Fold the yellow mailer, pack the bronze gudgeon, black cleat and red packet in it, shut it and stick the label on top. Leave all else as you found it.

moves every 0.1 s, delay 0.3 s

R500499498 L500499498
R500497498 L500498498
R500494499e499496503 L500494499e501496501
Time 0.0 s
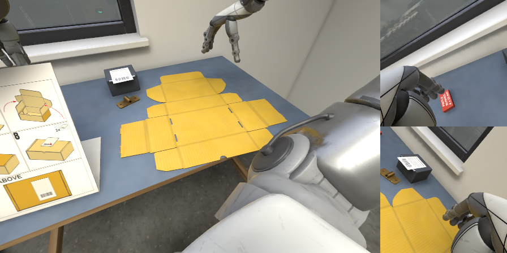C544 R521553388500600500430500571104t509490633i525612635m507613635r489613631e595486307 L397546349500600500570500429104t509510633i525388635m507387635r489387631e377531257 E455544

R500489499e499490503 L500489499e501490501
R500484498e500485503 L500484498e501485501
R501480498e500482503 L500480498e501482501
R500476498e499479502 L500476498e501479501
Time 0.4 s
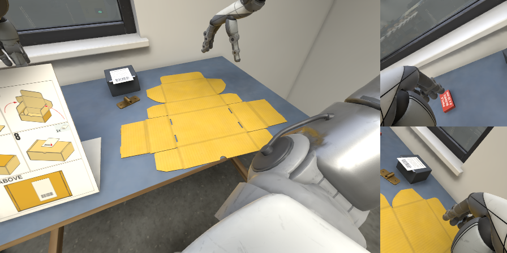C545 R521553388500600500430500571104t509490633i525612635m507613635r489613631e595486306 L397546349500600500570500429104t509510633i525388635m507387635r489387631e377531257 E455544

R500473499e499478502 L500473499e502477502
R500474499e499478502 L500474498e502477502
R500475498e499479502 L501475498e501478501
R500478498e499480503 L500479498e501480501
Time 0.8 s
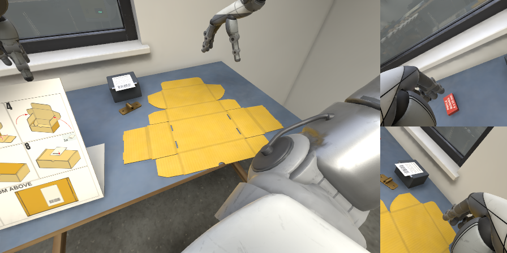C544 R521552388500600500430500571104t509490633i525612635m507613635r489613631e595487306 L397545349500600500570500429104t509510633i525388635m507387635r489387631e377531257 E455544

R500479498e499480503 L500479499e501480501
R500478499e499480503 L500478499e501479501
R500478499e499480503 L500478498e501480501
R500479498e500480503 L500479498e500481501
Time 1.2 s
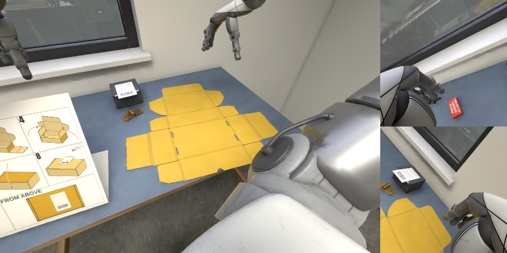C544 R521551388500600500430500571104t509490633i525612635m507613635r489613631e595486306 L397545349500600500570500429104t509510633i525388635m507387635r489387631e377531257 E455544

R500478498e500479503 L500479498e501480501
R500477498e499479503 L500477498e501479501
R500478498e499480503 L500478498e501479501
R500480498e499480503 L500480498e501480501
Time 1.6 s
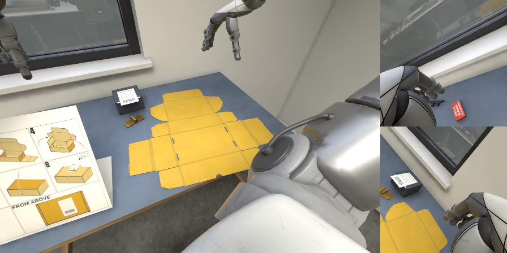C544 R521552388500600500430500571104t509490633i525612635m507613635r489613631e595487306 L397545349500600500570500429104t509510633i525388635m507387635r489387631e377531257 E455544

R500479499e499480503 L500479499e501481501
R500478499e499480503 L500478499e501480502
R500477498e500480503 L500478498e501480501
R500478498e500480503 L500479498e500480501
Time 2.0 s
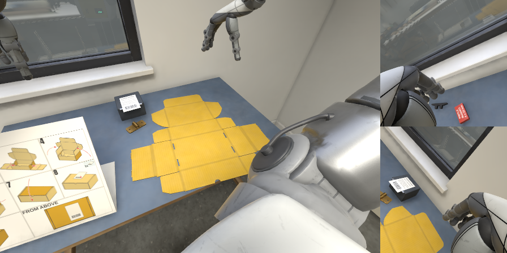C544 R521552388500600500430500571104t509490633i525612635m507613635r489613631e595486306 L397545349500600500570500429104t509510633i525388635m507387635r489387631e377531257 E455544

R500478498e499480503 L500478498e501480501
R500479498e499480503 L500478498e501480501
R500479498e499480503 L500479498e501480501
R500479498e499480503 L500479498e501480501
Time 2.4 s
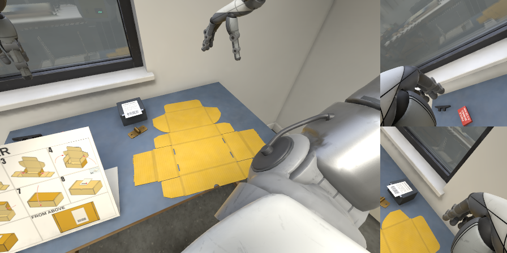C544 R521551388500600500430500571104t509490633i525612635m507613635r489613631e595487306 L397545349500600500570500429104t509510633i525388635m507387635r489387631e377531257 E455544

R501479498e499481503 L500480498e501481501
R501482498e500482504 L500483498e500483501
R500487498e500484505 L500487498e500486501
R500493499e499490505 L500492498
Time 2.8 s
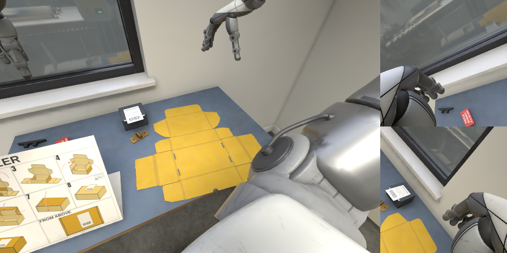C544 R521551388500600500430500571104t509490633i525612635m507613635r489613631e595486306 L397545349500600500570500429104t509510633i525388635m507387635r489387631e377531257 E455544

R500497499e499497504
hold
hold
hold
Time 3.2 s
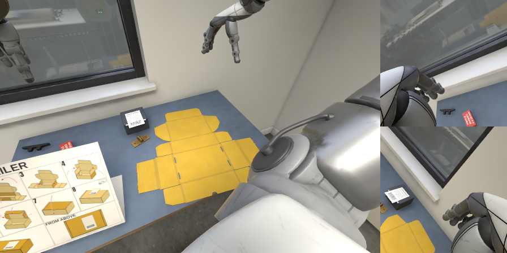C544 R521554388500600500430500571104t509490633i525612635m507613635r489613631e595486307 L397547349500600500570500429104t509510633i525388635m507387635r489387631e377531257 E455544

E501500
E516502
E544506
E579510
E608513
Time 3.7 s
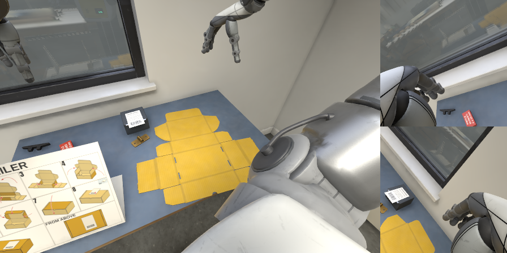C545 R522553388500600500430500571104t509490633i525612635m507613635r489613631e595486306 L397546349500600500570500429104t509510633i525388635m507387635r489387631e377531257 E455544

E624515
L500499498 E623515
E604513
E570509
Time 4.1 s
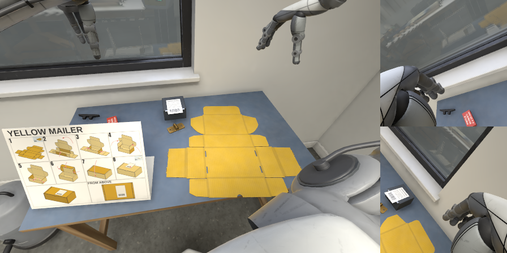C547 R572552371500600500457500590104t509490633i525612635m507613635r489613631e615485270 L441546375500600500543500410104t509510633i525388635m507387635r489387631e392530295 E474547

hold
hold
hold
hold
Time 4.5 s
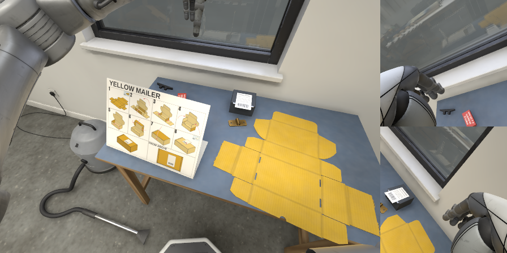C550 R622551329500600500497500600104t509490633i525612635m507613635r489613631e621484219 L505545386500600500503500400104t509510633i525388635m507387635r489387631e427529333 E498550

hold
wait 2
B498497498
B494491495
B488484490
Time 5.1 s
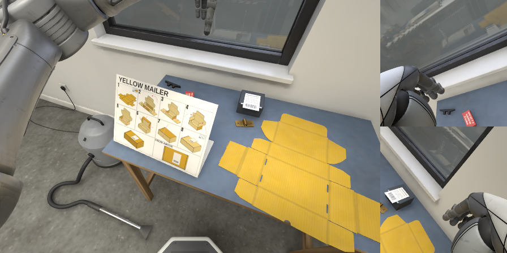C550 R625551326500600500500500600104t509490633i525612635m507613635r489613631e620484216 L510545386500600500500500400104t509510633i525388635m507387635r489387631e431529335 E500550

B482476485
B476469480
R502499496 B471462476
B467456472
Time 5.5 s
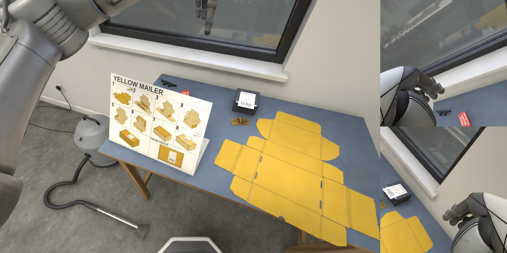C550 R626551325500600500500500600104t509490633i525612635m507613635r489613631e621484216 L510545385500600499500499400104t509510633i525388635m507387635r489387631e430528334 E500550

B464452469
B461448467
B459446465
B457445464
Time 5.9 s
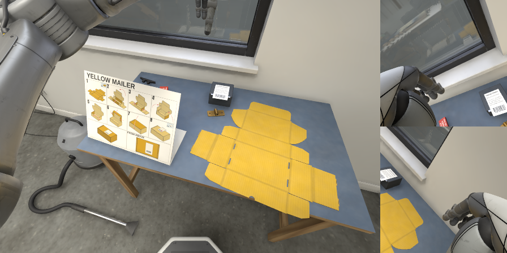C550 R626551325500600500500500600104t509490633i525612635m507613635r489613631e618484218 L510544385500600500500500400104t509510633i525388635m507387635r489387631e427528335 E500550

B457445464
B458445465
B460447466
B462451468
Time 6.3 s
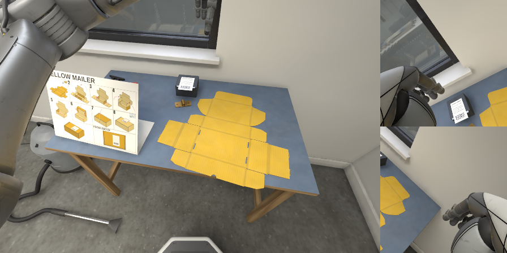C550 R625551325500600500500500600104t509490633i525612635m507613635r489613631e617484219 L510545385500600500500500400104t509510633i525388635m507387635r489387631e426529336 E500550

B466455471
B470460475
B475467479
B480473483
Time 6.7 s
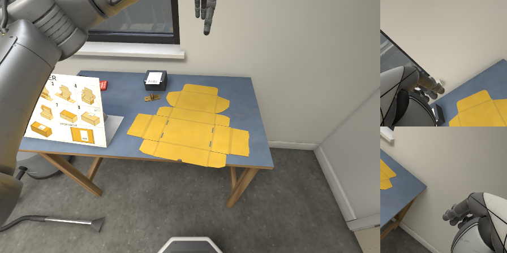C550 R625551326500600500500500600104t509490633i525612635m507613635r489613631e617484219 L510545386500600500500500400104t509510633i525388635m507387635r489387631e426529336 E500550

B486481488
B492489493
hold
hold
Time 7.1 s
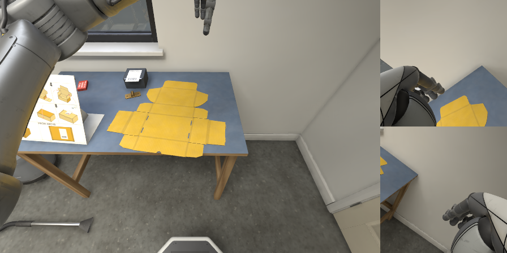C550 R625551326500600500500500600104t509490633i525612635m507613635r489613631e618484218 L509544386500600500500500400104t509510633i525388635m507387635r489387631e428529336 E500550

hold
hold
hold
hold
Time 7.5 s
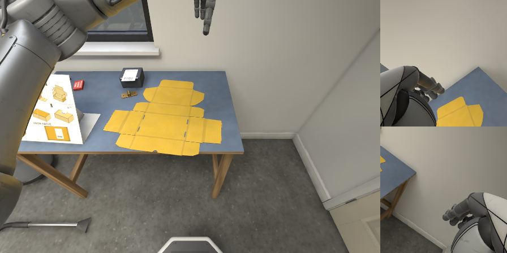C550 R625551326500600500500500600104t509490633i525612635m507613635r489613631e620484216 L509545386500600500500500400104t509510633i525388635m507387635r489387631e430529335 E500550

hold
hold
Rt500501500i500499500m500499500r500499500 L480515503503501500500t500499500i500501500m500501500r500501500
Rt501504501i500496501m500495500r500496500 L463530506506501499500t501496501i500504501m500505500r500505500
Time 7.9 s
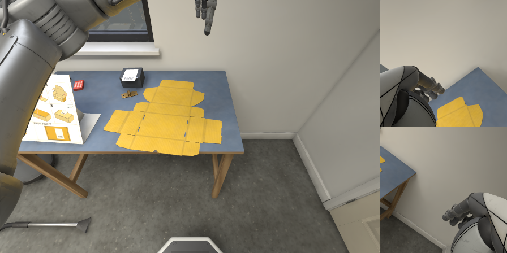C550 R625551325500600500500500600104t509490633i525612635m507613635r489613631e620484216 L510544385500600500500500400104t509510633i525388635m507387635r489387631e430529335 E500550

Rt501507501i500493501m500492500r500492500 L453538508507502499500t501493501i500507501m500508500r500508500
Rt501509500i500491500m500490500r500490500 L453537508506502499500t502490500i500510500m500510500r500510500
Rt502510500i500489500m500490500r500489500 L455537508506502500500t502489500i500511500m500510500r500510500
Rt502510500i500491499m500489500r500489500 L457537508507501500500t502491500i500509499m500511500r500511500e457528486
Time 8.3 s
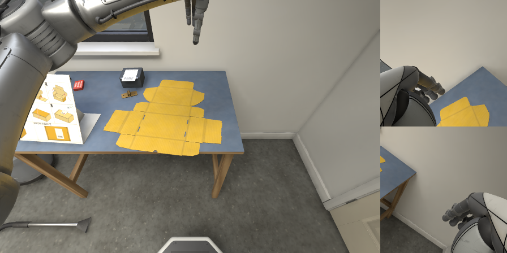C550 R625551326500600500500500600101t509493634i525610636m507610635r489610631e620484216 L500553388500600506499506400101t509507634i525390635m506390635r489390631e422534335 E500550

Rt502510500i500491500m500489500r500489500 L457538508507501499500t501491500i500509500m500511500r500511500
Rt502510500i500490500m500489500r500489500 L455538508506502499500t502490500i500510500m500511500r500511500
Rt502511500i500489500m500489500r500489500 L454538508506502499500t502489500i500511500m500511500r500511500
Rt502510500i500489500m500489500r500489500 L454538508507501499500t502490500i500511500m500511500r500511500
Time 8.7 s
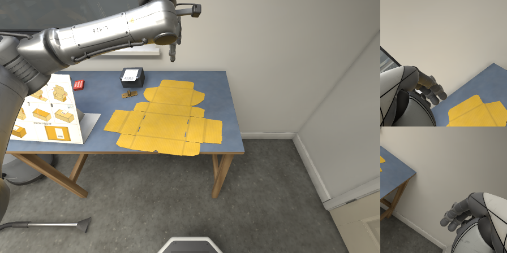C550 R626551325500600500500500600076t511505634i525596635m506596635r489597631e621484216 L482569392501599516496516401075t511495634i525404635m506404635r489403631e402548330 E500550

Rt502510500i500489500m500489500r500489500 L455538508507501499500t502490500i500511500m500511500r500511500e466525473
Rt501509500i500490500m500495500r500495500 L456538508507502500500t501491500i500507500m500505500r500505500e469523472
Rt501508500i500495500m500495500r500495500 L456537508507502500500t501492500i500505500m500505500r500505500e470522470
Rt500502500i500497500m500496500r500497500 L456538508507501499500t500498500i500504500m500504500r500503500
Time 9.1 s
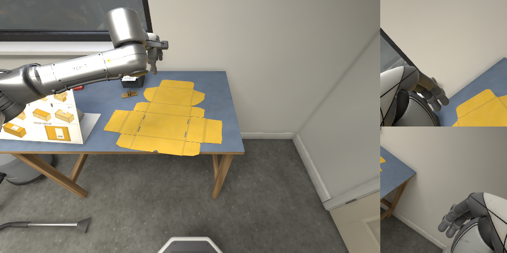C550 R626551325500600500500500600049t513518634i525583636m506583635r489583631e621484216 L464585397503597525494525403049t513483634i525417635m506418635r489417631e385560320 E500550

Rt500499500m500499500 L455538509507501499500t500501500i500501500m500501500r500503500
Rt500504499i500495499m500498499 L455538509507502499500t500495499i500504499m500502499
Rt500501500i500499500m500499500 L455537508507502499500t500499500i500501500m500501500
Rt500501500i500499500m500499500 L456538508508501499500t500498500i500502500m500501500
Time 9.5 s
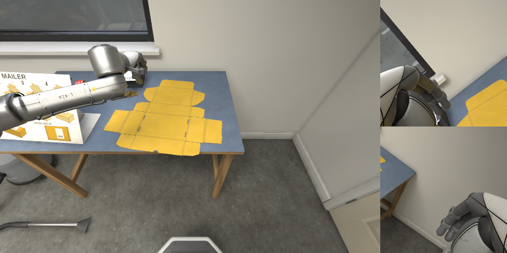C550 R626551326500600500500500600035t514525634i525576636m506576635r489576631e621484216 L445601401504594534492535407035t514475634i525424636m506424635r489424631e372570307 E500550

Rt500506499i500497499m500498500 L456538508508501499500t500493499i500504500m500503500e492526475
Rt500501500i500501500m500500501 L456538509507501499500t500500501i500499500m500500501
Rm500501500 L456537509507502499500t500501500m500499500
Rm500501500 L459536508507502499500i500497500
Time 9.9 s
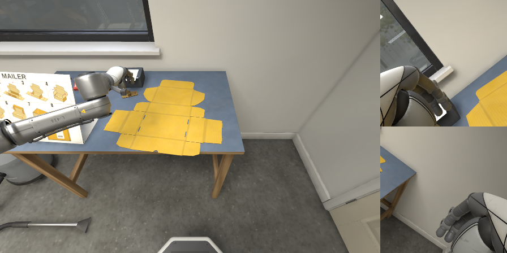C550 R626551326500600500500500600032t515526634i525574635m506575635r489576631e621484216 L427617406505590544489544411032t515473634i525426635m506425635r489424631e364580294 E500550

L473523504
L490508501t500501500
Rt500499500
L501498499501499500500
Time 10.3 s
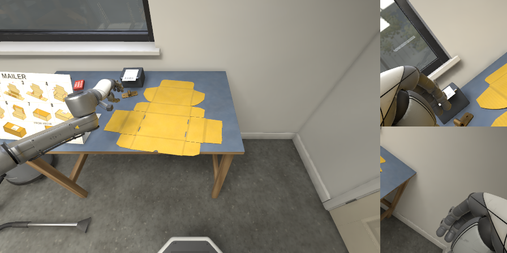C550 R626551326500600500500500600031t515527634i525574635m506575635r489576631e621484216 L409633410508586551487552415032t515473634i525425635m506425635r489424631e364592285 E500550

hold
hold
hold
hold
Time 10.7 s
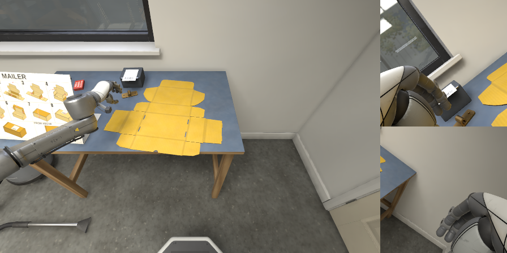C550 R626551326500600500500500600032t515527634i525574635m506575635r489576631e621484216 L408633410508585552488553416033t515474634i525425635m506425635r489424631e364595283 E500550

R500499498
R500499497
L500498498
hold
L500499499
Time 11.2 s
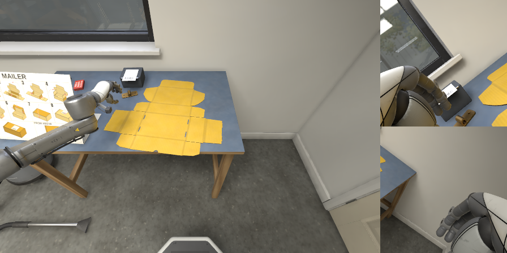C550 R626551325500600500500500600032t515527634i525574635m506575635r489576631e621484216 L408633410508585552488553416033t515474634i525425635m506425635r489424631e364595283 E500550

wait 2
R499500501501499500500
R498503504502497500500
R496506508503496501500
R495509513504494501500
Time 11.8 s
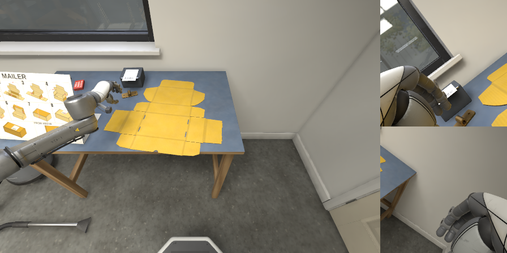C550 R626551325500600500500500600032t515527634i525574635m506575635r489576631e621484216 L409633410508585552488553416033t515474634i525425635m506425635r489424631e364595283 E500550

R492512518505492501500
R490515522506490501500e520518518
R487517524508490502500e521521520
R484519527509489502500e524527522
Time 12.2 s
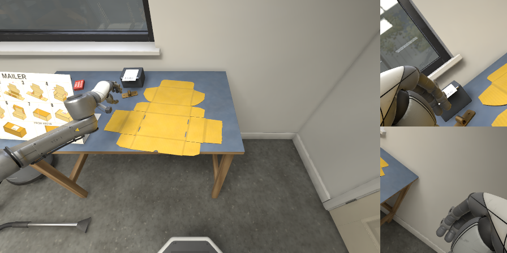C550 R624554329499600504494496600032t515527634i525574635m506575635r489576631e625488218 L409633410508585552488553416033t515474634i525425635m506425635r489424631e364595283 E500550

R480520530511488502500e526533525
R477522533513488502500e526539528
R474522535514488502500e525544530
R470522536515489503500e523548533
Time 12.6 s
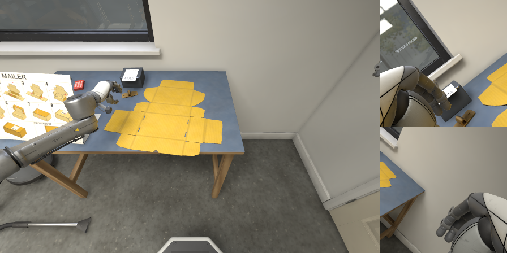C550 R619561341495599513480486597032t515527634i525575635m506575635r489576631e634497226 L409633410507585552488553416033t515474634i525425635m506425635r489424631e364595283 E500550

R466522537516489503500
R462522537517490503500
R459521536517492503500
R457519535517494504500
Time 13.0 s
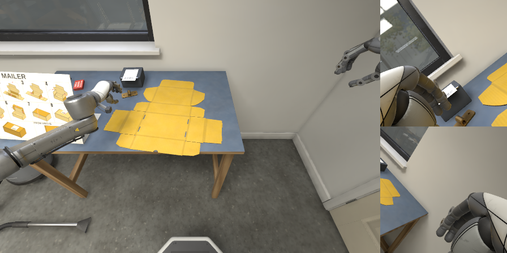C550 R608570357488595530464468588032t515527634i525575635m506575635r489576631e644514238 L408633410507585552488553416033t515474634i525425635m506425635r489424631e364595283 E500550

R454517534518496504500 L499499499
R452517532517498504500
R451515530516500503500e487567540
R454515528514503504500e481570536
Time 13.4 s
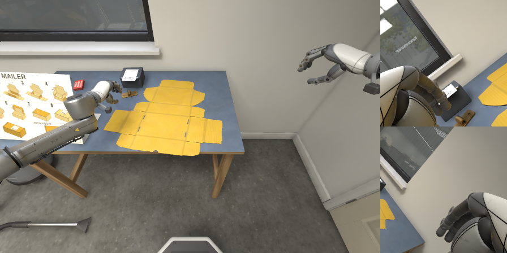C550 R591579373479585549456447572032t515527634i525575635m506575635r489576631e650538253 L408633410507585552488553416033t515474634i525425635m506425635r489424631e364595283 E500550

R460521526511507505500e474573533
R466524525509511506500e469569529
R467526522506513506500e462568527
R467526518504514505500e457565523
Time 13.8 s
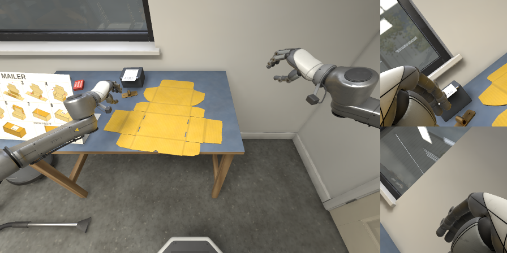C550 R571586388475571566459430559032t515527634i525575635m506575635r489576631e645566269 L408633410507585552488553416033t515474634i525425635m506425635r489424631e364595283 E500550

R467528513501514504500e454560519
R469529509498514503500e452554515
R473532506496514503500e450549512
R475533502494515503500e450543508
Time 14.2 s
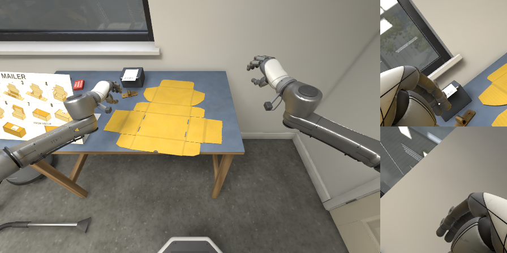C550 R558597398482563576475422558032t515527634i525575635m506575635r489576631e631593280 L408633410507585552488553416033t515474634i525425635m506425635r489424631e364595283 E500550

R475533498492514503500e450538506
R475531495491512502500e451533504
R476529492490511501500e454528502
R476526490490509501500e457523501
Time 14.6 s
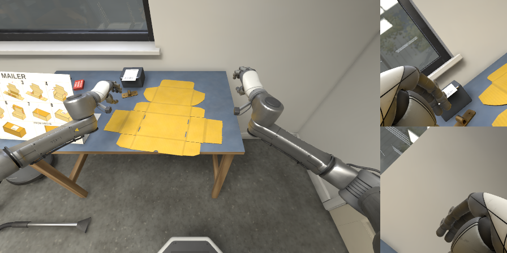C550 R547610401494566575491425566032t515527634i525575635m506575635r489576631e612614284 L409633410508585552488553416033t515474634i525425635m506425635r489424631e364595283 E500550

R478523489490507501500e461518500
R480520489491506500500e466514499
R483516489492505500500e471511500
R486512490494504500500e477509500
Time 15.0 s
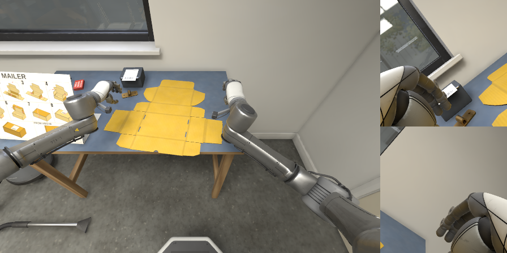C550 R536623398503576565504435576032t515527634i525575635m506575635r489576631e593626285 L409633410508585552488553416033t515474634i525425635m506425635r489424631e365595283 E500550

R490509492495503500500e482506500
R494506494496502500500e488503500
R498503497e493501500
Re497500501
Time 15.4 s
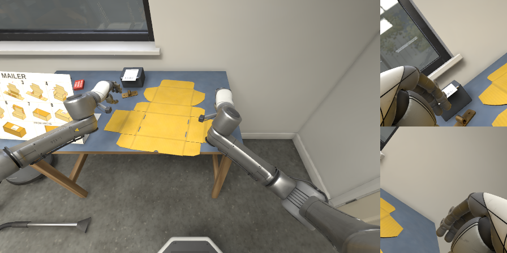C550 R529631394507583556510444582032t515527634i525575635m506575635r489576631e581631284 L409633410508585552488553416033t515474634i525425635m506425635r489424631e365595283 E500550

hold
R501499499
hold
hold
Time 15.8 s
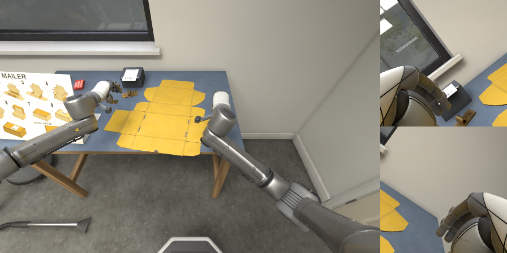C550 R527633393508585552512447584032t515527634i525575635m506575635r489576631e577633284 L409633410508585552488553416033t515474634i525425635m506425635r489424631e365595283 E500550

hold
R502499499
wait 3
R503514509 L504514509
R505529519 L507529519
R507537524 L509536525
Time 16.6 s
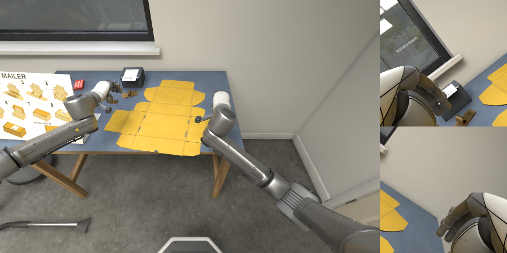C550 R527633393508585552512447584032t515527634i525575635m506575635r489576631e578633284 L409633410508585552488553416033t515474634i525425635m506425635r489424631e365595283 E500550

R506534522e496497506 L508533523
R504524512e497498504 L506524513
R502514503e498500501 L503514503
R501509498e498501499 L500508498501500500500
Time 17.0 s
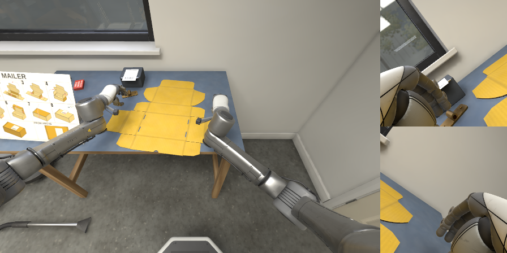C550 R529645400508585552512447584032t515527634i525575635m506575635r489576631e576632284 L411645418508585552488553416033t515474634i525425635m506425635r489424631e373603287 E500550

R501508498e498501500 L500508498
R501509499e498501500 L501509500
R501509500e497501500 L502509500
R501508500e497500500 L501507499
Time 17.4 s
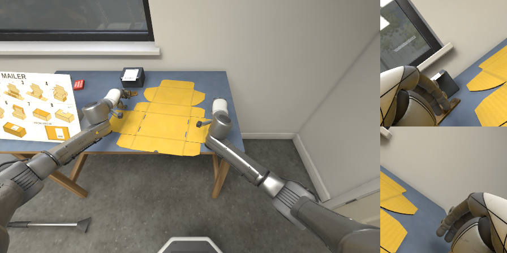C550 R530652403508585552512447584032t515527634i525575635m506575635r489576631e575633285 L412652420508585552488553416033t515474634i525425635m506425635r489424631e381609289 E500550

Rt499496502e498500501 L501506500t499505501
Rt499494502 Lt499507502
Rt498491502 Lt498508502
R501504501t498489502 L501504500t498509502
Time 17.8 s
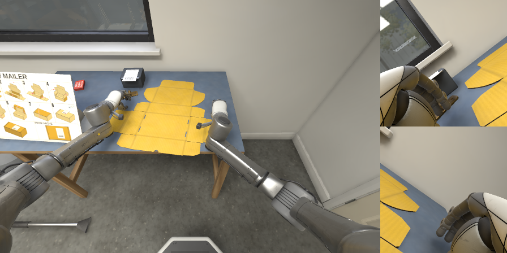C550 R529654403508585553512447584027t516532632i525575635m506575635r489576631e575633285 L412654421508585553488553416027t516468633i525425635m506425635r489424631e383611290 E500550

R499502496t498488502 L499502496t498511502
R497500491t498487502 L497499490t498512502
R497499486t497486503 L498498485t497514502
R500499482t497485503 L499499482t497515502
R502500483t497485502 L501500483t498513502
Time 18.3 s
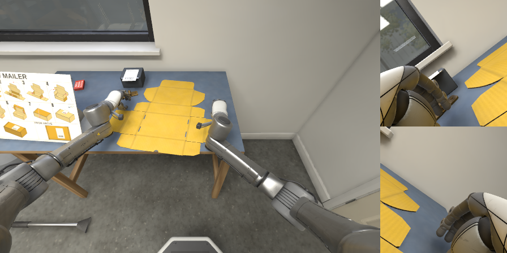C550 R529654403508585552512447584026t516533633i525575635m506575635r489576631e575633284 L411654420508585552488553416026t516467633i525425635m506425635r489424631e382611289 E500550

R503501486t498486501i500501500m500501500r500501500 L503500486t497514502i500498500m500499500r500499500
R503497494t498485500i500502500 L502496493t498514501
R501490497e503497504 L502489499499502501500t498513501i500499500
R494480484501499500500t498489500r500501500e505500497 L503479495496509503500r500499500
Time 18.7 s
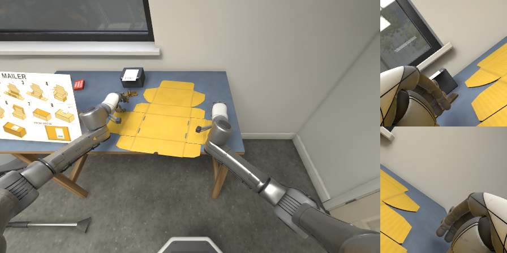C550 R529653396508585553512447584031t515528635i525575635m506575635r489576631e576635280 L411653414508585553488553416032t515473634i525425635m506425635r489424631e378612284 E500550

R486473465503497500500t500497500e505506486 L505472485493516506500t500501500
R474477455504496500500t501508500e497510480 L514475478492520507500t501492499
R464487456504496500500t502511499e487511481 L525485478491520507500t502490499
R458495459503496500500e480511482 L532494482490521507500
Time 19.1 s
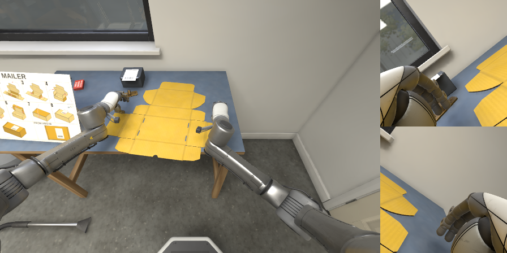C550 R528649392507585553511447584046t513514635i525576635m506576635r489577631e578635277 L412649411509586550482551416046t513485635i525424635m506424635r489423631e372605283 E500550

R457500462503496500500e478510483 L534500485489521507500
R455500461503496500500e482507489 L535501486490521507500t500498500
R455500460503496500500e487503497 L536501486490520507500
R455500460503496500500e485503497 L537501485490521507500
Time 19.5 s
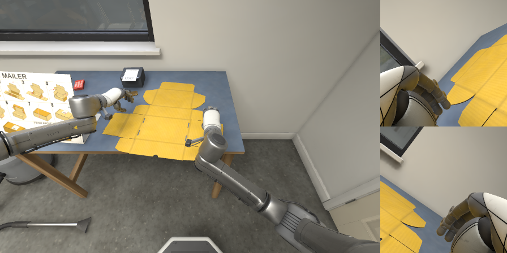C550 R514642375504581558507442581037t514523634i525576635m506576635r489577631e574640270 L422643403512592537454538420037t514477634i525424635m506424635r489423631e363579292 E500550

R456500461503495500500e479505491 L537501486490521508500
R456502461503495500500e475506487 L537502487490521508500
R455504461503496500500e474505487 L537502487490521508500
R456510463503496500500e475503488 L537502487491520508500e551474534
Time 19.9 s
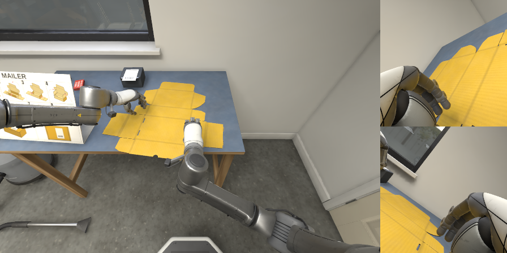C550 R494642359501578562502438578036t514524634i525577635m506576635r489577631e567642265 L437644397511597521428522434035t514475634i525424635m506424635r489423631e370558307 E500550

R460514467503496500500e478502489 L535501488491519507500e549482529
R475511479501497501500 L522500492494512505500
L509499496
hold
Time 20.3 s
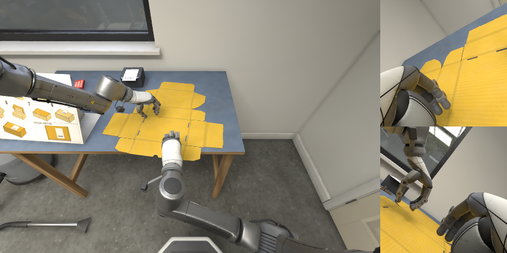C550 R475644343498575566497434575036t514524634i525577635m506576635r489577631e556645259 L451646391504600506410506456035t514475634i525424635m506424635r489423631e388544322 E500550

hold
hold
hold
L502499499
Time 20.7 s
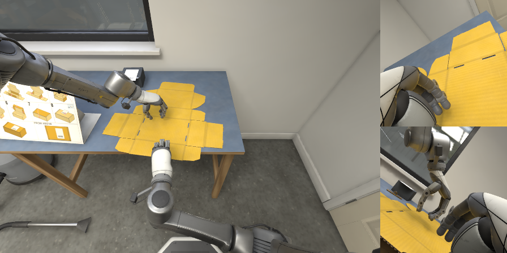C550 R468647338496574567496433574036t514524634i525576635m506576635r489577631e553645257 L457647389500600500406500466035t514475634i525424635m506424635r489423631e396541326 E500550

R501500500 L502499499
hold
hold
hold
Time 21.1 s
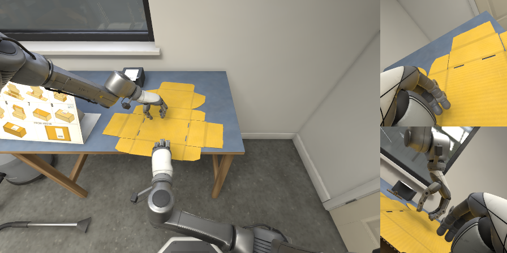C550 R468647338496575566496433574036t514524634i525576635m506576635r489577631e553645257 L457647389500600500406500466035t514475634i525424635m506424635r489423631e396541326 E500550

R501508498502500500500t500502500i500498500m500499500r500498500 L500512499t500498500r500502500
R500516498504500500500t500504500 L498524499t501494499i500502500m500501500
R500521498504500500500t500500501i500499500 L498522498t500499500i500501500r500501500
R499520499504500500500t500501500i500499500m500499500 L499512499i500501500
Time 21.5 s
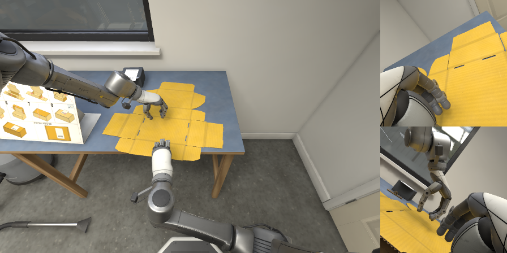C550 R468648338496574567496433574036t514524634i525576635m506576635r489577631e553645257 L457647389500600500406500466035t514475634i525424635m506424635r489423631e397541327 E500550

R500516504 L501507499m500501500
R502510510502499501500 L501506498t500503500i500499500m500499500r500499500
R503505516 L501507498
R503500518i500501500e501497514 Lr500499500
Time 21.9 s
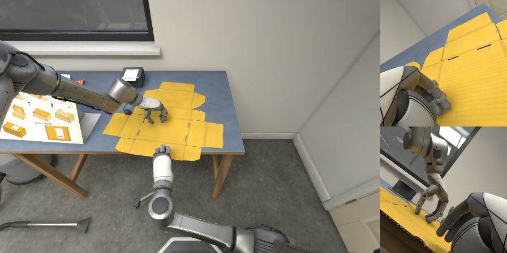C550 R468656338496570571495429570033t515526634i525575635m506575635r489575631e554645257 L456655389500600500406500466032t515473634i525425635m506425635r489424631e397548327 E500550

R502491512498500500500e499498510 Lt500503500
R501483505496500500500e497499504 Li500497501
R501477503494500500500e494500502
R501474507492500499500e491499504 Lt499503501m500498501
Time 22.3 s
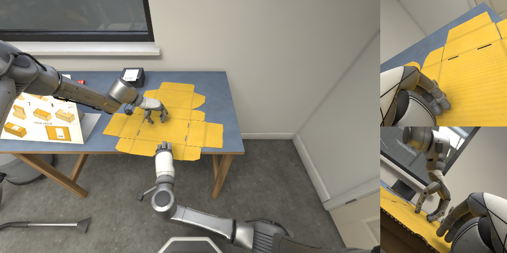C550 R469658345495569572495428569032t515527634i525575635m506575635r489575631e555644262 L456655389500600500406500466033t515474634i525425635m506424635r489423631e397548328 E500550

R502472513491500499500e488497509 Li500496501
R503473518491500499500t501504500e487495513 L500507498m500499500
R504476523491501499500t501506500e486493518 Li501496501
R504481527490501500500t501508499 Li501496501
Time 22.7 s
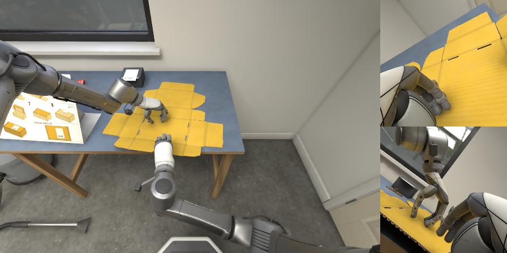C550 R469649347496576564495435576036t514523634i525575635m506575635r489575631e553644263 L456655389500600500406500466033t515474633i525425635m506423635r489423631e397548328 E500550

R504487531490500499500t502511499 Lt499505501m500501500
R504493532491500499500t502513498 Li501495501
R505499530494500500500t502513498e495490523
R504504527496500500500t502513498e505489525
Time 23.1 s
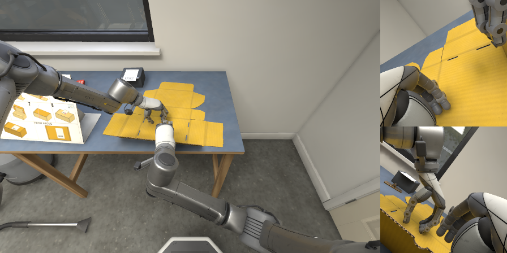C550 R470641357496585553495447585039t513520635i525575635m506575635r489575631e547641270 L456655390500600500406500466034t515474634i524425635m506423635r489423631e397549328 E500550

R504507523t502512498e510488526 Lt499506502i501495501
R504509519499501500500t502511498e508491519 Li501494501
R504509514t502510498
R503507508 Lt499507501
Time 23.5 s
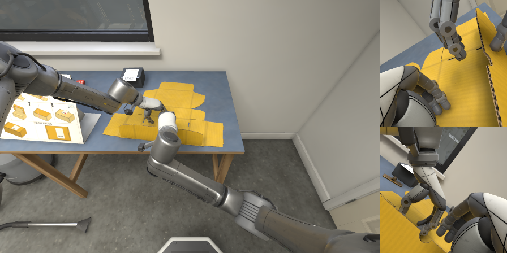C550 R471641369497589545494455589034t514525634i525575635m506575635r489575631e545637279 L456655390500600500406500466033t515474634i525425635m506424635r489423631e397549328 E500550

R500498495t501505499
R499491482502500500500t501504499 L498504498500500499500t499506501i501499501m500501500r500501500
R497490471504500500500t500501500 L489487498504495494500i500500501
R496494466504500500500t500499501 L479467498508489489500m500501500
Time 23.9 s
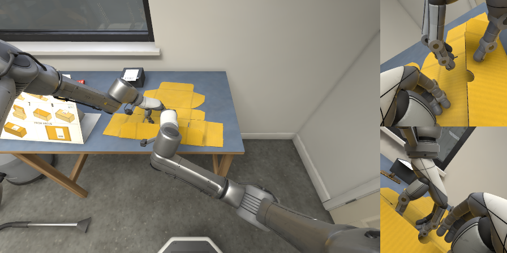C550 R472643373497590544495456590028t515531633i525575635m506575635r489575631e547635284 L456655389500600500406500466034t515473635i525422636m506424635r489423631e397548328 E500550

R497500470496503500500t499497501e496504491 L474451498511485486500t500499499i499503499r500501500
R499507477487507500500t499496501e492496506 L474450495511485485500t501496499i500503499
R501510483483508500500t499496501e491490516 L471458486511485485500t501495499
R503510486483508499500t500500501i500498500m500498500r500498500e492489518 L469468476511486486500
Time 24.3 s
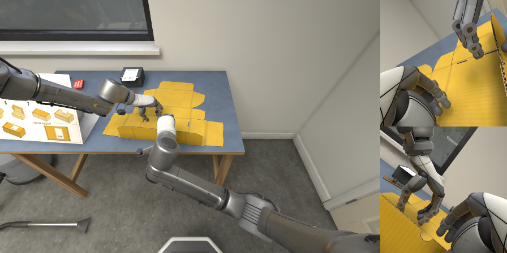C550 R471640360497588547495453588026t516532633i525575635m506575635r489575631e547638277 L451646389509599508411512457039t514479636i525422637m506425635r489424631e386548321 E500550

R502506490489505499500t501504500i500495500m500495500r500495500e495493512 L470480470510487488500
Rt501505500r500495500e497497506 L474491467508489489500
R502500498499501500500t501505500i500495500m500495500r500495500 L477497466508490489500
Rt501504500i500495500m500495500r500495500 L478499466508490490500
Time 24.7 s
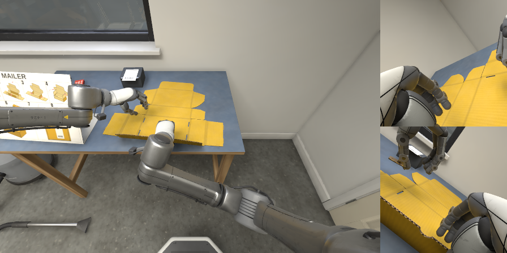C550 R471644353501597526505474596028t515530635i525574635m506574635r489574631e545635282 L440630383525593526426536443033t515474634i525425636m506425635r489425631e361556297 E500550

Rt501504500i500495500m500495500r500495500 L477500466508489490500
Rt501504500i500495500m500495500r500495500 L478505466507490491500
Rt501504500i500495500m500495500r500495500 L479519467506492493500
Rt501504500i500495500m500495500r500495500 L485525474504495496500
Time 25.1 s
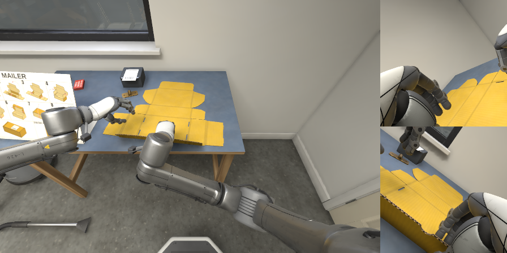C550 R472644353501597524506476597016t516536634i525568635m506567635r489568631e544635283 L430628370533585540442552438033t515474634i525425636m506425635r489425631e350577269 E500550

Rt501504500i500495500m500495500r500495500 L492517486502498498500
R501499500t501504500i500494500m500495500r500495500
R501498500t501504500i500494500m500495500r500495500 L501500499
R501497499t500504498i500497499m500499499r500495500
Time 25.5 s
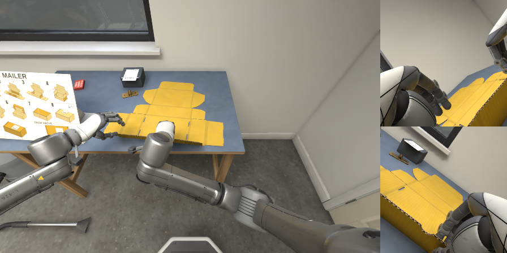C550 R472644353501597524506476597005t517540634i525562636m506561635r489561631e545635283 L422635359536579549453561436033t515474634i525425636m506425635r489425631e353596244 E500550

R501497499t502520492i498491495m500496497
Rt504533483i496484491m500492495
Rt505537480i496480490m499490495r500493497
Rt504536481
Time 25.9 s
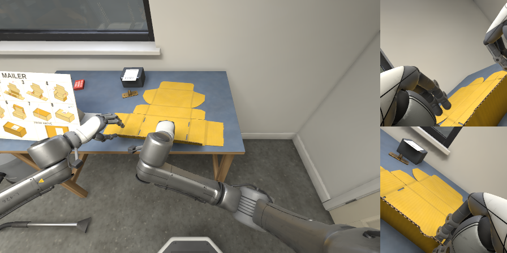C550 R472644353501597524506476597001t517541635i525558636m506558636r489556632e544635283 L422636358537579549453562437033t515474634i525425636m506425635r489425631e353597242 E500550

Rt504535482m499490495
Rt504535481
Rt504535481
Rt504535481i499480490
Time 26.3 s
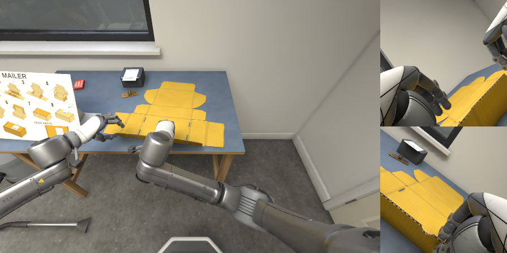C550 R472643353501597524505476597000t517544634i522558635m506557635r489555632e544635283 L422636358536579549453561436033t515474634i525425636m506425635r489425631e353597242 E500550

R505499500500500500500t504535481 L505499499500499500500
R517497501500498500500t503535481 L517499498500498500500
R528496502500496500500t503535481 L528499496500496500500
R533497503500495500500t503535481 L533498495500496500500
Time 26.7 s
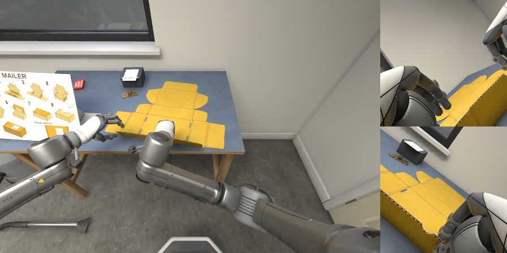C550 R472643353501597524505476597000t518544634i523558635m506557635r489554631e544635283 L422636358536579550453561436033t515474634i525425636m506425635r489425631e353597242 E500550

R533499504500496500500t503535481e532501500 L533498495500496500500
R533499504500496500500t503535481e534499501 L532499495500495500500
R532499504500496500500t503535481e537495504 L532499495501495500500
R532499504500496501500t503535481e537494502 L533499495501496500500
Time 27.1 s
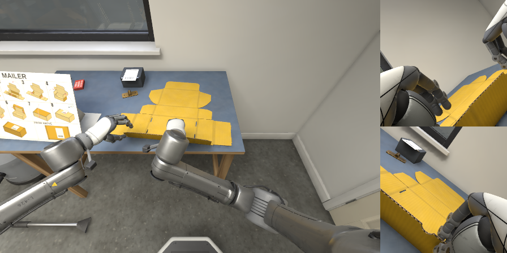C550 R483643355500597525499475597000t518544634i523558635m506557635r489554631e553636283 L433636357534579551457561434033t515474634i525425636m506425635r489425631e357605242 E500550

R533499504499496501500t503534481r500493497e535495499 L533499495500496500500
R533499504499496500500t503534481 L533499496500495500500
R528499503500496500500t502534481 L529498496500496500500
R516499501t502534482i498481491 L517499497
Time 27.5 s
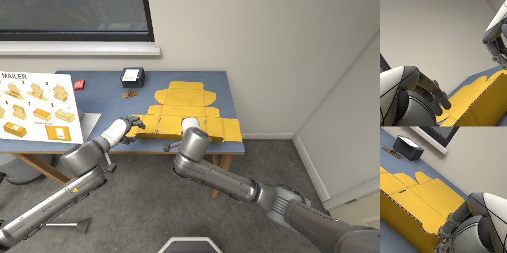C550 R496643357498597524493476597000t518544634i523558635m506557635r489554631e569635283 L446636356530579554461562431033t515474634i525425636m506425635r489425631e366616243 E500550

R506499500t502534482
Rt502534482 L500499499
Rt502534482i501479490r501495497
Rt502534482m500492496r501496498
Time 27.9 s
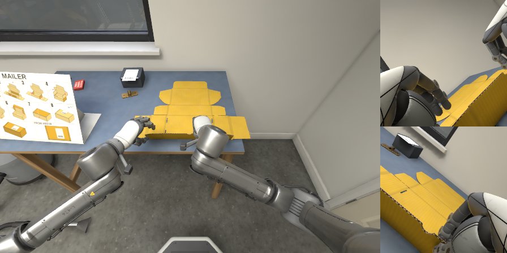C550 R505643358497597524489476596000t518544633i521558635m506557634r488554631e580633281 L455636355528579555465561429033t515474634i525425636m506425635r489425631e375625245 E500550

Rt501534482
Rt501534482i498480491
Rt501534482i497481491
Rt501534482
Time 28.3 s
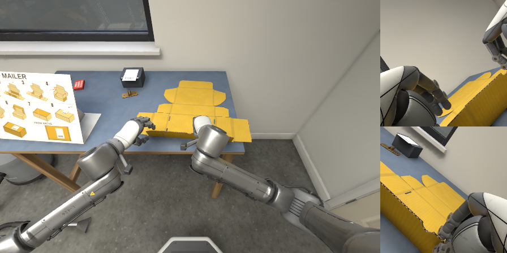C550 R505643358497597524489476596000t518544633i524558635m507556634r489552631e580633281 L455636355528579555465561430033t515474634i525425636m506425635r489425631e375625245 E500550

R500499499t501534482i499479490
Rt501534482i497480490r500495498
Rt501534482
R501499499500501500500t501534482 L501501504500502500500
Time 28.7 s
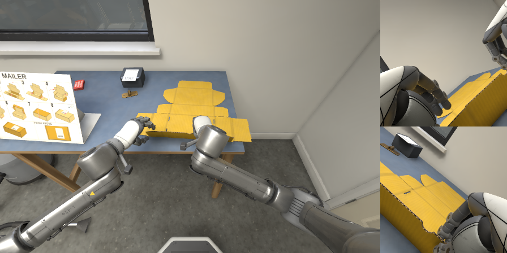C550 R505643358497597524489476596000t518544633i524558635m507556634r489553631e580634281 L455636355528579555465561430033t515474634i525425636m506425635r489425631e375625245 E500550

R501498498500503500500t501534482i496481491r500496498 L502503510500505500500
R501497498500505500500t501534482i496482491 L502505513500507500500
R500497499500505500500t501535482i495484493r500496498 L502506513500507500500
R501500499500503500500t501536482i492488495r500493497 L501510511500505500500
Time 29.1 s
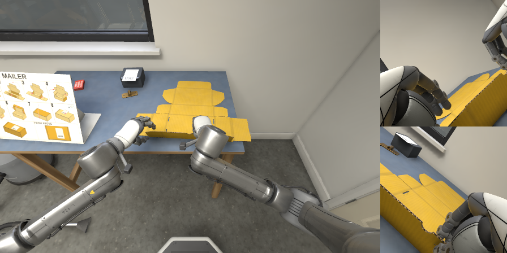C550 R505643358498597524490476597000t518544633i525558635m507556634r489553631e580634281 L455636356529579554463561430033t515474634i525425636m506425635r489425631e375624246 E500550

R501503499t501535481i493487493r501491496 L501515509
R501504499t501535482i494484492 L502510512500504500500
R501502499t501534482i496482491r501492496 L503499518500509500500
R501500499500501500500t501534482i497481491 L505492522500514500500
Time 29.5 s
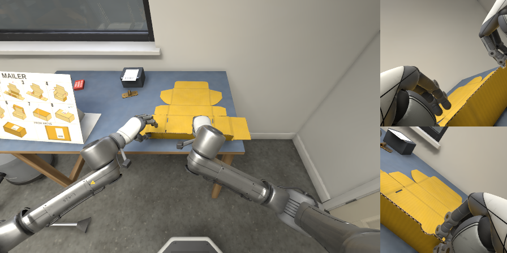C550 R505642358499597524496476597000t518544634i526558635m507557635r488555632e577635281 L456640362534579551457561434033t515474634i525425636m506425635r489425631e372621252 E500550

Rt501534482 L509490523500517500500
Rt501534482i495482492r500495497 L513489521500519500500
Rt501535482i493484493 L518489518500520500500
Rt501535482i494483492 L522491514500520500500
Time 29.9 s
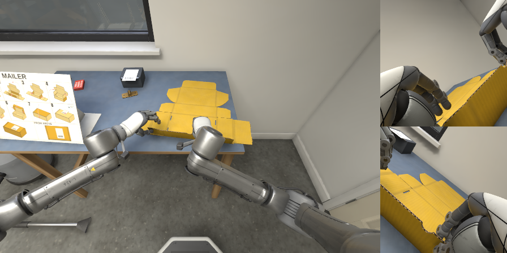C550 R505643358500597524496476597000t517544634i528558635m507556634r489553631e577635280 L458641369541579546448562441034t514474634i525425636m506425635r489425631e369614263 E500550

Rt501534482i497479490r500496498 L525493510500521500500t500497499
Rt501534482r500499499 L528495504500521500500
Rt501534482 L528497498500520500500e520475541
Rt501534482i498477489 L527499492499520501500t501496499e522481535
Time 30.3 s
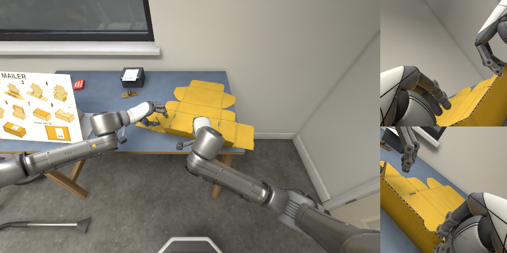C550 R505643358500597524497476597000t518544633i527560636m507556634r489551630e577635280 L466637376553578533433562459035t514476635i525425636m506425635r489425631e366596285 E500550

Rt501534482 L526501487499520501500e522484531
Rt501534482 L523503483499519500500
Rt501534482i497478490r500499500 L518505482500517500500
Rt501534482i497479490 L512504484500513500500t500498500
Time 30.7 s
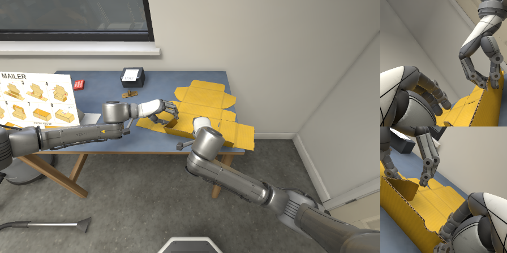C550 R505643357500597524497476597000t518544633i523559635m507556634r489551629e577635280 L477637374559579516424562480033t515474634i525425636m506425635r489425631e373584302 E500550

Rt501534482 L507503487499509500500
Rt501534482 L499498499499500500500t500499501
Rt501534482 L490491515500488500500t500500501
Rt500534482i498478489 L481486521500480500500
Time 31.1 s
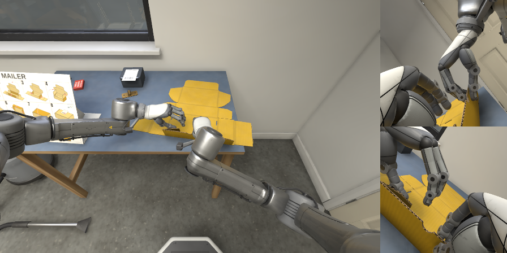C550 R505643357499597524497476597000t518544633i523559635m507556634r489553630e576635280 L484639367562579503421562497031t515472633i525425636m506425635r489425631e380581310 E500550

Rt500534482 L474485519500477500500t500501500
Rt500534482i498479490 L470485527499480503500t500501500
Rt500534482i496480491 L469485539498486507500t500502500
R501495500t500534482 L469487549498491509500
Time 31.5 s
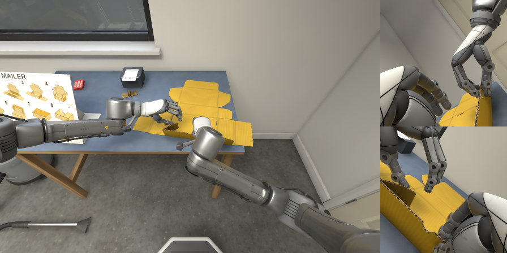C550 R505643357499597524496476597000t518544633i524559635m507556634r489553630e577635280 L479635373560579513423562483031t515472634i525425636m506425635r489425631e376581306 E500550

R502487501t500534482i497480490 L470491552497492509500
R501481501t500534482e499494512 L471496552498491505500
R500480500t500534482 L472503551500491501500
R500481499t500534482i496481491r500496498 L474516546502491499500
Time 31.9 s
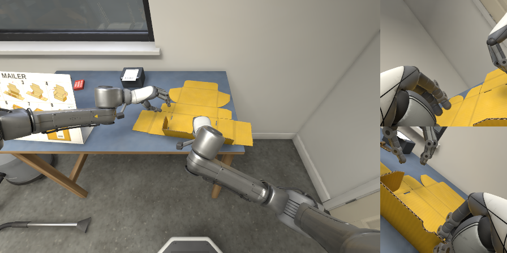C550 R505642358499597524497476597000t518544633i525559636m507556635r489553630e577635280 L465631391549584521422554467032t515473634i525425636m506425635r489425631e373573307 E500550

R500480500t500534482 L478528541502492499500
R501480500t500534482i497480490 L487543528502494499500
R502481500t500533482i501476488 L497554513502496499500
R501486500t500533482i500477488r500499499 L510543501
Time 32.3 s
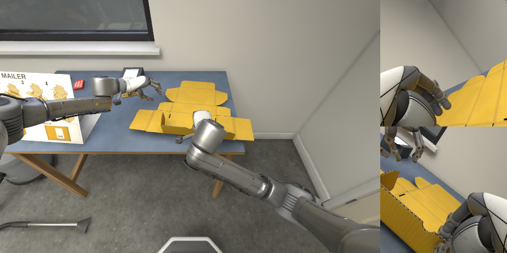C550 R505634358499597524496476597000t518545633i520558635m507556635r489554631e575633284 L453635413546585526427553457033t515474634i525425636m506425635r489425631e382573314 E500550

R501492499t500533482i496481491r500498499 L522520496501498500500
Rt500534482i496484492m498491495r500494497 L529503495
R501500498t500534482i496485493 L530500495
R500511499t500534482i496484492 L523499497
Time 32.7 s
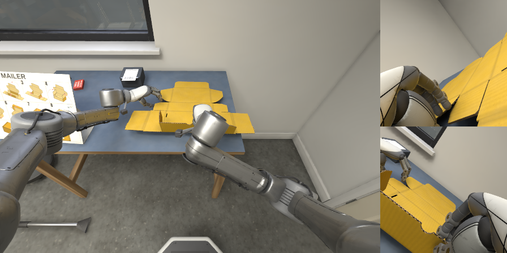C550 R505628358499597524496476597000t517544633i525557635m507557635r489556631e573631287 L453652418546584529430555455032t515473634i525425636m506425635r489425631e397588317 E500550

R501525499t499533482i498480490m500492495e508505489 L512498498i499501500
R501534498t499533483i498479490m500492496r500496498e511507484 L505498498
R501536496t499532483i498478489e509508482 L502497498
R500526496t499533483i495482492r500498499e506506487 L502492498500501501500
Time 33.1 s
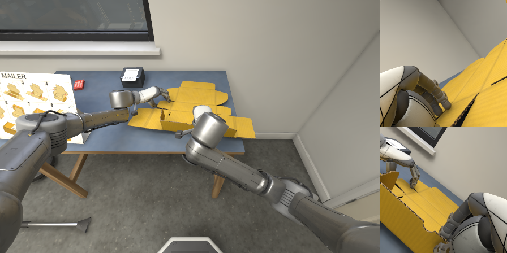C550 R505631358499597524496476597000t518545633i522559635m505556635r489554630e573631287 L463652418546584529430554454032t515473634i525424636m506425635r489425631e399590318 E500550

R500511497t499534482i495483492 L503486500500502501500
Rt499533482i496480490 L508481500500503501500
Rt499533483i498478489 L515479498499503501500
Rt499533482i495481491 L521480497499503501500t500498499
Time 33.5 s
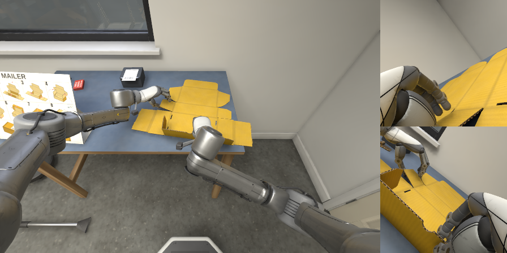C550 R505643357499597524497476597000t518545633i523559635m505556634r489553630e577635280 L464651418545584529429554455033t514475634i524425636m506425635r489425631e398589318 E500550

Rt499534483i494482492m501494497 L524485496499503501500
Rt499533482i495481491 L526491496500503501500
Rt499533482 L528496496500503501500
Rt498532483i497478489m499492496 L528502496499503501500t500498500
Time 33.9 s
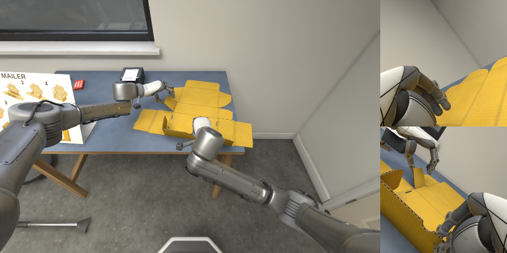C550 R505643357500597524497476597000t518544633i527559635m505556634r489553630e577635280 L471643417546585526426553457034t514475634i524425636m506425635r489425631e398583320 E500550

Rt498532483m499492496r500499500 L527508496499503501500
Rt498532483 L523512497500503501500t500498500
Rt498533483 L518515497500503501500
Rt498533483m500493497 L513515497
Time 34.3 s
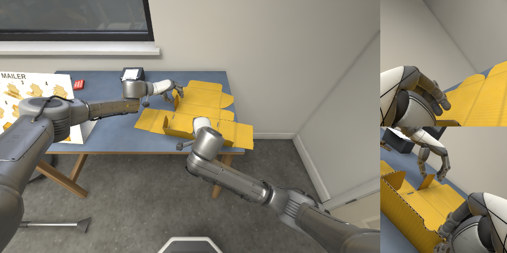C550 R505643357500597524497476597000t518545633i524560635m506556634r489552630e577635280 L482643416545586523424551460032t515474634i524425636m506425635r489425631e403581323 E500550

Rt498532483 L509514497500501500500m500504499
Rt498533483 L499500499
R500499499500499500500t498533482m500493496 L488483500500498499500
Rt498533482 L476476501501496499500t500501501
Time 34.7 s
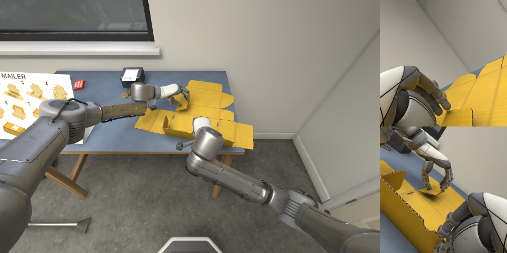C550 R505643357500597524497476597000t518545633i525560635m506556634r489552630e577635280 L489649415545587521422550463031t515472634i524425636m506424635r489425631e411585325 E500550

Rt498533482 L469480501501496498500
Rt498533483 L475488500501497499500t500501500e484492497
Rt497533483 L489495499t500501500
Rt497533483i496479490 L499498499500500500500
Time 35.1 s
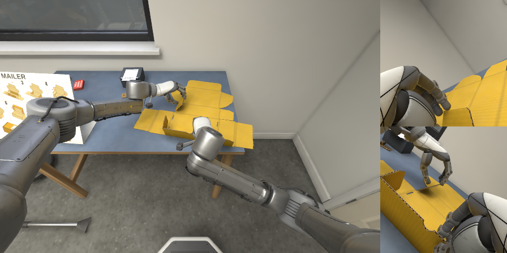C550 R505643357499597524497476597000t518545633i525559635m506556634r489552630e577635280 L482643416545586524423551461031t515472634i524425636m506425635r489425631e406583324 E500550

Rt497533483
Rt497533483
R501498500500501500500t497533482 L496499497500497500500
R501496500500503500500t497533482 L490499495500494500500
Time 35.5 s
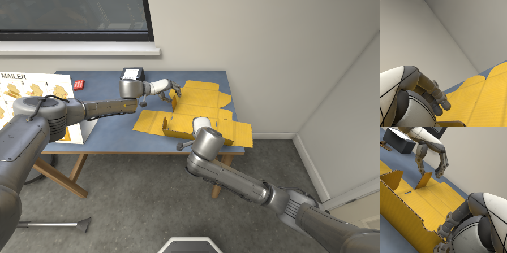C550 R505644357499597524496476597000t518545633i525559635m506556634r489553630e577635280 L477642416546586525425552460032t515473634i524425636m506425635r489425631e401580323 E500550

R501496501500500500500t497533482 L485499493500492500500
R501497502500495500500t497533483i495480490r500497499 L484498492500492500500
R502498503500493500500t497532483 L485499492500492500500
R502499504500492501500t497532483 L487499492500492500500
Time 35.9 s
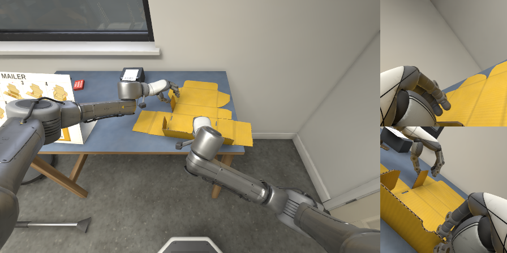C550 R505643357500597524499476597000t518545633i526559635m506556634r489554631e576635280 L474642416544586527427552455032t515474634i524425636m506425635r489425631e398581321 E500550

R502499503500494501500t497533483i494481491 L491499494500494500500
R501499500t497533482
Rt497533482i493483492r500496498
R501499499500499500500t497534482i491488494
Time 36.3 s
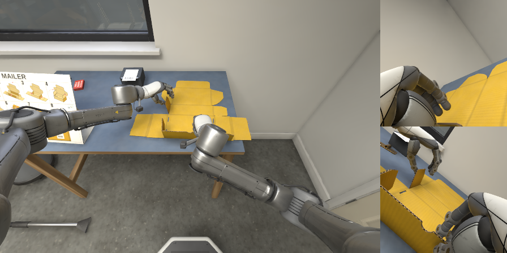C550 R506643359498597524489476596000t518544633i527558635m506556634r489554631e580633281 L468642413541586532433551447032t515474634i524425636m506425635r489425631e389583315 E500550

R501499499t498535482i493486493r500494497
Rt497533483i497480490
Rt497532483i497478489r500496499
Rt497532483r500497499
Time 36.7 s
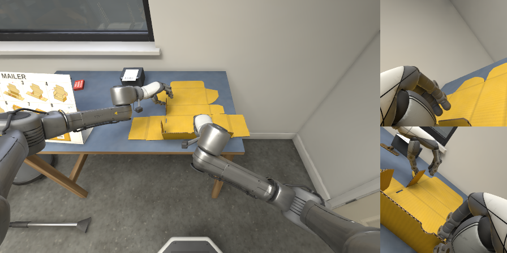C550 R506642359497597524488476596000t518544633i523558635m506557634r489555631e581633281 L468642413540586532433552446032t515474634i524425636m506425635r489425631e388584314 E500550

Rt497533483i496479490
Rt497533483r500496498
Rt497532483i497478489
Rt496532483i497478489 L497497499500500501500
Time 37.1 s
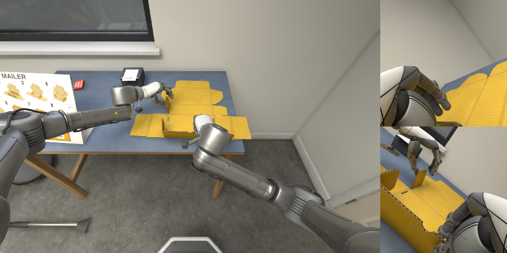C550 R506643359497597524488476596000t518544633i524559635m506556634r489554631e581633281 L468642413540586532433552446032t515474634i524425636m506425635r489425631e388584314 E500550

Rt496533483 L482488499497503505500
Rt496533483m500493497 L464478497494505508500
Rt496533483i496479490 L452478487
R500498499t496533483 L451487474499499501500
R500492499500501500500t496533483i496480490 L454496464502497497500
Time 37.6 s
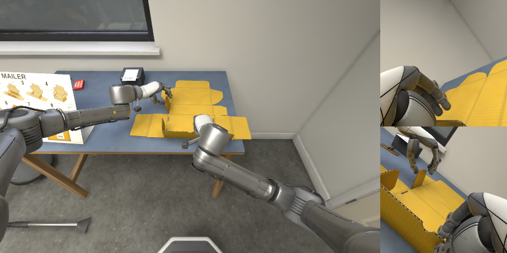C550 R506643359497597524488476596000t518544633i525558635m506556634r488553631e581633281 L465640413538587530431549447032t515474634i524425636m506425635r489425631e386580315 E500550

R500486499500502500500t496533483 L457500460503496495500
R500483499500502500500t496533483 L458502459504496495500
R501483500500502500500t496533483i496479489 L460504460504496495500
R501482500500502500500t496533483 L463512460505496494500
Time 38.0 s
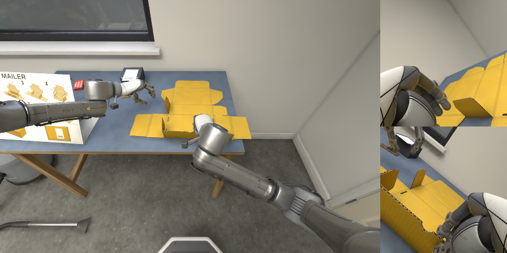C550 R506641359497597524489476596000t518544633i525558635m506556635r488553631e581633282 L445634404536589529430546446032t515474634i524425636m506425635r489425631e371570305 E500550

R501483500500502500500t496533483i496480490e495495512 L468522463506497492500
R501489499t496533483i495482491 L479538473507499491500
Rt496533483i494483492 L492547484508499490500
Rt495533483i495481491 L508534492506499493500
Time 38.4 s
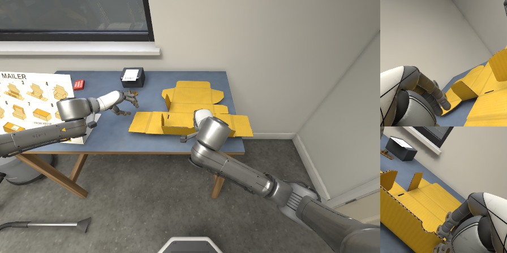C550 R506634360498597524491476597000t518544633i526558635m506556635r488554631e578632285 L428637388540584536437554444032t515474634i524425636m506425635r489425631e357578283 E500550

Rt495532483i499477488 L520513496
Rt495532483i500476487m500493496 L525500498
R501501498t495533483i495481490 L524499497
R500510499t495534482i496484492r501494497 L517499498
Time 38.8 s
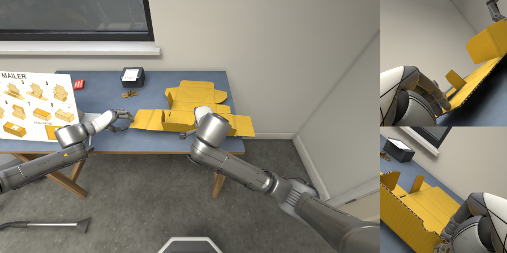C550 R506632360498597524492476597000t518545633i520558635m506556635r488553630e578631287 L424652380550575545445567449032t515474634i524425636m506425635r489425631e360598271 E500550

R500520499t495534483i496483492r501493497 L510499499
R500525498t495534483i495485493 L507498499t500501500
R501524497t495534483i493489495r500494497 L506497499
R501515498t495535482i493487494 L507492499499500502500t500501500
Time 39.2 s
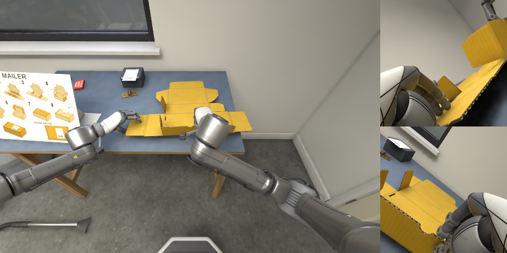C550 R506634360498597524492476597000t517543633i526556634m507556635r488556632e578631286 L433652380549574545445567449031t515473634i524425636m506425635r489425631e363602271 E500550

Rt495534483i497482491r500493497 L509484501497500503500
Rt495533483 L513467502495500506500
Rt495533483i498481490 L520451503494500508500
Rt495533483i501478489 L530445502494500507500t500499500
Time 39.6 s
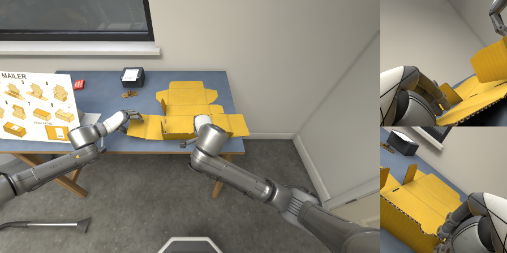C550 R506643359498597524492476597000t517543633i525557635m507557635r489556632e579634281 L435651380549575545445566449033t514474634i524425636m506425635r489425631e363601272 E500550

Rt495533483 L539449501494501506500
Rt494533483i499480490 L547459500496503504500t500498500
Rt494533483i498481491 L552469499498506502500
Rt494534482i498482491r500493497 L555481498499509502500
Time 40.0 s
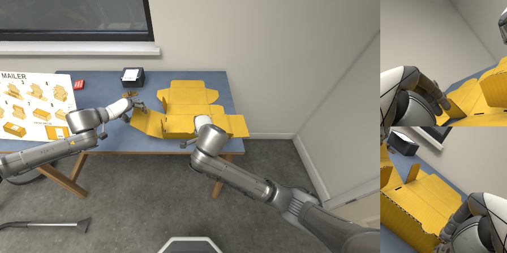C550 R506643359498597524492476597000t517543633i521557634m506557634r488555631e580634281 L443634381542582538439557444033t514475634i524425636m506425635r489425631e358587279 E500550

Rt494534483i497483492 L555491498499511502500t501497499
Rt494533483i498482491 L548500498498510503500
Rt494533483i499480490 L533503498497507503500
Rt494533482i498481490 L498491497497501503500t501495499
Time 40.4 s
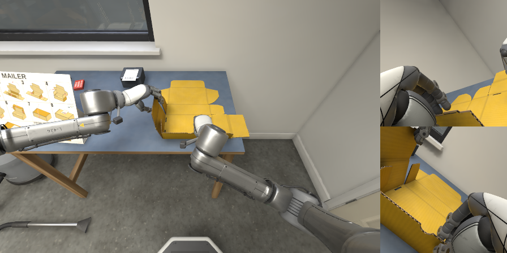C550 R506643359498597524492476597000t517543633i523557634m507557634r488555631e579634281 L464621381540586532432551447033t514475635i524425636m506425635r489425631e363575294 E500550

Rt494534483i498482491r501493496 L465477496497494504500
Rt494534483i497485493 L446475494497491505500t501494500
Rt494534482i495488494m499494497 L446482493495491506500
Rt494535482 L466491495496494504500t500499500
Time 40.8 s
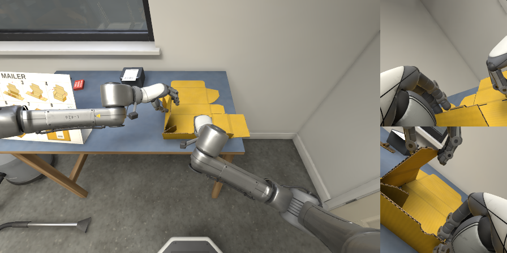C550 R506643359498597524492476597000t517543633i525556634m507556634r488555631e579634280 L475621380539589524425546452034t514476634i524425636m506425635r489424632e369567304 E500550

Rt494534482i496486493r500494497 L488496498t500502500
Rt493533483i497482491 L499500500
Rt493533483i497481491 Lt500503500
Rt493533483i496483492
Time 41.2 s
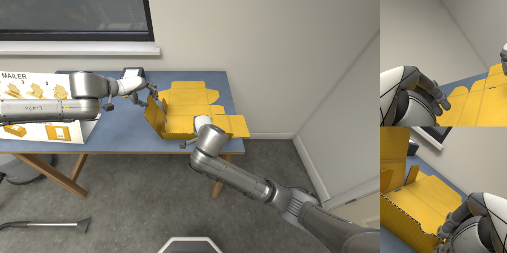C550 R506643359498597524492476597000t517543633i524557635m506556634r489555631e579634281 L456613379530592524428538442029t515470634i524425636m506425635r489425631e360551296 E500550

Rt493533483i494487494
R500499498t493534483i494488494
Rt493534483i494487494 L500499498
Rt493533483i497482492
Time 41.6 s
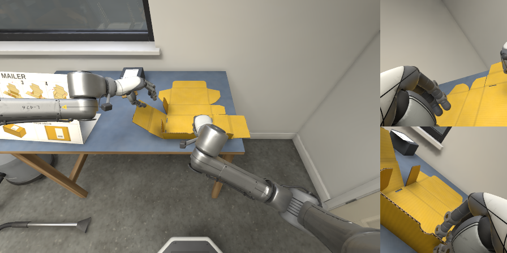C550 R506643359498597524492476597000t517543633i528556634m506556634r488554631e579634281 L455614378529593524428538441032t515473634i524425636m506425635r489425631e360551296 E500550

Rt493532483i497481491r501494497
Rt493532483i498479489
Rt493533483i501476488
Rt495517493i500487494m500497498r500498499 Lt499503500i500496500m500496500r500496500
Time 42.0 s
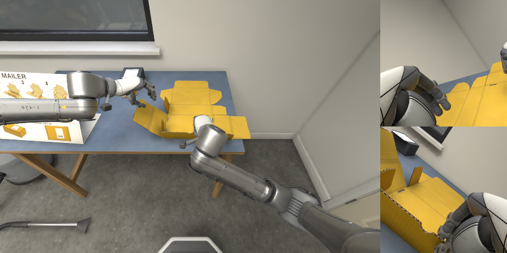C550 R506643359498597524492476597000t518544633i522558635m506557634r488554631e579634281 L455614378529593524428538441032t515474634i524425636m506425635r489425631e360550296 E500550

R500499499t500501500i495499499m500501500r499500500 Lt499507500i500493500m500492500r500493500
Rt500500499i495501500r499501500 Lt499507500i500492500r500492500
Rt500500499i498501500m500501500 Lr500495500
Rt500500499i499501500m500501500r500501500 Lr500498500
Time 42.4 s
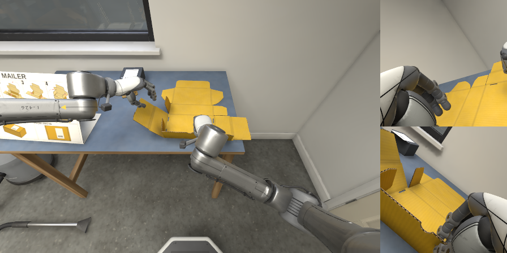C550 R506643359498597524492476597000t517543633i524557635m506556634r489554630e579634281 L455614378529593524428538441033t515474634i524425636m506425635r489424631e360550296 E500550

Ri499502500m500502500r500502500
Rt499496500i500506500m500506500r500507500
Rt498491501i500510501m500510501r501509500
Rt498487501i502513501m501513501r501514501
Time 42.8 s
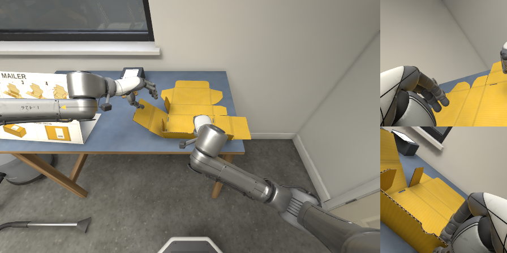C550 R505643359498597524492476597002t517541633i519559635m506558634r488555630e579634281 L455614378529593524428538441048t513481634i524417636m506417635r489416631e360550296 E500550

Rt498488501i504514501m501511501
Rt499491500i504511500m501510500r500511501
Ri502506500r500509500
Ri502501500
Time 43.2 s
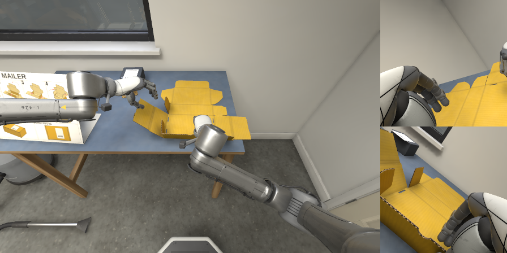C550 R505643359498597524492476597023t515531634i520570635m506570635r489567631e579634281 L455614378529593524428538441048t513481634i524417636m506417635r489416631e360550296 E500550

hold
hold
Ri501500500
hold
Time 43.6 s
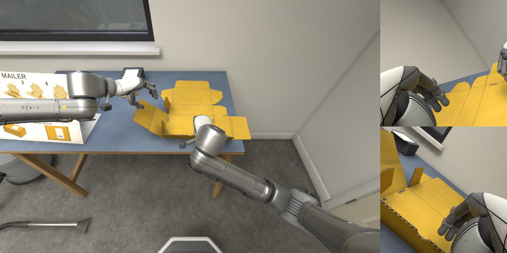C550 R505643359498597524492476597037t514524634i524578635m507578635r489578631e579634281 L455614378529593524428538441048t513481634i524417636m506417635r489416631e360550296 E500550

hold
R501498499
R501496498500501500500
R503487496503498501500t500503500i500497500m500497500r500497500e507497503 L510496495499494501500
R506475494508493502500t500506499i500496499m500499499e520494500 L523491488497484503500
R517472493512490503500t500501500i500499500m500499500r500499500e536492491 L535491481496477504500
R530479493513489504500t500502500i500498500m500499500r500499500e550490479 L540496477497475504500
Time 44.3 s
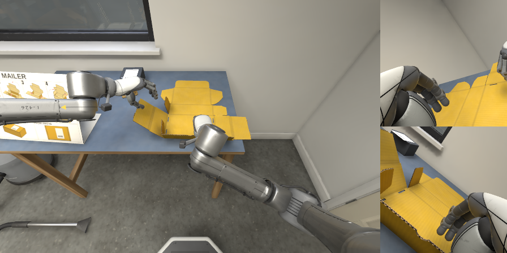C550 R506642359498597524493476597038t514524634i525578636m507578635r489578631e579634281 L455614378529593524428538441048t513481634i524417636m506417635r489416631e360550296 E500550

R539488494514488504500t500508499i499495499m500497500e558488469 L542506474497474503500
R542494496514488504500t500500501i500499500m500499500 L542515473497474503500
R542498496514488504500i500502500 L542522472497474502500e554544536
R543500496513488504500t499495501 L540528473496475502500
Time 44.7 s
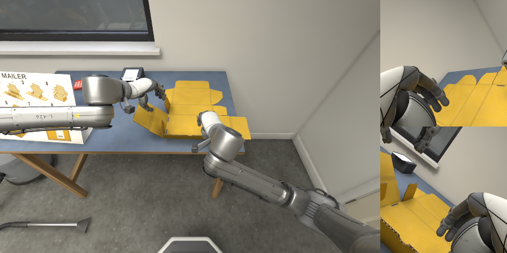C550 R512633357491592537482462591033t515527634i525575635m507576635r489576631e593631277 L466612372518595525447531421048t513481634i524417636m506417635r489416631e365562300 E500550

R539507494511490504500 L532534477497481502500
R532515493507494502500 L522543484499491502500e534538505
R521516494503497501500 L511545490e517529496
R509509497 L503539495e507521493
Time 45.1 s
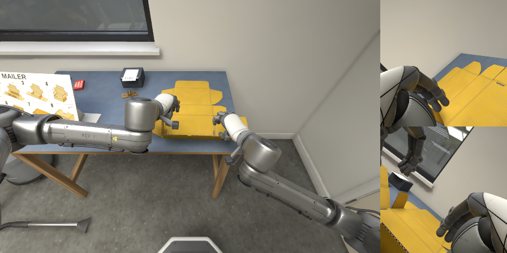C550 R528631356479583552470444577031t515528635i525575635m507575635r489575631e615624260 L482621361507597524479525405048t513481634i524417636m506417635r489416631e385581314 E500550

L499530498t501497500i500504500m500503500r500504500e502515492
L499521499t501495500i500506500m500505500r500505500e501510494
L499512499m500505500r500505500
L500504499t501496500i500506500m500505500r500505500
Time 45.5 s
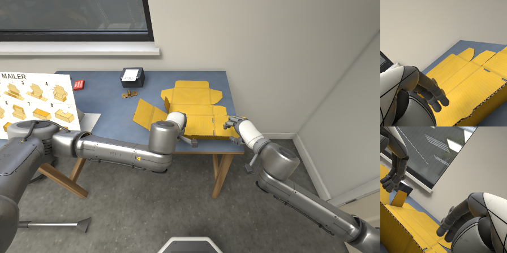C550 R537635355474579555466439571032t515527634i525575635m507575635r489575631e620622248 L488638357503597524487524404048t513481634i524417636m506417635r489416631e394593314 E500550

Lt500497500i500506500m500505500r500505500
Lt500497501i500506500m500505500r500505500
L499499500t500497501i500506500m500505500r500505500
L499499502t501496500i500506500m500505500r500505500
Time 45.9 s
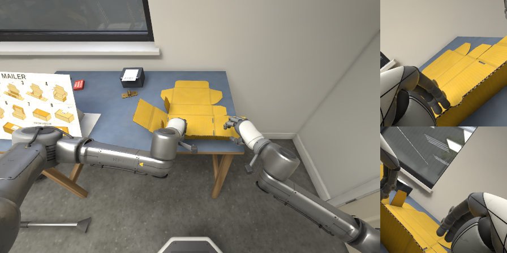C550 R537636355474579555466439571032t515527634i525575635m507575635r489575631e620622247 L488644357503597524486524404037t514476634i524423636m506423635r489422631e394596312 E500550

L500499504t501494500i500506500m500505500r500505500
L500499504t501494500i500506500m500505500r500505500
L500499504t501495500i500506500m500505500r500505500
L500499504t501495500i500506500m500505500r500505500
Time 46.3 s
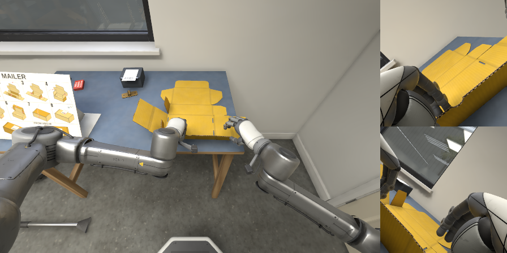C550 R537636355474579555467439572032t515527634i525575635m507575635r489575631e620622247 L488644357503597524486524404027t515473635i524431636m506429635r489429631e394596312 E500550

L500499503t501495500i500507500m500505500r500505500
Lt501495500i500507500m500505500r500505500
Lt500497500m500505500r500505500
Lt500501500m500505500r500506500
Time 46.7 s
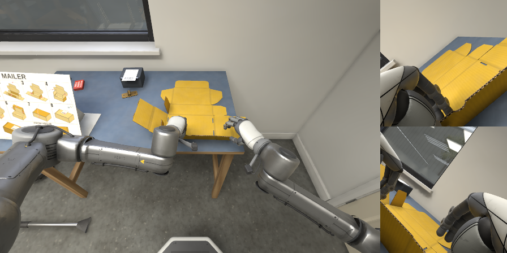C550 R537636355474579555467439572032t515527634i525575635m507575635r489575631e620622247 L488644359503597524486524404013t516466634i524438636m506435635r489435631e395596312 E500550

Li500502499m500505500r500505500
Lt502484495i498510496m500503498r500507500
L499498499t504470488i496518492m500505496r500506500
L499497499t505460481i495523489m499507495
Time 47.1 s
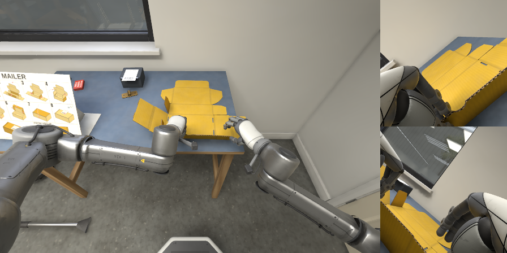C550 R537636355474579555467439572032t515527634i525575635m507575635r489575631e620622247 L488644360503597524486524404004t516463635i525444636m506442636r489441632e395596312 E500550

L499497499t504464482i494524488
Lt504464482i493525487m499507496r500507496
Lt504465482r500508496
Lt504465482
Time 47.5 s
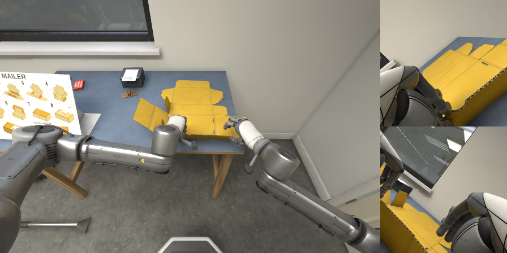C550 R537636355474579555467439572032t515527634i525575635m507575635r489575631e620622247 L488644360503597524486524404000t517459634i526445636m506446633r489447632e395596312 E500550

Lt504464482m501506497
Lt504464482
Lt504464482
R499499500 L499499500t504464482
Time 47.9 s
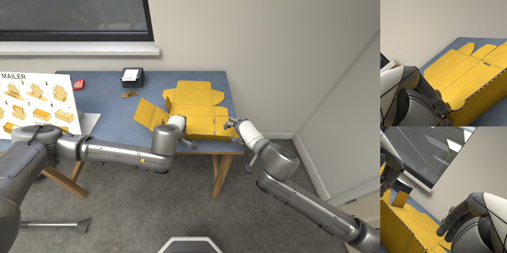C550 R537636355474579555467439572032t515527634i525575635m507575635r489575631e620622247 L488644360504597524486524404000t517459634i525446636m505446633r488448632e394596312 E500550

Lt503464482
Lt503464482
Lt503464482
Lt503464482
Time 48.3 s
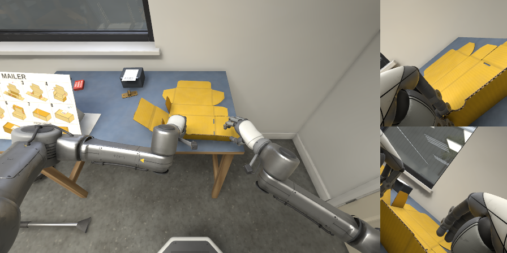C550 R537636355474579555467439572032t515527634i525575635m507575635r489575631e620622248 L488644360504597524486524404000t517459634i525446636m507446633r488448632e394595312 E500550

R499501499 Lt503464482
R499512501500501500500 L500501499t503464482r501507496
R500522503 L500502500t503464482
R501514510501497500500 L500502500t503464482
R501499519501491500500 Lt503464482
R498491524500485500500 Lt503464482
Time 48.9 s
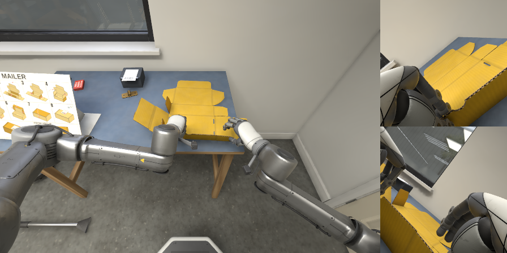C550 R537639356474579555467439572032t515527634i525575635m507575635r489575631e619623247 L488644360503597524486524404000t517459634i525446636m507446633r489448632e394596312 E500550

R494490525500481500500 Lt503464482
R489490522500480500500 Lt503464482i493525487m499505497r500506497
R484490519500480500500 Lt503464482
R479491515499480500500t501503499 Lt503464482r500505498
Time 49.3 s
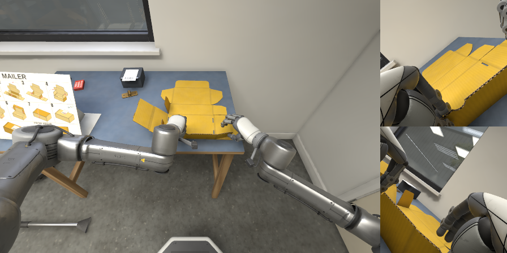C550 R536640364466579551456438565034t514525635i525575635m507575635r489575631e622619255 L488644361503597524486524404000t517459634i525445636m507446633r489449631e394596312 E500550

R475493512499480500500 Lt503464482
R473496507500480500500 Lt503464482
R472498501500480500500t501503499 Lt502464482
R473500495499480500500 Lt502464482r500505497
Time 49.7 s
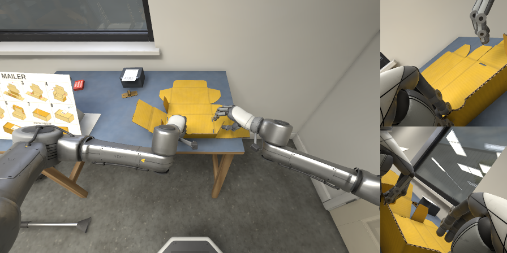C550 R529637371453579539439439550034t514525634i525575635m507575635r489575631e627604275 L488644360503597524487524404000t517459634i526445636m506447633r489449631e394596312 E500550

R474502490499480500500 Lt502464482i492526486m500504498
R477503486500481500500t500503500e484489526 Lt502464482
R481504485500483500500 Lt502464482
R488504486499488500500 Lt502464482
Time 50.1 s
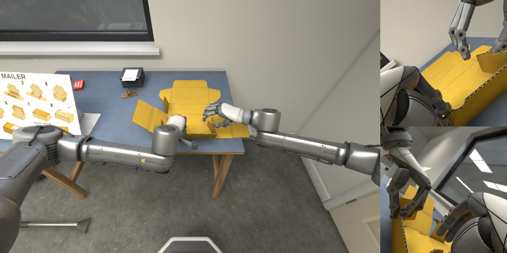C550 R517637370443579524427439530033t515526634i525575635m507575635r489575631e624592292 L488644360503597524487524404000t517459634i526445636m506447633r489449631e395596312 E500550

R494502491499494500500 Lt502464482
R504496503500504500500 Lt502464482
R515489515500515500500 Lt502464482
R525486517500521500500t500500501 Lt502464482
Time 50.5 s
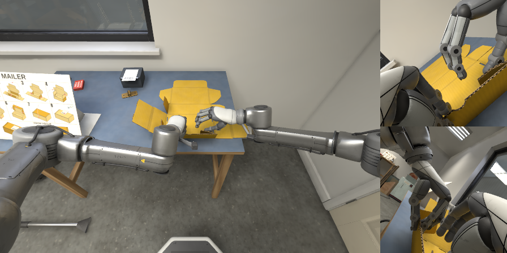C550 R510639364440579511423438514031t515528634i525575635m507575635r489575631e619589300 L488645360504597524487524404000t517459634i525446636m507447633r489449631e395596312 E500550

R531484516500523499500 Lt502464482
R535485525498518496500t500498500 Lt502464482
R537486538497512494500 L500499499t502464482i492527486
R538488546496509492500 L499493500t502464482
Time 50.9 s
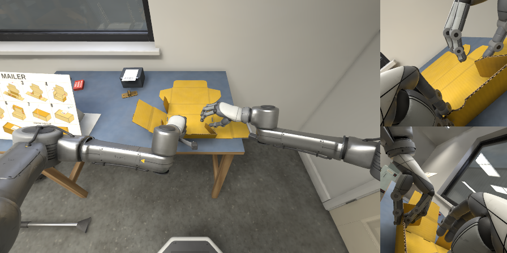C550 R518635371443579523427439531031t515528634i525575635m507575635r489575631e623590295 L488645360504597524487524404000t517459634i525446636m507447633r489449631e395596312 E500550

R538492546496508493500 L499485500t502464482
R537498546498508496500 L499480500t502464482e499487507
R536507545501509499500 L500479500t502464481i493525486e499486508
R532520541502509501500 L500480500t502464482e500488507
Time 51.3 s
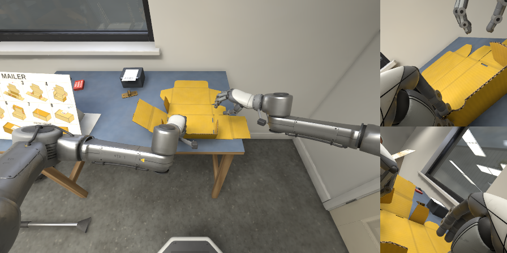C550 R534631387455585528429447546032t515527634i525575635m507575635r489575631e627580296 L488643360504597524487524404000t517460634i525446636m507447633r489449631e395596312 E500550

R525533535502508501500 L500480500t502464482e500489506
R513547522502506501500 L499480500t502465482i493526486
R501551509502503501500 L499482501t502465482
R487536501 L499488499t501465482
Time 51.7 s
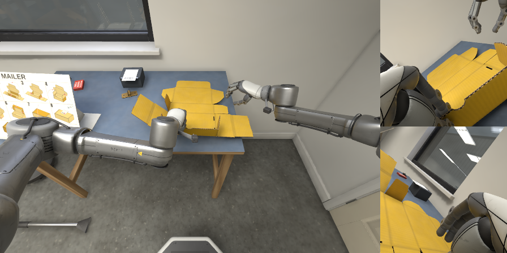C550 R549636406459585533435447554032t515527634i525575635m507575635r489575631e622578302 L488635360503597524486524404000t517459634i525446636m507446633r489448631e394591315 E500550

R476514499 Lt501465483
R470501499 Lt501465483
R471499499 L499502499t501465483
R481498500 L499515499t501465483
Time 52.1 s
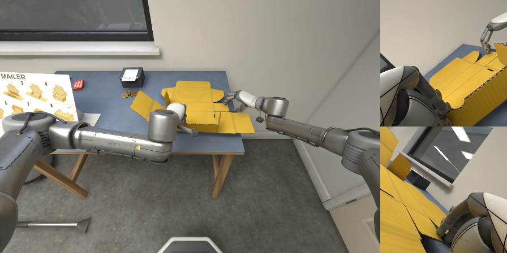C550 R548653411459584536437445556032t515527634i525575635m507575635r489575631e611593303 L488629361503597524486524404000t517459634i525446636m507446633r489448631e394587316 E500550

R492497500 L500529498t501465483e501515493
R497497499t500503500i500499500r500498500 L500535496t501465483e502517492
R497495499t500507499i500497500m500499500r500496500 L500534496t501465483e502517491
R497490499t501509498i500496499m500498499 L499521497t501465483
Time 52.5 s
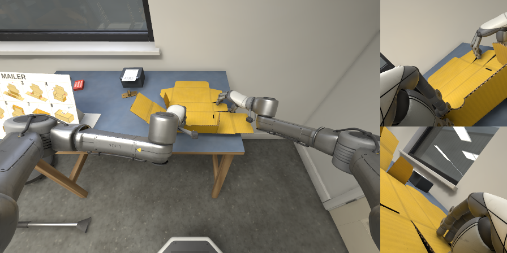C550 R539653411459584536437446556033t515526634i525575635m507575635r489575631e608595305 L488633361503597524486524404000t517459634i525446636m507446633r489448631e394589315 E500550

R496485500500498499500t500498500i500501500m500500501r500502500 L499507498t501465483
R491481500499497499500t499495501m500501501 Lt501465482i493527485
R484479501499497499500t499493502m500501501 Lt501465482
R478481501499497499500t499497501 L499501500t501465482r500505498
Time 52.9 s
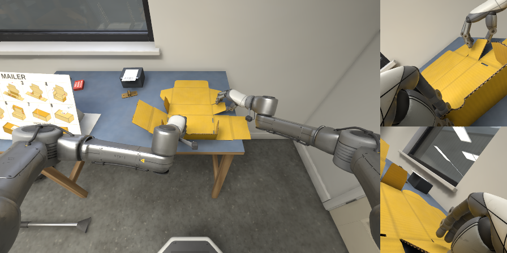C550 R538650411459584536437446556025t516532633i525572635m506574634r489572631e608594306 L488644360504597524487524404000t517459634i525445636m507446633r489449631e395595312 E500550

R475486501499497499500 Lt501465482
R472493500499497499500 Lt501465482
R471499500499497499500t500502499 Lt501465482m499504498
R473504501500497499500t501503499 Lt500465482
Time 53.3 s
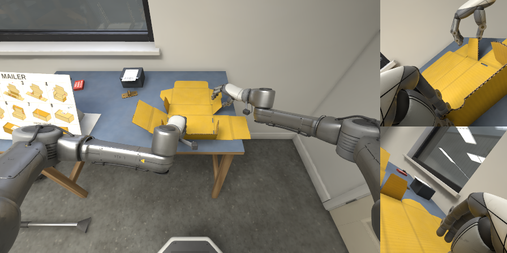C550 R531643412459585533434447553036t514523635i525575635m507575636r489575631e608588310 L488644360504597524486524404000t517459634i525446636m507446633r489449631e395596312 E500550

R475509501500497499500 Lt500465482i493527485
R479513500499497499500t501503500 Lt500465482
R483515500499497499500 Lt500465482
R488514500t501503500 Lt500465482
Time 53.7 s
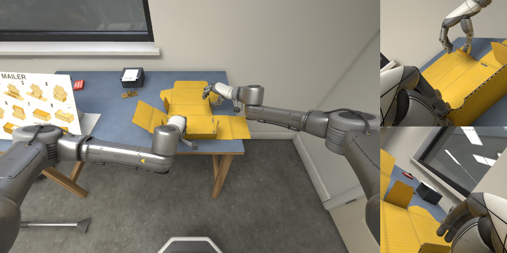C550 R519643413459586530431449551034t514524634i525575635m507575636r489575631e601586315 L488644360504597524486524404000t517459634i525446636m506446633r489449631e395596312 E500550

R494510499 Lt500465482
R505495498501501500500 Lt500465482
R516480498501502501500 Lt500465482
R527477498501504501500 Lt500465482
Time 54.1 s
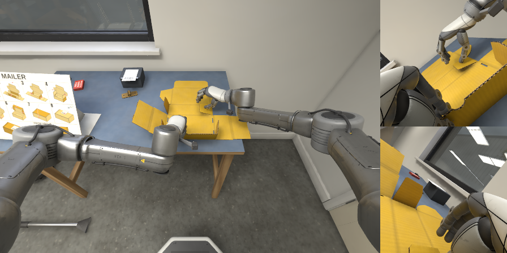C550 R513650413459587528428450549032t515527634i525575635m507575636r489575631e594589318 L488644360504597524487524404000t517459634i525446636m506446633r489449631e395596312 E500550

R530482497501504501500 Lt500465482
R520490497t500499500 Lt500465482
R507496499 Lt500465483
Rt500499500 Lt499465483i492528485
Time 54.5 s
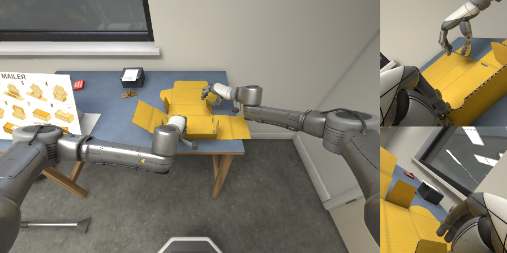C550 R521643413459586531431449551031t515528634i525575635m507575636r489575631e600586316 L488644360504597524487524404000t517459634i525446636m506446633r489449631e395596312 E500550

Rt500499500 Lt499465483
R503497498499501500500 Lt499465483
R522489495497502497500 Lt499465483
R542481491495503493500 Lt499465482i492527485m500503499
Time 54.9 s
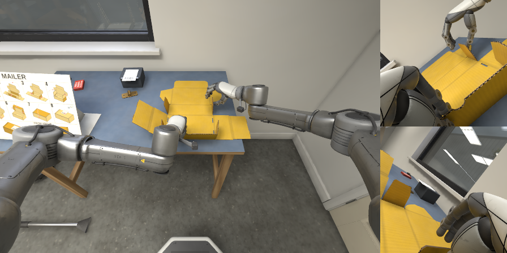C550 R525642413459586531432448551032t515527634i525575635m507575636r489575631e604585314 L488644360504597524487524404000t517459634i525446636m506447633r489449631e395596312 E500550

R552481482496503494500 Lt499464482
R551486472498504498500 L499500499t499465482
R547494463501504501500 L499494500t499464482
R544499457503504504500 L499487500t499465482
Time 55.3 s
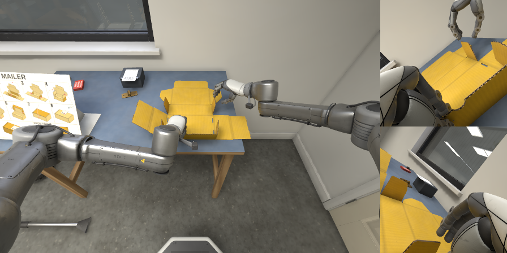C550 R536637410465589529431455556033t515526634i525575635m507575636r489575631e611577312 L488644360504597524487524404000t517460634i525446636m506447633r489450631e395596312 E500550

R542502454504504505500 L500482500t499464482
R541504453504505506500 L500481500t499464482
R538511454505504506500 L500482500t499465482r500506497e500489507
R534521458506503507500 L499483500t499465482e501489507
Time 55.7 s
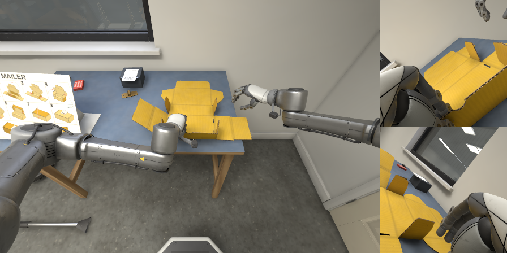C550 R556635394465588533436452560033t515526634i525575635m507575636r489575631e629574295 L488641360503597524487524404000t517460634i525447636m506447633r489449631e394595312 E500550

R523538469509502508500 L499488500t499465482
R509549481510501509500 L499495500t498465482r501506497
R492537491507501507500 Lt498465483
R480515497 Lt498465483
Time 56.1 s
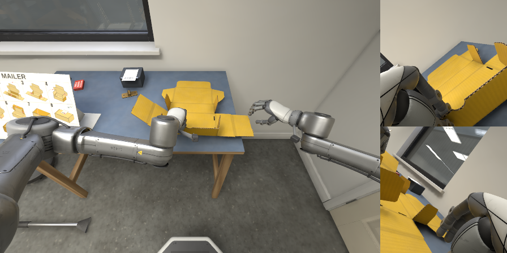C550 R571640377460581542443442558033t515526634i525575635m507575636r489575631e639587269 L488634361503597524486524404000t517460634i525447635m506447634r488449631e394590315 E500550

R475502499 Lt498465483
R476498499 L499501498t498465483
R483498499 L500510498t498465483
R491498499 L500520498t498465483
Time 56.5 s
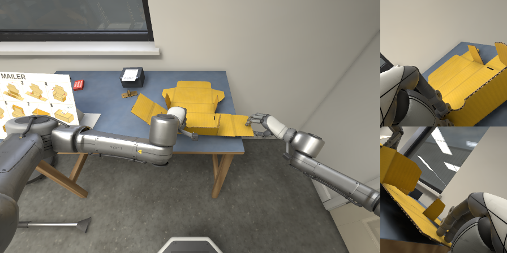C550 R567652374454574549449433554033t515526634i525575635m507575636r489575631e631606260 L488634361503597524486524404000t517460634i525447635m506447634r489449631e394590315 E500550

R494498499 L499525498t498465483e502512494
R494496499 L499524498t498465483e502511494
R493492500499500499500 L499515498t498465483e501507496
R491484501497500497500t500501500 Lt498465483i492527485
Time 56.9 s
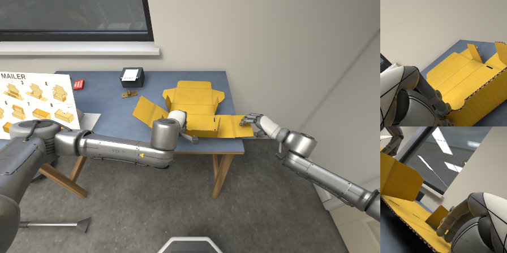C550 R561652374454574549449433554033t515526634i525575635m507575636r489575631e629609260 L488639360503597524486524404000t517460634i525447635m506447633r489449631e395593314 E500550

R486467503494500494500 Lt498465483
R480452505492500493500 Lt498465483
R470447505493500493500 Lt498465483
R461449504494499494500 Lt498465483
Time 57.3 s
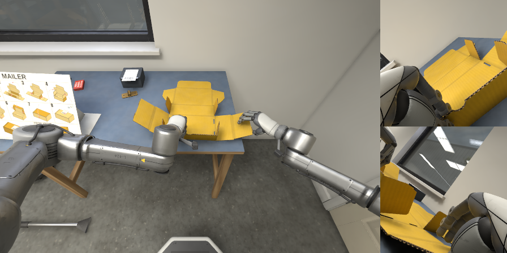C550 R558648375456577546447436556033t514526634i525575635m507575636r489575631e630606263 L488644360503597524486525404000t517460634i525447635m506447633r489449631e395595313 E500550

R454459503496497496500t500502500 Lt497465483
R449469502498494498500 Lt497465483
R445482502498491498500 Lt497465483
R444491502498489498500 Lt497465483
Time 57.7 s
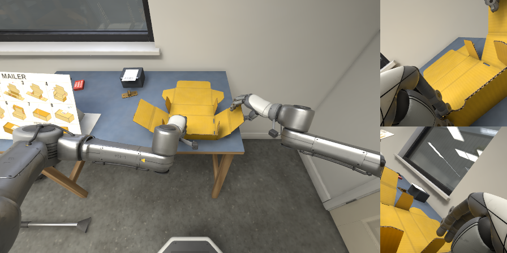C550 R545627377463585538441447561034t514525634i525575635m507575636r489575631e636586277 L488644360503597524486524404000t517460634i525447635m506447633r489449631e395596313 E500550

R453500502498490497500 Lt497465483
R468503500498493497500 Lt497465483
R502492498497499497500t501503500 Lt497465483
R535479495497506497500r499497499 Lt497465483r500505498
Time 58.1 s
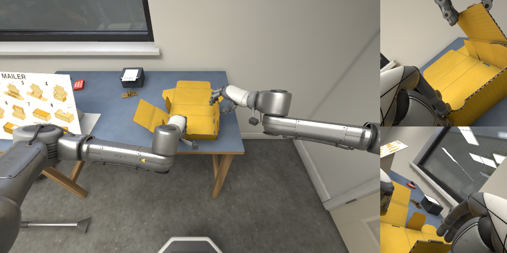C550 R523621378462587531432451554033t514526634i525575635m507575636r489576632e629576295 L488644360503597524486524404000t517460634i525447635m506447633r489449631e395596313 E500550

R554476491496509495500 Lt497465483
R553483492495508493500m500498500r500498500 Lt497465483
R527493508495501488500i500496501m500496500r500496500 Lt497465483r500505497
R500502524496493482500t500500499 Lt497465483
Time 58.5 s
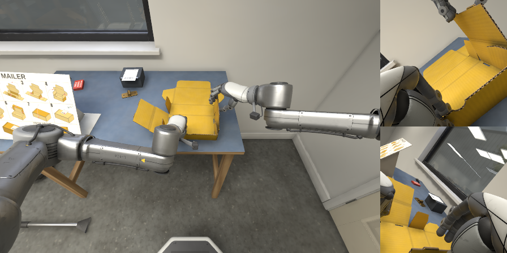C550 R528617376467590528430457557031t515528634i525575635m507575636r489575631e629567298 L489644360504597524486524404000t517460634i525447635m506447633r489449631e395595312 E500550

R485507534498487478500t500502500i500501500m500499500r500497500 Lt497465483
R484509537500483477500t501508499i500498499m500498499r500499500 Lt497465483
R487509536503480480500t500500501m500500499 Lt497465483
R490507534507476484500t500500499i500499500m500499500r500501500 Lt496465483
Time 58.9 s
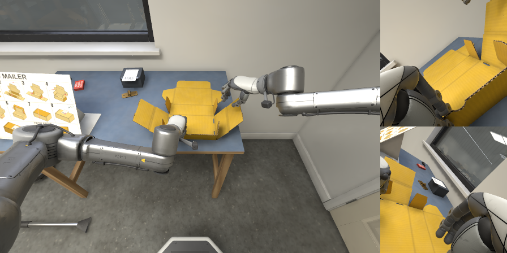C550 R537616382485596522422474557027t515528634i525572636m506571636r488571631e629545301 L488644360503597524486525404000t517460634i525447635m506447633r488449631e394596313 E500550

R492510530509473488500t500498500i500499500e431479531 Lt496465483
R492513528509472490500e447504525 Lt496465483
R492522525508475492500e464527522 Lt496465483
R492533522506481494500m500501500e479546518 Lt496465483
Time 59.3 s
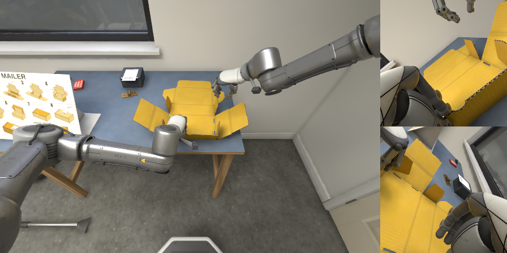C550 R533620397502596527404494528024t515531634i525571635m506571635r489571631e599519321 L489644360504597524486524404000t517460634i525447635m506447633r488449631e395596312 E500550

R495533516503489497500e488549514 Lt496465483
R498519507501496499500 Lt496465483i492528484
R500504501501499500500 Lt496465483
R500499498 Lt496465483
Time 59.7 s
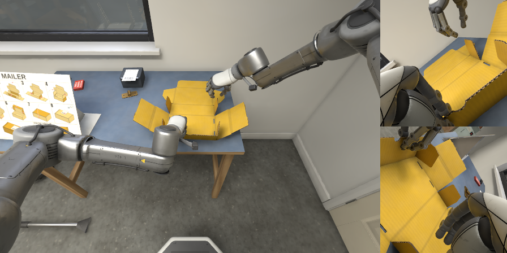C550 R529631408501593537400504495024t515531634i525571635m506571635r488572631e583527330 L489644360504597524486525404000t517460634i525447635m506447633r488449631e395596312 E500550

Lt496465483
Lt496465483
Lt496465483
R501500499 Lt495465483
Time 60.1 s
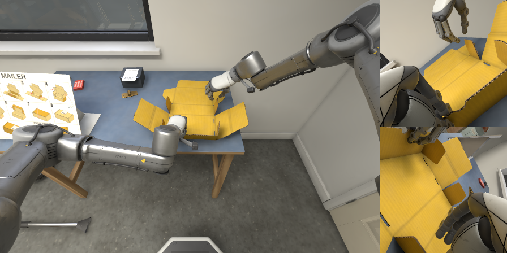C550 R529634409501593538400504492024t515531634i525571635m507571635r488572631e582534331 L488644360504597524486525404000t517460634i525447635m506447633r488449631e395596312 E500550

Lt495465482
Lt495465483
Lt495465483
R500499499 Lt495465483
R500500499m500498500r500499500 Lt495465483
R502509498500501500500t500502500i500499500m500499500r500498500 Lt495465482
R504519496500503500500t500507498i500496499m500498499e506522501 Lt495465482
R505525496500504500500t500499500i500501500m500499500 Lt495465483
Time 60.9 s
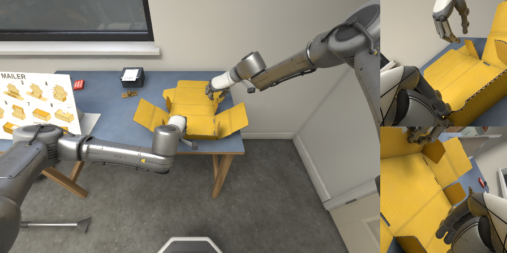C550 R529634409501593537400504493024t515531634i525571635m507571635r488572631e582534331 L488644360504597524486524404000t517461634i525447635m506447633r488449631e395596312 E500550

R505524496500503500500t500503500i500498500m500498500 Lt495465483
R502515497t500506499i500497500m500497500 Lt495464483
R501505498501501500500t501510498i499494499m500497499 Lt495464483
Rt499497501i500501500m500502500 Lt494464483
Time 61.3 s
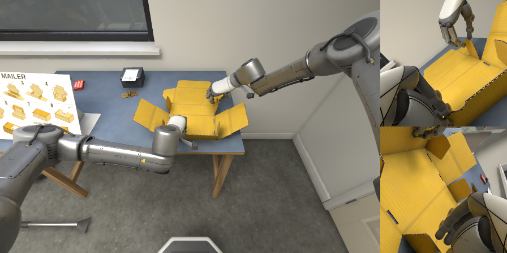C550 R531641409502593537400504496018t516535633i525568635m506569635r489570631e585540331 L488645360504597524486524404000t517461634i525447635m506447633r488449631e395596312 E500550

Rt499495502i500501501m500500501r500499500 Lt494464483
Rt499497502i501498501m500497501r500496500 Lt494464483
Rt500503500 Lt494464483
Rt501505500i500494500m500494500r500496500 Lt494464483
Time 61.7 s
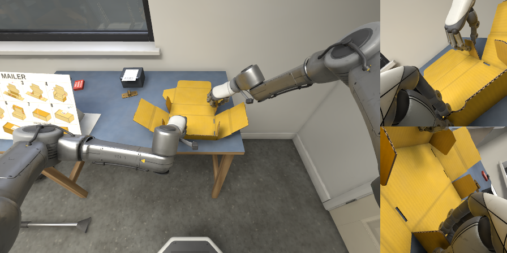C550 R532646408503593537400504498010t517540633i524565634m506567635r489570631e586544331 L488645360504597524486524404000t517461634i525447635m506447633r488449631e395596312 E500550

Rt501505500i500495500m500494500r500496500 Lt494464483
Rt501504500i500494500m500494500r500496500 Lt494464483
Rt501504500i500494500m500494500r500496500 Lt494464483
Rt500501500i500498500m500497500r500495500 Lt494464483
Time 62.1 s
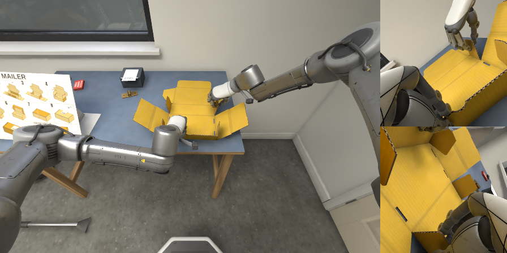C550 R532645408503593537400504498010t516538634i525563636m506564636r489566631e586544331 L488645360504597524487524404000t517461634i525447635m506447633r488449631e395596312 E500550

Rt501513496i498493497m500497498r500493500 Lt494464483
Rt503528488i497485493m499494496r500493500 Lt494464483
Rt505538480i496479489m499491494 Lt494464483
Rt504535481i496478489 Lt494464483
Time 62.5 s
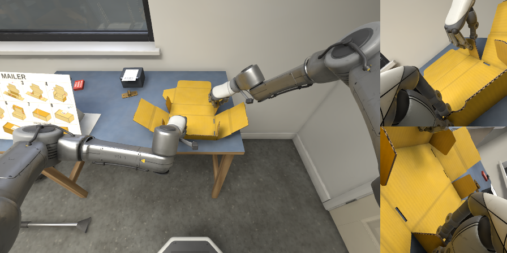C550 R532645408503593537400504498002t517540635i526559636m506557636r489561631e586544331 L488645360504597524487525404000t517461634i525447635m506447633r488449631e395596312 E500550

R500499499t504535481i495477488m500489494r500497500 Lt494464483
Rt504534482i498476489r500494497 Lt494464483
Rt504534482 L499501500t494464483
R500498496501500500500t504534482i496477489r500494497 L500501503500498500500t494464483
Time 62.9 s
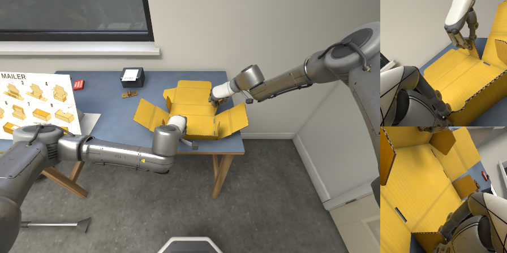C550 R532645408503593537400504498000t518545633i523559635m506557635r489555631e586544331 L489645360504597524486524404000t517461634i525447635m506447633r488449631e395596312 E500550

R499496493503500500500t504535482r501496498 L500501507500496500500t494464483
R497495488504500500500t504535482 L501500508499496500500t494464482
R497494483505500499500t503535481r501495498 L501500509500495500500t494463482m500502499
R495496480506500499500t503535481 L501501510500495500500t494463482r501506497
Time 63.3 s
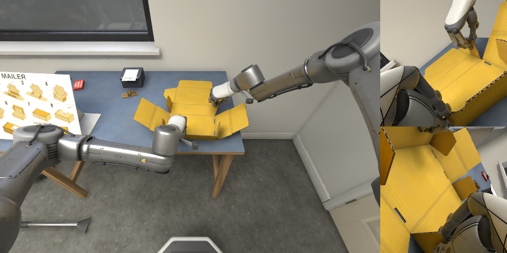C550 R532645408503593538400504498000t518544634i523558636m507556634r488553631e587543330 L489645361504597524488525404000t517461634i525448635m506447633r488449631e396596312 E500550

R495498479506500500500t503535481 L501502509500495501500t494464482i493525485r501508496
R495500478506499501500t503535482r500494497 L501504507t494464483i493525486
R494502477506499501500t503534482r500493497 Lt494464483i493524486m500504498
R493504476506500501500t503535482m499490495 L500505502501497499500t505461481i495519490m499507496r500509496
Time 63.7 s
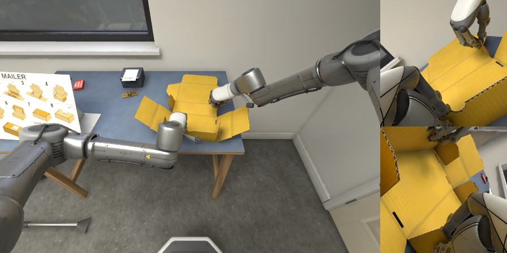C550 R531643403504589545400506498000t518544634i523558635m507556635r489554631e595543327 L489644364502597524494524403000t517461634i524449635m506446634r488445632e398596314 E500550

R493507476506500501500t503535481r500494497 L500505501501494499500t505460481i495518490
R494511477506499501500t503535481 L500505501500493500500t505460481
R496515478505499501500t505536480 L500505502500493500500t505461481e510505502
R497520480504499501500t505536480i498478489m498491495r500496498 L500505502t505461481e507503502
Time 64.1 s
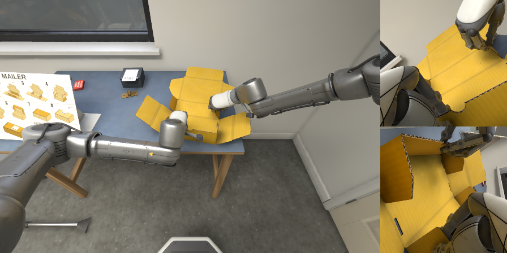C550 R530643396505584554400507499000t517543634i523558635m507556635r489554631e605550322 L489644366501597524496524403000t516462634i524450634m506446634r489443633e400597315 E500550

R498522484504499500500t505536481r500497499 Lt505461481r501513494
R499519490t504535481 L500505502t505462481m501508495
R500515496499500501500t504535482 Lt505462482
Rt504535482 Lt505462482m500509495
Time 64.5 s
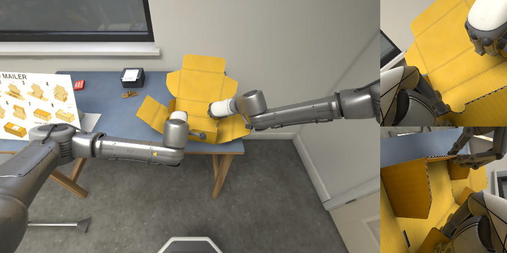C550 R529645390505578563400507500000t518544633i523558636m507555634r489552630e613561317 L489644367499597524503524403000t517461634i524450634m505445634r488441634e402598316 E500550

Rt504534482 Lt505462482
Rt504534482 Lt505462481
R500512501499499500500t504534482 Lt505462482
R500514500t504534482 Lt505462482
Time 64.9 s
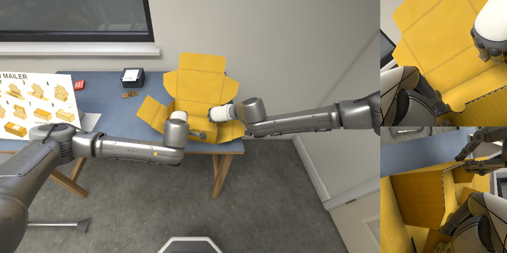C550 R528647387506575565400507500000t518545633i523560636m506555634r489551630e614566315 L489644367499597524503524403000t517461634i524450634m507445634r489441634e403598317 E500550

R500515500500499501500t504534482 Lt505462482
R500515501500499501500t504534482r500498499 Lt505462482
R500516502501499500500t504534482 Lt505462482
R500514501502499500500t504534482 Lt505463482
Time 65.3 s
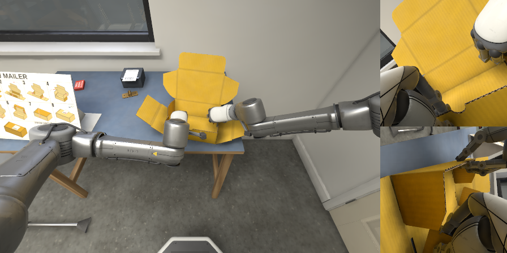C550 R528648387506575566400508500000t518545633i523560636m506555634r489551630e615566315 L489644367499597524503524403000t517461634i524450634m506445634r489441634e403598317 E500550

R500512499502499500500t504534482 Lt505463482i494520489
R500511499501500500500t504534482 Lt505463482r500512494
R500510500500500500500t504534482 Lt505463482
Rt504534482 Lt505463482
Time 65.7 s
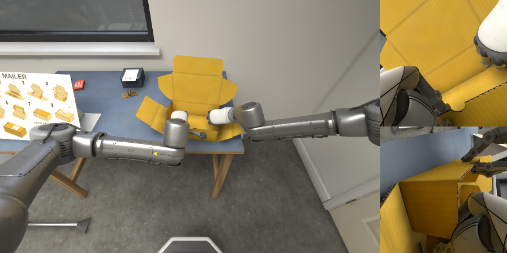C550 R528650387506572569400507500000t518545633i523560636m506555634r489551630e615572312 L489644367499597524503524403000t517460634i524449635m506444634r489441634e403598316 E500550

Rt504534482 Lt505463482
Rt504534482 Lt505463482
R500508502t504534482 L499505501500498500500t505463482
R500508503498498500500t504534482 L500505500500496500500t505463482
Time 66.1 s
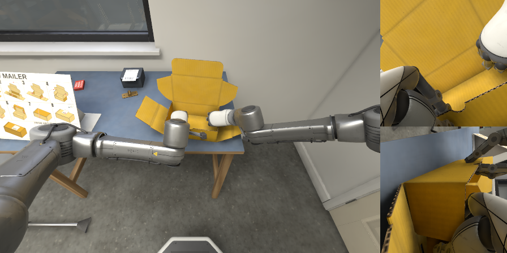C550 R527651387506570572400508501000t518545633i523560636m506555634r489551630e615575311 L489644367499597524503524403000t517460634i525449635m506444634r488441633e403598316 E500550

R500508504498496500500t504534482 L501505499500495500500t505463482
R499507504498495500500t504533482 L501505498500495500500t505463482r501511495
R498506504498494500500t504534482 L502505498500494500500t505463482
R498505503499494500500t504534482 L502505498500494500500t505463482
R498505504499495501500t504534482 L502505498500494499500t505463482
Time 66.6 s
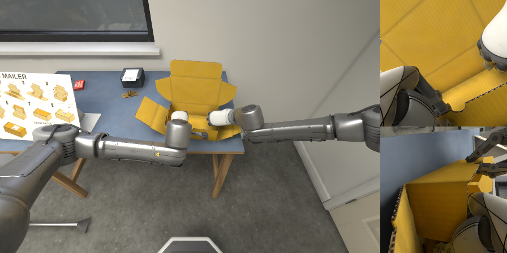C550 R527652388504570572400508497000t518545633i524560636m506555634r489551630e615575311 L489644367498597524507524403000t517460634i525449635m506444634r488441633e404599316 E500550

R498505502498496501500t504534482 Lt505463482
R498505501498498500500t504534482 Lt505463482
R498505499t504534482 Lt505463482i494520489
Rt504534482 Lt505463482
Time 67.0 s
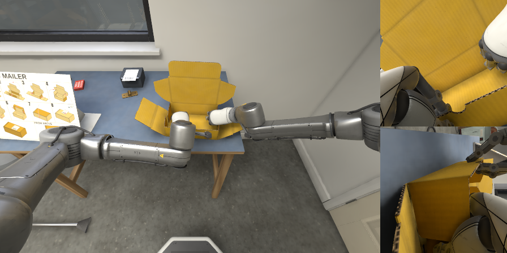C550 R527652389499569572401507491000t518545633i524560636m506555634r489551630e614574312 L490644366497597524514524404000t517460634i525449634m506444634r489441633e407601316 E500550

Rt504534482 Lt505463482
R500506499500501500500t504534482 L500507503498501500500t505463482
R501507498501502500500t504534482 L500508507496503500500t505463482
R503508498502503500500t504534482 L500509508t505463482
R503509498502504500500t504533482r500497499 L500509508t505462482i495520490m499508496r500509496
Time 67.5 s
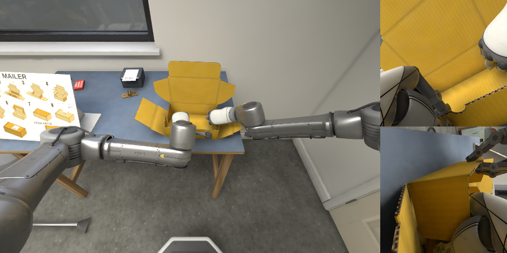C550 R527652390498570572401508490000t518545633i524560636m506555634r489551630e614574312 L490644366497597524514524404000t517460634i524449635m506444634r489441633e407601316 E500550

R504510498503504500500t504533482 L500509507t505462482
R504511498503504500500t504533482r501495498 L500509506t505462481m500508496
R504511498504503500500t504534482r501495498 L500509506t505461481
R502512498507501500500t504534482 L499509505500499500500t505461481
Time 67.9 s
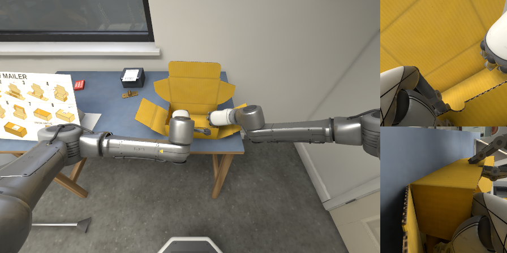C550 R528652390502566575400508495000t518546633i524560636m506556634r488552631e616579310 L490644369498598521510521403000t517461634i524449635m506445634r489442633e407599317 E500550

R502513497509500500500t504534482 Lt505461481
R503515497510500499500t504534482 Lt505461481r499508496
Rt504534482r500494497 L499504500t505462481e500500500
R502516497509498499500t504534482 L499500496t504469486i496516492m499506496r500507497e499499501
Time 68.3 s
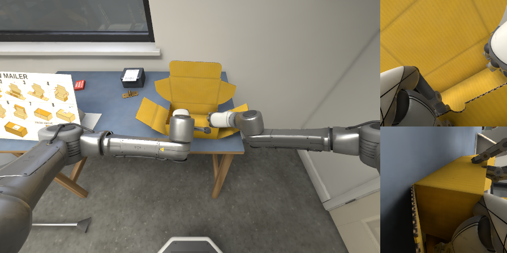C550 R529652390505560580400508500000t518545633i524559636m506556634r489553632e617586306 L491644370498598520510521403000t517461634i524450634m507445634r489442633e407599318 E500550

Rt504534482 L499497496t501488496i498507497m499503498r501503499
R501516498t504534482 L499494496t500501500i500501500m500501500r501501500
Rt504534482 L499494496t500502500i500501500m500501500r500501500
Rt504534482 L498493496501500500500t500502500m500500499r500500499
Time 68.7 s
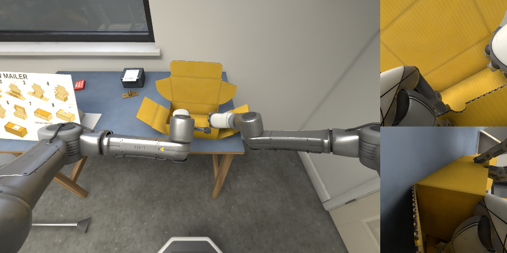C550 R530652390507559581401510502000t518546633i524559636m506556635r489553632e617585305 L491644369498598520510520403000t517460634i524449635m507444634r488440633e407599318 E500550

Rt504534482 L494477493503506500500t500501500i499501499m500500499r500500499
Rt504534482 L488458488505513500500t500503500i499499500m500498499r500498499e469475500
Rt504535481 L472459483507517499500t499506500i500492499m500493500r500493499e447470489
Rt505535481 L455472480508518499500t499508500i501484499m500489500r500491499e430472472
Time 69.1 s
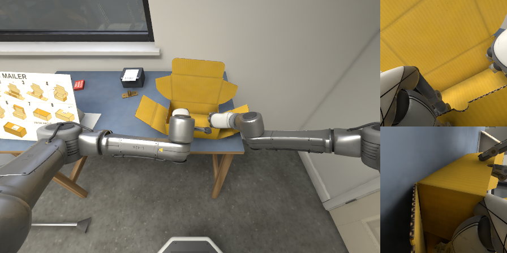C550 R530651389507559581401510501000t518545633i524559636m506556635r489553632e617585305 L491641367498598521510521403002t516462634i525447636m507443635r489439633e406598318 E500550

Rt505535481 L443487480507518499500t498509500i500480499m500487501r500491499e422473455
Rt505536481 L440495481507519498500t498510500i500483500m500488501r499490500e422470441
Rt505536481 L439501486507519498500t498511500i500488500m500489501r499489500e427466432
Rt505536481 L438505492508518497500t498511500i500491500m500489500r500488500e439465429
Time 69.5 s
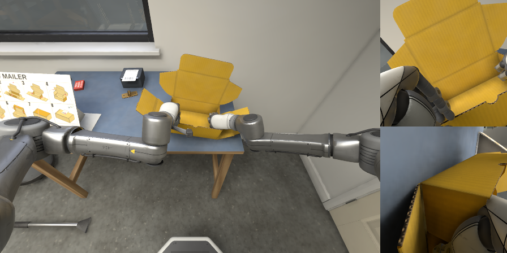C550 R530652389506557582400509501000t517544634i524559636m506555634r489550630e617589303 L480626361504595531489531406013t516468634i524441635m507436634r489434632e386588313 E500550

Rt505536481 L438509500507518496500t498511500i500490500m500489500r500489500
Rt505536481 L440512506507519496500t499509500i500491500m500490500r500491500
Rt505536481 L447513509506517496500t499505500
Rt505536481 L454515509504514497500t500501500r500497500
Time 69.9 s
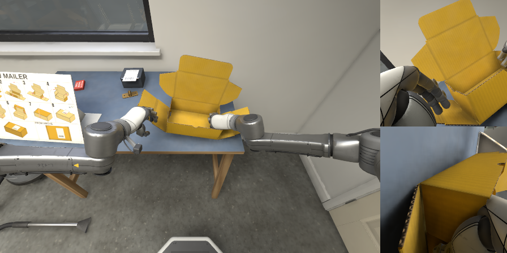C550 R530652389506557582400509501000t517544634i523558636m506555634r489550630e618589303 L455625356516591539466542416043t514480634i525421635m507421635r489420631e357575287 E500550

Rt505536481 L458516511503512498500t500499500
Rt505536481 L464518524501513499500
Rt505536481 L473521539499514501500t500499500
Rt505536481 L496520551495514505500
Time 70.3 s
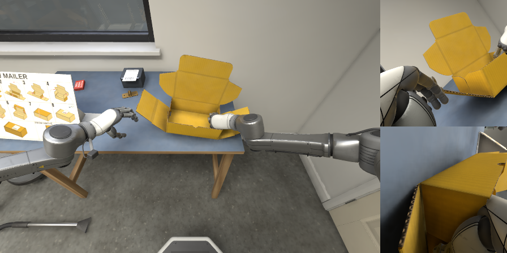C550 R530652389506557582400509501000t517544634i523558636m506555634r489550630e618589303 L434630359530586541450551430060t512488634i525412635m507412635r489412631e348577262 E500550

Rt505536481 L515517552492512509500
Rt505536480 L516508536494507508500
Rt505536480
Rt505536481
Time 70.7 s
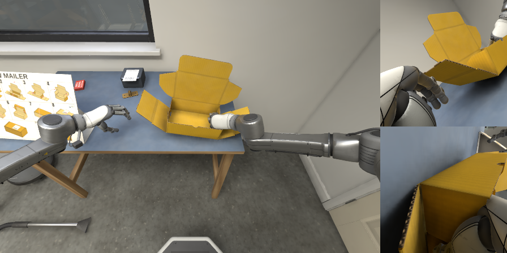C550 R530652390506557582400510501000t517544634i524558635m506555634r489550630e618588304 L424638373537587533435549442059t512487634i525412635m507411635r489411631e355592267 E500550

Rt505536481 L500500499
Rt505536481 L501501501
Rt505536481
R498514500t505536481
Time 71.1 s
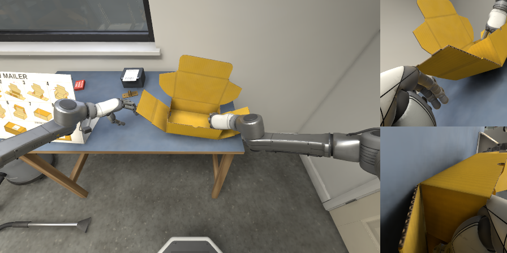C550 R530652389506557582400510501000t517543634i524558635m506554634r489550630e618588303 L427641381533591526429542444059t512487634i525412635m507411635r489411631e358588280 E500550

R495514500t505536481
R493514500t505536481
R491514500t505536481
R491514500t505536481
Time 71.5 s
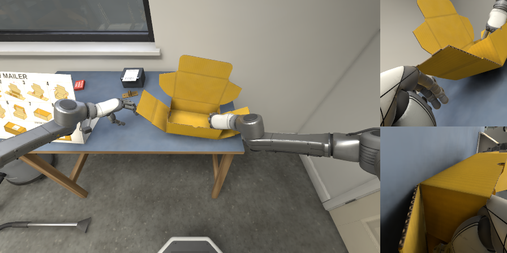C550 R530652389506557582400510501000t517543634i524558635m506554634r489550630e618588303 L427641381532591526429542444059t512487634i525412635m507411635r489411631e359588280 E500550

Rt505536481
Rt505536481
Rt505536481
Rt505536481
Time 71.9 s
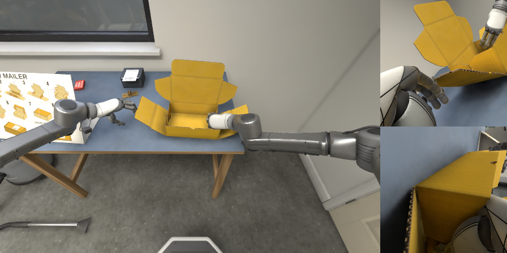C550 R528652389507557582401510501000t517543634i524557635m506554634r489551631e616588305 L427641381532591526429542443059t512487634i525412635m507411635r489411631e359588280 E500550

Rt505536481
R499513499t505536481
R499513499508498502500t505536481
R499512499t505536481
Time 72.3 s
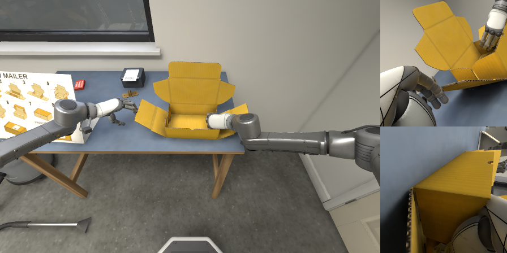C550 R528652389507557582401511502000t517544633i524558635m506555634r489551631e616588305 L427641381532591526429542443059t512487634i525412635m507411635r489411631e359588280 E500550

R500512499508498501500t505536481
Rt505536481
Rt505536481
R498512499508498502500t505536481
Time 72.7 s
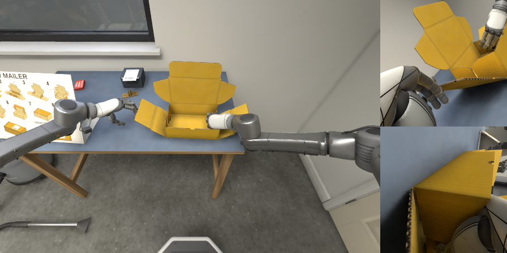C550 R528652389507557582401510502000t517544633i524558635m506555634r489551631e616588305 L427641381532591526429542443059t512487634i525412635m507411635r489411631e359588280 E500550

Rt505536481
Rt505536481
Rt505536481
R497511499t505536481
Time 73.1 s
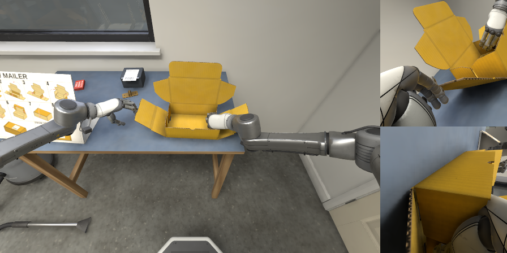C550 R528652389507557582401510502000t517544633i524558635m506555634r489551631e616588305 L427641381532591526429542443059t512487634i525412635m507411635r489411631e359588280 E500550

R497510499t505536481
Rt505536481
Rt505536481
Rt505536481
Rt505536481
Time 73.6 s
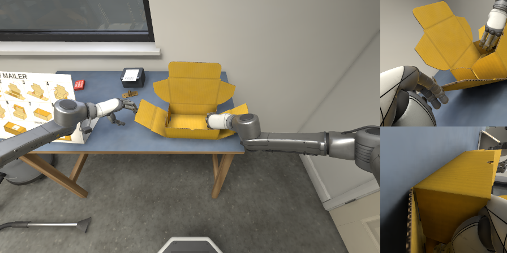C550 R527652389507557582401510502000t517544633i524558635m506555634r489551631e616588305 L427641381532591526429542443059t512487634i525412635m507411635r489411631e359588280 E500550

R498509499t505536481
R498508499t505536481
Rt505536481
Rt504535481
R498508499t504535481
Rt504535481
Rt504535481
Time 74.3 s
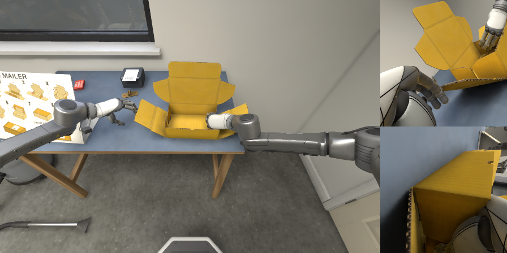C550 R527652389507556582401510502000t518544633i524558636m506555634r489552631e616589304 L427641381532591526429542443059t512487634i525412635m507411635r489411631e359588279 E500550

Rt504535481
R498507499t504535481 L504498497498499502500
R498506499t504535481 L508495492497498503500
Rt504535481 L515490492505499494500
R499506498t504535481 L522485495514500483500
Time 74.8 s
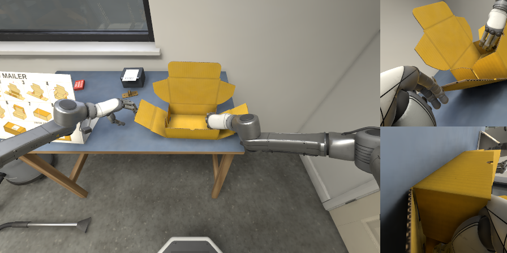C550 R527652389507556583401510501000t518544633i524558636m506555634r489552631e616589304 L427641380532591526429541443059t512487634i525412635m507411635r489411631e359588279 E500550

Rt504535481 L526482498512501486500
Rt504535481 L531477501504502495500
Rt504535481 L526481501500503500500
Rt504535481 L512492500
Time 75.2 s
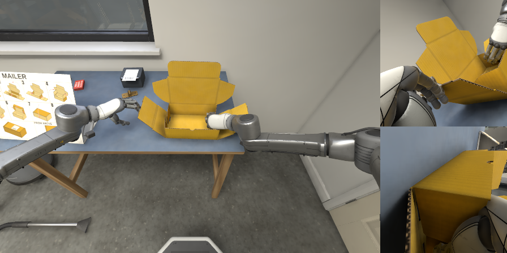C550 R527651389507556583400510501000t518544633i524558636m506555635r489552631e616589304 L435636378543584534435555447059t512487634i525412635m507411635r489411631e359594274 E500550

Rt504535481
Rt504535481 Li500500501
Rt504535481
Rt504535481
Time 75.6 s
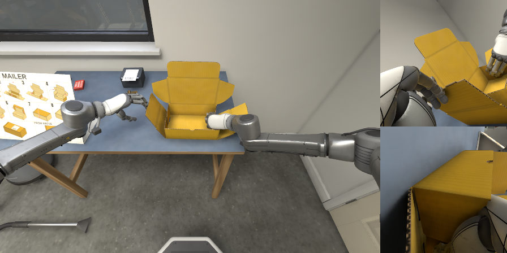C550 R527652389506555583400510501000t518544633i524558636m506555635r489552631e616589303 L442630378544583534434556449059t512487634i525412635m507411635r489411631e360593277 E500550

Rt504535481 L502500500
Rt504535481 L503500500
Rt504535481 L503500500i500500499
Rt504535481 Li500499499
Rt504535481
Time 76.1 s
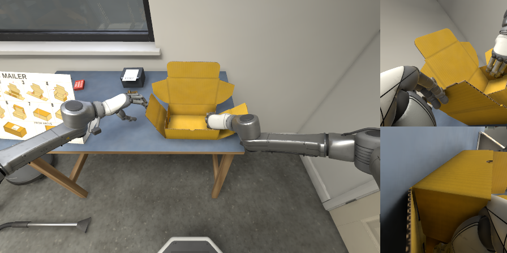C550 R527652389506555583400510501000t518544633i524558636m506556635r489552631e616589303 L442630378545583534435556449059t512487634i525412636m507411635r489411631e360594277 E500550

Rt504535481
Rt504535481 L503499500
Rt504535481 L511494498499501501500i501500500
Rt504535481 L521488496499502502500
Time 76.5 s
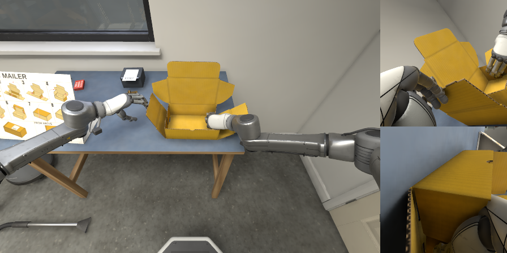C550 R527652389506555583400510501000t518544633i524558636m506556635r489552631e616589303 L443630378545583534435556449059t512487634i525412635m507411635r489411631e361594277 E500550

Rt504535481 L527487498498505503500
Rt504535481 L529490501498507504500i500500501
Rt504535481 L531493503498507504500
Rt504535481 L531495503498507504500
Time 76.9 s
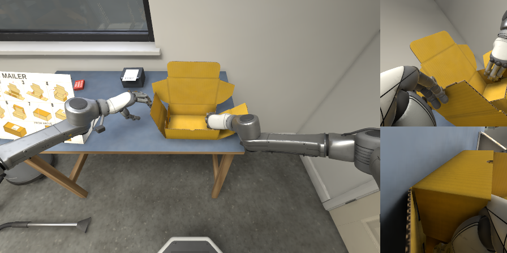C550 R527652389506555583400510501000t518544633i524558636m506556635r489552631e616589303 L449627377544584532432554450059t512487634i525412635m507411635r489411631e360590280 E500550

Rt504535481 L521497501498504503500
Rt504535481 L508498500
Rt504535481 Li500499500
Rt504535481 Li500498500
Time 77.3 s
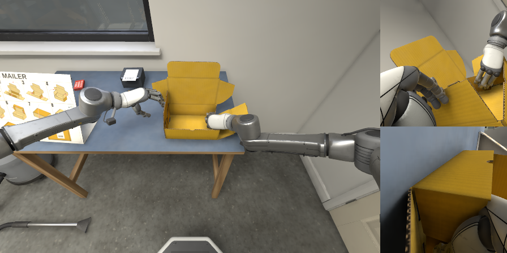C550 R527652389506555583400510501000t518544633i524558636m506556635r489552631e616589303 L461625378542587525425549456059t512487634i525412636m507411635r489411631e364583292 E500550

Rt504535481
Rt504535481
Rt504535481 L508501501499503502500
Rt504535481 L521503504497509505500i500499499
Rt504535481 L528506507496513508500i500499499e526494534
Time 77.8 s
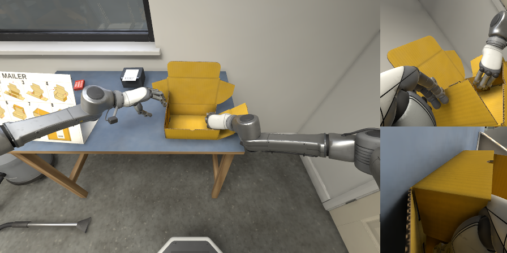C550 R527652389506555583400510501000t518544633i524558636m506556635r489552631e616589303 L461625378542588525425548456059t512487634i525412636m507411635r489411631e364581293 E500550

Rt504535481 L527510508496514510500
Rt504535481 L522513507496514511500i500496500
Rt504535481 L518515507497514511500
Rt504535481 L514517508497514510500i500496501
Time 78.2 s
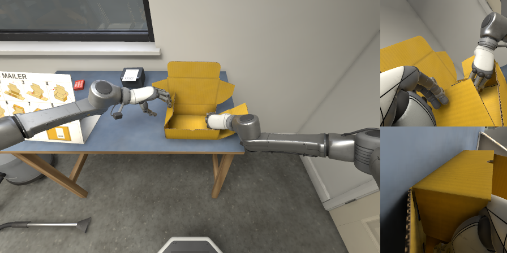C550 R527652389506555583400510501000t518544633i524558636m506556635r489552631e616589303 L468626380539591517417542463058t512487634i525414635m507411635r489411631e370579302 E500550

Rt504535481 L510519508498514510500
Rt504535481 L507519507499513509500t500499500i500500501r500502500
Rt504535481 L504519506500512507500t500494500i500504500m499502500
Rt504535481 L501519506500511505500t501484499i500510499m499504500r500504500
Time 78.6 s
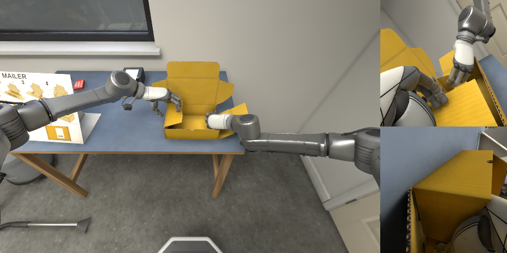C550 R527651389506555583400510501000t518544633i524558636m506556635r489552631e616589303 L475633382527596505406528480059t512487634i525411635m507411635r489411631e383577314 E500550

Rt504535481 L500519505500509505500t502470495i499517498m499508499r500504500
Rt504535481 L500518503500505506500t503461489i499520496m500511498
Rt504535481 L501517501500502506500t502469491i499515497m500508498
Rt504535481 L503516499500501505500t502471492i499516497m500509499r500503500
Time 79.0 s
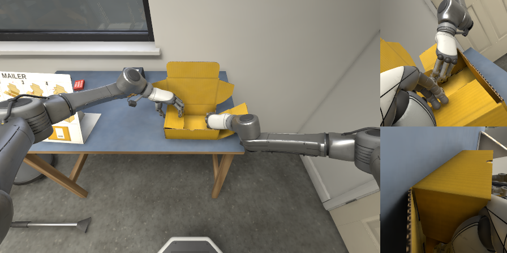C550 R527651389507555583401510501000t518544633i524558636m506556635r489552631e616589303 L476641385518598500402518498054t513484634i525414635m506413635r489413631e394579320 E500550

Rt504535482 L504514499500500504500t499486497i499508499m500505500r500506500
Rt504535482 L504513499500500503500t501477493i499511498m500506500r500508500
Rt504535482 L503509499500500502500t502475490i499508497m500504499
Rt504535482 L502505498t503470488i499514495m500508498r500504500
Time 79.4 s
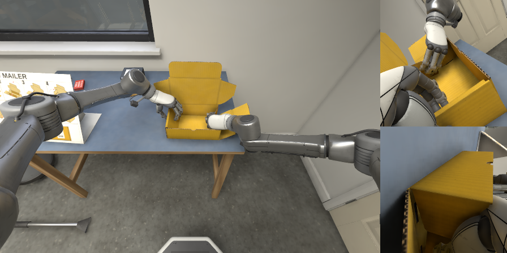C550 R527652389507555584400510501000t518544633i524559636m506555635r489551631e616590303 L474647386510599500401510503024t516467631i524429633m506424633r489417632e398579323 E500550

Rt504535482 L501505498t503470488i499515495r500505500
Rt504535482 L500505498500500501500t503471489m500506499r500505500
Rt504535481 L499506498t503471488
Rt504535481 L499506498t502472488i499516495
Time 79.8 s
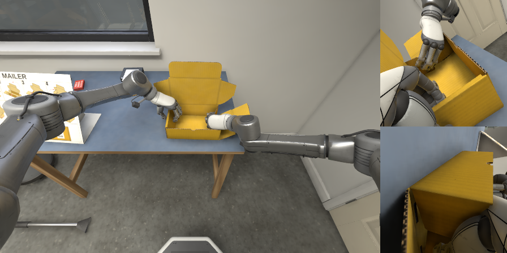C550 R527651389506554584400510501000t518545633i524559636m506555635r489551631e616590303 L473649386507600500400507503018t516465631i523431633m506430633r489425632e399579323 E500550

Rt504534481 L498507498t502472488i499517495m500507498r500506498
Rt504534481 L498507498t502472488
Rt504534482 L498507498t502472488
Rt504534482 Lt502472488
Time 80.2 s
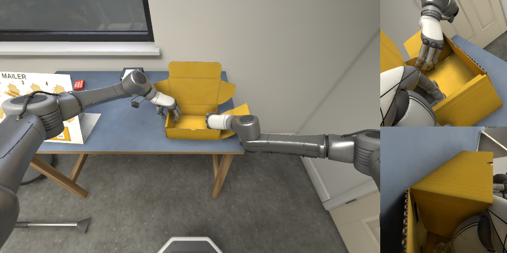C550 R527651389507554584400510502000t518545633i524559636m506555635r489551631e616590303 L473649386506600500400506503018t516464632i524430633m506429634r489429632e399578323 E500550

Rt504534482 Lt502472488
Rt504534482 Lt502473488
Rt504534482 L499505498500500496500t502473488
Rt504534482 L499502498499500487500t502473488
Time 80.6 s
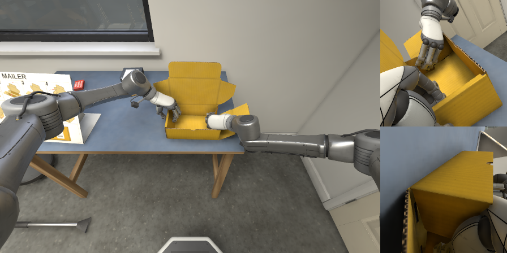C550 R526652389507555584400510502000t518545633i524559636m506555635r489551631e616590303 L472649386506600500400506503017t517463632i524431634m507430633r489430631e398578323 E500550

Rt504534482 L497500498499500479500t502472488
Rt504534482 L495499498499499475500t502473488i498517494
Rt504534482 L494499499500499474500t502474489
Rt504534482 L495499499500499474500t502472489i498520493m499510497r500504499
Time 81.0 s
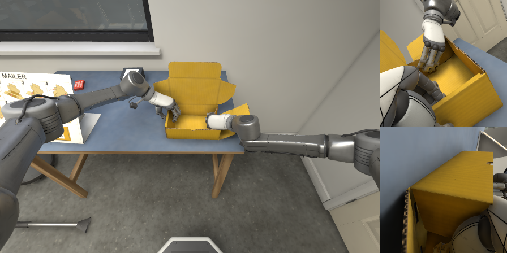C550 R526651389507555584400510501000t518545633i524559636m506555635r489551631e616590303 L472649386514599499401514503016t517463631i524431634m507430634r489430631e397582321 E500550

Rt504534482 L497499499500500479500t501476490r500503499
Rt504534482 L499499500500500488500t501476490i499518493m500507498r500504499
Rt504534482 L501497500500500502500t501474489i499517494m500505498
Rt504534482 L504496499500500518500t501474488i498516494
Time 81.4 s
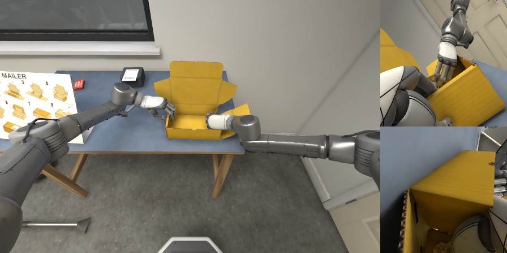C550 R527651388506554584400509501000t518545633i524560636m506555635r489551631e616591302 L471648386548588499412548503005t518457630i523436633m506434633r489433630e397596314 E500550

Rt504534482 L506498498501500529500t501474488i497517493
Rt504534482 L507500498501500534500t501475488
Rt504534482 L506500500501500528500t501473487i498518492m500508497
Rt504534482 L503501500t501472487i499518493m500507498r500502500
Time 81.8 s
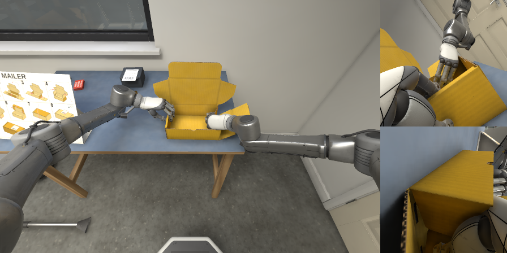C550 R527651388506554584400510501000t518545633i524560636m506555635r489551631e616590302 L471649386543590498410543502005t518457631i525437633m506436633r489434630e397594314 E500550

Rt504534482 L500501500500500503500t501471486
Rt504534482 Lt501470485
Rt504534482 Lt501469485i497518492m500507497r500502500
Rt504534482 Lt501470485
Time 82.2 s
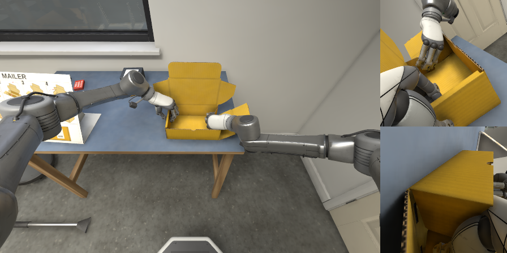C550 R526652389506554584400510501000t518545633i524560636m506556635r489551631e615590303 L471649386507600500400507503004t517458632i523439633m506438633r489436630e397578322 E500550

Rt504534482 L500502499t501475489i497515494m500506498
R499506499t504534482 L500503499500500504500t500490496i498506498m500502499r500500499
Rt504534482 L501503499500501507500t500500499i499500500m499500500r500499500
Rt504534482 L501504499500501509500i500499500m500499500
Rt504534482 L501504499502500509500t500500499m500499500r500498500
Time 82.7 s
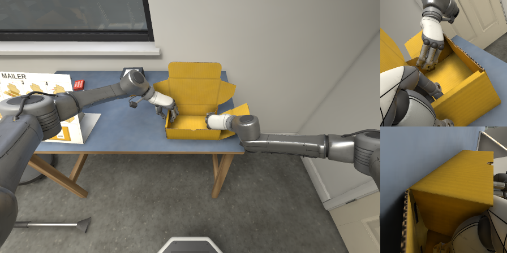C550 R526652388507554584400510501000t518545633i524560636m506555635r489551631e616590303 L471649386507600500400507503004t517458632i526439633m507438633r489437630e397578322 E500550

Rt504534482 L502502502511500505500t500501500i500499500m500498500r500498500
Rt504534482 L503498505522501499500t500502500i500498500m500497500r500497500
Rt504534482 L503496506528501496500t499508501i500492501m500493501r500493501
Rt504534482 L503495506530501495500t498514501i500487501m500489501r500490501
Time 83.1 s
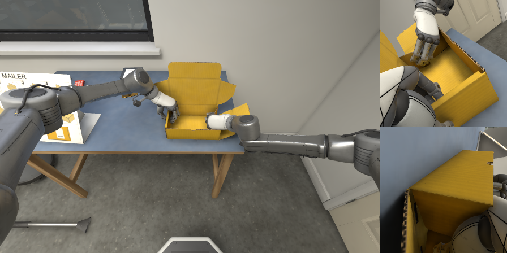C550 R526652389506554584400510501000t518545633i524560636m506555635r489551631e616590303 L471650386495600501400495503007t517460632i526437634m506436633r489435630e400574325 E500550

Rt504534482 L503497506530502496500t497516502m500491502r500491501
Rt504534482 L503498506529501497500t498509501i499495501
Rt504534482 L502499505525501498500t500502501m500498501
Rt504534482 L501500503521501499500e496497498
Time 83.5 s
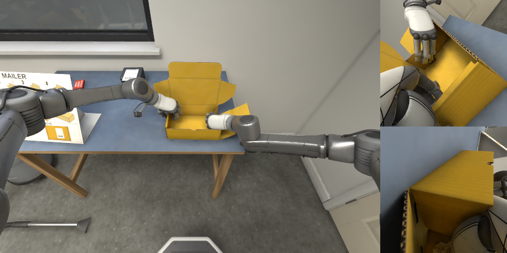C550 R527651389506554584400510501000t518545633i524560636m506555635r489551631e616590302 L473648390498593537400497502022t516468633i526429634m506429634r489428631e390572320 E500550

Rt504534482 L502501502518501499500i500499500
Rt504534482 L502505502513500499500i500499500e498517493
Rt504534482 L500515500e503518496
Rt504534482 L500517500r500499500e507508502
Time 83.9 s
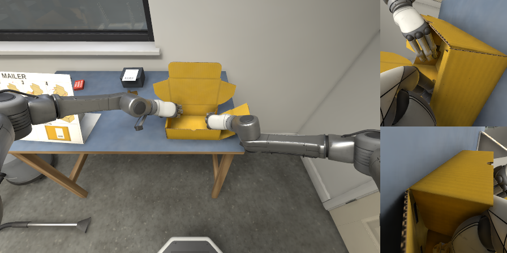C550 R527652389506554584400510501000t518545633i524560636m506555635r489551631e616590302 L474647394502573568400499503036t514476634i525424635m506424635r489423631e385572317 E500550

Rt504534482 L501513500e507503504
Rt504534482 L501510499e506501504
Rt504532483i497477489 L501512499501500501500e506503503
R499504499t502517494i499489496m500496498r500498499 L500512500e504507500
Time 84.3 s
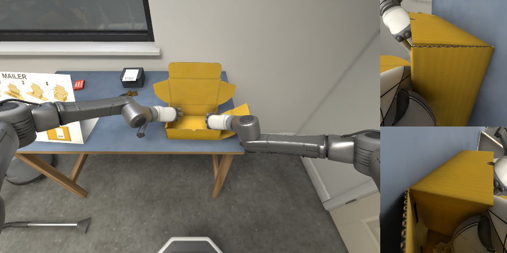C550 R527652389506554584400510501000t518545633i524560636m506555635r489551631e616591302 L474651395503565576400500503036t514476634i525423635m506424635r489424631e385578316 E500550

R499501500t500499500i500501500m500500501r500501500 Le502512497
R499500500m500501500 L498508502e500516494
L499505502e498518492
R501500499t500500499i500500499m500501499r500501500 L499504502e498518492
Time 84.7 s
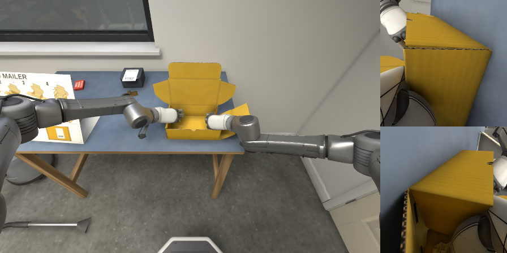C550 R526652389506554584400510501000t518545633i524560636m506556635r489552631e615591303 L475653395503566575400501503036t514476634i525423635m506424635r489423631e387575318 E500550

Rt500499500i500501500r500502500 Le499517493
R502500499t499495500i499505500m500506500r500506500
Rt499493501i500506500m500507500r500506500
R501486499t499493500i500503499r500509500
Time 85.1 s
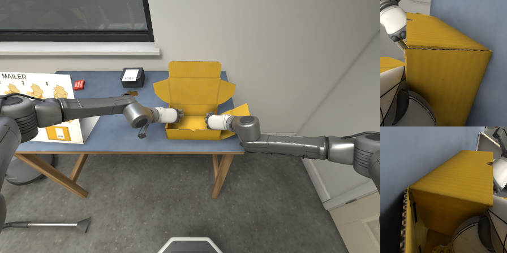C550 R526651388506553585400509501001t517542633i524562636m506558635r489553631e616591301 L475653394502567574400500503036t514476634i525423635m506424635r489423631e387575318 E500550

R500463498t499491500i501503499m500506500r500509500
R502450496498501503500t498490500i501505500m500508500r500512500
R507453493493504506500t498491500i501509500m500510500r500511500
R511461490487506509500t499491500i501510500m500511500r500511500
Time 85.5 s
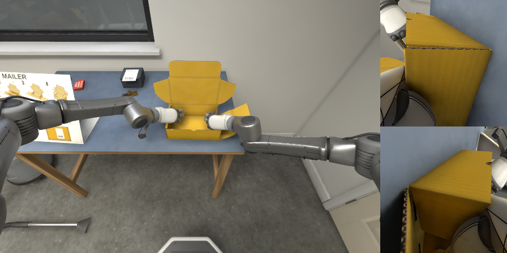C550 R527649388506552585400509501014t516536634i524567636m506564635r489560631e617591301 L475653394503566575400500503036t514476634i525423635m506424635r489423631e387576317 E500550

R514469489481509512500t498491500i500511500m500511500r500512500
R516474489478510514500t498490500i500511500m500511500r500513500e513457498
R517476489478510515500t498490500i500510500m500510500r500511500e513456495
R519477489478510515500t499494500r500507500e513459491
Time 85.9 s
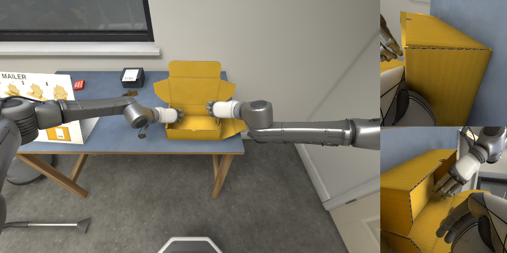C550 R530630385505560580400502505034t514525634i525575635m506575635r489574631e624573303 L475653394503566575400500503036t514476634i525423635m506424635r489423631e387576317 E500550

R521479489478511515500e512460490
R525483488479510515500
R529485488481510516500
R539491487486511518500
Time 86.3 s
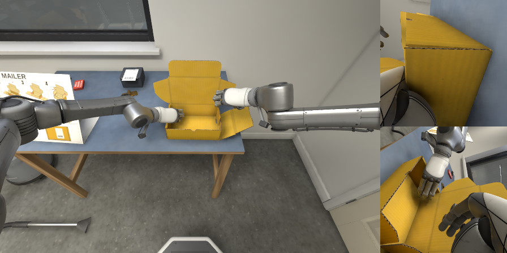C550 R537620380500583556404484522057t513514634i525587635m507587635r489588631e630555300 L475653394503566575400500503036t514476634i525423635m506424635r489423631e386576317 E500550

R549500486492512519500
R555509486496513519500
R555515487497513519500
R548526492497511514500
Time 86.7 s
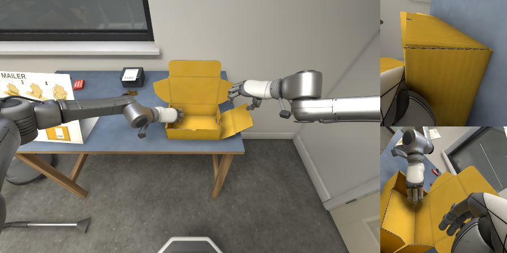C550 R549614374485593534414470542059t512513634i525588635m507588635r489589631e637543290 L475652394503566575400500503036t514476634i525423635m506424635r489423631e387576317 E500550

R534540499496507506500
R517551506494504498500
R505556510493502493500
R499543508495500493500
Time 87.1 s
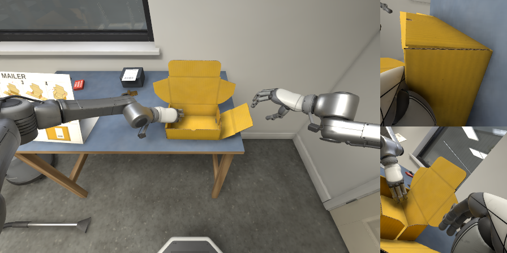C550 R570620369467588533433453558059t512513634i525588635m507588635r489589631e646555269 L474652394503566575400500503036t514476634i525423635m506424635r489423631e386576317 E500550

R498520503497500496500
R500504500
hold
hold
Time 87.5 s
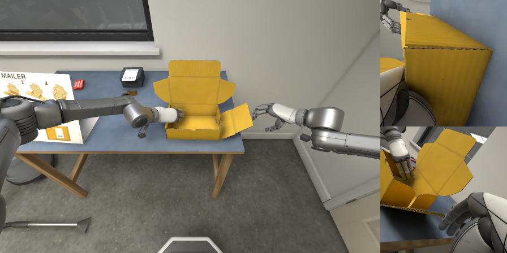C550 R575641371472592526433462564059t512513634i525588635m507588635r489589631e643563276 L475652394503566575400500503036t514476634i525423635m506424635r489423631e386576317 E500550

hold
R498499500
R497499500
hold
hold
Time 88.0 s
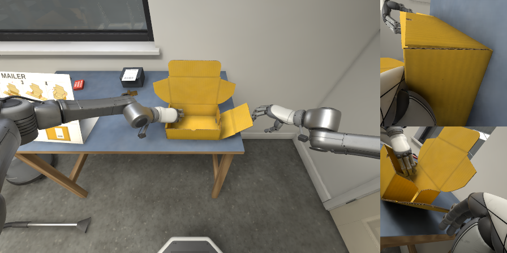C550 R575642372473593525433463565059t512513634i525588635m507588635r489589631e643563277 L475652394503566575400500503036t514476634i525423635m506424635r489423631e386576317 E500550

hold
R494493498
R488488497501499501500
R483486497508499508500
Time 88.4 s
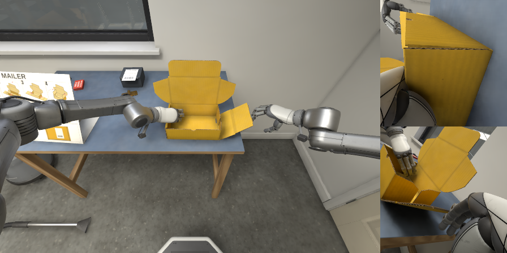C550 R575642372473593525433463565059t512513634i525588635m507588635r489589631e643564277 L475652394502566575400500503036t514476634i525423635m506424635r489423631e386576317 E500550

R480486498514500515500
R479484499514500514500
R472478502507498507500
R463475504500495500500
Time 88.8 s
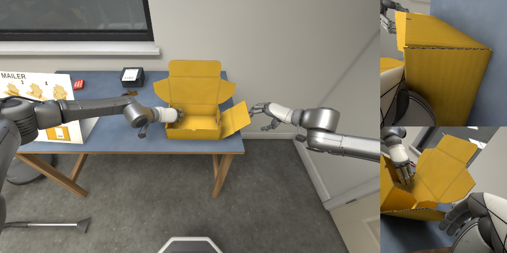C550 R569638371466589531435454561059t512513634i525588635m507588635r489589631e644567274 L475652394503566575400500503036t514476634i525423635m506424635r489423631e386576317 E500550

R457477505497493497500
R455482505497491496500
R455487506497490495500
R456493506496489494500
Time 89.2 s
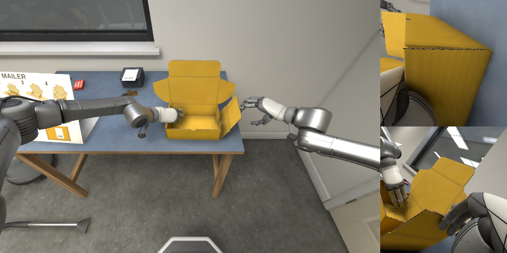C550 R556628373458583536437445554059t512513634i525588635m507588635r489589631e642577272 L475652394503566575400500503036t514476634i525423635m506424635r489423631e386576317 E500550

R461499507495488493500i500501500
R466504508495486492500
R473508508495486490500
R479512508495486489500i500504500e451447550
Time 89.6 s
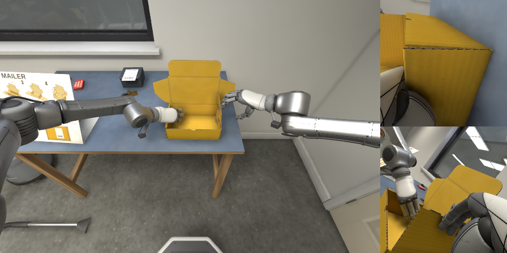C550 R537625375460588525425453547059t512513634i525587635m507588635r489589631e635566290 L475652394502566575400500503036t514476634i525423635m506424635r489423631e386576317 E500550

R484515508496486489500
R488517509497486490500i501504500
R491519508497486490500i501503500
R494519507498486490500t500501500i500501500r500498500
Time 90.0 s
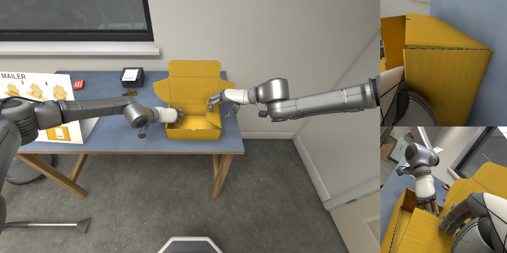C550 R527630378468594512412466532058t512513634i524587635m507588635r489589631e619546311 L475653394502566575400500503036t514476634i525423635m506424635r489423631e386577317 E500550

R497520507499487492500t500506500i499496500m500499500
R499520505499489494500t501514499i499491500m500497500r500496500e471512515
R500520504499491495500t502525496i499485499m500493499e480517510
R501519502499494495500t503537490i499480496m500489498r500495500e484517508
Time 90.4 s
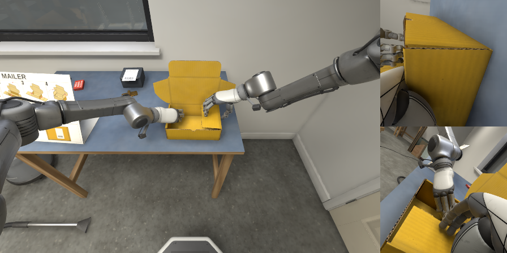C550 R525638381480598503403479514059t513514634i525590635m507588635r489588631e600536324 L475653394502566575400500503036t514476634i525423635m506424635r489423631e386577316 E500550

R500517501500498495500t502532491e490515505
R498517498500499495500t502528492i499483496m500491499r500496500e492514504
R496515498499500496500t500518496i499490498m500496500r500495500e491512504
R496512498499500497500t500524493i499490498m500495500r500494500e493510503 Lt500498500
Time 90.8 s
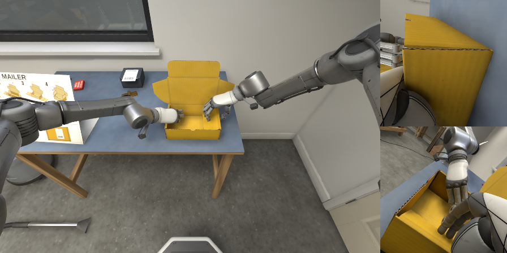C550 R526645383487599501401487503034t515528632i524576634m507579633r489584631e591541329 L474653394502566575400500503037t514476634i525423635m506424635r489423631e386577317 E500550

R497508497500500498500t500525491e498509501
R499506497t503530489i499488497m500493499r500497500e501510500 Lt501497500
R499506497t503530489i499486497m500493499r500495500e501512500 Lt501496500
R499507497t503529489i499484496r500494500e500511500
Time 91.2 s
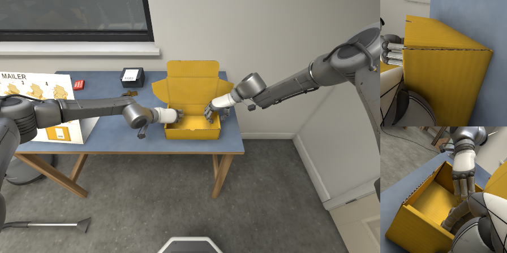C550 R527649383493600500400493503020t516534631i523567632m507572633r489577631e589543330 L474653394503566575400500504038t514477634i525423635m506424635r489423631e386575317 E500550

R500508497t503529487i499485495e502511500
R501508497500500499500t503529488i499485495m499494498e502512499 Lt501496499e500515495
R501509497t503529488e502511500
R502509497t503529488r500494498e501510500 Lt501496499
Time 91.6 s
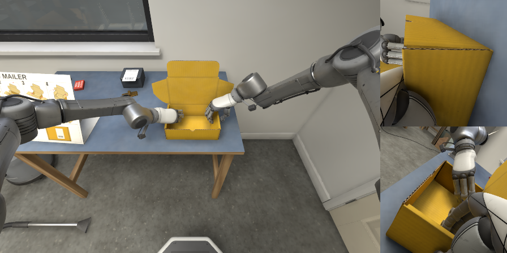C550 R528649383493600501400493503017t516536632i524569634m507570634r489571631e590544330 L474653394503566575400500504037t514477635i525423635m506424635r489423631e387575317 E500550

Rt503529488e500509501
R501509497499500499500t503528488
Rt503528488r500495499
Rt503528488 Lt501496500
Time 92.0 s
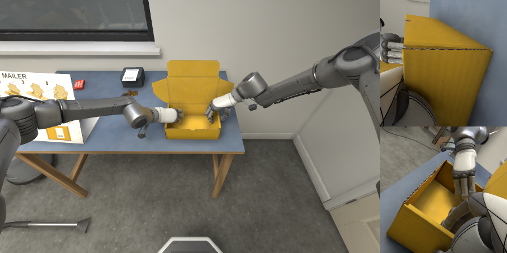C550 R528648383494600501400494503017t516537632i524569634m506570634r489570631e592545329 L475653394503566575400500503037t514476634i525423635m506424635r489423631e387576317 E500550

R501507496500500504500t503528488
R502502496500500513500t503528488
R503500497500500521500t503528488r500495498 Lt501495499
R504499497500500526500t503528488r500496499
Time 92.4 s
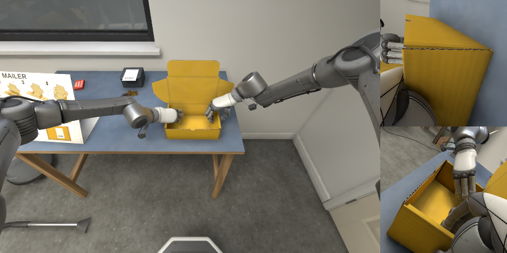C550 R528648383494600500400494503017t516536632i524569634m506570634r489570631e592545329 L475653394503566575400500503036t514476634i525423635m506424635r489423631e387576317 E500550

R505499498501500527500t502527488
R505499499501501526500t502527488i499485494
R504498499501501522500t502525489i499484494
R502499498500501514500t501523490
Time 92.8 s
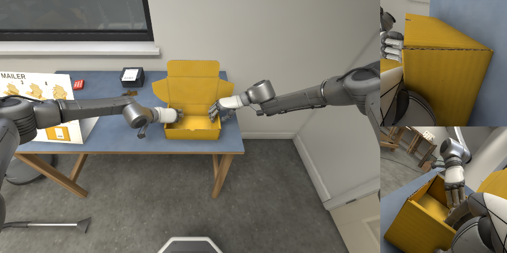C550 R529648382465594500406465502015t517538631i524568634m506569634r489569631e601556324 L474653394503566575400500504036t514475634i525423635m506424635r489423631e386575317 E500550

R498499499500501500500t501521491m500494497
R495498499500500483500t501520491
R492498499499500470500t501521491m500495498r500497499
R491499499499500465500t502525489i498482493m500492498r500494498
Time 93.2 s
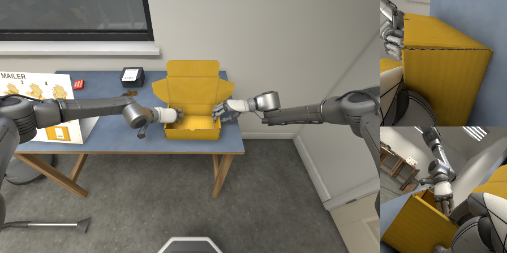C550 R530648382445584501416445502010t518542630i525568634m506569634r489569631e605570319 L474653394503566575400500504035t514475634i525423635m506424635r489423631e386575317 E500550

R493500500500501470500t502526489i498483494 Lt501497500
R497500500500501483500t502527488m500494499 L500504501
Rt503530486r500498500
Rt503532485i498484495m500495499
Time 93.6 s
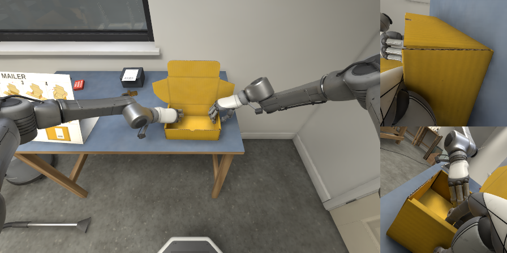C550 R529648382484599500401484502008t517540631i525564633m506565632r489565630e600553325 L474653394503566575400500504035t514475634i525423635m506424635r489423631e386576317 E500550

Rt503532485m500494499
R500502499500500504500t503531485i497483494r500497499
R501501499501500512500t503531484
R502500499501500520500t503532484
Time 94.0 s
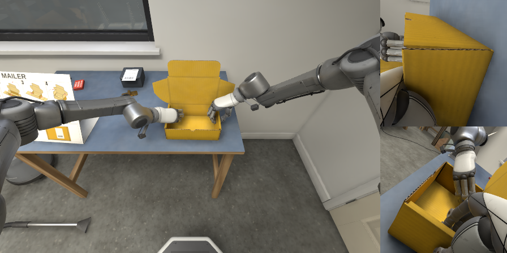C550 R530648382493600500400493503008t517540632i525564633m506565633r489565631e594546328 L475653394503566575400500503035t514475634i525423635m506424635r489423631e386576316 E500550

R504499499501500524500t503532484e520542487 Lt500498500
R503498499501500526500t503532485i499484494m500493498r500498499e514543487
R503498499501500526500t502531485i499483493m499492497r500497499
R502498499501501522500t502530485i498482492
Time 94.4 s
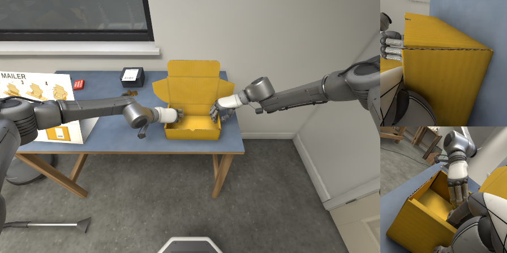C550 R530648382474597500403474503004t517542632i523562633m506563633r489564630e600553324 L474653394503566575400500503035t514475634i525423635m506424635r489423631e386576316 E500550

R500498499501501514500t502530485i497481491
R498496499500500501500t502531485
R495496499499500485500t502532485
R493497499499500473500t502531485i499481493
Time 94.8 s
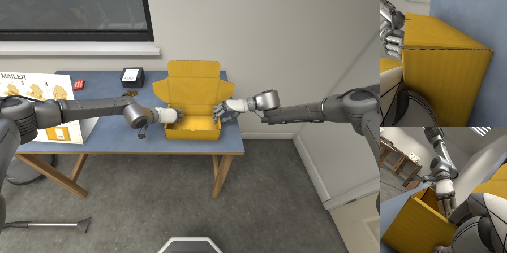C550 R530648382447585501415447502006t517541632i524564634m506563635r488565631e605569319 L475653394503566575400500504036t514475634i525423635m506424635r489423631e386576316 E500550

R492499499499500467500t502531485
R493500499500500471500t502531485
R496500499500500484500t502532484 Lt500497499
R499501499t502532484i498485494r500499500
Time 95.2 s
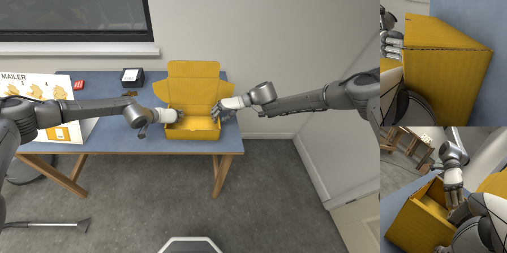C550 R530648382473596500404473502004t517542632i524562634m506562634r488564630e603559322 L474653394503566575400500504036t514475634i525423635m506424635r489423631e386576317 E500550

Rt502533483
Rt502533483 Lt500498499
R500501499500500498500t501519492i498491496m500497498
R499502499500500494500t500502500i499499500m500499500
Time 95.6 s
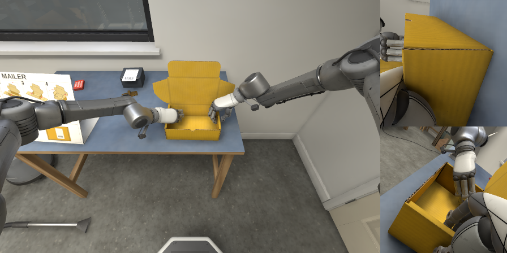C550 R530648382493600500400493503004t517541633i525560634m506561634r488562630e595546327 L475653394503566575400500503035t514475634i525423635m506424635r489423631e387576316 E500550

R498502499500500491500t500499500i500501500m500501500r500501500 Lt500498500
R498503499500500490500
R498502501506500493500t500500499i500501500m500501500r500502500e494495502
R498500504517500498500i500501500m500502500r500502500
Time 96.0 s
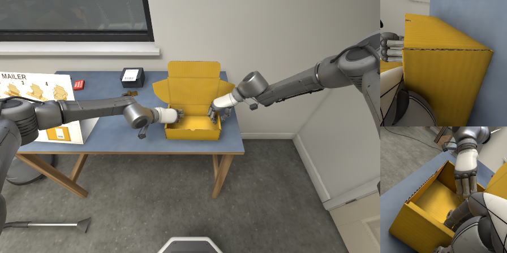C550 R530648382498600500400498503006t517540633i524561634m506562634r488562630e593545328 L475653394503566575400500503035t514475633i525423635m506424635r489423631e386576317 E500550

R499499505526499502500t500497499i500505500m500505500r500505500
R498498506529499503500t499491500i500510501m500509501r500509501 Lt500498500
R498498506530499503500t498486500i500513501m500512501r500512501
R498499506530499502500t498486501m501509501
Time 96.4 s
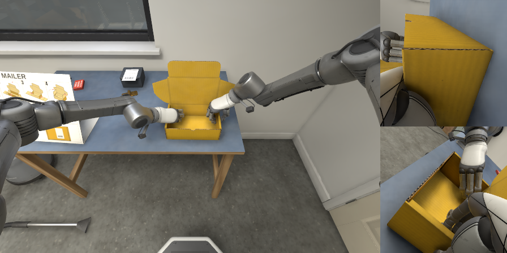C550 R529649384506599515400505503010t516537633i525563634m506563634r488564630e593541328 L475653394502566575400500503036t514475634i525423635m506424635r489423631e387577316 E500550

R499500506530499502500t499494501
R500500506531499501500t500500501 Lt500498500
R502505505525500500500
R502513502514500500500
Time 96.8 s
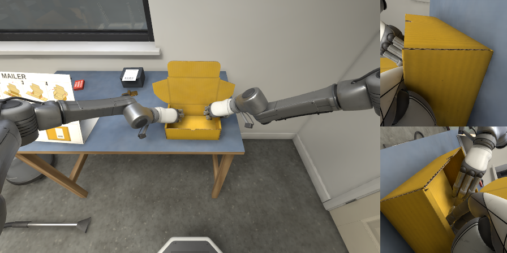C550 R528647389502583555400501503037t514523633i525576635m506576635r488577631e608554319 L475653394502566575400500503036t514475634i525423635m506424635r489423631e386577316 E500550

R500518500t500501500
R499515499
R498510499
R499511499
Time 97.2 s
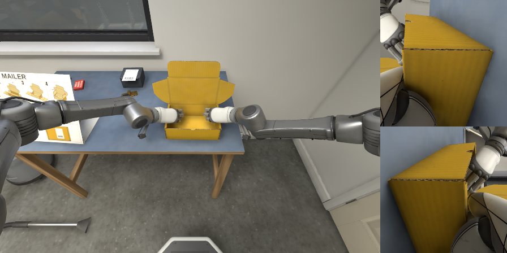C550 R528650391502565576400500503036t514524634i525576635m507576635r488577631e616577309 L475653394502566575400500503036t514475634i525423635m506424635r489423631e386577316 E500550

R500512499
hold
R501504500 L498500500
R501493500 L495492497t500499500
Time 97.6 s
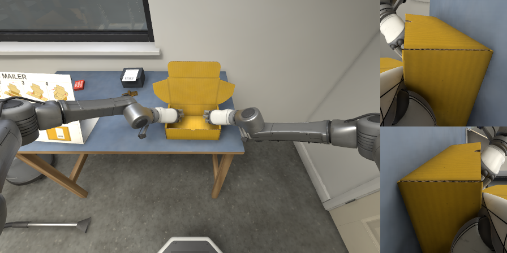C550 R528653392502566575400500503036t514524634i525576635m507576635r488577631e615581309 L475653395502566575400500503036t514475634i525423635m506424635r489423631e387577317 E500550

R501477499505500500500t500502500i500498500m500499500r500498500 L493477494t500499500r500503500
R501458495t500504499i500499500 L493459492t500495499i500503499m500502499r500502500
R503450488499501502500t500501500i500501500r500499500 L494451488498498498500t501491498i500505499m500503499
R508456482491505505500t500502500i500500501 L491457482490495495500t500501500i500499500m501500500e483478493
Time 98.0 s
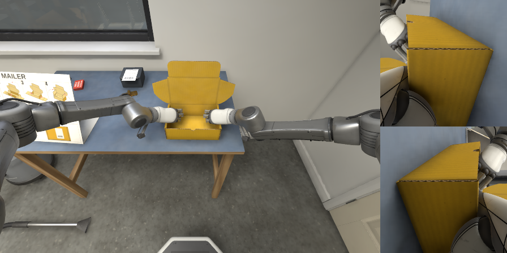C550 R528651391502566575400500503036t514525634i525576635m507576635r488577631e615578308 L473651393502565576400499503035t515474634i525423635m506424635r489423631e385577315 E500550

R512466478484508507500t500507499i500496500m500499500 L489466478484492493500t500499500i500500501m500501500e484474494
R513473477480510509500t500499500i500500501m500500501 L487473477480490492500t499505501i500499501m500499501
R514477476478511510500t500498501i500499500 L487476476477489491500
R515478475477511510500t499496501i500501500 L486478475476489491500
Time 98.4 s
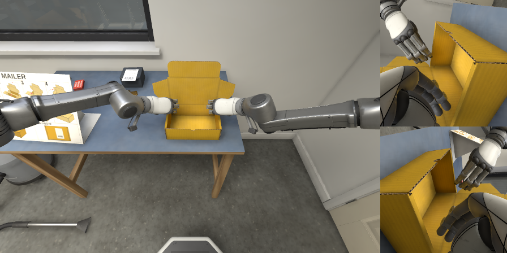C550 R531633386502571570400496508033t515527634i525576636m507575635r488576631e620562309 L470633388502571570400504498029t515470633i525425635m507425635r489425631e376572310 E500550

R512482479480509508500 L488482479481492492500
R506491489489505504500 L494491489490496496500
R502498497 L498498497
hold
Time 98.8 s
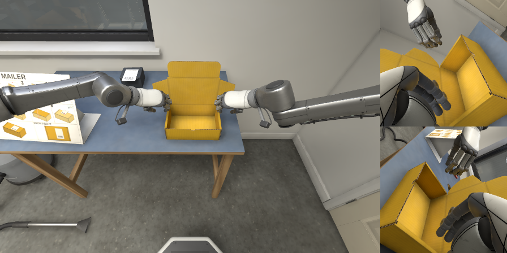C550 R536624375500589545404487525032t515526634i525574636m507575636r488576631e625543305 L464624377503590545403513480032t515473634i525425636m507425636r489425631e369564305 E500550

hold
hold
hold
R501499497 L499499497
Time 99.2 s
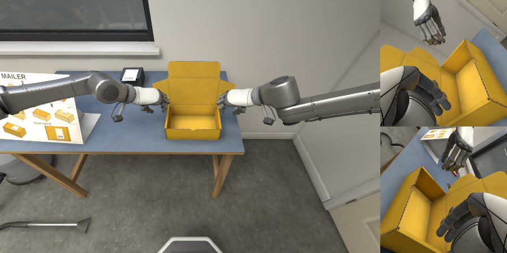C550 R537623373499592539405486528032t515527634i525575635m507575636r488576631e625538304 L463623375504592540404514477032t515473634i525425636m507425636r489425631e367562304 E500550

L499499497
R501499498
L500499499
hold
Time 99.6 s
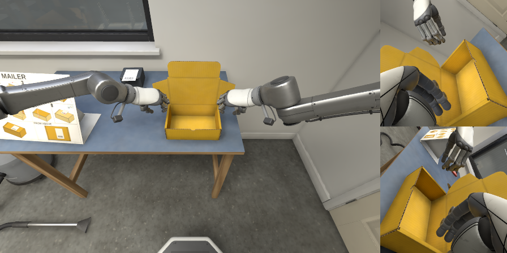C550 R537623373499592540405487529032t515527634i525575635m507575636r488576631e626537304 L462623375504592540404514477032t515473634i525425636m507425636r489425631e367562304 E500550

Rm500499500r500499500
R500491498499497500500t500499500i500501500m500500499r500501500 L500484496500499500500t499504500i500496500m500497500r500496500
R500478496498494499500 L499460492499498499500t499507500i500493500m500493500r500493500
R500468494497492498500m500501500r500501500 L491446489t499508500i500492500m500492500r500492500e490469492
R499465493496491497500 L479446487500499499500t499506500
R497465495496491497500 L465454487500498499500
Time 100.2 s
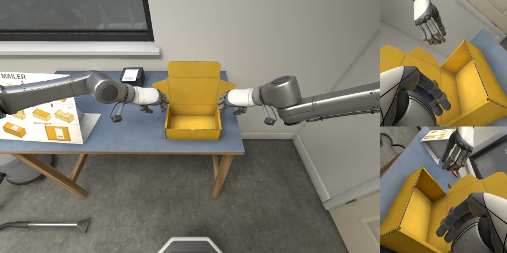C550 R537622372498592539405487527032t515526634i525575635m507575636r488575631e625536304 L462621374504592540404514477033t515474634i525425636m507424636r489424631e367561303 E500550

R495466497496491497500 L454465488499498499500
R492467497496491497500 L447474489499498499500
R490468498496491497500e473464503 L444478490
R488468499496491497500 L443480490499498500500
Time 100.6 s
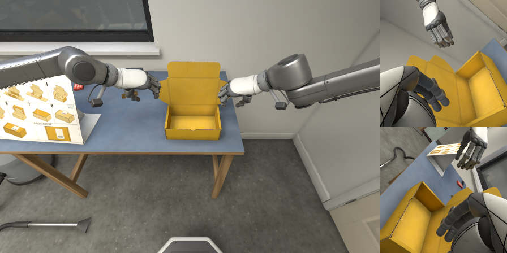C550 R537609370496594535402490515034t514526634i525575635m507576636r488577631e620516304 L454600370504592540405515474049t513482634i525417636m507416636r489416631e359548295 E500550

R487469500495491497500e474475504 L443480490499498500500
R485469500495491498500e477482506 L443480490499498499500
R484470500496491498500e481489507 L443481490499498499500
R483471501496491497500e483493508 L443480490500498500500
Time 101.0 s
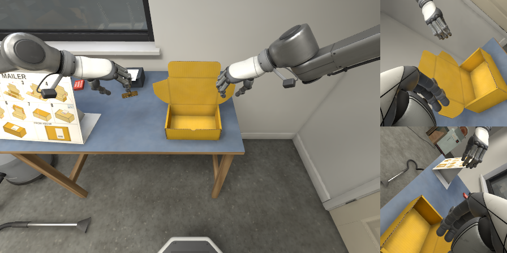C550 R533595369495596529400495502034t514526634i525575635m507576636r488577631e610500304 L432589366504592539405516472049t513482634i525417636m507416636r489416631e350542277 E500550

R483473501496491497500e484498510 L443480489500498500500
R483472501496491498500e485501510 L443480490499498500500
R483472501496491498500e486503511 L443481490499497500500
R488479501497493499500e489504510 L458485492
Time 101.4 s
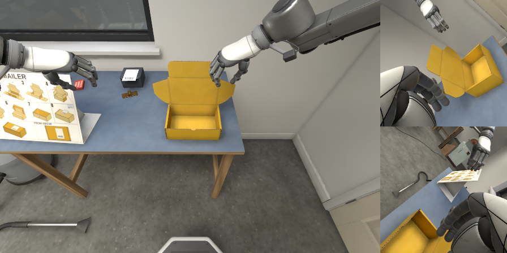C550 R526582370495597523401498489034t514526634i525575635m507576636r488577631e603494305 L408581362504592538406517469049t513482634i525417636m507416636r489416631e345535260 E500550

R495490500e494503506 L480493495
R501498499e498502503
Re499502502
hold
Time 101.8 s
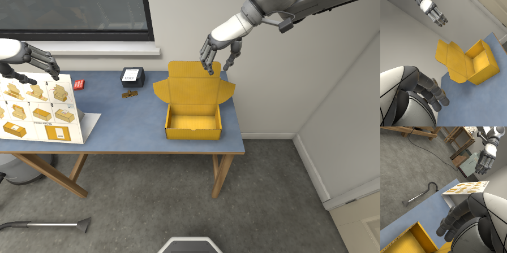C550 R519571370496598517403500477034t514526634i525575635m507576636r488577631e598494309 L386573358504592538407518467049t513482634i525417636m507416636r489416631e345527249 E500550

hold
hold
R502499499
hold
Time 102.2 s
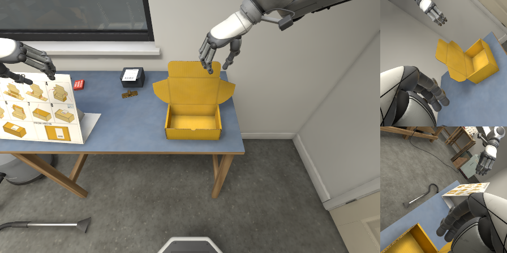C550 R519571370496599517403500476034t514526634i525575635m507576636r488577631e598494309 L385573358504593538407517466049t513482634i525417636m507416636r489416631e345527249 E500550

hold
hold
hold
hold
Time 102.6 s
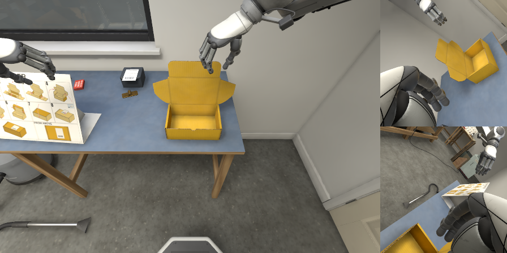C550 R519571370496598517403500476034t514526634i525575635m507576636r488577631e598494309 L384573358503593538407517466049t513482634i525417636m507416636r489416631e345527249 E500550

B503504500
B508510502
B514517503
R497501501500500499500 B520524504
R497500501 B526531505
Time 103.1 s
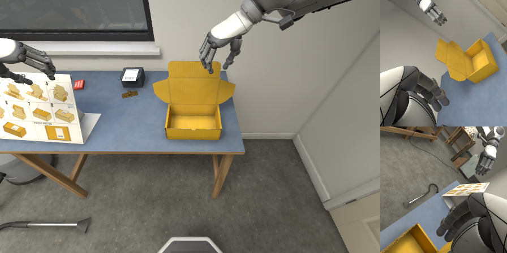C550 R519571370495598517403500476034t514526634i525575635m507576636r488577631e597494309 L384573358503593538407517466049t513482634i525417636m507416636r489416631e345527249 E500550

L498500500 B530537506
B533542507
B537546508
B540549509
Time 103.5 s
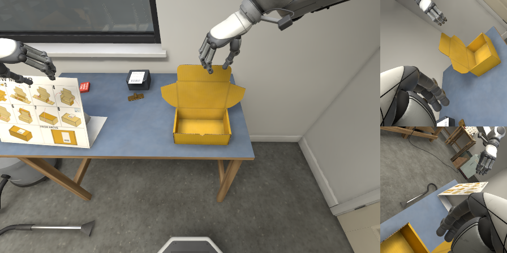C550 R519571371496598517403500476034t514526634i525575635m507576636r488577631e597494310 L384573358503593538407517466049t513482634i525417636m507416636r489416631e344527250 E500550

B543553509
B544555509
B546556510
B545555510
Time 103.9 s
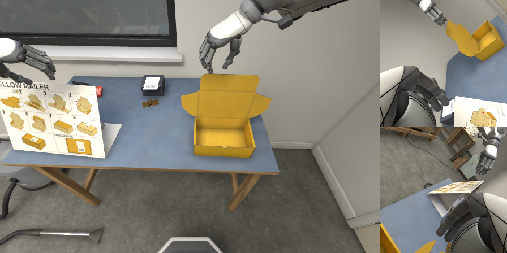C550 R519571371496598517403500476034t514526634i525575635m507576636r488577631e597494309 L384573358503593538407517466049t513482634i525417636m507416636r489416631e345527250 E500550

B544555509
B543554509
B541550509
B538546508
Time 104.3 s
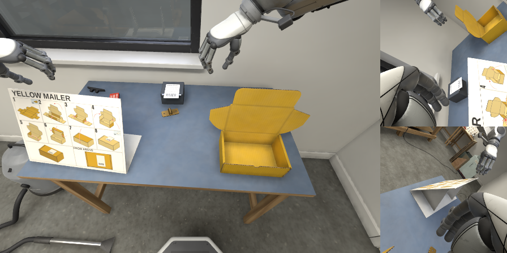C550 R519571370496599517403500476034t514526634i525575635m507576636r488577631e598493308 L384573358504593538407517466049t513482634i525417636m507416636r489416631e345527249 E500550

B534542507
B531538506
B526532506
B521525505
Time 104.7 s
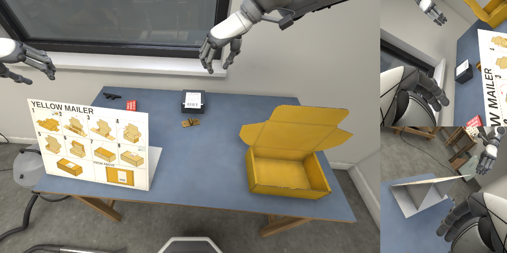C550 R519571370496599517403500476034t514526634i525575635m507576636r488577631e598493308 L385573358504593538407517466049t513482634i525417636m507416636r489416631e346527248 E500550

B515518503
B510512502
hold
hold
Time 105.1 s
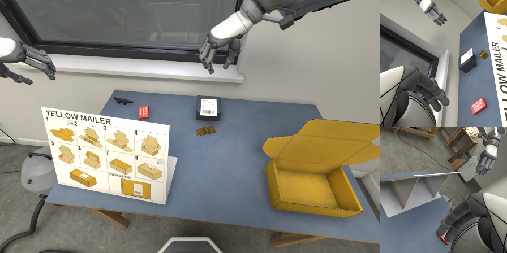C550 R520571370496599517403500476034t514526634i525575635m507576636r488577631e599493308 L385573358504593538407517466049t513482634i525417636m507416636r489416631e346526248 E500550

hold
R502523499e503520512
R501548501e506534519
R502560502e504537520
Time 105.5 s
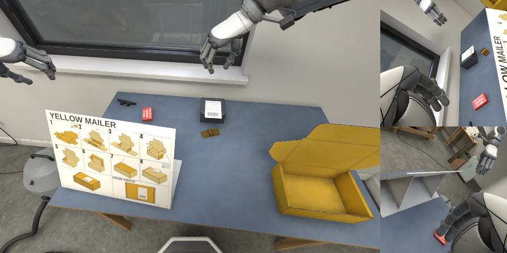C550 R520571370496598517403500476034t514526634i525575635m507576636r488577631e598493308 L385573358504593538407517466049t513482634i525417636m507416636r489416631e346526248 E500550

R503559501
R503558498
R503557497501499501500
R503557498
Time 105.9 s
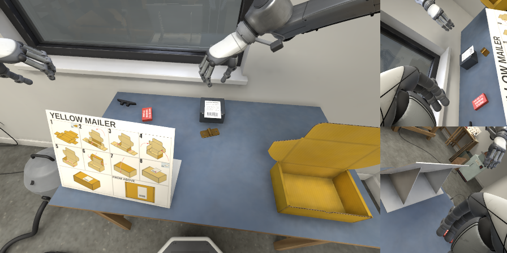C550 R520587371496599517403500476034t514526634i525575635m507576636r488577631e600504314 L384573358503593538407517466049t513482634i525417636m507416636r489416631e345527249 E500550

R503557499
R503558500
R502553500
R502533499
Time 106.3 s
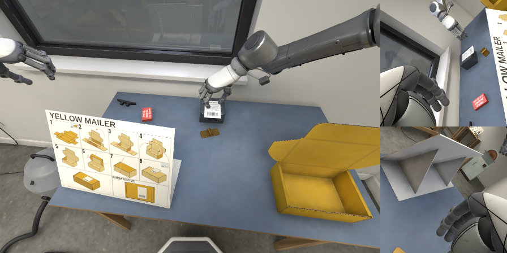C550 R520612371496598517403500476034t514526634i525575635m507576636r488577631e601520321 L384573358503593538407517466049t513482634i525417636m507416636r489416631e345527249 E500550

R501511498
hold
hold
hold
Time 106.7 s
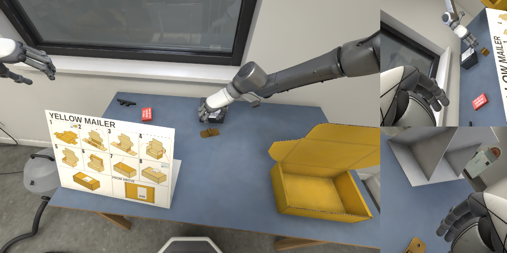C550 R521633371495599516403500475034t514526634i525575635m507576636r488577631e600535324 L384573358503593538407517466049t513482634i525417636m507416636r489416631e345527249 E500550

hold
R501499501
R501499501
hold
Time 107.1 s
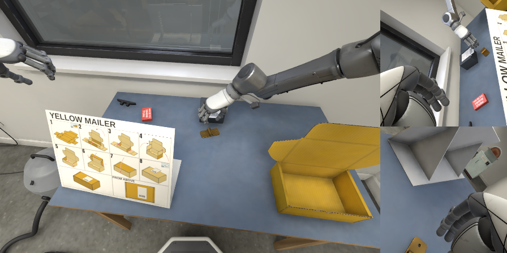C550 R521634371496598517403500476034t514526634i525575635m507576636r488577631e600535324 L384573358503593538407517466049t513482634i525417636m507416636r489416631e345527249 E500550

hold
R501511499
R502523499
R502528498
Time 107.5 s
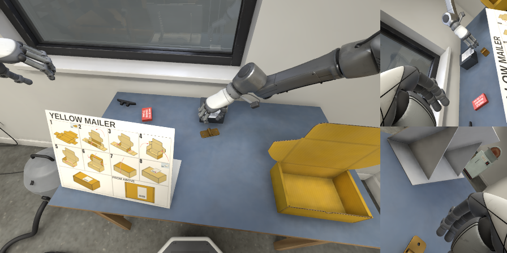C550 R521634372496598517403500476034t514526634i525575635m507576636r488577631e600535324 L384573358503593538407517466049t513482634i525417636m507416636r489416631e345527249 E500550

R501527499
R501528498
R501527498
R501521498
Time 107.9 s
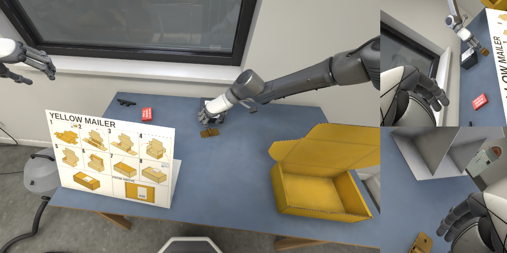C550 R521641372496598517403500476034t514526634i525575635m507576636r488577631e599542325 L384573358503593538407517466049t513482634i525417636m507416636r489416631e345527249 E500550

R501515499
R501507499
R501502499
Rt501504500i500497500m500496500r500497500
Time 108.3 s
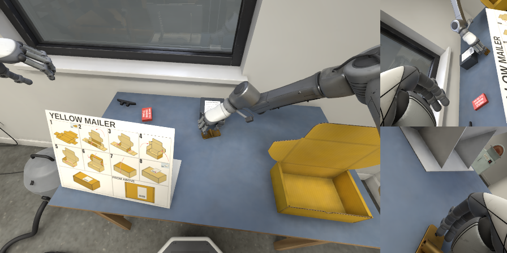C550 R521653371496598517403500475034t514526634i525575635m507576636r488577631e598551326 L384573358503593538407517466049t513482634i525417636m507416636r489416631e345527249 E500550

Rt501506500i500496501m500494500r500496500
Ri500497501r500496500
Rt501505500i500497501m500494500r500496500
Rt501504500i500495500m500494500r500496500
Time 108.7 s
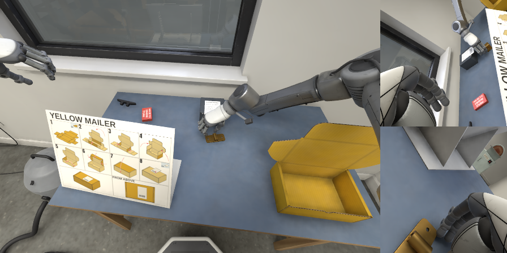C550 R521654371495598517403499475032t515526634i525573635m507575636r488576631e598552326 L384573358503593538407517466049t513482634i525417636m507416636r489416631e345527249 E500550

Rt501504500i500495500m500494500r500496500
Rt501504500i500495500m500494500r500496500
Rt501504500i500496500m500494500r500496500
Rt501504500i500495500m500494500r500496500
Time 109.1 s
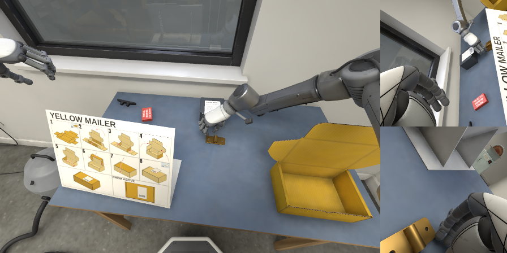C550 R521654371495598517403499475018t516533634i525567635m507567636r488571631e598552326 L384573358503593538407517466049t513482634i525417636m507416636r489416631e345527249 E500550

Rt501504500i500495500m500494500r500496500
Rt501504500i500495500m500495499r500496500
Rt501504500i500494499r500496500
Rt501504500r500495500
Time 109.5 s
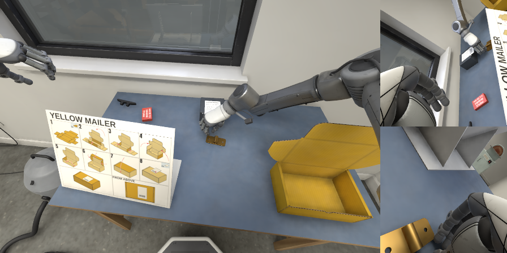C550 R521654371495598517403499475007t516538634i525562636m507560636r489566631e598552326 L385573358504593538407517466049t513482634i525417636m507416636r489416631e345527249 E500550

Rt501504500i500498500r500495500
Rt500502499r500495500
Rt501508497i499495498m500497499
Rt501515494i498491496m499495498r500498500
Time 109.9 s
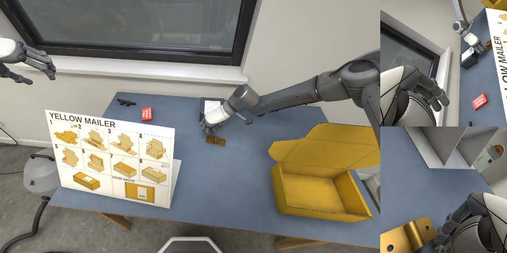C550 R521655371495598517403500476000t517543634i525556635m507555635r489561631e598553326 L385573358503593538407517466049t513482634i525417636m507416636r489416631e345527249 E500550

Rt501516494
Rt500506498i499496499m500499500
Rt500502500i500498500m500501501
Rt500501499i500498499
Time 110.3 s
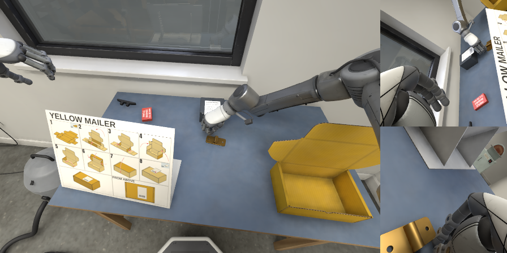C550 R521655371496598517403500476000t518545634i525555635m507554635r489556631e598553326 L384573358503593538407517466049t513482634i525417636m507416636r489416631e345527249 E500550

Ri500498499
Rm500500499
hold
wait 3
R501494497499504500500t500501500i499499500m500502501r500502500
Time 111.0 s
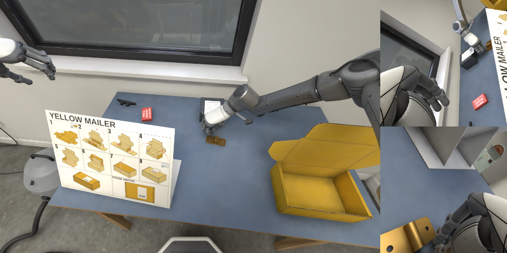C550 R521655371496598517403500476000t518544633i525555635m506554634r489555631e598552326 L384573358503593538407517466049t513482634i525417636m507416636r489416631e345527249 E500550

R501489495497509500500t498493501i500508501m501510502r500510501
R502487494497511500500t497484501i502517501m500515501r500514500
R503488494497511500500t497482500i500517500m500519500r500518500
R504490492497511500500i499514500m500514500
R504491491497512500500i499507499r500508500
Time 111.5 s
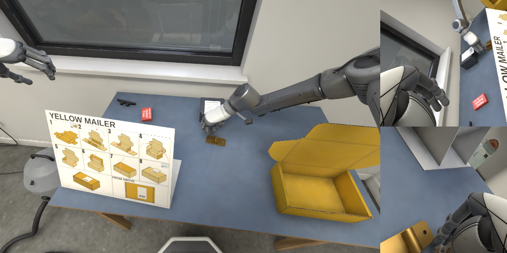C550 R521652370497599515401499484002t517541634i525559636m506560636r489561632e599550326 L384573358503593538407517466049t513482634i525417636m507416636r489416631e345527249 E500550

R505494489497512500500m500503500
R506497488497511500500
R507497489497511501500i500501500
R507497488497511501500
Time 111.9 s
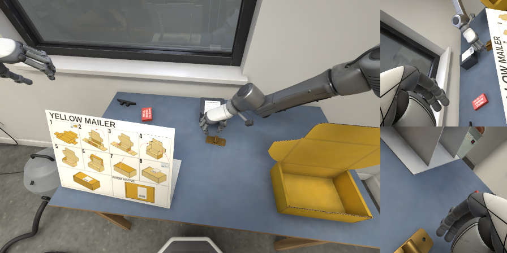C550 R523648367499599511400499501034t515526634i525575635m507576636r488576631e602544324 L384573358504593538407517466049t513482634i525417636m507416636r489416631e345527249 E500550

R506498488497511500500
R505498489497510500500
R504498492498506500500
hold
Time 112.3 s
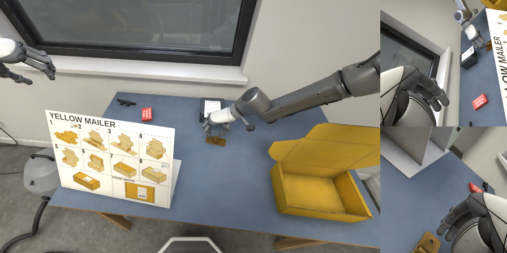C550 R525647362500600506402499518036t514525634i525576635m506577635r488577631e605542322 L384573358504593538407517466049t513482634i525417636m507416636r489416631e345527249 E500550

hold
R500500500500500500500
R500501500
R501510500500501500500
R501518500500502500500
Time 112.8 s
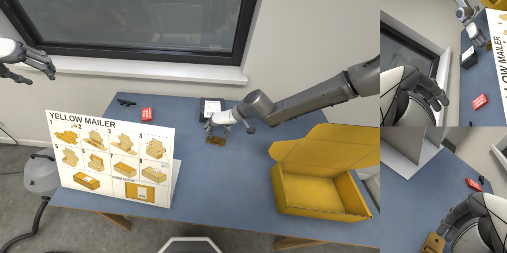C550 R526647360501600504403500525036t514525634i525577635m506577635r488577631e607540321 L384573358503593538407517466049t513482634i525417636m507416636r489416631e345527249 E500550

R501519499
R501513499
R501506499
hold
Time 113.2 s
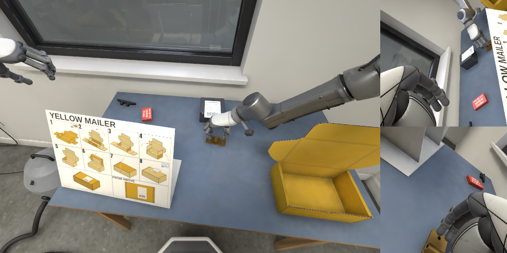C550 R526651360501600503404500527036t514525634i525577635m506577635r488577631e607543321 L384573358503593538407517466049t513482634i525417636m507416636r489416631e345527249 E500550

hold
Ri500500501m500498500r500498500
Rt501504501i500496501m500495500r500495500
Rm500495500r500495500
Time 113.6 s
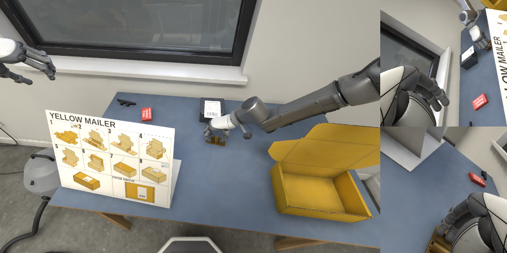C550 R526655360501600504404500527035t514525634i525576635m506577635r488577631e607547322 L384573358503593538407517466049t513482634i525417636m507416636r489416631e345527249 E500550

Rt501504500i500494500m500495500r500495500
Rt501505500i500492499m500495500r500495500
Rt501505500i500492499m500495500r500495500
Ri500493499m500495500r500495500
Rt501505500i500495500m500495500r500495500
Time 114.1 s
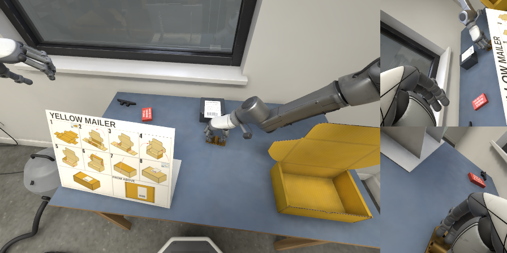C550 R526654360500600504404499527028t515529634i525574636m506571635r489572631e607547321 L384573358503593538407517466049t513482634i525417636m507416636r489416631e345527249 E500550

Rt501505500i500495500m500495500r500495500
Rt501505500i500498500m500499500r500495500
Rt501506500i499501500r500495500
Rt501508498i499496499m500497499r500495500
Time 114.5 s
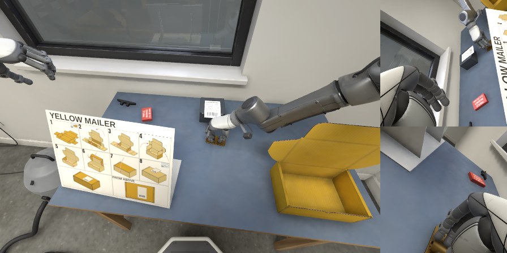C550 R526654360501600504404500527016t516533634i525565635m506565636r489566631e606546322 L384573358503593538407517466049t513482634i525417636m507416636r489416631e345527249 E500550

Rt501508497i499495498m500496498
Rt501509497i499493498m500494498r500497500
Rt501508497
R501502498t501509498
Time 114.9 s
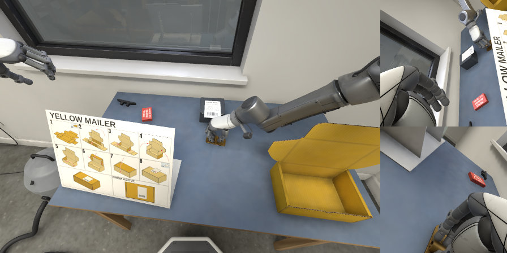C550 R526654360501600504404500527013t516535635i525565636m506565636r489559632e606546322 L384573358503593538407517466049t513482634i525417636m507416636r489416631e345527249 E500550

Rt501509498m500496499
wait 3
R501492498
R501481498t500509498
R501466499t500508498i500496499
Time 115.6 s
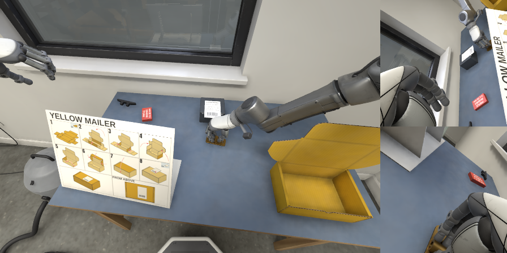C550 R526654360501600504404500527012t516535635i525563635m507563636r488557632e606546322 L384573358503593538407517466049t513482634i525417636m507416636r489416631e345527249 E500550

R501456498t500504499i500498500
R501447499t500504499i500498500m500499500r500499500
R501441499t499497502i501501502m500498501
R501438499t500499502i501498501m500496501
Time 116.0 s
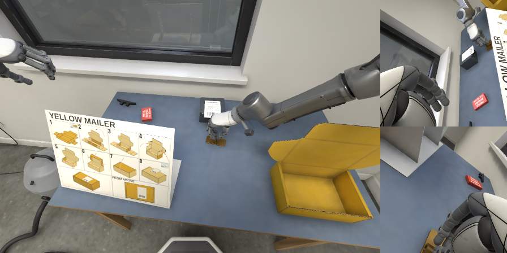C550 R526647360501600504404500527000t517543633i524558634m507560635r489557632e607539321 L384573358503593538407517466049t513482634i525417636m507416636r489416631e345527249 E500550

R501439498t500500502i500497501
R502441495499496500500t500503500i500497500m500499500
R502456494499495500500t501509497i499494498m500497498
R502479497t502515494i498491496m500495497
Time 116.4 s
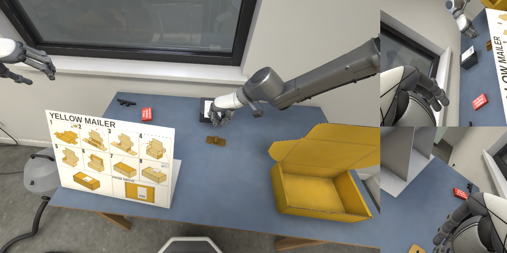C550 R526623360501600504404500527000t517542634i525558636m507558636r489556632e606518316 L384573358504593538407517466049t513482634i525417636m507416636r489416631e345527249 E500550

R502495499t502519492i497489495m499494497
Rt501509497i498494498m500497499
Rt500502499i499497499m500499500
Ri500497499
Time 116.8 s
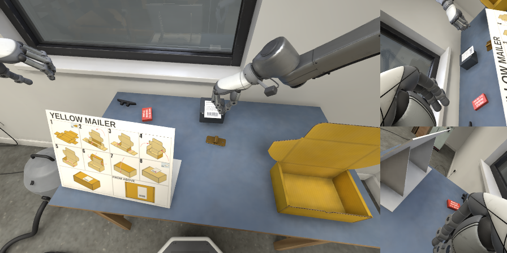C550 R526606359500600504403500523000t518546634i525555635m507555635r489556632e606503310 L384573358504593538407517466049t513482634i525417636m507416636r489416631e345527250 E500550

R501497498t500502499 L500499497500499500500
R501481499500503500500t499497500i501503500m500506501r500505501 L487500486499492499500
R501459499500506500500t497482501i502513501m501521502r500519501 L471501472497482497500
R497445496500507500500t495472501i502530501m501534503r500530500 L460501462496476496500
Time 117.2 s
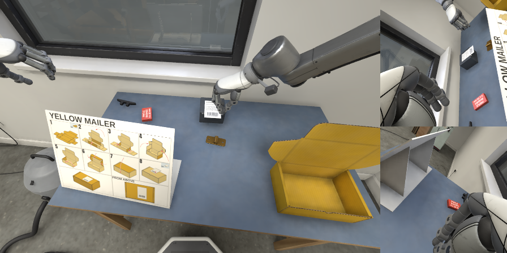C550 R527606358501600503403500523000t518545634i525556636m507554635r489556632e605503310 L384573358503593538407517466049t513482634i525417636m507416636r489416631e345527249 E500550

R492444495500508500500t496473500i501528500m500523500r500524499 L458502459496475495500
R479454495499508500500i498520499m499515498r500512499e480468487 L458503461495475496500
R465465495499508500500i498507499r500506499 L458504464495475496500
R455478494499508500500 L458505466495475496500
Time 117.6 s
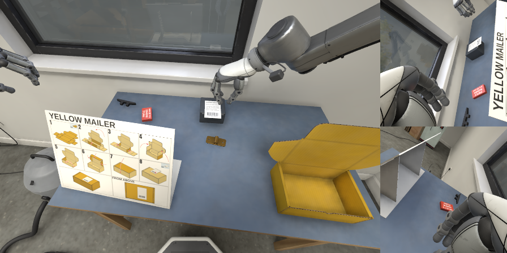C550 R526591358501600503404500529025t515530635i527569637m507573637r488573633e604492303 L374574349499594534418519446049t513482634i525417636m507416636r489416631e350511236 E500550

R449488491500508500500m500501500 L458504464495475496500e515485475
R446495489500508500500 L458503462495474496500e515487478
R446497488500508501500 L459502461495475496500e515487482
R447498488500508501500 L459502462495475496500
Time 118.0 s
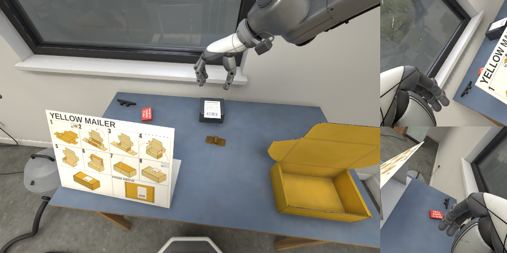C550 R512576356501600502409500541058t513514634i525588636m507588635r488587631e591479300 L355576333495596526444519419049t513482634i525417636m507416636r489416631e358499223 E500550

R447498489500507501500 L459502464495475496500
R447498490501507501500 L458503464494475496500
R446498489501508501500 L458503463494475496500
R446498489500508501500 L458503463495475497500
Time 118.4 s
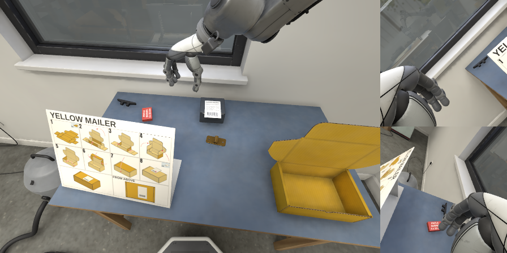C550 R489574352501600501414501552058t513514634i525588636m507588635r488588631e570472302 L337577317494598517479516403049t513482634i525417636m507416636r489416631e365493214 E500550

R446497489500508501500 L458503463495475497500
R447497489500508501500 L458503463495475496500
R449498489501508501500 L459502464495476496500
R465499492501505501500 L473501476496484498500
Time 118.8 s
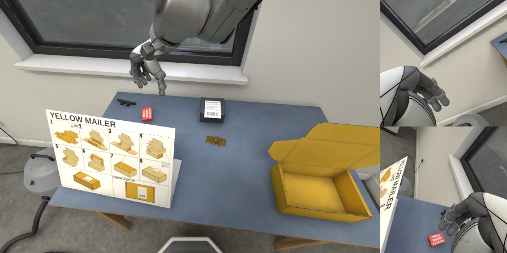C550 R466574348501600500421501561058t513514634i525588636m507588635r488588631e546468299 L318579302496600508517508402049t513482634i525417636m507416636r489416631e370488213 E500550

R486499496 L489500490498493500500
hold
R504498500
hold
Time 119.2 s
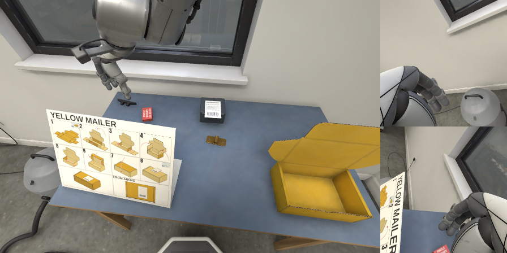C550 R446573345501600500428501569058t513514634i525588636m507588635r488588631e524468290 L303581288501600501548500412049t513482634i525417636m507416636r489416631e372485219 E500550

hold
hold
R500499498 L500501500
hold
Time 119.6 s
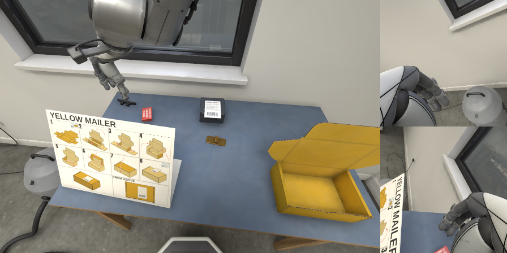C550 R445573345500600500428500569058t513514634i525588636m507588635r488588631e523468290 L302580287500600500549500413049t513482634i525417636m507416636r489416631e371484219 E500550

hold
hold
hold
B500500498
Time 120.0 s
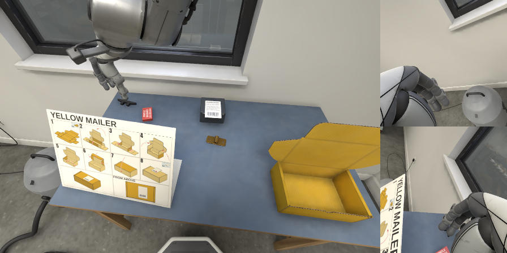C550 R445573345500600500428500569058t513514634i525588636m507588635r488588631e523468290 L302581288500600500549500413049t513482634i525417636m507416636r489416631e371485219 E500550

B500500492
R501499499 B501500481
B502500469
B502500458
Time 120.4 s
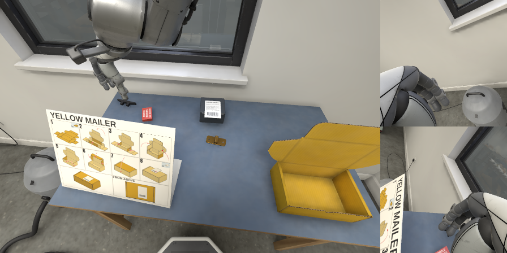C550 R445573345500600500428500569058t513514634i525588636m507588635r488588631e523468290 L302581288500600500549500413049t513482634i525417636m507416636r489416631e371485219 E500550

B502500449
B503499440
B504499432
B504500426
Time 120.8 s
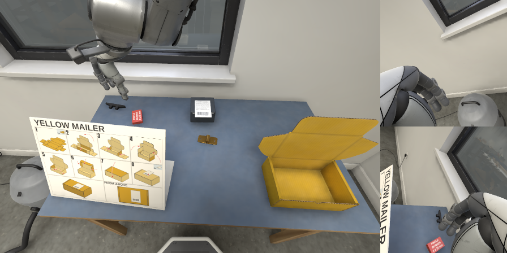C550 R445573345500600500428500569058t513514634i525588636m507588635r488588631e523468291 L302581288500600500549500413049t513482634i525417636m507416636r489416631e372485219 E500550

B504500422
B504499421
B504499420
B503499421
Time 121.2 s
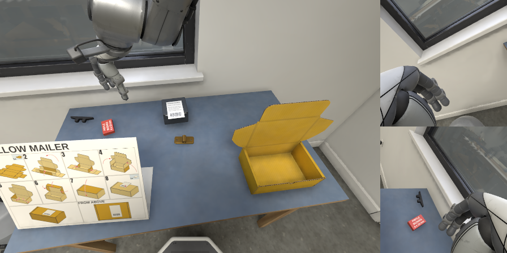C550 R445573345500600500428500569058t513514634i525588636m507588635r488588631e523468290 L302581288500600500549500413049t513482634i525417636m507416636r489416631e371485219 E500550

B503499425
B504500429
B503500436
B503500443
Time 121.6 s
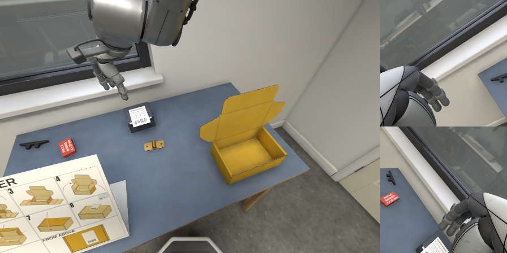C550 R445573344500600500428500569058t513514634i525588636m507588635r488588631e523468290 L302581288500600500549500413049t513482634i525417636m507416636r489416631e372485219 E500550

B502500452
B502500463
B501499475
B501500486
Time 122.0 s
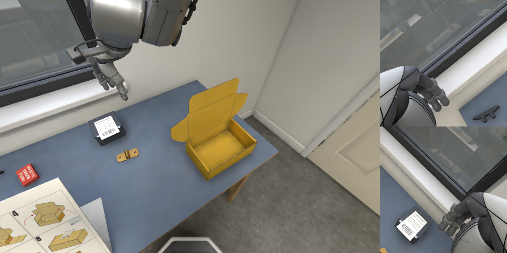C550 R445573344500600500428500569058t513514634i525588636m507588635r488588631e523468290 L302581288500600500549500413049t513482634i525417636m507416636r489416631e371485219 E500550

hold
hold
hold
hold
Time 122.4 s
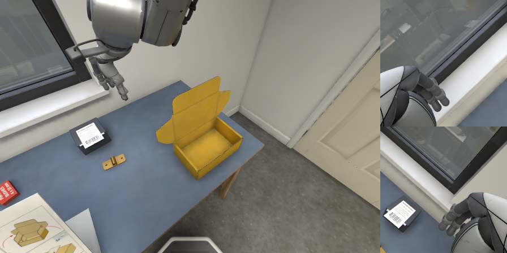C550 R445573344500600500428500569058t513514634i525588636m507588635r488588631e523468290 L302581288500600500549500413049t513482634i525417636m507416636r489416631e371485219 E500550

hold
R502499499
hold
hold
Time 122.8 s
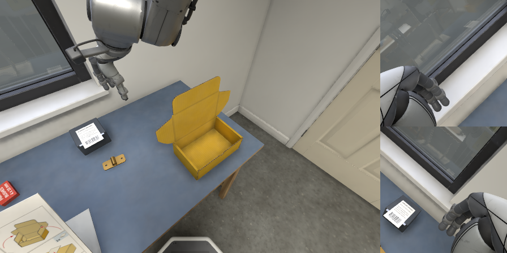C550 R445573344500600500428500569058t513514634i525588636m507588635r488588631e523468290 L302581288500600500549500413049t513482634i525417636m507416636r489416631e372485219 E500550

hold
hold
Re503501504
Re508503509
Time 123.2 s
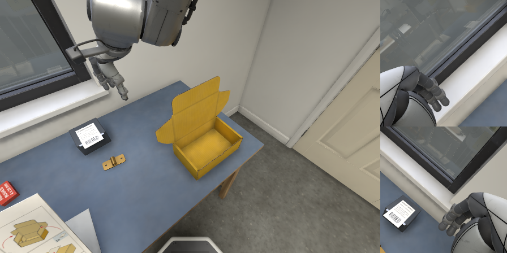C550 R445573344500600500428500569058t513514634i525588636m507588635r488588631e523468290 L302581288500600500549500413049t513482634i525417636m507416636r489416631e371485219 E500550

R501499499e515506516
Re526511528
Re536517539
Re517507518
R500501498e506504509 L501500499
R488514494500504500500 L492518503
R476533492500509499500e457518495 L482541509
R462544486500511499500e444526489 L476559511
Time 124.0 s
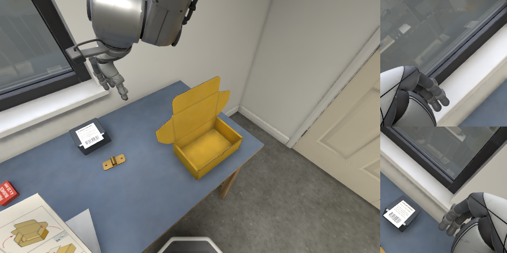C550 R445573344500600500428500569058t513514634i525588636m507588635r488588631e523468290 L302581288500600500549500413049t513482634i525417636m507416636r489416631e371485219 E500550

R458546483500511500500e443529485 L477563510
R504499497500500500500 L504495499500500501500
R507498498500500501500
hold
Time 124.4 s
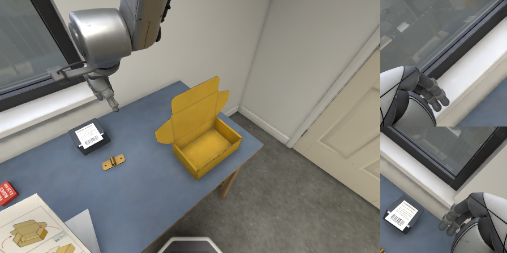C550 R438581342500600500433500574058t513514634i525588636m507588635r488588631e513473290 L297593290501600500548499412049t513482634i525417636m507416636r489416631e364493221 E500550

hold
hold
hold
R502498498
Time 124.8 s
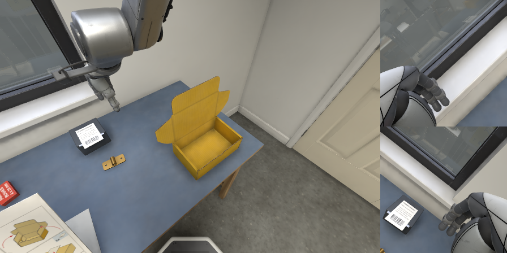C550 R438581342499600500433500574058t513514634i525588636m507588635r488588631e512473290 L297592290500600500548500412049t513482634i525417636m507416636r489416631e363493221 E500550

R503498499
hold
hold
hold
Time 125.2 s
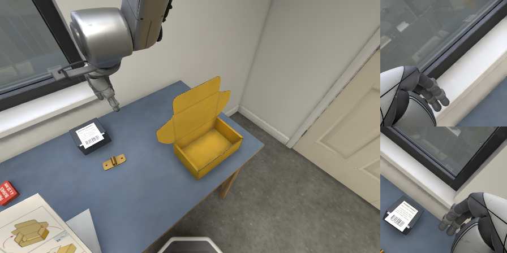C550 R438581342499600500433500574058t513514634i525588636m507588635r488588631e513473290 L297593290501600500548500412049t513482634i525417636m507416636r489416631e364493221 E500550

R500499498
R496499496499500502500
R488500492497500506500
R502499499500500500500
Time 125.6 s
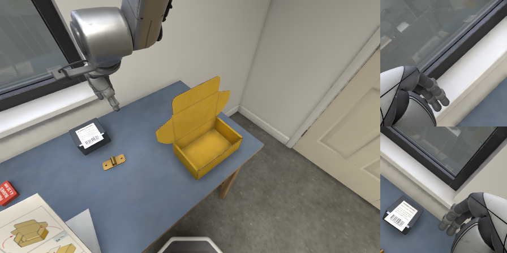C550 R438581342499600500433500574058t513514634i525588636m507588635r488588631e513473290 L297592290500600500548500412049t513482634i525417636m507416636r489416631e364493221 E500550

hold
hold
R508498502502500497500
L501499499
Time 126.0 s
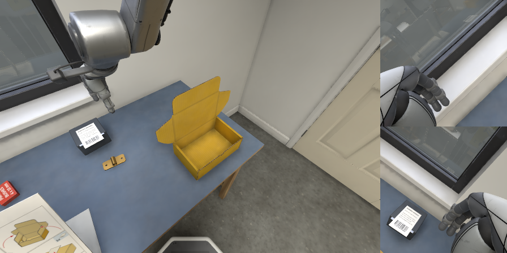C550 R435581341496600498433499574058t513514634i525588636m507588635r488588631e514474292 L297592290500600500548500412049t513482634i525417636m507416636r489416631e364493221 E500550

hold
R505499501500496500500 L501499499
R510499506500490500500
R513499509500486500500
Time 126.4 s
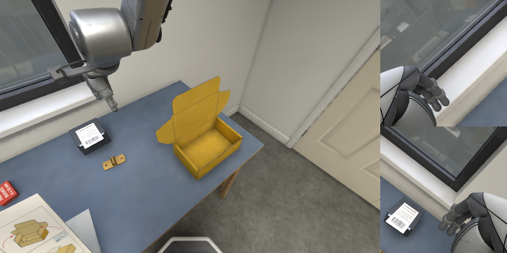C550 R437581342498600499433499574058t513514634i525588636m507588635r488588631e513473290 L297592290500600500548500412049t513482634i525417636m507416636r489416631e364493221 E500550

R514499510499484500500
R513498509499484500500e531515530
R513498508500484500500
R510499505500489500500
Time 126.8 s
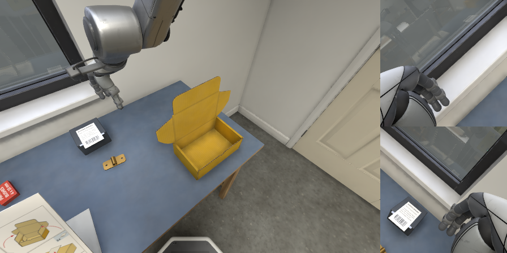C550 R440581344499600499424499565058t513514634i525588636m507588635r488588631e522475299 L297593291500600500548500412049t513482634i525417636m507416636r489416631e364493221 E500550

R505499502500495500500
R502499500
hold
hold
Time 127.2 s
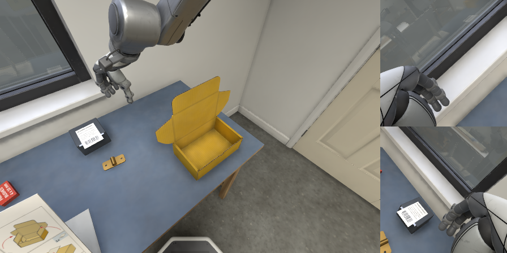C550 R445581348499600499412500548058t513514634i525588636m507588635r488588631e534480309 L297592290500600500548500412049t513482634i525417636m507416636r489416631e363493221 E500550

hold
hold
R503499499
R503499499
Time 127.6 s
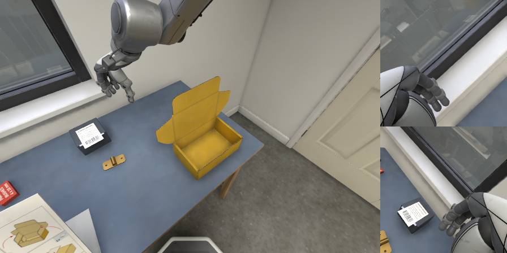C550 R445581348499600499412500547058t513514634i525588636m507588635r488588631e535481309 L297593290500600500548500412049t513482634i525417636m507416636r489416631e364493221 E500550

hold
hold
R500500499
R494502499500500503500
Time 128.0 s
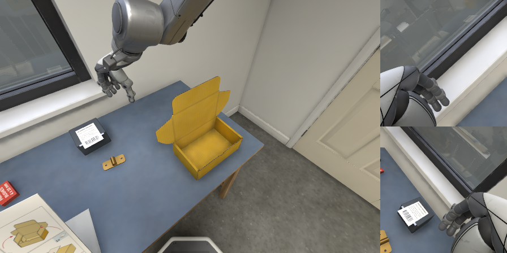C550 R446581348499600499412500547058t513514634i525588636m507588635r488588631e535481309 L297592290500600500548500412049t513482634i525417636m507416636r489416631e363493221 E500550

R483505498501500506500
R471509498502501510500
R460513498504502513500
R455516498505505515500e486539523
R456519499505510514500e486547525
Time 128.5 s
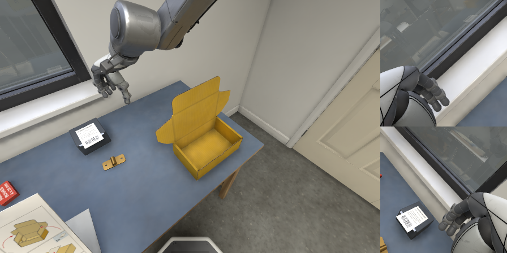C550 R440582348494600499412495547058t513514634i525588636m507588635r488588631e534483312 L297592290500600500548500412049t513482634i525417636m507416636r489416631e363493221 E500550

R463524500504514511500e486554525
R472530500503517507500e485561523
R481534497502519502500e485563519
R490536490499520497500e483564514
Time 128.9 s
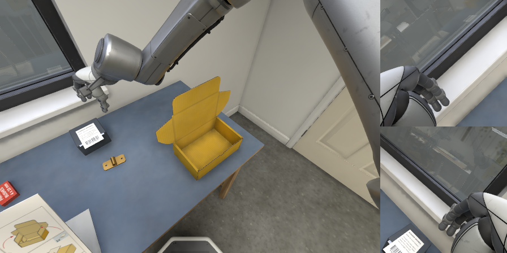C550 R421590349476597507420476555058t513514634i525588636m507588635r488588631e529498320 L297593290500600500548500412049t513482634i525417636m507416636r489416631e364493221 E500550

R497537482495519492500e483562509
R503535476493516489500e485554504
R507531473492512487500e486545500
R509524475492508488500e488537498
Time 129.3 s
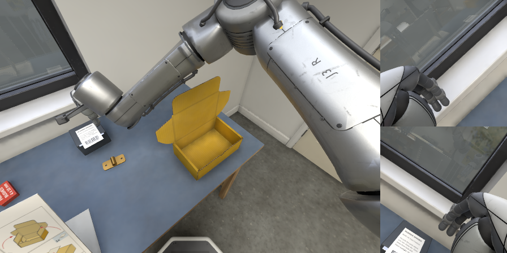C550 R413604347479597512437477575058t513514634i525588636m507588635r488588631e523522328 L297592290500600500548500412049t513482634i525417636m507416636r489416631e364493221 E500550

R509516480494505490500e490525497
R506508487497502494500e493514498
R503503494
R501500498500500499500
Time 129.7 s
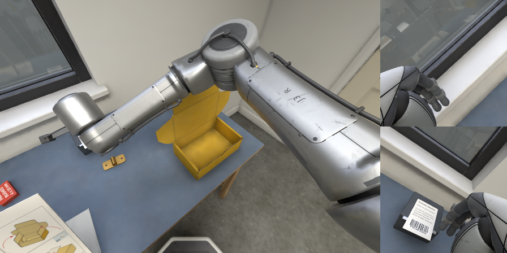C550 R417617337496600502448497585058t513514634i525588636m507588635r488588631e519542329 L297592290500600500548500412049t513482634i525417636m507416636r489416631e364493221 E500550

R501499499
hold
R501503499
R501517499
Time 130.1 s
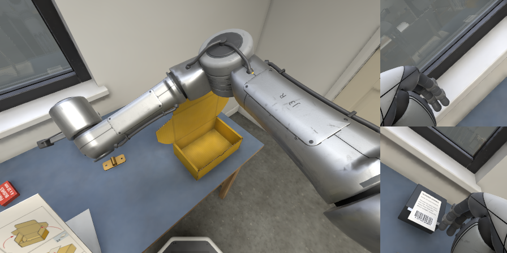C550 R417619334500600500449500586058t513514634i525588636m507588635r488588631e517545328 L297593290500600500548500412049t513482634i525417636m507416636r489416631e364493221 E500550

R500532499
R500539498500499500500
R500539498500499501500e493527495
R500539498500499501500
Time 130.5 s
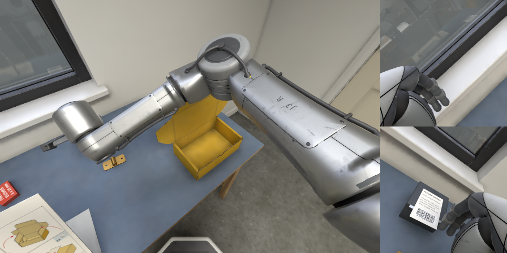C550 R417624335500600500449500586058t513514634i525588636m507588635r488588631e517548328 L297593290500600500548500412049t513482634i525417636m507416636r489416631e364493221 E500550

R500539498e498536493
R501539499e500544491
R501537499e501544489
R501527499e501535490
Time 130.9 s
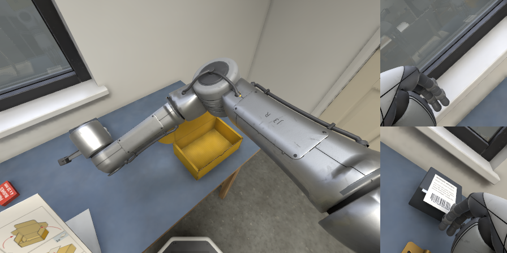C550 R417641334500600500447500585058t513514634i525588636m507588635r488588631e515559326 L297592290500600500548500412049t513482634i525417636m507416636r489416631e364493221 E500550

R501516499e501525492
R501507499e501511496
Re499503498
hold
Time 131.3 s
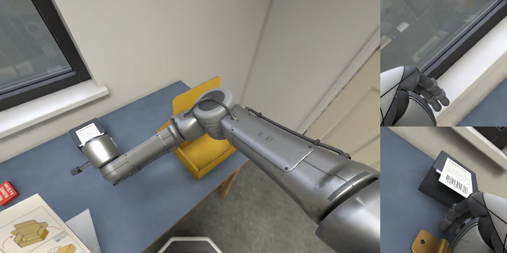C550 R417654334500600500447501585058t513514634i525588636m507588635r488588631e516575323 L297592290500600500548500412049t513482634i525417636m507416636r489416631e364493221 E500550

Rt500503500i500498500m500498500r500498500
Rt501505500i500495500m500495500r500495500
Rt501505500
Rt501504500i500495500m500495500r500495500
Rt501504500i500494500m500495500r500495500
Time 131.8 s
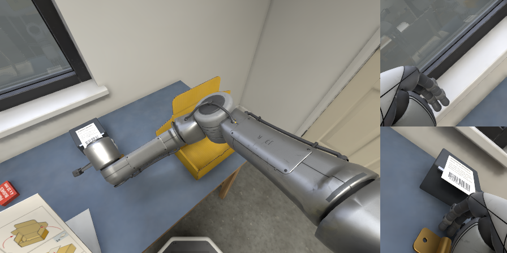C550 R417656334500600500447500585057t513514634i525588636m507587635r488588631e516578322 L297592290500600500548500412049t513482634i525417636m507416636r489416631e364493221 E500550

Rt501504500i500494500m500495500r500495500
Rt501504500i500494500m500495500r500495500
Rt501504500i500494500m500495500r500495500
Rt501504500i500493499m500495500r500495500
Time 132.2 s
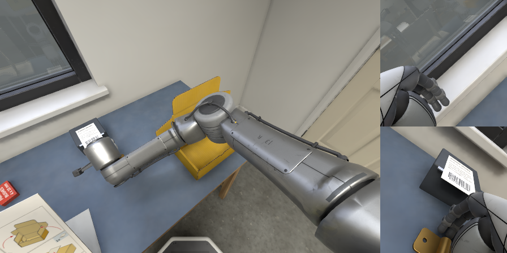C550 R417656334500600500447500585046t514520634i525582636m507581635r489582631e516578322 L297592290500600500548500412049t513482634i525417636m507416636r489416631e364493221 E500550

Rt500499500i500493500m500495500r500495500
Ri500499500m500495500r500495500
Rt500505499i499497499m500499500r500495500
Rt501511499i499497499m500501500
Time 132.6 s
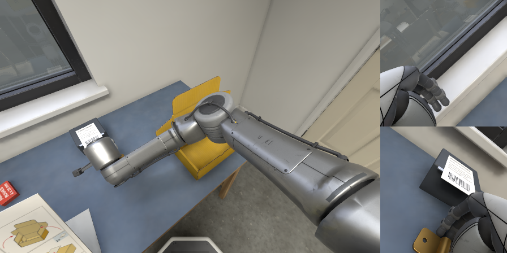C550 R417656334500600500447500585035t514523634i525575636m507575635r489575631e516578322 L297592290500600500548500412049t513482634i525417636m507416636r489416631e364493221 E500550

Ri499496499m500501500r500497500
Rm500499499
Rt501508498m500497499
Rt500507498i500496499
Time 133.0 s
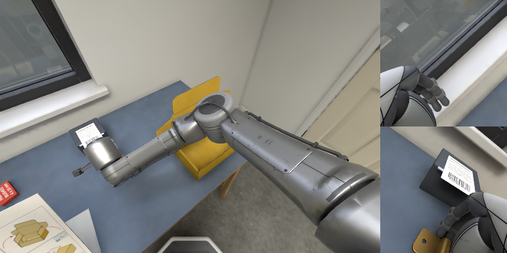C550 R417656334500600500447500585034t514523634i525572635m507573635r489569631e516578322 L297592290500600500548500412049t513482634i525417636m507416636r489416631e364493221 E500550

Rt500507498
Rt500508499r500499500
Rt500508499
Rt500508499
Rt500508499
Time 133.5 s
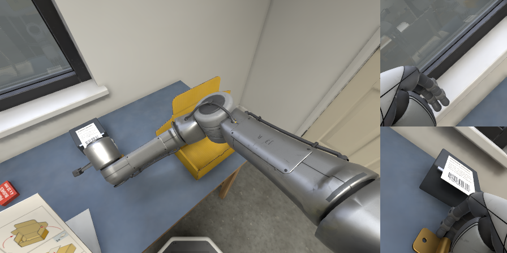C550 R417655334500600500447500585032t514525634i525572635m507573635r489567631e516578322 L297592290500600500548500412049t513482634i525417636m507416636r489416631e364493221 E500550

hold
R501498499t500508499
R501489499t500508498
R501478499t500508498
R501465499t500509498i500495499m500495498r500499500
R505455498500499500500t500510498e503473510
R519452493498497499500t500511498i500494499m499494498r500498500e516467516
R534455486497494497500t500512498i499493499e530467519
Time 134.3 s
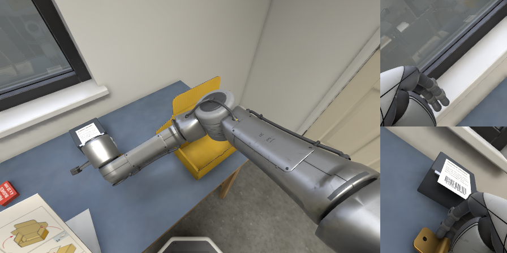C550 R417651334500600500447500585030t515527634i525571635m507574635r489567631e517576323 L297592290500600500548500412049t513482634i525417636m507416636r489416631e364493221 E500550

R546465479496492497500t500513497m499493498e537474518
R552476474496492497500t500514497i499492498r500499499e541480515
R555487471496493496500t500516496i499490497m500492497r500498499e539487511
R555493470496493495500t500517496m500491497e538491508
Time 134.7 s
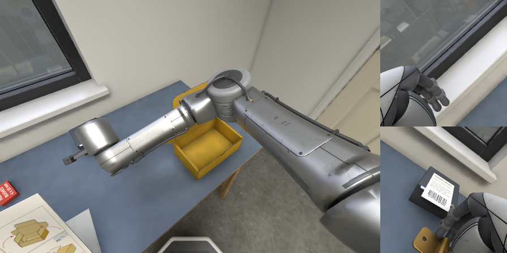C550 R424633331501600498444502583029t515527634i525571636m506573635r489565631e525564330 L297592290501600500548500412049t513482634i525417636m507416636r489416631e364493221 E500550

R555496470495493496500t500518495i499489497e540493506
R557496474495493496500t500519495e545490505
R560497485496493496500t500520494i499488496m500491497e550491502
R561497498497495497500t500520495e558489499
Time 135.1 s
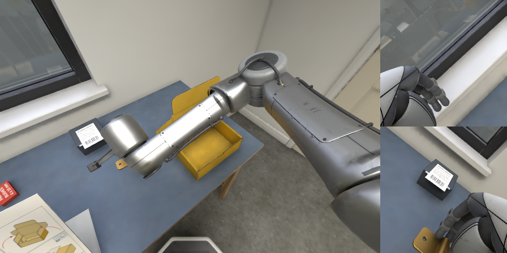C550 R446626320505600494435508576028t515527634i525571636m506573635r489563630e543558335 L297592290500600500548500412049t513482634i525417636m507416636r489416631e363493221 E500550

R559499513t500520495e562489494
R555499526t500519495e563487490
R552499535t500520495e561484485
R550500538t500520495e557485482
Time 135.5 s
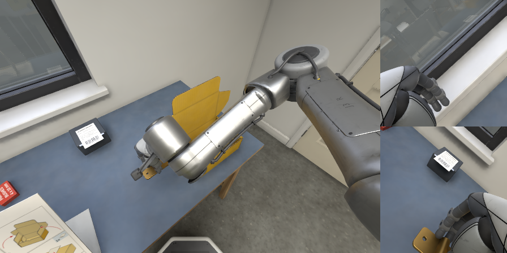C550 R471625313510599490429514569028t515528634i525571636m507573636r489563630e565555336 L297592290501600500548500412049t513482634i525417636m507416636r489416631e364493221 E500550

R549499540502502501500t500520495e553487480
R549502539503504502500t500520495
R548499541505506504500t500520495
R548501540506507505500t500520495
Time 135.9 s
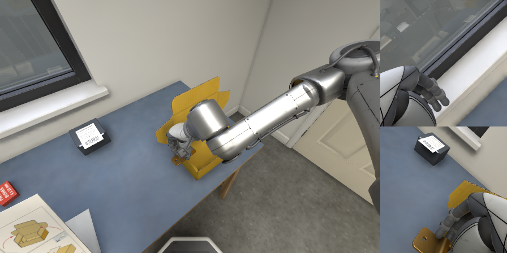C550 R492625327510599489429515569028t515528634i525571636m507573636r489563630e591550329 L297592290500600500548500412049t513482634i525417636m507416636r489416631e363493221 E500550

R548501540506507505500t500520495
R544501537506506504500t499520495e531500475
R527501522504504503500t499520495e518500486
Rt499520495
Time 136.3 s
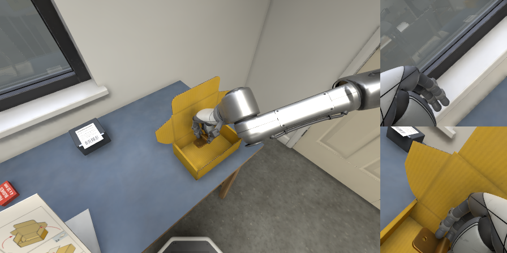C550 R512626345504600495434507575028t515528634i525571636m507573636r489563630e612548318 L297592290500600500548500412049t513482634i525417636m507416636r489416631e363493221 E500550

Rt499520495
Rt499520494
Rt499520494
Rt499520494
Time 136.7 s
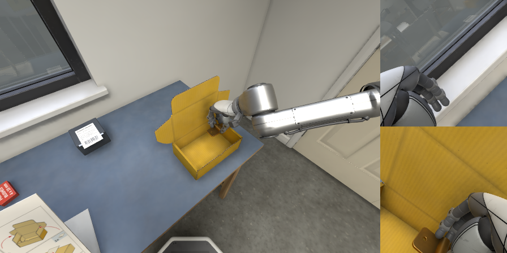C550 R524626355500600500438500579028t515528634i525571636m507573636r489563630e621548311 L296592290500600500548500412049t513482634i525417636m507416636r489416631e362493221 E500550

R501512499t499519495
R500533499t499519495
R500548499t499519495
R501552499t499519495e494542499
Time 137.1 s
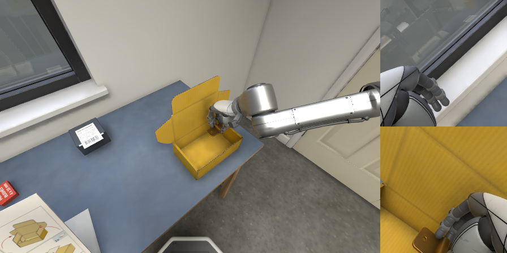C550 R524626355500600500438500579028t515528634i525571636m507573636r489563630e621548311 L297592290500600500548500412049t513482634i525417636m507416636r489416631e363493221 E500550

R501544498t499519495e494534498
R501531498t499519495e495525498
R500518498t499519495e497515499
R500509499t499518495i499489497
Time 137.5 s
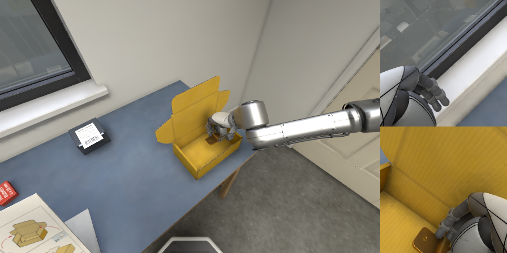C550 R523644355500600500438500579028t515528634i525571636m507573636r489563630e619563311 L297592290500600500548500412049t513482634i525417636m507416636r489416631e363493221 E500550

R501504500t499509498i499495499m500496499
R501502499t500501500i500501500m500501500
Rt500499500r500501500
Ri500502500m500501500
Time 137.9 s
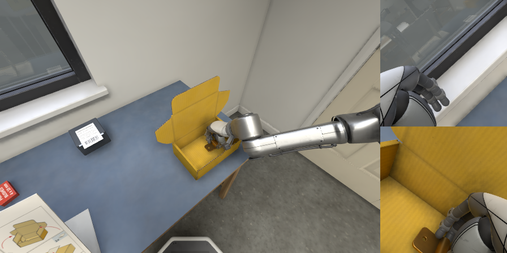C550 R523654355500600500438500579028t515528634i525571636m507573636r489563630e618570310 L297592290500600500548500412049t513482634i525417636m507416636r489416631e363493221 E500550

Rm500501500r500502500
Rt500500499i500503501m500502500r500502500
Rt499497500i500509501m500505500r500507500
Rt499493499i500514500m500508499r500512501
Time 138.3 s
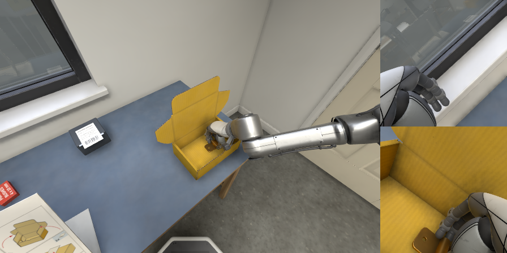C550 R523654355500600500438499579031t514525635i525571635m507574636r489564630e618571310 L297592290500600500548500412049t513482634i525417636m507416636r489416631e363493221 E500550

Rt499491500i500518500m500508500r500512501
Rt499495500i500508500r500513501
Rt500499500i500501500r500509500
Ri500497500
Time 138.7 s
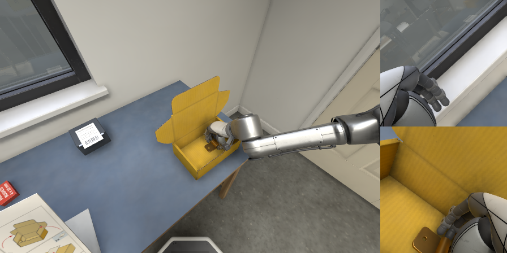C550 R523654355500600500438500579044t514520634i525581636m507580635r489573631e618571310 L297592290500600500548500412049t513482634i525417636m507416636r489416631e363493221 E500550

Ri500497500
hold
hold
hold
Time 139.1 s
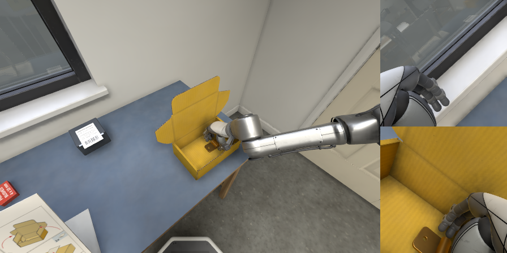C550 R523654355500600500438500579051t513518634i525584636m507584636r489584631e618571310 L297592290500600500548500412049t513482634i525417636m507416636r489416631e363493221 E500550

R501491499
R501480499
R501464500
R501449499
R507440496500497500500e509448499
R515439491500493500500e516440489
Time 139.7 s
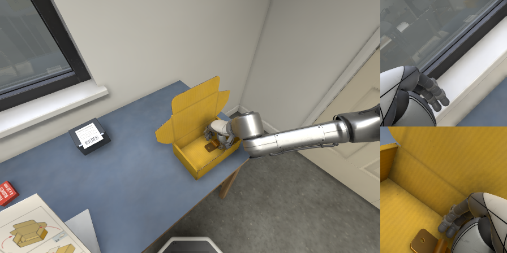C550 R523651355500600500438500579050t513518634i525584636m507584636r489584631e619568310 L297592290500600500548500412049t513482634i525417636m507416636r489416631e363493221 E500550

R523440491499491500500t499496500i500504500m500504500r500504500
R527441495499490500500t499493500i500507500m500507500r500507500
R532444502499489500500t499492500i500509500m500508500r500508500
R535447510499489500500i500506500
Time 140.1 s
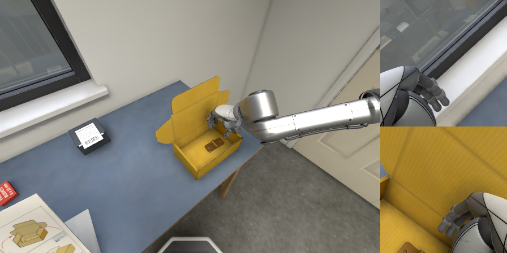C550 R526628353500600501435499576050t513518634i525583636m507584636r489584631e624548308 L297592290500600500548500412049t513482634i525417636m507416636r489416631e363493221 E500550

R539450518499490499500r500503500
R541454525500490499500
R537454529500490500500
R530453532499490500500
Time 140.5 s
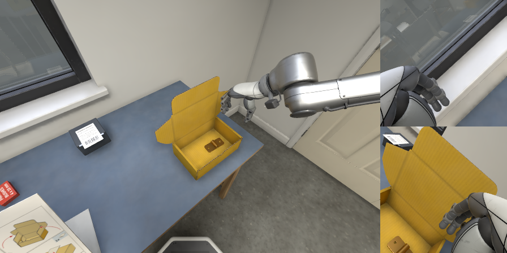C550 R539605354500600500424500565066t512510634i525592636m507592636r489592631e630524296 L296592290500600500548500412049t513482634i525417636m507416636r489416631e362494221 E500550

R508456534499490500500
R480462535500490500500
R459471532500490499500
R448477528500490499500e458496543
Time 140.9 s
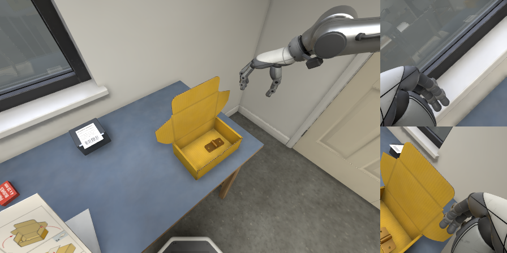C550 R554585366500600500415499553067t512509634i525593636m507592636r489593631e630511289 L296593291500600500548500412049t513482634i525417636m507416636r489416631e362494222 E500550

R459485519500492500500e466496531
R482493507e483498514
Re496501504
hold
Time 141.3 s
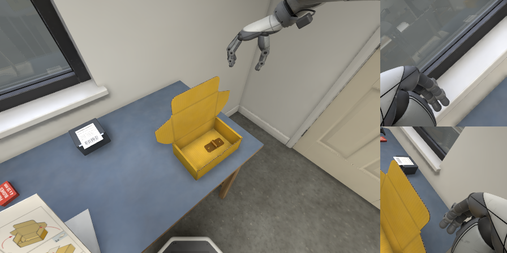C550 R539573380500600499408500539067t512509634i525593636m507592636r489593631e617509304 L296593290500600500548500412049t513482634i525417636m507416636r489416631e362493221 E500550

hold
hold
R499500500
R499500500
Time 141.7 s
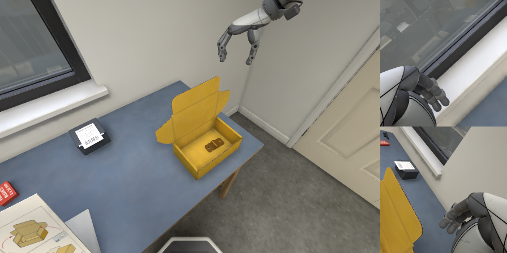C550 R535571382500600500407500536067t512509634i525593636m507592636r489593631e613509307 L297592290500600500548500412049t513482634i525417636m507416636r489416631e363493221 E500550

hold
R501499499
hold
hold
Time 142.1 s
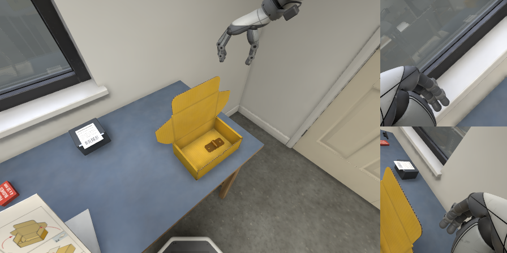C550 R534571382500600500407500537067t512509634i525593636m507592636r489593631e613509307 L297593290501600500548500412049t513482634i525417636m507416636r489416631e363493221 E500550

hold
L500501500
L497506501501500500500
L492515504503500501500e489513505
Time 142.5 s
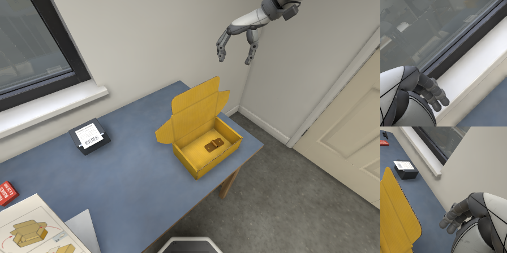C550 R534571382500600500407500537067t512509634i525593636m507592636r489593631e613509308 L296592290500600500548500412049t513482634i525417636m507416636r489416631e363493221 E500550

L488525505503500501500e485519508
L487534505502500501500e482525510
R501500499 L488541504e481528512
L492545502e482528513
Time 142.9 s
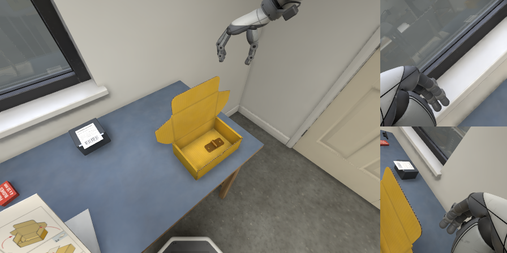C550 R534571382500600500407500537067t512509634i525593636m507592636r489593631e612509308 L294595292500600502548502412049t513482634i525417636m507416636r489416631e360496222 E500550

L497544500498499501500e485526513
L501539499497499501500e488523512
L503529499497500500500e491518510
L503517499
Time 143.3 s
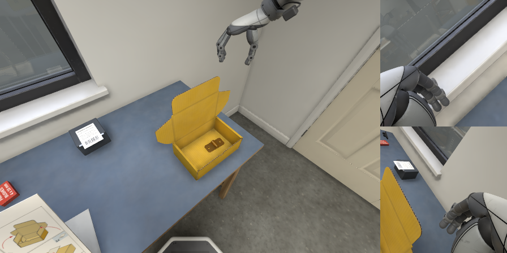C550 R534571382500600500407500537067t512509634i525593636m507592636r489593631e613509308 L289613294500600504548504412049t513482634i525417636m507416636r489416631e353507227 E500550

hold
L501500499499500500500
hold
hold
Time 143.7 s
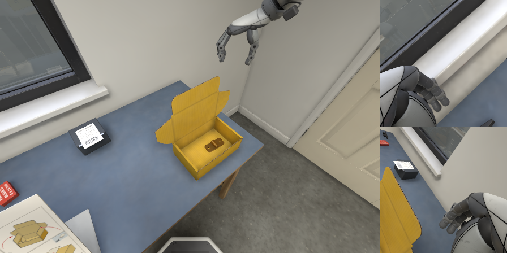C550 R534571382500600500407500537067t512509634i525593636m507592636r489593631e613509307 L290626293500600501548500413049t513482634i525417636m507416636r489416631e349514230 E500550

L501512499m500501500
L502525498
L502530499500500501500
L501530499
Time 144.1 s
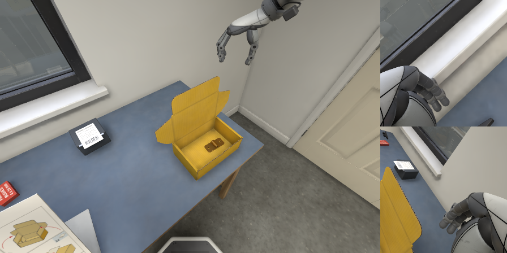C550 R534571382500600500407500537067t512509634i525593636m507592636r489593631e613509308 L290626294500600500548500412049t513482634i525417636m507416636r489416631e349514231 E500550

L502530499500500501500t500499500
L501529498
L500529498
L499529498
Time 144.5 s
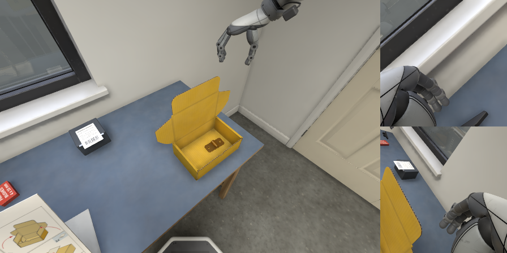C550 R534571382500600500407500537067t512509634i525593636m507592636r489593631e613509307 L290638293500600500548500412049t513482634i525417636m507417636r489416631e346521236 E500550

L500523499
L500515499
L500506499
hold
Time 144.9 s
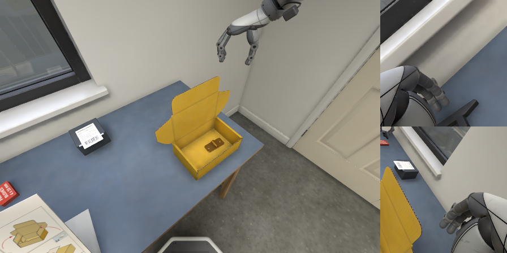C550 R534571382500600500407500537067t512509634i525593636m507592636r489593631e613509307 L290651293500600500548500412048t513482634i525417636m507417636r489416631e344530242 E500550

hold
Lt500498500i500502500m500502500r500502500
Lt501495500i500505500m500505500r500505500
Li500506500m500505500
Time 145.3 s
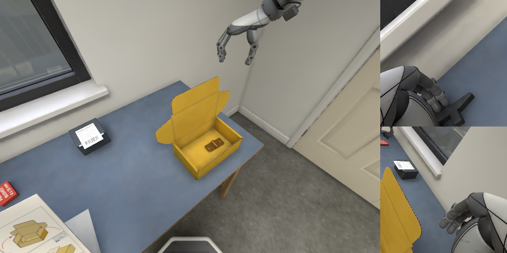C550 R534571382500600500407500537067t512509634i525593636m507592636r489593631e613509307 L290656293500600500548500412048t513481634i525417636m507417636r489416631e343534244 E500550

Lt501496500i500506500m500505500r500505500
Lt501497500i500506500m500506500r500505500
Lt501497500i500506500m500505500r500505500
Lt501497500i500506500m500506500r500505500
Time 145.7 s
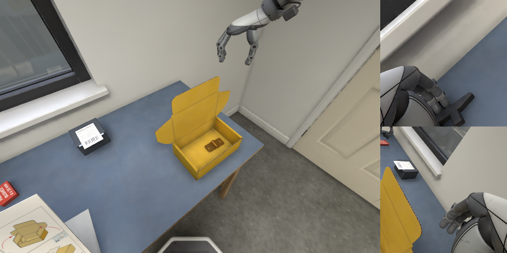C550 R534571382500600500407500537067t512509634i525593636m507592636r489593631e613509307 L290656293500600500548500412041t514478634i525420636m507421636r489420631e343534244 E500550

Lt501497501i500506500m500506500r500505500
Lt501496501i500507500m500506500r500505500
Lt501496500i500507499m500506499r500505500
Lt501494500i500507500m500506500r500505500
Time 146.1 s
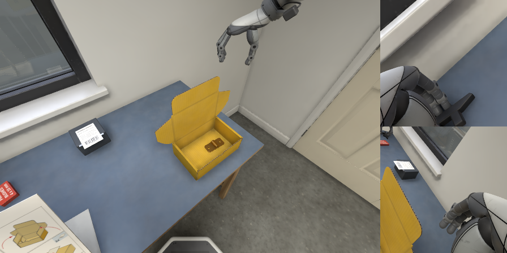C550 R534571382500600500407500537067t512509634i525593636m507592636r489593631e613509307 L290656293500600500548500413031t514474634i525427636m507427636r489426631e343534244 E500550

L501500500t501493500i500506500m500505500r500505500
Lt501494500i500505500m500505500r500505500
Lt501493500i500507500m500506500r500505500
Lt501492500i500506500m500505500r500505500
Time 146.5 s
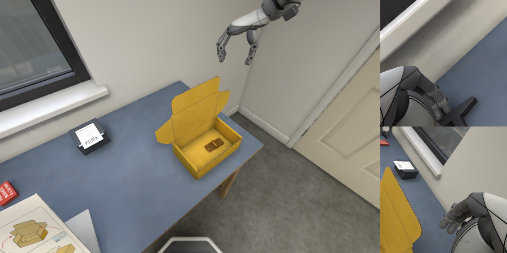C550 R534571382500600500407500537067t512509634i525593636m507592636r489593631e613509308 L290656293500600500548500413020t515471635i525435635m507435635r489432631e343533244 E500550

Lt501495499i500502499m500501499r500505500
Lt501488496i499504497m500502498r500507500
Lt502480493i498508496m500504497
Lt503476491i498511495m499506497r500503499
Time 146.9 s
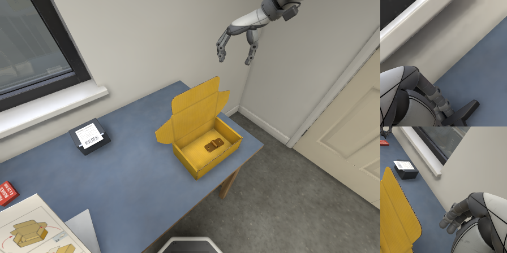C550 R534571382500600500407500537067t512509634i525593636m507592636r489593631e613509308 L290655293500600500548500413011t515467636i525440637m507440636r489438631e343533244 E500550

Lt502477492r500504498
Lt502477492i497513495
Lt502478493
Lt502478493
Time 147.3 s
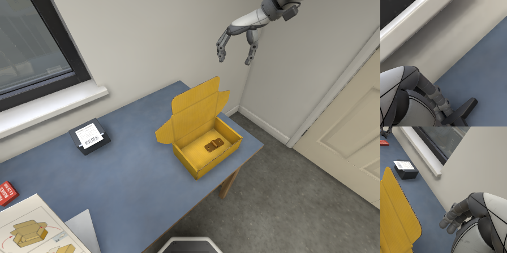C550 R534571382500600500407500537067t512509634i525593636m507592636r489593631e613509308 L290656293500600500548500412009t516465635i525440636m507440635r489442632e343533244 E500550

Lt502478492
Lt502477492
Lt502477492
Lt502478492
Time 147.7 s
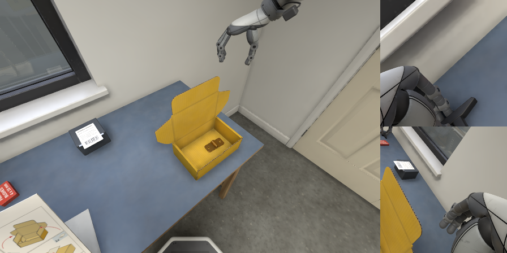C550 R534571382500600500407500537067t512509634i525593636m507592636r489593631e613509308 L290656293500600500548500412009t516465635i524440636m506441635r489442632e343533244 E500550

Lt502478492
Lt502478492
L501498499t501478493m500505498
L501490499t501478493
L500479500t501478493
L501465500t501478493
L503456499t501478492
L510458499502500501500t501478492
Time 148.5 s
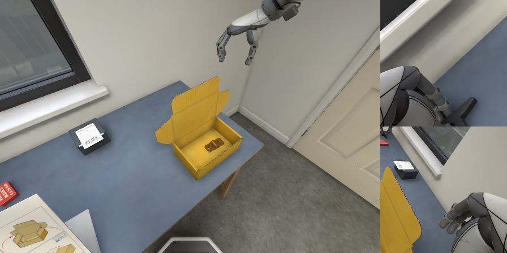C550 R534571382500600500407500537067t512509634i525593636m507592636r489593631e613509307 L290655293500600500548500412009t516465635i524440636m506441635r489442632e344532243 E500550

L519465502504500502500t501478492
L525469504504500502500t501478493
L530465505504500502500t500478493i499513495
L535457506505500502500t500478493
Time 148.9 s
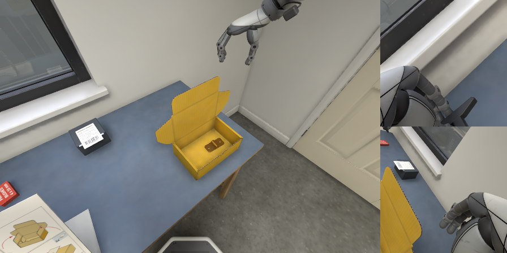C550 R534571382500600500407500537067t512509634i525593636m507592636r489593631e613509307 L291639293499600501549502413009t516465635i524440636m506441635r489442632e346521236 E500550

L541451508506501503500t500478492e527453503
L544453512507501503500t500478492i497512495m500504498e529455509
L546459517506505502500t500477492
L546464523505512500500t500478492r500504498
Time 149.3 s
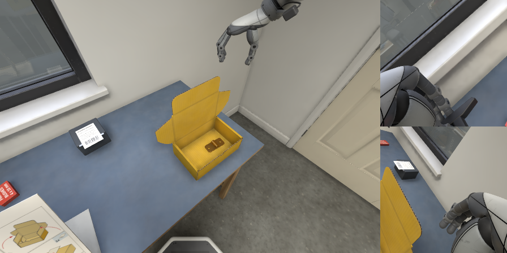C550 R534571382500600500407500537067t512509634i525593636m507592636r489593631e613509307 L303624296494599508549510413009t516466635i525440636m506441635r489442632e353505233 E500550

L547469527505518499500t500478492
L547473530505519498500t500478492
L547475531505519499500t500478492
L548476533506520499500t500478493
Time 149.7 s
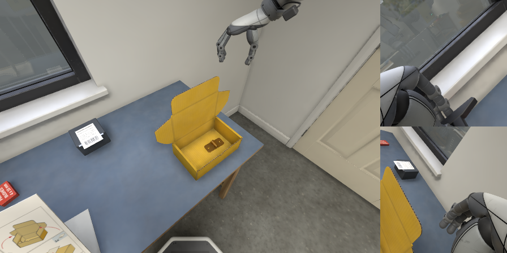C550 R534571382499600500407500537067t512509634i525593636m507592636r489593631e612509307 L321606303491598517541519411009t516465635i524440636m506441635r489442632e364489234 E500550

L549476534506520499500t500478493
L548476533505519499500t499478493
L549476533505519499500t499478493
L549476534505519499500t499478493
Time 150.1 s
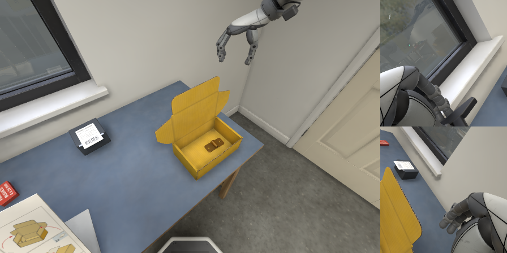C550 R534571382500600500407500537067t512509634i525593636m507592636r489593631e613509308 L341596317498597525515525404009t516465634i524440636m506441635r489443631e366487227 E500550

L549476534505519499500t499478492
L548476534506519499500t499478492
L548476534506520498500t499478492e474536510
L548476534505520498500t499478493e474537520
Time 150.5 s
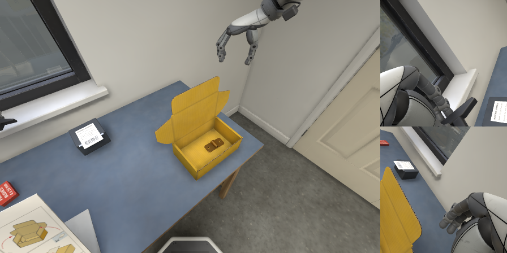C550 R534571382500600500407500537067t512509634i525593636m507592636r489593631e612509308 L362586331506595531488531406009t516466635i524440636m506441635r489443631e363491225 E500550

L549476534505519499500t499478493e477536528
L548476534506519499500t499478493
L537482525505514499500t499478493
L519490512t498478493m500504499
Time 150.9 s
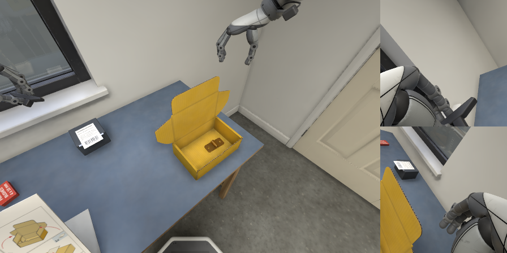C550 R534571382500600500407500537067t512509634i525593636m507592636r489593631e613509308 L382576346517593534463538415009t516465635i524440636m506441635r489443631e354504229 E500550

Lt498478493
Lt498478492
Lt498478492
L500499499500501500500t498478492
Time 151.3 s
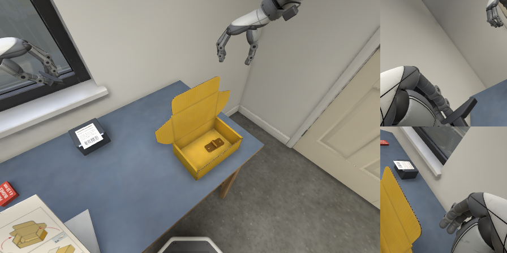C550 R534571382500600500407500537067t512509634i525593636m507592636r489593631e613509307 L396570356524591534448542426009t516466635i524440636m506441635r489443631e349514238 E500550

Lt498478492m500504498
L501499499500500500500t498478493 B500500504
Lt498478493 B500500512
Lt498478492 B500500520
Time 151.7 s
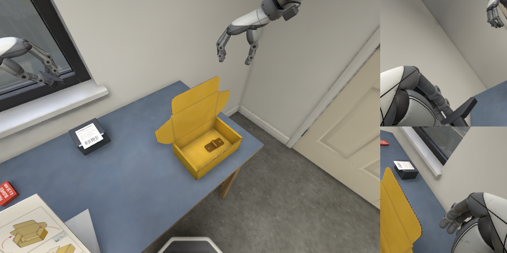C550 R534571382500600500407500537067t512509634i525593636m507592636r489593631e613509307 L397569356524591535448542426009t516465635i524440636m506441635r489443631e348514239 E500550

Lt498478492 B500500527
Lt497478492 B500500534
Lt497478493 B500500541
Lt497478493 B500500549
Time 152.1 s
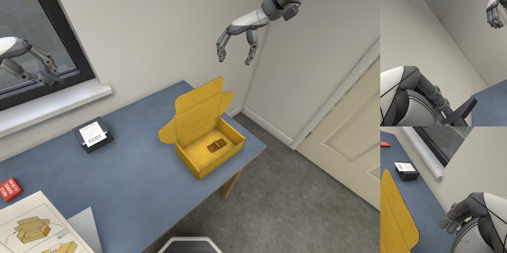C550 R534571382499600500407500537067t512509634i525593636m507592636r489593631e612509307 L397569356524591535448542426009t516466635i524440636m506441635r489443631e348514238 E500550

Lt497478493 B500500555
Lt497478493i499512496 B499499561
Lt497478492 B499499566
Lt497478492 B500500571
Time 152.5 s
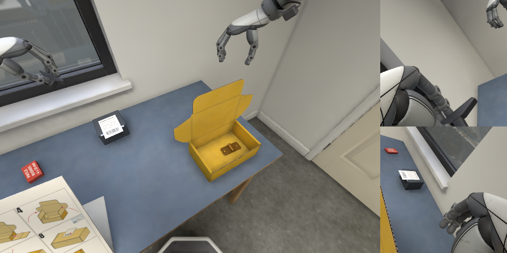C550 R534571382499600500407500537067t512509634i525593636m507592636r489593631e612509307 L397569356524591535448542426009t516466635i524440635m506441635r489443631e348514238 E500550

Lt497478492i498511495 B500500575
Lt497478492 B500500579
Lt497478493 B500499582
Lt497478493i498511496 B500499583
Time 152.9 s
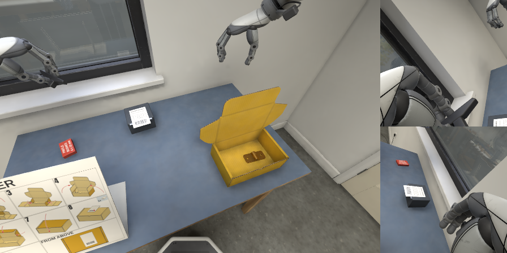C550 R534571382499600500407500537067t512509634i525593636m507592636r489593631e612509307 L397569356524591535448542426009t516466635i525440636m506441635r489442631e348514239 E500550

Lt497478493 B499500584
Lt497478492 B499500586
Lt497478493 B500500586
Lt497478493 B500500585
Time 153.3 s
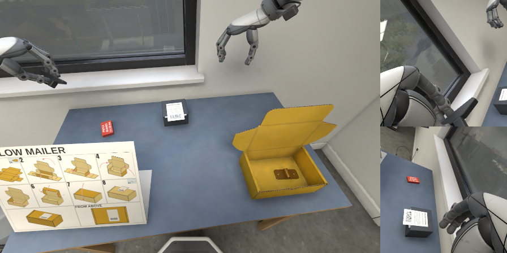C550 R534571382500600499407500537067t512509634i525593636m507592636r489593631e613509307 L397569356524591535448542426009t516466635i526440635m506441635r489442631e349514238 E500550

Lt497478493r500504498 B500500582
Lt497478493 B500499580
Lt497478493 B500499578
Lt497478493 B499500574
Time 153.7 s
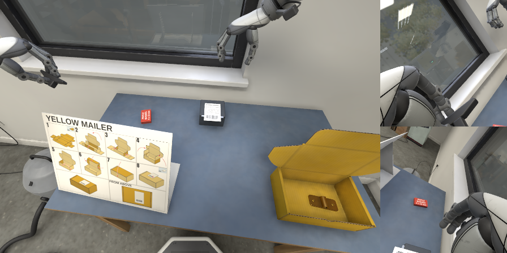C550 R534571382500600500407500537067t512509634i525593636m507592636r489593631e613509307 L397569356524591535448542426009t516466635i526441636m506441635r489442631e349514238 E500550

Lt497478493 B499500569
Lt497478493 B500500564
Lt497478493 B500500559
Lt496478493 B500500552
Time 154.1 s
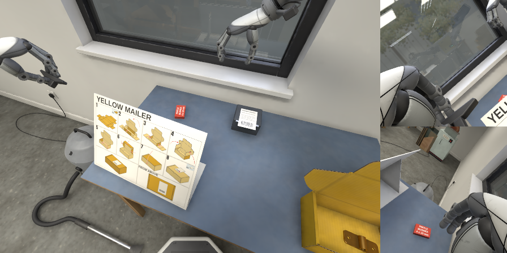C550 R534571382500600499407500537067t512509634i525593636m507592636r489593631e612509307 L397569356524591535448542426009t516466635i526441636m506441635r489442631e348514238 E500550

Lt496478492 B500499546
Lt496478492 B500499539
Lt496478492 B500500531
Lt496478493 B500500524
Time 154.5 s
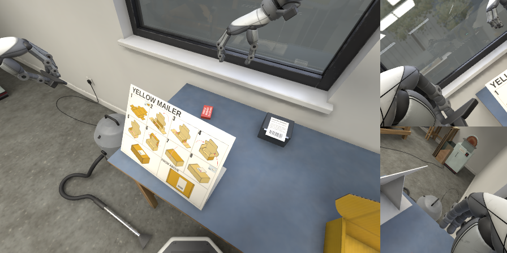C550 R534571382500600499407500537067t512509634i525593636m507592636r489593631e613509307 L397569356524591535448542426009t516466635i526441636m506441635r489442631e349514238 E500550

Lt496478493 B500500517
Lt496478493 B500500508
Lt496478493
Lt496478492
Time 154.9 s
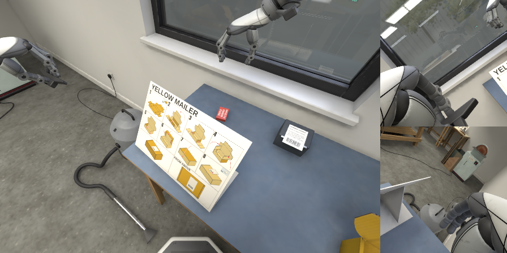C550 R534571382500600500407500537067t512509634i525593636m507592636r489593631e613509307 L397569356524591535448542426009t516466635i526441636m506441635r489442631e349514239 E500550

Lt496478492
Lt496478492
Lt496478493
Lt496478493
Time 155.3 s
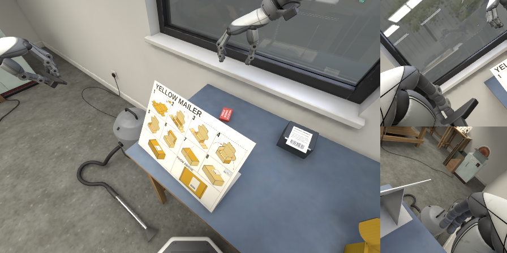C550 R534571382500600500407500537067t512509634i525593636m507592636r489593631e613509307 L397569356524591535448542426009t516466635i526441636m506441635r489442631e348514239 E500550

Lt496478493
Lt496478493m500503499
Lt496478492
Lt496478492
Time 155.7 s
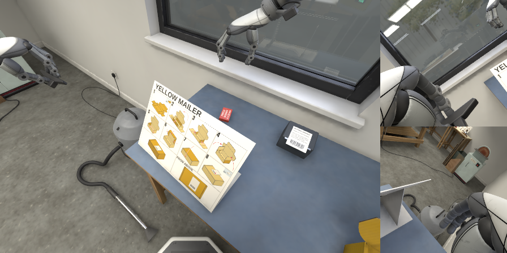C550 R534571382500600500407500537067t512509634i525593636m507592636r489593631e613509307 L397569356524591535448542426009t516466635i526441636m506441635r489442631e349514238 E500550

R502504501 Lt496478492
R507524512 Lt496478493
R512545523 Lt496478493m500504498
R515555528e491532520 Lt496478493i497512495
R515556527501501500500 Lt496478492
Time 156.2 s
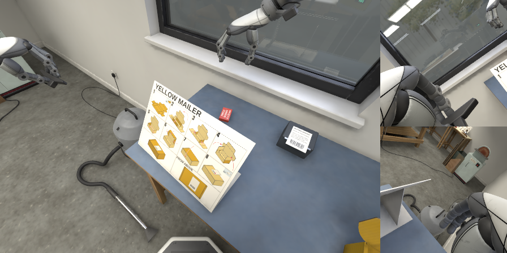C550 R534572382500600500407500537067t512509634i525593636m507592636r489593631e613509308 L397569356524591535448542426009t516466635i526441636m507441635r489442631e349514239 E500550

R513556523 Lt496478492
R511558518e490538517 Lt496478493
R508560512e490537514 Lt496478493
R505562508e489540514 Lt496478493
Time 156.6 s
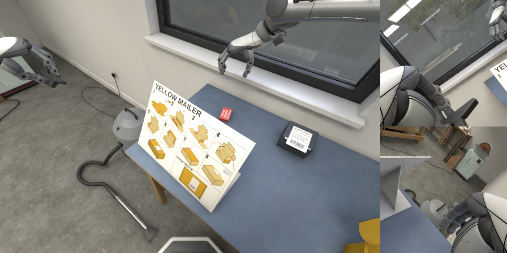C550 R539593393500600499407500537067t512509634i525593636m507592636r489593631e610521315 L397569356524591535448542426009t516466635i525441636m507441635r489442631e348514238 E500550

R503563504e489541512 Lt496478493m499503499
R502558500e491538508 Lt496478493
R501535498e494523505 Lt496478493
Lt496478492
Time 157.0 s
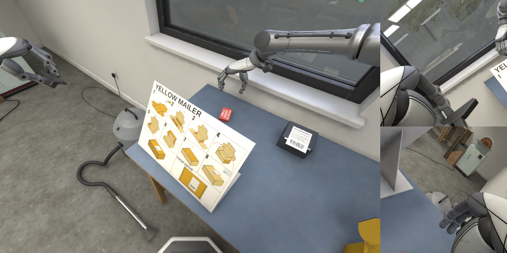C550 R542619400499600499407500537067t512509634i525593636m507592636r489593631e606538321 L397569356524591535448542426009t516466635i525441635m507441635r489442631e348514238 E500550

Lt496478492m500504498
Lt496478492
Lt496478492
R501500500 Lt496478493
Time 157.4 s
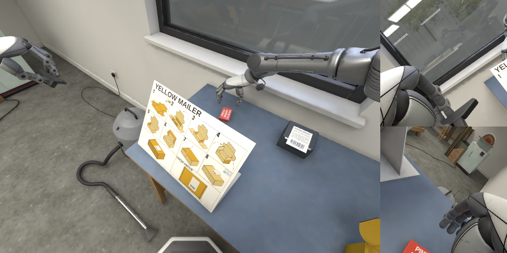C550 R543634400500600500407500537067t512509634i525593636m507592636r489593631e604547322 L397569356524591535448542426009t516466635i525441635m506441635r489442631e348514238 E500550

Lt496478493
R502499498 Lt496478493
Lt496478493
Lt496478493m500503499
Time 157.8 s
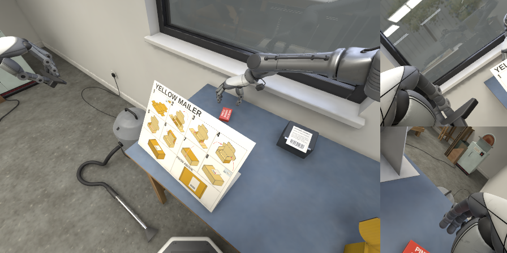C550 R543634400500600500407500537067t512509634i525593636m507592636r489593631e604547323 L397569356524591535448542426009t516466635i525441635m506441635r489442631e349514238 E500550

Lt496478493
Lt496478492
R501506499 Lt495478492
R501517499500501500500 Lt495478492
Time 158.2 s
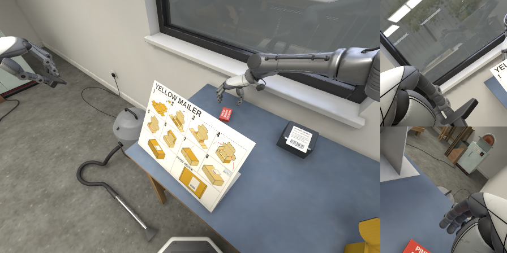C550 R543634400500600500407500537067t512509634i525593636m507592636r489593631e604547323 L397569356524591535448542426009t516466635i525441635m506441635r489442631e349514238 E500550

R501526499 Lt495478492
R501528499500501500500 Lt495479493
R501528498 Lt495479493
R501528498e491519502 Lt495479493
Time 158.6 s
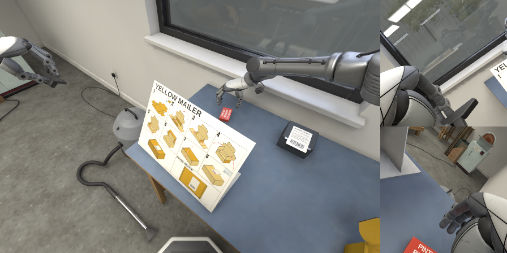C550 R543639400500600500408500538067t512509634i525593636m507592636r489593631e604549323 L397569356524591535448542426009t516466634i525441635m507441635r489442631e349514238 E500550

R501524498 Lt495478492
R501517499 Lt495478493
R501510499 Lt495478493
R501504499 Lt495479493
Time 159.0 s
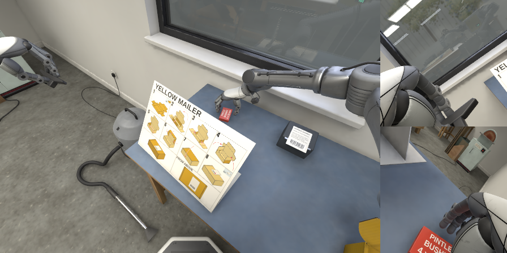C550 R543652400500600500408500539067t512509634i525593636m507592636r489593631e601558324 L397569356524591535448542426009t516466634i525441635m507441635r489442631e349514238 E500550

Lt495478492
Rt500501500m499499500 Lt495478492
Rt501505500i500497500m499496500r500496500 Lt495478492
Rt501506500i500496500m500495500r500495500 Lt495479493m500504498
Ri500496500m500495500r500495500 Lt495479493
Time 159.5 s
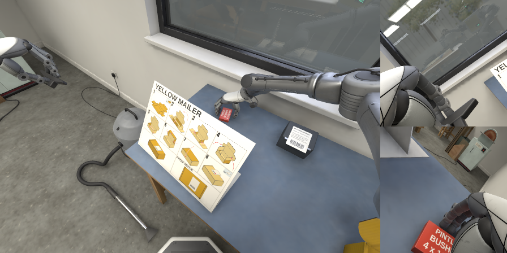C550 R543656400500600500408500539067t512509634i525593636m507592636r489593631e600562324 L397569356524591535448542426009t516466635i525441635m507441635r489442631e349514238 E500550

Rt501504500i500496500m500495500r500495500 Lt495479493
Rt501504500i500495500m500495500r500495500 Lt495479493
Ri500495500m500495500r500495500 Lt495479493
Rt501503501i500495500m500495500r500495500 Lt495479493
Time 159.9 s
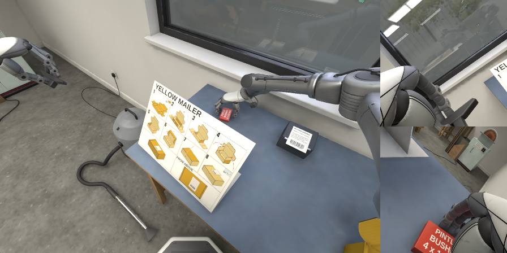C550 R543656400500600500408500539058t513514634i525589636m507588636r489589631e600562324 L397569356524591535448542426009t516466634i525441635m507441635r489442631e349514238 E500550

Rt501503501i500494500m500495500r500495500 Lt495479493
Rt500499500i500494500m500495500r500495500 Lt495479493
Rt500501500i500499500m500499500r501500500 Lt495479493
Rt501510498i500497499m500499499r500499500 Lt495479493
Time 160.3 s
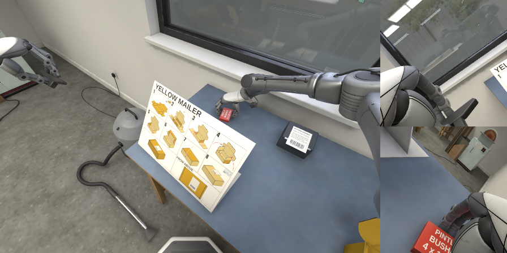C550 R543656400500600500408500539049t513518634i525584636m506583636r489583631e600562324 L397569356524591535448542426009t516466634i525441635m507441635r489442631e349514238 E500550

Rt502519497i499494499m500498499r500499500 Lt495479493
Rt502523496i499490498m500495499r500497499 Lt495479493
Rt501521496i499489498m500494499r500496499 Lt495479493
Rt501520496i499487498m500492498 Lt495479493
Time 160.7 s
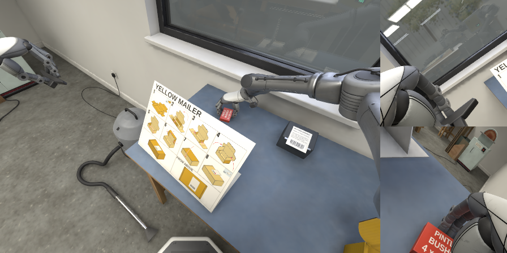C550 R543656400500600500408500539048t513517634i525581636m506581636r489581631e600562324 L397569356524591535448542426009t516466634i525441635m507441635r489442631e349514238 E500550

Rt501520496 Lt495479493
Rt501520496 Lt495479493
Rt501521496i499488498 Lt495479493
Rt501521496 Lt495479493
Rt501521496 Lt495479493
Rt501521496 Lt495479493
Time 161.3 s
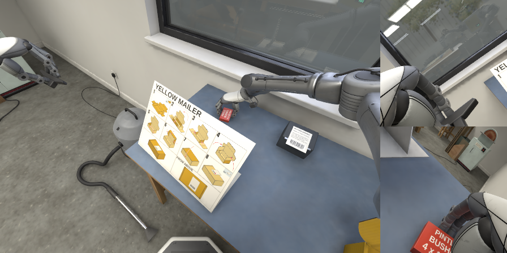C550 R543656400500600500408500539045t514520634i525580636m507581635r489581631e600562324 L397569356524591535448542426009t516466634i525441635m507441635r489442631e349514238 E500550

Rt501521496 Lt495479493
Rt501521496 Lt495479493
Rt501521496 Lt495479493
Rt501521496 Lt495479493
R501493498t501521496 Lt495479493
R501483498t501521496 Lt495479493
R500470499t501521496m500494499 Lt495479493
R501460499t501521496e505473500 Lt495479493
R501449499t501521496 Lt495479493
R501441499t501521496 Lt495479493r500505498
R501437499t501521495e506463495 Lt495479493
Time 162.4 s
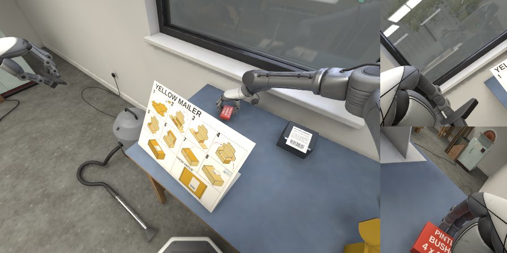C550 R543649400500600500408500539045t514520634i525580636m507581635r489580631e602557323 L397569356524591535448542426009t516466634i525441635m507441635r489442631e348514238 E500550

R501435498t501521495 Lt495479493
R501436494t501521495 Lt495479493
R502437489t500521496e508464488 Lt495479493
R504439481500502501500t500521496m500493498e514463482 Lt495479493
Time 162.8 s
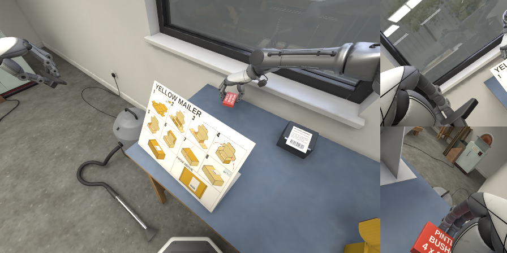C550 R543626400500600501408500539045t514520634i525580636m507581636r489581631e606541321 L397569356524591535448542426009t516466634i525441635m507441635r489443631e348514238 E500550

R506441472501503502500t500521496e521465474 Lt495479493
R508446465501504503500t500521496e525469468 Lt495479493
R509449460501504504500t500521496e526472464 Lt495479493
R509452457501504504500t500521496e526475461 Lt495479493
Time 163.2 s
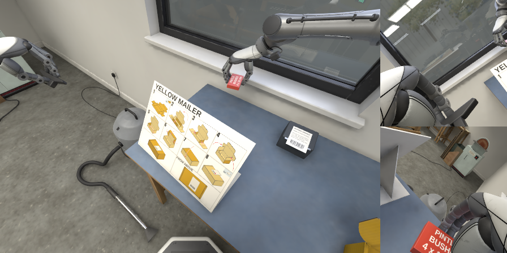C550 R544600396499600501408499540045t514520634i525580636m507581636r489581631e611525315 L397570356524591535448542426009t516466634i525441635m507441635r489443631e349514238 E500550

R509453457501504504500t500521496e524479460 Lt495479493
R507464468500503503500t500521496e516486471 Lt495479493
R504483484t500521496 Lt495479493
Rt500521496 Lt495479493
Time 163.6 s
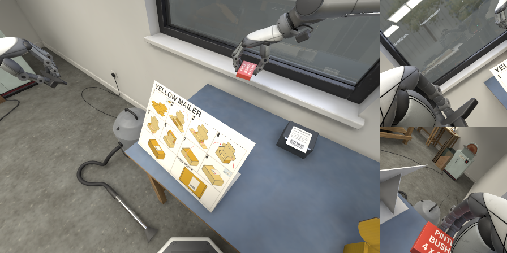C550 R547578380495600504411494545045t514520634i525580636m507580635r489580631e623512299 L397569356524591535448542426009t516466634i525441635m507441635r489443631e348514239 E500550

Rt500521496 Lt495479493
Rt500521496 Lt495479493
Rt500521496 Lt495479493 B498499498
Rt500521496 Lt495479493 B492496492
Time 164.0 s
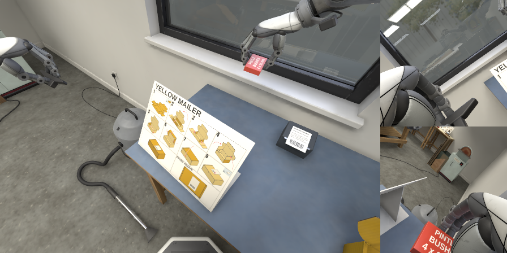C550 R548569372493600505412491547045t514520634i525580636m507580635r489580631e627508291 L397569357524591535448542426009t516466634i525441635m507441635r489443631e348515239 E500550

Rt500521496 Lt495479493 B484491483
Rt500521496 Lt495479493 B476486474
Rt500521496 Lt495479493 B468483466
Rt500521496 Lt495479493 B461479459
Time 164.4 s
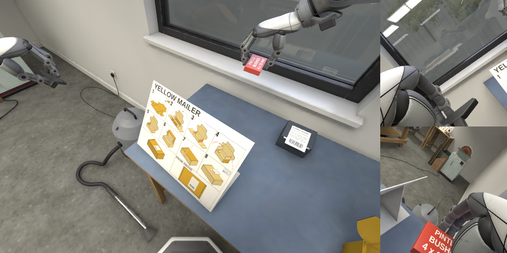C550 R548569372493600504412492547045t514520634i525580636m507580635r489580631e628508289 L397570356524591535448542426009t516466634i525441635m507441635r489443631e349514238 E500550

Rt500521496 Lt495479493 B455476453
Rt500521496 Lt495479493 B449474447
Rt500521496 Lt495479493 B444472441
Rt500521496 Lt495479493 B440470437
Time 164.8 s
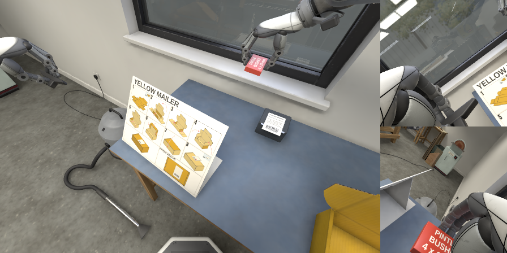C550 R549569372493600504412491547045t514520634i525580636m507580635r489580631e628508289 L397569356524591535448542426009t516466634i525441635m507441635r489443631e349514237 E500550

Rt500521496 Lt495479493 B438469435
Rt500521496 Lt495479493 B437468434
Rt500521496 Lt495479493 B436468433
Rt499521496 Lt495479493 B437469435
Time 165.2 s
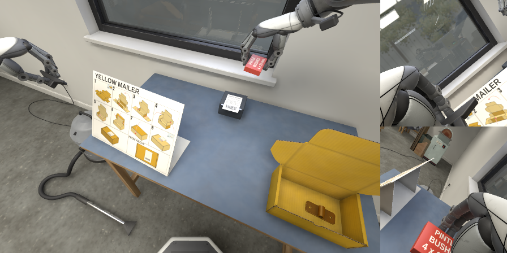C550 R548569372493600504412492547045t514520634i525580636m507580635r489580631e628508289 L397570356524591535448542426009t516466634i525441635m507441635r489443631e349514238 E500550

Rt499521496 Lt495479493 B439470436
Rt499521496 Lt495479493 B442471439
Rt499521496 Lt495479493 B447473444
Rt499521496 Lt495479493 B453475450
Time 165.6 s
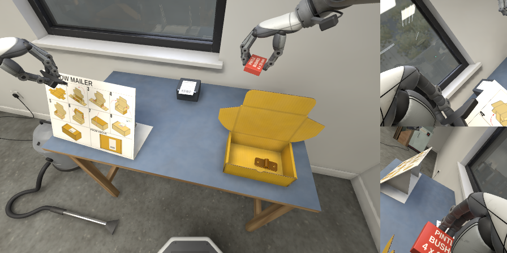C550 R548569372492600504412491547045t513520634i525580636m507580635r489580631e626508290 L396569356524591535448542426009t516466634i525441635m507441635r489443631e348514238 E500550

Rt499521496 Lt495479493 B459478456
Rt499521496 Lt495479493 B465481463
Rt499521496 Lt495479493 B473486471
Rt499521496 Lt495479493 B481490479
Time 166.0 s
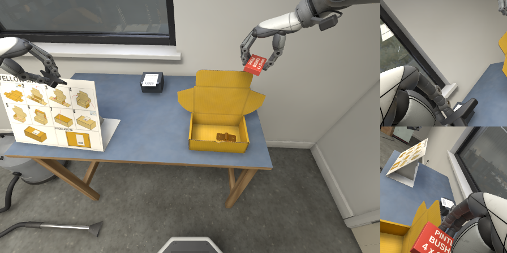C550 R548569373492600505412491547045t513520634i525580636m507580635r489580631e626508291 L396569357524591535448542426009t516466634i525441635m507441635r489443631e347515240 E500550

Rt499521496 Lt495479493 B489494488
Rt499521496 Lt495479493
Rt499521496 Lt495479493
Rt499521496 Lt495479493
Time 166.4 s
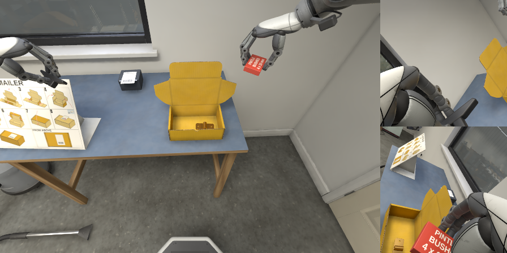C550 R548569373492600505412491547045t513520634i525580636m507580635r489580631e626508292 L396569357524591535448542426009t516466634i525441635m507441635r489443631e347515240 E500550

Rt499521496 Lt495479493
Rt499521496 Lt495479493
Rt499521496 Lt495479493
Rt499521496 Lt495479493
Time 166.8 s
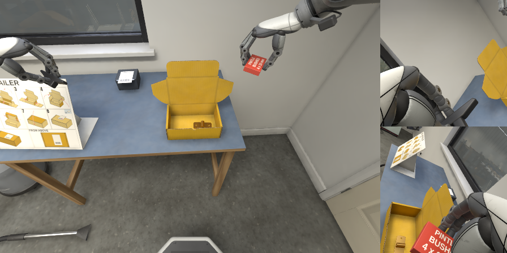C550 R548569372493600504412492547045t513520634i525580636m507580635r489580631e627508290 L397570357524591535448542426009t516466634i525441635m507441635r489443631e348515239 E500550

R500500500t499521496 Lt495479493
Rt499521496r501497500 Lt495479493
Rt499521496 Lt495479493
Rt499521496 L502499498t495479493
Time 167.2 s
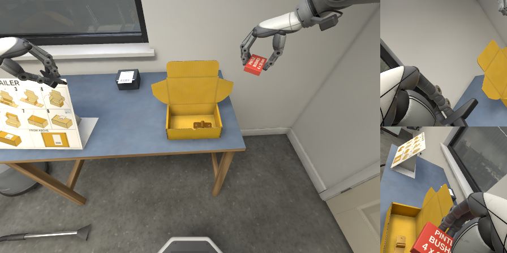C550 R548569372493600504412491547045t513520634i525580636m507580635r489580631e627508291 L397569357524591535448542426009t516466634i525441635m507441635r489443631e348514239 E500550

Rt499521496 L517508501499503502500t495479493
Rt499521496r500496499 L537521505496506504500t495479493
Rt499521496 L549528508495508504500t495479493
Rt499521496m499494499 L552529509496508504500t495479493
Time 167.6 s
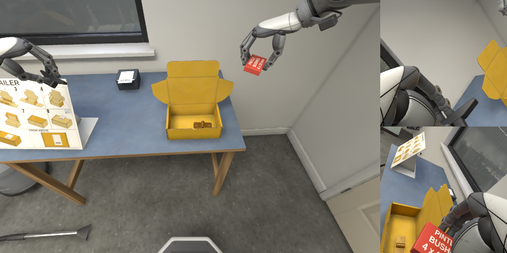C550 R548569372493600504412491547045t513520634i525580636m507580635r490580631e627508291 L397570356524591535448542426009t516466634i525441635m507441635r489443631e348514239 E500550

Rt499521496 L552529508496508505500t495479493
Rt499521496 L552528507496508505500t495479493
Rt499521496 L552527507496508505500t495479493
Rt499521496 L552528508496508505500t495479493i497512495e515542554
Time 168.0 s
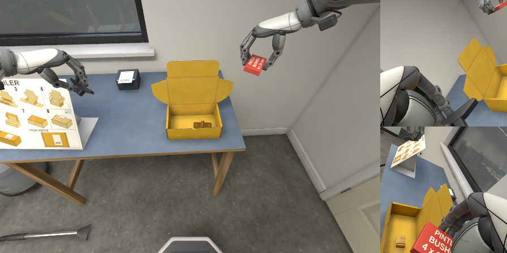C550 R548569372493600504412491547045t513519634i525580636m507580635r490580631e627508291 L415581359522594526438534429009t516466634i525441635m507441635r489443631e345528253 E500550

Rt499521496 L552528509496508504500t495479493e521536554
Rt499521496 L552528509496508504500t495479493e526533553
Rt499521496 L551528510496508505500t495478493e531532552
Rt499521496 L549528512496508505500t495478493e535531549
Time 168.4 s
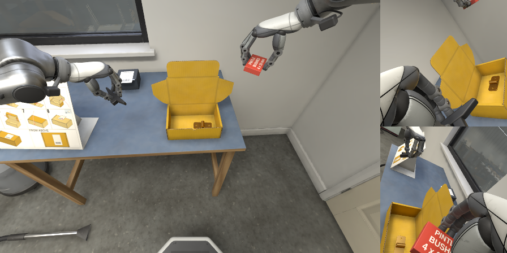C550 R548569372493600504412491547045t513519634i525580636m506580636r490580631e627508291 L436593363517597517428524435009t516466634i525441635m507441635r489443631e348547275 E500550

Rt499521496 L548528515496507505500t495478493e539529546
Rt499521496 L547529518497506505500t495478493e543525544
Rt498521496 L547530520498505505500t495478493e546522541
Rt498521496 L546530522498505504500t495478493e549520538
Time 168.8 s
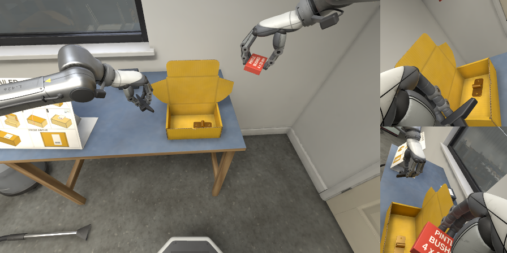C550 R548569372493600504412491547045t513519634i525580636m506580636r490580631e627508290 L457606367511599508419514443009t516466635i524441635m507441635r489443631e360560296 E500550

Rt498521496 L545529523498505504500t495478493e550516534
Rt498521496 L543530522498504505500t495478493
Rt498521496 L529534515499503503500t495478493
Rt498521496 L511541506t495478493
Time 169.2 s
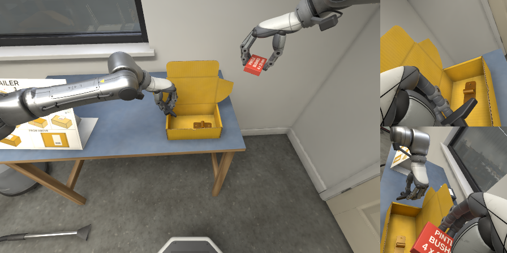C550 R548569372493600504412491547045t513519634i525580636m506580636r490580631e627508290 L477619376505600502414505450009t516466635i524441635m507441635r489443631e380570313 E500550

Rt498521496 L499547500t495478493
Rt498521496 L496550499t495478493
Rt498521496 L497542499t495478493
Rt498521495m500494498 L498529499t495478493
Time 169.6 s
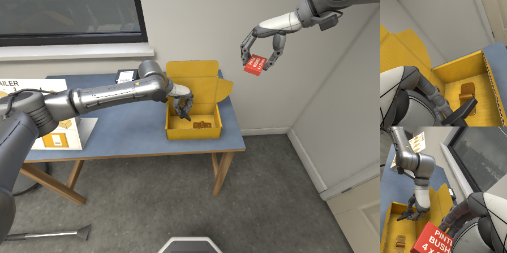C550 R548569372492600504412491547045t513519634i525580636m506580636r490580631e626508290 L490635382500600499411499454009t516466635i524441635m507441635r489443631e395577321 E500550

Rt498521495 L498516499t495478493
Rt498521496 L498509499t495481494i499511496m500503499r500503498
Rt498521496 L498503499t498492498i500504499m500501500r500501499
Rt498521496 Lt500501500i499500500m500499500r500499500
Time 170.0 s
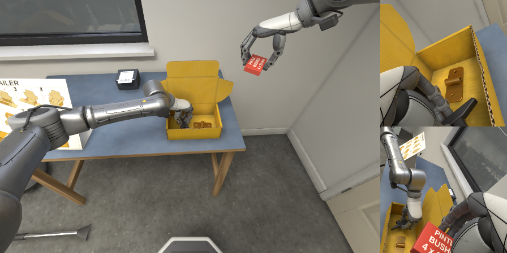C550 R548569372492600504412491547045t513519634i525580636m506580636r490580631e627508290 L490652382500600499411500454009t516466635i524441635m507441635r489443631e398587319 E500550

Rt498521496 Li499499500
Rt498521496 Lr500499500
Rt498521496 Lt500500499i500499500m500499500r500499500
Rt498521496 Lt500502500i500498500m500497500r500498500
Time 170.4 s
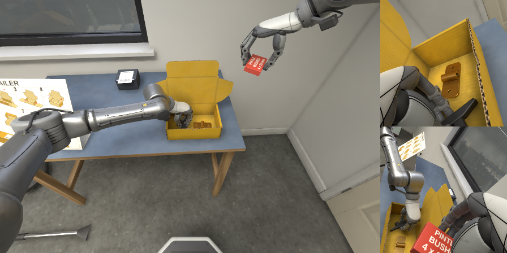C550 R548569372492600504412491547045t513519634i525580636m506580635r490580631e627508290 L490654382500600500411500454011t516467635i524440636m507441635r489442631e398589318 E500550

Rt498521496r499497500 Lt499505499i500493499m500493500r500493500
Rt498521496 Lt499506500i501489500m500489500r500487500
Rt498521496 Lt499507499i501488500m500487500
Rt498521496 Lt499508500i501488500m500488500r500489500
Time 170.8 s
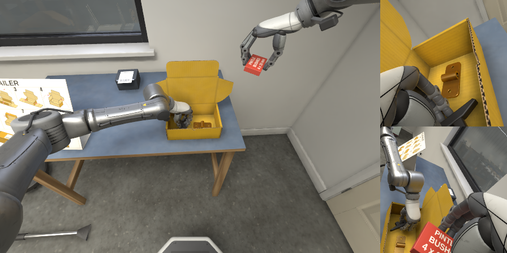C550 R548569372492600504412491547045t513519634i525580636m506580635r490580631e627508290 L490654382500600500411500454014t515469635i524438636m507439635r489441631e398589318 E500550

Rt498521496 Lm500491500r500490500
Rt498521496 Lt500503500i500495500
Rt498521496
Rt498521496
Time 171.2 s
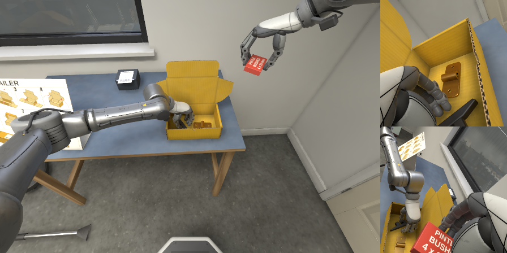C550 R548569372492600504412491547045t513519634i525580636m506580635r489580631e627508290 L490654382500600500411500454035t514476634i525425636m507425635r489428631e398589318 E500550

Rt498521496r501496499
R498500499t497521496 Lt500499500
R489509499500507500500t497521496
R476521498500516500500t497521496r500497499
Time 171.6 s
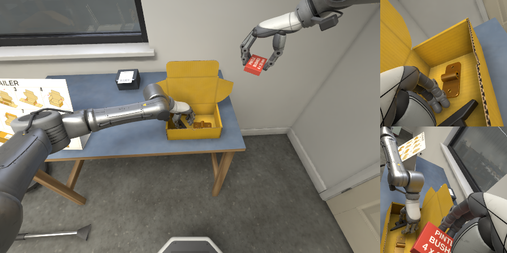C550 R548569372492600504412491547045t513519634i525580636m506580635r489580631e627508290 L490654382500600500411500454043t514479634i525420636m507420635r489420631e398589318 E500550

R468528498501520500500t497521496m500495499 L499490499
R464529496501520500500t497521496 L499477499
R464529495500519500500t497521496 L500460499e494476508
R465530496501520501500t497521496 L500446498t500499500i500501500m500501500
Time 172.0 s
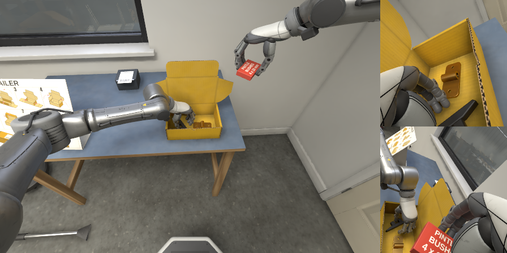C550 R542575372494600505420492560045t513519634i525579636m506580635r489580631e625506291 L489654382500600500411500454042t514478634i525420636m507420635r489420631e398589318 E500550

R466530498501521501500t497521496 L491441494499495498500t501496500i500505500m500504500r500504500
R466529500501521501500t497521496 L479444487498490496500t501495500m500505500
R464528502501518501500t497521496 L462456484498487494500i500503500m500501500
R464528504500515500500t497521496 L448468484498486493500t500501500i500501500m499500500r500500501
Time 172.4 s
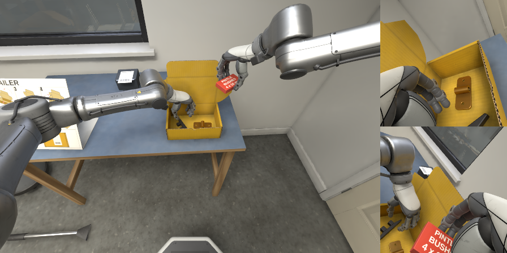C550 R528588371496600506441493581045t513519634i525580636m506580635r489580631e618510301 L489636382501600500412501453041t514478634i525421636m507420635r489420631e395580320 E500550

R464529506499513500500t497521496 L441479485498486493500t499500500i500501500m499500500r500501500
R466529507499512499500t497521496e458523531 L438485486498487493500t500494499i500504499m500503500r500501500
R467529508499511499500t497521496e458520527 L438488487498487493500t500499500i501500500m500502500
R468527509498511500500t497521496 L438488487497486493500i500499500
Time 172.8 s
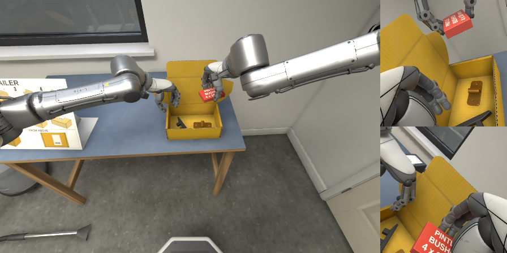C550 R514600373497600506463493593045t513519634i525580636m506580635r489580631e608522316 L473619376510600500423507437034t514475634i525425636m506423635r489423631e379573312 E500550

R468528510498511500500t497521496 L439489487497486493500
R468527510498511499500t497521496 L441488487498487494500
R468527510499511499500t497521496 L461492491499491496500e482481471
R469526510499510500500t497521496 L485496496
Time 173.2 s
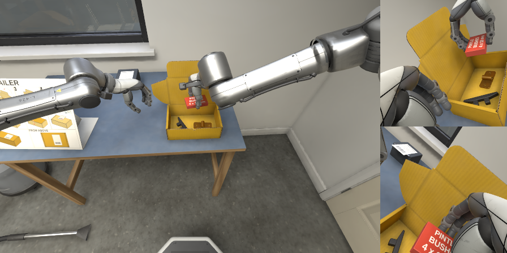C550 R500613377499600503479497598045t513519634i525580636m506580635r489580631e591531328 L447614371520598500438513423031t515473634i525426635m506425635r489425631e360567292 E500550

R480519507499507500500t497521496
Rt497521496
Rt497521496
Rt497521496
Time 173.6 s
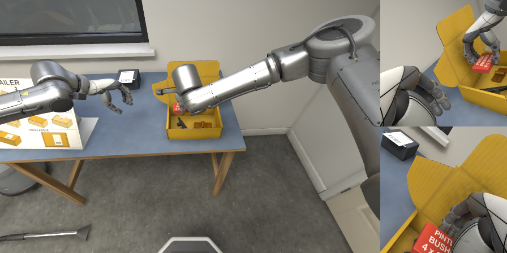C550 R487625382500600500494500600045t513519634i525580636m506580635r489580631e573542334 L434611369525597501447515416032t515474634i525425635m506425635r489425631e351560279 E500550

Rt497521496
Rt497521496
Rt497521496
Rt496521496
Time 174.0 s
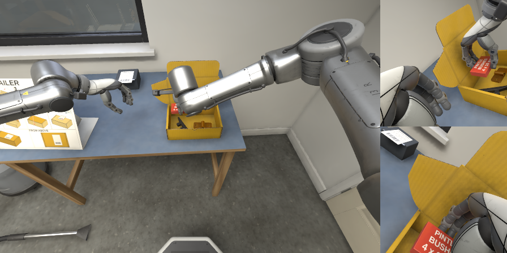C550 R486625382500600500495500600045t513519634i525580636m506580635r489580631e570543335 L434611369525597501447514416032t515474634i525425635m506425635r489425631e351560279 E500550

R501499499t496521496
Rt496521496
Rt496521496
Rt496521496
R501508499t496521496e497503501
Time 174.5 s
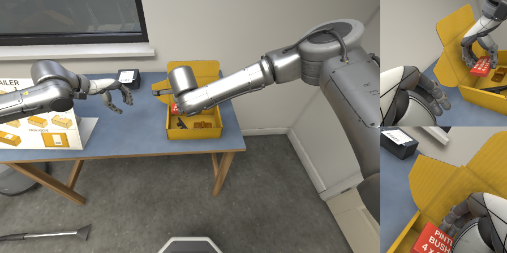C550 R486625382500600500495500600045t513519634i525580636m506580635r489580631e570543335 L434612369525597501447514416032t515474634i525425635m506425635r489425631e351560279 E500550

R501530499t496521496e493520501
R501546499t496521496e491535501
R502547499t496521496e494538499
R501537499t496521496e495529498
R501527498t496521496e493522499
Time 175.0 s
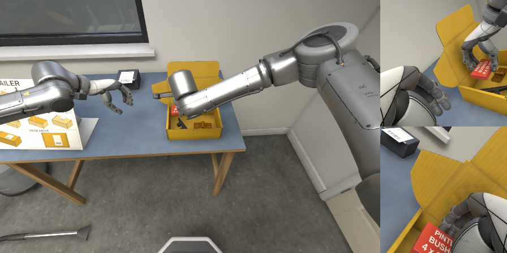C550 R486631382500600500495500600045t513519634i525580636m506580635r489580631e568547335 L434612369525597501447514416032t515474634i525425635m506425635r489425631e351560279 E500550

R501519498t496521496e494517499
R502511499t496521496e497511499
R501506499t497513498i500493499m500497499r500498500e498507499
Rt500502500i500499500m500499500r500499500e497504500 L502499499
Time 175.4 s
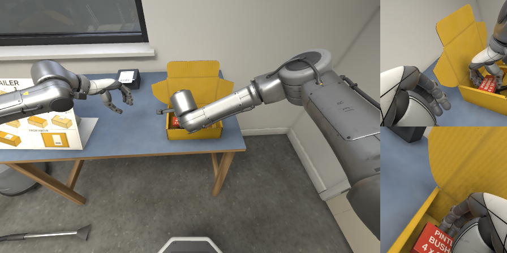C550 R486648382500600500495500600045t513519634i525580636m506580635r489580631e566559334 L434612369525597501447514416032t515474634i525425635m506425635r489425631e351560279 E500550

Rt500499500i500501500m500501500r500501500
hold
Ri500501500m500501500r500502500
Rt500500499i500502500m500502500
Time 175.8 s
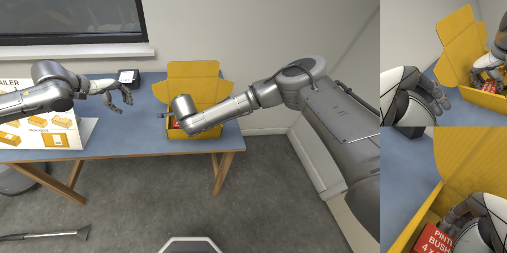C550 R486651382500600500495500600046t513518634i525580636m506580635r489580631e566562334 L434612369525597501447514416032t515474634i525425635m506425635r489425631e351560279 E500550

Rt500497500i500505500m500504500r500504500
Rt499494500i500510500m500507500r500507500
Rt499495500i500510500
Rt500498500i500508499
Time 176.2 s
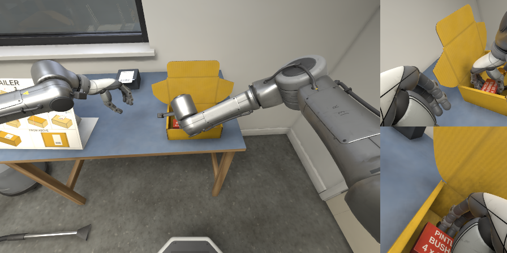C550 R486651382500600500495500600050t513516634i525582636m506582635r489582631e566561334 L434611369525597501447514416032t515474634i525425635m506425635r489425631e351560279 E500550

Rt500501500
Ri500500499
Ri500497500
Ri500496501
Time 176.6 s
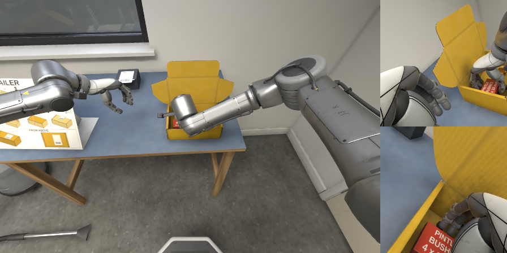C550 R486651382500600500495500600063t512512634i525592635m506589635r489588631e566561334 L434611369525597501447514416032t515474634i525425635m506425635r489425631e351560279 E500550

hold
hold
R501495499
R501484499
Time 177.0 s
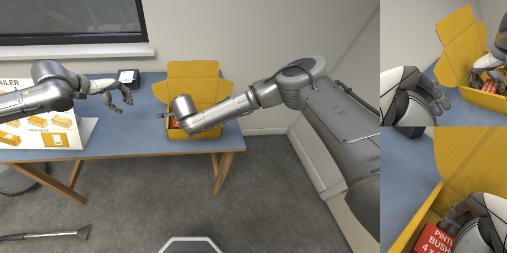C550 R486651382500600500495500600060t512513634i525590635m506589635r489589631e566561334 L434611369525597501447514416032t515474634i525425635m506425635r489425631e351560279 E500550

R501471499
R501460499e504471502
R505453497501500500500e507466502
R513446494505498500500e519463498
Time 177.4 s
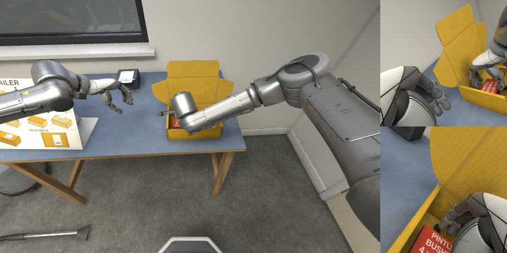C550 R486647382500600500495500600060t512513634i525589636m506589635r489589631e566560334 L434611369525597501447514416032t515474634i525425635m506425635r489425631e351560279 E500550

R517452492506497500500e526469496
R512471494504498501500
hold
R500500500
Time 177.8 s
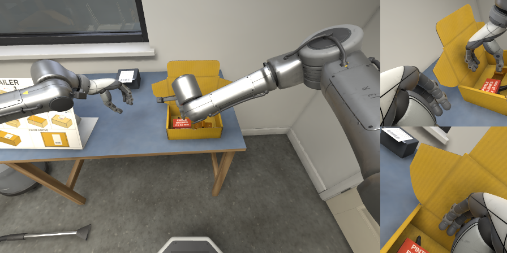C550 R490627381500600505493495600060t512513634i525589636m506589635r489589631e572546334 L434612369525597501447514416032t515474634i525425635m506425635r489425631e351560279 E500550

hold
hold
hold
R503498497
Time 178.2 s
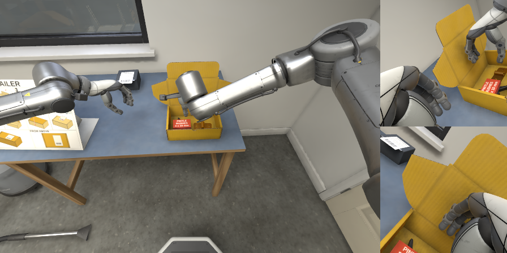C550 R491624381499600507492493599060t512513634i525589636m506589635r489589631e576543334 L434613369525597501447514416032t515474634i525425635m506425635r489425631e351560279 E500550

hold
hold
hold
R503475494504499500500t500503500i500498500m500497500r499497500
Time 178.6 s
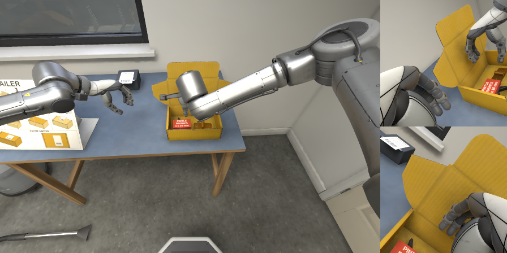C550 R491624380499600507492493599060t512513634i525589636m506589635r489589631e576543334 L434612369525597501447514416032t515474634i525425635m506425635r489425631e351560279 E500550

R507451490507498500500t501506500i500494500m500493500r499494500e512472495
R515441494508498501500t501509500i500491500m500490500r500491500e519466491
R521442502509498501500t502511500i500489500m500489500r500489500e524468488
R526445510509498501500t502510500i500489500m500493500r500490500e527471485
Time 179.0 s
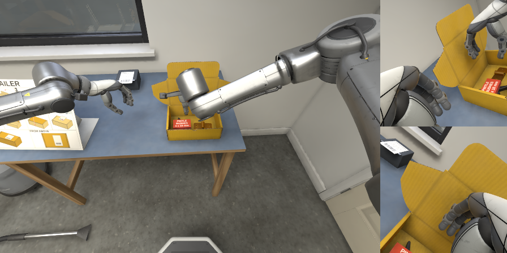C550 R492617379499599511491489599057t513514634i525588636m506587636r489587631e578541333 L434613368525597501447514416032t515474634i525425635m506425635r489425631e351560279 E500550

R528447515508499501500t501508500i500494500m500495500r500495500e528472483
R527450521507500501500t500502500i500496500m500496500r500497500e524476484
R523454528505501500500t500499500m500499500e517479487
R513467541501504500500t500504499i500496499m500498499e495486498
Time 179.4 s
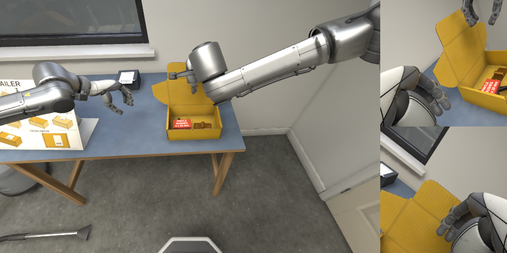C550 R500593382497597523489476597033t515526634i525575636m506576636r488575631e588527328 L434612369525597501447514416032t515474634i525425635m506425635r489425631e351560279 E500550

R504484548497507500500t500501500i500499500m500499500e478495508
R499504533t500501500i500499500m500499500e481506510
R499519512500502500500t500505499i499496499m500498500r500494500e491514508
R501525499501501500500t500501500i500497500m500497500r500497500
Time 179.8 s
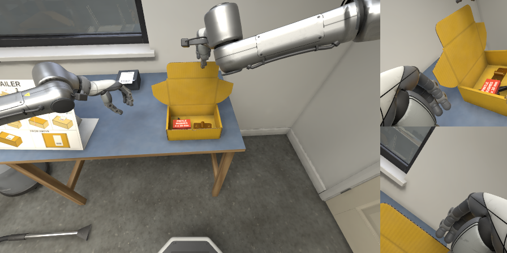C550 R507577397497596527492472596027t515529634i525571635m506573635r489573631e593518324 L434612369525597501447514416032t515474634i525425635m506425635r489425631e351560280 E500550

R503523497t500503501i500495500m500495500r500495500
R502514498t500502501m500495500r500495500
Ri500495500m500495500
Rt501505500i500495500m500495500r500495500
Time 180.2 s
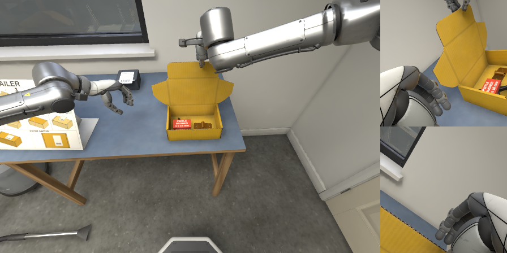C550 R508585402499597526496474597022t515531633i525568635m506570635r489569631e589521326 L434613369525597501447514416032t515474634i525425635m506425635r489425631e351560279 E500550

R500499497501500500500t501505500i500495500m500495500r500495500
R502500489507500500500t501505500i500495500m500495500r500495500
R503502481514500501500t501505500i500495500m500495500r500495500
R503505477519500501500t501505500i500495500m500495500r500495500e511521500
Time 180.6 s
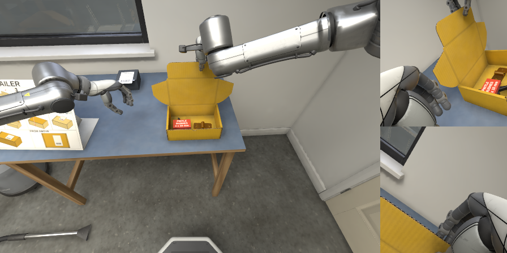C550 R508587402499597526496474596012t516535634i525563636m506564635r489563631e589524327 L434613369525597501447514416032t515474634i525425635m506425635r489425631e351560279 E500550

R502507477522500501500t501505500i500495500m500495500r500495500e504527503
R501512478525500501500t500502499i500498499m500499499r500499499e501534505
R501516478527500502500t501509496i498494497m500498498r500497499e497540506
R501522480527500502500t502517493i497490495m500496497r500496498e493545506 Le501502502
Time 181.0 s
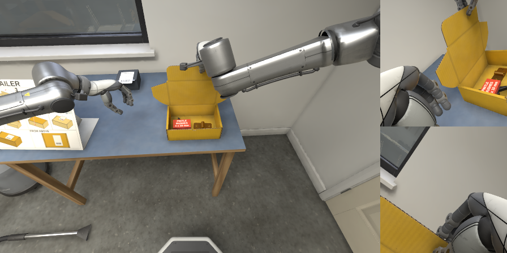C550 R508588396498589546496454589002t517540635i525558636m506558636r489559632e592529327 L434612369525597501447514416032t515474634i525425635m506425635r489425631e351560279 E500550

R502524482526500501500t502520492i497487494m500494497e488546506
R502528485526500501500t502518493i498487495e484548505
R501532490526500501500t501516494
R500535495524500501500t501515494e485557498
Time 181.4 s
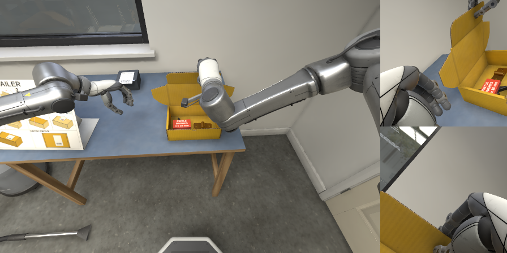C550 R508592389497564577497423564000t518544633i524558636m507559635r488560632e592543329 L434613369525597501447515416032t515474634i525425635m506425635r489425631e351560280 E500550

R500533498521500501500t501516493m499493497e489561492
R500529500519500502500t502518493i497487495r500497499e491553490
R501522501515500501500t502519492i497488495m499495498e493543489
R501501501499500500500t502519492e508516492
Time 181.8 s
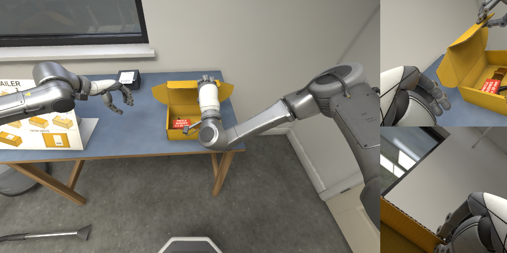C550 R508602385496532595498405532000t517544633i525558636m507559635r488558632e586563330 L434613369525597501447514416032t515474634i525425635m506425635r489425631e351560280 E500550

R501480501483500499500t502515494i499490496m500495498r500498499e521484498
R501468503476500499500t500505498i500497499m500498499r500499500e523466502
R501467506477500499500t500499500i500501500m500501500r500501500e519464502
R500475506482500499500m500502500e511471502
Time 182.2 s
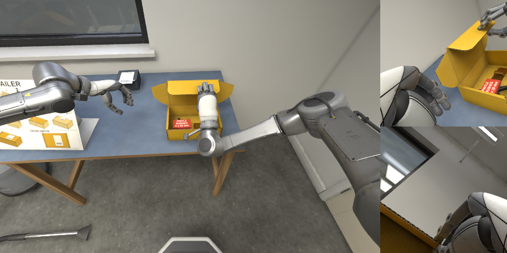C550 R508605386496522597499403522000t517543633i524558636m506559635r488558632e586579326 L434613369525597501447514416032t515474634i525425635m506425635r489425631e351560280 E500550

R500482501487500499500t500498500i500502500m500502500r500501500
R501476485488500500500m500502500r500501500
R506468471487499501500t499497500i500504500m500504500r500503500e517475496
R525475472484494505500t499493500i500508500m500507500r500508499e542472481
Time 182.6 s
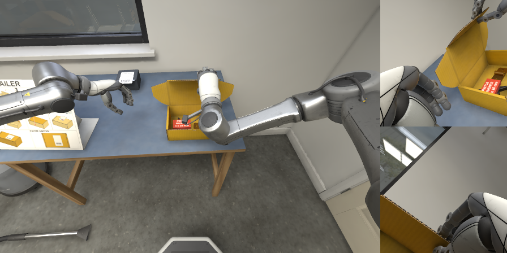C550 R508595388497550586498414550002t517541634i525559636m506560635r488559632e593566326 L434612369525597501447514416032t515474634i525425635m506425635r489425631e351560279 E500550

R544489483481489511500t498490501i500511500m500509500r500508499e567471461
R555497491479487514500t498488501i500512500m500510501r501509499e577470445
R557500494479487515500r500510500e572471436 L503499501499499499500
R555504498479488516500m500504500r500507500e559475435 L501497509495493493500
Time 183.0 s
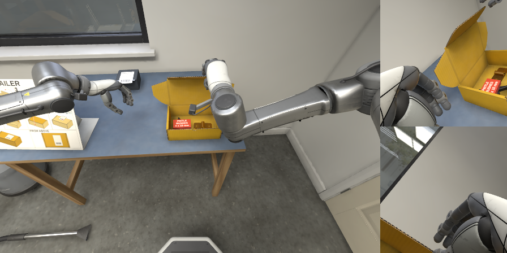C550 R514586378489567573498426567013t516537633i525565636m506566635r488564632e604556323 L434612369525597501447515416032t515474634i525425635m506425635r489425631e352560279 E500550

R552509504479490517500e543481443 L501495519491487486500
R550514511479494519500e530490455 L502497527490484482500
R547519517479497520500m500501500e516498472 L503500529490483481500
R543525522478498519500e508502487 L503503529489482482500
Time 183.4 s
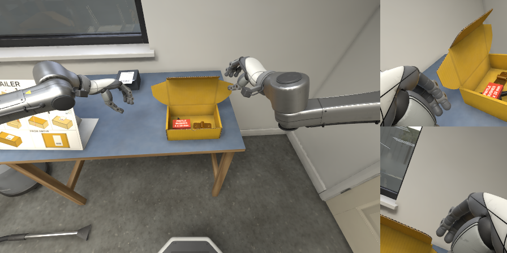C550 R535588376462580546498449586032t515527634i525575636m506574636r488575631e631544299 L434612372532595498454514412032t515474634i525425635m506425635r489425631e351561280 E500550

R538526527479498519500 L503503529489482482500
R528529534482498516500 L505504527490483482500
R516533540484496512500 L507505526491483482500
R501532546487495508500 L514503528493486486500
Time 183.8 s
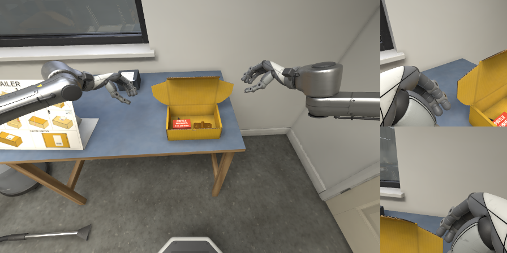C550 R552597382438576518503479598033t515526634i525575636m506575635r488575631e640542285 L437612384557582494480507402032t515474634i525425635m506425635r489425631e355568285 E500550

R491529544490495506500 L519503526495491491500
R491518528494497503500 L515501516498495496500
L506500504500498499500
hold
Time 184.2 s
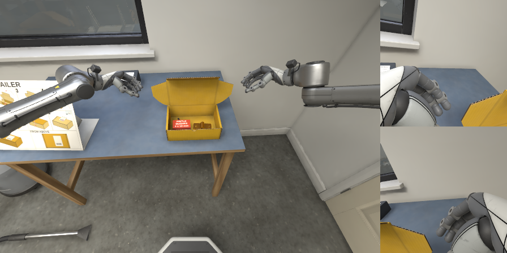C550 R556610399424565497497502600033t515526634i525575636m506575635r488575631e631543299 L442613396575566499502496400032t515474634i525425635m506425635r489425631e361577291 E500550

hold
hold
hold
R499502501 L500500501
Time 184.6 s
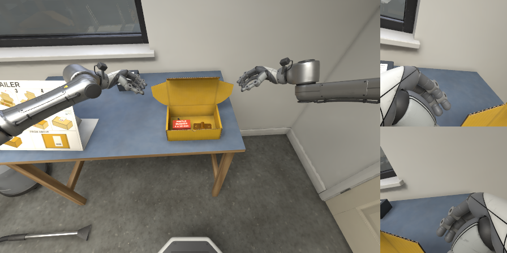C550 R555613403423564493496505600033t515526634i525575636m506575635r488575631e624545307 L445613398577564500504495400032t515474634i525425635m506425635r489425631e364579294 E500550

R498501500 L500500500
R498500499 L500499499
R499500499 L500499499
hold
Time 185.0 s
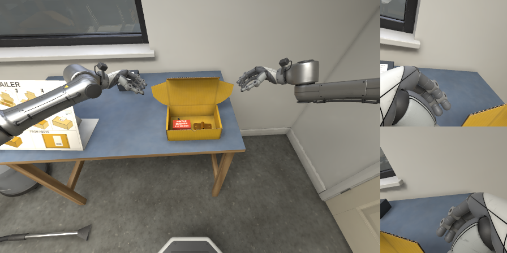C550 R555614404423564493496505600033t515526634i525575636m506575635r488575631e624545307 L445614399577564500504495400032t515474634i525425635m506425635r489425631e365580294 E500550

hold
hold
R484497497t501505500i500495500m500496500r500497500 L516498498t500497500i500503500m500503500r500503500
R469496495500499500500t501506500i500494500m500495500r500495500 L531498497t501496500i500505500m500505500r500505500
R466497495t501506500i500494500m500495500 L534499497t501496500i500505500
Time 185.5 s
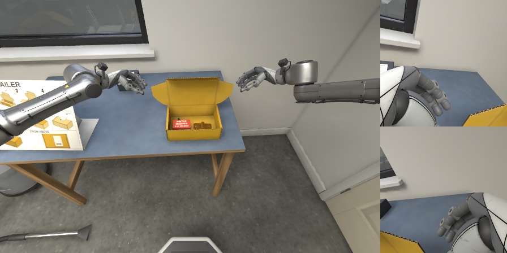C550 R554614404423564494496505600033t515526634i525575636m506575635r488575631e623545307 L445614399577564500504495400032t515474634i525425635m506425635r489425631e365580294 E500550

R474498497t501505500i500494500m500495500r500495500 L527499499t501496500i500505500m500505500r500505500
R485499498t501505500i500494500m500495500r500495500 L516498499500499500500t501497500i500505500m500505500r500505500
R494499498t501504500i500494500m500495500 L506498499t501497500i500505500m500505500
Rt501505500i500493500m500495500r500495500 Lt501497500i500505500m500505500r500505500
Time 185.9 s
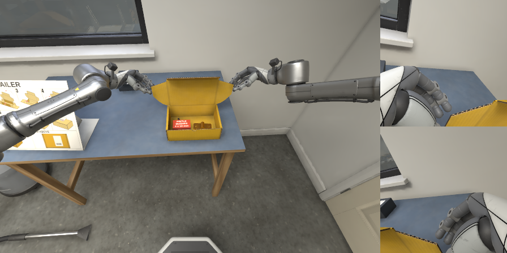C550 R545614403424564493495505600023t515531634i525570636m506571635r488571631e621546309 L454614399577564500504495400025t515470634i525429635m506429635r489429631e369584297 E500550

R500499497501502500500t501504500i500493500m500495500r500495500 L500499497500498500500t501497500i500505500m500505500r500505500
R499500491500513499500t501505500i500493500m500495500r500495500 L502501490500488501500t501496500i500505500m500505500r500505500
R498501483500525499500t501504500i500494499m500495500r500495500 L504501482500476501500i500506500m500505500r500505500
R497500476500532498500t501504500i500496499m500495500r500495500e519535478 L507500478500468501500t501496501i500506500m500505500r500501500
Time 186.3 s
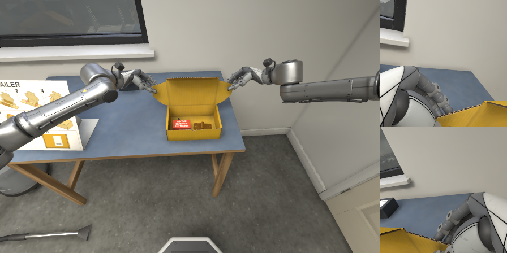C550 R541613403424564493495505600011t516537634i525563636m506565636r488566631e620546310 L458613399577564501505495400015t516467634i525435636m506435635r489434631e371585298 E500550

R495499475500535498500t500501500m500497500r500499500e507531489 L510500477501464502500i500505500m500505500r500499500
R490499478501537499500t502516494i498492497m500497498r500496498e493539501 L512501479501462502500t500498500m500504500
R485501480501538499500t504530486i496484493m500493495r501493497e480552510 L514502481500462501500t501487495i498507497m500504498r500503499
R483502481501532499500t505539479i495479490m499490494r501490496e470557514 L517502483500468501500t503473488i497514493m500508495r500506498
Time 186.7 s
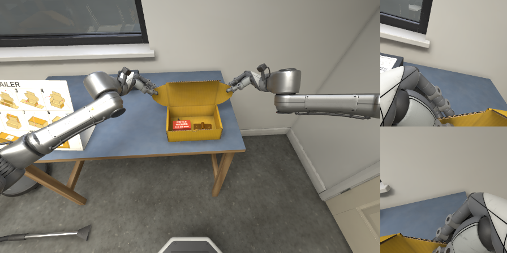C550 R540614398427566516526505597002t517540635i525555636m506559636r488562632e628555302 L459613394572566522534494406005t516463634i525442636m506441636r489439632e375600292 E500550

R481502482500525499500t505537480i495479489e464556514 L519502485500475501500t504464481i496519489m499512492r500509497
R480503486500520499500t504536481i494477488m499489495e461551513 L521502488501480501500t504467483
R478504488501517499500t504535481i494475487m500490495r500495498e459545512 L523503490501484501500t503468484i495522489m499513494
R478505491502510500500t504535482e464537508 L523504493501490501500t503469484i495524488m500512494r500502500
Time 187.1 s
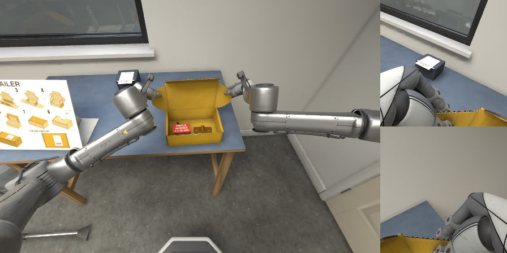C550 R537613391445567551570503572000t517543634i525555636m506559635r489562632e622573304 L463613388550567555577496436000t517459633i524446635m507442636r489437632e394616294 E500550

R478505495t504536481i494476488m500493496r500499500e472530503 L522504497t503469484m500510495r500501500
R478505498501500500500t504536481m500494497r500499500e477524502 L521504500501501500500t503468484i496524488m500509495r500501500
R478505500t505536481m500492496e479517503 L522504502t504467482
R482505500500497500500t504535481r500498500e486510502 L519504502t504467483r500501500
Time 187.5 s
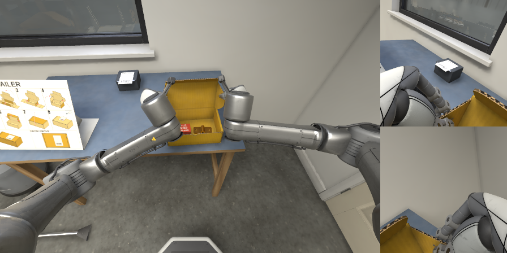C550 R531614387460566564585501553000t517543634i526557636m506556634r489555629e609592308 L470614384534566567590499456000t517457633i524442636m506445634r489444629e410621299 E500550

Rt504535481 Lt504468483i496528487r500501500
Rt504534481 Lt504469483
Rt504534481r500498499 Lt503470483m500514493r500501500
R489504498500494502500t504534481 L513504499500505499500t503470483r500501500
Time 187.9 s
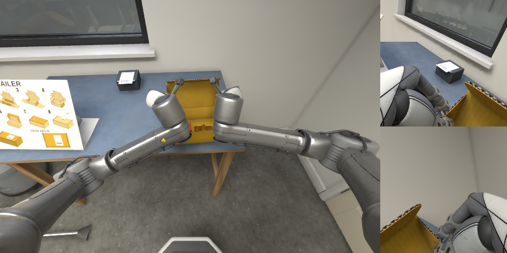C550 R527614387463565566587499549000t518545633i524563638m506559635r489554629e602599308 L474614384530565570591500460000t518455632i524437637m505441636r489445629e415621300 E500550

R492506492501491502500t504534481 L516505488502502499500t503470483
R495509484504488502500t504534481e516511481 L519508477504500499500t503470483r500501500
R495514480509489502500t504534481e512525471 L519512475508502500500t503470484r500501500e506518480
R493517480513492502500t504534481e505534466 L516517479512504501500t503470484e501521471
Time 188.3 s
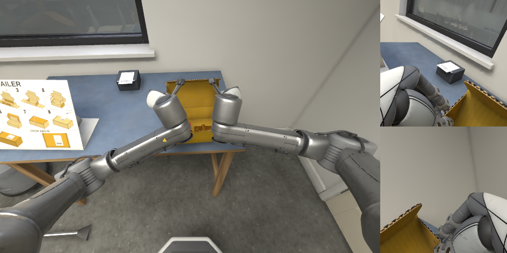C550 R527614387464565567588499548000t518545633i524563638m506559635r489552629e601599308 L474614384529565570592501461000t518454632i525436637m506440636r489446629e416622300 E500550

R491520482513494503500t504534481e501535464 L512520483513506501500t503470484r500501500e498522466
R491522485513494503500t504534481e500532464 L510522486513506501500t503470483r500501500e496520466
R493523487513492502500t504534481e503528463 L508524487513508502500t503471483e488514471
R495524488512491500500t504534481e505523463 L507525489511509502500t503470483r500502500e480507478
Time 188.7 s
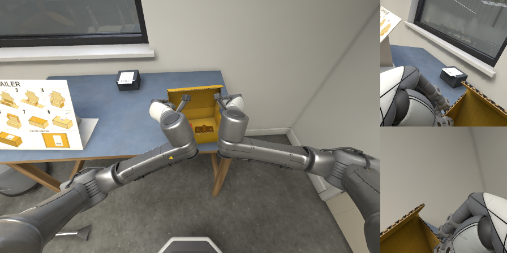C550 R529617380460555573585492553001t518545633i525564638m507560636r489552629e605608297 L476617375524555580594507467000t518454632i525435638m506440637r489447629e418629292 E500550

R495523490507491500500t504534481e502519467 L504525490506508502500t503470483e481503484
R494520493502493500500t504534481e499516473 L501524492502506501500t503470483r500502499
R497514496t504534481e500510481 L498517496t503470484r500503499
R500509498t504534481e503504488 L495512498t504469483
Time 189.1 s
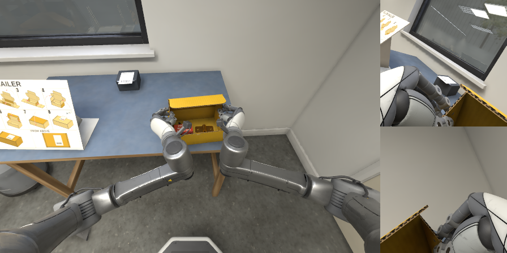C550 R530624375457538582583483552001t518545633i525565638m507560636r489552629e605621282 L476623370526538589593517466000t518454632i526435638m506440636r489448630e414635281 E500550

R498504500t504534481e504500495 L495508500t504468483m500513494
Rt504535481 Lt504467482i493528487m500511494
R496502500499497499500t504535481m499490494 L498506500t504466482i493527488r500501500
Rt505535481i494470487 Lt504466482m499510495
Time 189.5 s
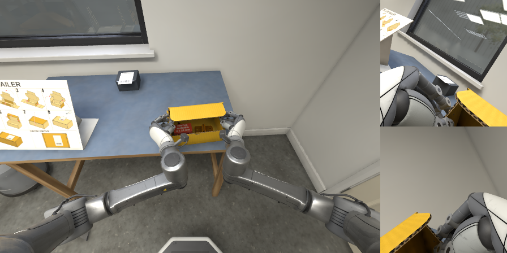C550 R531629373454535581582481554000t518545633i526563638m507559636r489552629e605626273 L475628367528534590592519465001t517457633i527437637m506442636r489450629e409636276 E500550

Rt505535481 Lt504466482
Rt504533483i494472488m499491495r500501501 Lt503474488i494520492m499508496
Rt503529486i495474489m499492496 Lt501491497i498507498m500503499
Rt503527487i495476490m500494496 Lt500501500i500499500m500499500r500499500
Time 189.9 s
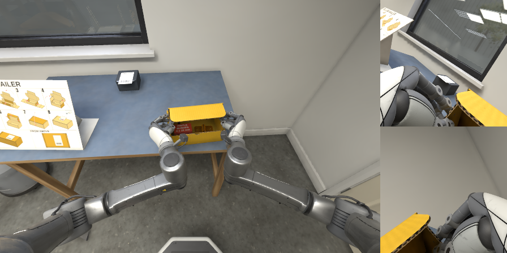C550 R531629372453535581581481555000t518544634i526562638m507558635r489552629e605627272 L475628367528534590592519464001t517458633i528438637m507443635r489451629e409636276 E500550

Rt503525489i495477491m500495498
Rt503524489i495478491m500496498 Lm500498500r500498500
Rt503523490i493479492m500497499 Lt500500499i500501500r500498500
Rt503523490m500498499 Lt500502500i499499499m500497500r500496500
Rt503522490m500498499 Lt499507500i500492499m500492500r500491501
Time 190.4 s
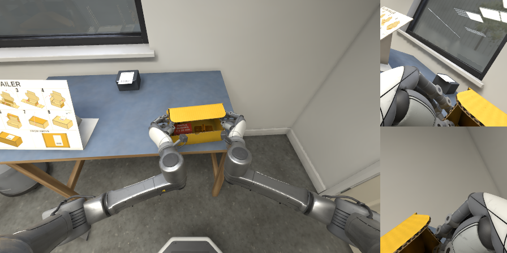C550 R531630372453535581581481555000t517543634i529562638m507557634r489553630e605627272 L475629366529535589591518463005t517460633i528435638m507442636r489451629e409635275 E500550

Rt503522491i496480492 Lt498512501i497491497m500489500r500485501
Rt503521491m500498499 Lt498513501i498489497m500488500r500482502
Rt503521491 Li498495499m500491500r500488501
Rt503522491i494481493m500499500 Lt499503500i499499500m500495500r500490501
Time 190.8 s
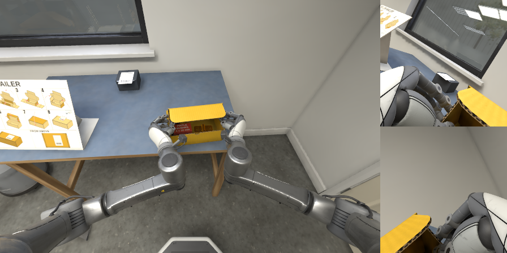C550 R531630372453536581581482556000t517543634i526562638m507557634r489553630e605626271 L475630366530536588591518462010t517462633i528433637m507438635r489446629e408635275 E500550

Rt503522491
Rt503522491 Lt500499500i500502500
hold
hold
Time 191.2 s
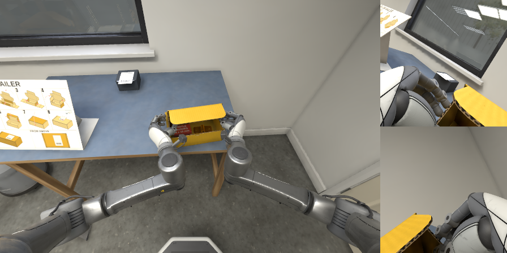C550 R531630372452536580581482556000t517543634i527561637m507556634r489553630e605626271 L475630366530536588590518462033t515474634i525424635m507426635r488429631e408635275 E500550

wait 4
L500499498
L501499490
Rt503522490m500499500 L502498480
L504498470e500506486
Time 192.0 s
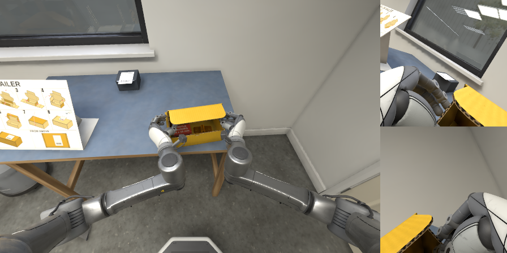C550 R531630372452536580580481556000t517543634i525561638m507557635r489553630e606626271 L475630366530536588590518462032t515473634i525425635m507425635r488425631e408635275 E500550

Rt503522491m499500500 L502496466e498505485
L487495473e485501483
L470493483499502500500t500502500i500498500m500498500r500498500e469493484
Rt503522490m501500500 L463492496492509497500t499505500i500494500m500495500r500494500e450482489
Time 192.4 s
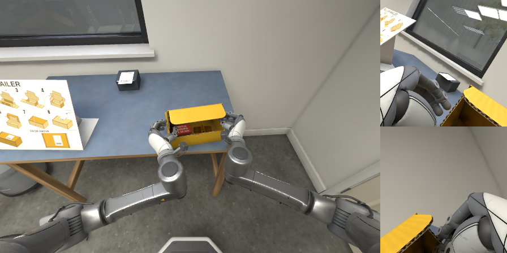C550 R531630372452536580580481556000t517543634i525561638m507557635r489553630e606626271 L476629357530536588590518461032t515473634i525425635m507425635r488425631e408637271 E500550

Rt503523490 L464489507485517495500t499509500i500491500m500491500r500491500e439468497
Rt503523490 L469487516481522494500t498510500i500490500m500490500r500489500e436457506
Rt503522491 L475487522480523493500t498511500i500489500m500489500r500489500e439447514
Rt503522491 L483488527480523493500t498511500i500489500m500489500r500489500e447441523
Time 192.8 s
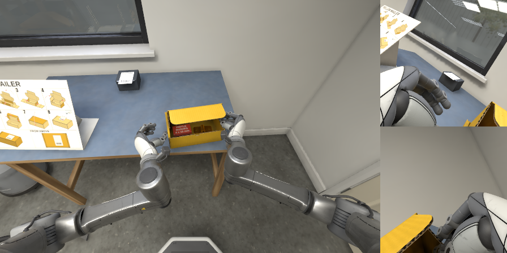C550 R531630372452536580580481556000t517543634i525562638m506557635r489553630e606626272 L465627352539542582587512452038t514476634i525422635m507422635r488421632e396634265 E500550

Rt503522490 L489488532480523494500t498511500i500489501m500489500r500489500e457435530
Rt503522490 L494489534480523494500t498511500i500489501m500489500r500489500e467433535
Rt503522490 L497490535479522494500i500493500
Rt503522490 L499492536479522494500
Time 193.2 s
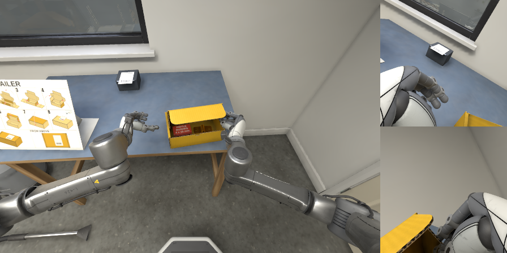C550 R531629372452536580580481556000t517544634i525562638m507557635r489553630e606626271 L457623361566556549566487426065t512490634i525408635m507408636r488408632e371613270 E500550

Rt503522491 L504493538480521494500
Rt503522490 L517495543481518494500
Rt503522490 L531498546481515495500
Rt503523490 L543503544481513496500
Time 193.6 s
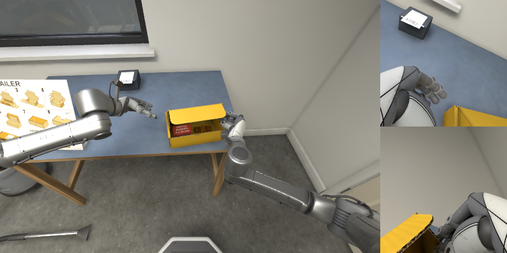C550 R531629372452536580581481556000t517544634i525562638m507557635r489553630e606626271 L457621374581558507537458417083t510499634i525399636m507399636r488399632e361586285 E500550

Rt503522490 L551507539482511497500
Rt503522490 L556513528487507499500
Rt503522490 L558517518494503500500
Rt503522490i497481493 L558520510
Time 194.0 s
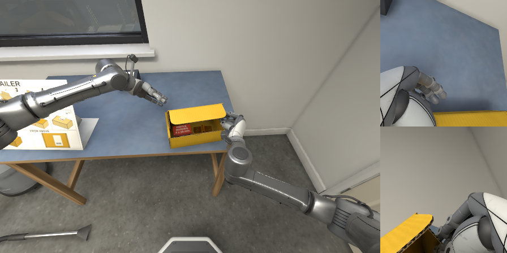C550 R531629372452536580581481556000t517544634i525562638m507558635r489553630e606626271 L471621391584547473514433427083t510499634i525399635m507399636r488398632e376575309 E500550

Rt503522490 L555521506
Rt503522490 L535514502501499501500
Rt503522490 L513505500
Rt503522490
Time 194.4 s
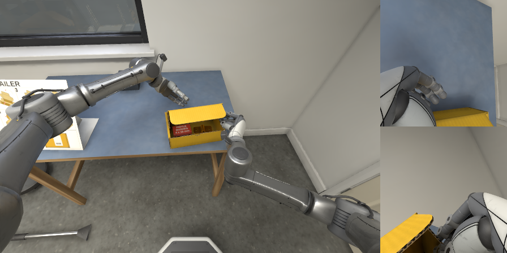C550 R531629372452536580581481556000t517544634i525562638m507558635r489553630e606626271 L496629398583543464509426433083t510499634i525399635m507399636r488398632e402579324 E500550

Rt503522490
Rt503522490
Rt503522490
Rt503522490 L499498498
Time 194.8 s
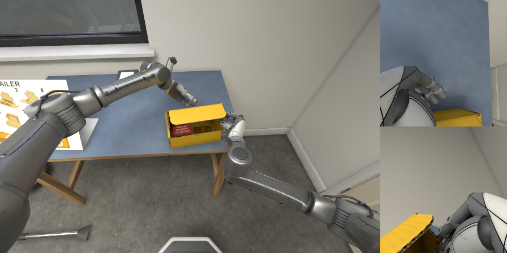C550 R531629372452536580580481556000t517544634i525562638m507558635r489553630e606626271 L502631398583543465510426433083t510499634i525399635m507399636r488398632e409581326 E500550

Rt502522490 L499498497
Rt502522490
Rt502522490m500500501
Rt502522490
Rt502522490
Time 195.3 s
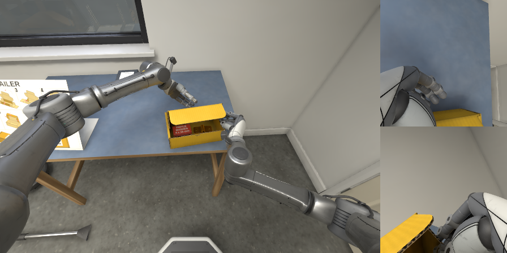C550 R530629372452536580580481556000t517544634i525562638m507558635r489553630e606626271 L501631398583544465510427433083t510499634i525399635m507399636r488398632e408581326 E500550

Rt502523490i498482493 L500499498i500503500m500503500r500502500
Rt502523490m500499499 L499500494501499500500t500497500i500505500m500505500r500504500
Rt502523490 L497501491502498500500r500504500e491500497
Rt502523490 L497501490503498501500r500503500
Rt503523490i495481493 L497500490503499500500t500497500r500502500
Rt503523490 L497501489503499500500t500501500i499501500
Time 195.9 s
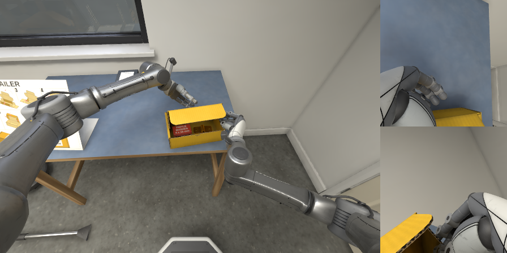C550 R530630371452536580580482556000t517544634i527562638m507558636r489553630e606626271 L501631397583544466511427432079t511498634i525403635m507403636r488401632e407581325 E500550

Rt501514495i497488497m499500500 L497501491t500494500i499505500m500503500
Rt500502499i500498499m499500500 L499501494501499500500t500500499i499500500m499500500
Rt500499500i500501500m500501500 Lt500498500i500501500m500501500
Rr500501500 Lt500499500i500497500m500499500
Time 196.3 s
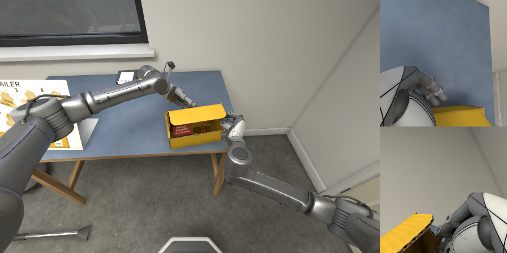C550 R530630372452536580581482556000t517544634i527562638m507558635r489553630e606626271 L500632393584546470513430430075t511496634i525404635m507404636r488403632e402582323 E500550

Rt500500499i501504500m501502500r500502500 Lm500499500
Ri502507501r500503500 Lt500498500
Rt500498499i501510500m500504500r500505500 Lt500497500
Rt499493500i500512497m500507500r500510501
Rt498488501i499512497m500510500r500510501
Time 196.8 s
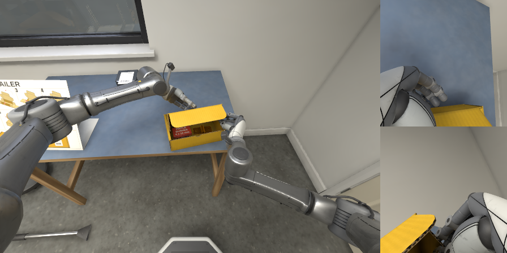C550 R531630371452536580580482557004t517540634i526561638m507559635r489554630e606626271 L500632393584546470513430430075t511496634i524405635m507405636r488404632e400582322 E500550

Rt498488501i498508498m500511500r500511501 L500499499
Ri498503500m500508500r500512501 Lt500498500
Ri499499500
Rt500499500 Lt500498500
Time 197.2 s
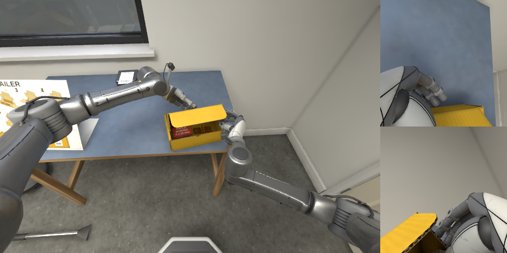C550 R530630372452536580580481557019t516534634i527572636m507566635r489563630e606626271 L500632392584546470513430430074t511494634i524404635m506404636r488404632e401582322 E500550

hold
hold
Lt500499500
hold
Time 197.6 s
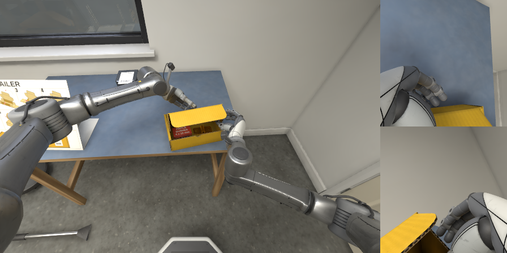C550 R530630372452536580580481557032t515527634i525575635m507574635r489575631e606626271 L500632392584546471513430429073t511493634i524404635m506404636r488404632e401582322 E500550

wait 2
Lt500500501
Lt500501500
hold
R500499496
R502498487e498508485
R504498477e499512474
R506497468e504508472
R512495470e513500476
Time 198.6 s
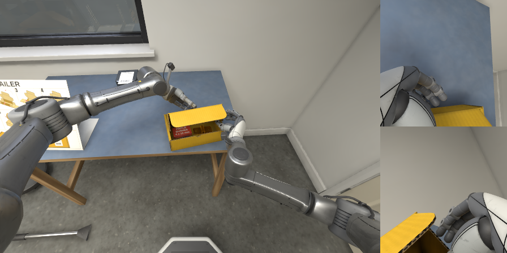C550 R531630370452536580580481557032t515527634i525575635m507574635r489575631e606626270 L500632392584546471513430429073t511493634i524404635m506404636r488404632e401582322 E500550

R525494483e518494476
R532492496500496498500t501503500i500497500m499497500r500497500e526487478
R528488503499486494500t501506500i500495500m499495500r500495500e541468492 Lt500501500
R519484505498478490500i500495500m500495500r500495500e552449506 Lt500501500
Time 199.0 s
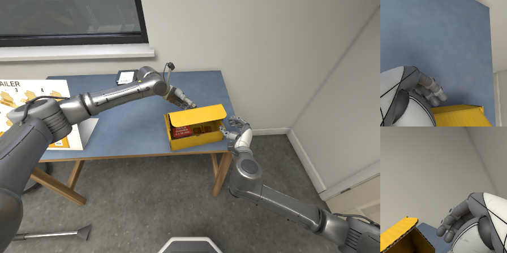C550 R535628359452537580580481557032t515527634i525575635m507574635r489575631e609629259 L500632393584546471513430429073t511493634i524404635m506404636r488404632e401582322 E500550

R514481504497475487500t501505500i500495500m500495500r500495500e552438513
R510479502497474487500t501504500i500495500m500495500r500495500e546434514 Lt500501500
R506477500497473487500t501504500i500495500m500495500r500495500e539432515
R502477498497474487500t501504500i500495500m500495500r500495500e530432518
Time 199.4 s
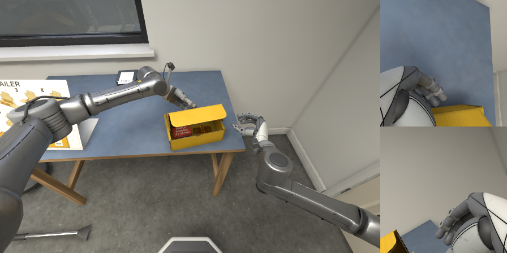C550 R545624360440544566563475574021t516532634i525570635m506569635r489570631e625616255 L500632393584546471513430429073t511494634i524404635m506404636r488404632e400582322 E500550

R499477496497474487500t501504500i500495500m500495500r500495500e522433520
R496478496497473487500t501504500i500494500m500495500r500495500e516433522
R493479496497473487500t501504500i500494500m500495500r500495500
R488479495499474486500t501504500i500494500m500495500r500495500
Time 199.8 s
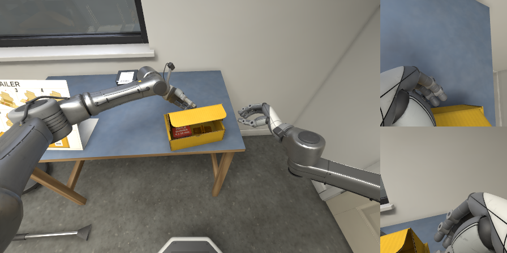C550 R546616359429559539526470592011t516537634i525564636m506563635r489564631e641589260 L500632393584546471513430429073t511494634i524404635m506404636r488404632e400582322 E500550

R481480493504477486500t501504501i500495500m500496500r500495500
R474481492510479485500t501504500
R468484492514480485500
R464487492516480485500t501505498i499497498m500498499
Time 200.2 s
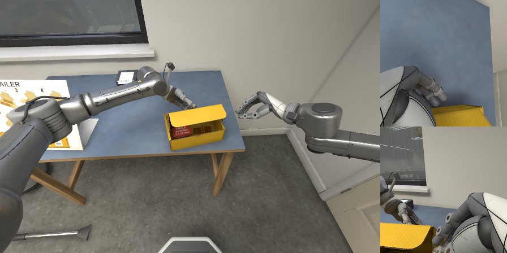C550 R542608356433573511484471594000t517542634i525557636m506557636r489558632e645562270 L500632392584546471513430429074t511494634i524404635m506404636r488404632e400582322 E500550

R462490491516481485500t501511496i498493497m500496498
R459494490516482486500t502516494i497490496m500495498
R454501488516485489500t500507498i499495498m500498499e472491541
R450509485516489492500t500502499i499497499m500499500e471502542
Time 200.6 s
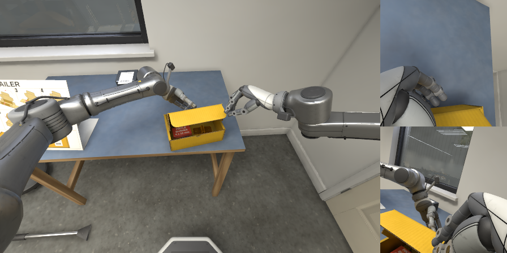C550 R529603353447584510451460578000t518544634i525555636m506555635r489555632e641549283 L500632392584546471513430430073t511494634i524404635m506404636r488404632e400582322 E500550

R448517484516492494500t500502499m500500499
R454517485513494496500i499498499m500500499
R474510491507497499500
Rm500499500
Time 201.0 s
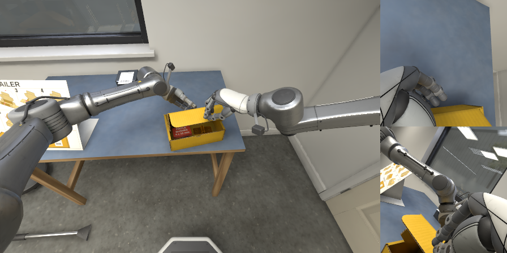C550 R510606349457588522431453556000t518545634i525555636m507554635r489555632e630545299 L500633392584546471513430430074t511494634i524404635m506404636r488404632e401582322 E500550

hold
R501498498500500500500m500499500
hold
hold
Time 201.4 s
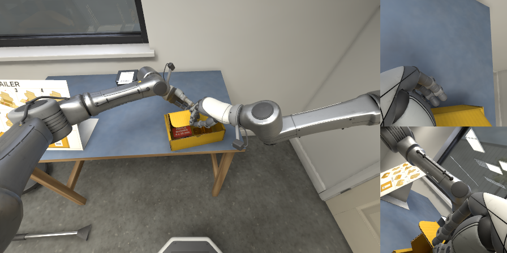C550 R501610346458586528428450548000t518545634i525556636m507554635r489555632e622551308 L500633392584546471513430430074t511494634i524404635m506404636r488404632e401582322 E500550

Ri500497499
hold
R500498498 Lt500500501
hold
R499498498
hold
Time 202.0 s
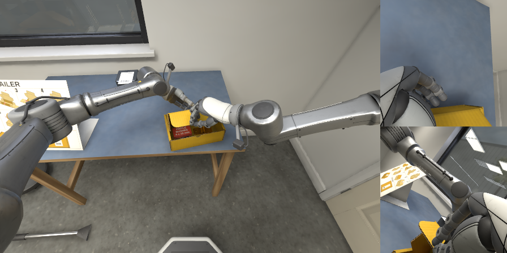C550 R501609346458587528428450548000t518545634i525556636m507554635r489555632e622551308 L500633392584546471513430430074t511494634i524404635m506404636r488404632e401582322 E500550

hold
Lt500500499
R501504499500499500500
R504512500500496500500
R504518501500496500500t500503499i499497499 L499500497500499500500
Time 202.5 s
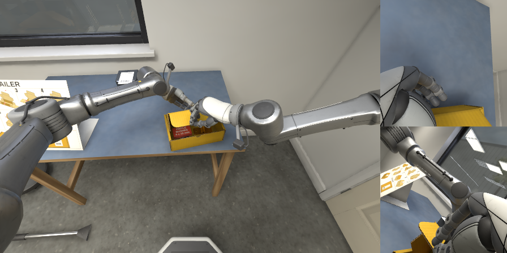C550 R501609346458587528428450548000t518545634i526555636m507554635r489555632e622550308 L500633392584546471513430430073t511494635i524404635m506404636r488404632e401582322 E500550

R502521501500498500500t500503499 L498500493501496501500
R500520502t500503499e497520500 L498500491502496501500
R498517504 L498500493502498500500
R498515506 L499500496502499500500t500502500
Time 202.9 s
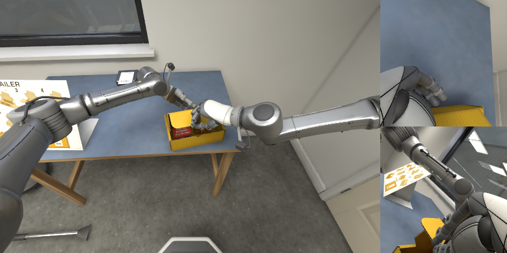C550 R502613346457587526426450546000t518545634i525555636m507554635r489555632e624555306 L500633392584546471514430430073t511494634i524404635m506404636r488404632e400582322 E500550

R498514508 L500500498502500500500t500503500
R497514509 L501501497503500500500
R497512510 L501500497504500501500
R497512510 L500501496504500501500r500501500
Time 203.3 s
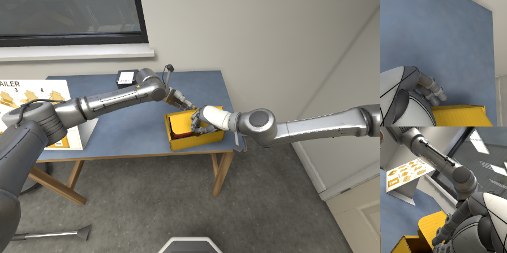C550 R502621348457587526426450545000t518545634i525555636m507554635r489554631e623562306 L499632391585547476518432429072t512492634i524404635m506404636r489403631e398583320 E500550

R498511510 L500501496505500501500
R498512507 L501501495507500502500
R499513503 L501502494508500502500
R500513499 L502503494509500502500i500501500m500501500r500503500
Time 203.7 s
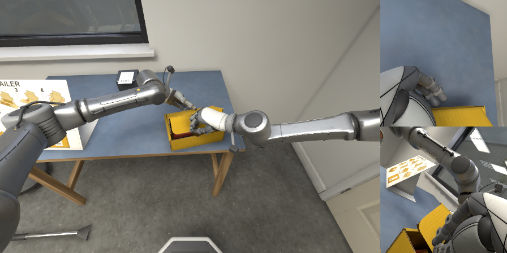C550 R501626352457587526426450545000t518545634i525555636m507554635r489552630e621568307 L500633390584549478518436426073t511493634i524404635m506404636r489403631e397584319 E500550

R501513499 L502504493510501502500
R501513498 L502504493510500503500r499505500e498511493
R501511497 L502505493510500503500e499512493
R502508496 L502505493510500502500t499505500r499506499e500515492
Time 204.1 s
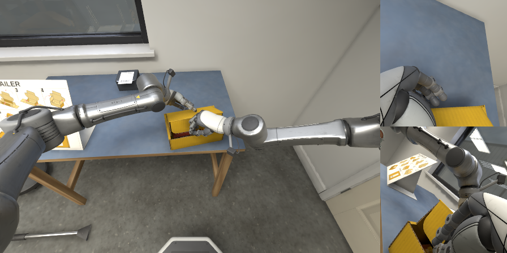C550 R501631353457586527426449545000t518545634i525555636m507554635r489551630e620574306 L499633389583553484520445419071t512492634i524404635m506404636r489402631e395587317 E500550

R502503493 L502506493509500502500r499506499e501516492
R511493488499501499500t500502499i499499499m500501500r499506502 L502506494509500502500t499505500e502516492
R525482481498502498500t499495500i500505500m500507501r499512502e520469491 L502505494510500502500t499505500r500505500e502516491
R539476481498503497500t498488500i501514501m500513501r500513501e528460482 L502503494511500503500t499504500i500499500m500499500r500501501
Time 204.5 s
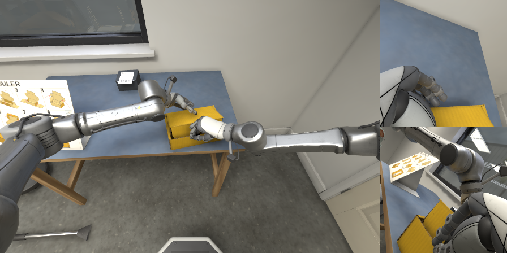C550 R501636350457586527426450545000t518545634i525555636m507554635r490550630e621579303 L500634388581558491521457412070t512492634i524405635m506405636r489403631e394591314 E500550

R548476488497503497500t498486501i501510500m500514500r500509499e532464471 L501504495512500503500r500499501
R553479495497503497500i500510500m500511500r500509500e532468464 L501505496513500503500t499504500i500498500m500498500r500497501
R555480499497504497500r500507500 L501506497513500503500t499504499m500498500r500496500
R542484500498503497500i499504500m500502500 L501505497512500502500t500501500i501500500m500499500
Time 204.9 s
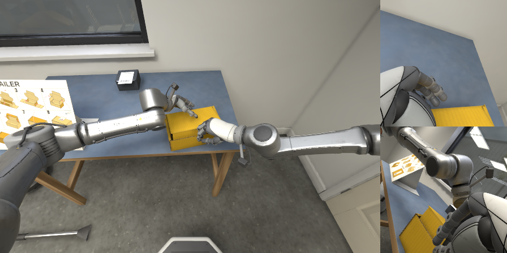C550 R511631344460588527427452548004t517541634i525560636m507560635r489561632e629569298 L500635387579561499522470407074t511495634i524405635m506405636r488407631e394596311 E500550

R521491500 L500505497511500502500t500495500i500503500m500501500
L500505497509499502500t500489500i500506500m500503499
Lt500487500i500506500m500504499
L498500503495500499500t500490501i500503501m500501500r500499500
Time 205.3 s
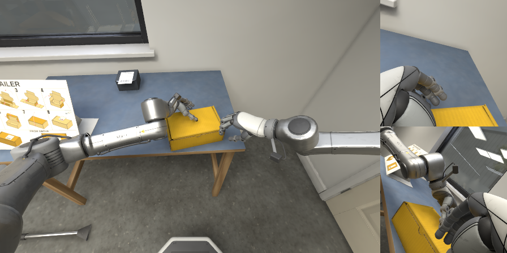C550 R532623343465590526427457553024t515531635i525570636m507571635r489571631e641557283 L500637386576564510523488403078t511498634i525403635m506403636r488403631e394604306 E500550

L497495510484500496500t499499501i500494501m500495501r500495500
L488485505486500499500t500501500i500503500m500503501r500504500e488463520
L473474488500500509500t500498499i500507499m500508500r500509500e474468505
L462470475512502516500t501493499i500507499m500512500r500512500e466475492
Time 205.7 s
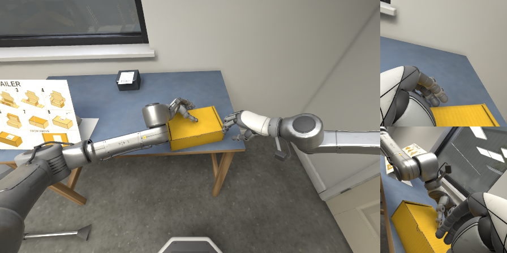C550 R534623344466590525427457554025t515530635i525571635m507571635r489571631e641556282 L500638386576564512523491403066t512490634i525409636m506406635r488403631e395606305 E500550

L461472469516506518500t501491500i500505500m500511500r500511500
L464477468514511518500t502491500i500506500m500511500r500510500
L468483470510515519500t502490500i500509500m500511500r500511500
R500500500 L470486470508519519500t502490500i500511500r500511500
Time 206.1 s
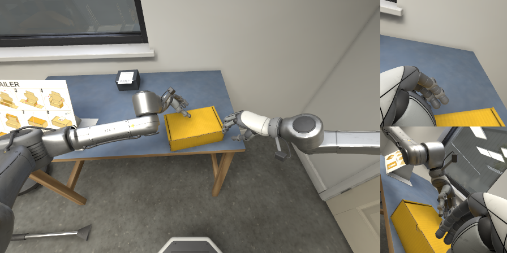C550 R534623343466590525427457554025t515530635i525571635m507571635r489571631e641556281 L491630383569571509524489404059t512487634i525413635m506412636r488409631e385594307 E500550

L471486469507520518500t502491500m500505500r500505500
L471487468507520518500t500498500i500506500m500504500r500505500e471455486
L471488467507520518500t500497500i500504500r500504500
L478490474505516514500i500503499m500501499
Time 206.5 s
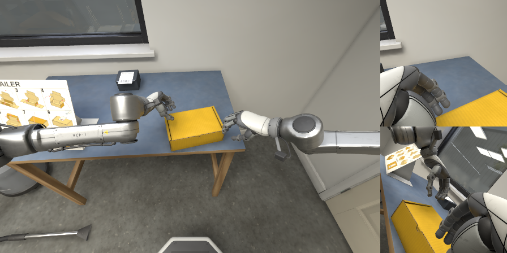C550 R534623343466591525427457554025t515530635i525571635m507571635r489571631e641556281 L476623370550586511504510401036t514476634i525422636m506425636r488423631e371581301 E500550

L489494487502509507500t501491498i500506499m500503499
Lt500499500i500501500m500501500
Lt500497499i500501500m500501500
L500499499t499503501i500497500m500499500
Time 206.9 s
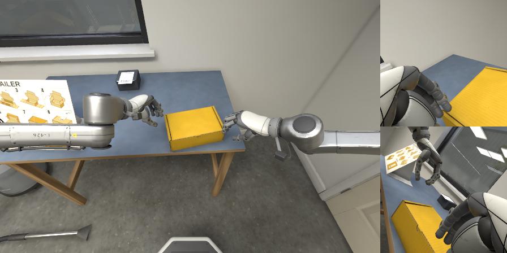C550 R534623343466590525427457554025t515530635i525571635m507571635r489571631e642556282 L464618358531594510475518405026t515471634i525429636m506429635r488428631e360565295 E500550

Li500498500m500499500
L500501499500502500500
L501504501499504501500
L502507502498506501500e503504503
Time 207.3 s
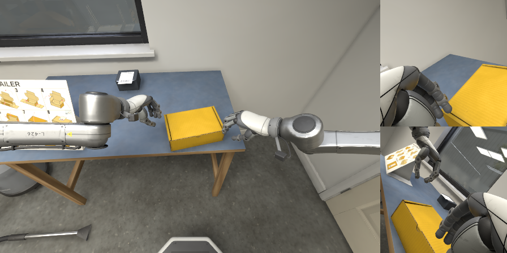C550 R534623343466591525427458554025t515530635i525571635m507571635r489571631e641556281 L464618357530595509472517405021t516468633i525431635m506430635r488429631e360563294 E500550

L504509503498509500500e503508502
L505510505498512499500e504509503
L506510507498514498500e505509504
L508509509499515495500e505510504
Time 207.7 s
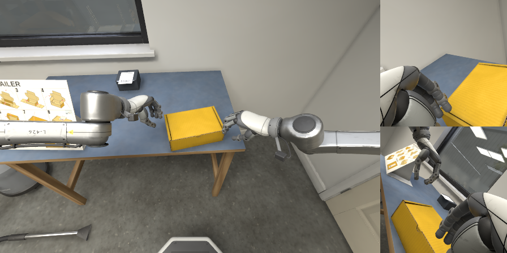C550 R534623344466591525427457554025t515530635i525571635m507571635r489571631e641556282 L464620358529595506467516407025t515470634i525429635m506429635r488429631e360563295 E500550

L509506513502515493500e506513504
L509502518505515490500e507515504
L508497523509513487500e507514504
L506493529513509484500e507516503
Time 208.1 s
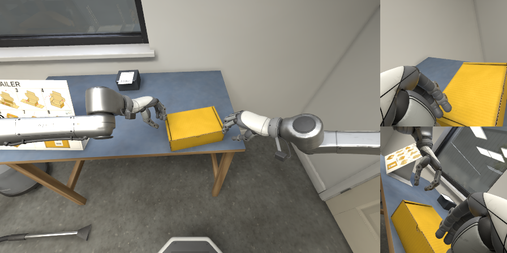C550 R534623343466591525427457554025t515530635i525571635m507571635r489571631e641556282 L467624361533594497450514415025t515470634i525429635m506429635r488429631e362567296 E500550

L502489535517505483500e508518503
L496486542520500483500e509519503
L488485548522494484500e509519502
L479484553524487485500e510520502
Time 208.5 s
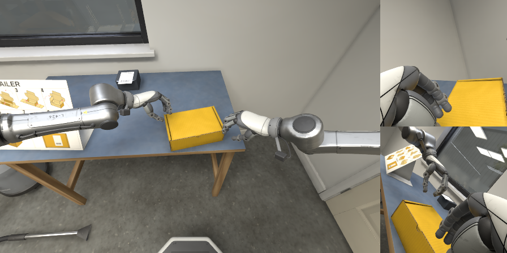C550 R534623343466591525427457554025t515530635i525571635m507571635r489571631e641556281 L472623371549587500439534429025t515470634i525429635m506429635r488429631e364573298 E500550

L469487555524481488500e510521501
L458491555522475492500
L449497552519471495500e510517502
L442503547515468499500e510517501
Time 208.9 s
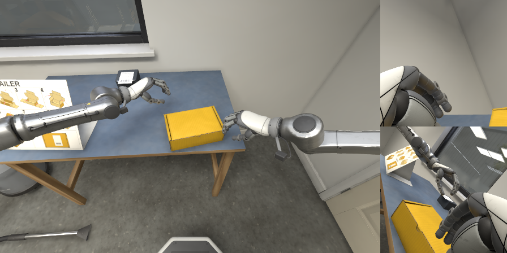C550 R534623343466591525427458554025t515530635i525571635m507571635r489571631e641556281 L468616392567569529456568441025t515470634i525429635m506429635r488429631e368579299 E500550

L439510539511467502500e510516501
L439514530507468504500e509513501
L441519521502470505500e508512501
L447521514499473506500e508510502
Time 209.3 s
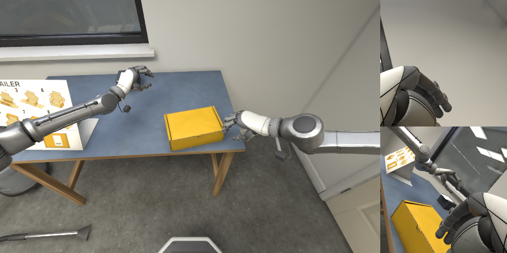C550 R534623343466591525427458554025t515530635i525571635m507571635r489571631e642556281 L447614417552550570484586451025t515470634i525429635m506429635r488429631e371587298 E500550

L454521508497477506500e507509502
L463518503496481505500e506507501
L473514499496486504500e505505501
L484508499497491503500e504503502
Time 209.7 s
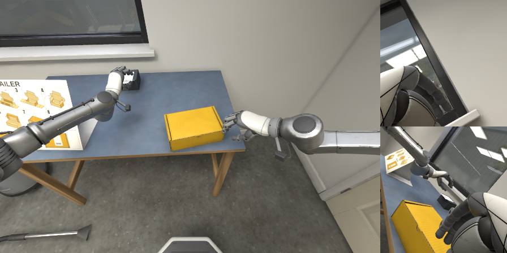C550 R534623343466591525427458554025t515530635i525571635m507571635r489571631e642556281 L421622428514548586499587452025t515470634i525429635m506429635r488429631e374592298 E500550

L492503499
L498500499500499501500
hold
hold
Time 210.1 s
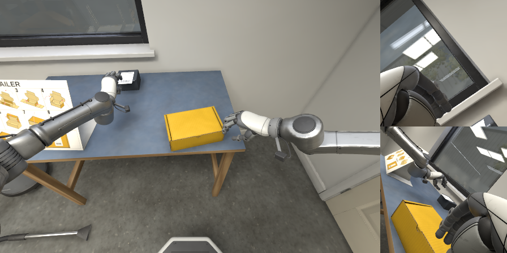C550 R534623343466591525427458554025t515530635i525571635m507571635r489571631e642556281 L407629429493553585505585447025t515470634i525429635m506429635r488429631e375594297 E500550

hold
hold
hold
L501498499
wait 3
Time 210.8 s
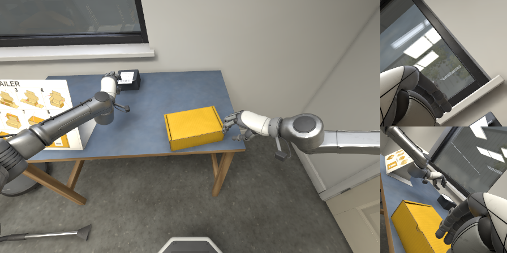C550 R534623343466591525427458554025t515530635i525571635m507571635r489571631e642556281 L406629429492553585505585447025t515470634i525429635m506429635r488429631e375594297 E500550

R480514497502506502500t501505500i500496500m500497500r500496500 L499510506500499500500
R459529495504511504500t501507500i500495500m500495500r500495500 L499521515
R450536494505513505500i500495500r500495500 L499526520
R450536493506513505500t501506500i500494500m500495500r500495500e462562530 L498523522
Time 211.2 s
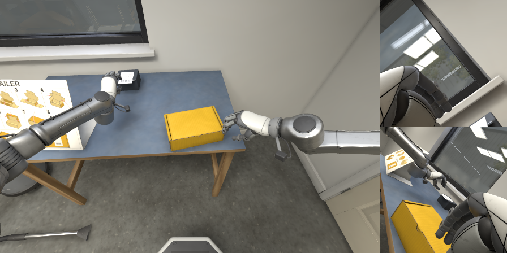C550 R534623344466590526428457554024t515530635i525571635m507571635r489571631e642556281 L406629430492553585505585448025t515470634i525429635m506429635r488429631e375594298 E500550

R451536491506513505500t501505500i500495500m500495500r500495500e456568523 L497517523
R452536491506513504500t501505500i500494500m500495500r500495500e452570514 L498510526
R456534499505511504500t501505500i500494500m500495500r500495500e451562509 L498505524
R461528508504509503500t501505500i500494500m500495500r500495500e455546508 L499500520t500498500i500501500m500501500r500502500
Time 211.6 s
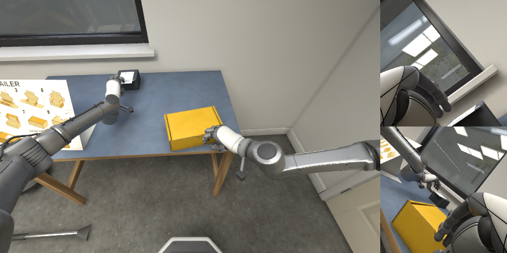C550 R513638342465586538442448563010t516538635i525564636m507565635r489565632e630576294 L406640438491553584505585447025t515470634i525429635m506429635r488429631e386600303 E500550

R475517512t501504500i500495500m500495500r500494500 L499499511t501495500i500504500m500505500r500505500
R488505513501503501500t500502499i500498499m500499500
R492499513501504500500t501507498i499495498m500498499 Lt501495500i500504500m500505500r500505500
R490498513501507500500t501511496i498493497m500497498 Lt501496500i500504500m500505500r500505500
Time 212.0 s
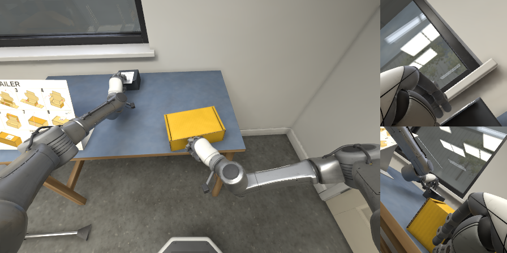C550 R496652344467581548454442567000t517544635i525557636m507558635r489559632e610601299 L405642449492553584505585447023t515469634i525430635m506429635r488430631e400600312 E500550

R487499515500509500500t501509497i499494498m500497499e477510509 Lt501496500i500504500m500505500r500505500
R487499515500509500500t500504499i499496499m500499500e476509509 Lt501496500i500505500m500505500r500505500
R488499514500509500500e477509507 Lt501496500i500505500m500505500r500505500
R492496510500507500500t500504499 Lt501496500i500505500m501500500r500505500
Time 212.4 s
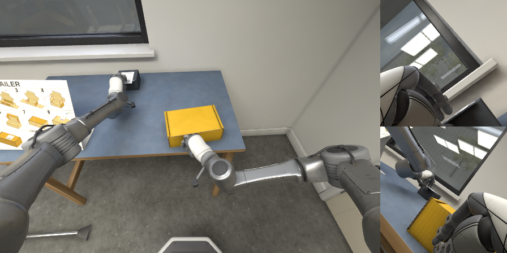C550 R492652350471581551460441570000t518546634i525556636m507556634r489554631e603605301 L405642449491553584505585447011t516463634i525435635m506436635r488437631e402599313 E500550

R505484494499501498500t500504499 Lt501496500i500505500m500499500r500504500
R520470481497493497500e530473504 Lt500499499i500501499m500502499r500504500
R533463486494483494500e550444508 Lt500496498i499503498m500504499r500502499
R541462499491476492500t501503499i500497499e558419508 Lt501491497i499505498r500503499
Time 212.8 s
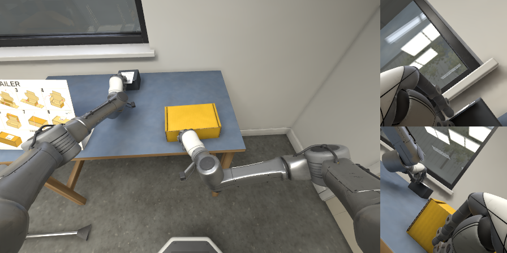C550 R488651355477581553467442575000t518546634i525556636m507556635r489554631e595608304 L405642449491553584506585448004t517459634i525439636m507439636r488442632e402599313 E500550

R544461506489473491500e555404504 Lt501489497i499506498m500504499r501504498
R544462508488472491500 Lt501490497r501503499
R543464515489473491500 Lt500491497m499504498
R542467526490474492500 Lt500492497i499506498r500504498
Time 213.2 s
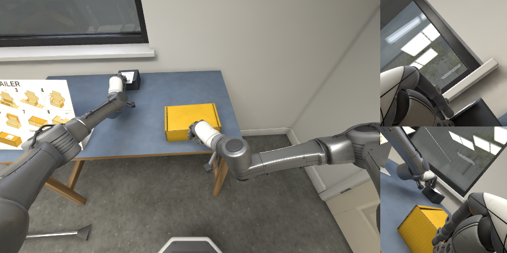C550 R502636351473588539444453568000t518545635i525556636m507556635r489555631e612588307 L405641449491553585505585448002t517458634i525441635m507440635r488443632e402599313 E500550

R537475540493475493500i499497499 Lt500493498
R532483552496476494500 Lt500493498m500504498
R530488558497476494500 Lt500493498
R529490558498476494500e461488532 Lt500492497i499505498r500503499
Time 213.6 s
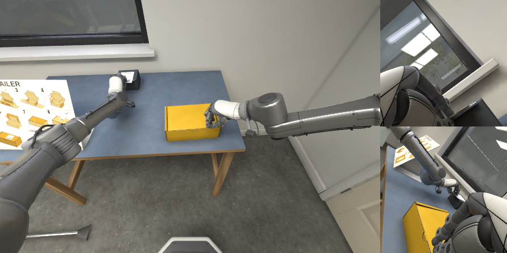C550 R519623359474595516416470546000t518545635i526556636m507556635r489555631e625551305 L404641449491552585505585448000t517457633i525441635m506440635r489443632e401599314 E500550

R528490557498477494500 Lt500492497
R526492553498479494500 Lt500492497
R516493534499486495500t501504499 Lt500493497
R506497512 Lt500492497
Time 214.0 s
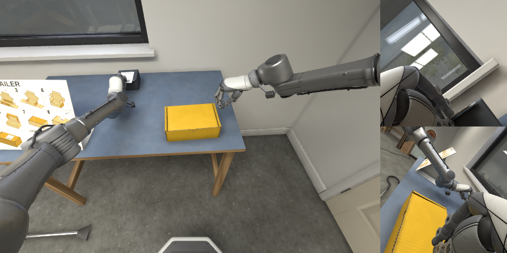C550 R532619382478597504404478515000t518545635i526556636m507556635r489555631e615537314 L405641449491552585505585448000t517457634i525441635m506440635r489443632e401599313 E500550

Lt500492497
Rt501503499 Lt500492498
Lt500492498
R500499499 Lt500492498
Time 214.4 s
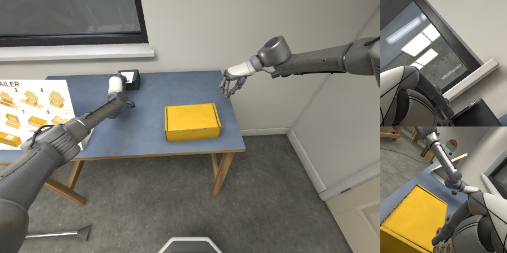C550 R538618393482598499402482499000t518546635i526556636m507556635r489555631e602540323 L405641449491552585505585448000t517457633i525441635m506440635r489443632e401599313 E500550

Lt500492497
Lt500492497r500504498
Lt499492497
Lt499493497
Rt501504499 Lt499493498r500503499
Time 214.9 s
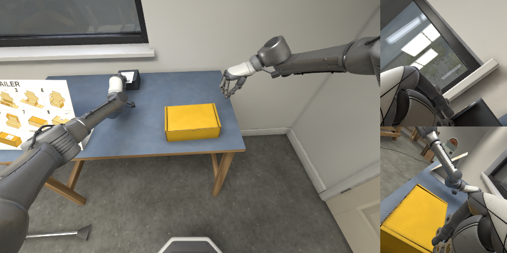C550 R538617393483599500401483499000t518545635i526556636m507556635r489555631e601540323 L405641449491552585505585448000t517457634i525441635m506440635r489443632e401599313 E500550

Lt499493498
Lt499492498
Rt501503499 Lt499492498
Lt499492497
Lt499492497r500504498
Lt499492497
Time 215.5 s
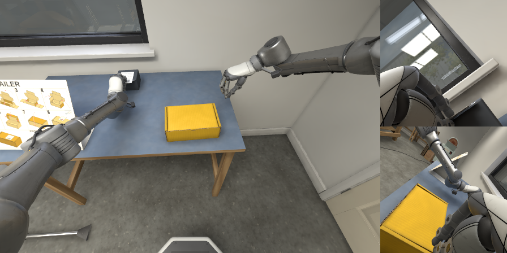C550 R538617393483599500401483499000t518546635i526556636m507556635r489555631e601540323 L405641449491552585505585448000t517457634i525441635m506440635r489443632e401599313 E500550

Lt499493498
Lt499493498
Lt499493498
Lt499492497r500503499
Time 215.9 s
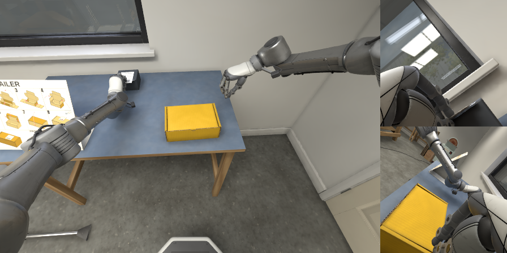C550 R538617393483599500401483499000t518545635i526556636m507556635r489555631e601540323 L405641449491552585505585448000t517457634i525441635m506440635r488444631e401599313 E500550

Lt499492497
Lt499492497
Lt499493498
Lt499493498r501504498
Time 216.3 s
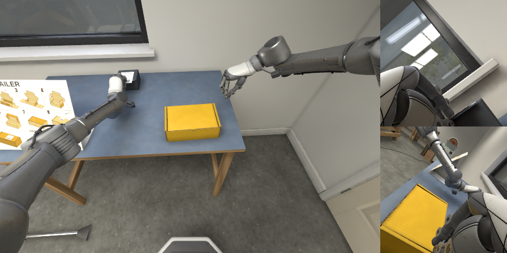C550 R538617393483599500401483499000t518545635i526556636m507556635r489555631e601540323 L405641449491552585505585448000t517457634i525441635m506440635r488444631e401599313 E500550

Lt499493498
Rt501504499 Lt499493498
Lt499493498r500503498
Lt499492497
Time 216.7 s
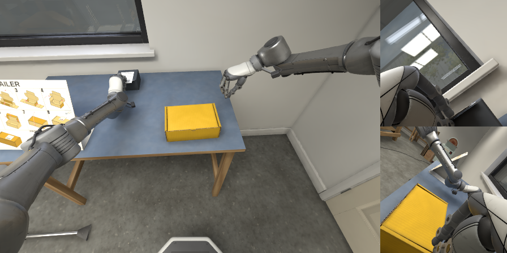C550 R538617393483599500401483499000t518545635i526556636m507556635r489555631e601540323 L405641449491552585505585448000t517457634i525441635m506440635r489444631e401599313 E500550

Rt501503499 Lt498492497
Lt498492497r500502499
Lt498493498
Lt498493498
Lt498493498
Lt498493497
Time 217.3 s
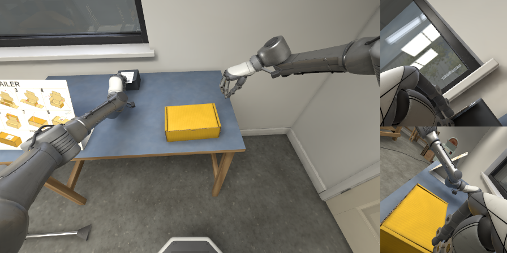C550 R538617393483599500401483499000t518546635i526556636m507556635r489555631e601540323 L405641449491552585505585448000t517457633i525441635m506440635r489444631e401599313 E500550

Lt498493497
Lt498493497
Lt498493498i499504499
R500499499 Lt498493498
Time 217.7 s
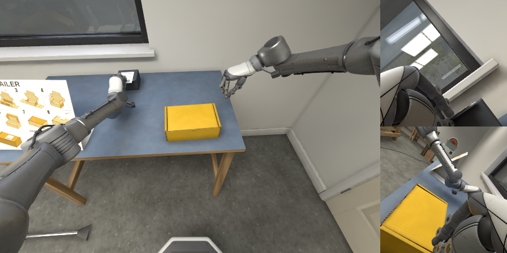C550 R538617393483599500401483499000t518545635i526556636m507556635r489555631e601540323 L405641449491552585505585448000t517457634i525441635m506440635r489443631e401599313 E500550

L501494498t498493498
L501486499t498493497r500502499
L501475501t498493498i499504498
L500465502t498493498r500499500
L500455501t497494498r500499501
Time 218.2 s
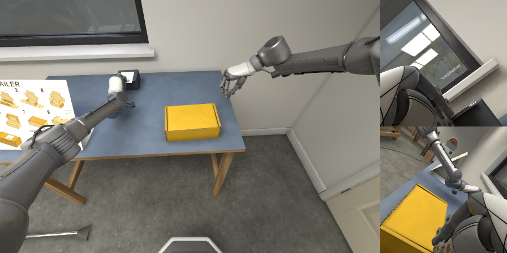C550 R538617393483599500401483499000t518545635i526556636m507556635r489555631e601540323 L405641449491553585506585448000t517457633i525441635m506441635r489444631e401599313 E500550

L501449499t497495498i500504499m500503499
L511455484t497495498e470474494
Rt501504499 L524467464t497495498
L532477452t497494498r500501500
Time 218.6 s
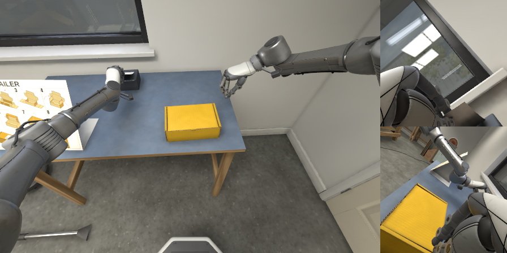C550 R538617393483599500401483499000t518545635i526556636m507556635r489555631e602540323 L404628450491553584506585448000t518455633i524442635m506442634r489444630e393593312 E500550

L536479450t497494498
Rt501503499 L540483452t497494498
L545488456t497494498
L550493461t497494498r500501500
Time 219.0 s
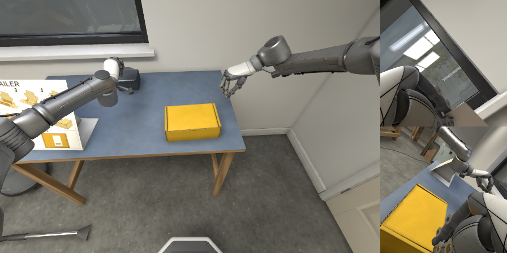C550 R538617393483599500401483499000t518546635i526556636m507556635r489555631e602540323 L413613438491553584506585448000t518456633i525443635m507443634r489444631e378585305 E500550

L553497464t497494498
L555499466t496494498
L556501467t496494498
L556501468t496494498r500501500
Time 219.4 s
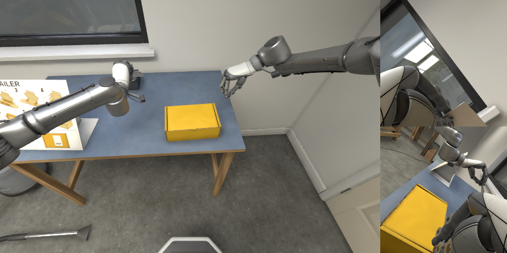C550 R538617393483599500401483499000t518545635i526556636m507556635r489555631e601540323 L431608419491553584506585447000t518456633i525443635m507443634r489445631e374586301 E500550

L557502468t496494498
L556502467t496494498e535519513
L556501467t496494498
L556501468t496494498r500501500
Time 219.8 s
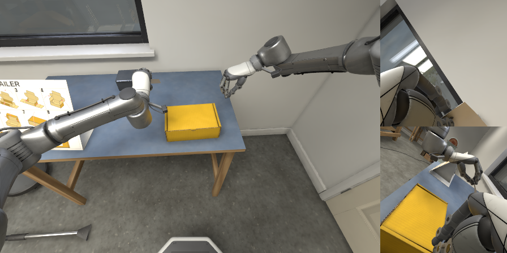C550 R538617393483599500401483499000t518545635i526556636m507556635r489555631e601540323 L454608405491553584505585447000t518456633i525443635m507443634r489446631e383594304 E500550

L556501467t496494498
L555501467t496494498
L554501468t496494498e548516507
L536501478500500500500t496494498r500501500
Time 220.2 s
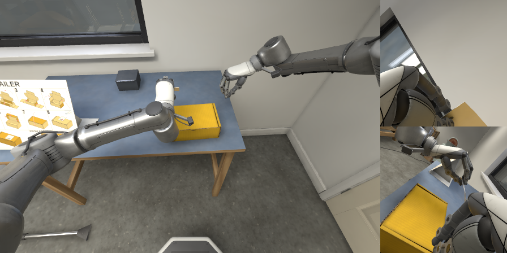C550 R538617393483599500401483499000t518545635i526556636m507556635r489555631e601540323 L478609391491553584505585447000t518456633i525443635m507443634r489447631e398603309 E500550

L514500491t496494498
Lt496494498
Lt496493498
Lt496493498r500499500
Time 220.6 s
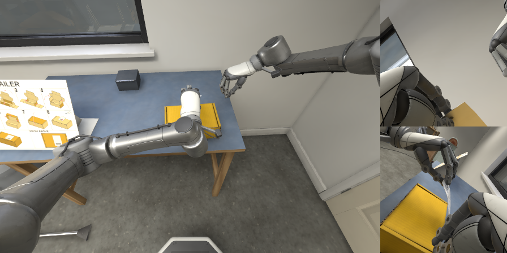C550 R538617393483599500401483499000t518545635i526556636m507556635r489555631e601540323 L499610379491553584505585447000t518456633i525443635m507443634r489447631e415609311 E500550

Lt496493498
Lt496493498r500501500
L498499499t496493498m500503499r500501500
Lt496493498i499505499
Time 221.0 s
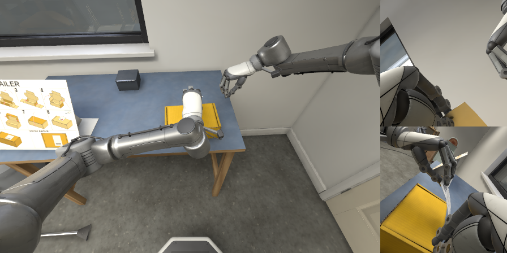C550 R538617393483599500401483499000t518545635i526556636m507556635r489555631e601540323 L499610379491553584506585447000t518456634i525443635m507442635r489448631e416610311 E500550

Lt496493497
Rt501504499 Lt496493497m500504498r500501500
Lt496492497i499505498
Lt496492497
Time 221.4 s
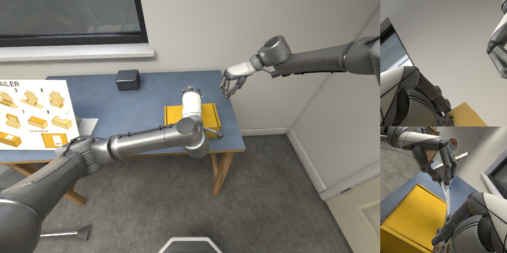C550 R538617393483599500401483499000t518545635i526556636m507556635r489555631e601540323 L499610379491553584505585447000t518455634i525442635m507442635r489448631e416610311 E500550

Rt501503499 Lt496491497m499504499
Lt496491497
Lt496491497
Lt496491497
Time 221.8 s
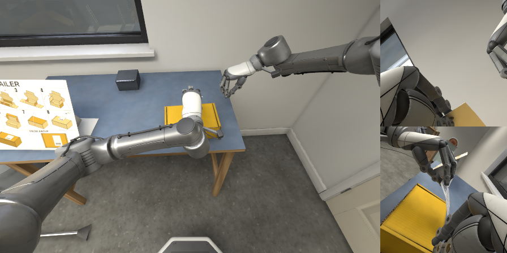C550 R538617393483599500401483499000t518546635i526556636m507556635r489555631e601540323 L499610379491553584505585447000t518456634i525443635m507443635r489449631e416610311 E500550

Lt496491497
Lt496491497
Lt496491497
Lt496491497
Lt496491497
Lt496491497
Lt496491497
Lt496491497
Lt496491497
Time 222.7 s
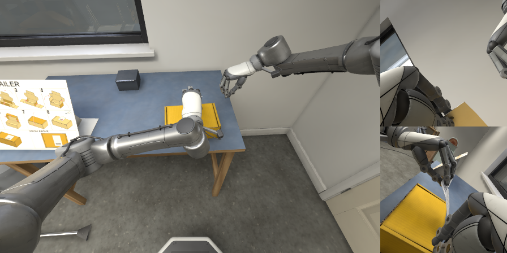C550 R538617393483599500401483499000t518545635i526556636m507556635r489555631e601540323 L499610379491553584505585447000t518456634i525443635m506443635r489449631e416610311 E500550

Lt496491497
Lt496491497
Lt496491497
Lt496491497
Lt496491497m500504498
Lt496491497
Lt496491497
Lt496491497
Lt496491497
Lt496491497
Lt496491497
Lt496491497
Lt496491497
Lt496491497
Lt496491497
Lt496491497
Lt496491497
Lt496491497
Lt496491497
Lt496491497
Lt496491497
Lt496491497
Lt496491496
Lt496491496
Lt496491497
Lt496491497
Lt496491497
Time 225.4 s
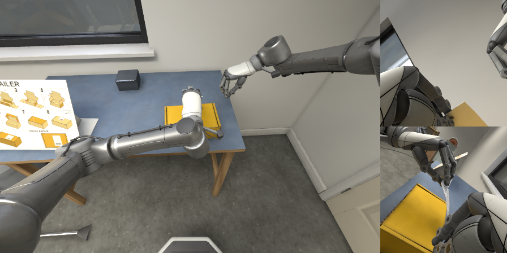C550 R538617393483599500401483499000t518545635i526556636m507556635r489555631e601540323 L499610379491553584505585447000t518456634i525443635m507443635r489449631e416610311 E500550

Lt496491497
Lt496491497
Lt496491497
Lt496491497
Lt496491497
Lt496491497
Lt496491497
Lt496491497
Lt496491497
Lt496491497
Lt496491497
Lt496491497
Lt496491497
Rt501504499 Lt496491497
Lt496491497
Lt496491497
Rt501503499 Lt496491497
Lt496491497
Lt496491497
Lt496491497
Lt496491497
Lt496491497
Lt496491497
Lt496491497
Lt496491497
Lt496491497
Lt496491496
Lt496491496
Lt496491497
Lt496491497
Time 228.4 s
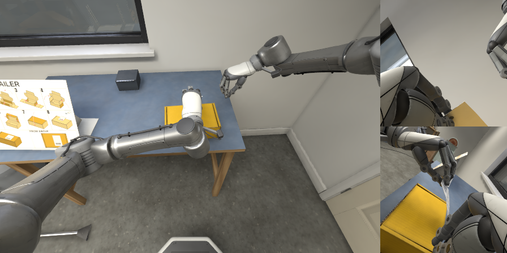C550 R538617393483599500401483499000t518546635i526556636m507556635r489555631e601540323 L499610379491553584505585447000t518456634i525443635m507443635r489449631e416610311 E500550

Lt496491497
Lt496491497
Lt496491497
Lt496491497
Lt496491497
Lt496491497
Lt496491497
Lt496491497
L499503499t496491497
L496515501t496491497
L495525501t496491497
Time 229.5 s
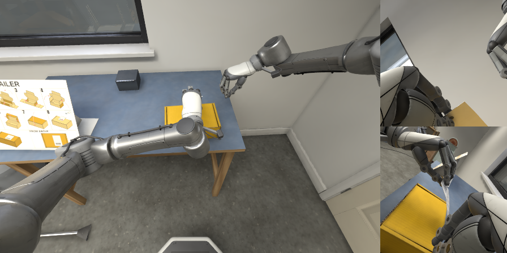C550 R538617393483599500401483499000t518546634i526556636m507556635r489555631e601540323 L499610379491553584505585447000t518456634i525443635m507443635r489449631e416610311 E500550

L496524499t496491497
R493500499 L499520494t496491497
R474504500500499500500 L500519489t496491497
R455508500500498500500 L500521485t496491497
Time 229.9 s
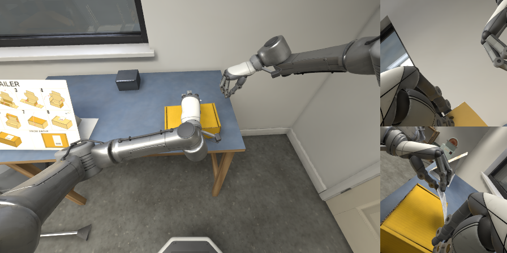C550 R538617393483599500401483499000t518546634i526556636m507556635r489555631e601540323 L498617380491553584505585447000t518456634i525443635m507443635r489449631e415612309 E500550

R447510501500497500500 L500522485t496491497e502509491
R446510501 L500521486t496491497e503508492
R448511501501498500500 L501517489t496491497
R452516499501498500500 L501512492t496491497
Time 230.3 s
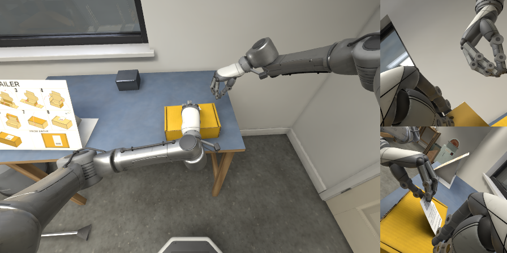C550 R525620394483599499402483497000t518545635i526556636m507556635r489555631e595542327 L498626375491553584505585447000t518456634i525443635m507443635r489449631e415616305 E500550

R462527499 L500506495t496491497
R474534498 Lt496491496
R487527498 Lt496491497
R497516499 Lt496491497
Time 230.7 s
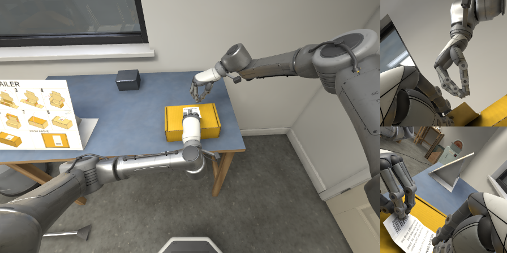C550 R504627395483599498402483494000t518545635i526556636m507556635r489555631e581548332 L499633372491553584505585447000t518456634i525443635m507443635r489449631e416620301 E500550

R501510499 Lt496491497
R501512496t501505498i499495498 Lt496491497
R500513491t502509497i498493497m499497499 Lt496491496
R501513485t502509497i498492497 Lt496491497
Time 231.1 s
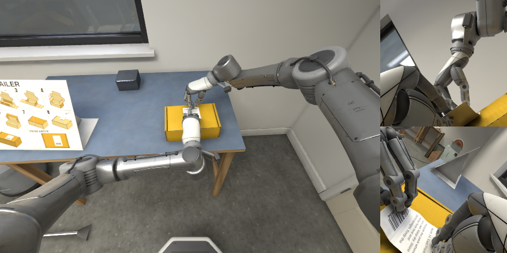C550 R500636395483599499402483494000t518547634i526557636m507556635r489555631e574556334 L499633372491553584505585447000t518456634i525443635m507443635r489449631e416620301 E500550

R501514480i498492497 Lt496491497
R502514481e508502498 Lt497494498i500503499m500503499
R501513486 L500499500t499499500i500501500m500501500
L500498500t500501500i500499500m500499500
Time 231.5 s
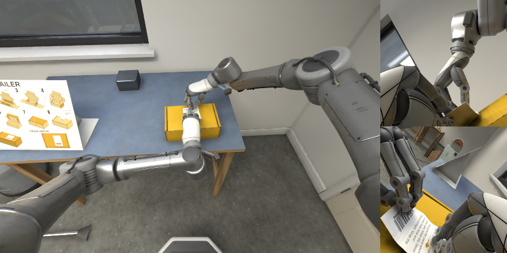C550 R500637393483598500402483494000t519551633i526558637m506555635r489555631e576556333 L499633372491553584505585447000t518456634i525443635m507443635r489449631e416620302 E500550

Lr500499500
R501513494t500507497i497490496 L499497500t500501500i500498500m500499500r500498500
Rt500507497 Lt500501500m500498500
Rt500507498 L500498500t499504500i500496500m500496500r500496500
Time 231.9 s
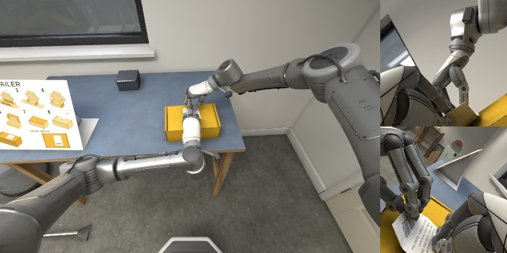C550 R500637391482598500402482494000t519551633i526558636m506555634r489555631e579554333 L499633372491553584505585447000t517457634i525443635m507442636r489449631e416620302 E500550

L500498500t499509500i500493500m500492500r500492500
L500497499t498512499i500491500m500491500r500486501
L499498497t498512499m500493500r500490500
Rt500505498i497490497 L499499495t499509499r500490500
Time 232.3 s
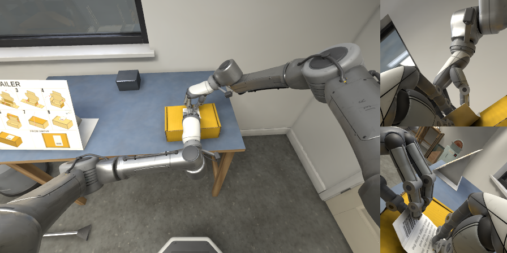C550 R500637390482598500402482494000t519551633i526558636m506555634r489555631e579554333 L499633372491553584506585447004t517460634i525440635m507439635r489446631e416620302 E500550

Rt500505498 L500499493r500495500
Rt500505498 L501498491t500502499
Rt500504498 L502498489t500500499
L502499487t500499500
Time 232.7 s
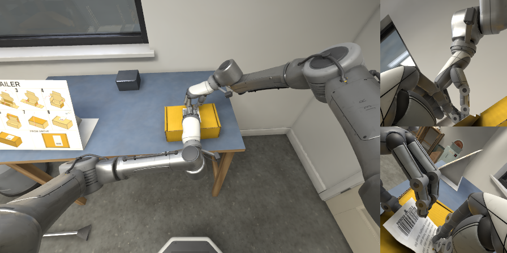C550 R500637390482598499402482494000t519552633i526559637m506555634r489555631e579554333 L498632372491553584506585448025t515473634i525432635m507431635r489433631e416620302 E500550

Rt500505498i498489496 L502499486t500498500
Rt500506498 L502499487t500497500
Rt500506498 Lt501497500
Rt500506498
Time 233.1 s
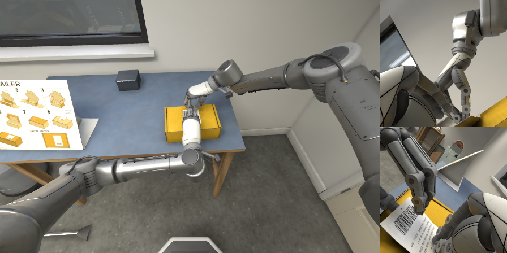C550 R500637389482598499402482494000t519551632i526559637m506554634r489555631e579554333 L499632369491552585506585448025t515472634i525432635m507431635r489431631e416621301 E500550

Lt500498499
Lt500498499
L501499496497500500500
L501499498492499499500t500498499
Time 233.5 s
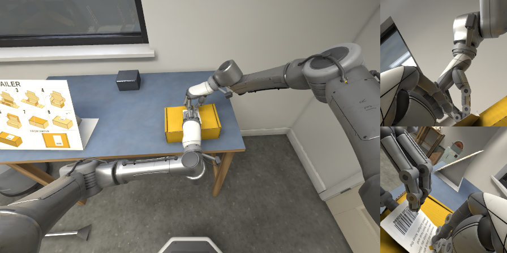C550 R500637389482598499402482494000t519552632i527559637m506554634r489555631e579554333 L499632367491552585506585448022t515470635i525432635m507431635r489431631e416622300 E500550

L501499500487499498500e502496506
L501500501484500498500
L501500501484500498500t500499500
L500500502484500498500e503503497
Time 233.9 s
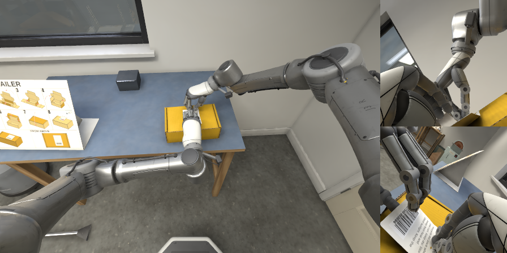C550 R500637389482598499402482494000t519552632i527559637m506554634r489555631e579554333 L499632367490558581507581442021t516468634i525432635m507431635r489431631e416622301 E500550

R502513499 L499500502485500498500t500500501e505509491
L499500500487500498500e507512488
L500500500490500499500t500501500e508511489
L500500500494500499500
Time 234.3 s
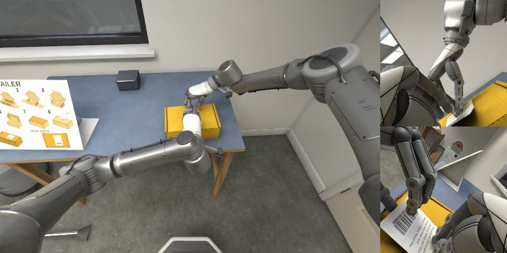C550 R500637390482598499402482494000t519552632i527559637m506554634r489555631e579555334 L499633368492575565509566425020t516467634i525432635m507431635r489431631e417621302 E500550

hold
hold
hold
hold
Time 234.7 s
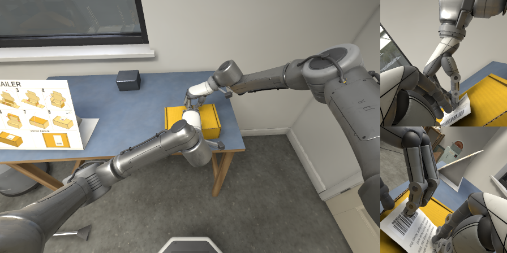C550 R500637390482598499402482494000t519552632i527559637m506554634r489555631e579555334 L499633367493583555510556418020t516468634i525432635m507431635r489431631e420625298 E500550

L500501501
L500502502
hold
L499500501
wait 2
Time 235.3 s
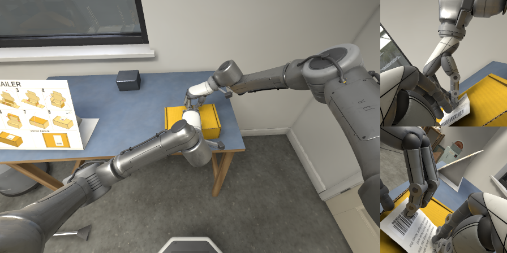C550 R500637390482598499402482494000t519552632i527559637m506554634r489555631e579555334 L499634367494583556510556418021t516468634i525432635m507431635r489431631e420625298 E500550

R502512498 L492490491510500502500
L482480483520500503500
R502511497 L468479486522500502500
R501510496500499499500 L456483495520500502500
R501509496 L449486502518500503500
R502508493t500506498 L448487505517500502500
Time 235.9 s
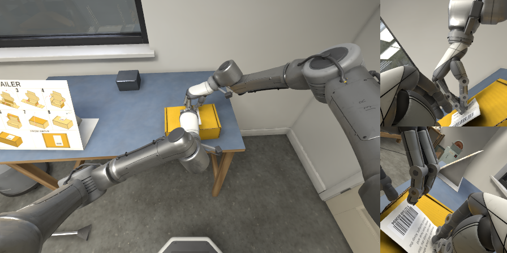C550 R499637390482598499402482494000t519552632i527559637m506554634r489555631e579555333 L496629364492574566508567426021t516468634i525432635m507431635r489431631e415625296 E500550

R503508481t500506498 L448488509512500501500
R504508468t500506498 L449488512508500501500
R505507460t500505498 L449487515505500501500e457471493
R502507461t500504499i497491497 L450487516504499501500e461469494
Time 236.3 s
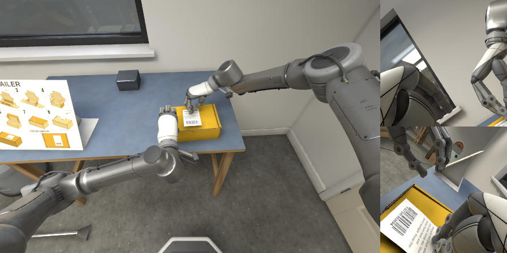C550 R500637389482598499402482493000t519552633i526559637m506554634r489555631e580554333 L476622364490554584506584446021t516468634i525432635m507431635r489431631e395622288 E500550

R491506474t500504499 L450487517503499501500
R482506487t500505498 L454489516503500500500
R495506494t500503499i498492497m501500500 L470494510502500500500
R516506499t500503499 L488498504
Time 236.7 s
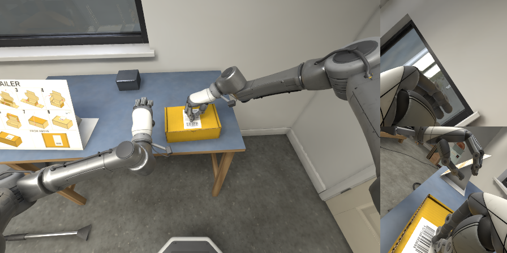C550 R501637376482598500402482493000t519551633i526559637m506554634r489555631e589550330 L454616371490546588505589454021t516468634i525432635m507431635r489431631e376610284 E500550

R530506501t500504499i498490497m500499500 L500499500
R534505505t500505498i498490496m500497499
R521505519t500504498m500497499
R505505532t500502499i498491497m500498499
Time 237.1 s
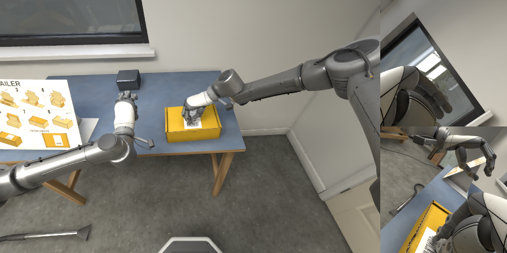C550 R500638373483598499402483493000t519551633i526559637m507556635r489555631e590550330 L442614375490544589505590456021t516468634i525432635m507431635r489431631e368602280 E500550

R487505524t500505498i497490496
R475505507t500506498i497489497m500498500
R470505497t500507498i497489496
R471506498t500506498
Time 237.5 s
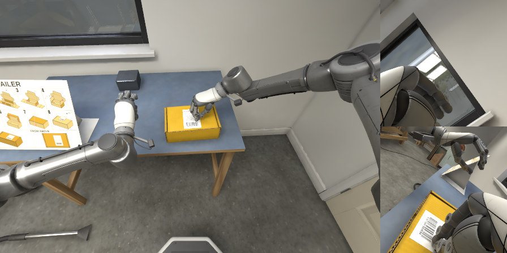C550 R506637381482598499402482493000t519551633i526559637m507555634r489555631e589552330 L441613376490544589505590456021t516468634i525432635m507431635r489431631e367602281 E500550

R479506515t500503499i498492497m499500500
R490506531t500502499i498493497
R508506527t500503499i498492497
R524506513t500505498i497490496m500499500
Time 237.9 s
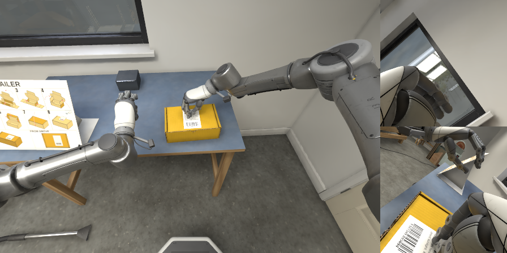C550 R496637383483598499402483493000t519550633i526558637m507554635r489555631e581552333 L441613376490544589505590456021t516468634i525432635m507431635r489431631e368602281 E500550

R534506505t500506498i497488496
R536502501t500506498i497489496r500501500
R535484498t499499500i498494498m501502500r500505500 L502499499
R533465495t497486501i500505499m501509500r500508500
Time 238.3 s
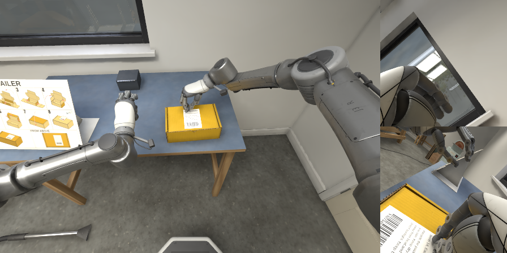C550 R497637392482598498402482493000t519552632i526560637m506555635r489555631e575557334 L442614376490544589505590456021t516468634i525432635m507431635r489431631e369602280 E500550

R539458490500504500500t496479501i500508498m500516501r500513500e538462488
R549465485500508501500t497480501i500510499m500512501r500509499
R556472483500510502500i499510500m500509501r500510500
R558477483499510502500m500504500
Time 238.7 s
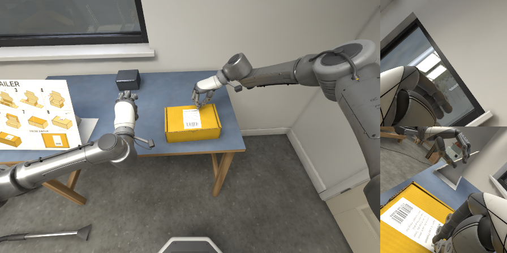C550 R510631392482598499402482493000t518549633i525560636m507557634r489559631e585550330 L441614375490544589505590456021t516468634i525432635m507431635r489431631e368602280 E500550

R558478484499510502500
R553480485499509501500i500501500
R533487489499505501500
R512495495499502500500
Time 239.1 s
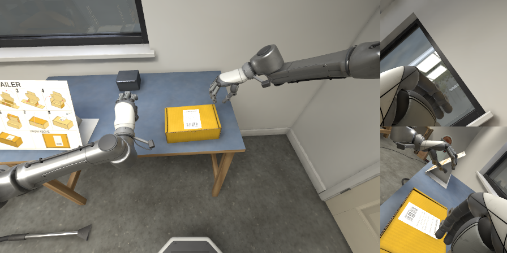C550 R532619386481598502402480506026t515530634i525571636m507571636r489571631e607538320 L441614375490544589505590456021t516468634i525432635m507431635r489431631e368603280 E500550

hold
hold
hold
hold
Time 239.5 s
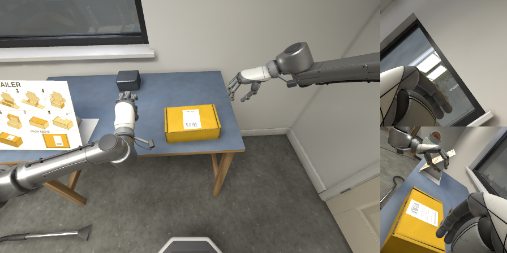C550 R546613382479598504403479515027t515529634i525572636m506572635r489573631e618534311 L441614375490544589505590456021t516468634i525432635m507431635r489431631e367603280 E500550

L501498497
R500498498 L501498497
hold
R500499498
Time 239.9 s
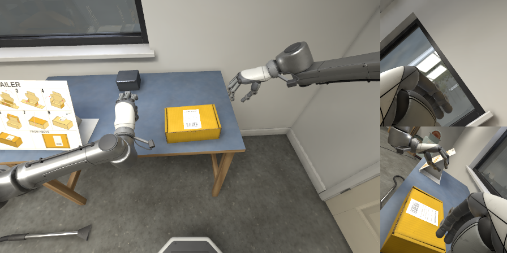C550 R546614382480598503403480515027t515529634i525572636m506572635r489573631e618534311 L441614375490544589505590456021t516468634i525432635m507431635r489431631e368603280 E500550

hold
hold
R485506494500497500500t500501500i500498500m500498500r500499500 Le499504503
R469513489500493499500t501504501i500495500m500495500r500495500
R461516487500492499500t501504500i500495500m500495500 L499499499
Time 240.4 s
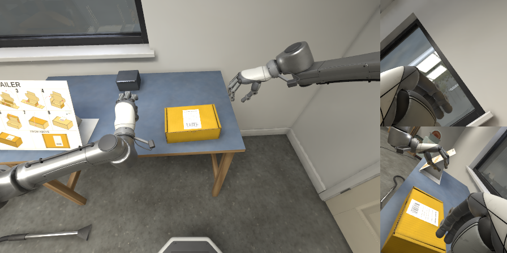C550 R546613382480598503403480515027t515529634i525572636m506572635r489573631e618534311 L442614375490544589505590456021t516468634i525432635m507431635r489431631e368603280 E500550

R461514487500492499500t501504500i500494500m500495500r500495500
R463515486500492499500t501505500i500494500m500495500r500495500
R463515486501492499500i500494500m500495500r500495500
R464517487501493499500t501504500i500494500m500494500r500495500
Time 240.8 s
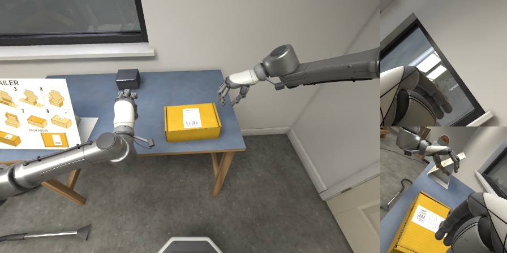C550 R534617378481598501402481506019t516532634i525568636m506568636r489568631e614535314 L442612375490544589505590456021t516468634i525432635m507431635r489431631e367602280 E500550

R465520488500494499500t501505500i500494500m500494500r500495500
R469525489500496499500i500494500m500494500r500495500
R475528491t501504500i500495499m500495499r500495500
R487523494t501504500r500495500
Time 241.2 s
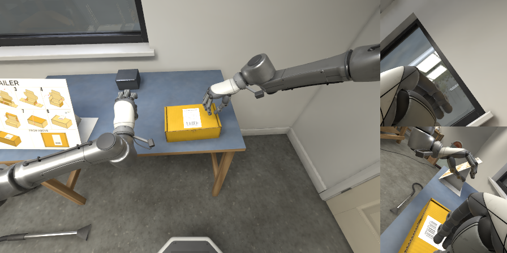C550 R518624373483598499402483495008t516537634i525560636m506561636r489562631e605539321 L442612375490544589505590456021t516468634i525432635m507431635r489431631e367602280 E500550

R496514498t501504500m500498500
R501510499t501504500
R498509499t500503499i500498500m500499500
R485508497t501507498i499495499m500498499
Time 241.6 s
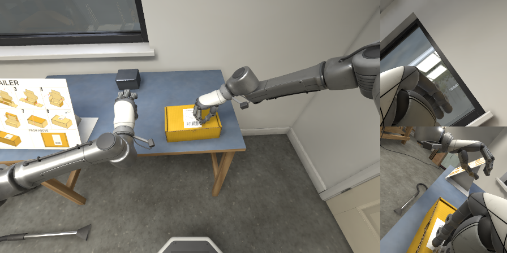C550 R510635370484599499402483493000t517542634i525555635m506555635r489556632e598546326 L442612375490544589505590456021t516468634i525432635m507431635r489431631e368602280 E500550

R470508495t501511496i498492497m500496498
R462508495t501511496
R463508497t501510496
R474507511t501509497
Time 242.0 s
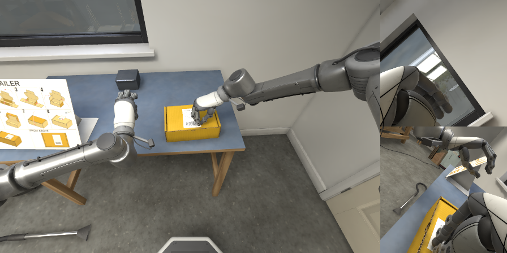C550 R506636371483599499402483493000t517544634i525554636m506554635r489555632e596548328 L442612375490544589505590456021t516468634i525432635m507431635r489431631e367602281 E500550

R488506527500500501500t501509497
R495506538t500508497
R497505541t500508497
R498505541t500507498
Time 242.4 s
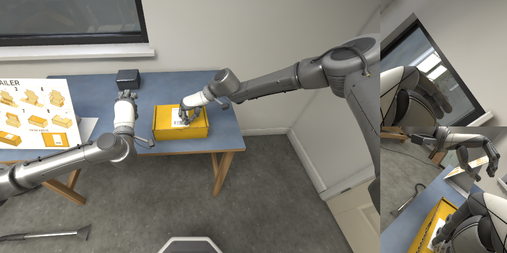C550 R494636373484599499402484493000t518547633i525556636m507553635r489555632e586549332 L442612375490544589505590456021t516468634i525432635m507431635r489431631e368602281 E500550

R500505538t500507498
R510505525t500507498
R521505511t500507498
R528505503
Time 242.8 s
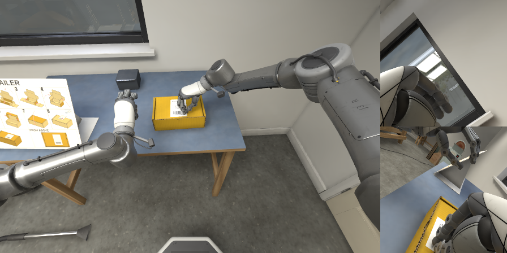C550 R492636390483598498402483493000t518548633i525556636m507554635r489555632e575555334 L442612375490544589505590456021t516468634i525432635m507431635r489431631e368602281 E500550

R529504501t500507497
R530504501t500506498
R527504499t500506498
R520505489t500506498
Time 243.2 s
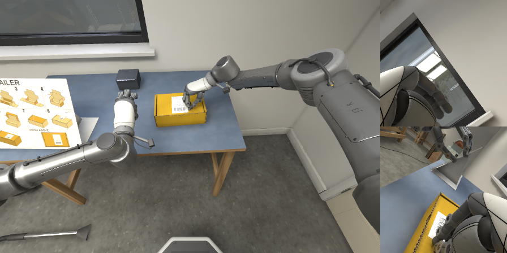C550 R500636395482598499402482493000t518549633i525557636m507555635r489555632e574558334 L442612375490544589505590456021t516468634i525432635m507431635r489431631e368602281 E500550

R511505477t500506498e520492495
R507505470t500506498e520489495
R505505468t500506498
R505505467t500507497
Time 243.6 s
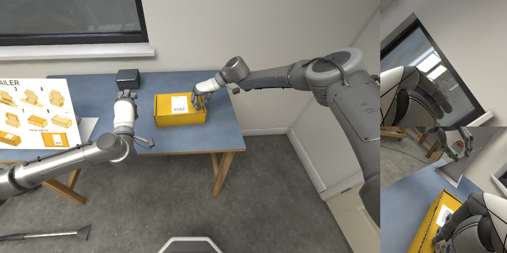C550 R508636393482598500402482493000t518549633i525557636m507554635r489555632e581556332 L442612375490544589505590456021t516468634i525432635m507431635r489431631e368602280 E500550

R505504469t500507497i498492497m500499500
R507490480t499502498i499499499m500504501r500505500
R510476491t498489500i501510500m500513501r500511501
R517468499499501500500t497481501i502518501m500518502r500519500
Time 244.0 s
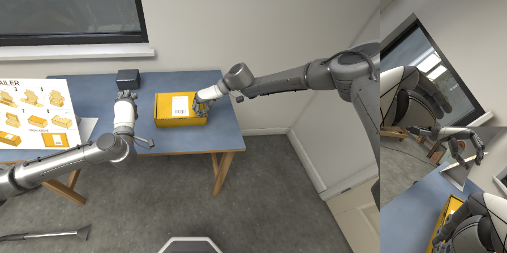C550 R509637381483599500402483493000t518546634i525556636m506553634r489555631e591551329 L442612375490544589505590456021t516468634i525432635m507431635r489431631e368602280 E500550

R525471499499502501500t497482501i501517500m500514500
R531476500499504501500i499511500m500511500r500510500
R534480501500506501500r500504500
R534483501500507501500
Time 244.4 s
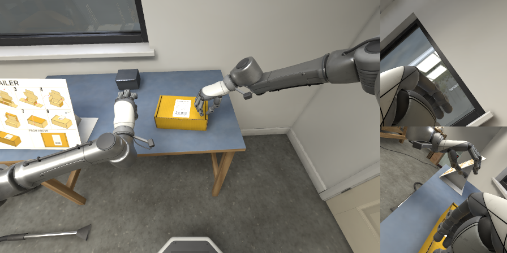C550 R515627378483599500402483494018t516534634i526568636m507567636r489569632e597543326 L442612375490544589505590456021t516468634i525432635m507431635r489431631e368602280 E500550

R535484501500507501500t500499500
R535485500499507501500
R535485500499507501500
R536485500500506501500
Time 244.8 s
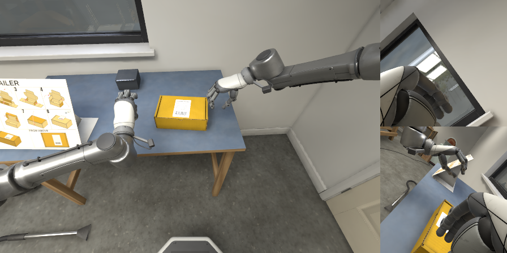C550 R528619378481598501402481503032t515527634i525575636m507575635r489575631e608537319 L442612375490544589505590456021t516468634i525432635m507431635r489431631e367602280 E500550

R533486501500506501500
R520491500
hold
R500499499
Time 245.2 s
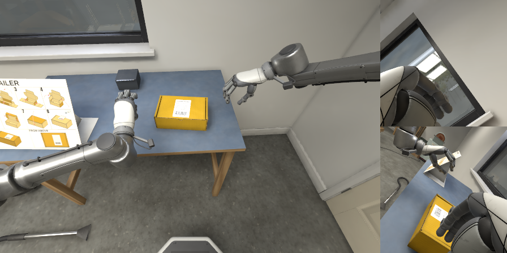C550 R544613379480598503403480512032t515527634i525575636m507575635r489575631e618534311 L442612375490544589505590456021t516468634i525432635m507431635r489431631e367602280 E500550

hold
R500499499
hold
R488502505t500503500i500496500m500497500r500496500
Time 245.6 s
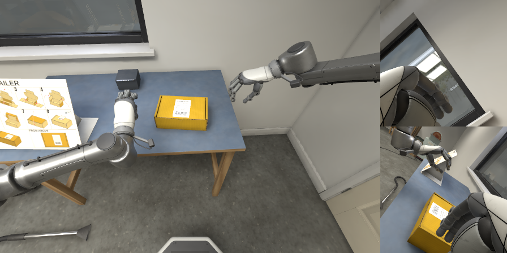C550 R547612379480598503403479515032t515527634i525575636m507575635r489575631e621533308 L442612375490544589505590456021t516468634i525432635m507431635r489431631e367602280 E500550

R467506516t501504500i500494500m500495500r500495500
R450510524500499499500i500494500r500495500
R445510526t501503500i500494500m500495500r500495500
R445510525501499499500t500503501i500494500m500495500r500495500
R446509525501499499500i500494500m500495500r500495500
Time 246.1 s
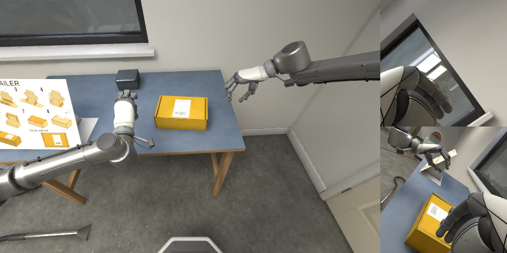C550 R541613383479598503403479514027t515529634i525572636m507572635r489572631e616534313 L442612375489544589505590456021t516468634i525432635m507431635r489431631e367602281 E500550

R446510525501499499500t501504500i500494500m500495500r500495500e443515527
R446510525501499499500t501506500i500494500m500495500r500495500e439518524
R446510525501499499500t501506500i500494500m500495500r500495500
R446511526t501505500i500494499m500495500r500495500
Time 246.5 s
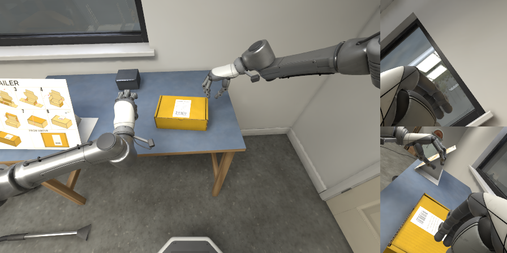C550 R518618394481598502403481512017t515532635i525564636m507566635r489566631e597540326 L442612375490544589505590456021t516468634i525432635m507431635r489431631e368602280 E500550

R452519523501500499500t501505500m500495500r500494500
R463532517t501505500m500495500r500495500
R475534510t501505500i500499500m500496500
R488523503502500500500t500502499m500499499
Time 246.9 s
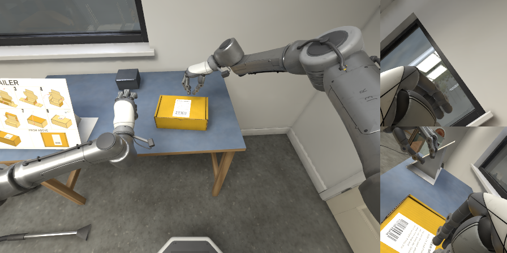C550 R496622405482598501402482511004t517539635i525557636m507560635r489560632e571549335 L442612374489544589505590456021t516468634i525432635m507431635r489431631e368602280 E500550

R497512499t501506498i499496499m500498499
R502507497t501510497i499494498m500497499e489514496
R504508495t501511496i498493497e495514496
R511508495t501510497m500497499e505515497
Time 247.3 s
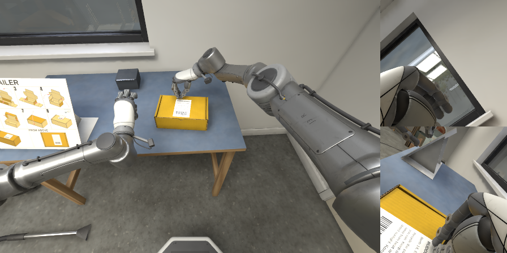C550 R484634411483599501402483510000t517543635i525556636m507555635r489555632e549568333 L442612374490544589505590456021t516468634i525432635m507431635r489431631e368602280 E500550

R519508494t501509497e518508500
R525507494t500507498e526500501
R529506494t500506498e526498502
R529506494t500506498e524498500
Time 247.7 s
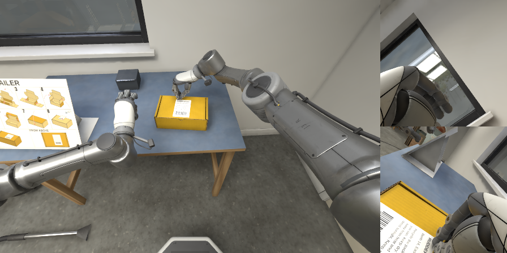C550 R485636412483598502402483510000t518548633i525557636m507555635r489555632e548572333 L442612375490544589505590456021t516468634i525432635m507431635r489431631e368602281 E500550

R527506495t500506498e519499499
R519507496t500506498
R510507496t500506498
R505501497t500506498
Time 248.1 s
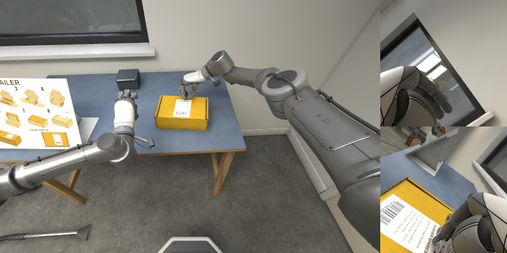C550 R495636411482598503402482510000t518549633i525558636m507556635r489555632e561568334 L442612375490544589505590456021t516468634i525432635m507431635r489431631e368602281 E500550

R505492496t500506498
R507480494t499500499i499496498m500501499r500504500
R510470491t498490500i500508500m500512500r500508500
R516469488t497481500i500517500m500517500r500519500
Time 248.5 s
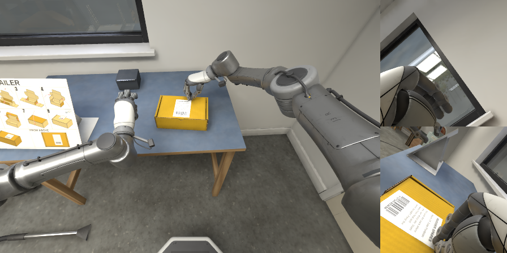C550 R499636410483598502402482510000t518549633i525558636m507555635r489555632e565567334 L442612375490544589505590456021t516468634i525432635m507431635r489431631e368602281 E500550

R522474487499501500500t497481501i500515501r500516500
R526478487499503500500i500511500m500510501r500510500
R528481486499504501500r500504500
R529483486500504501500
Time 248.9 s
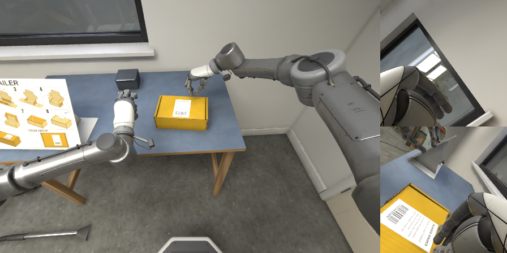C550 R503626407483599503402483510009t517539634i525563635m507564635r489564632e575556333 L442612374490544589505590456021t516468634i525432635m507431635r489431631e368602280 E500550

R529484486500504500500i500501500
R529485486499504500500
R529485486499504500500
R529485486500504500500
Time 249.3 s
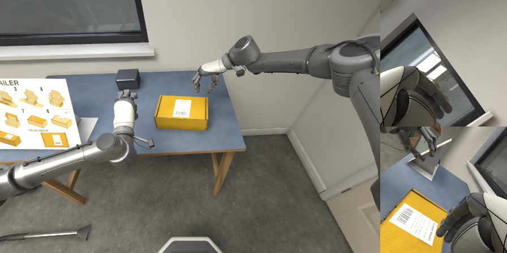C550 R514618402483598503403483516032t515527634i525574636m507574636r489575632e590547329 L442612374490544589505590456021t516468634i525432635m507431635r489431631e367602280 E500550

R528486487500504500500
R519491491
R507496496
hold
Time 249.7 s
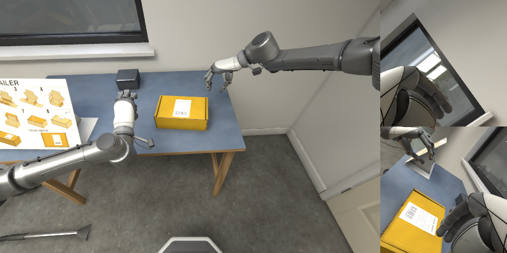C550 R526611396484599505404483522032t515526634i525574636m507574636r489575632e603540323 L442612375490544589505590456021t516468634i525432635m507431635r489431631e367602280 E500550

R499499499499500500500
hold
hold
hold
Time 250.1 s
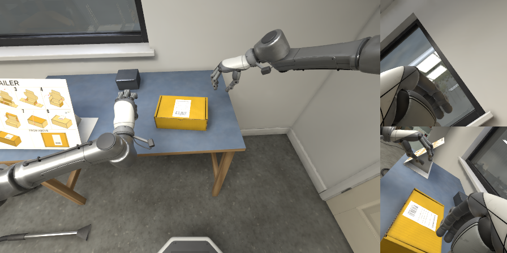C550 R530609395484599505404483524032t515526634i525574636m507574636r489575632e607538320 L442612375490544589505590456021t516468634i525432635m507431635r489431631e367602280 E500550

hold
hold
hold
hold
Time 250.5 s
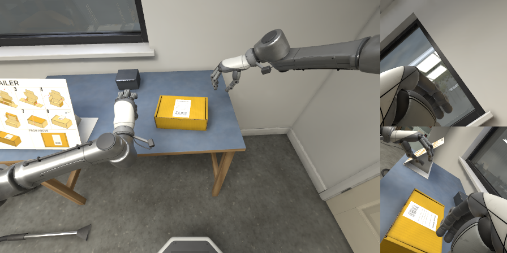C550 R530609394483599504404483524032t515526634i525574636m507574636r489575632e607538320 L442612375490544589505590456021t516468634i525432635m507431635r489431631e367602280 E500550

hold
hold
hold
hold
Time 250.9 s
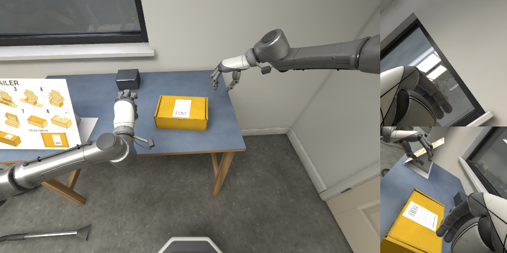C550 R530609394483599504404483524032t515526634i525574636m507574636r489575632e607538320 L442612375490544589505590456021t516468634i525432635m507431635r489431631e367602280 E500550

hold
hold
hold
hold
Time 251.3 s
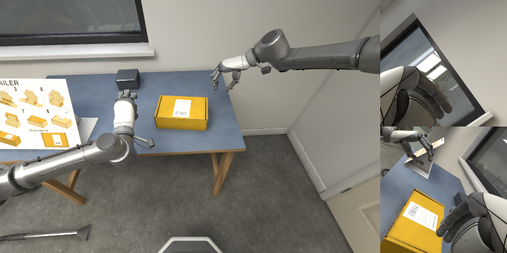C550 R530609394483599504404483524032t515526634i525574636m507574636r489575632e607538320 L442612375490544589505590456021t516468634i525432635m507431635r489431631e367602280 E500550

done
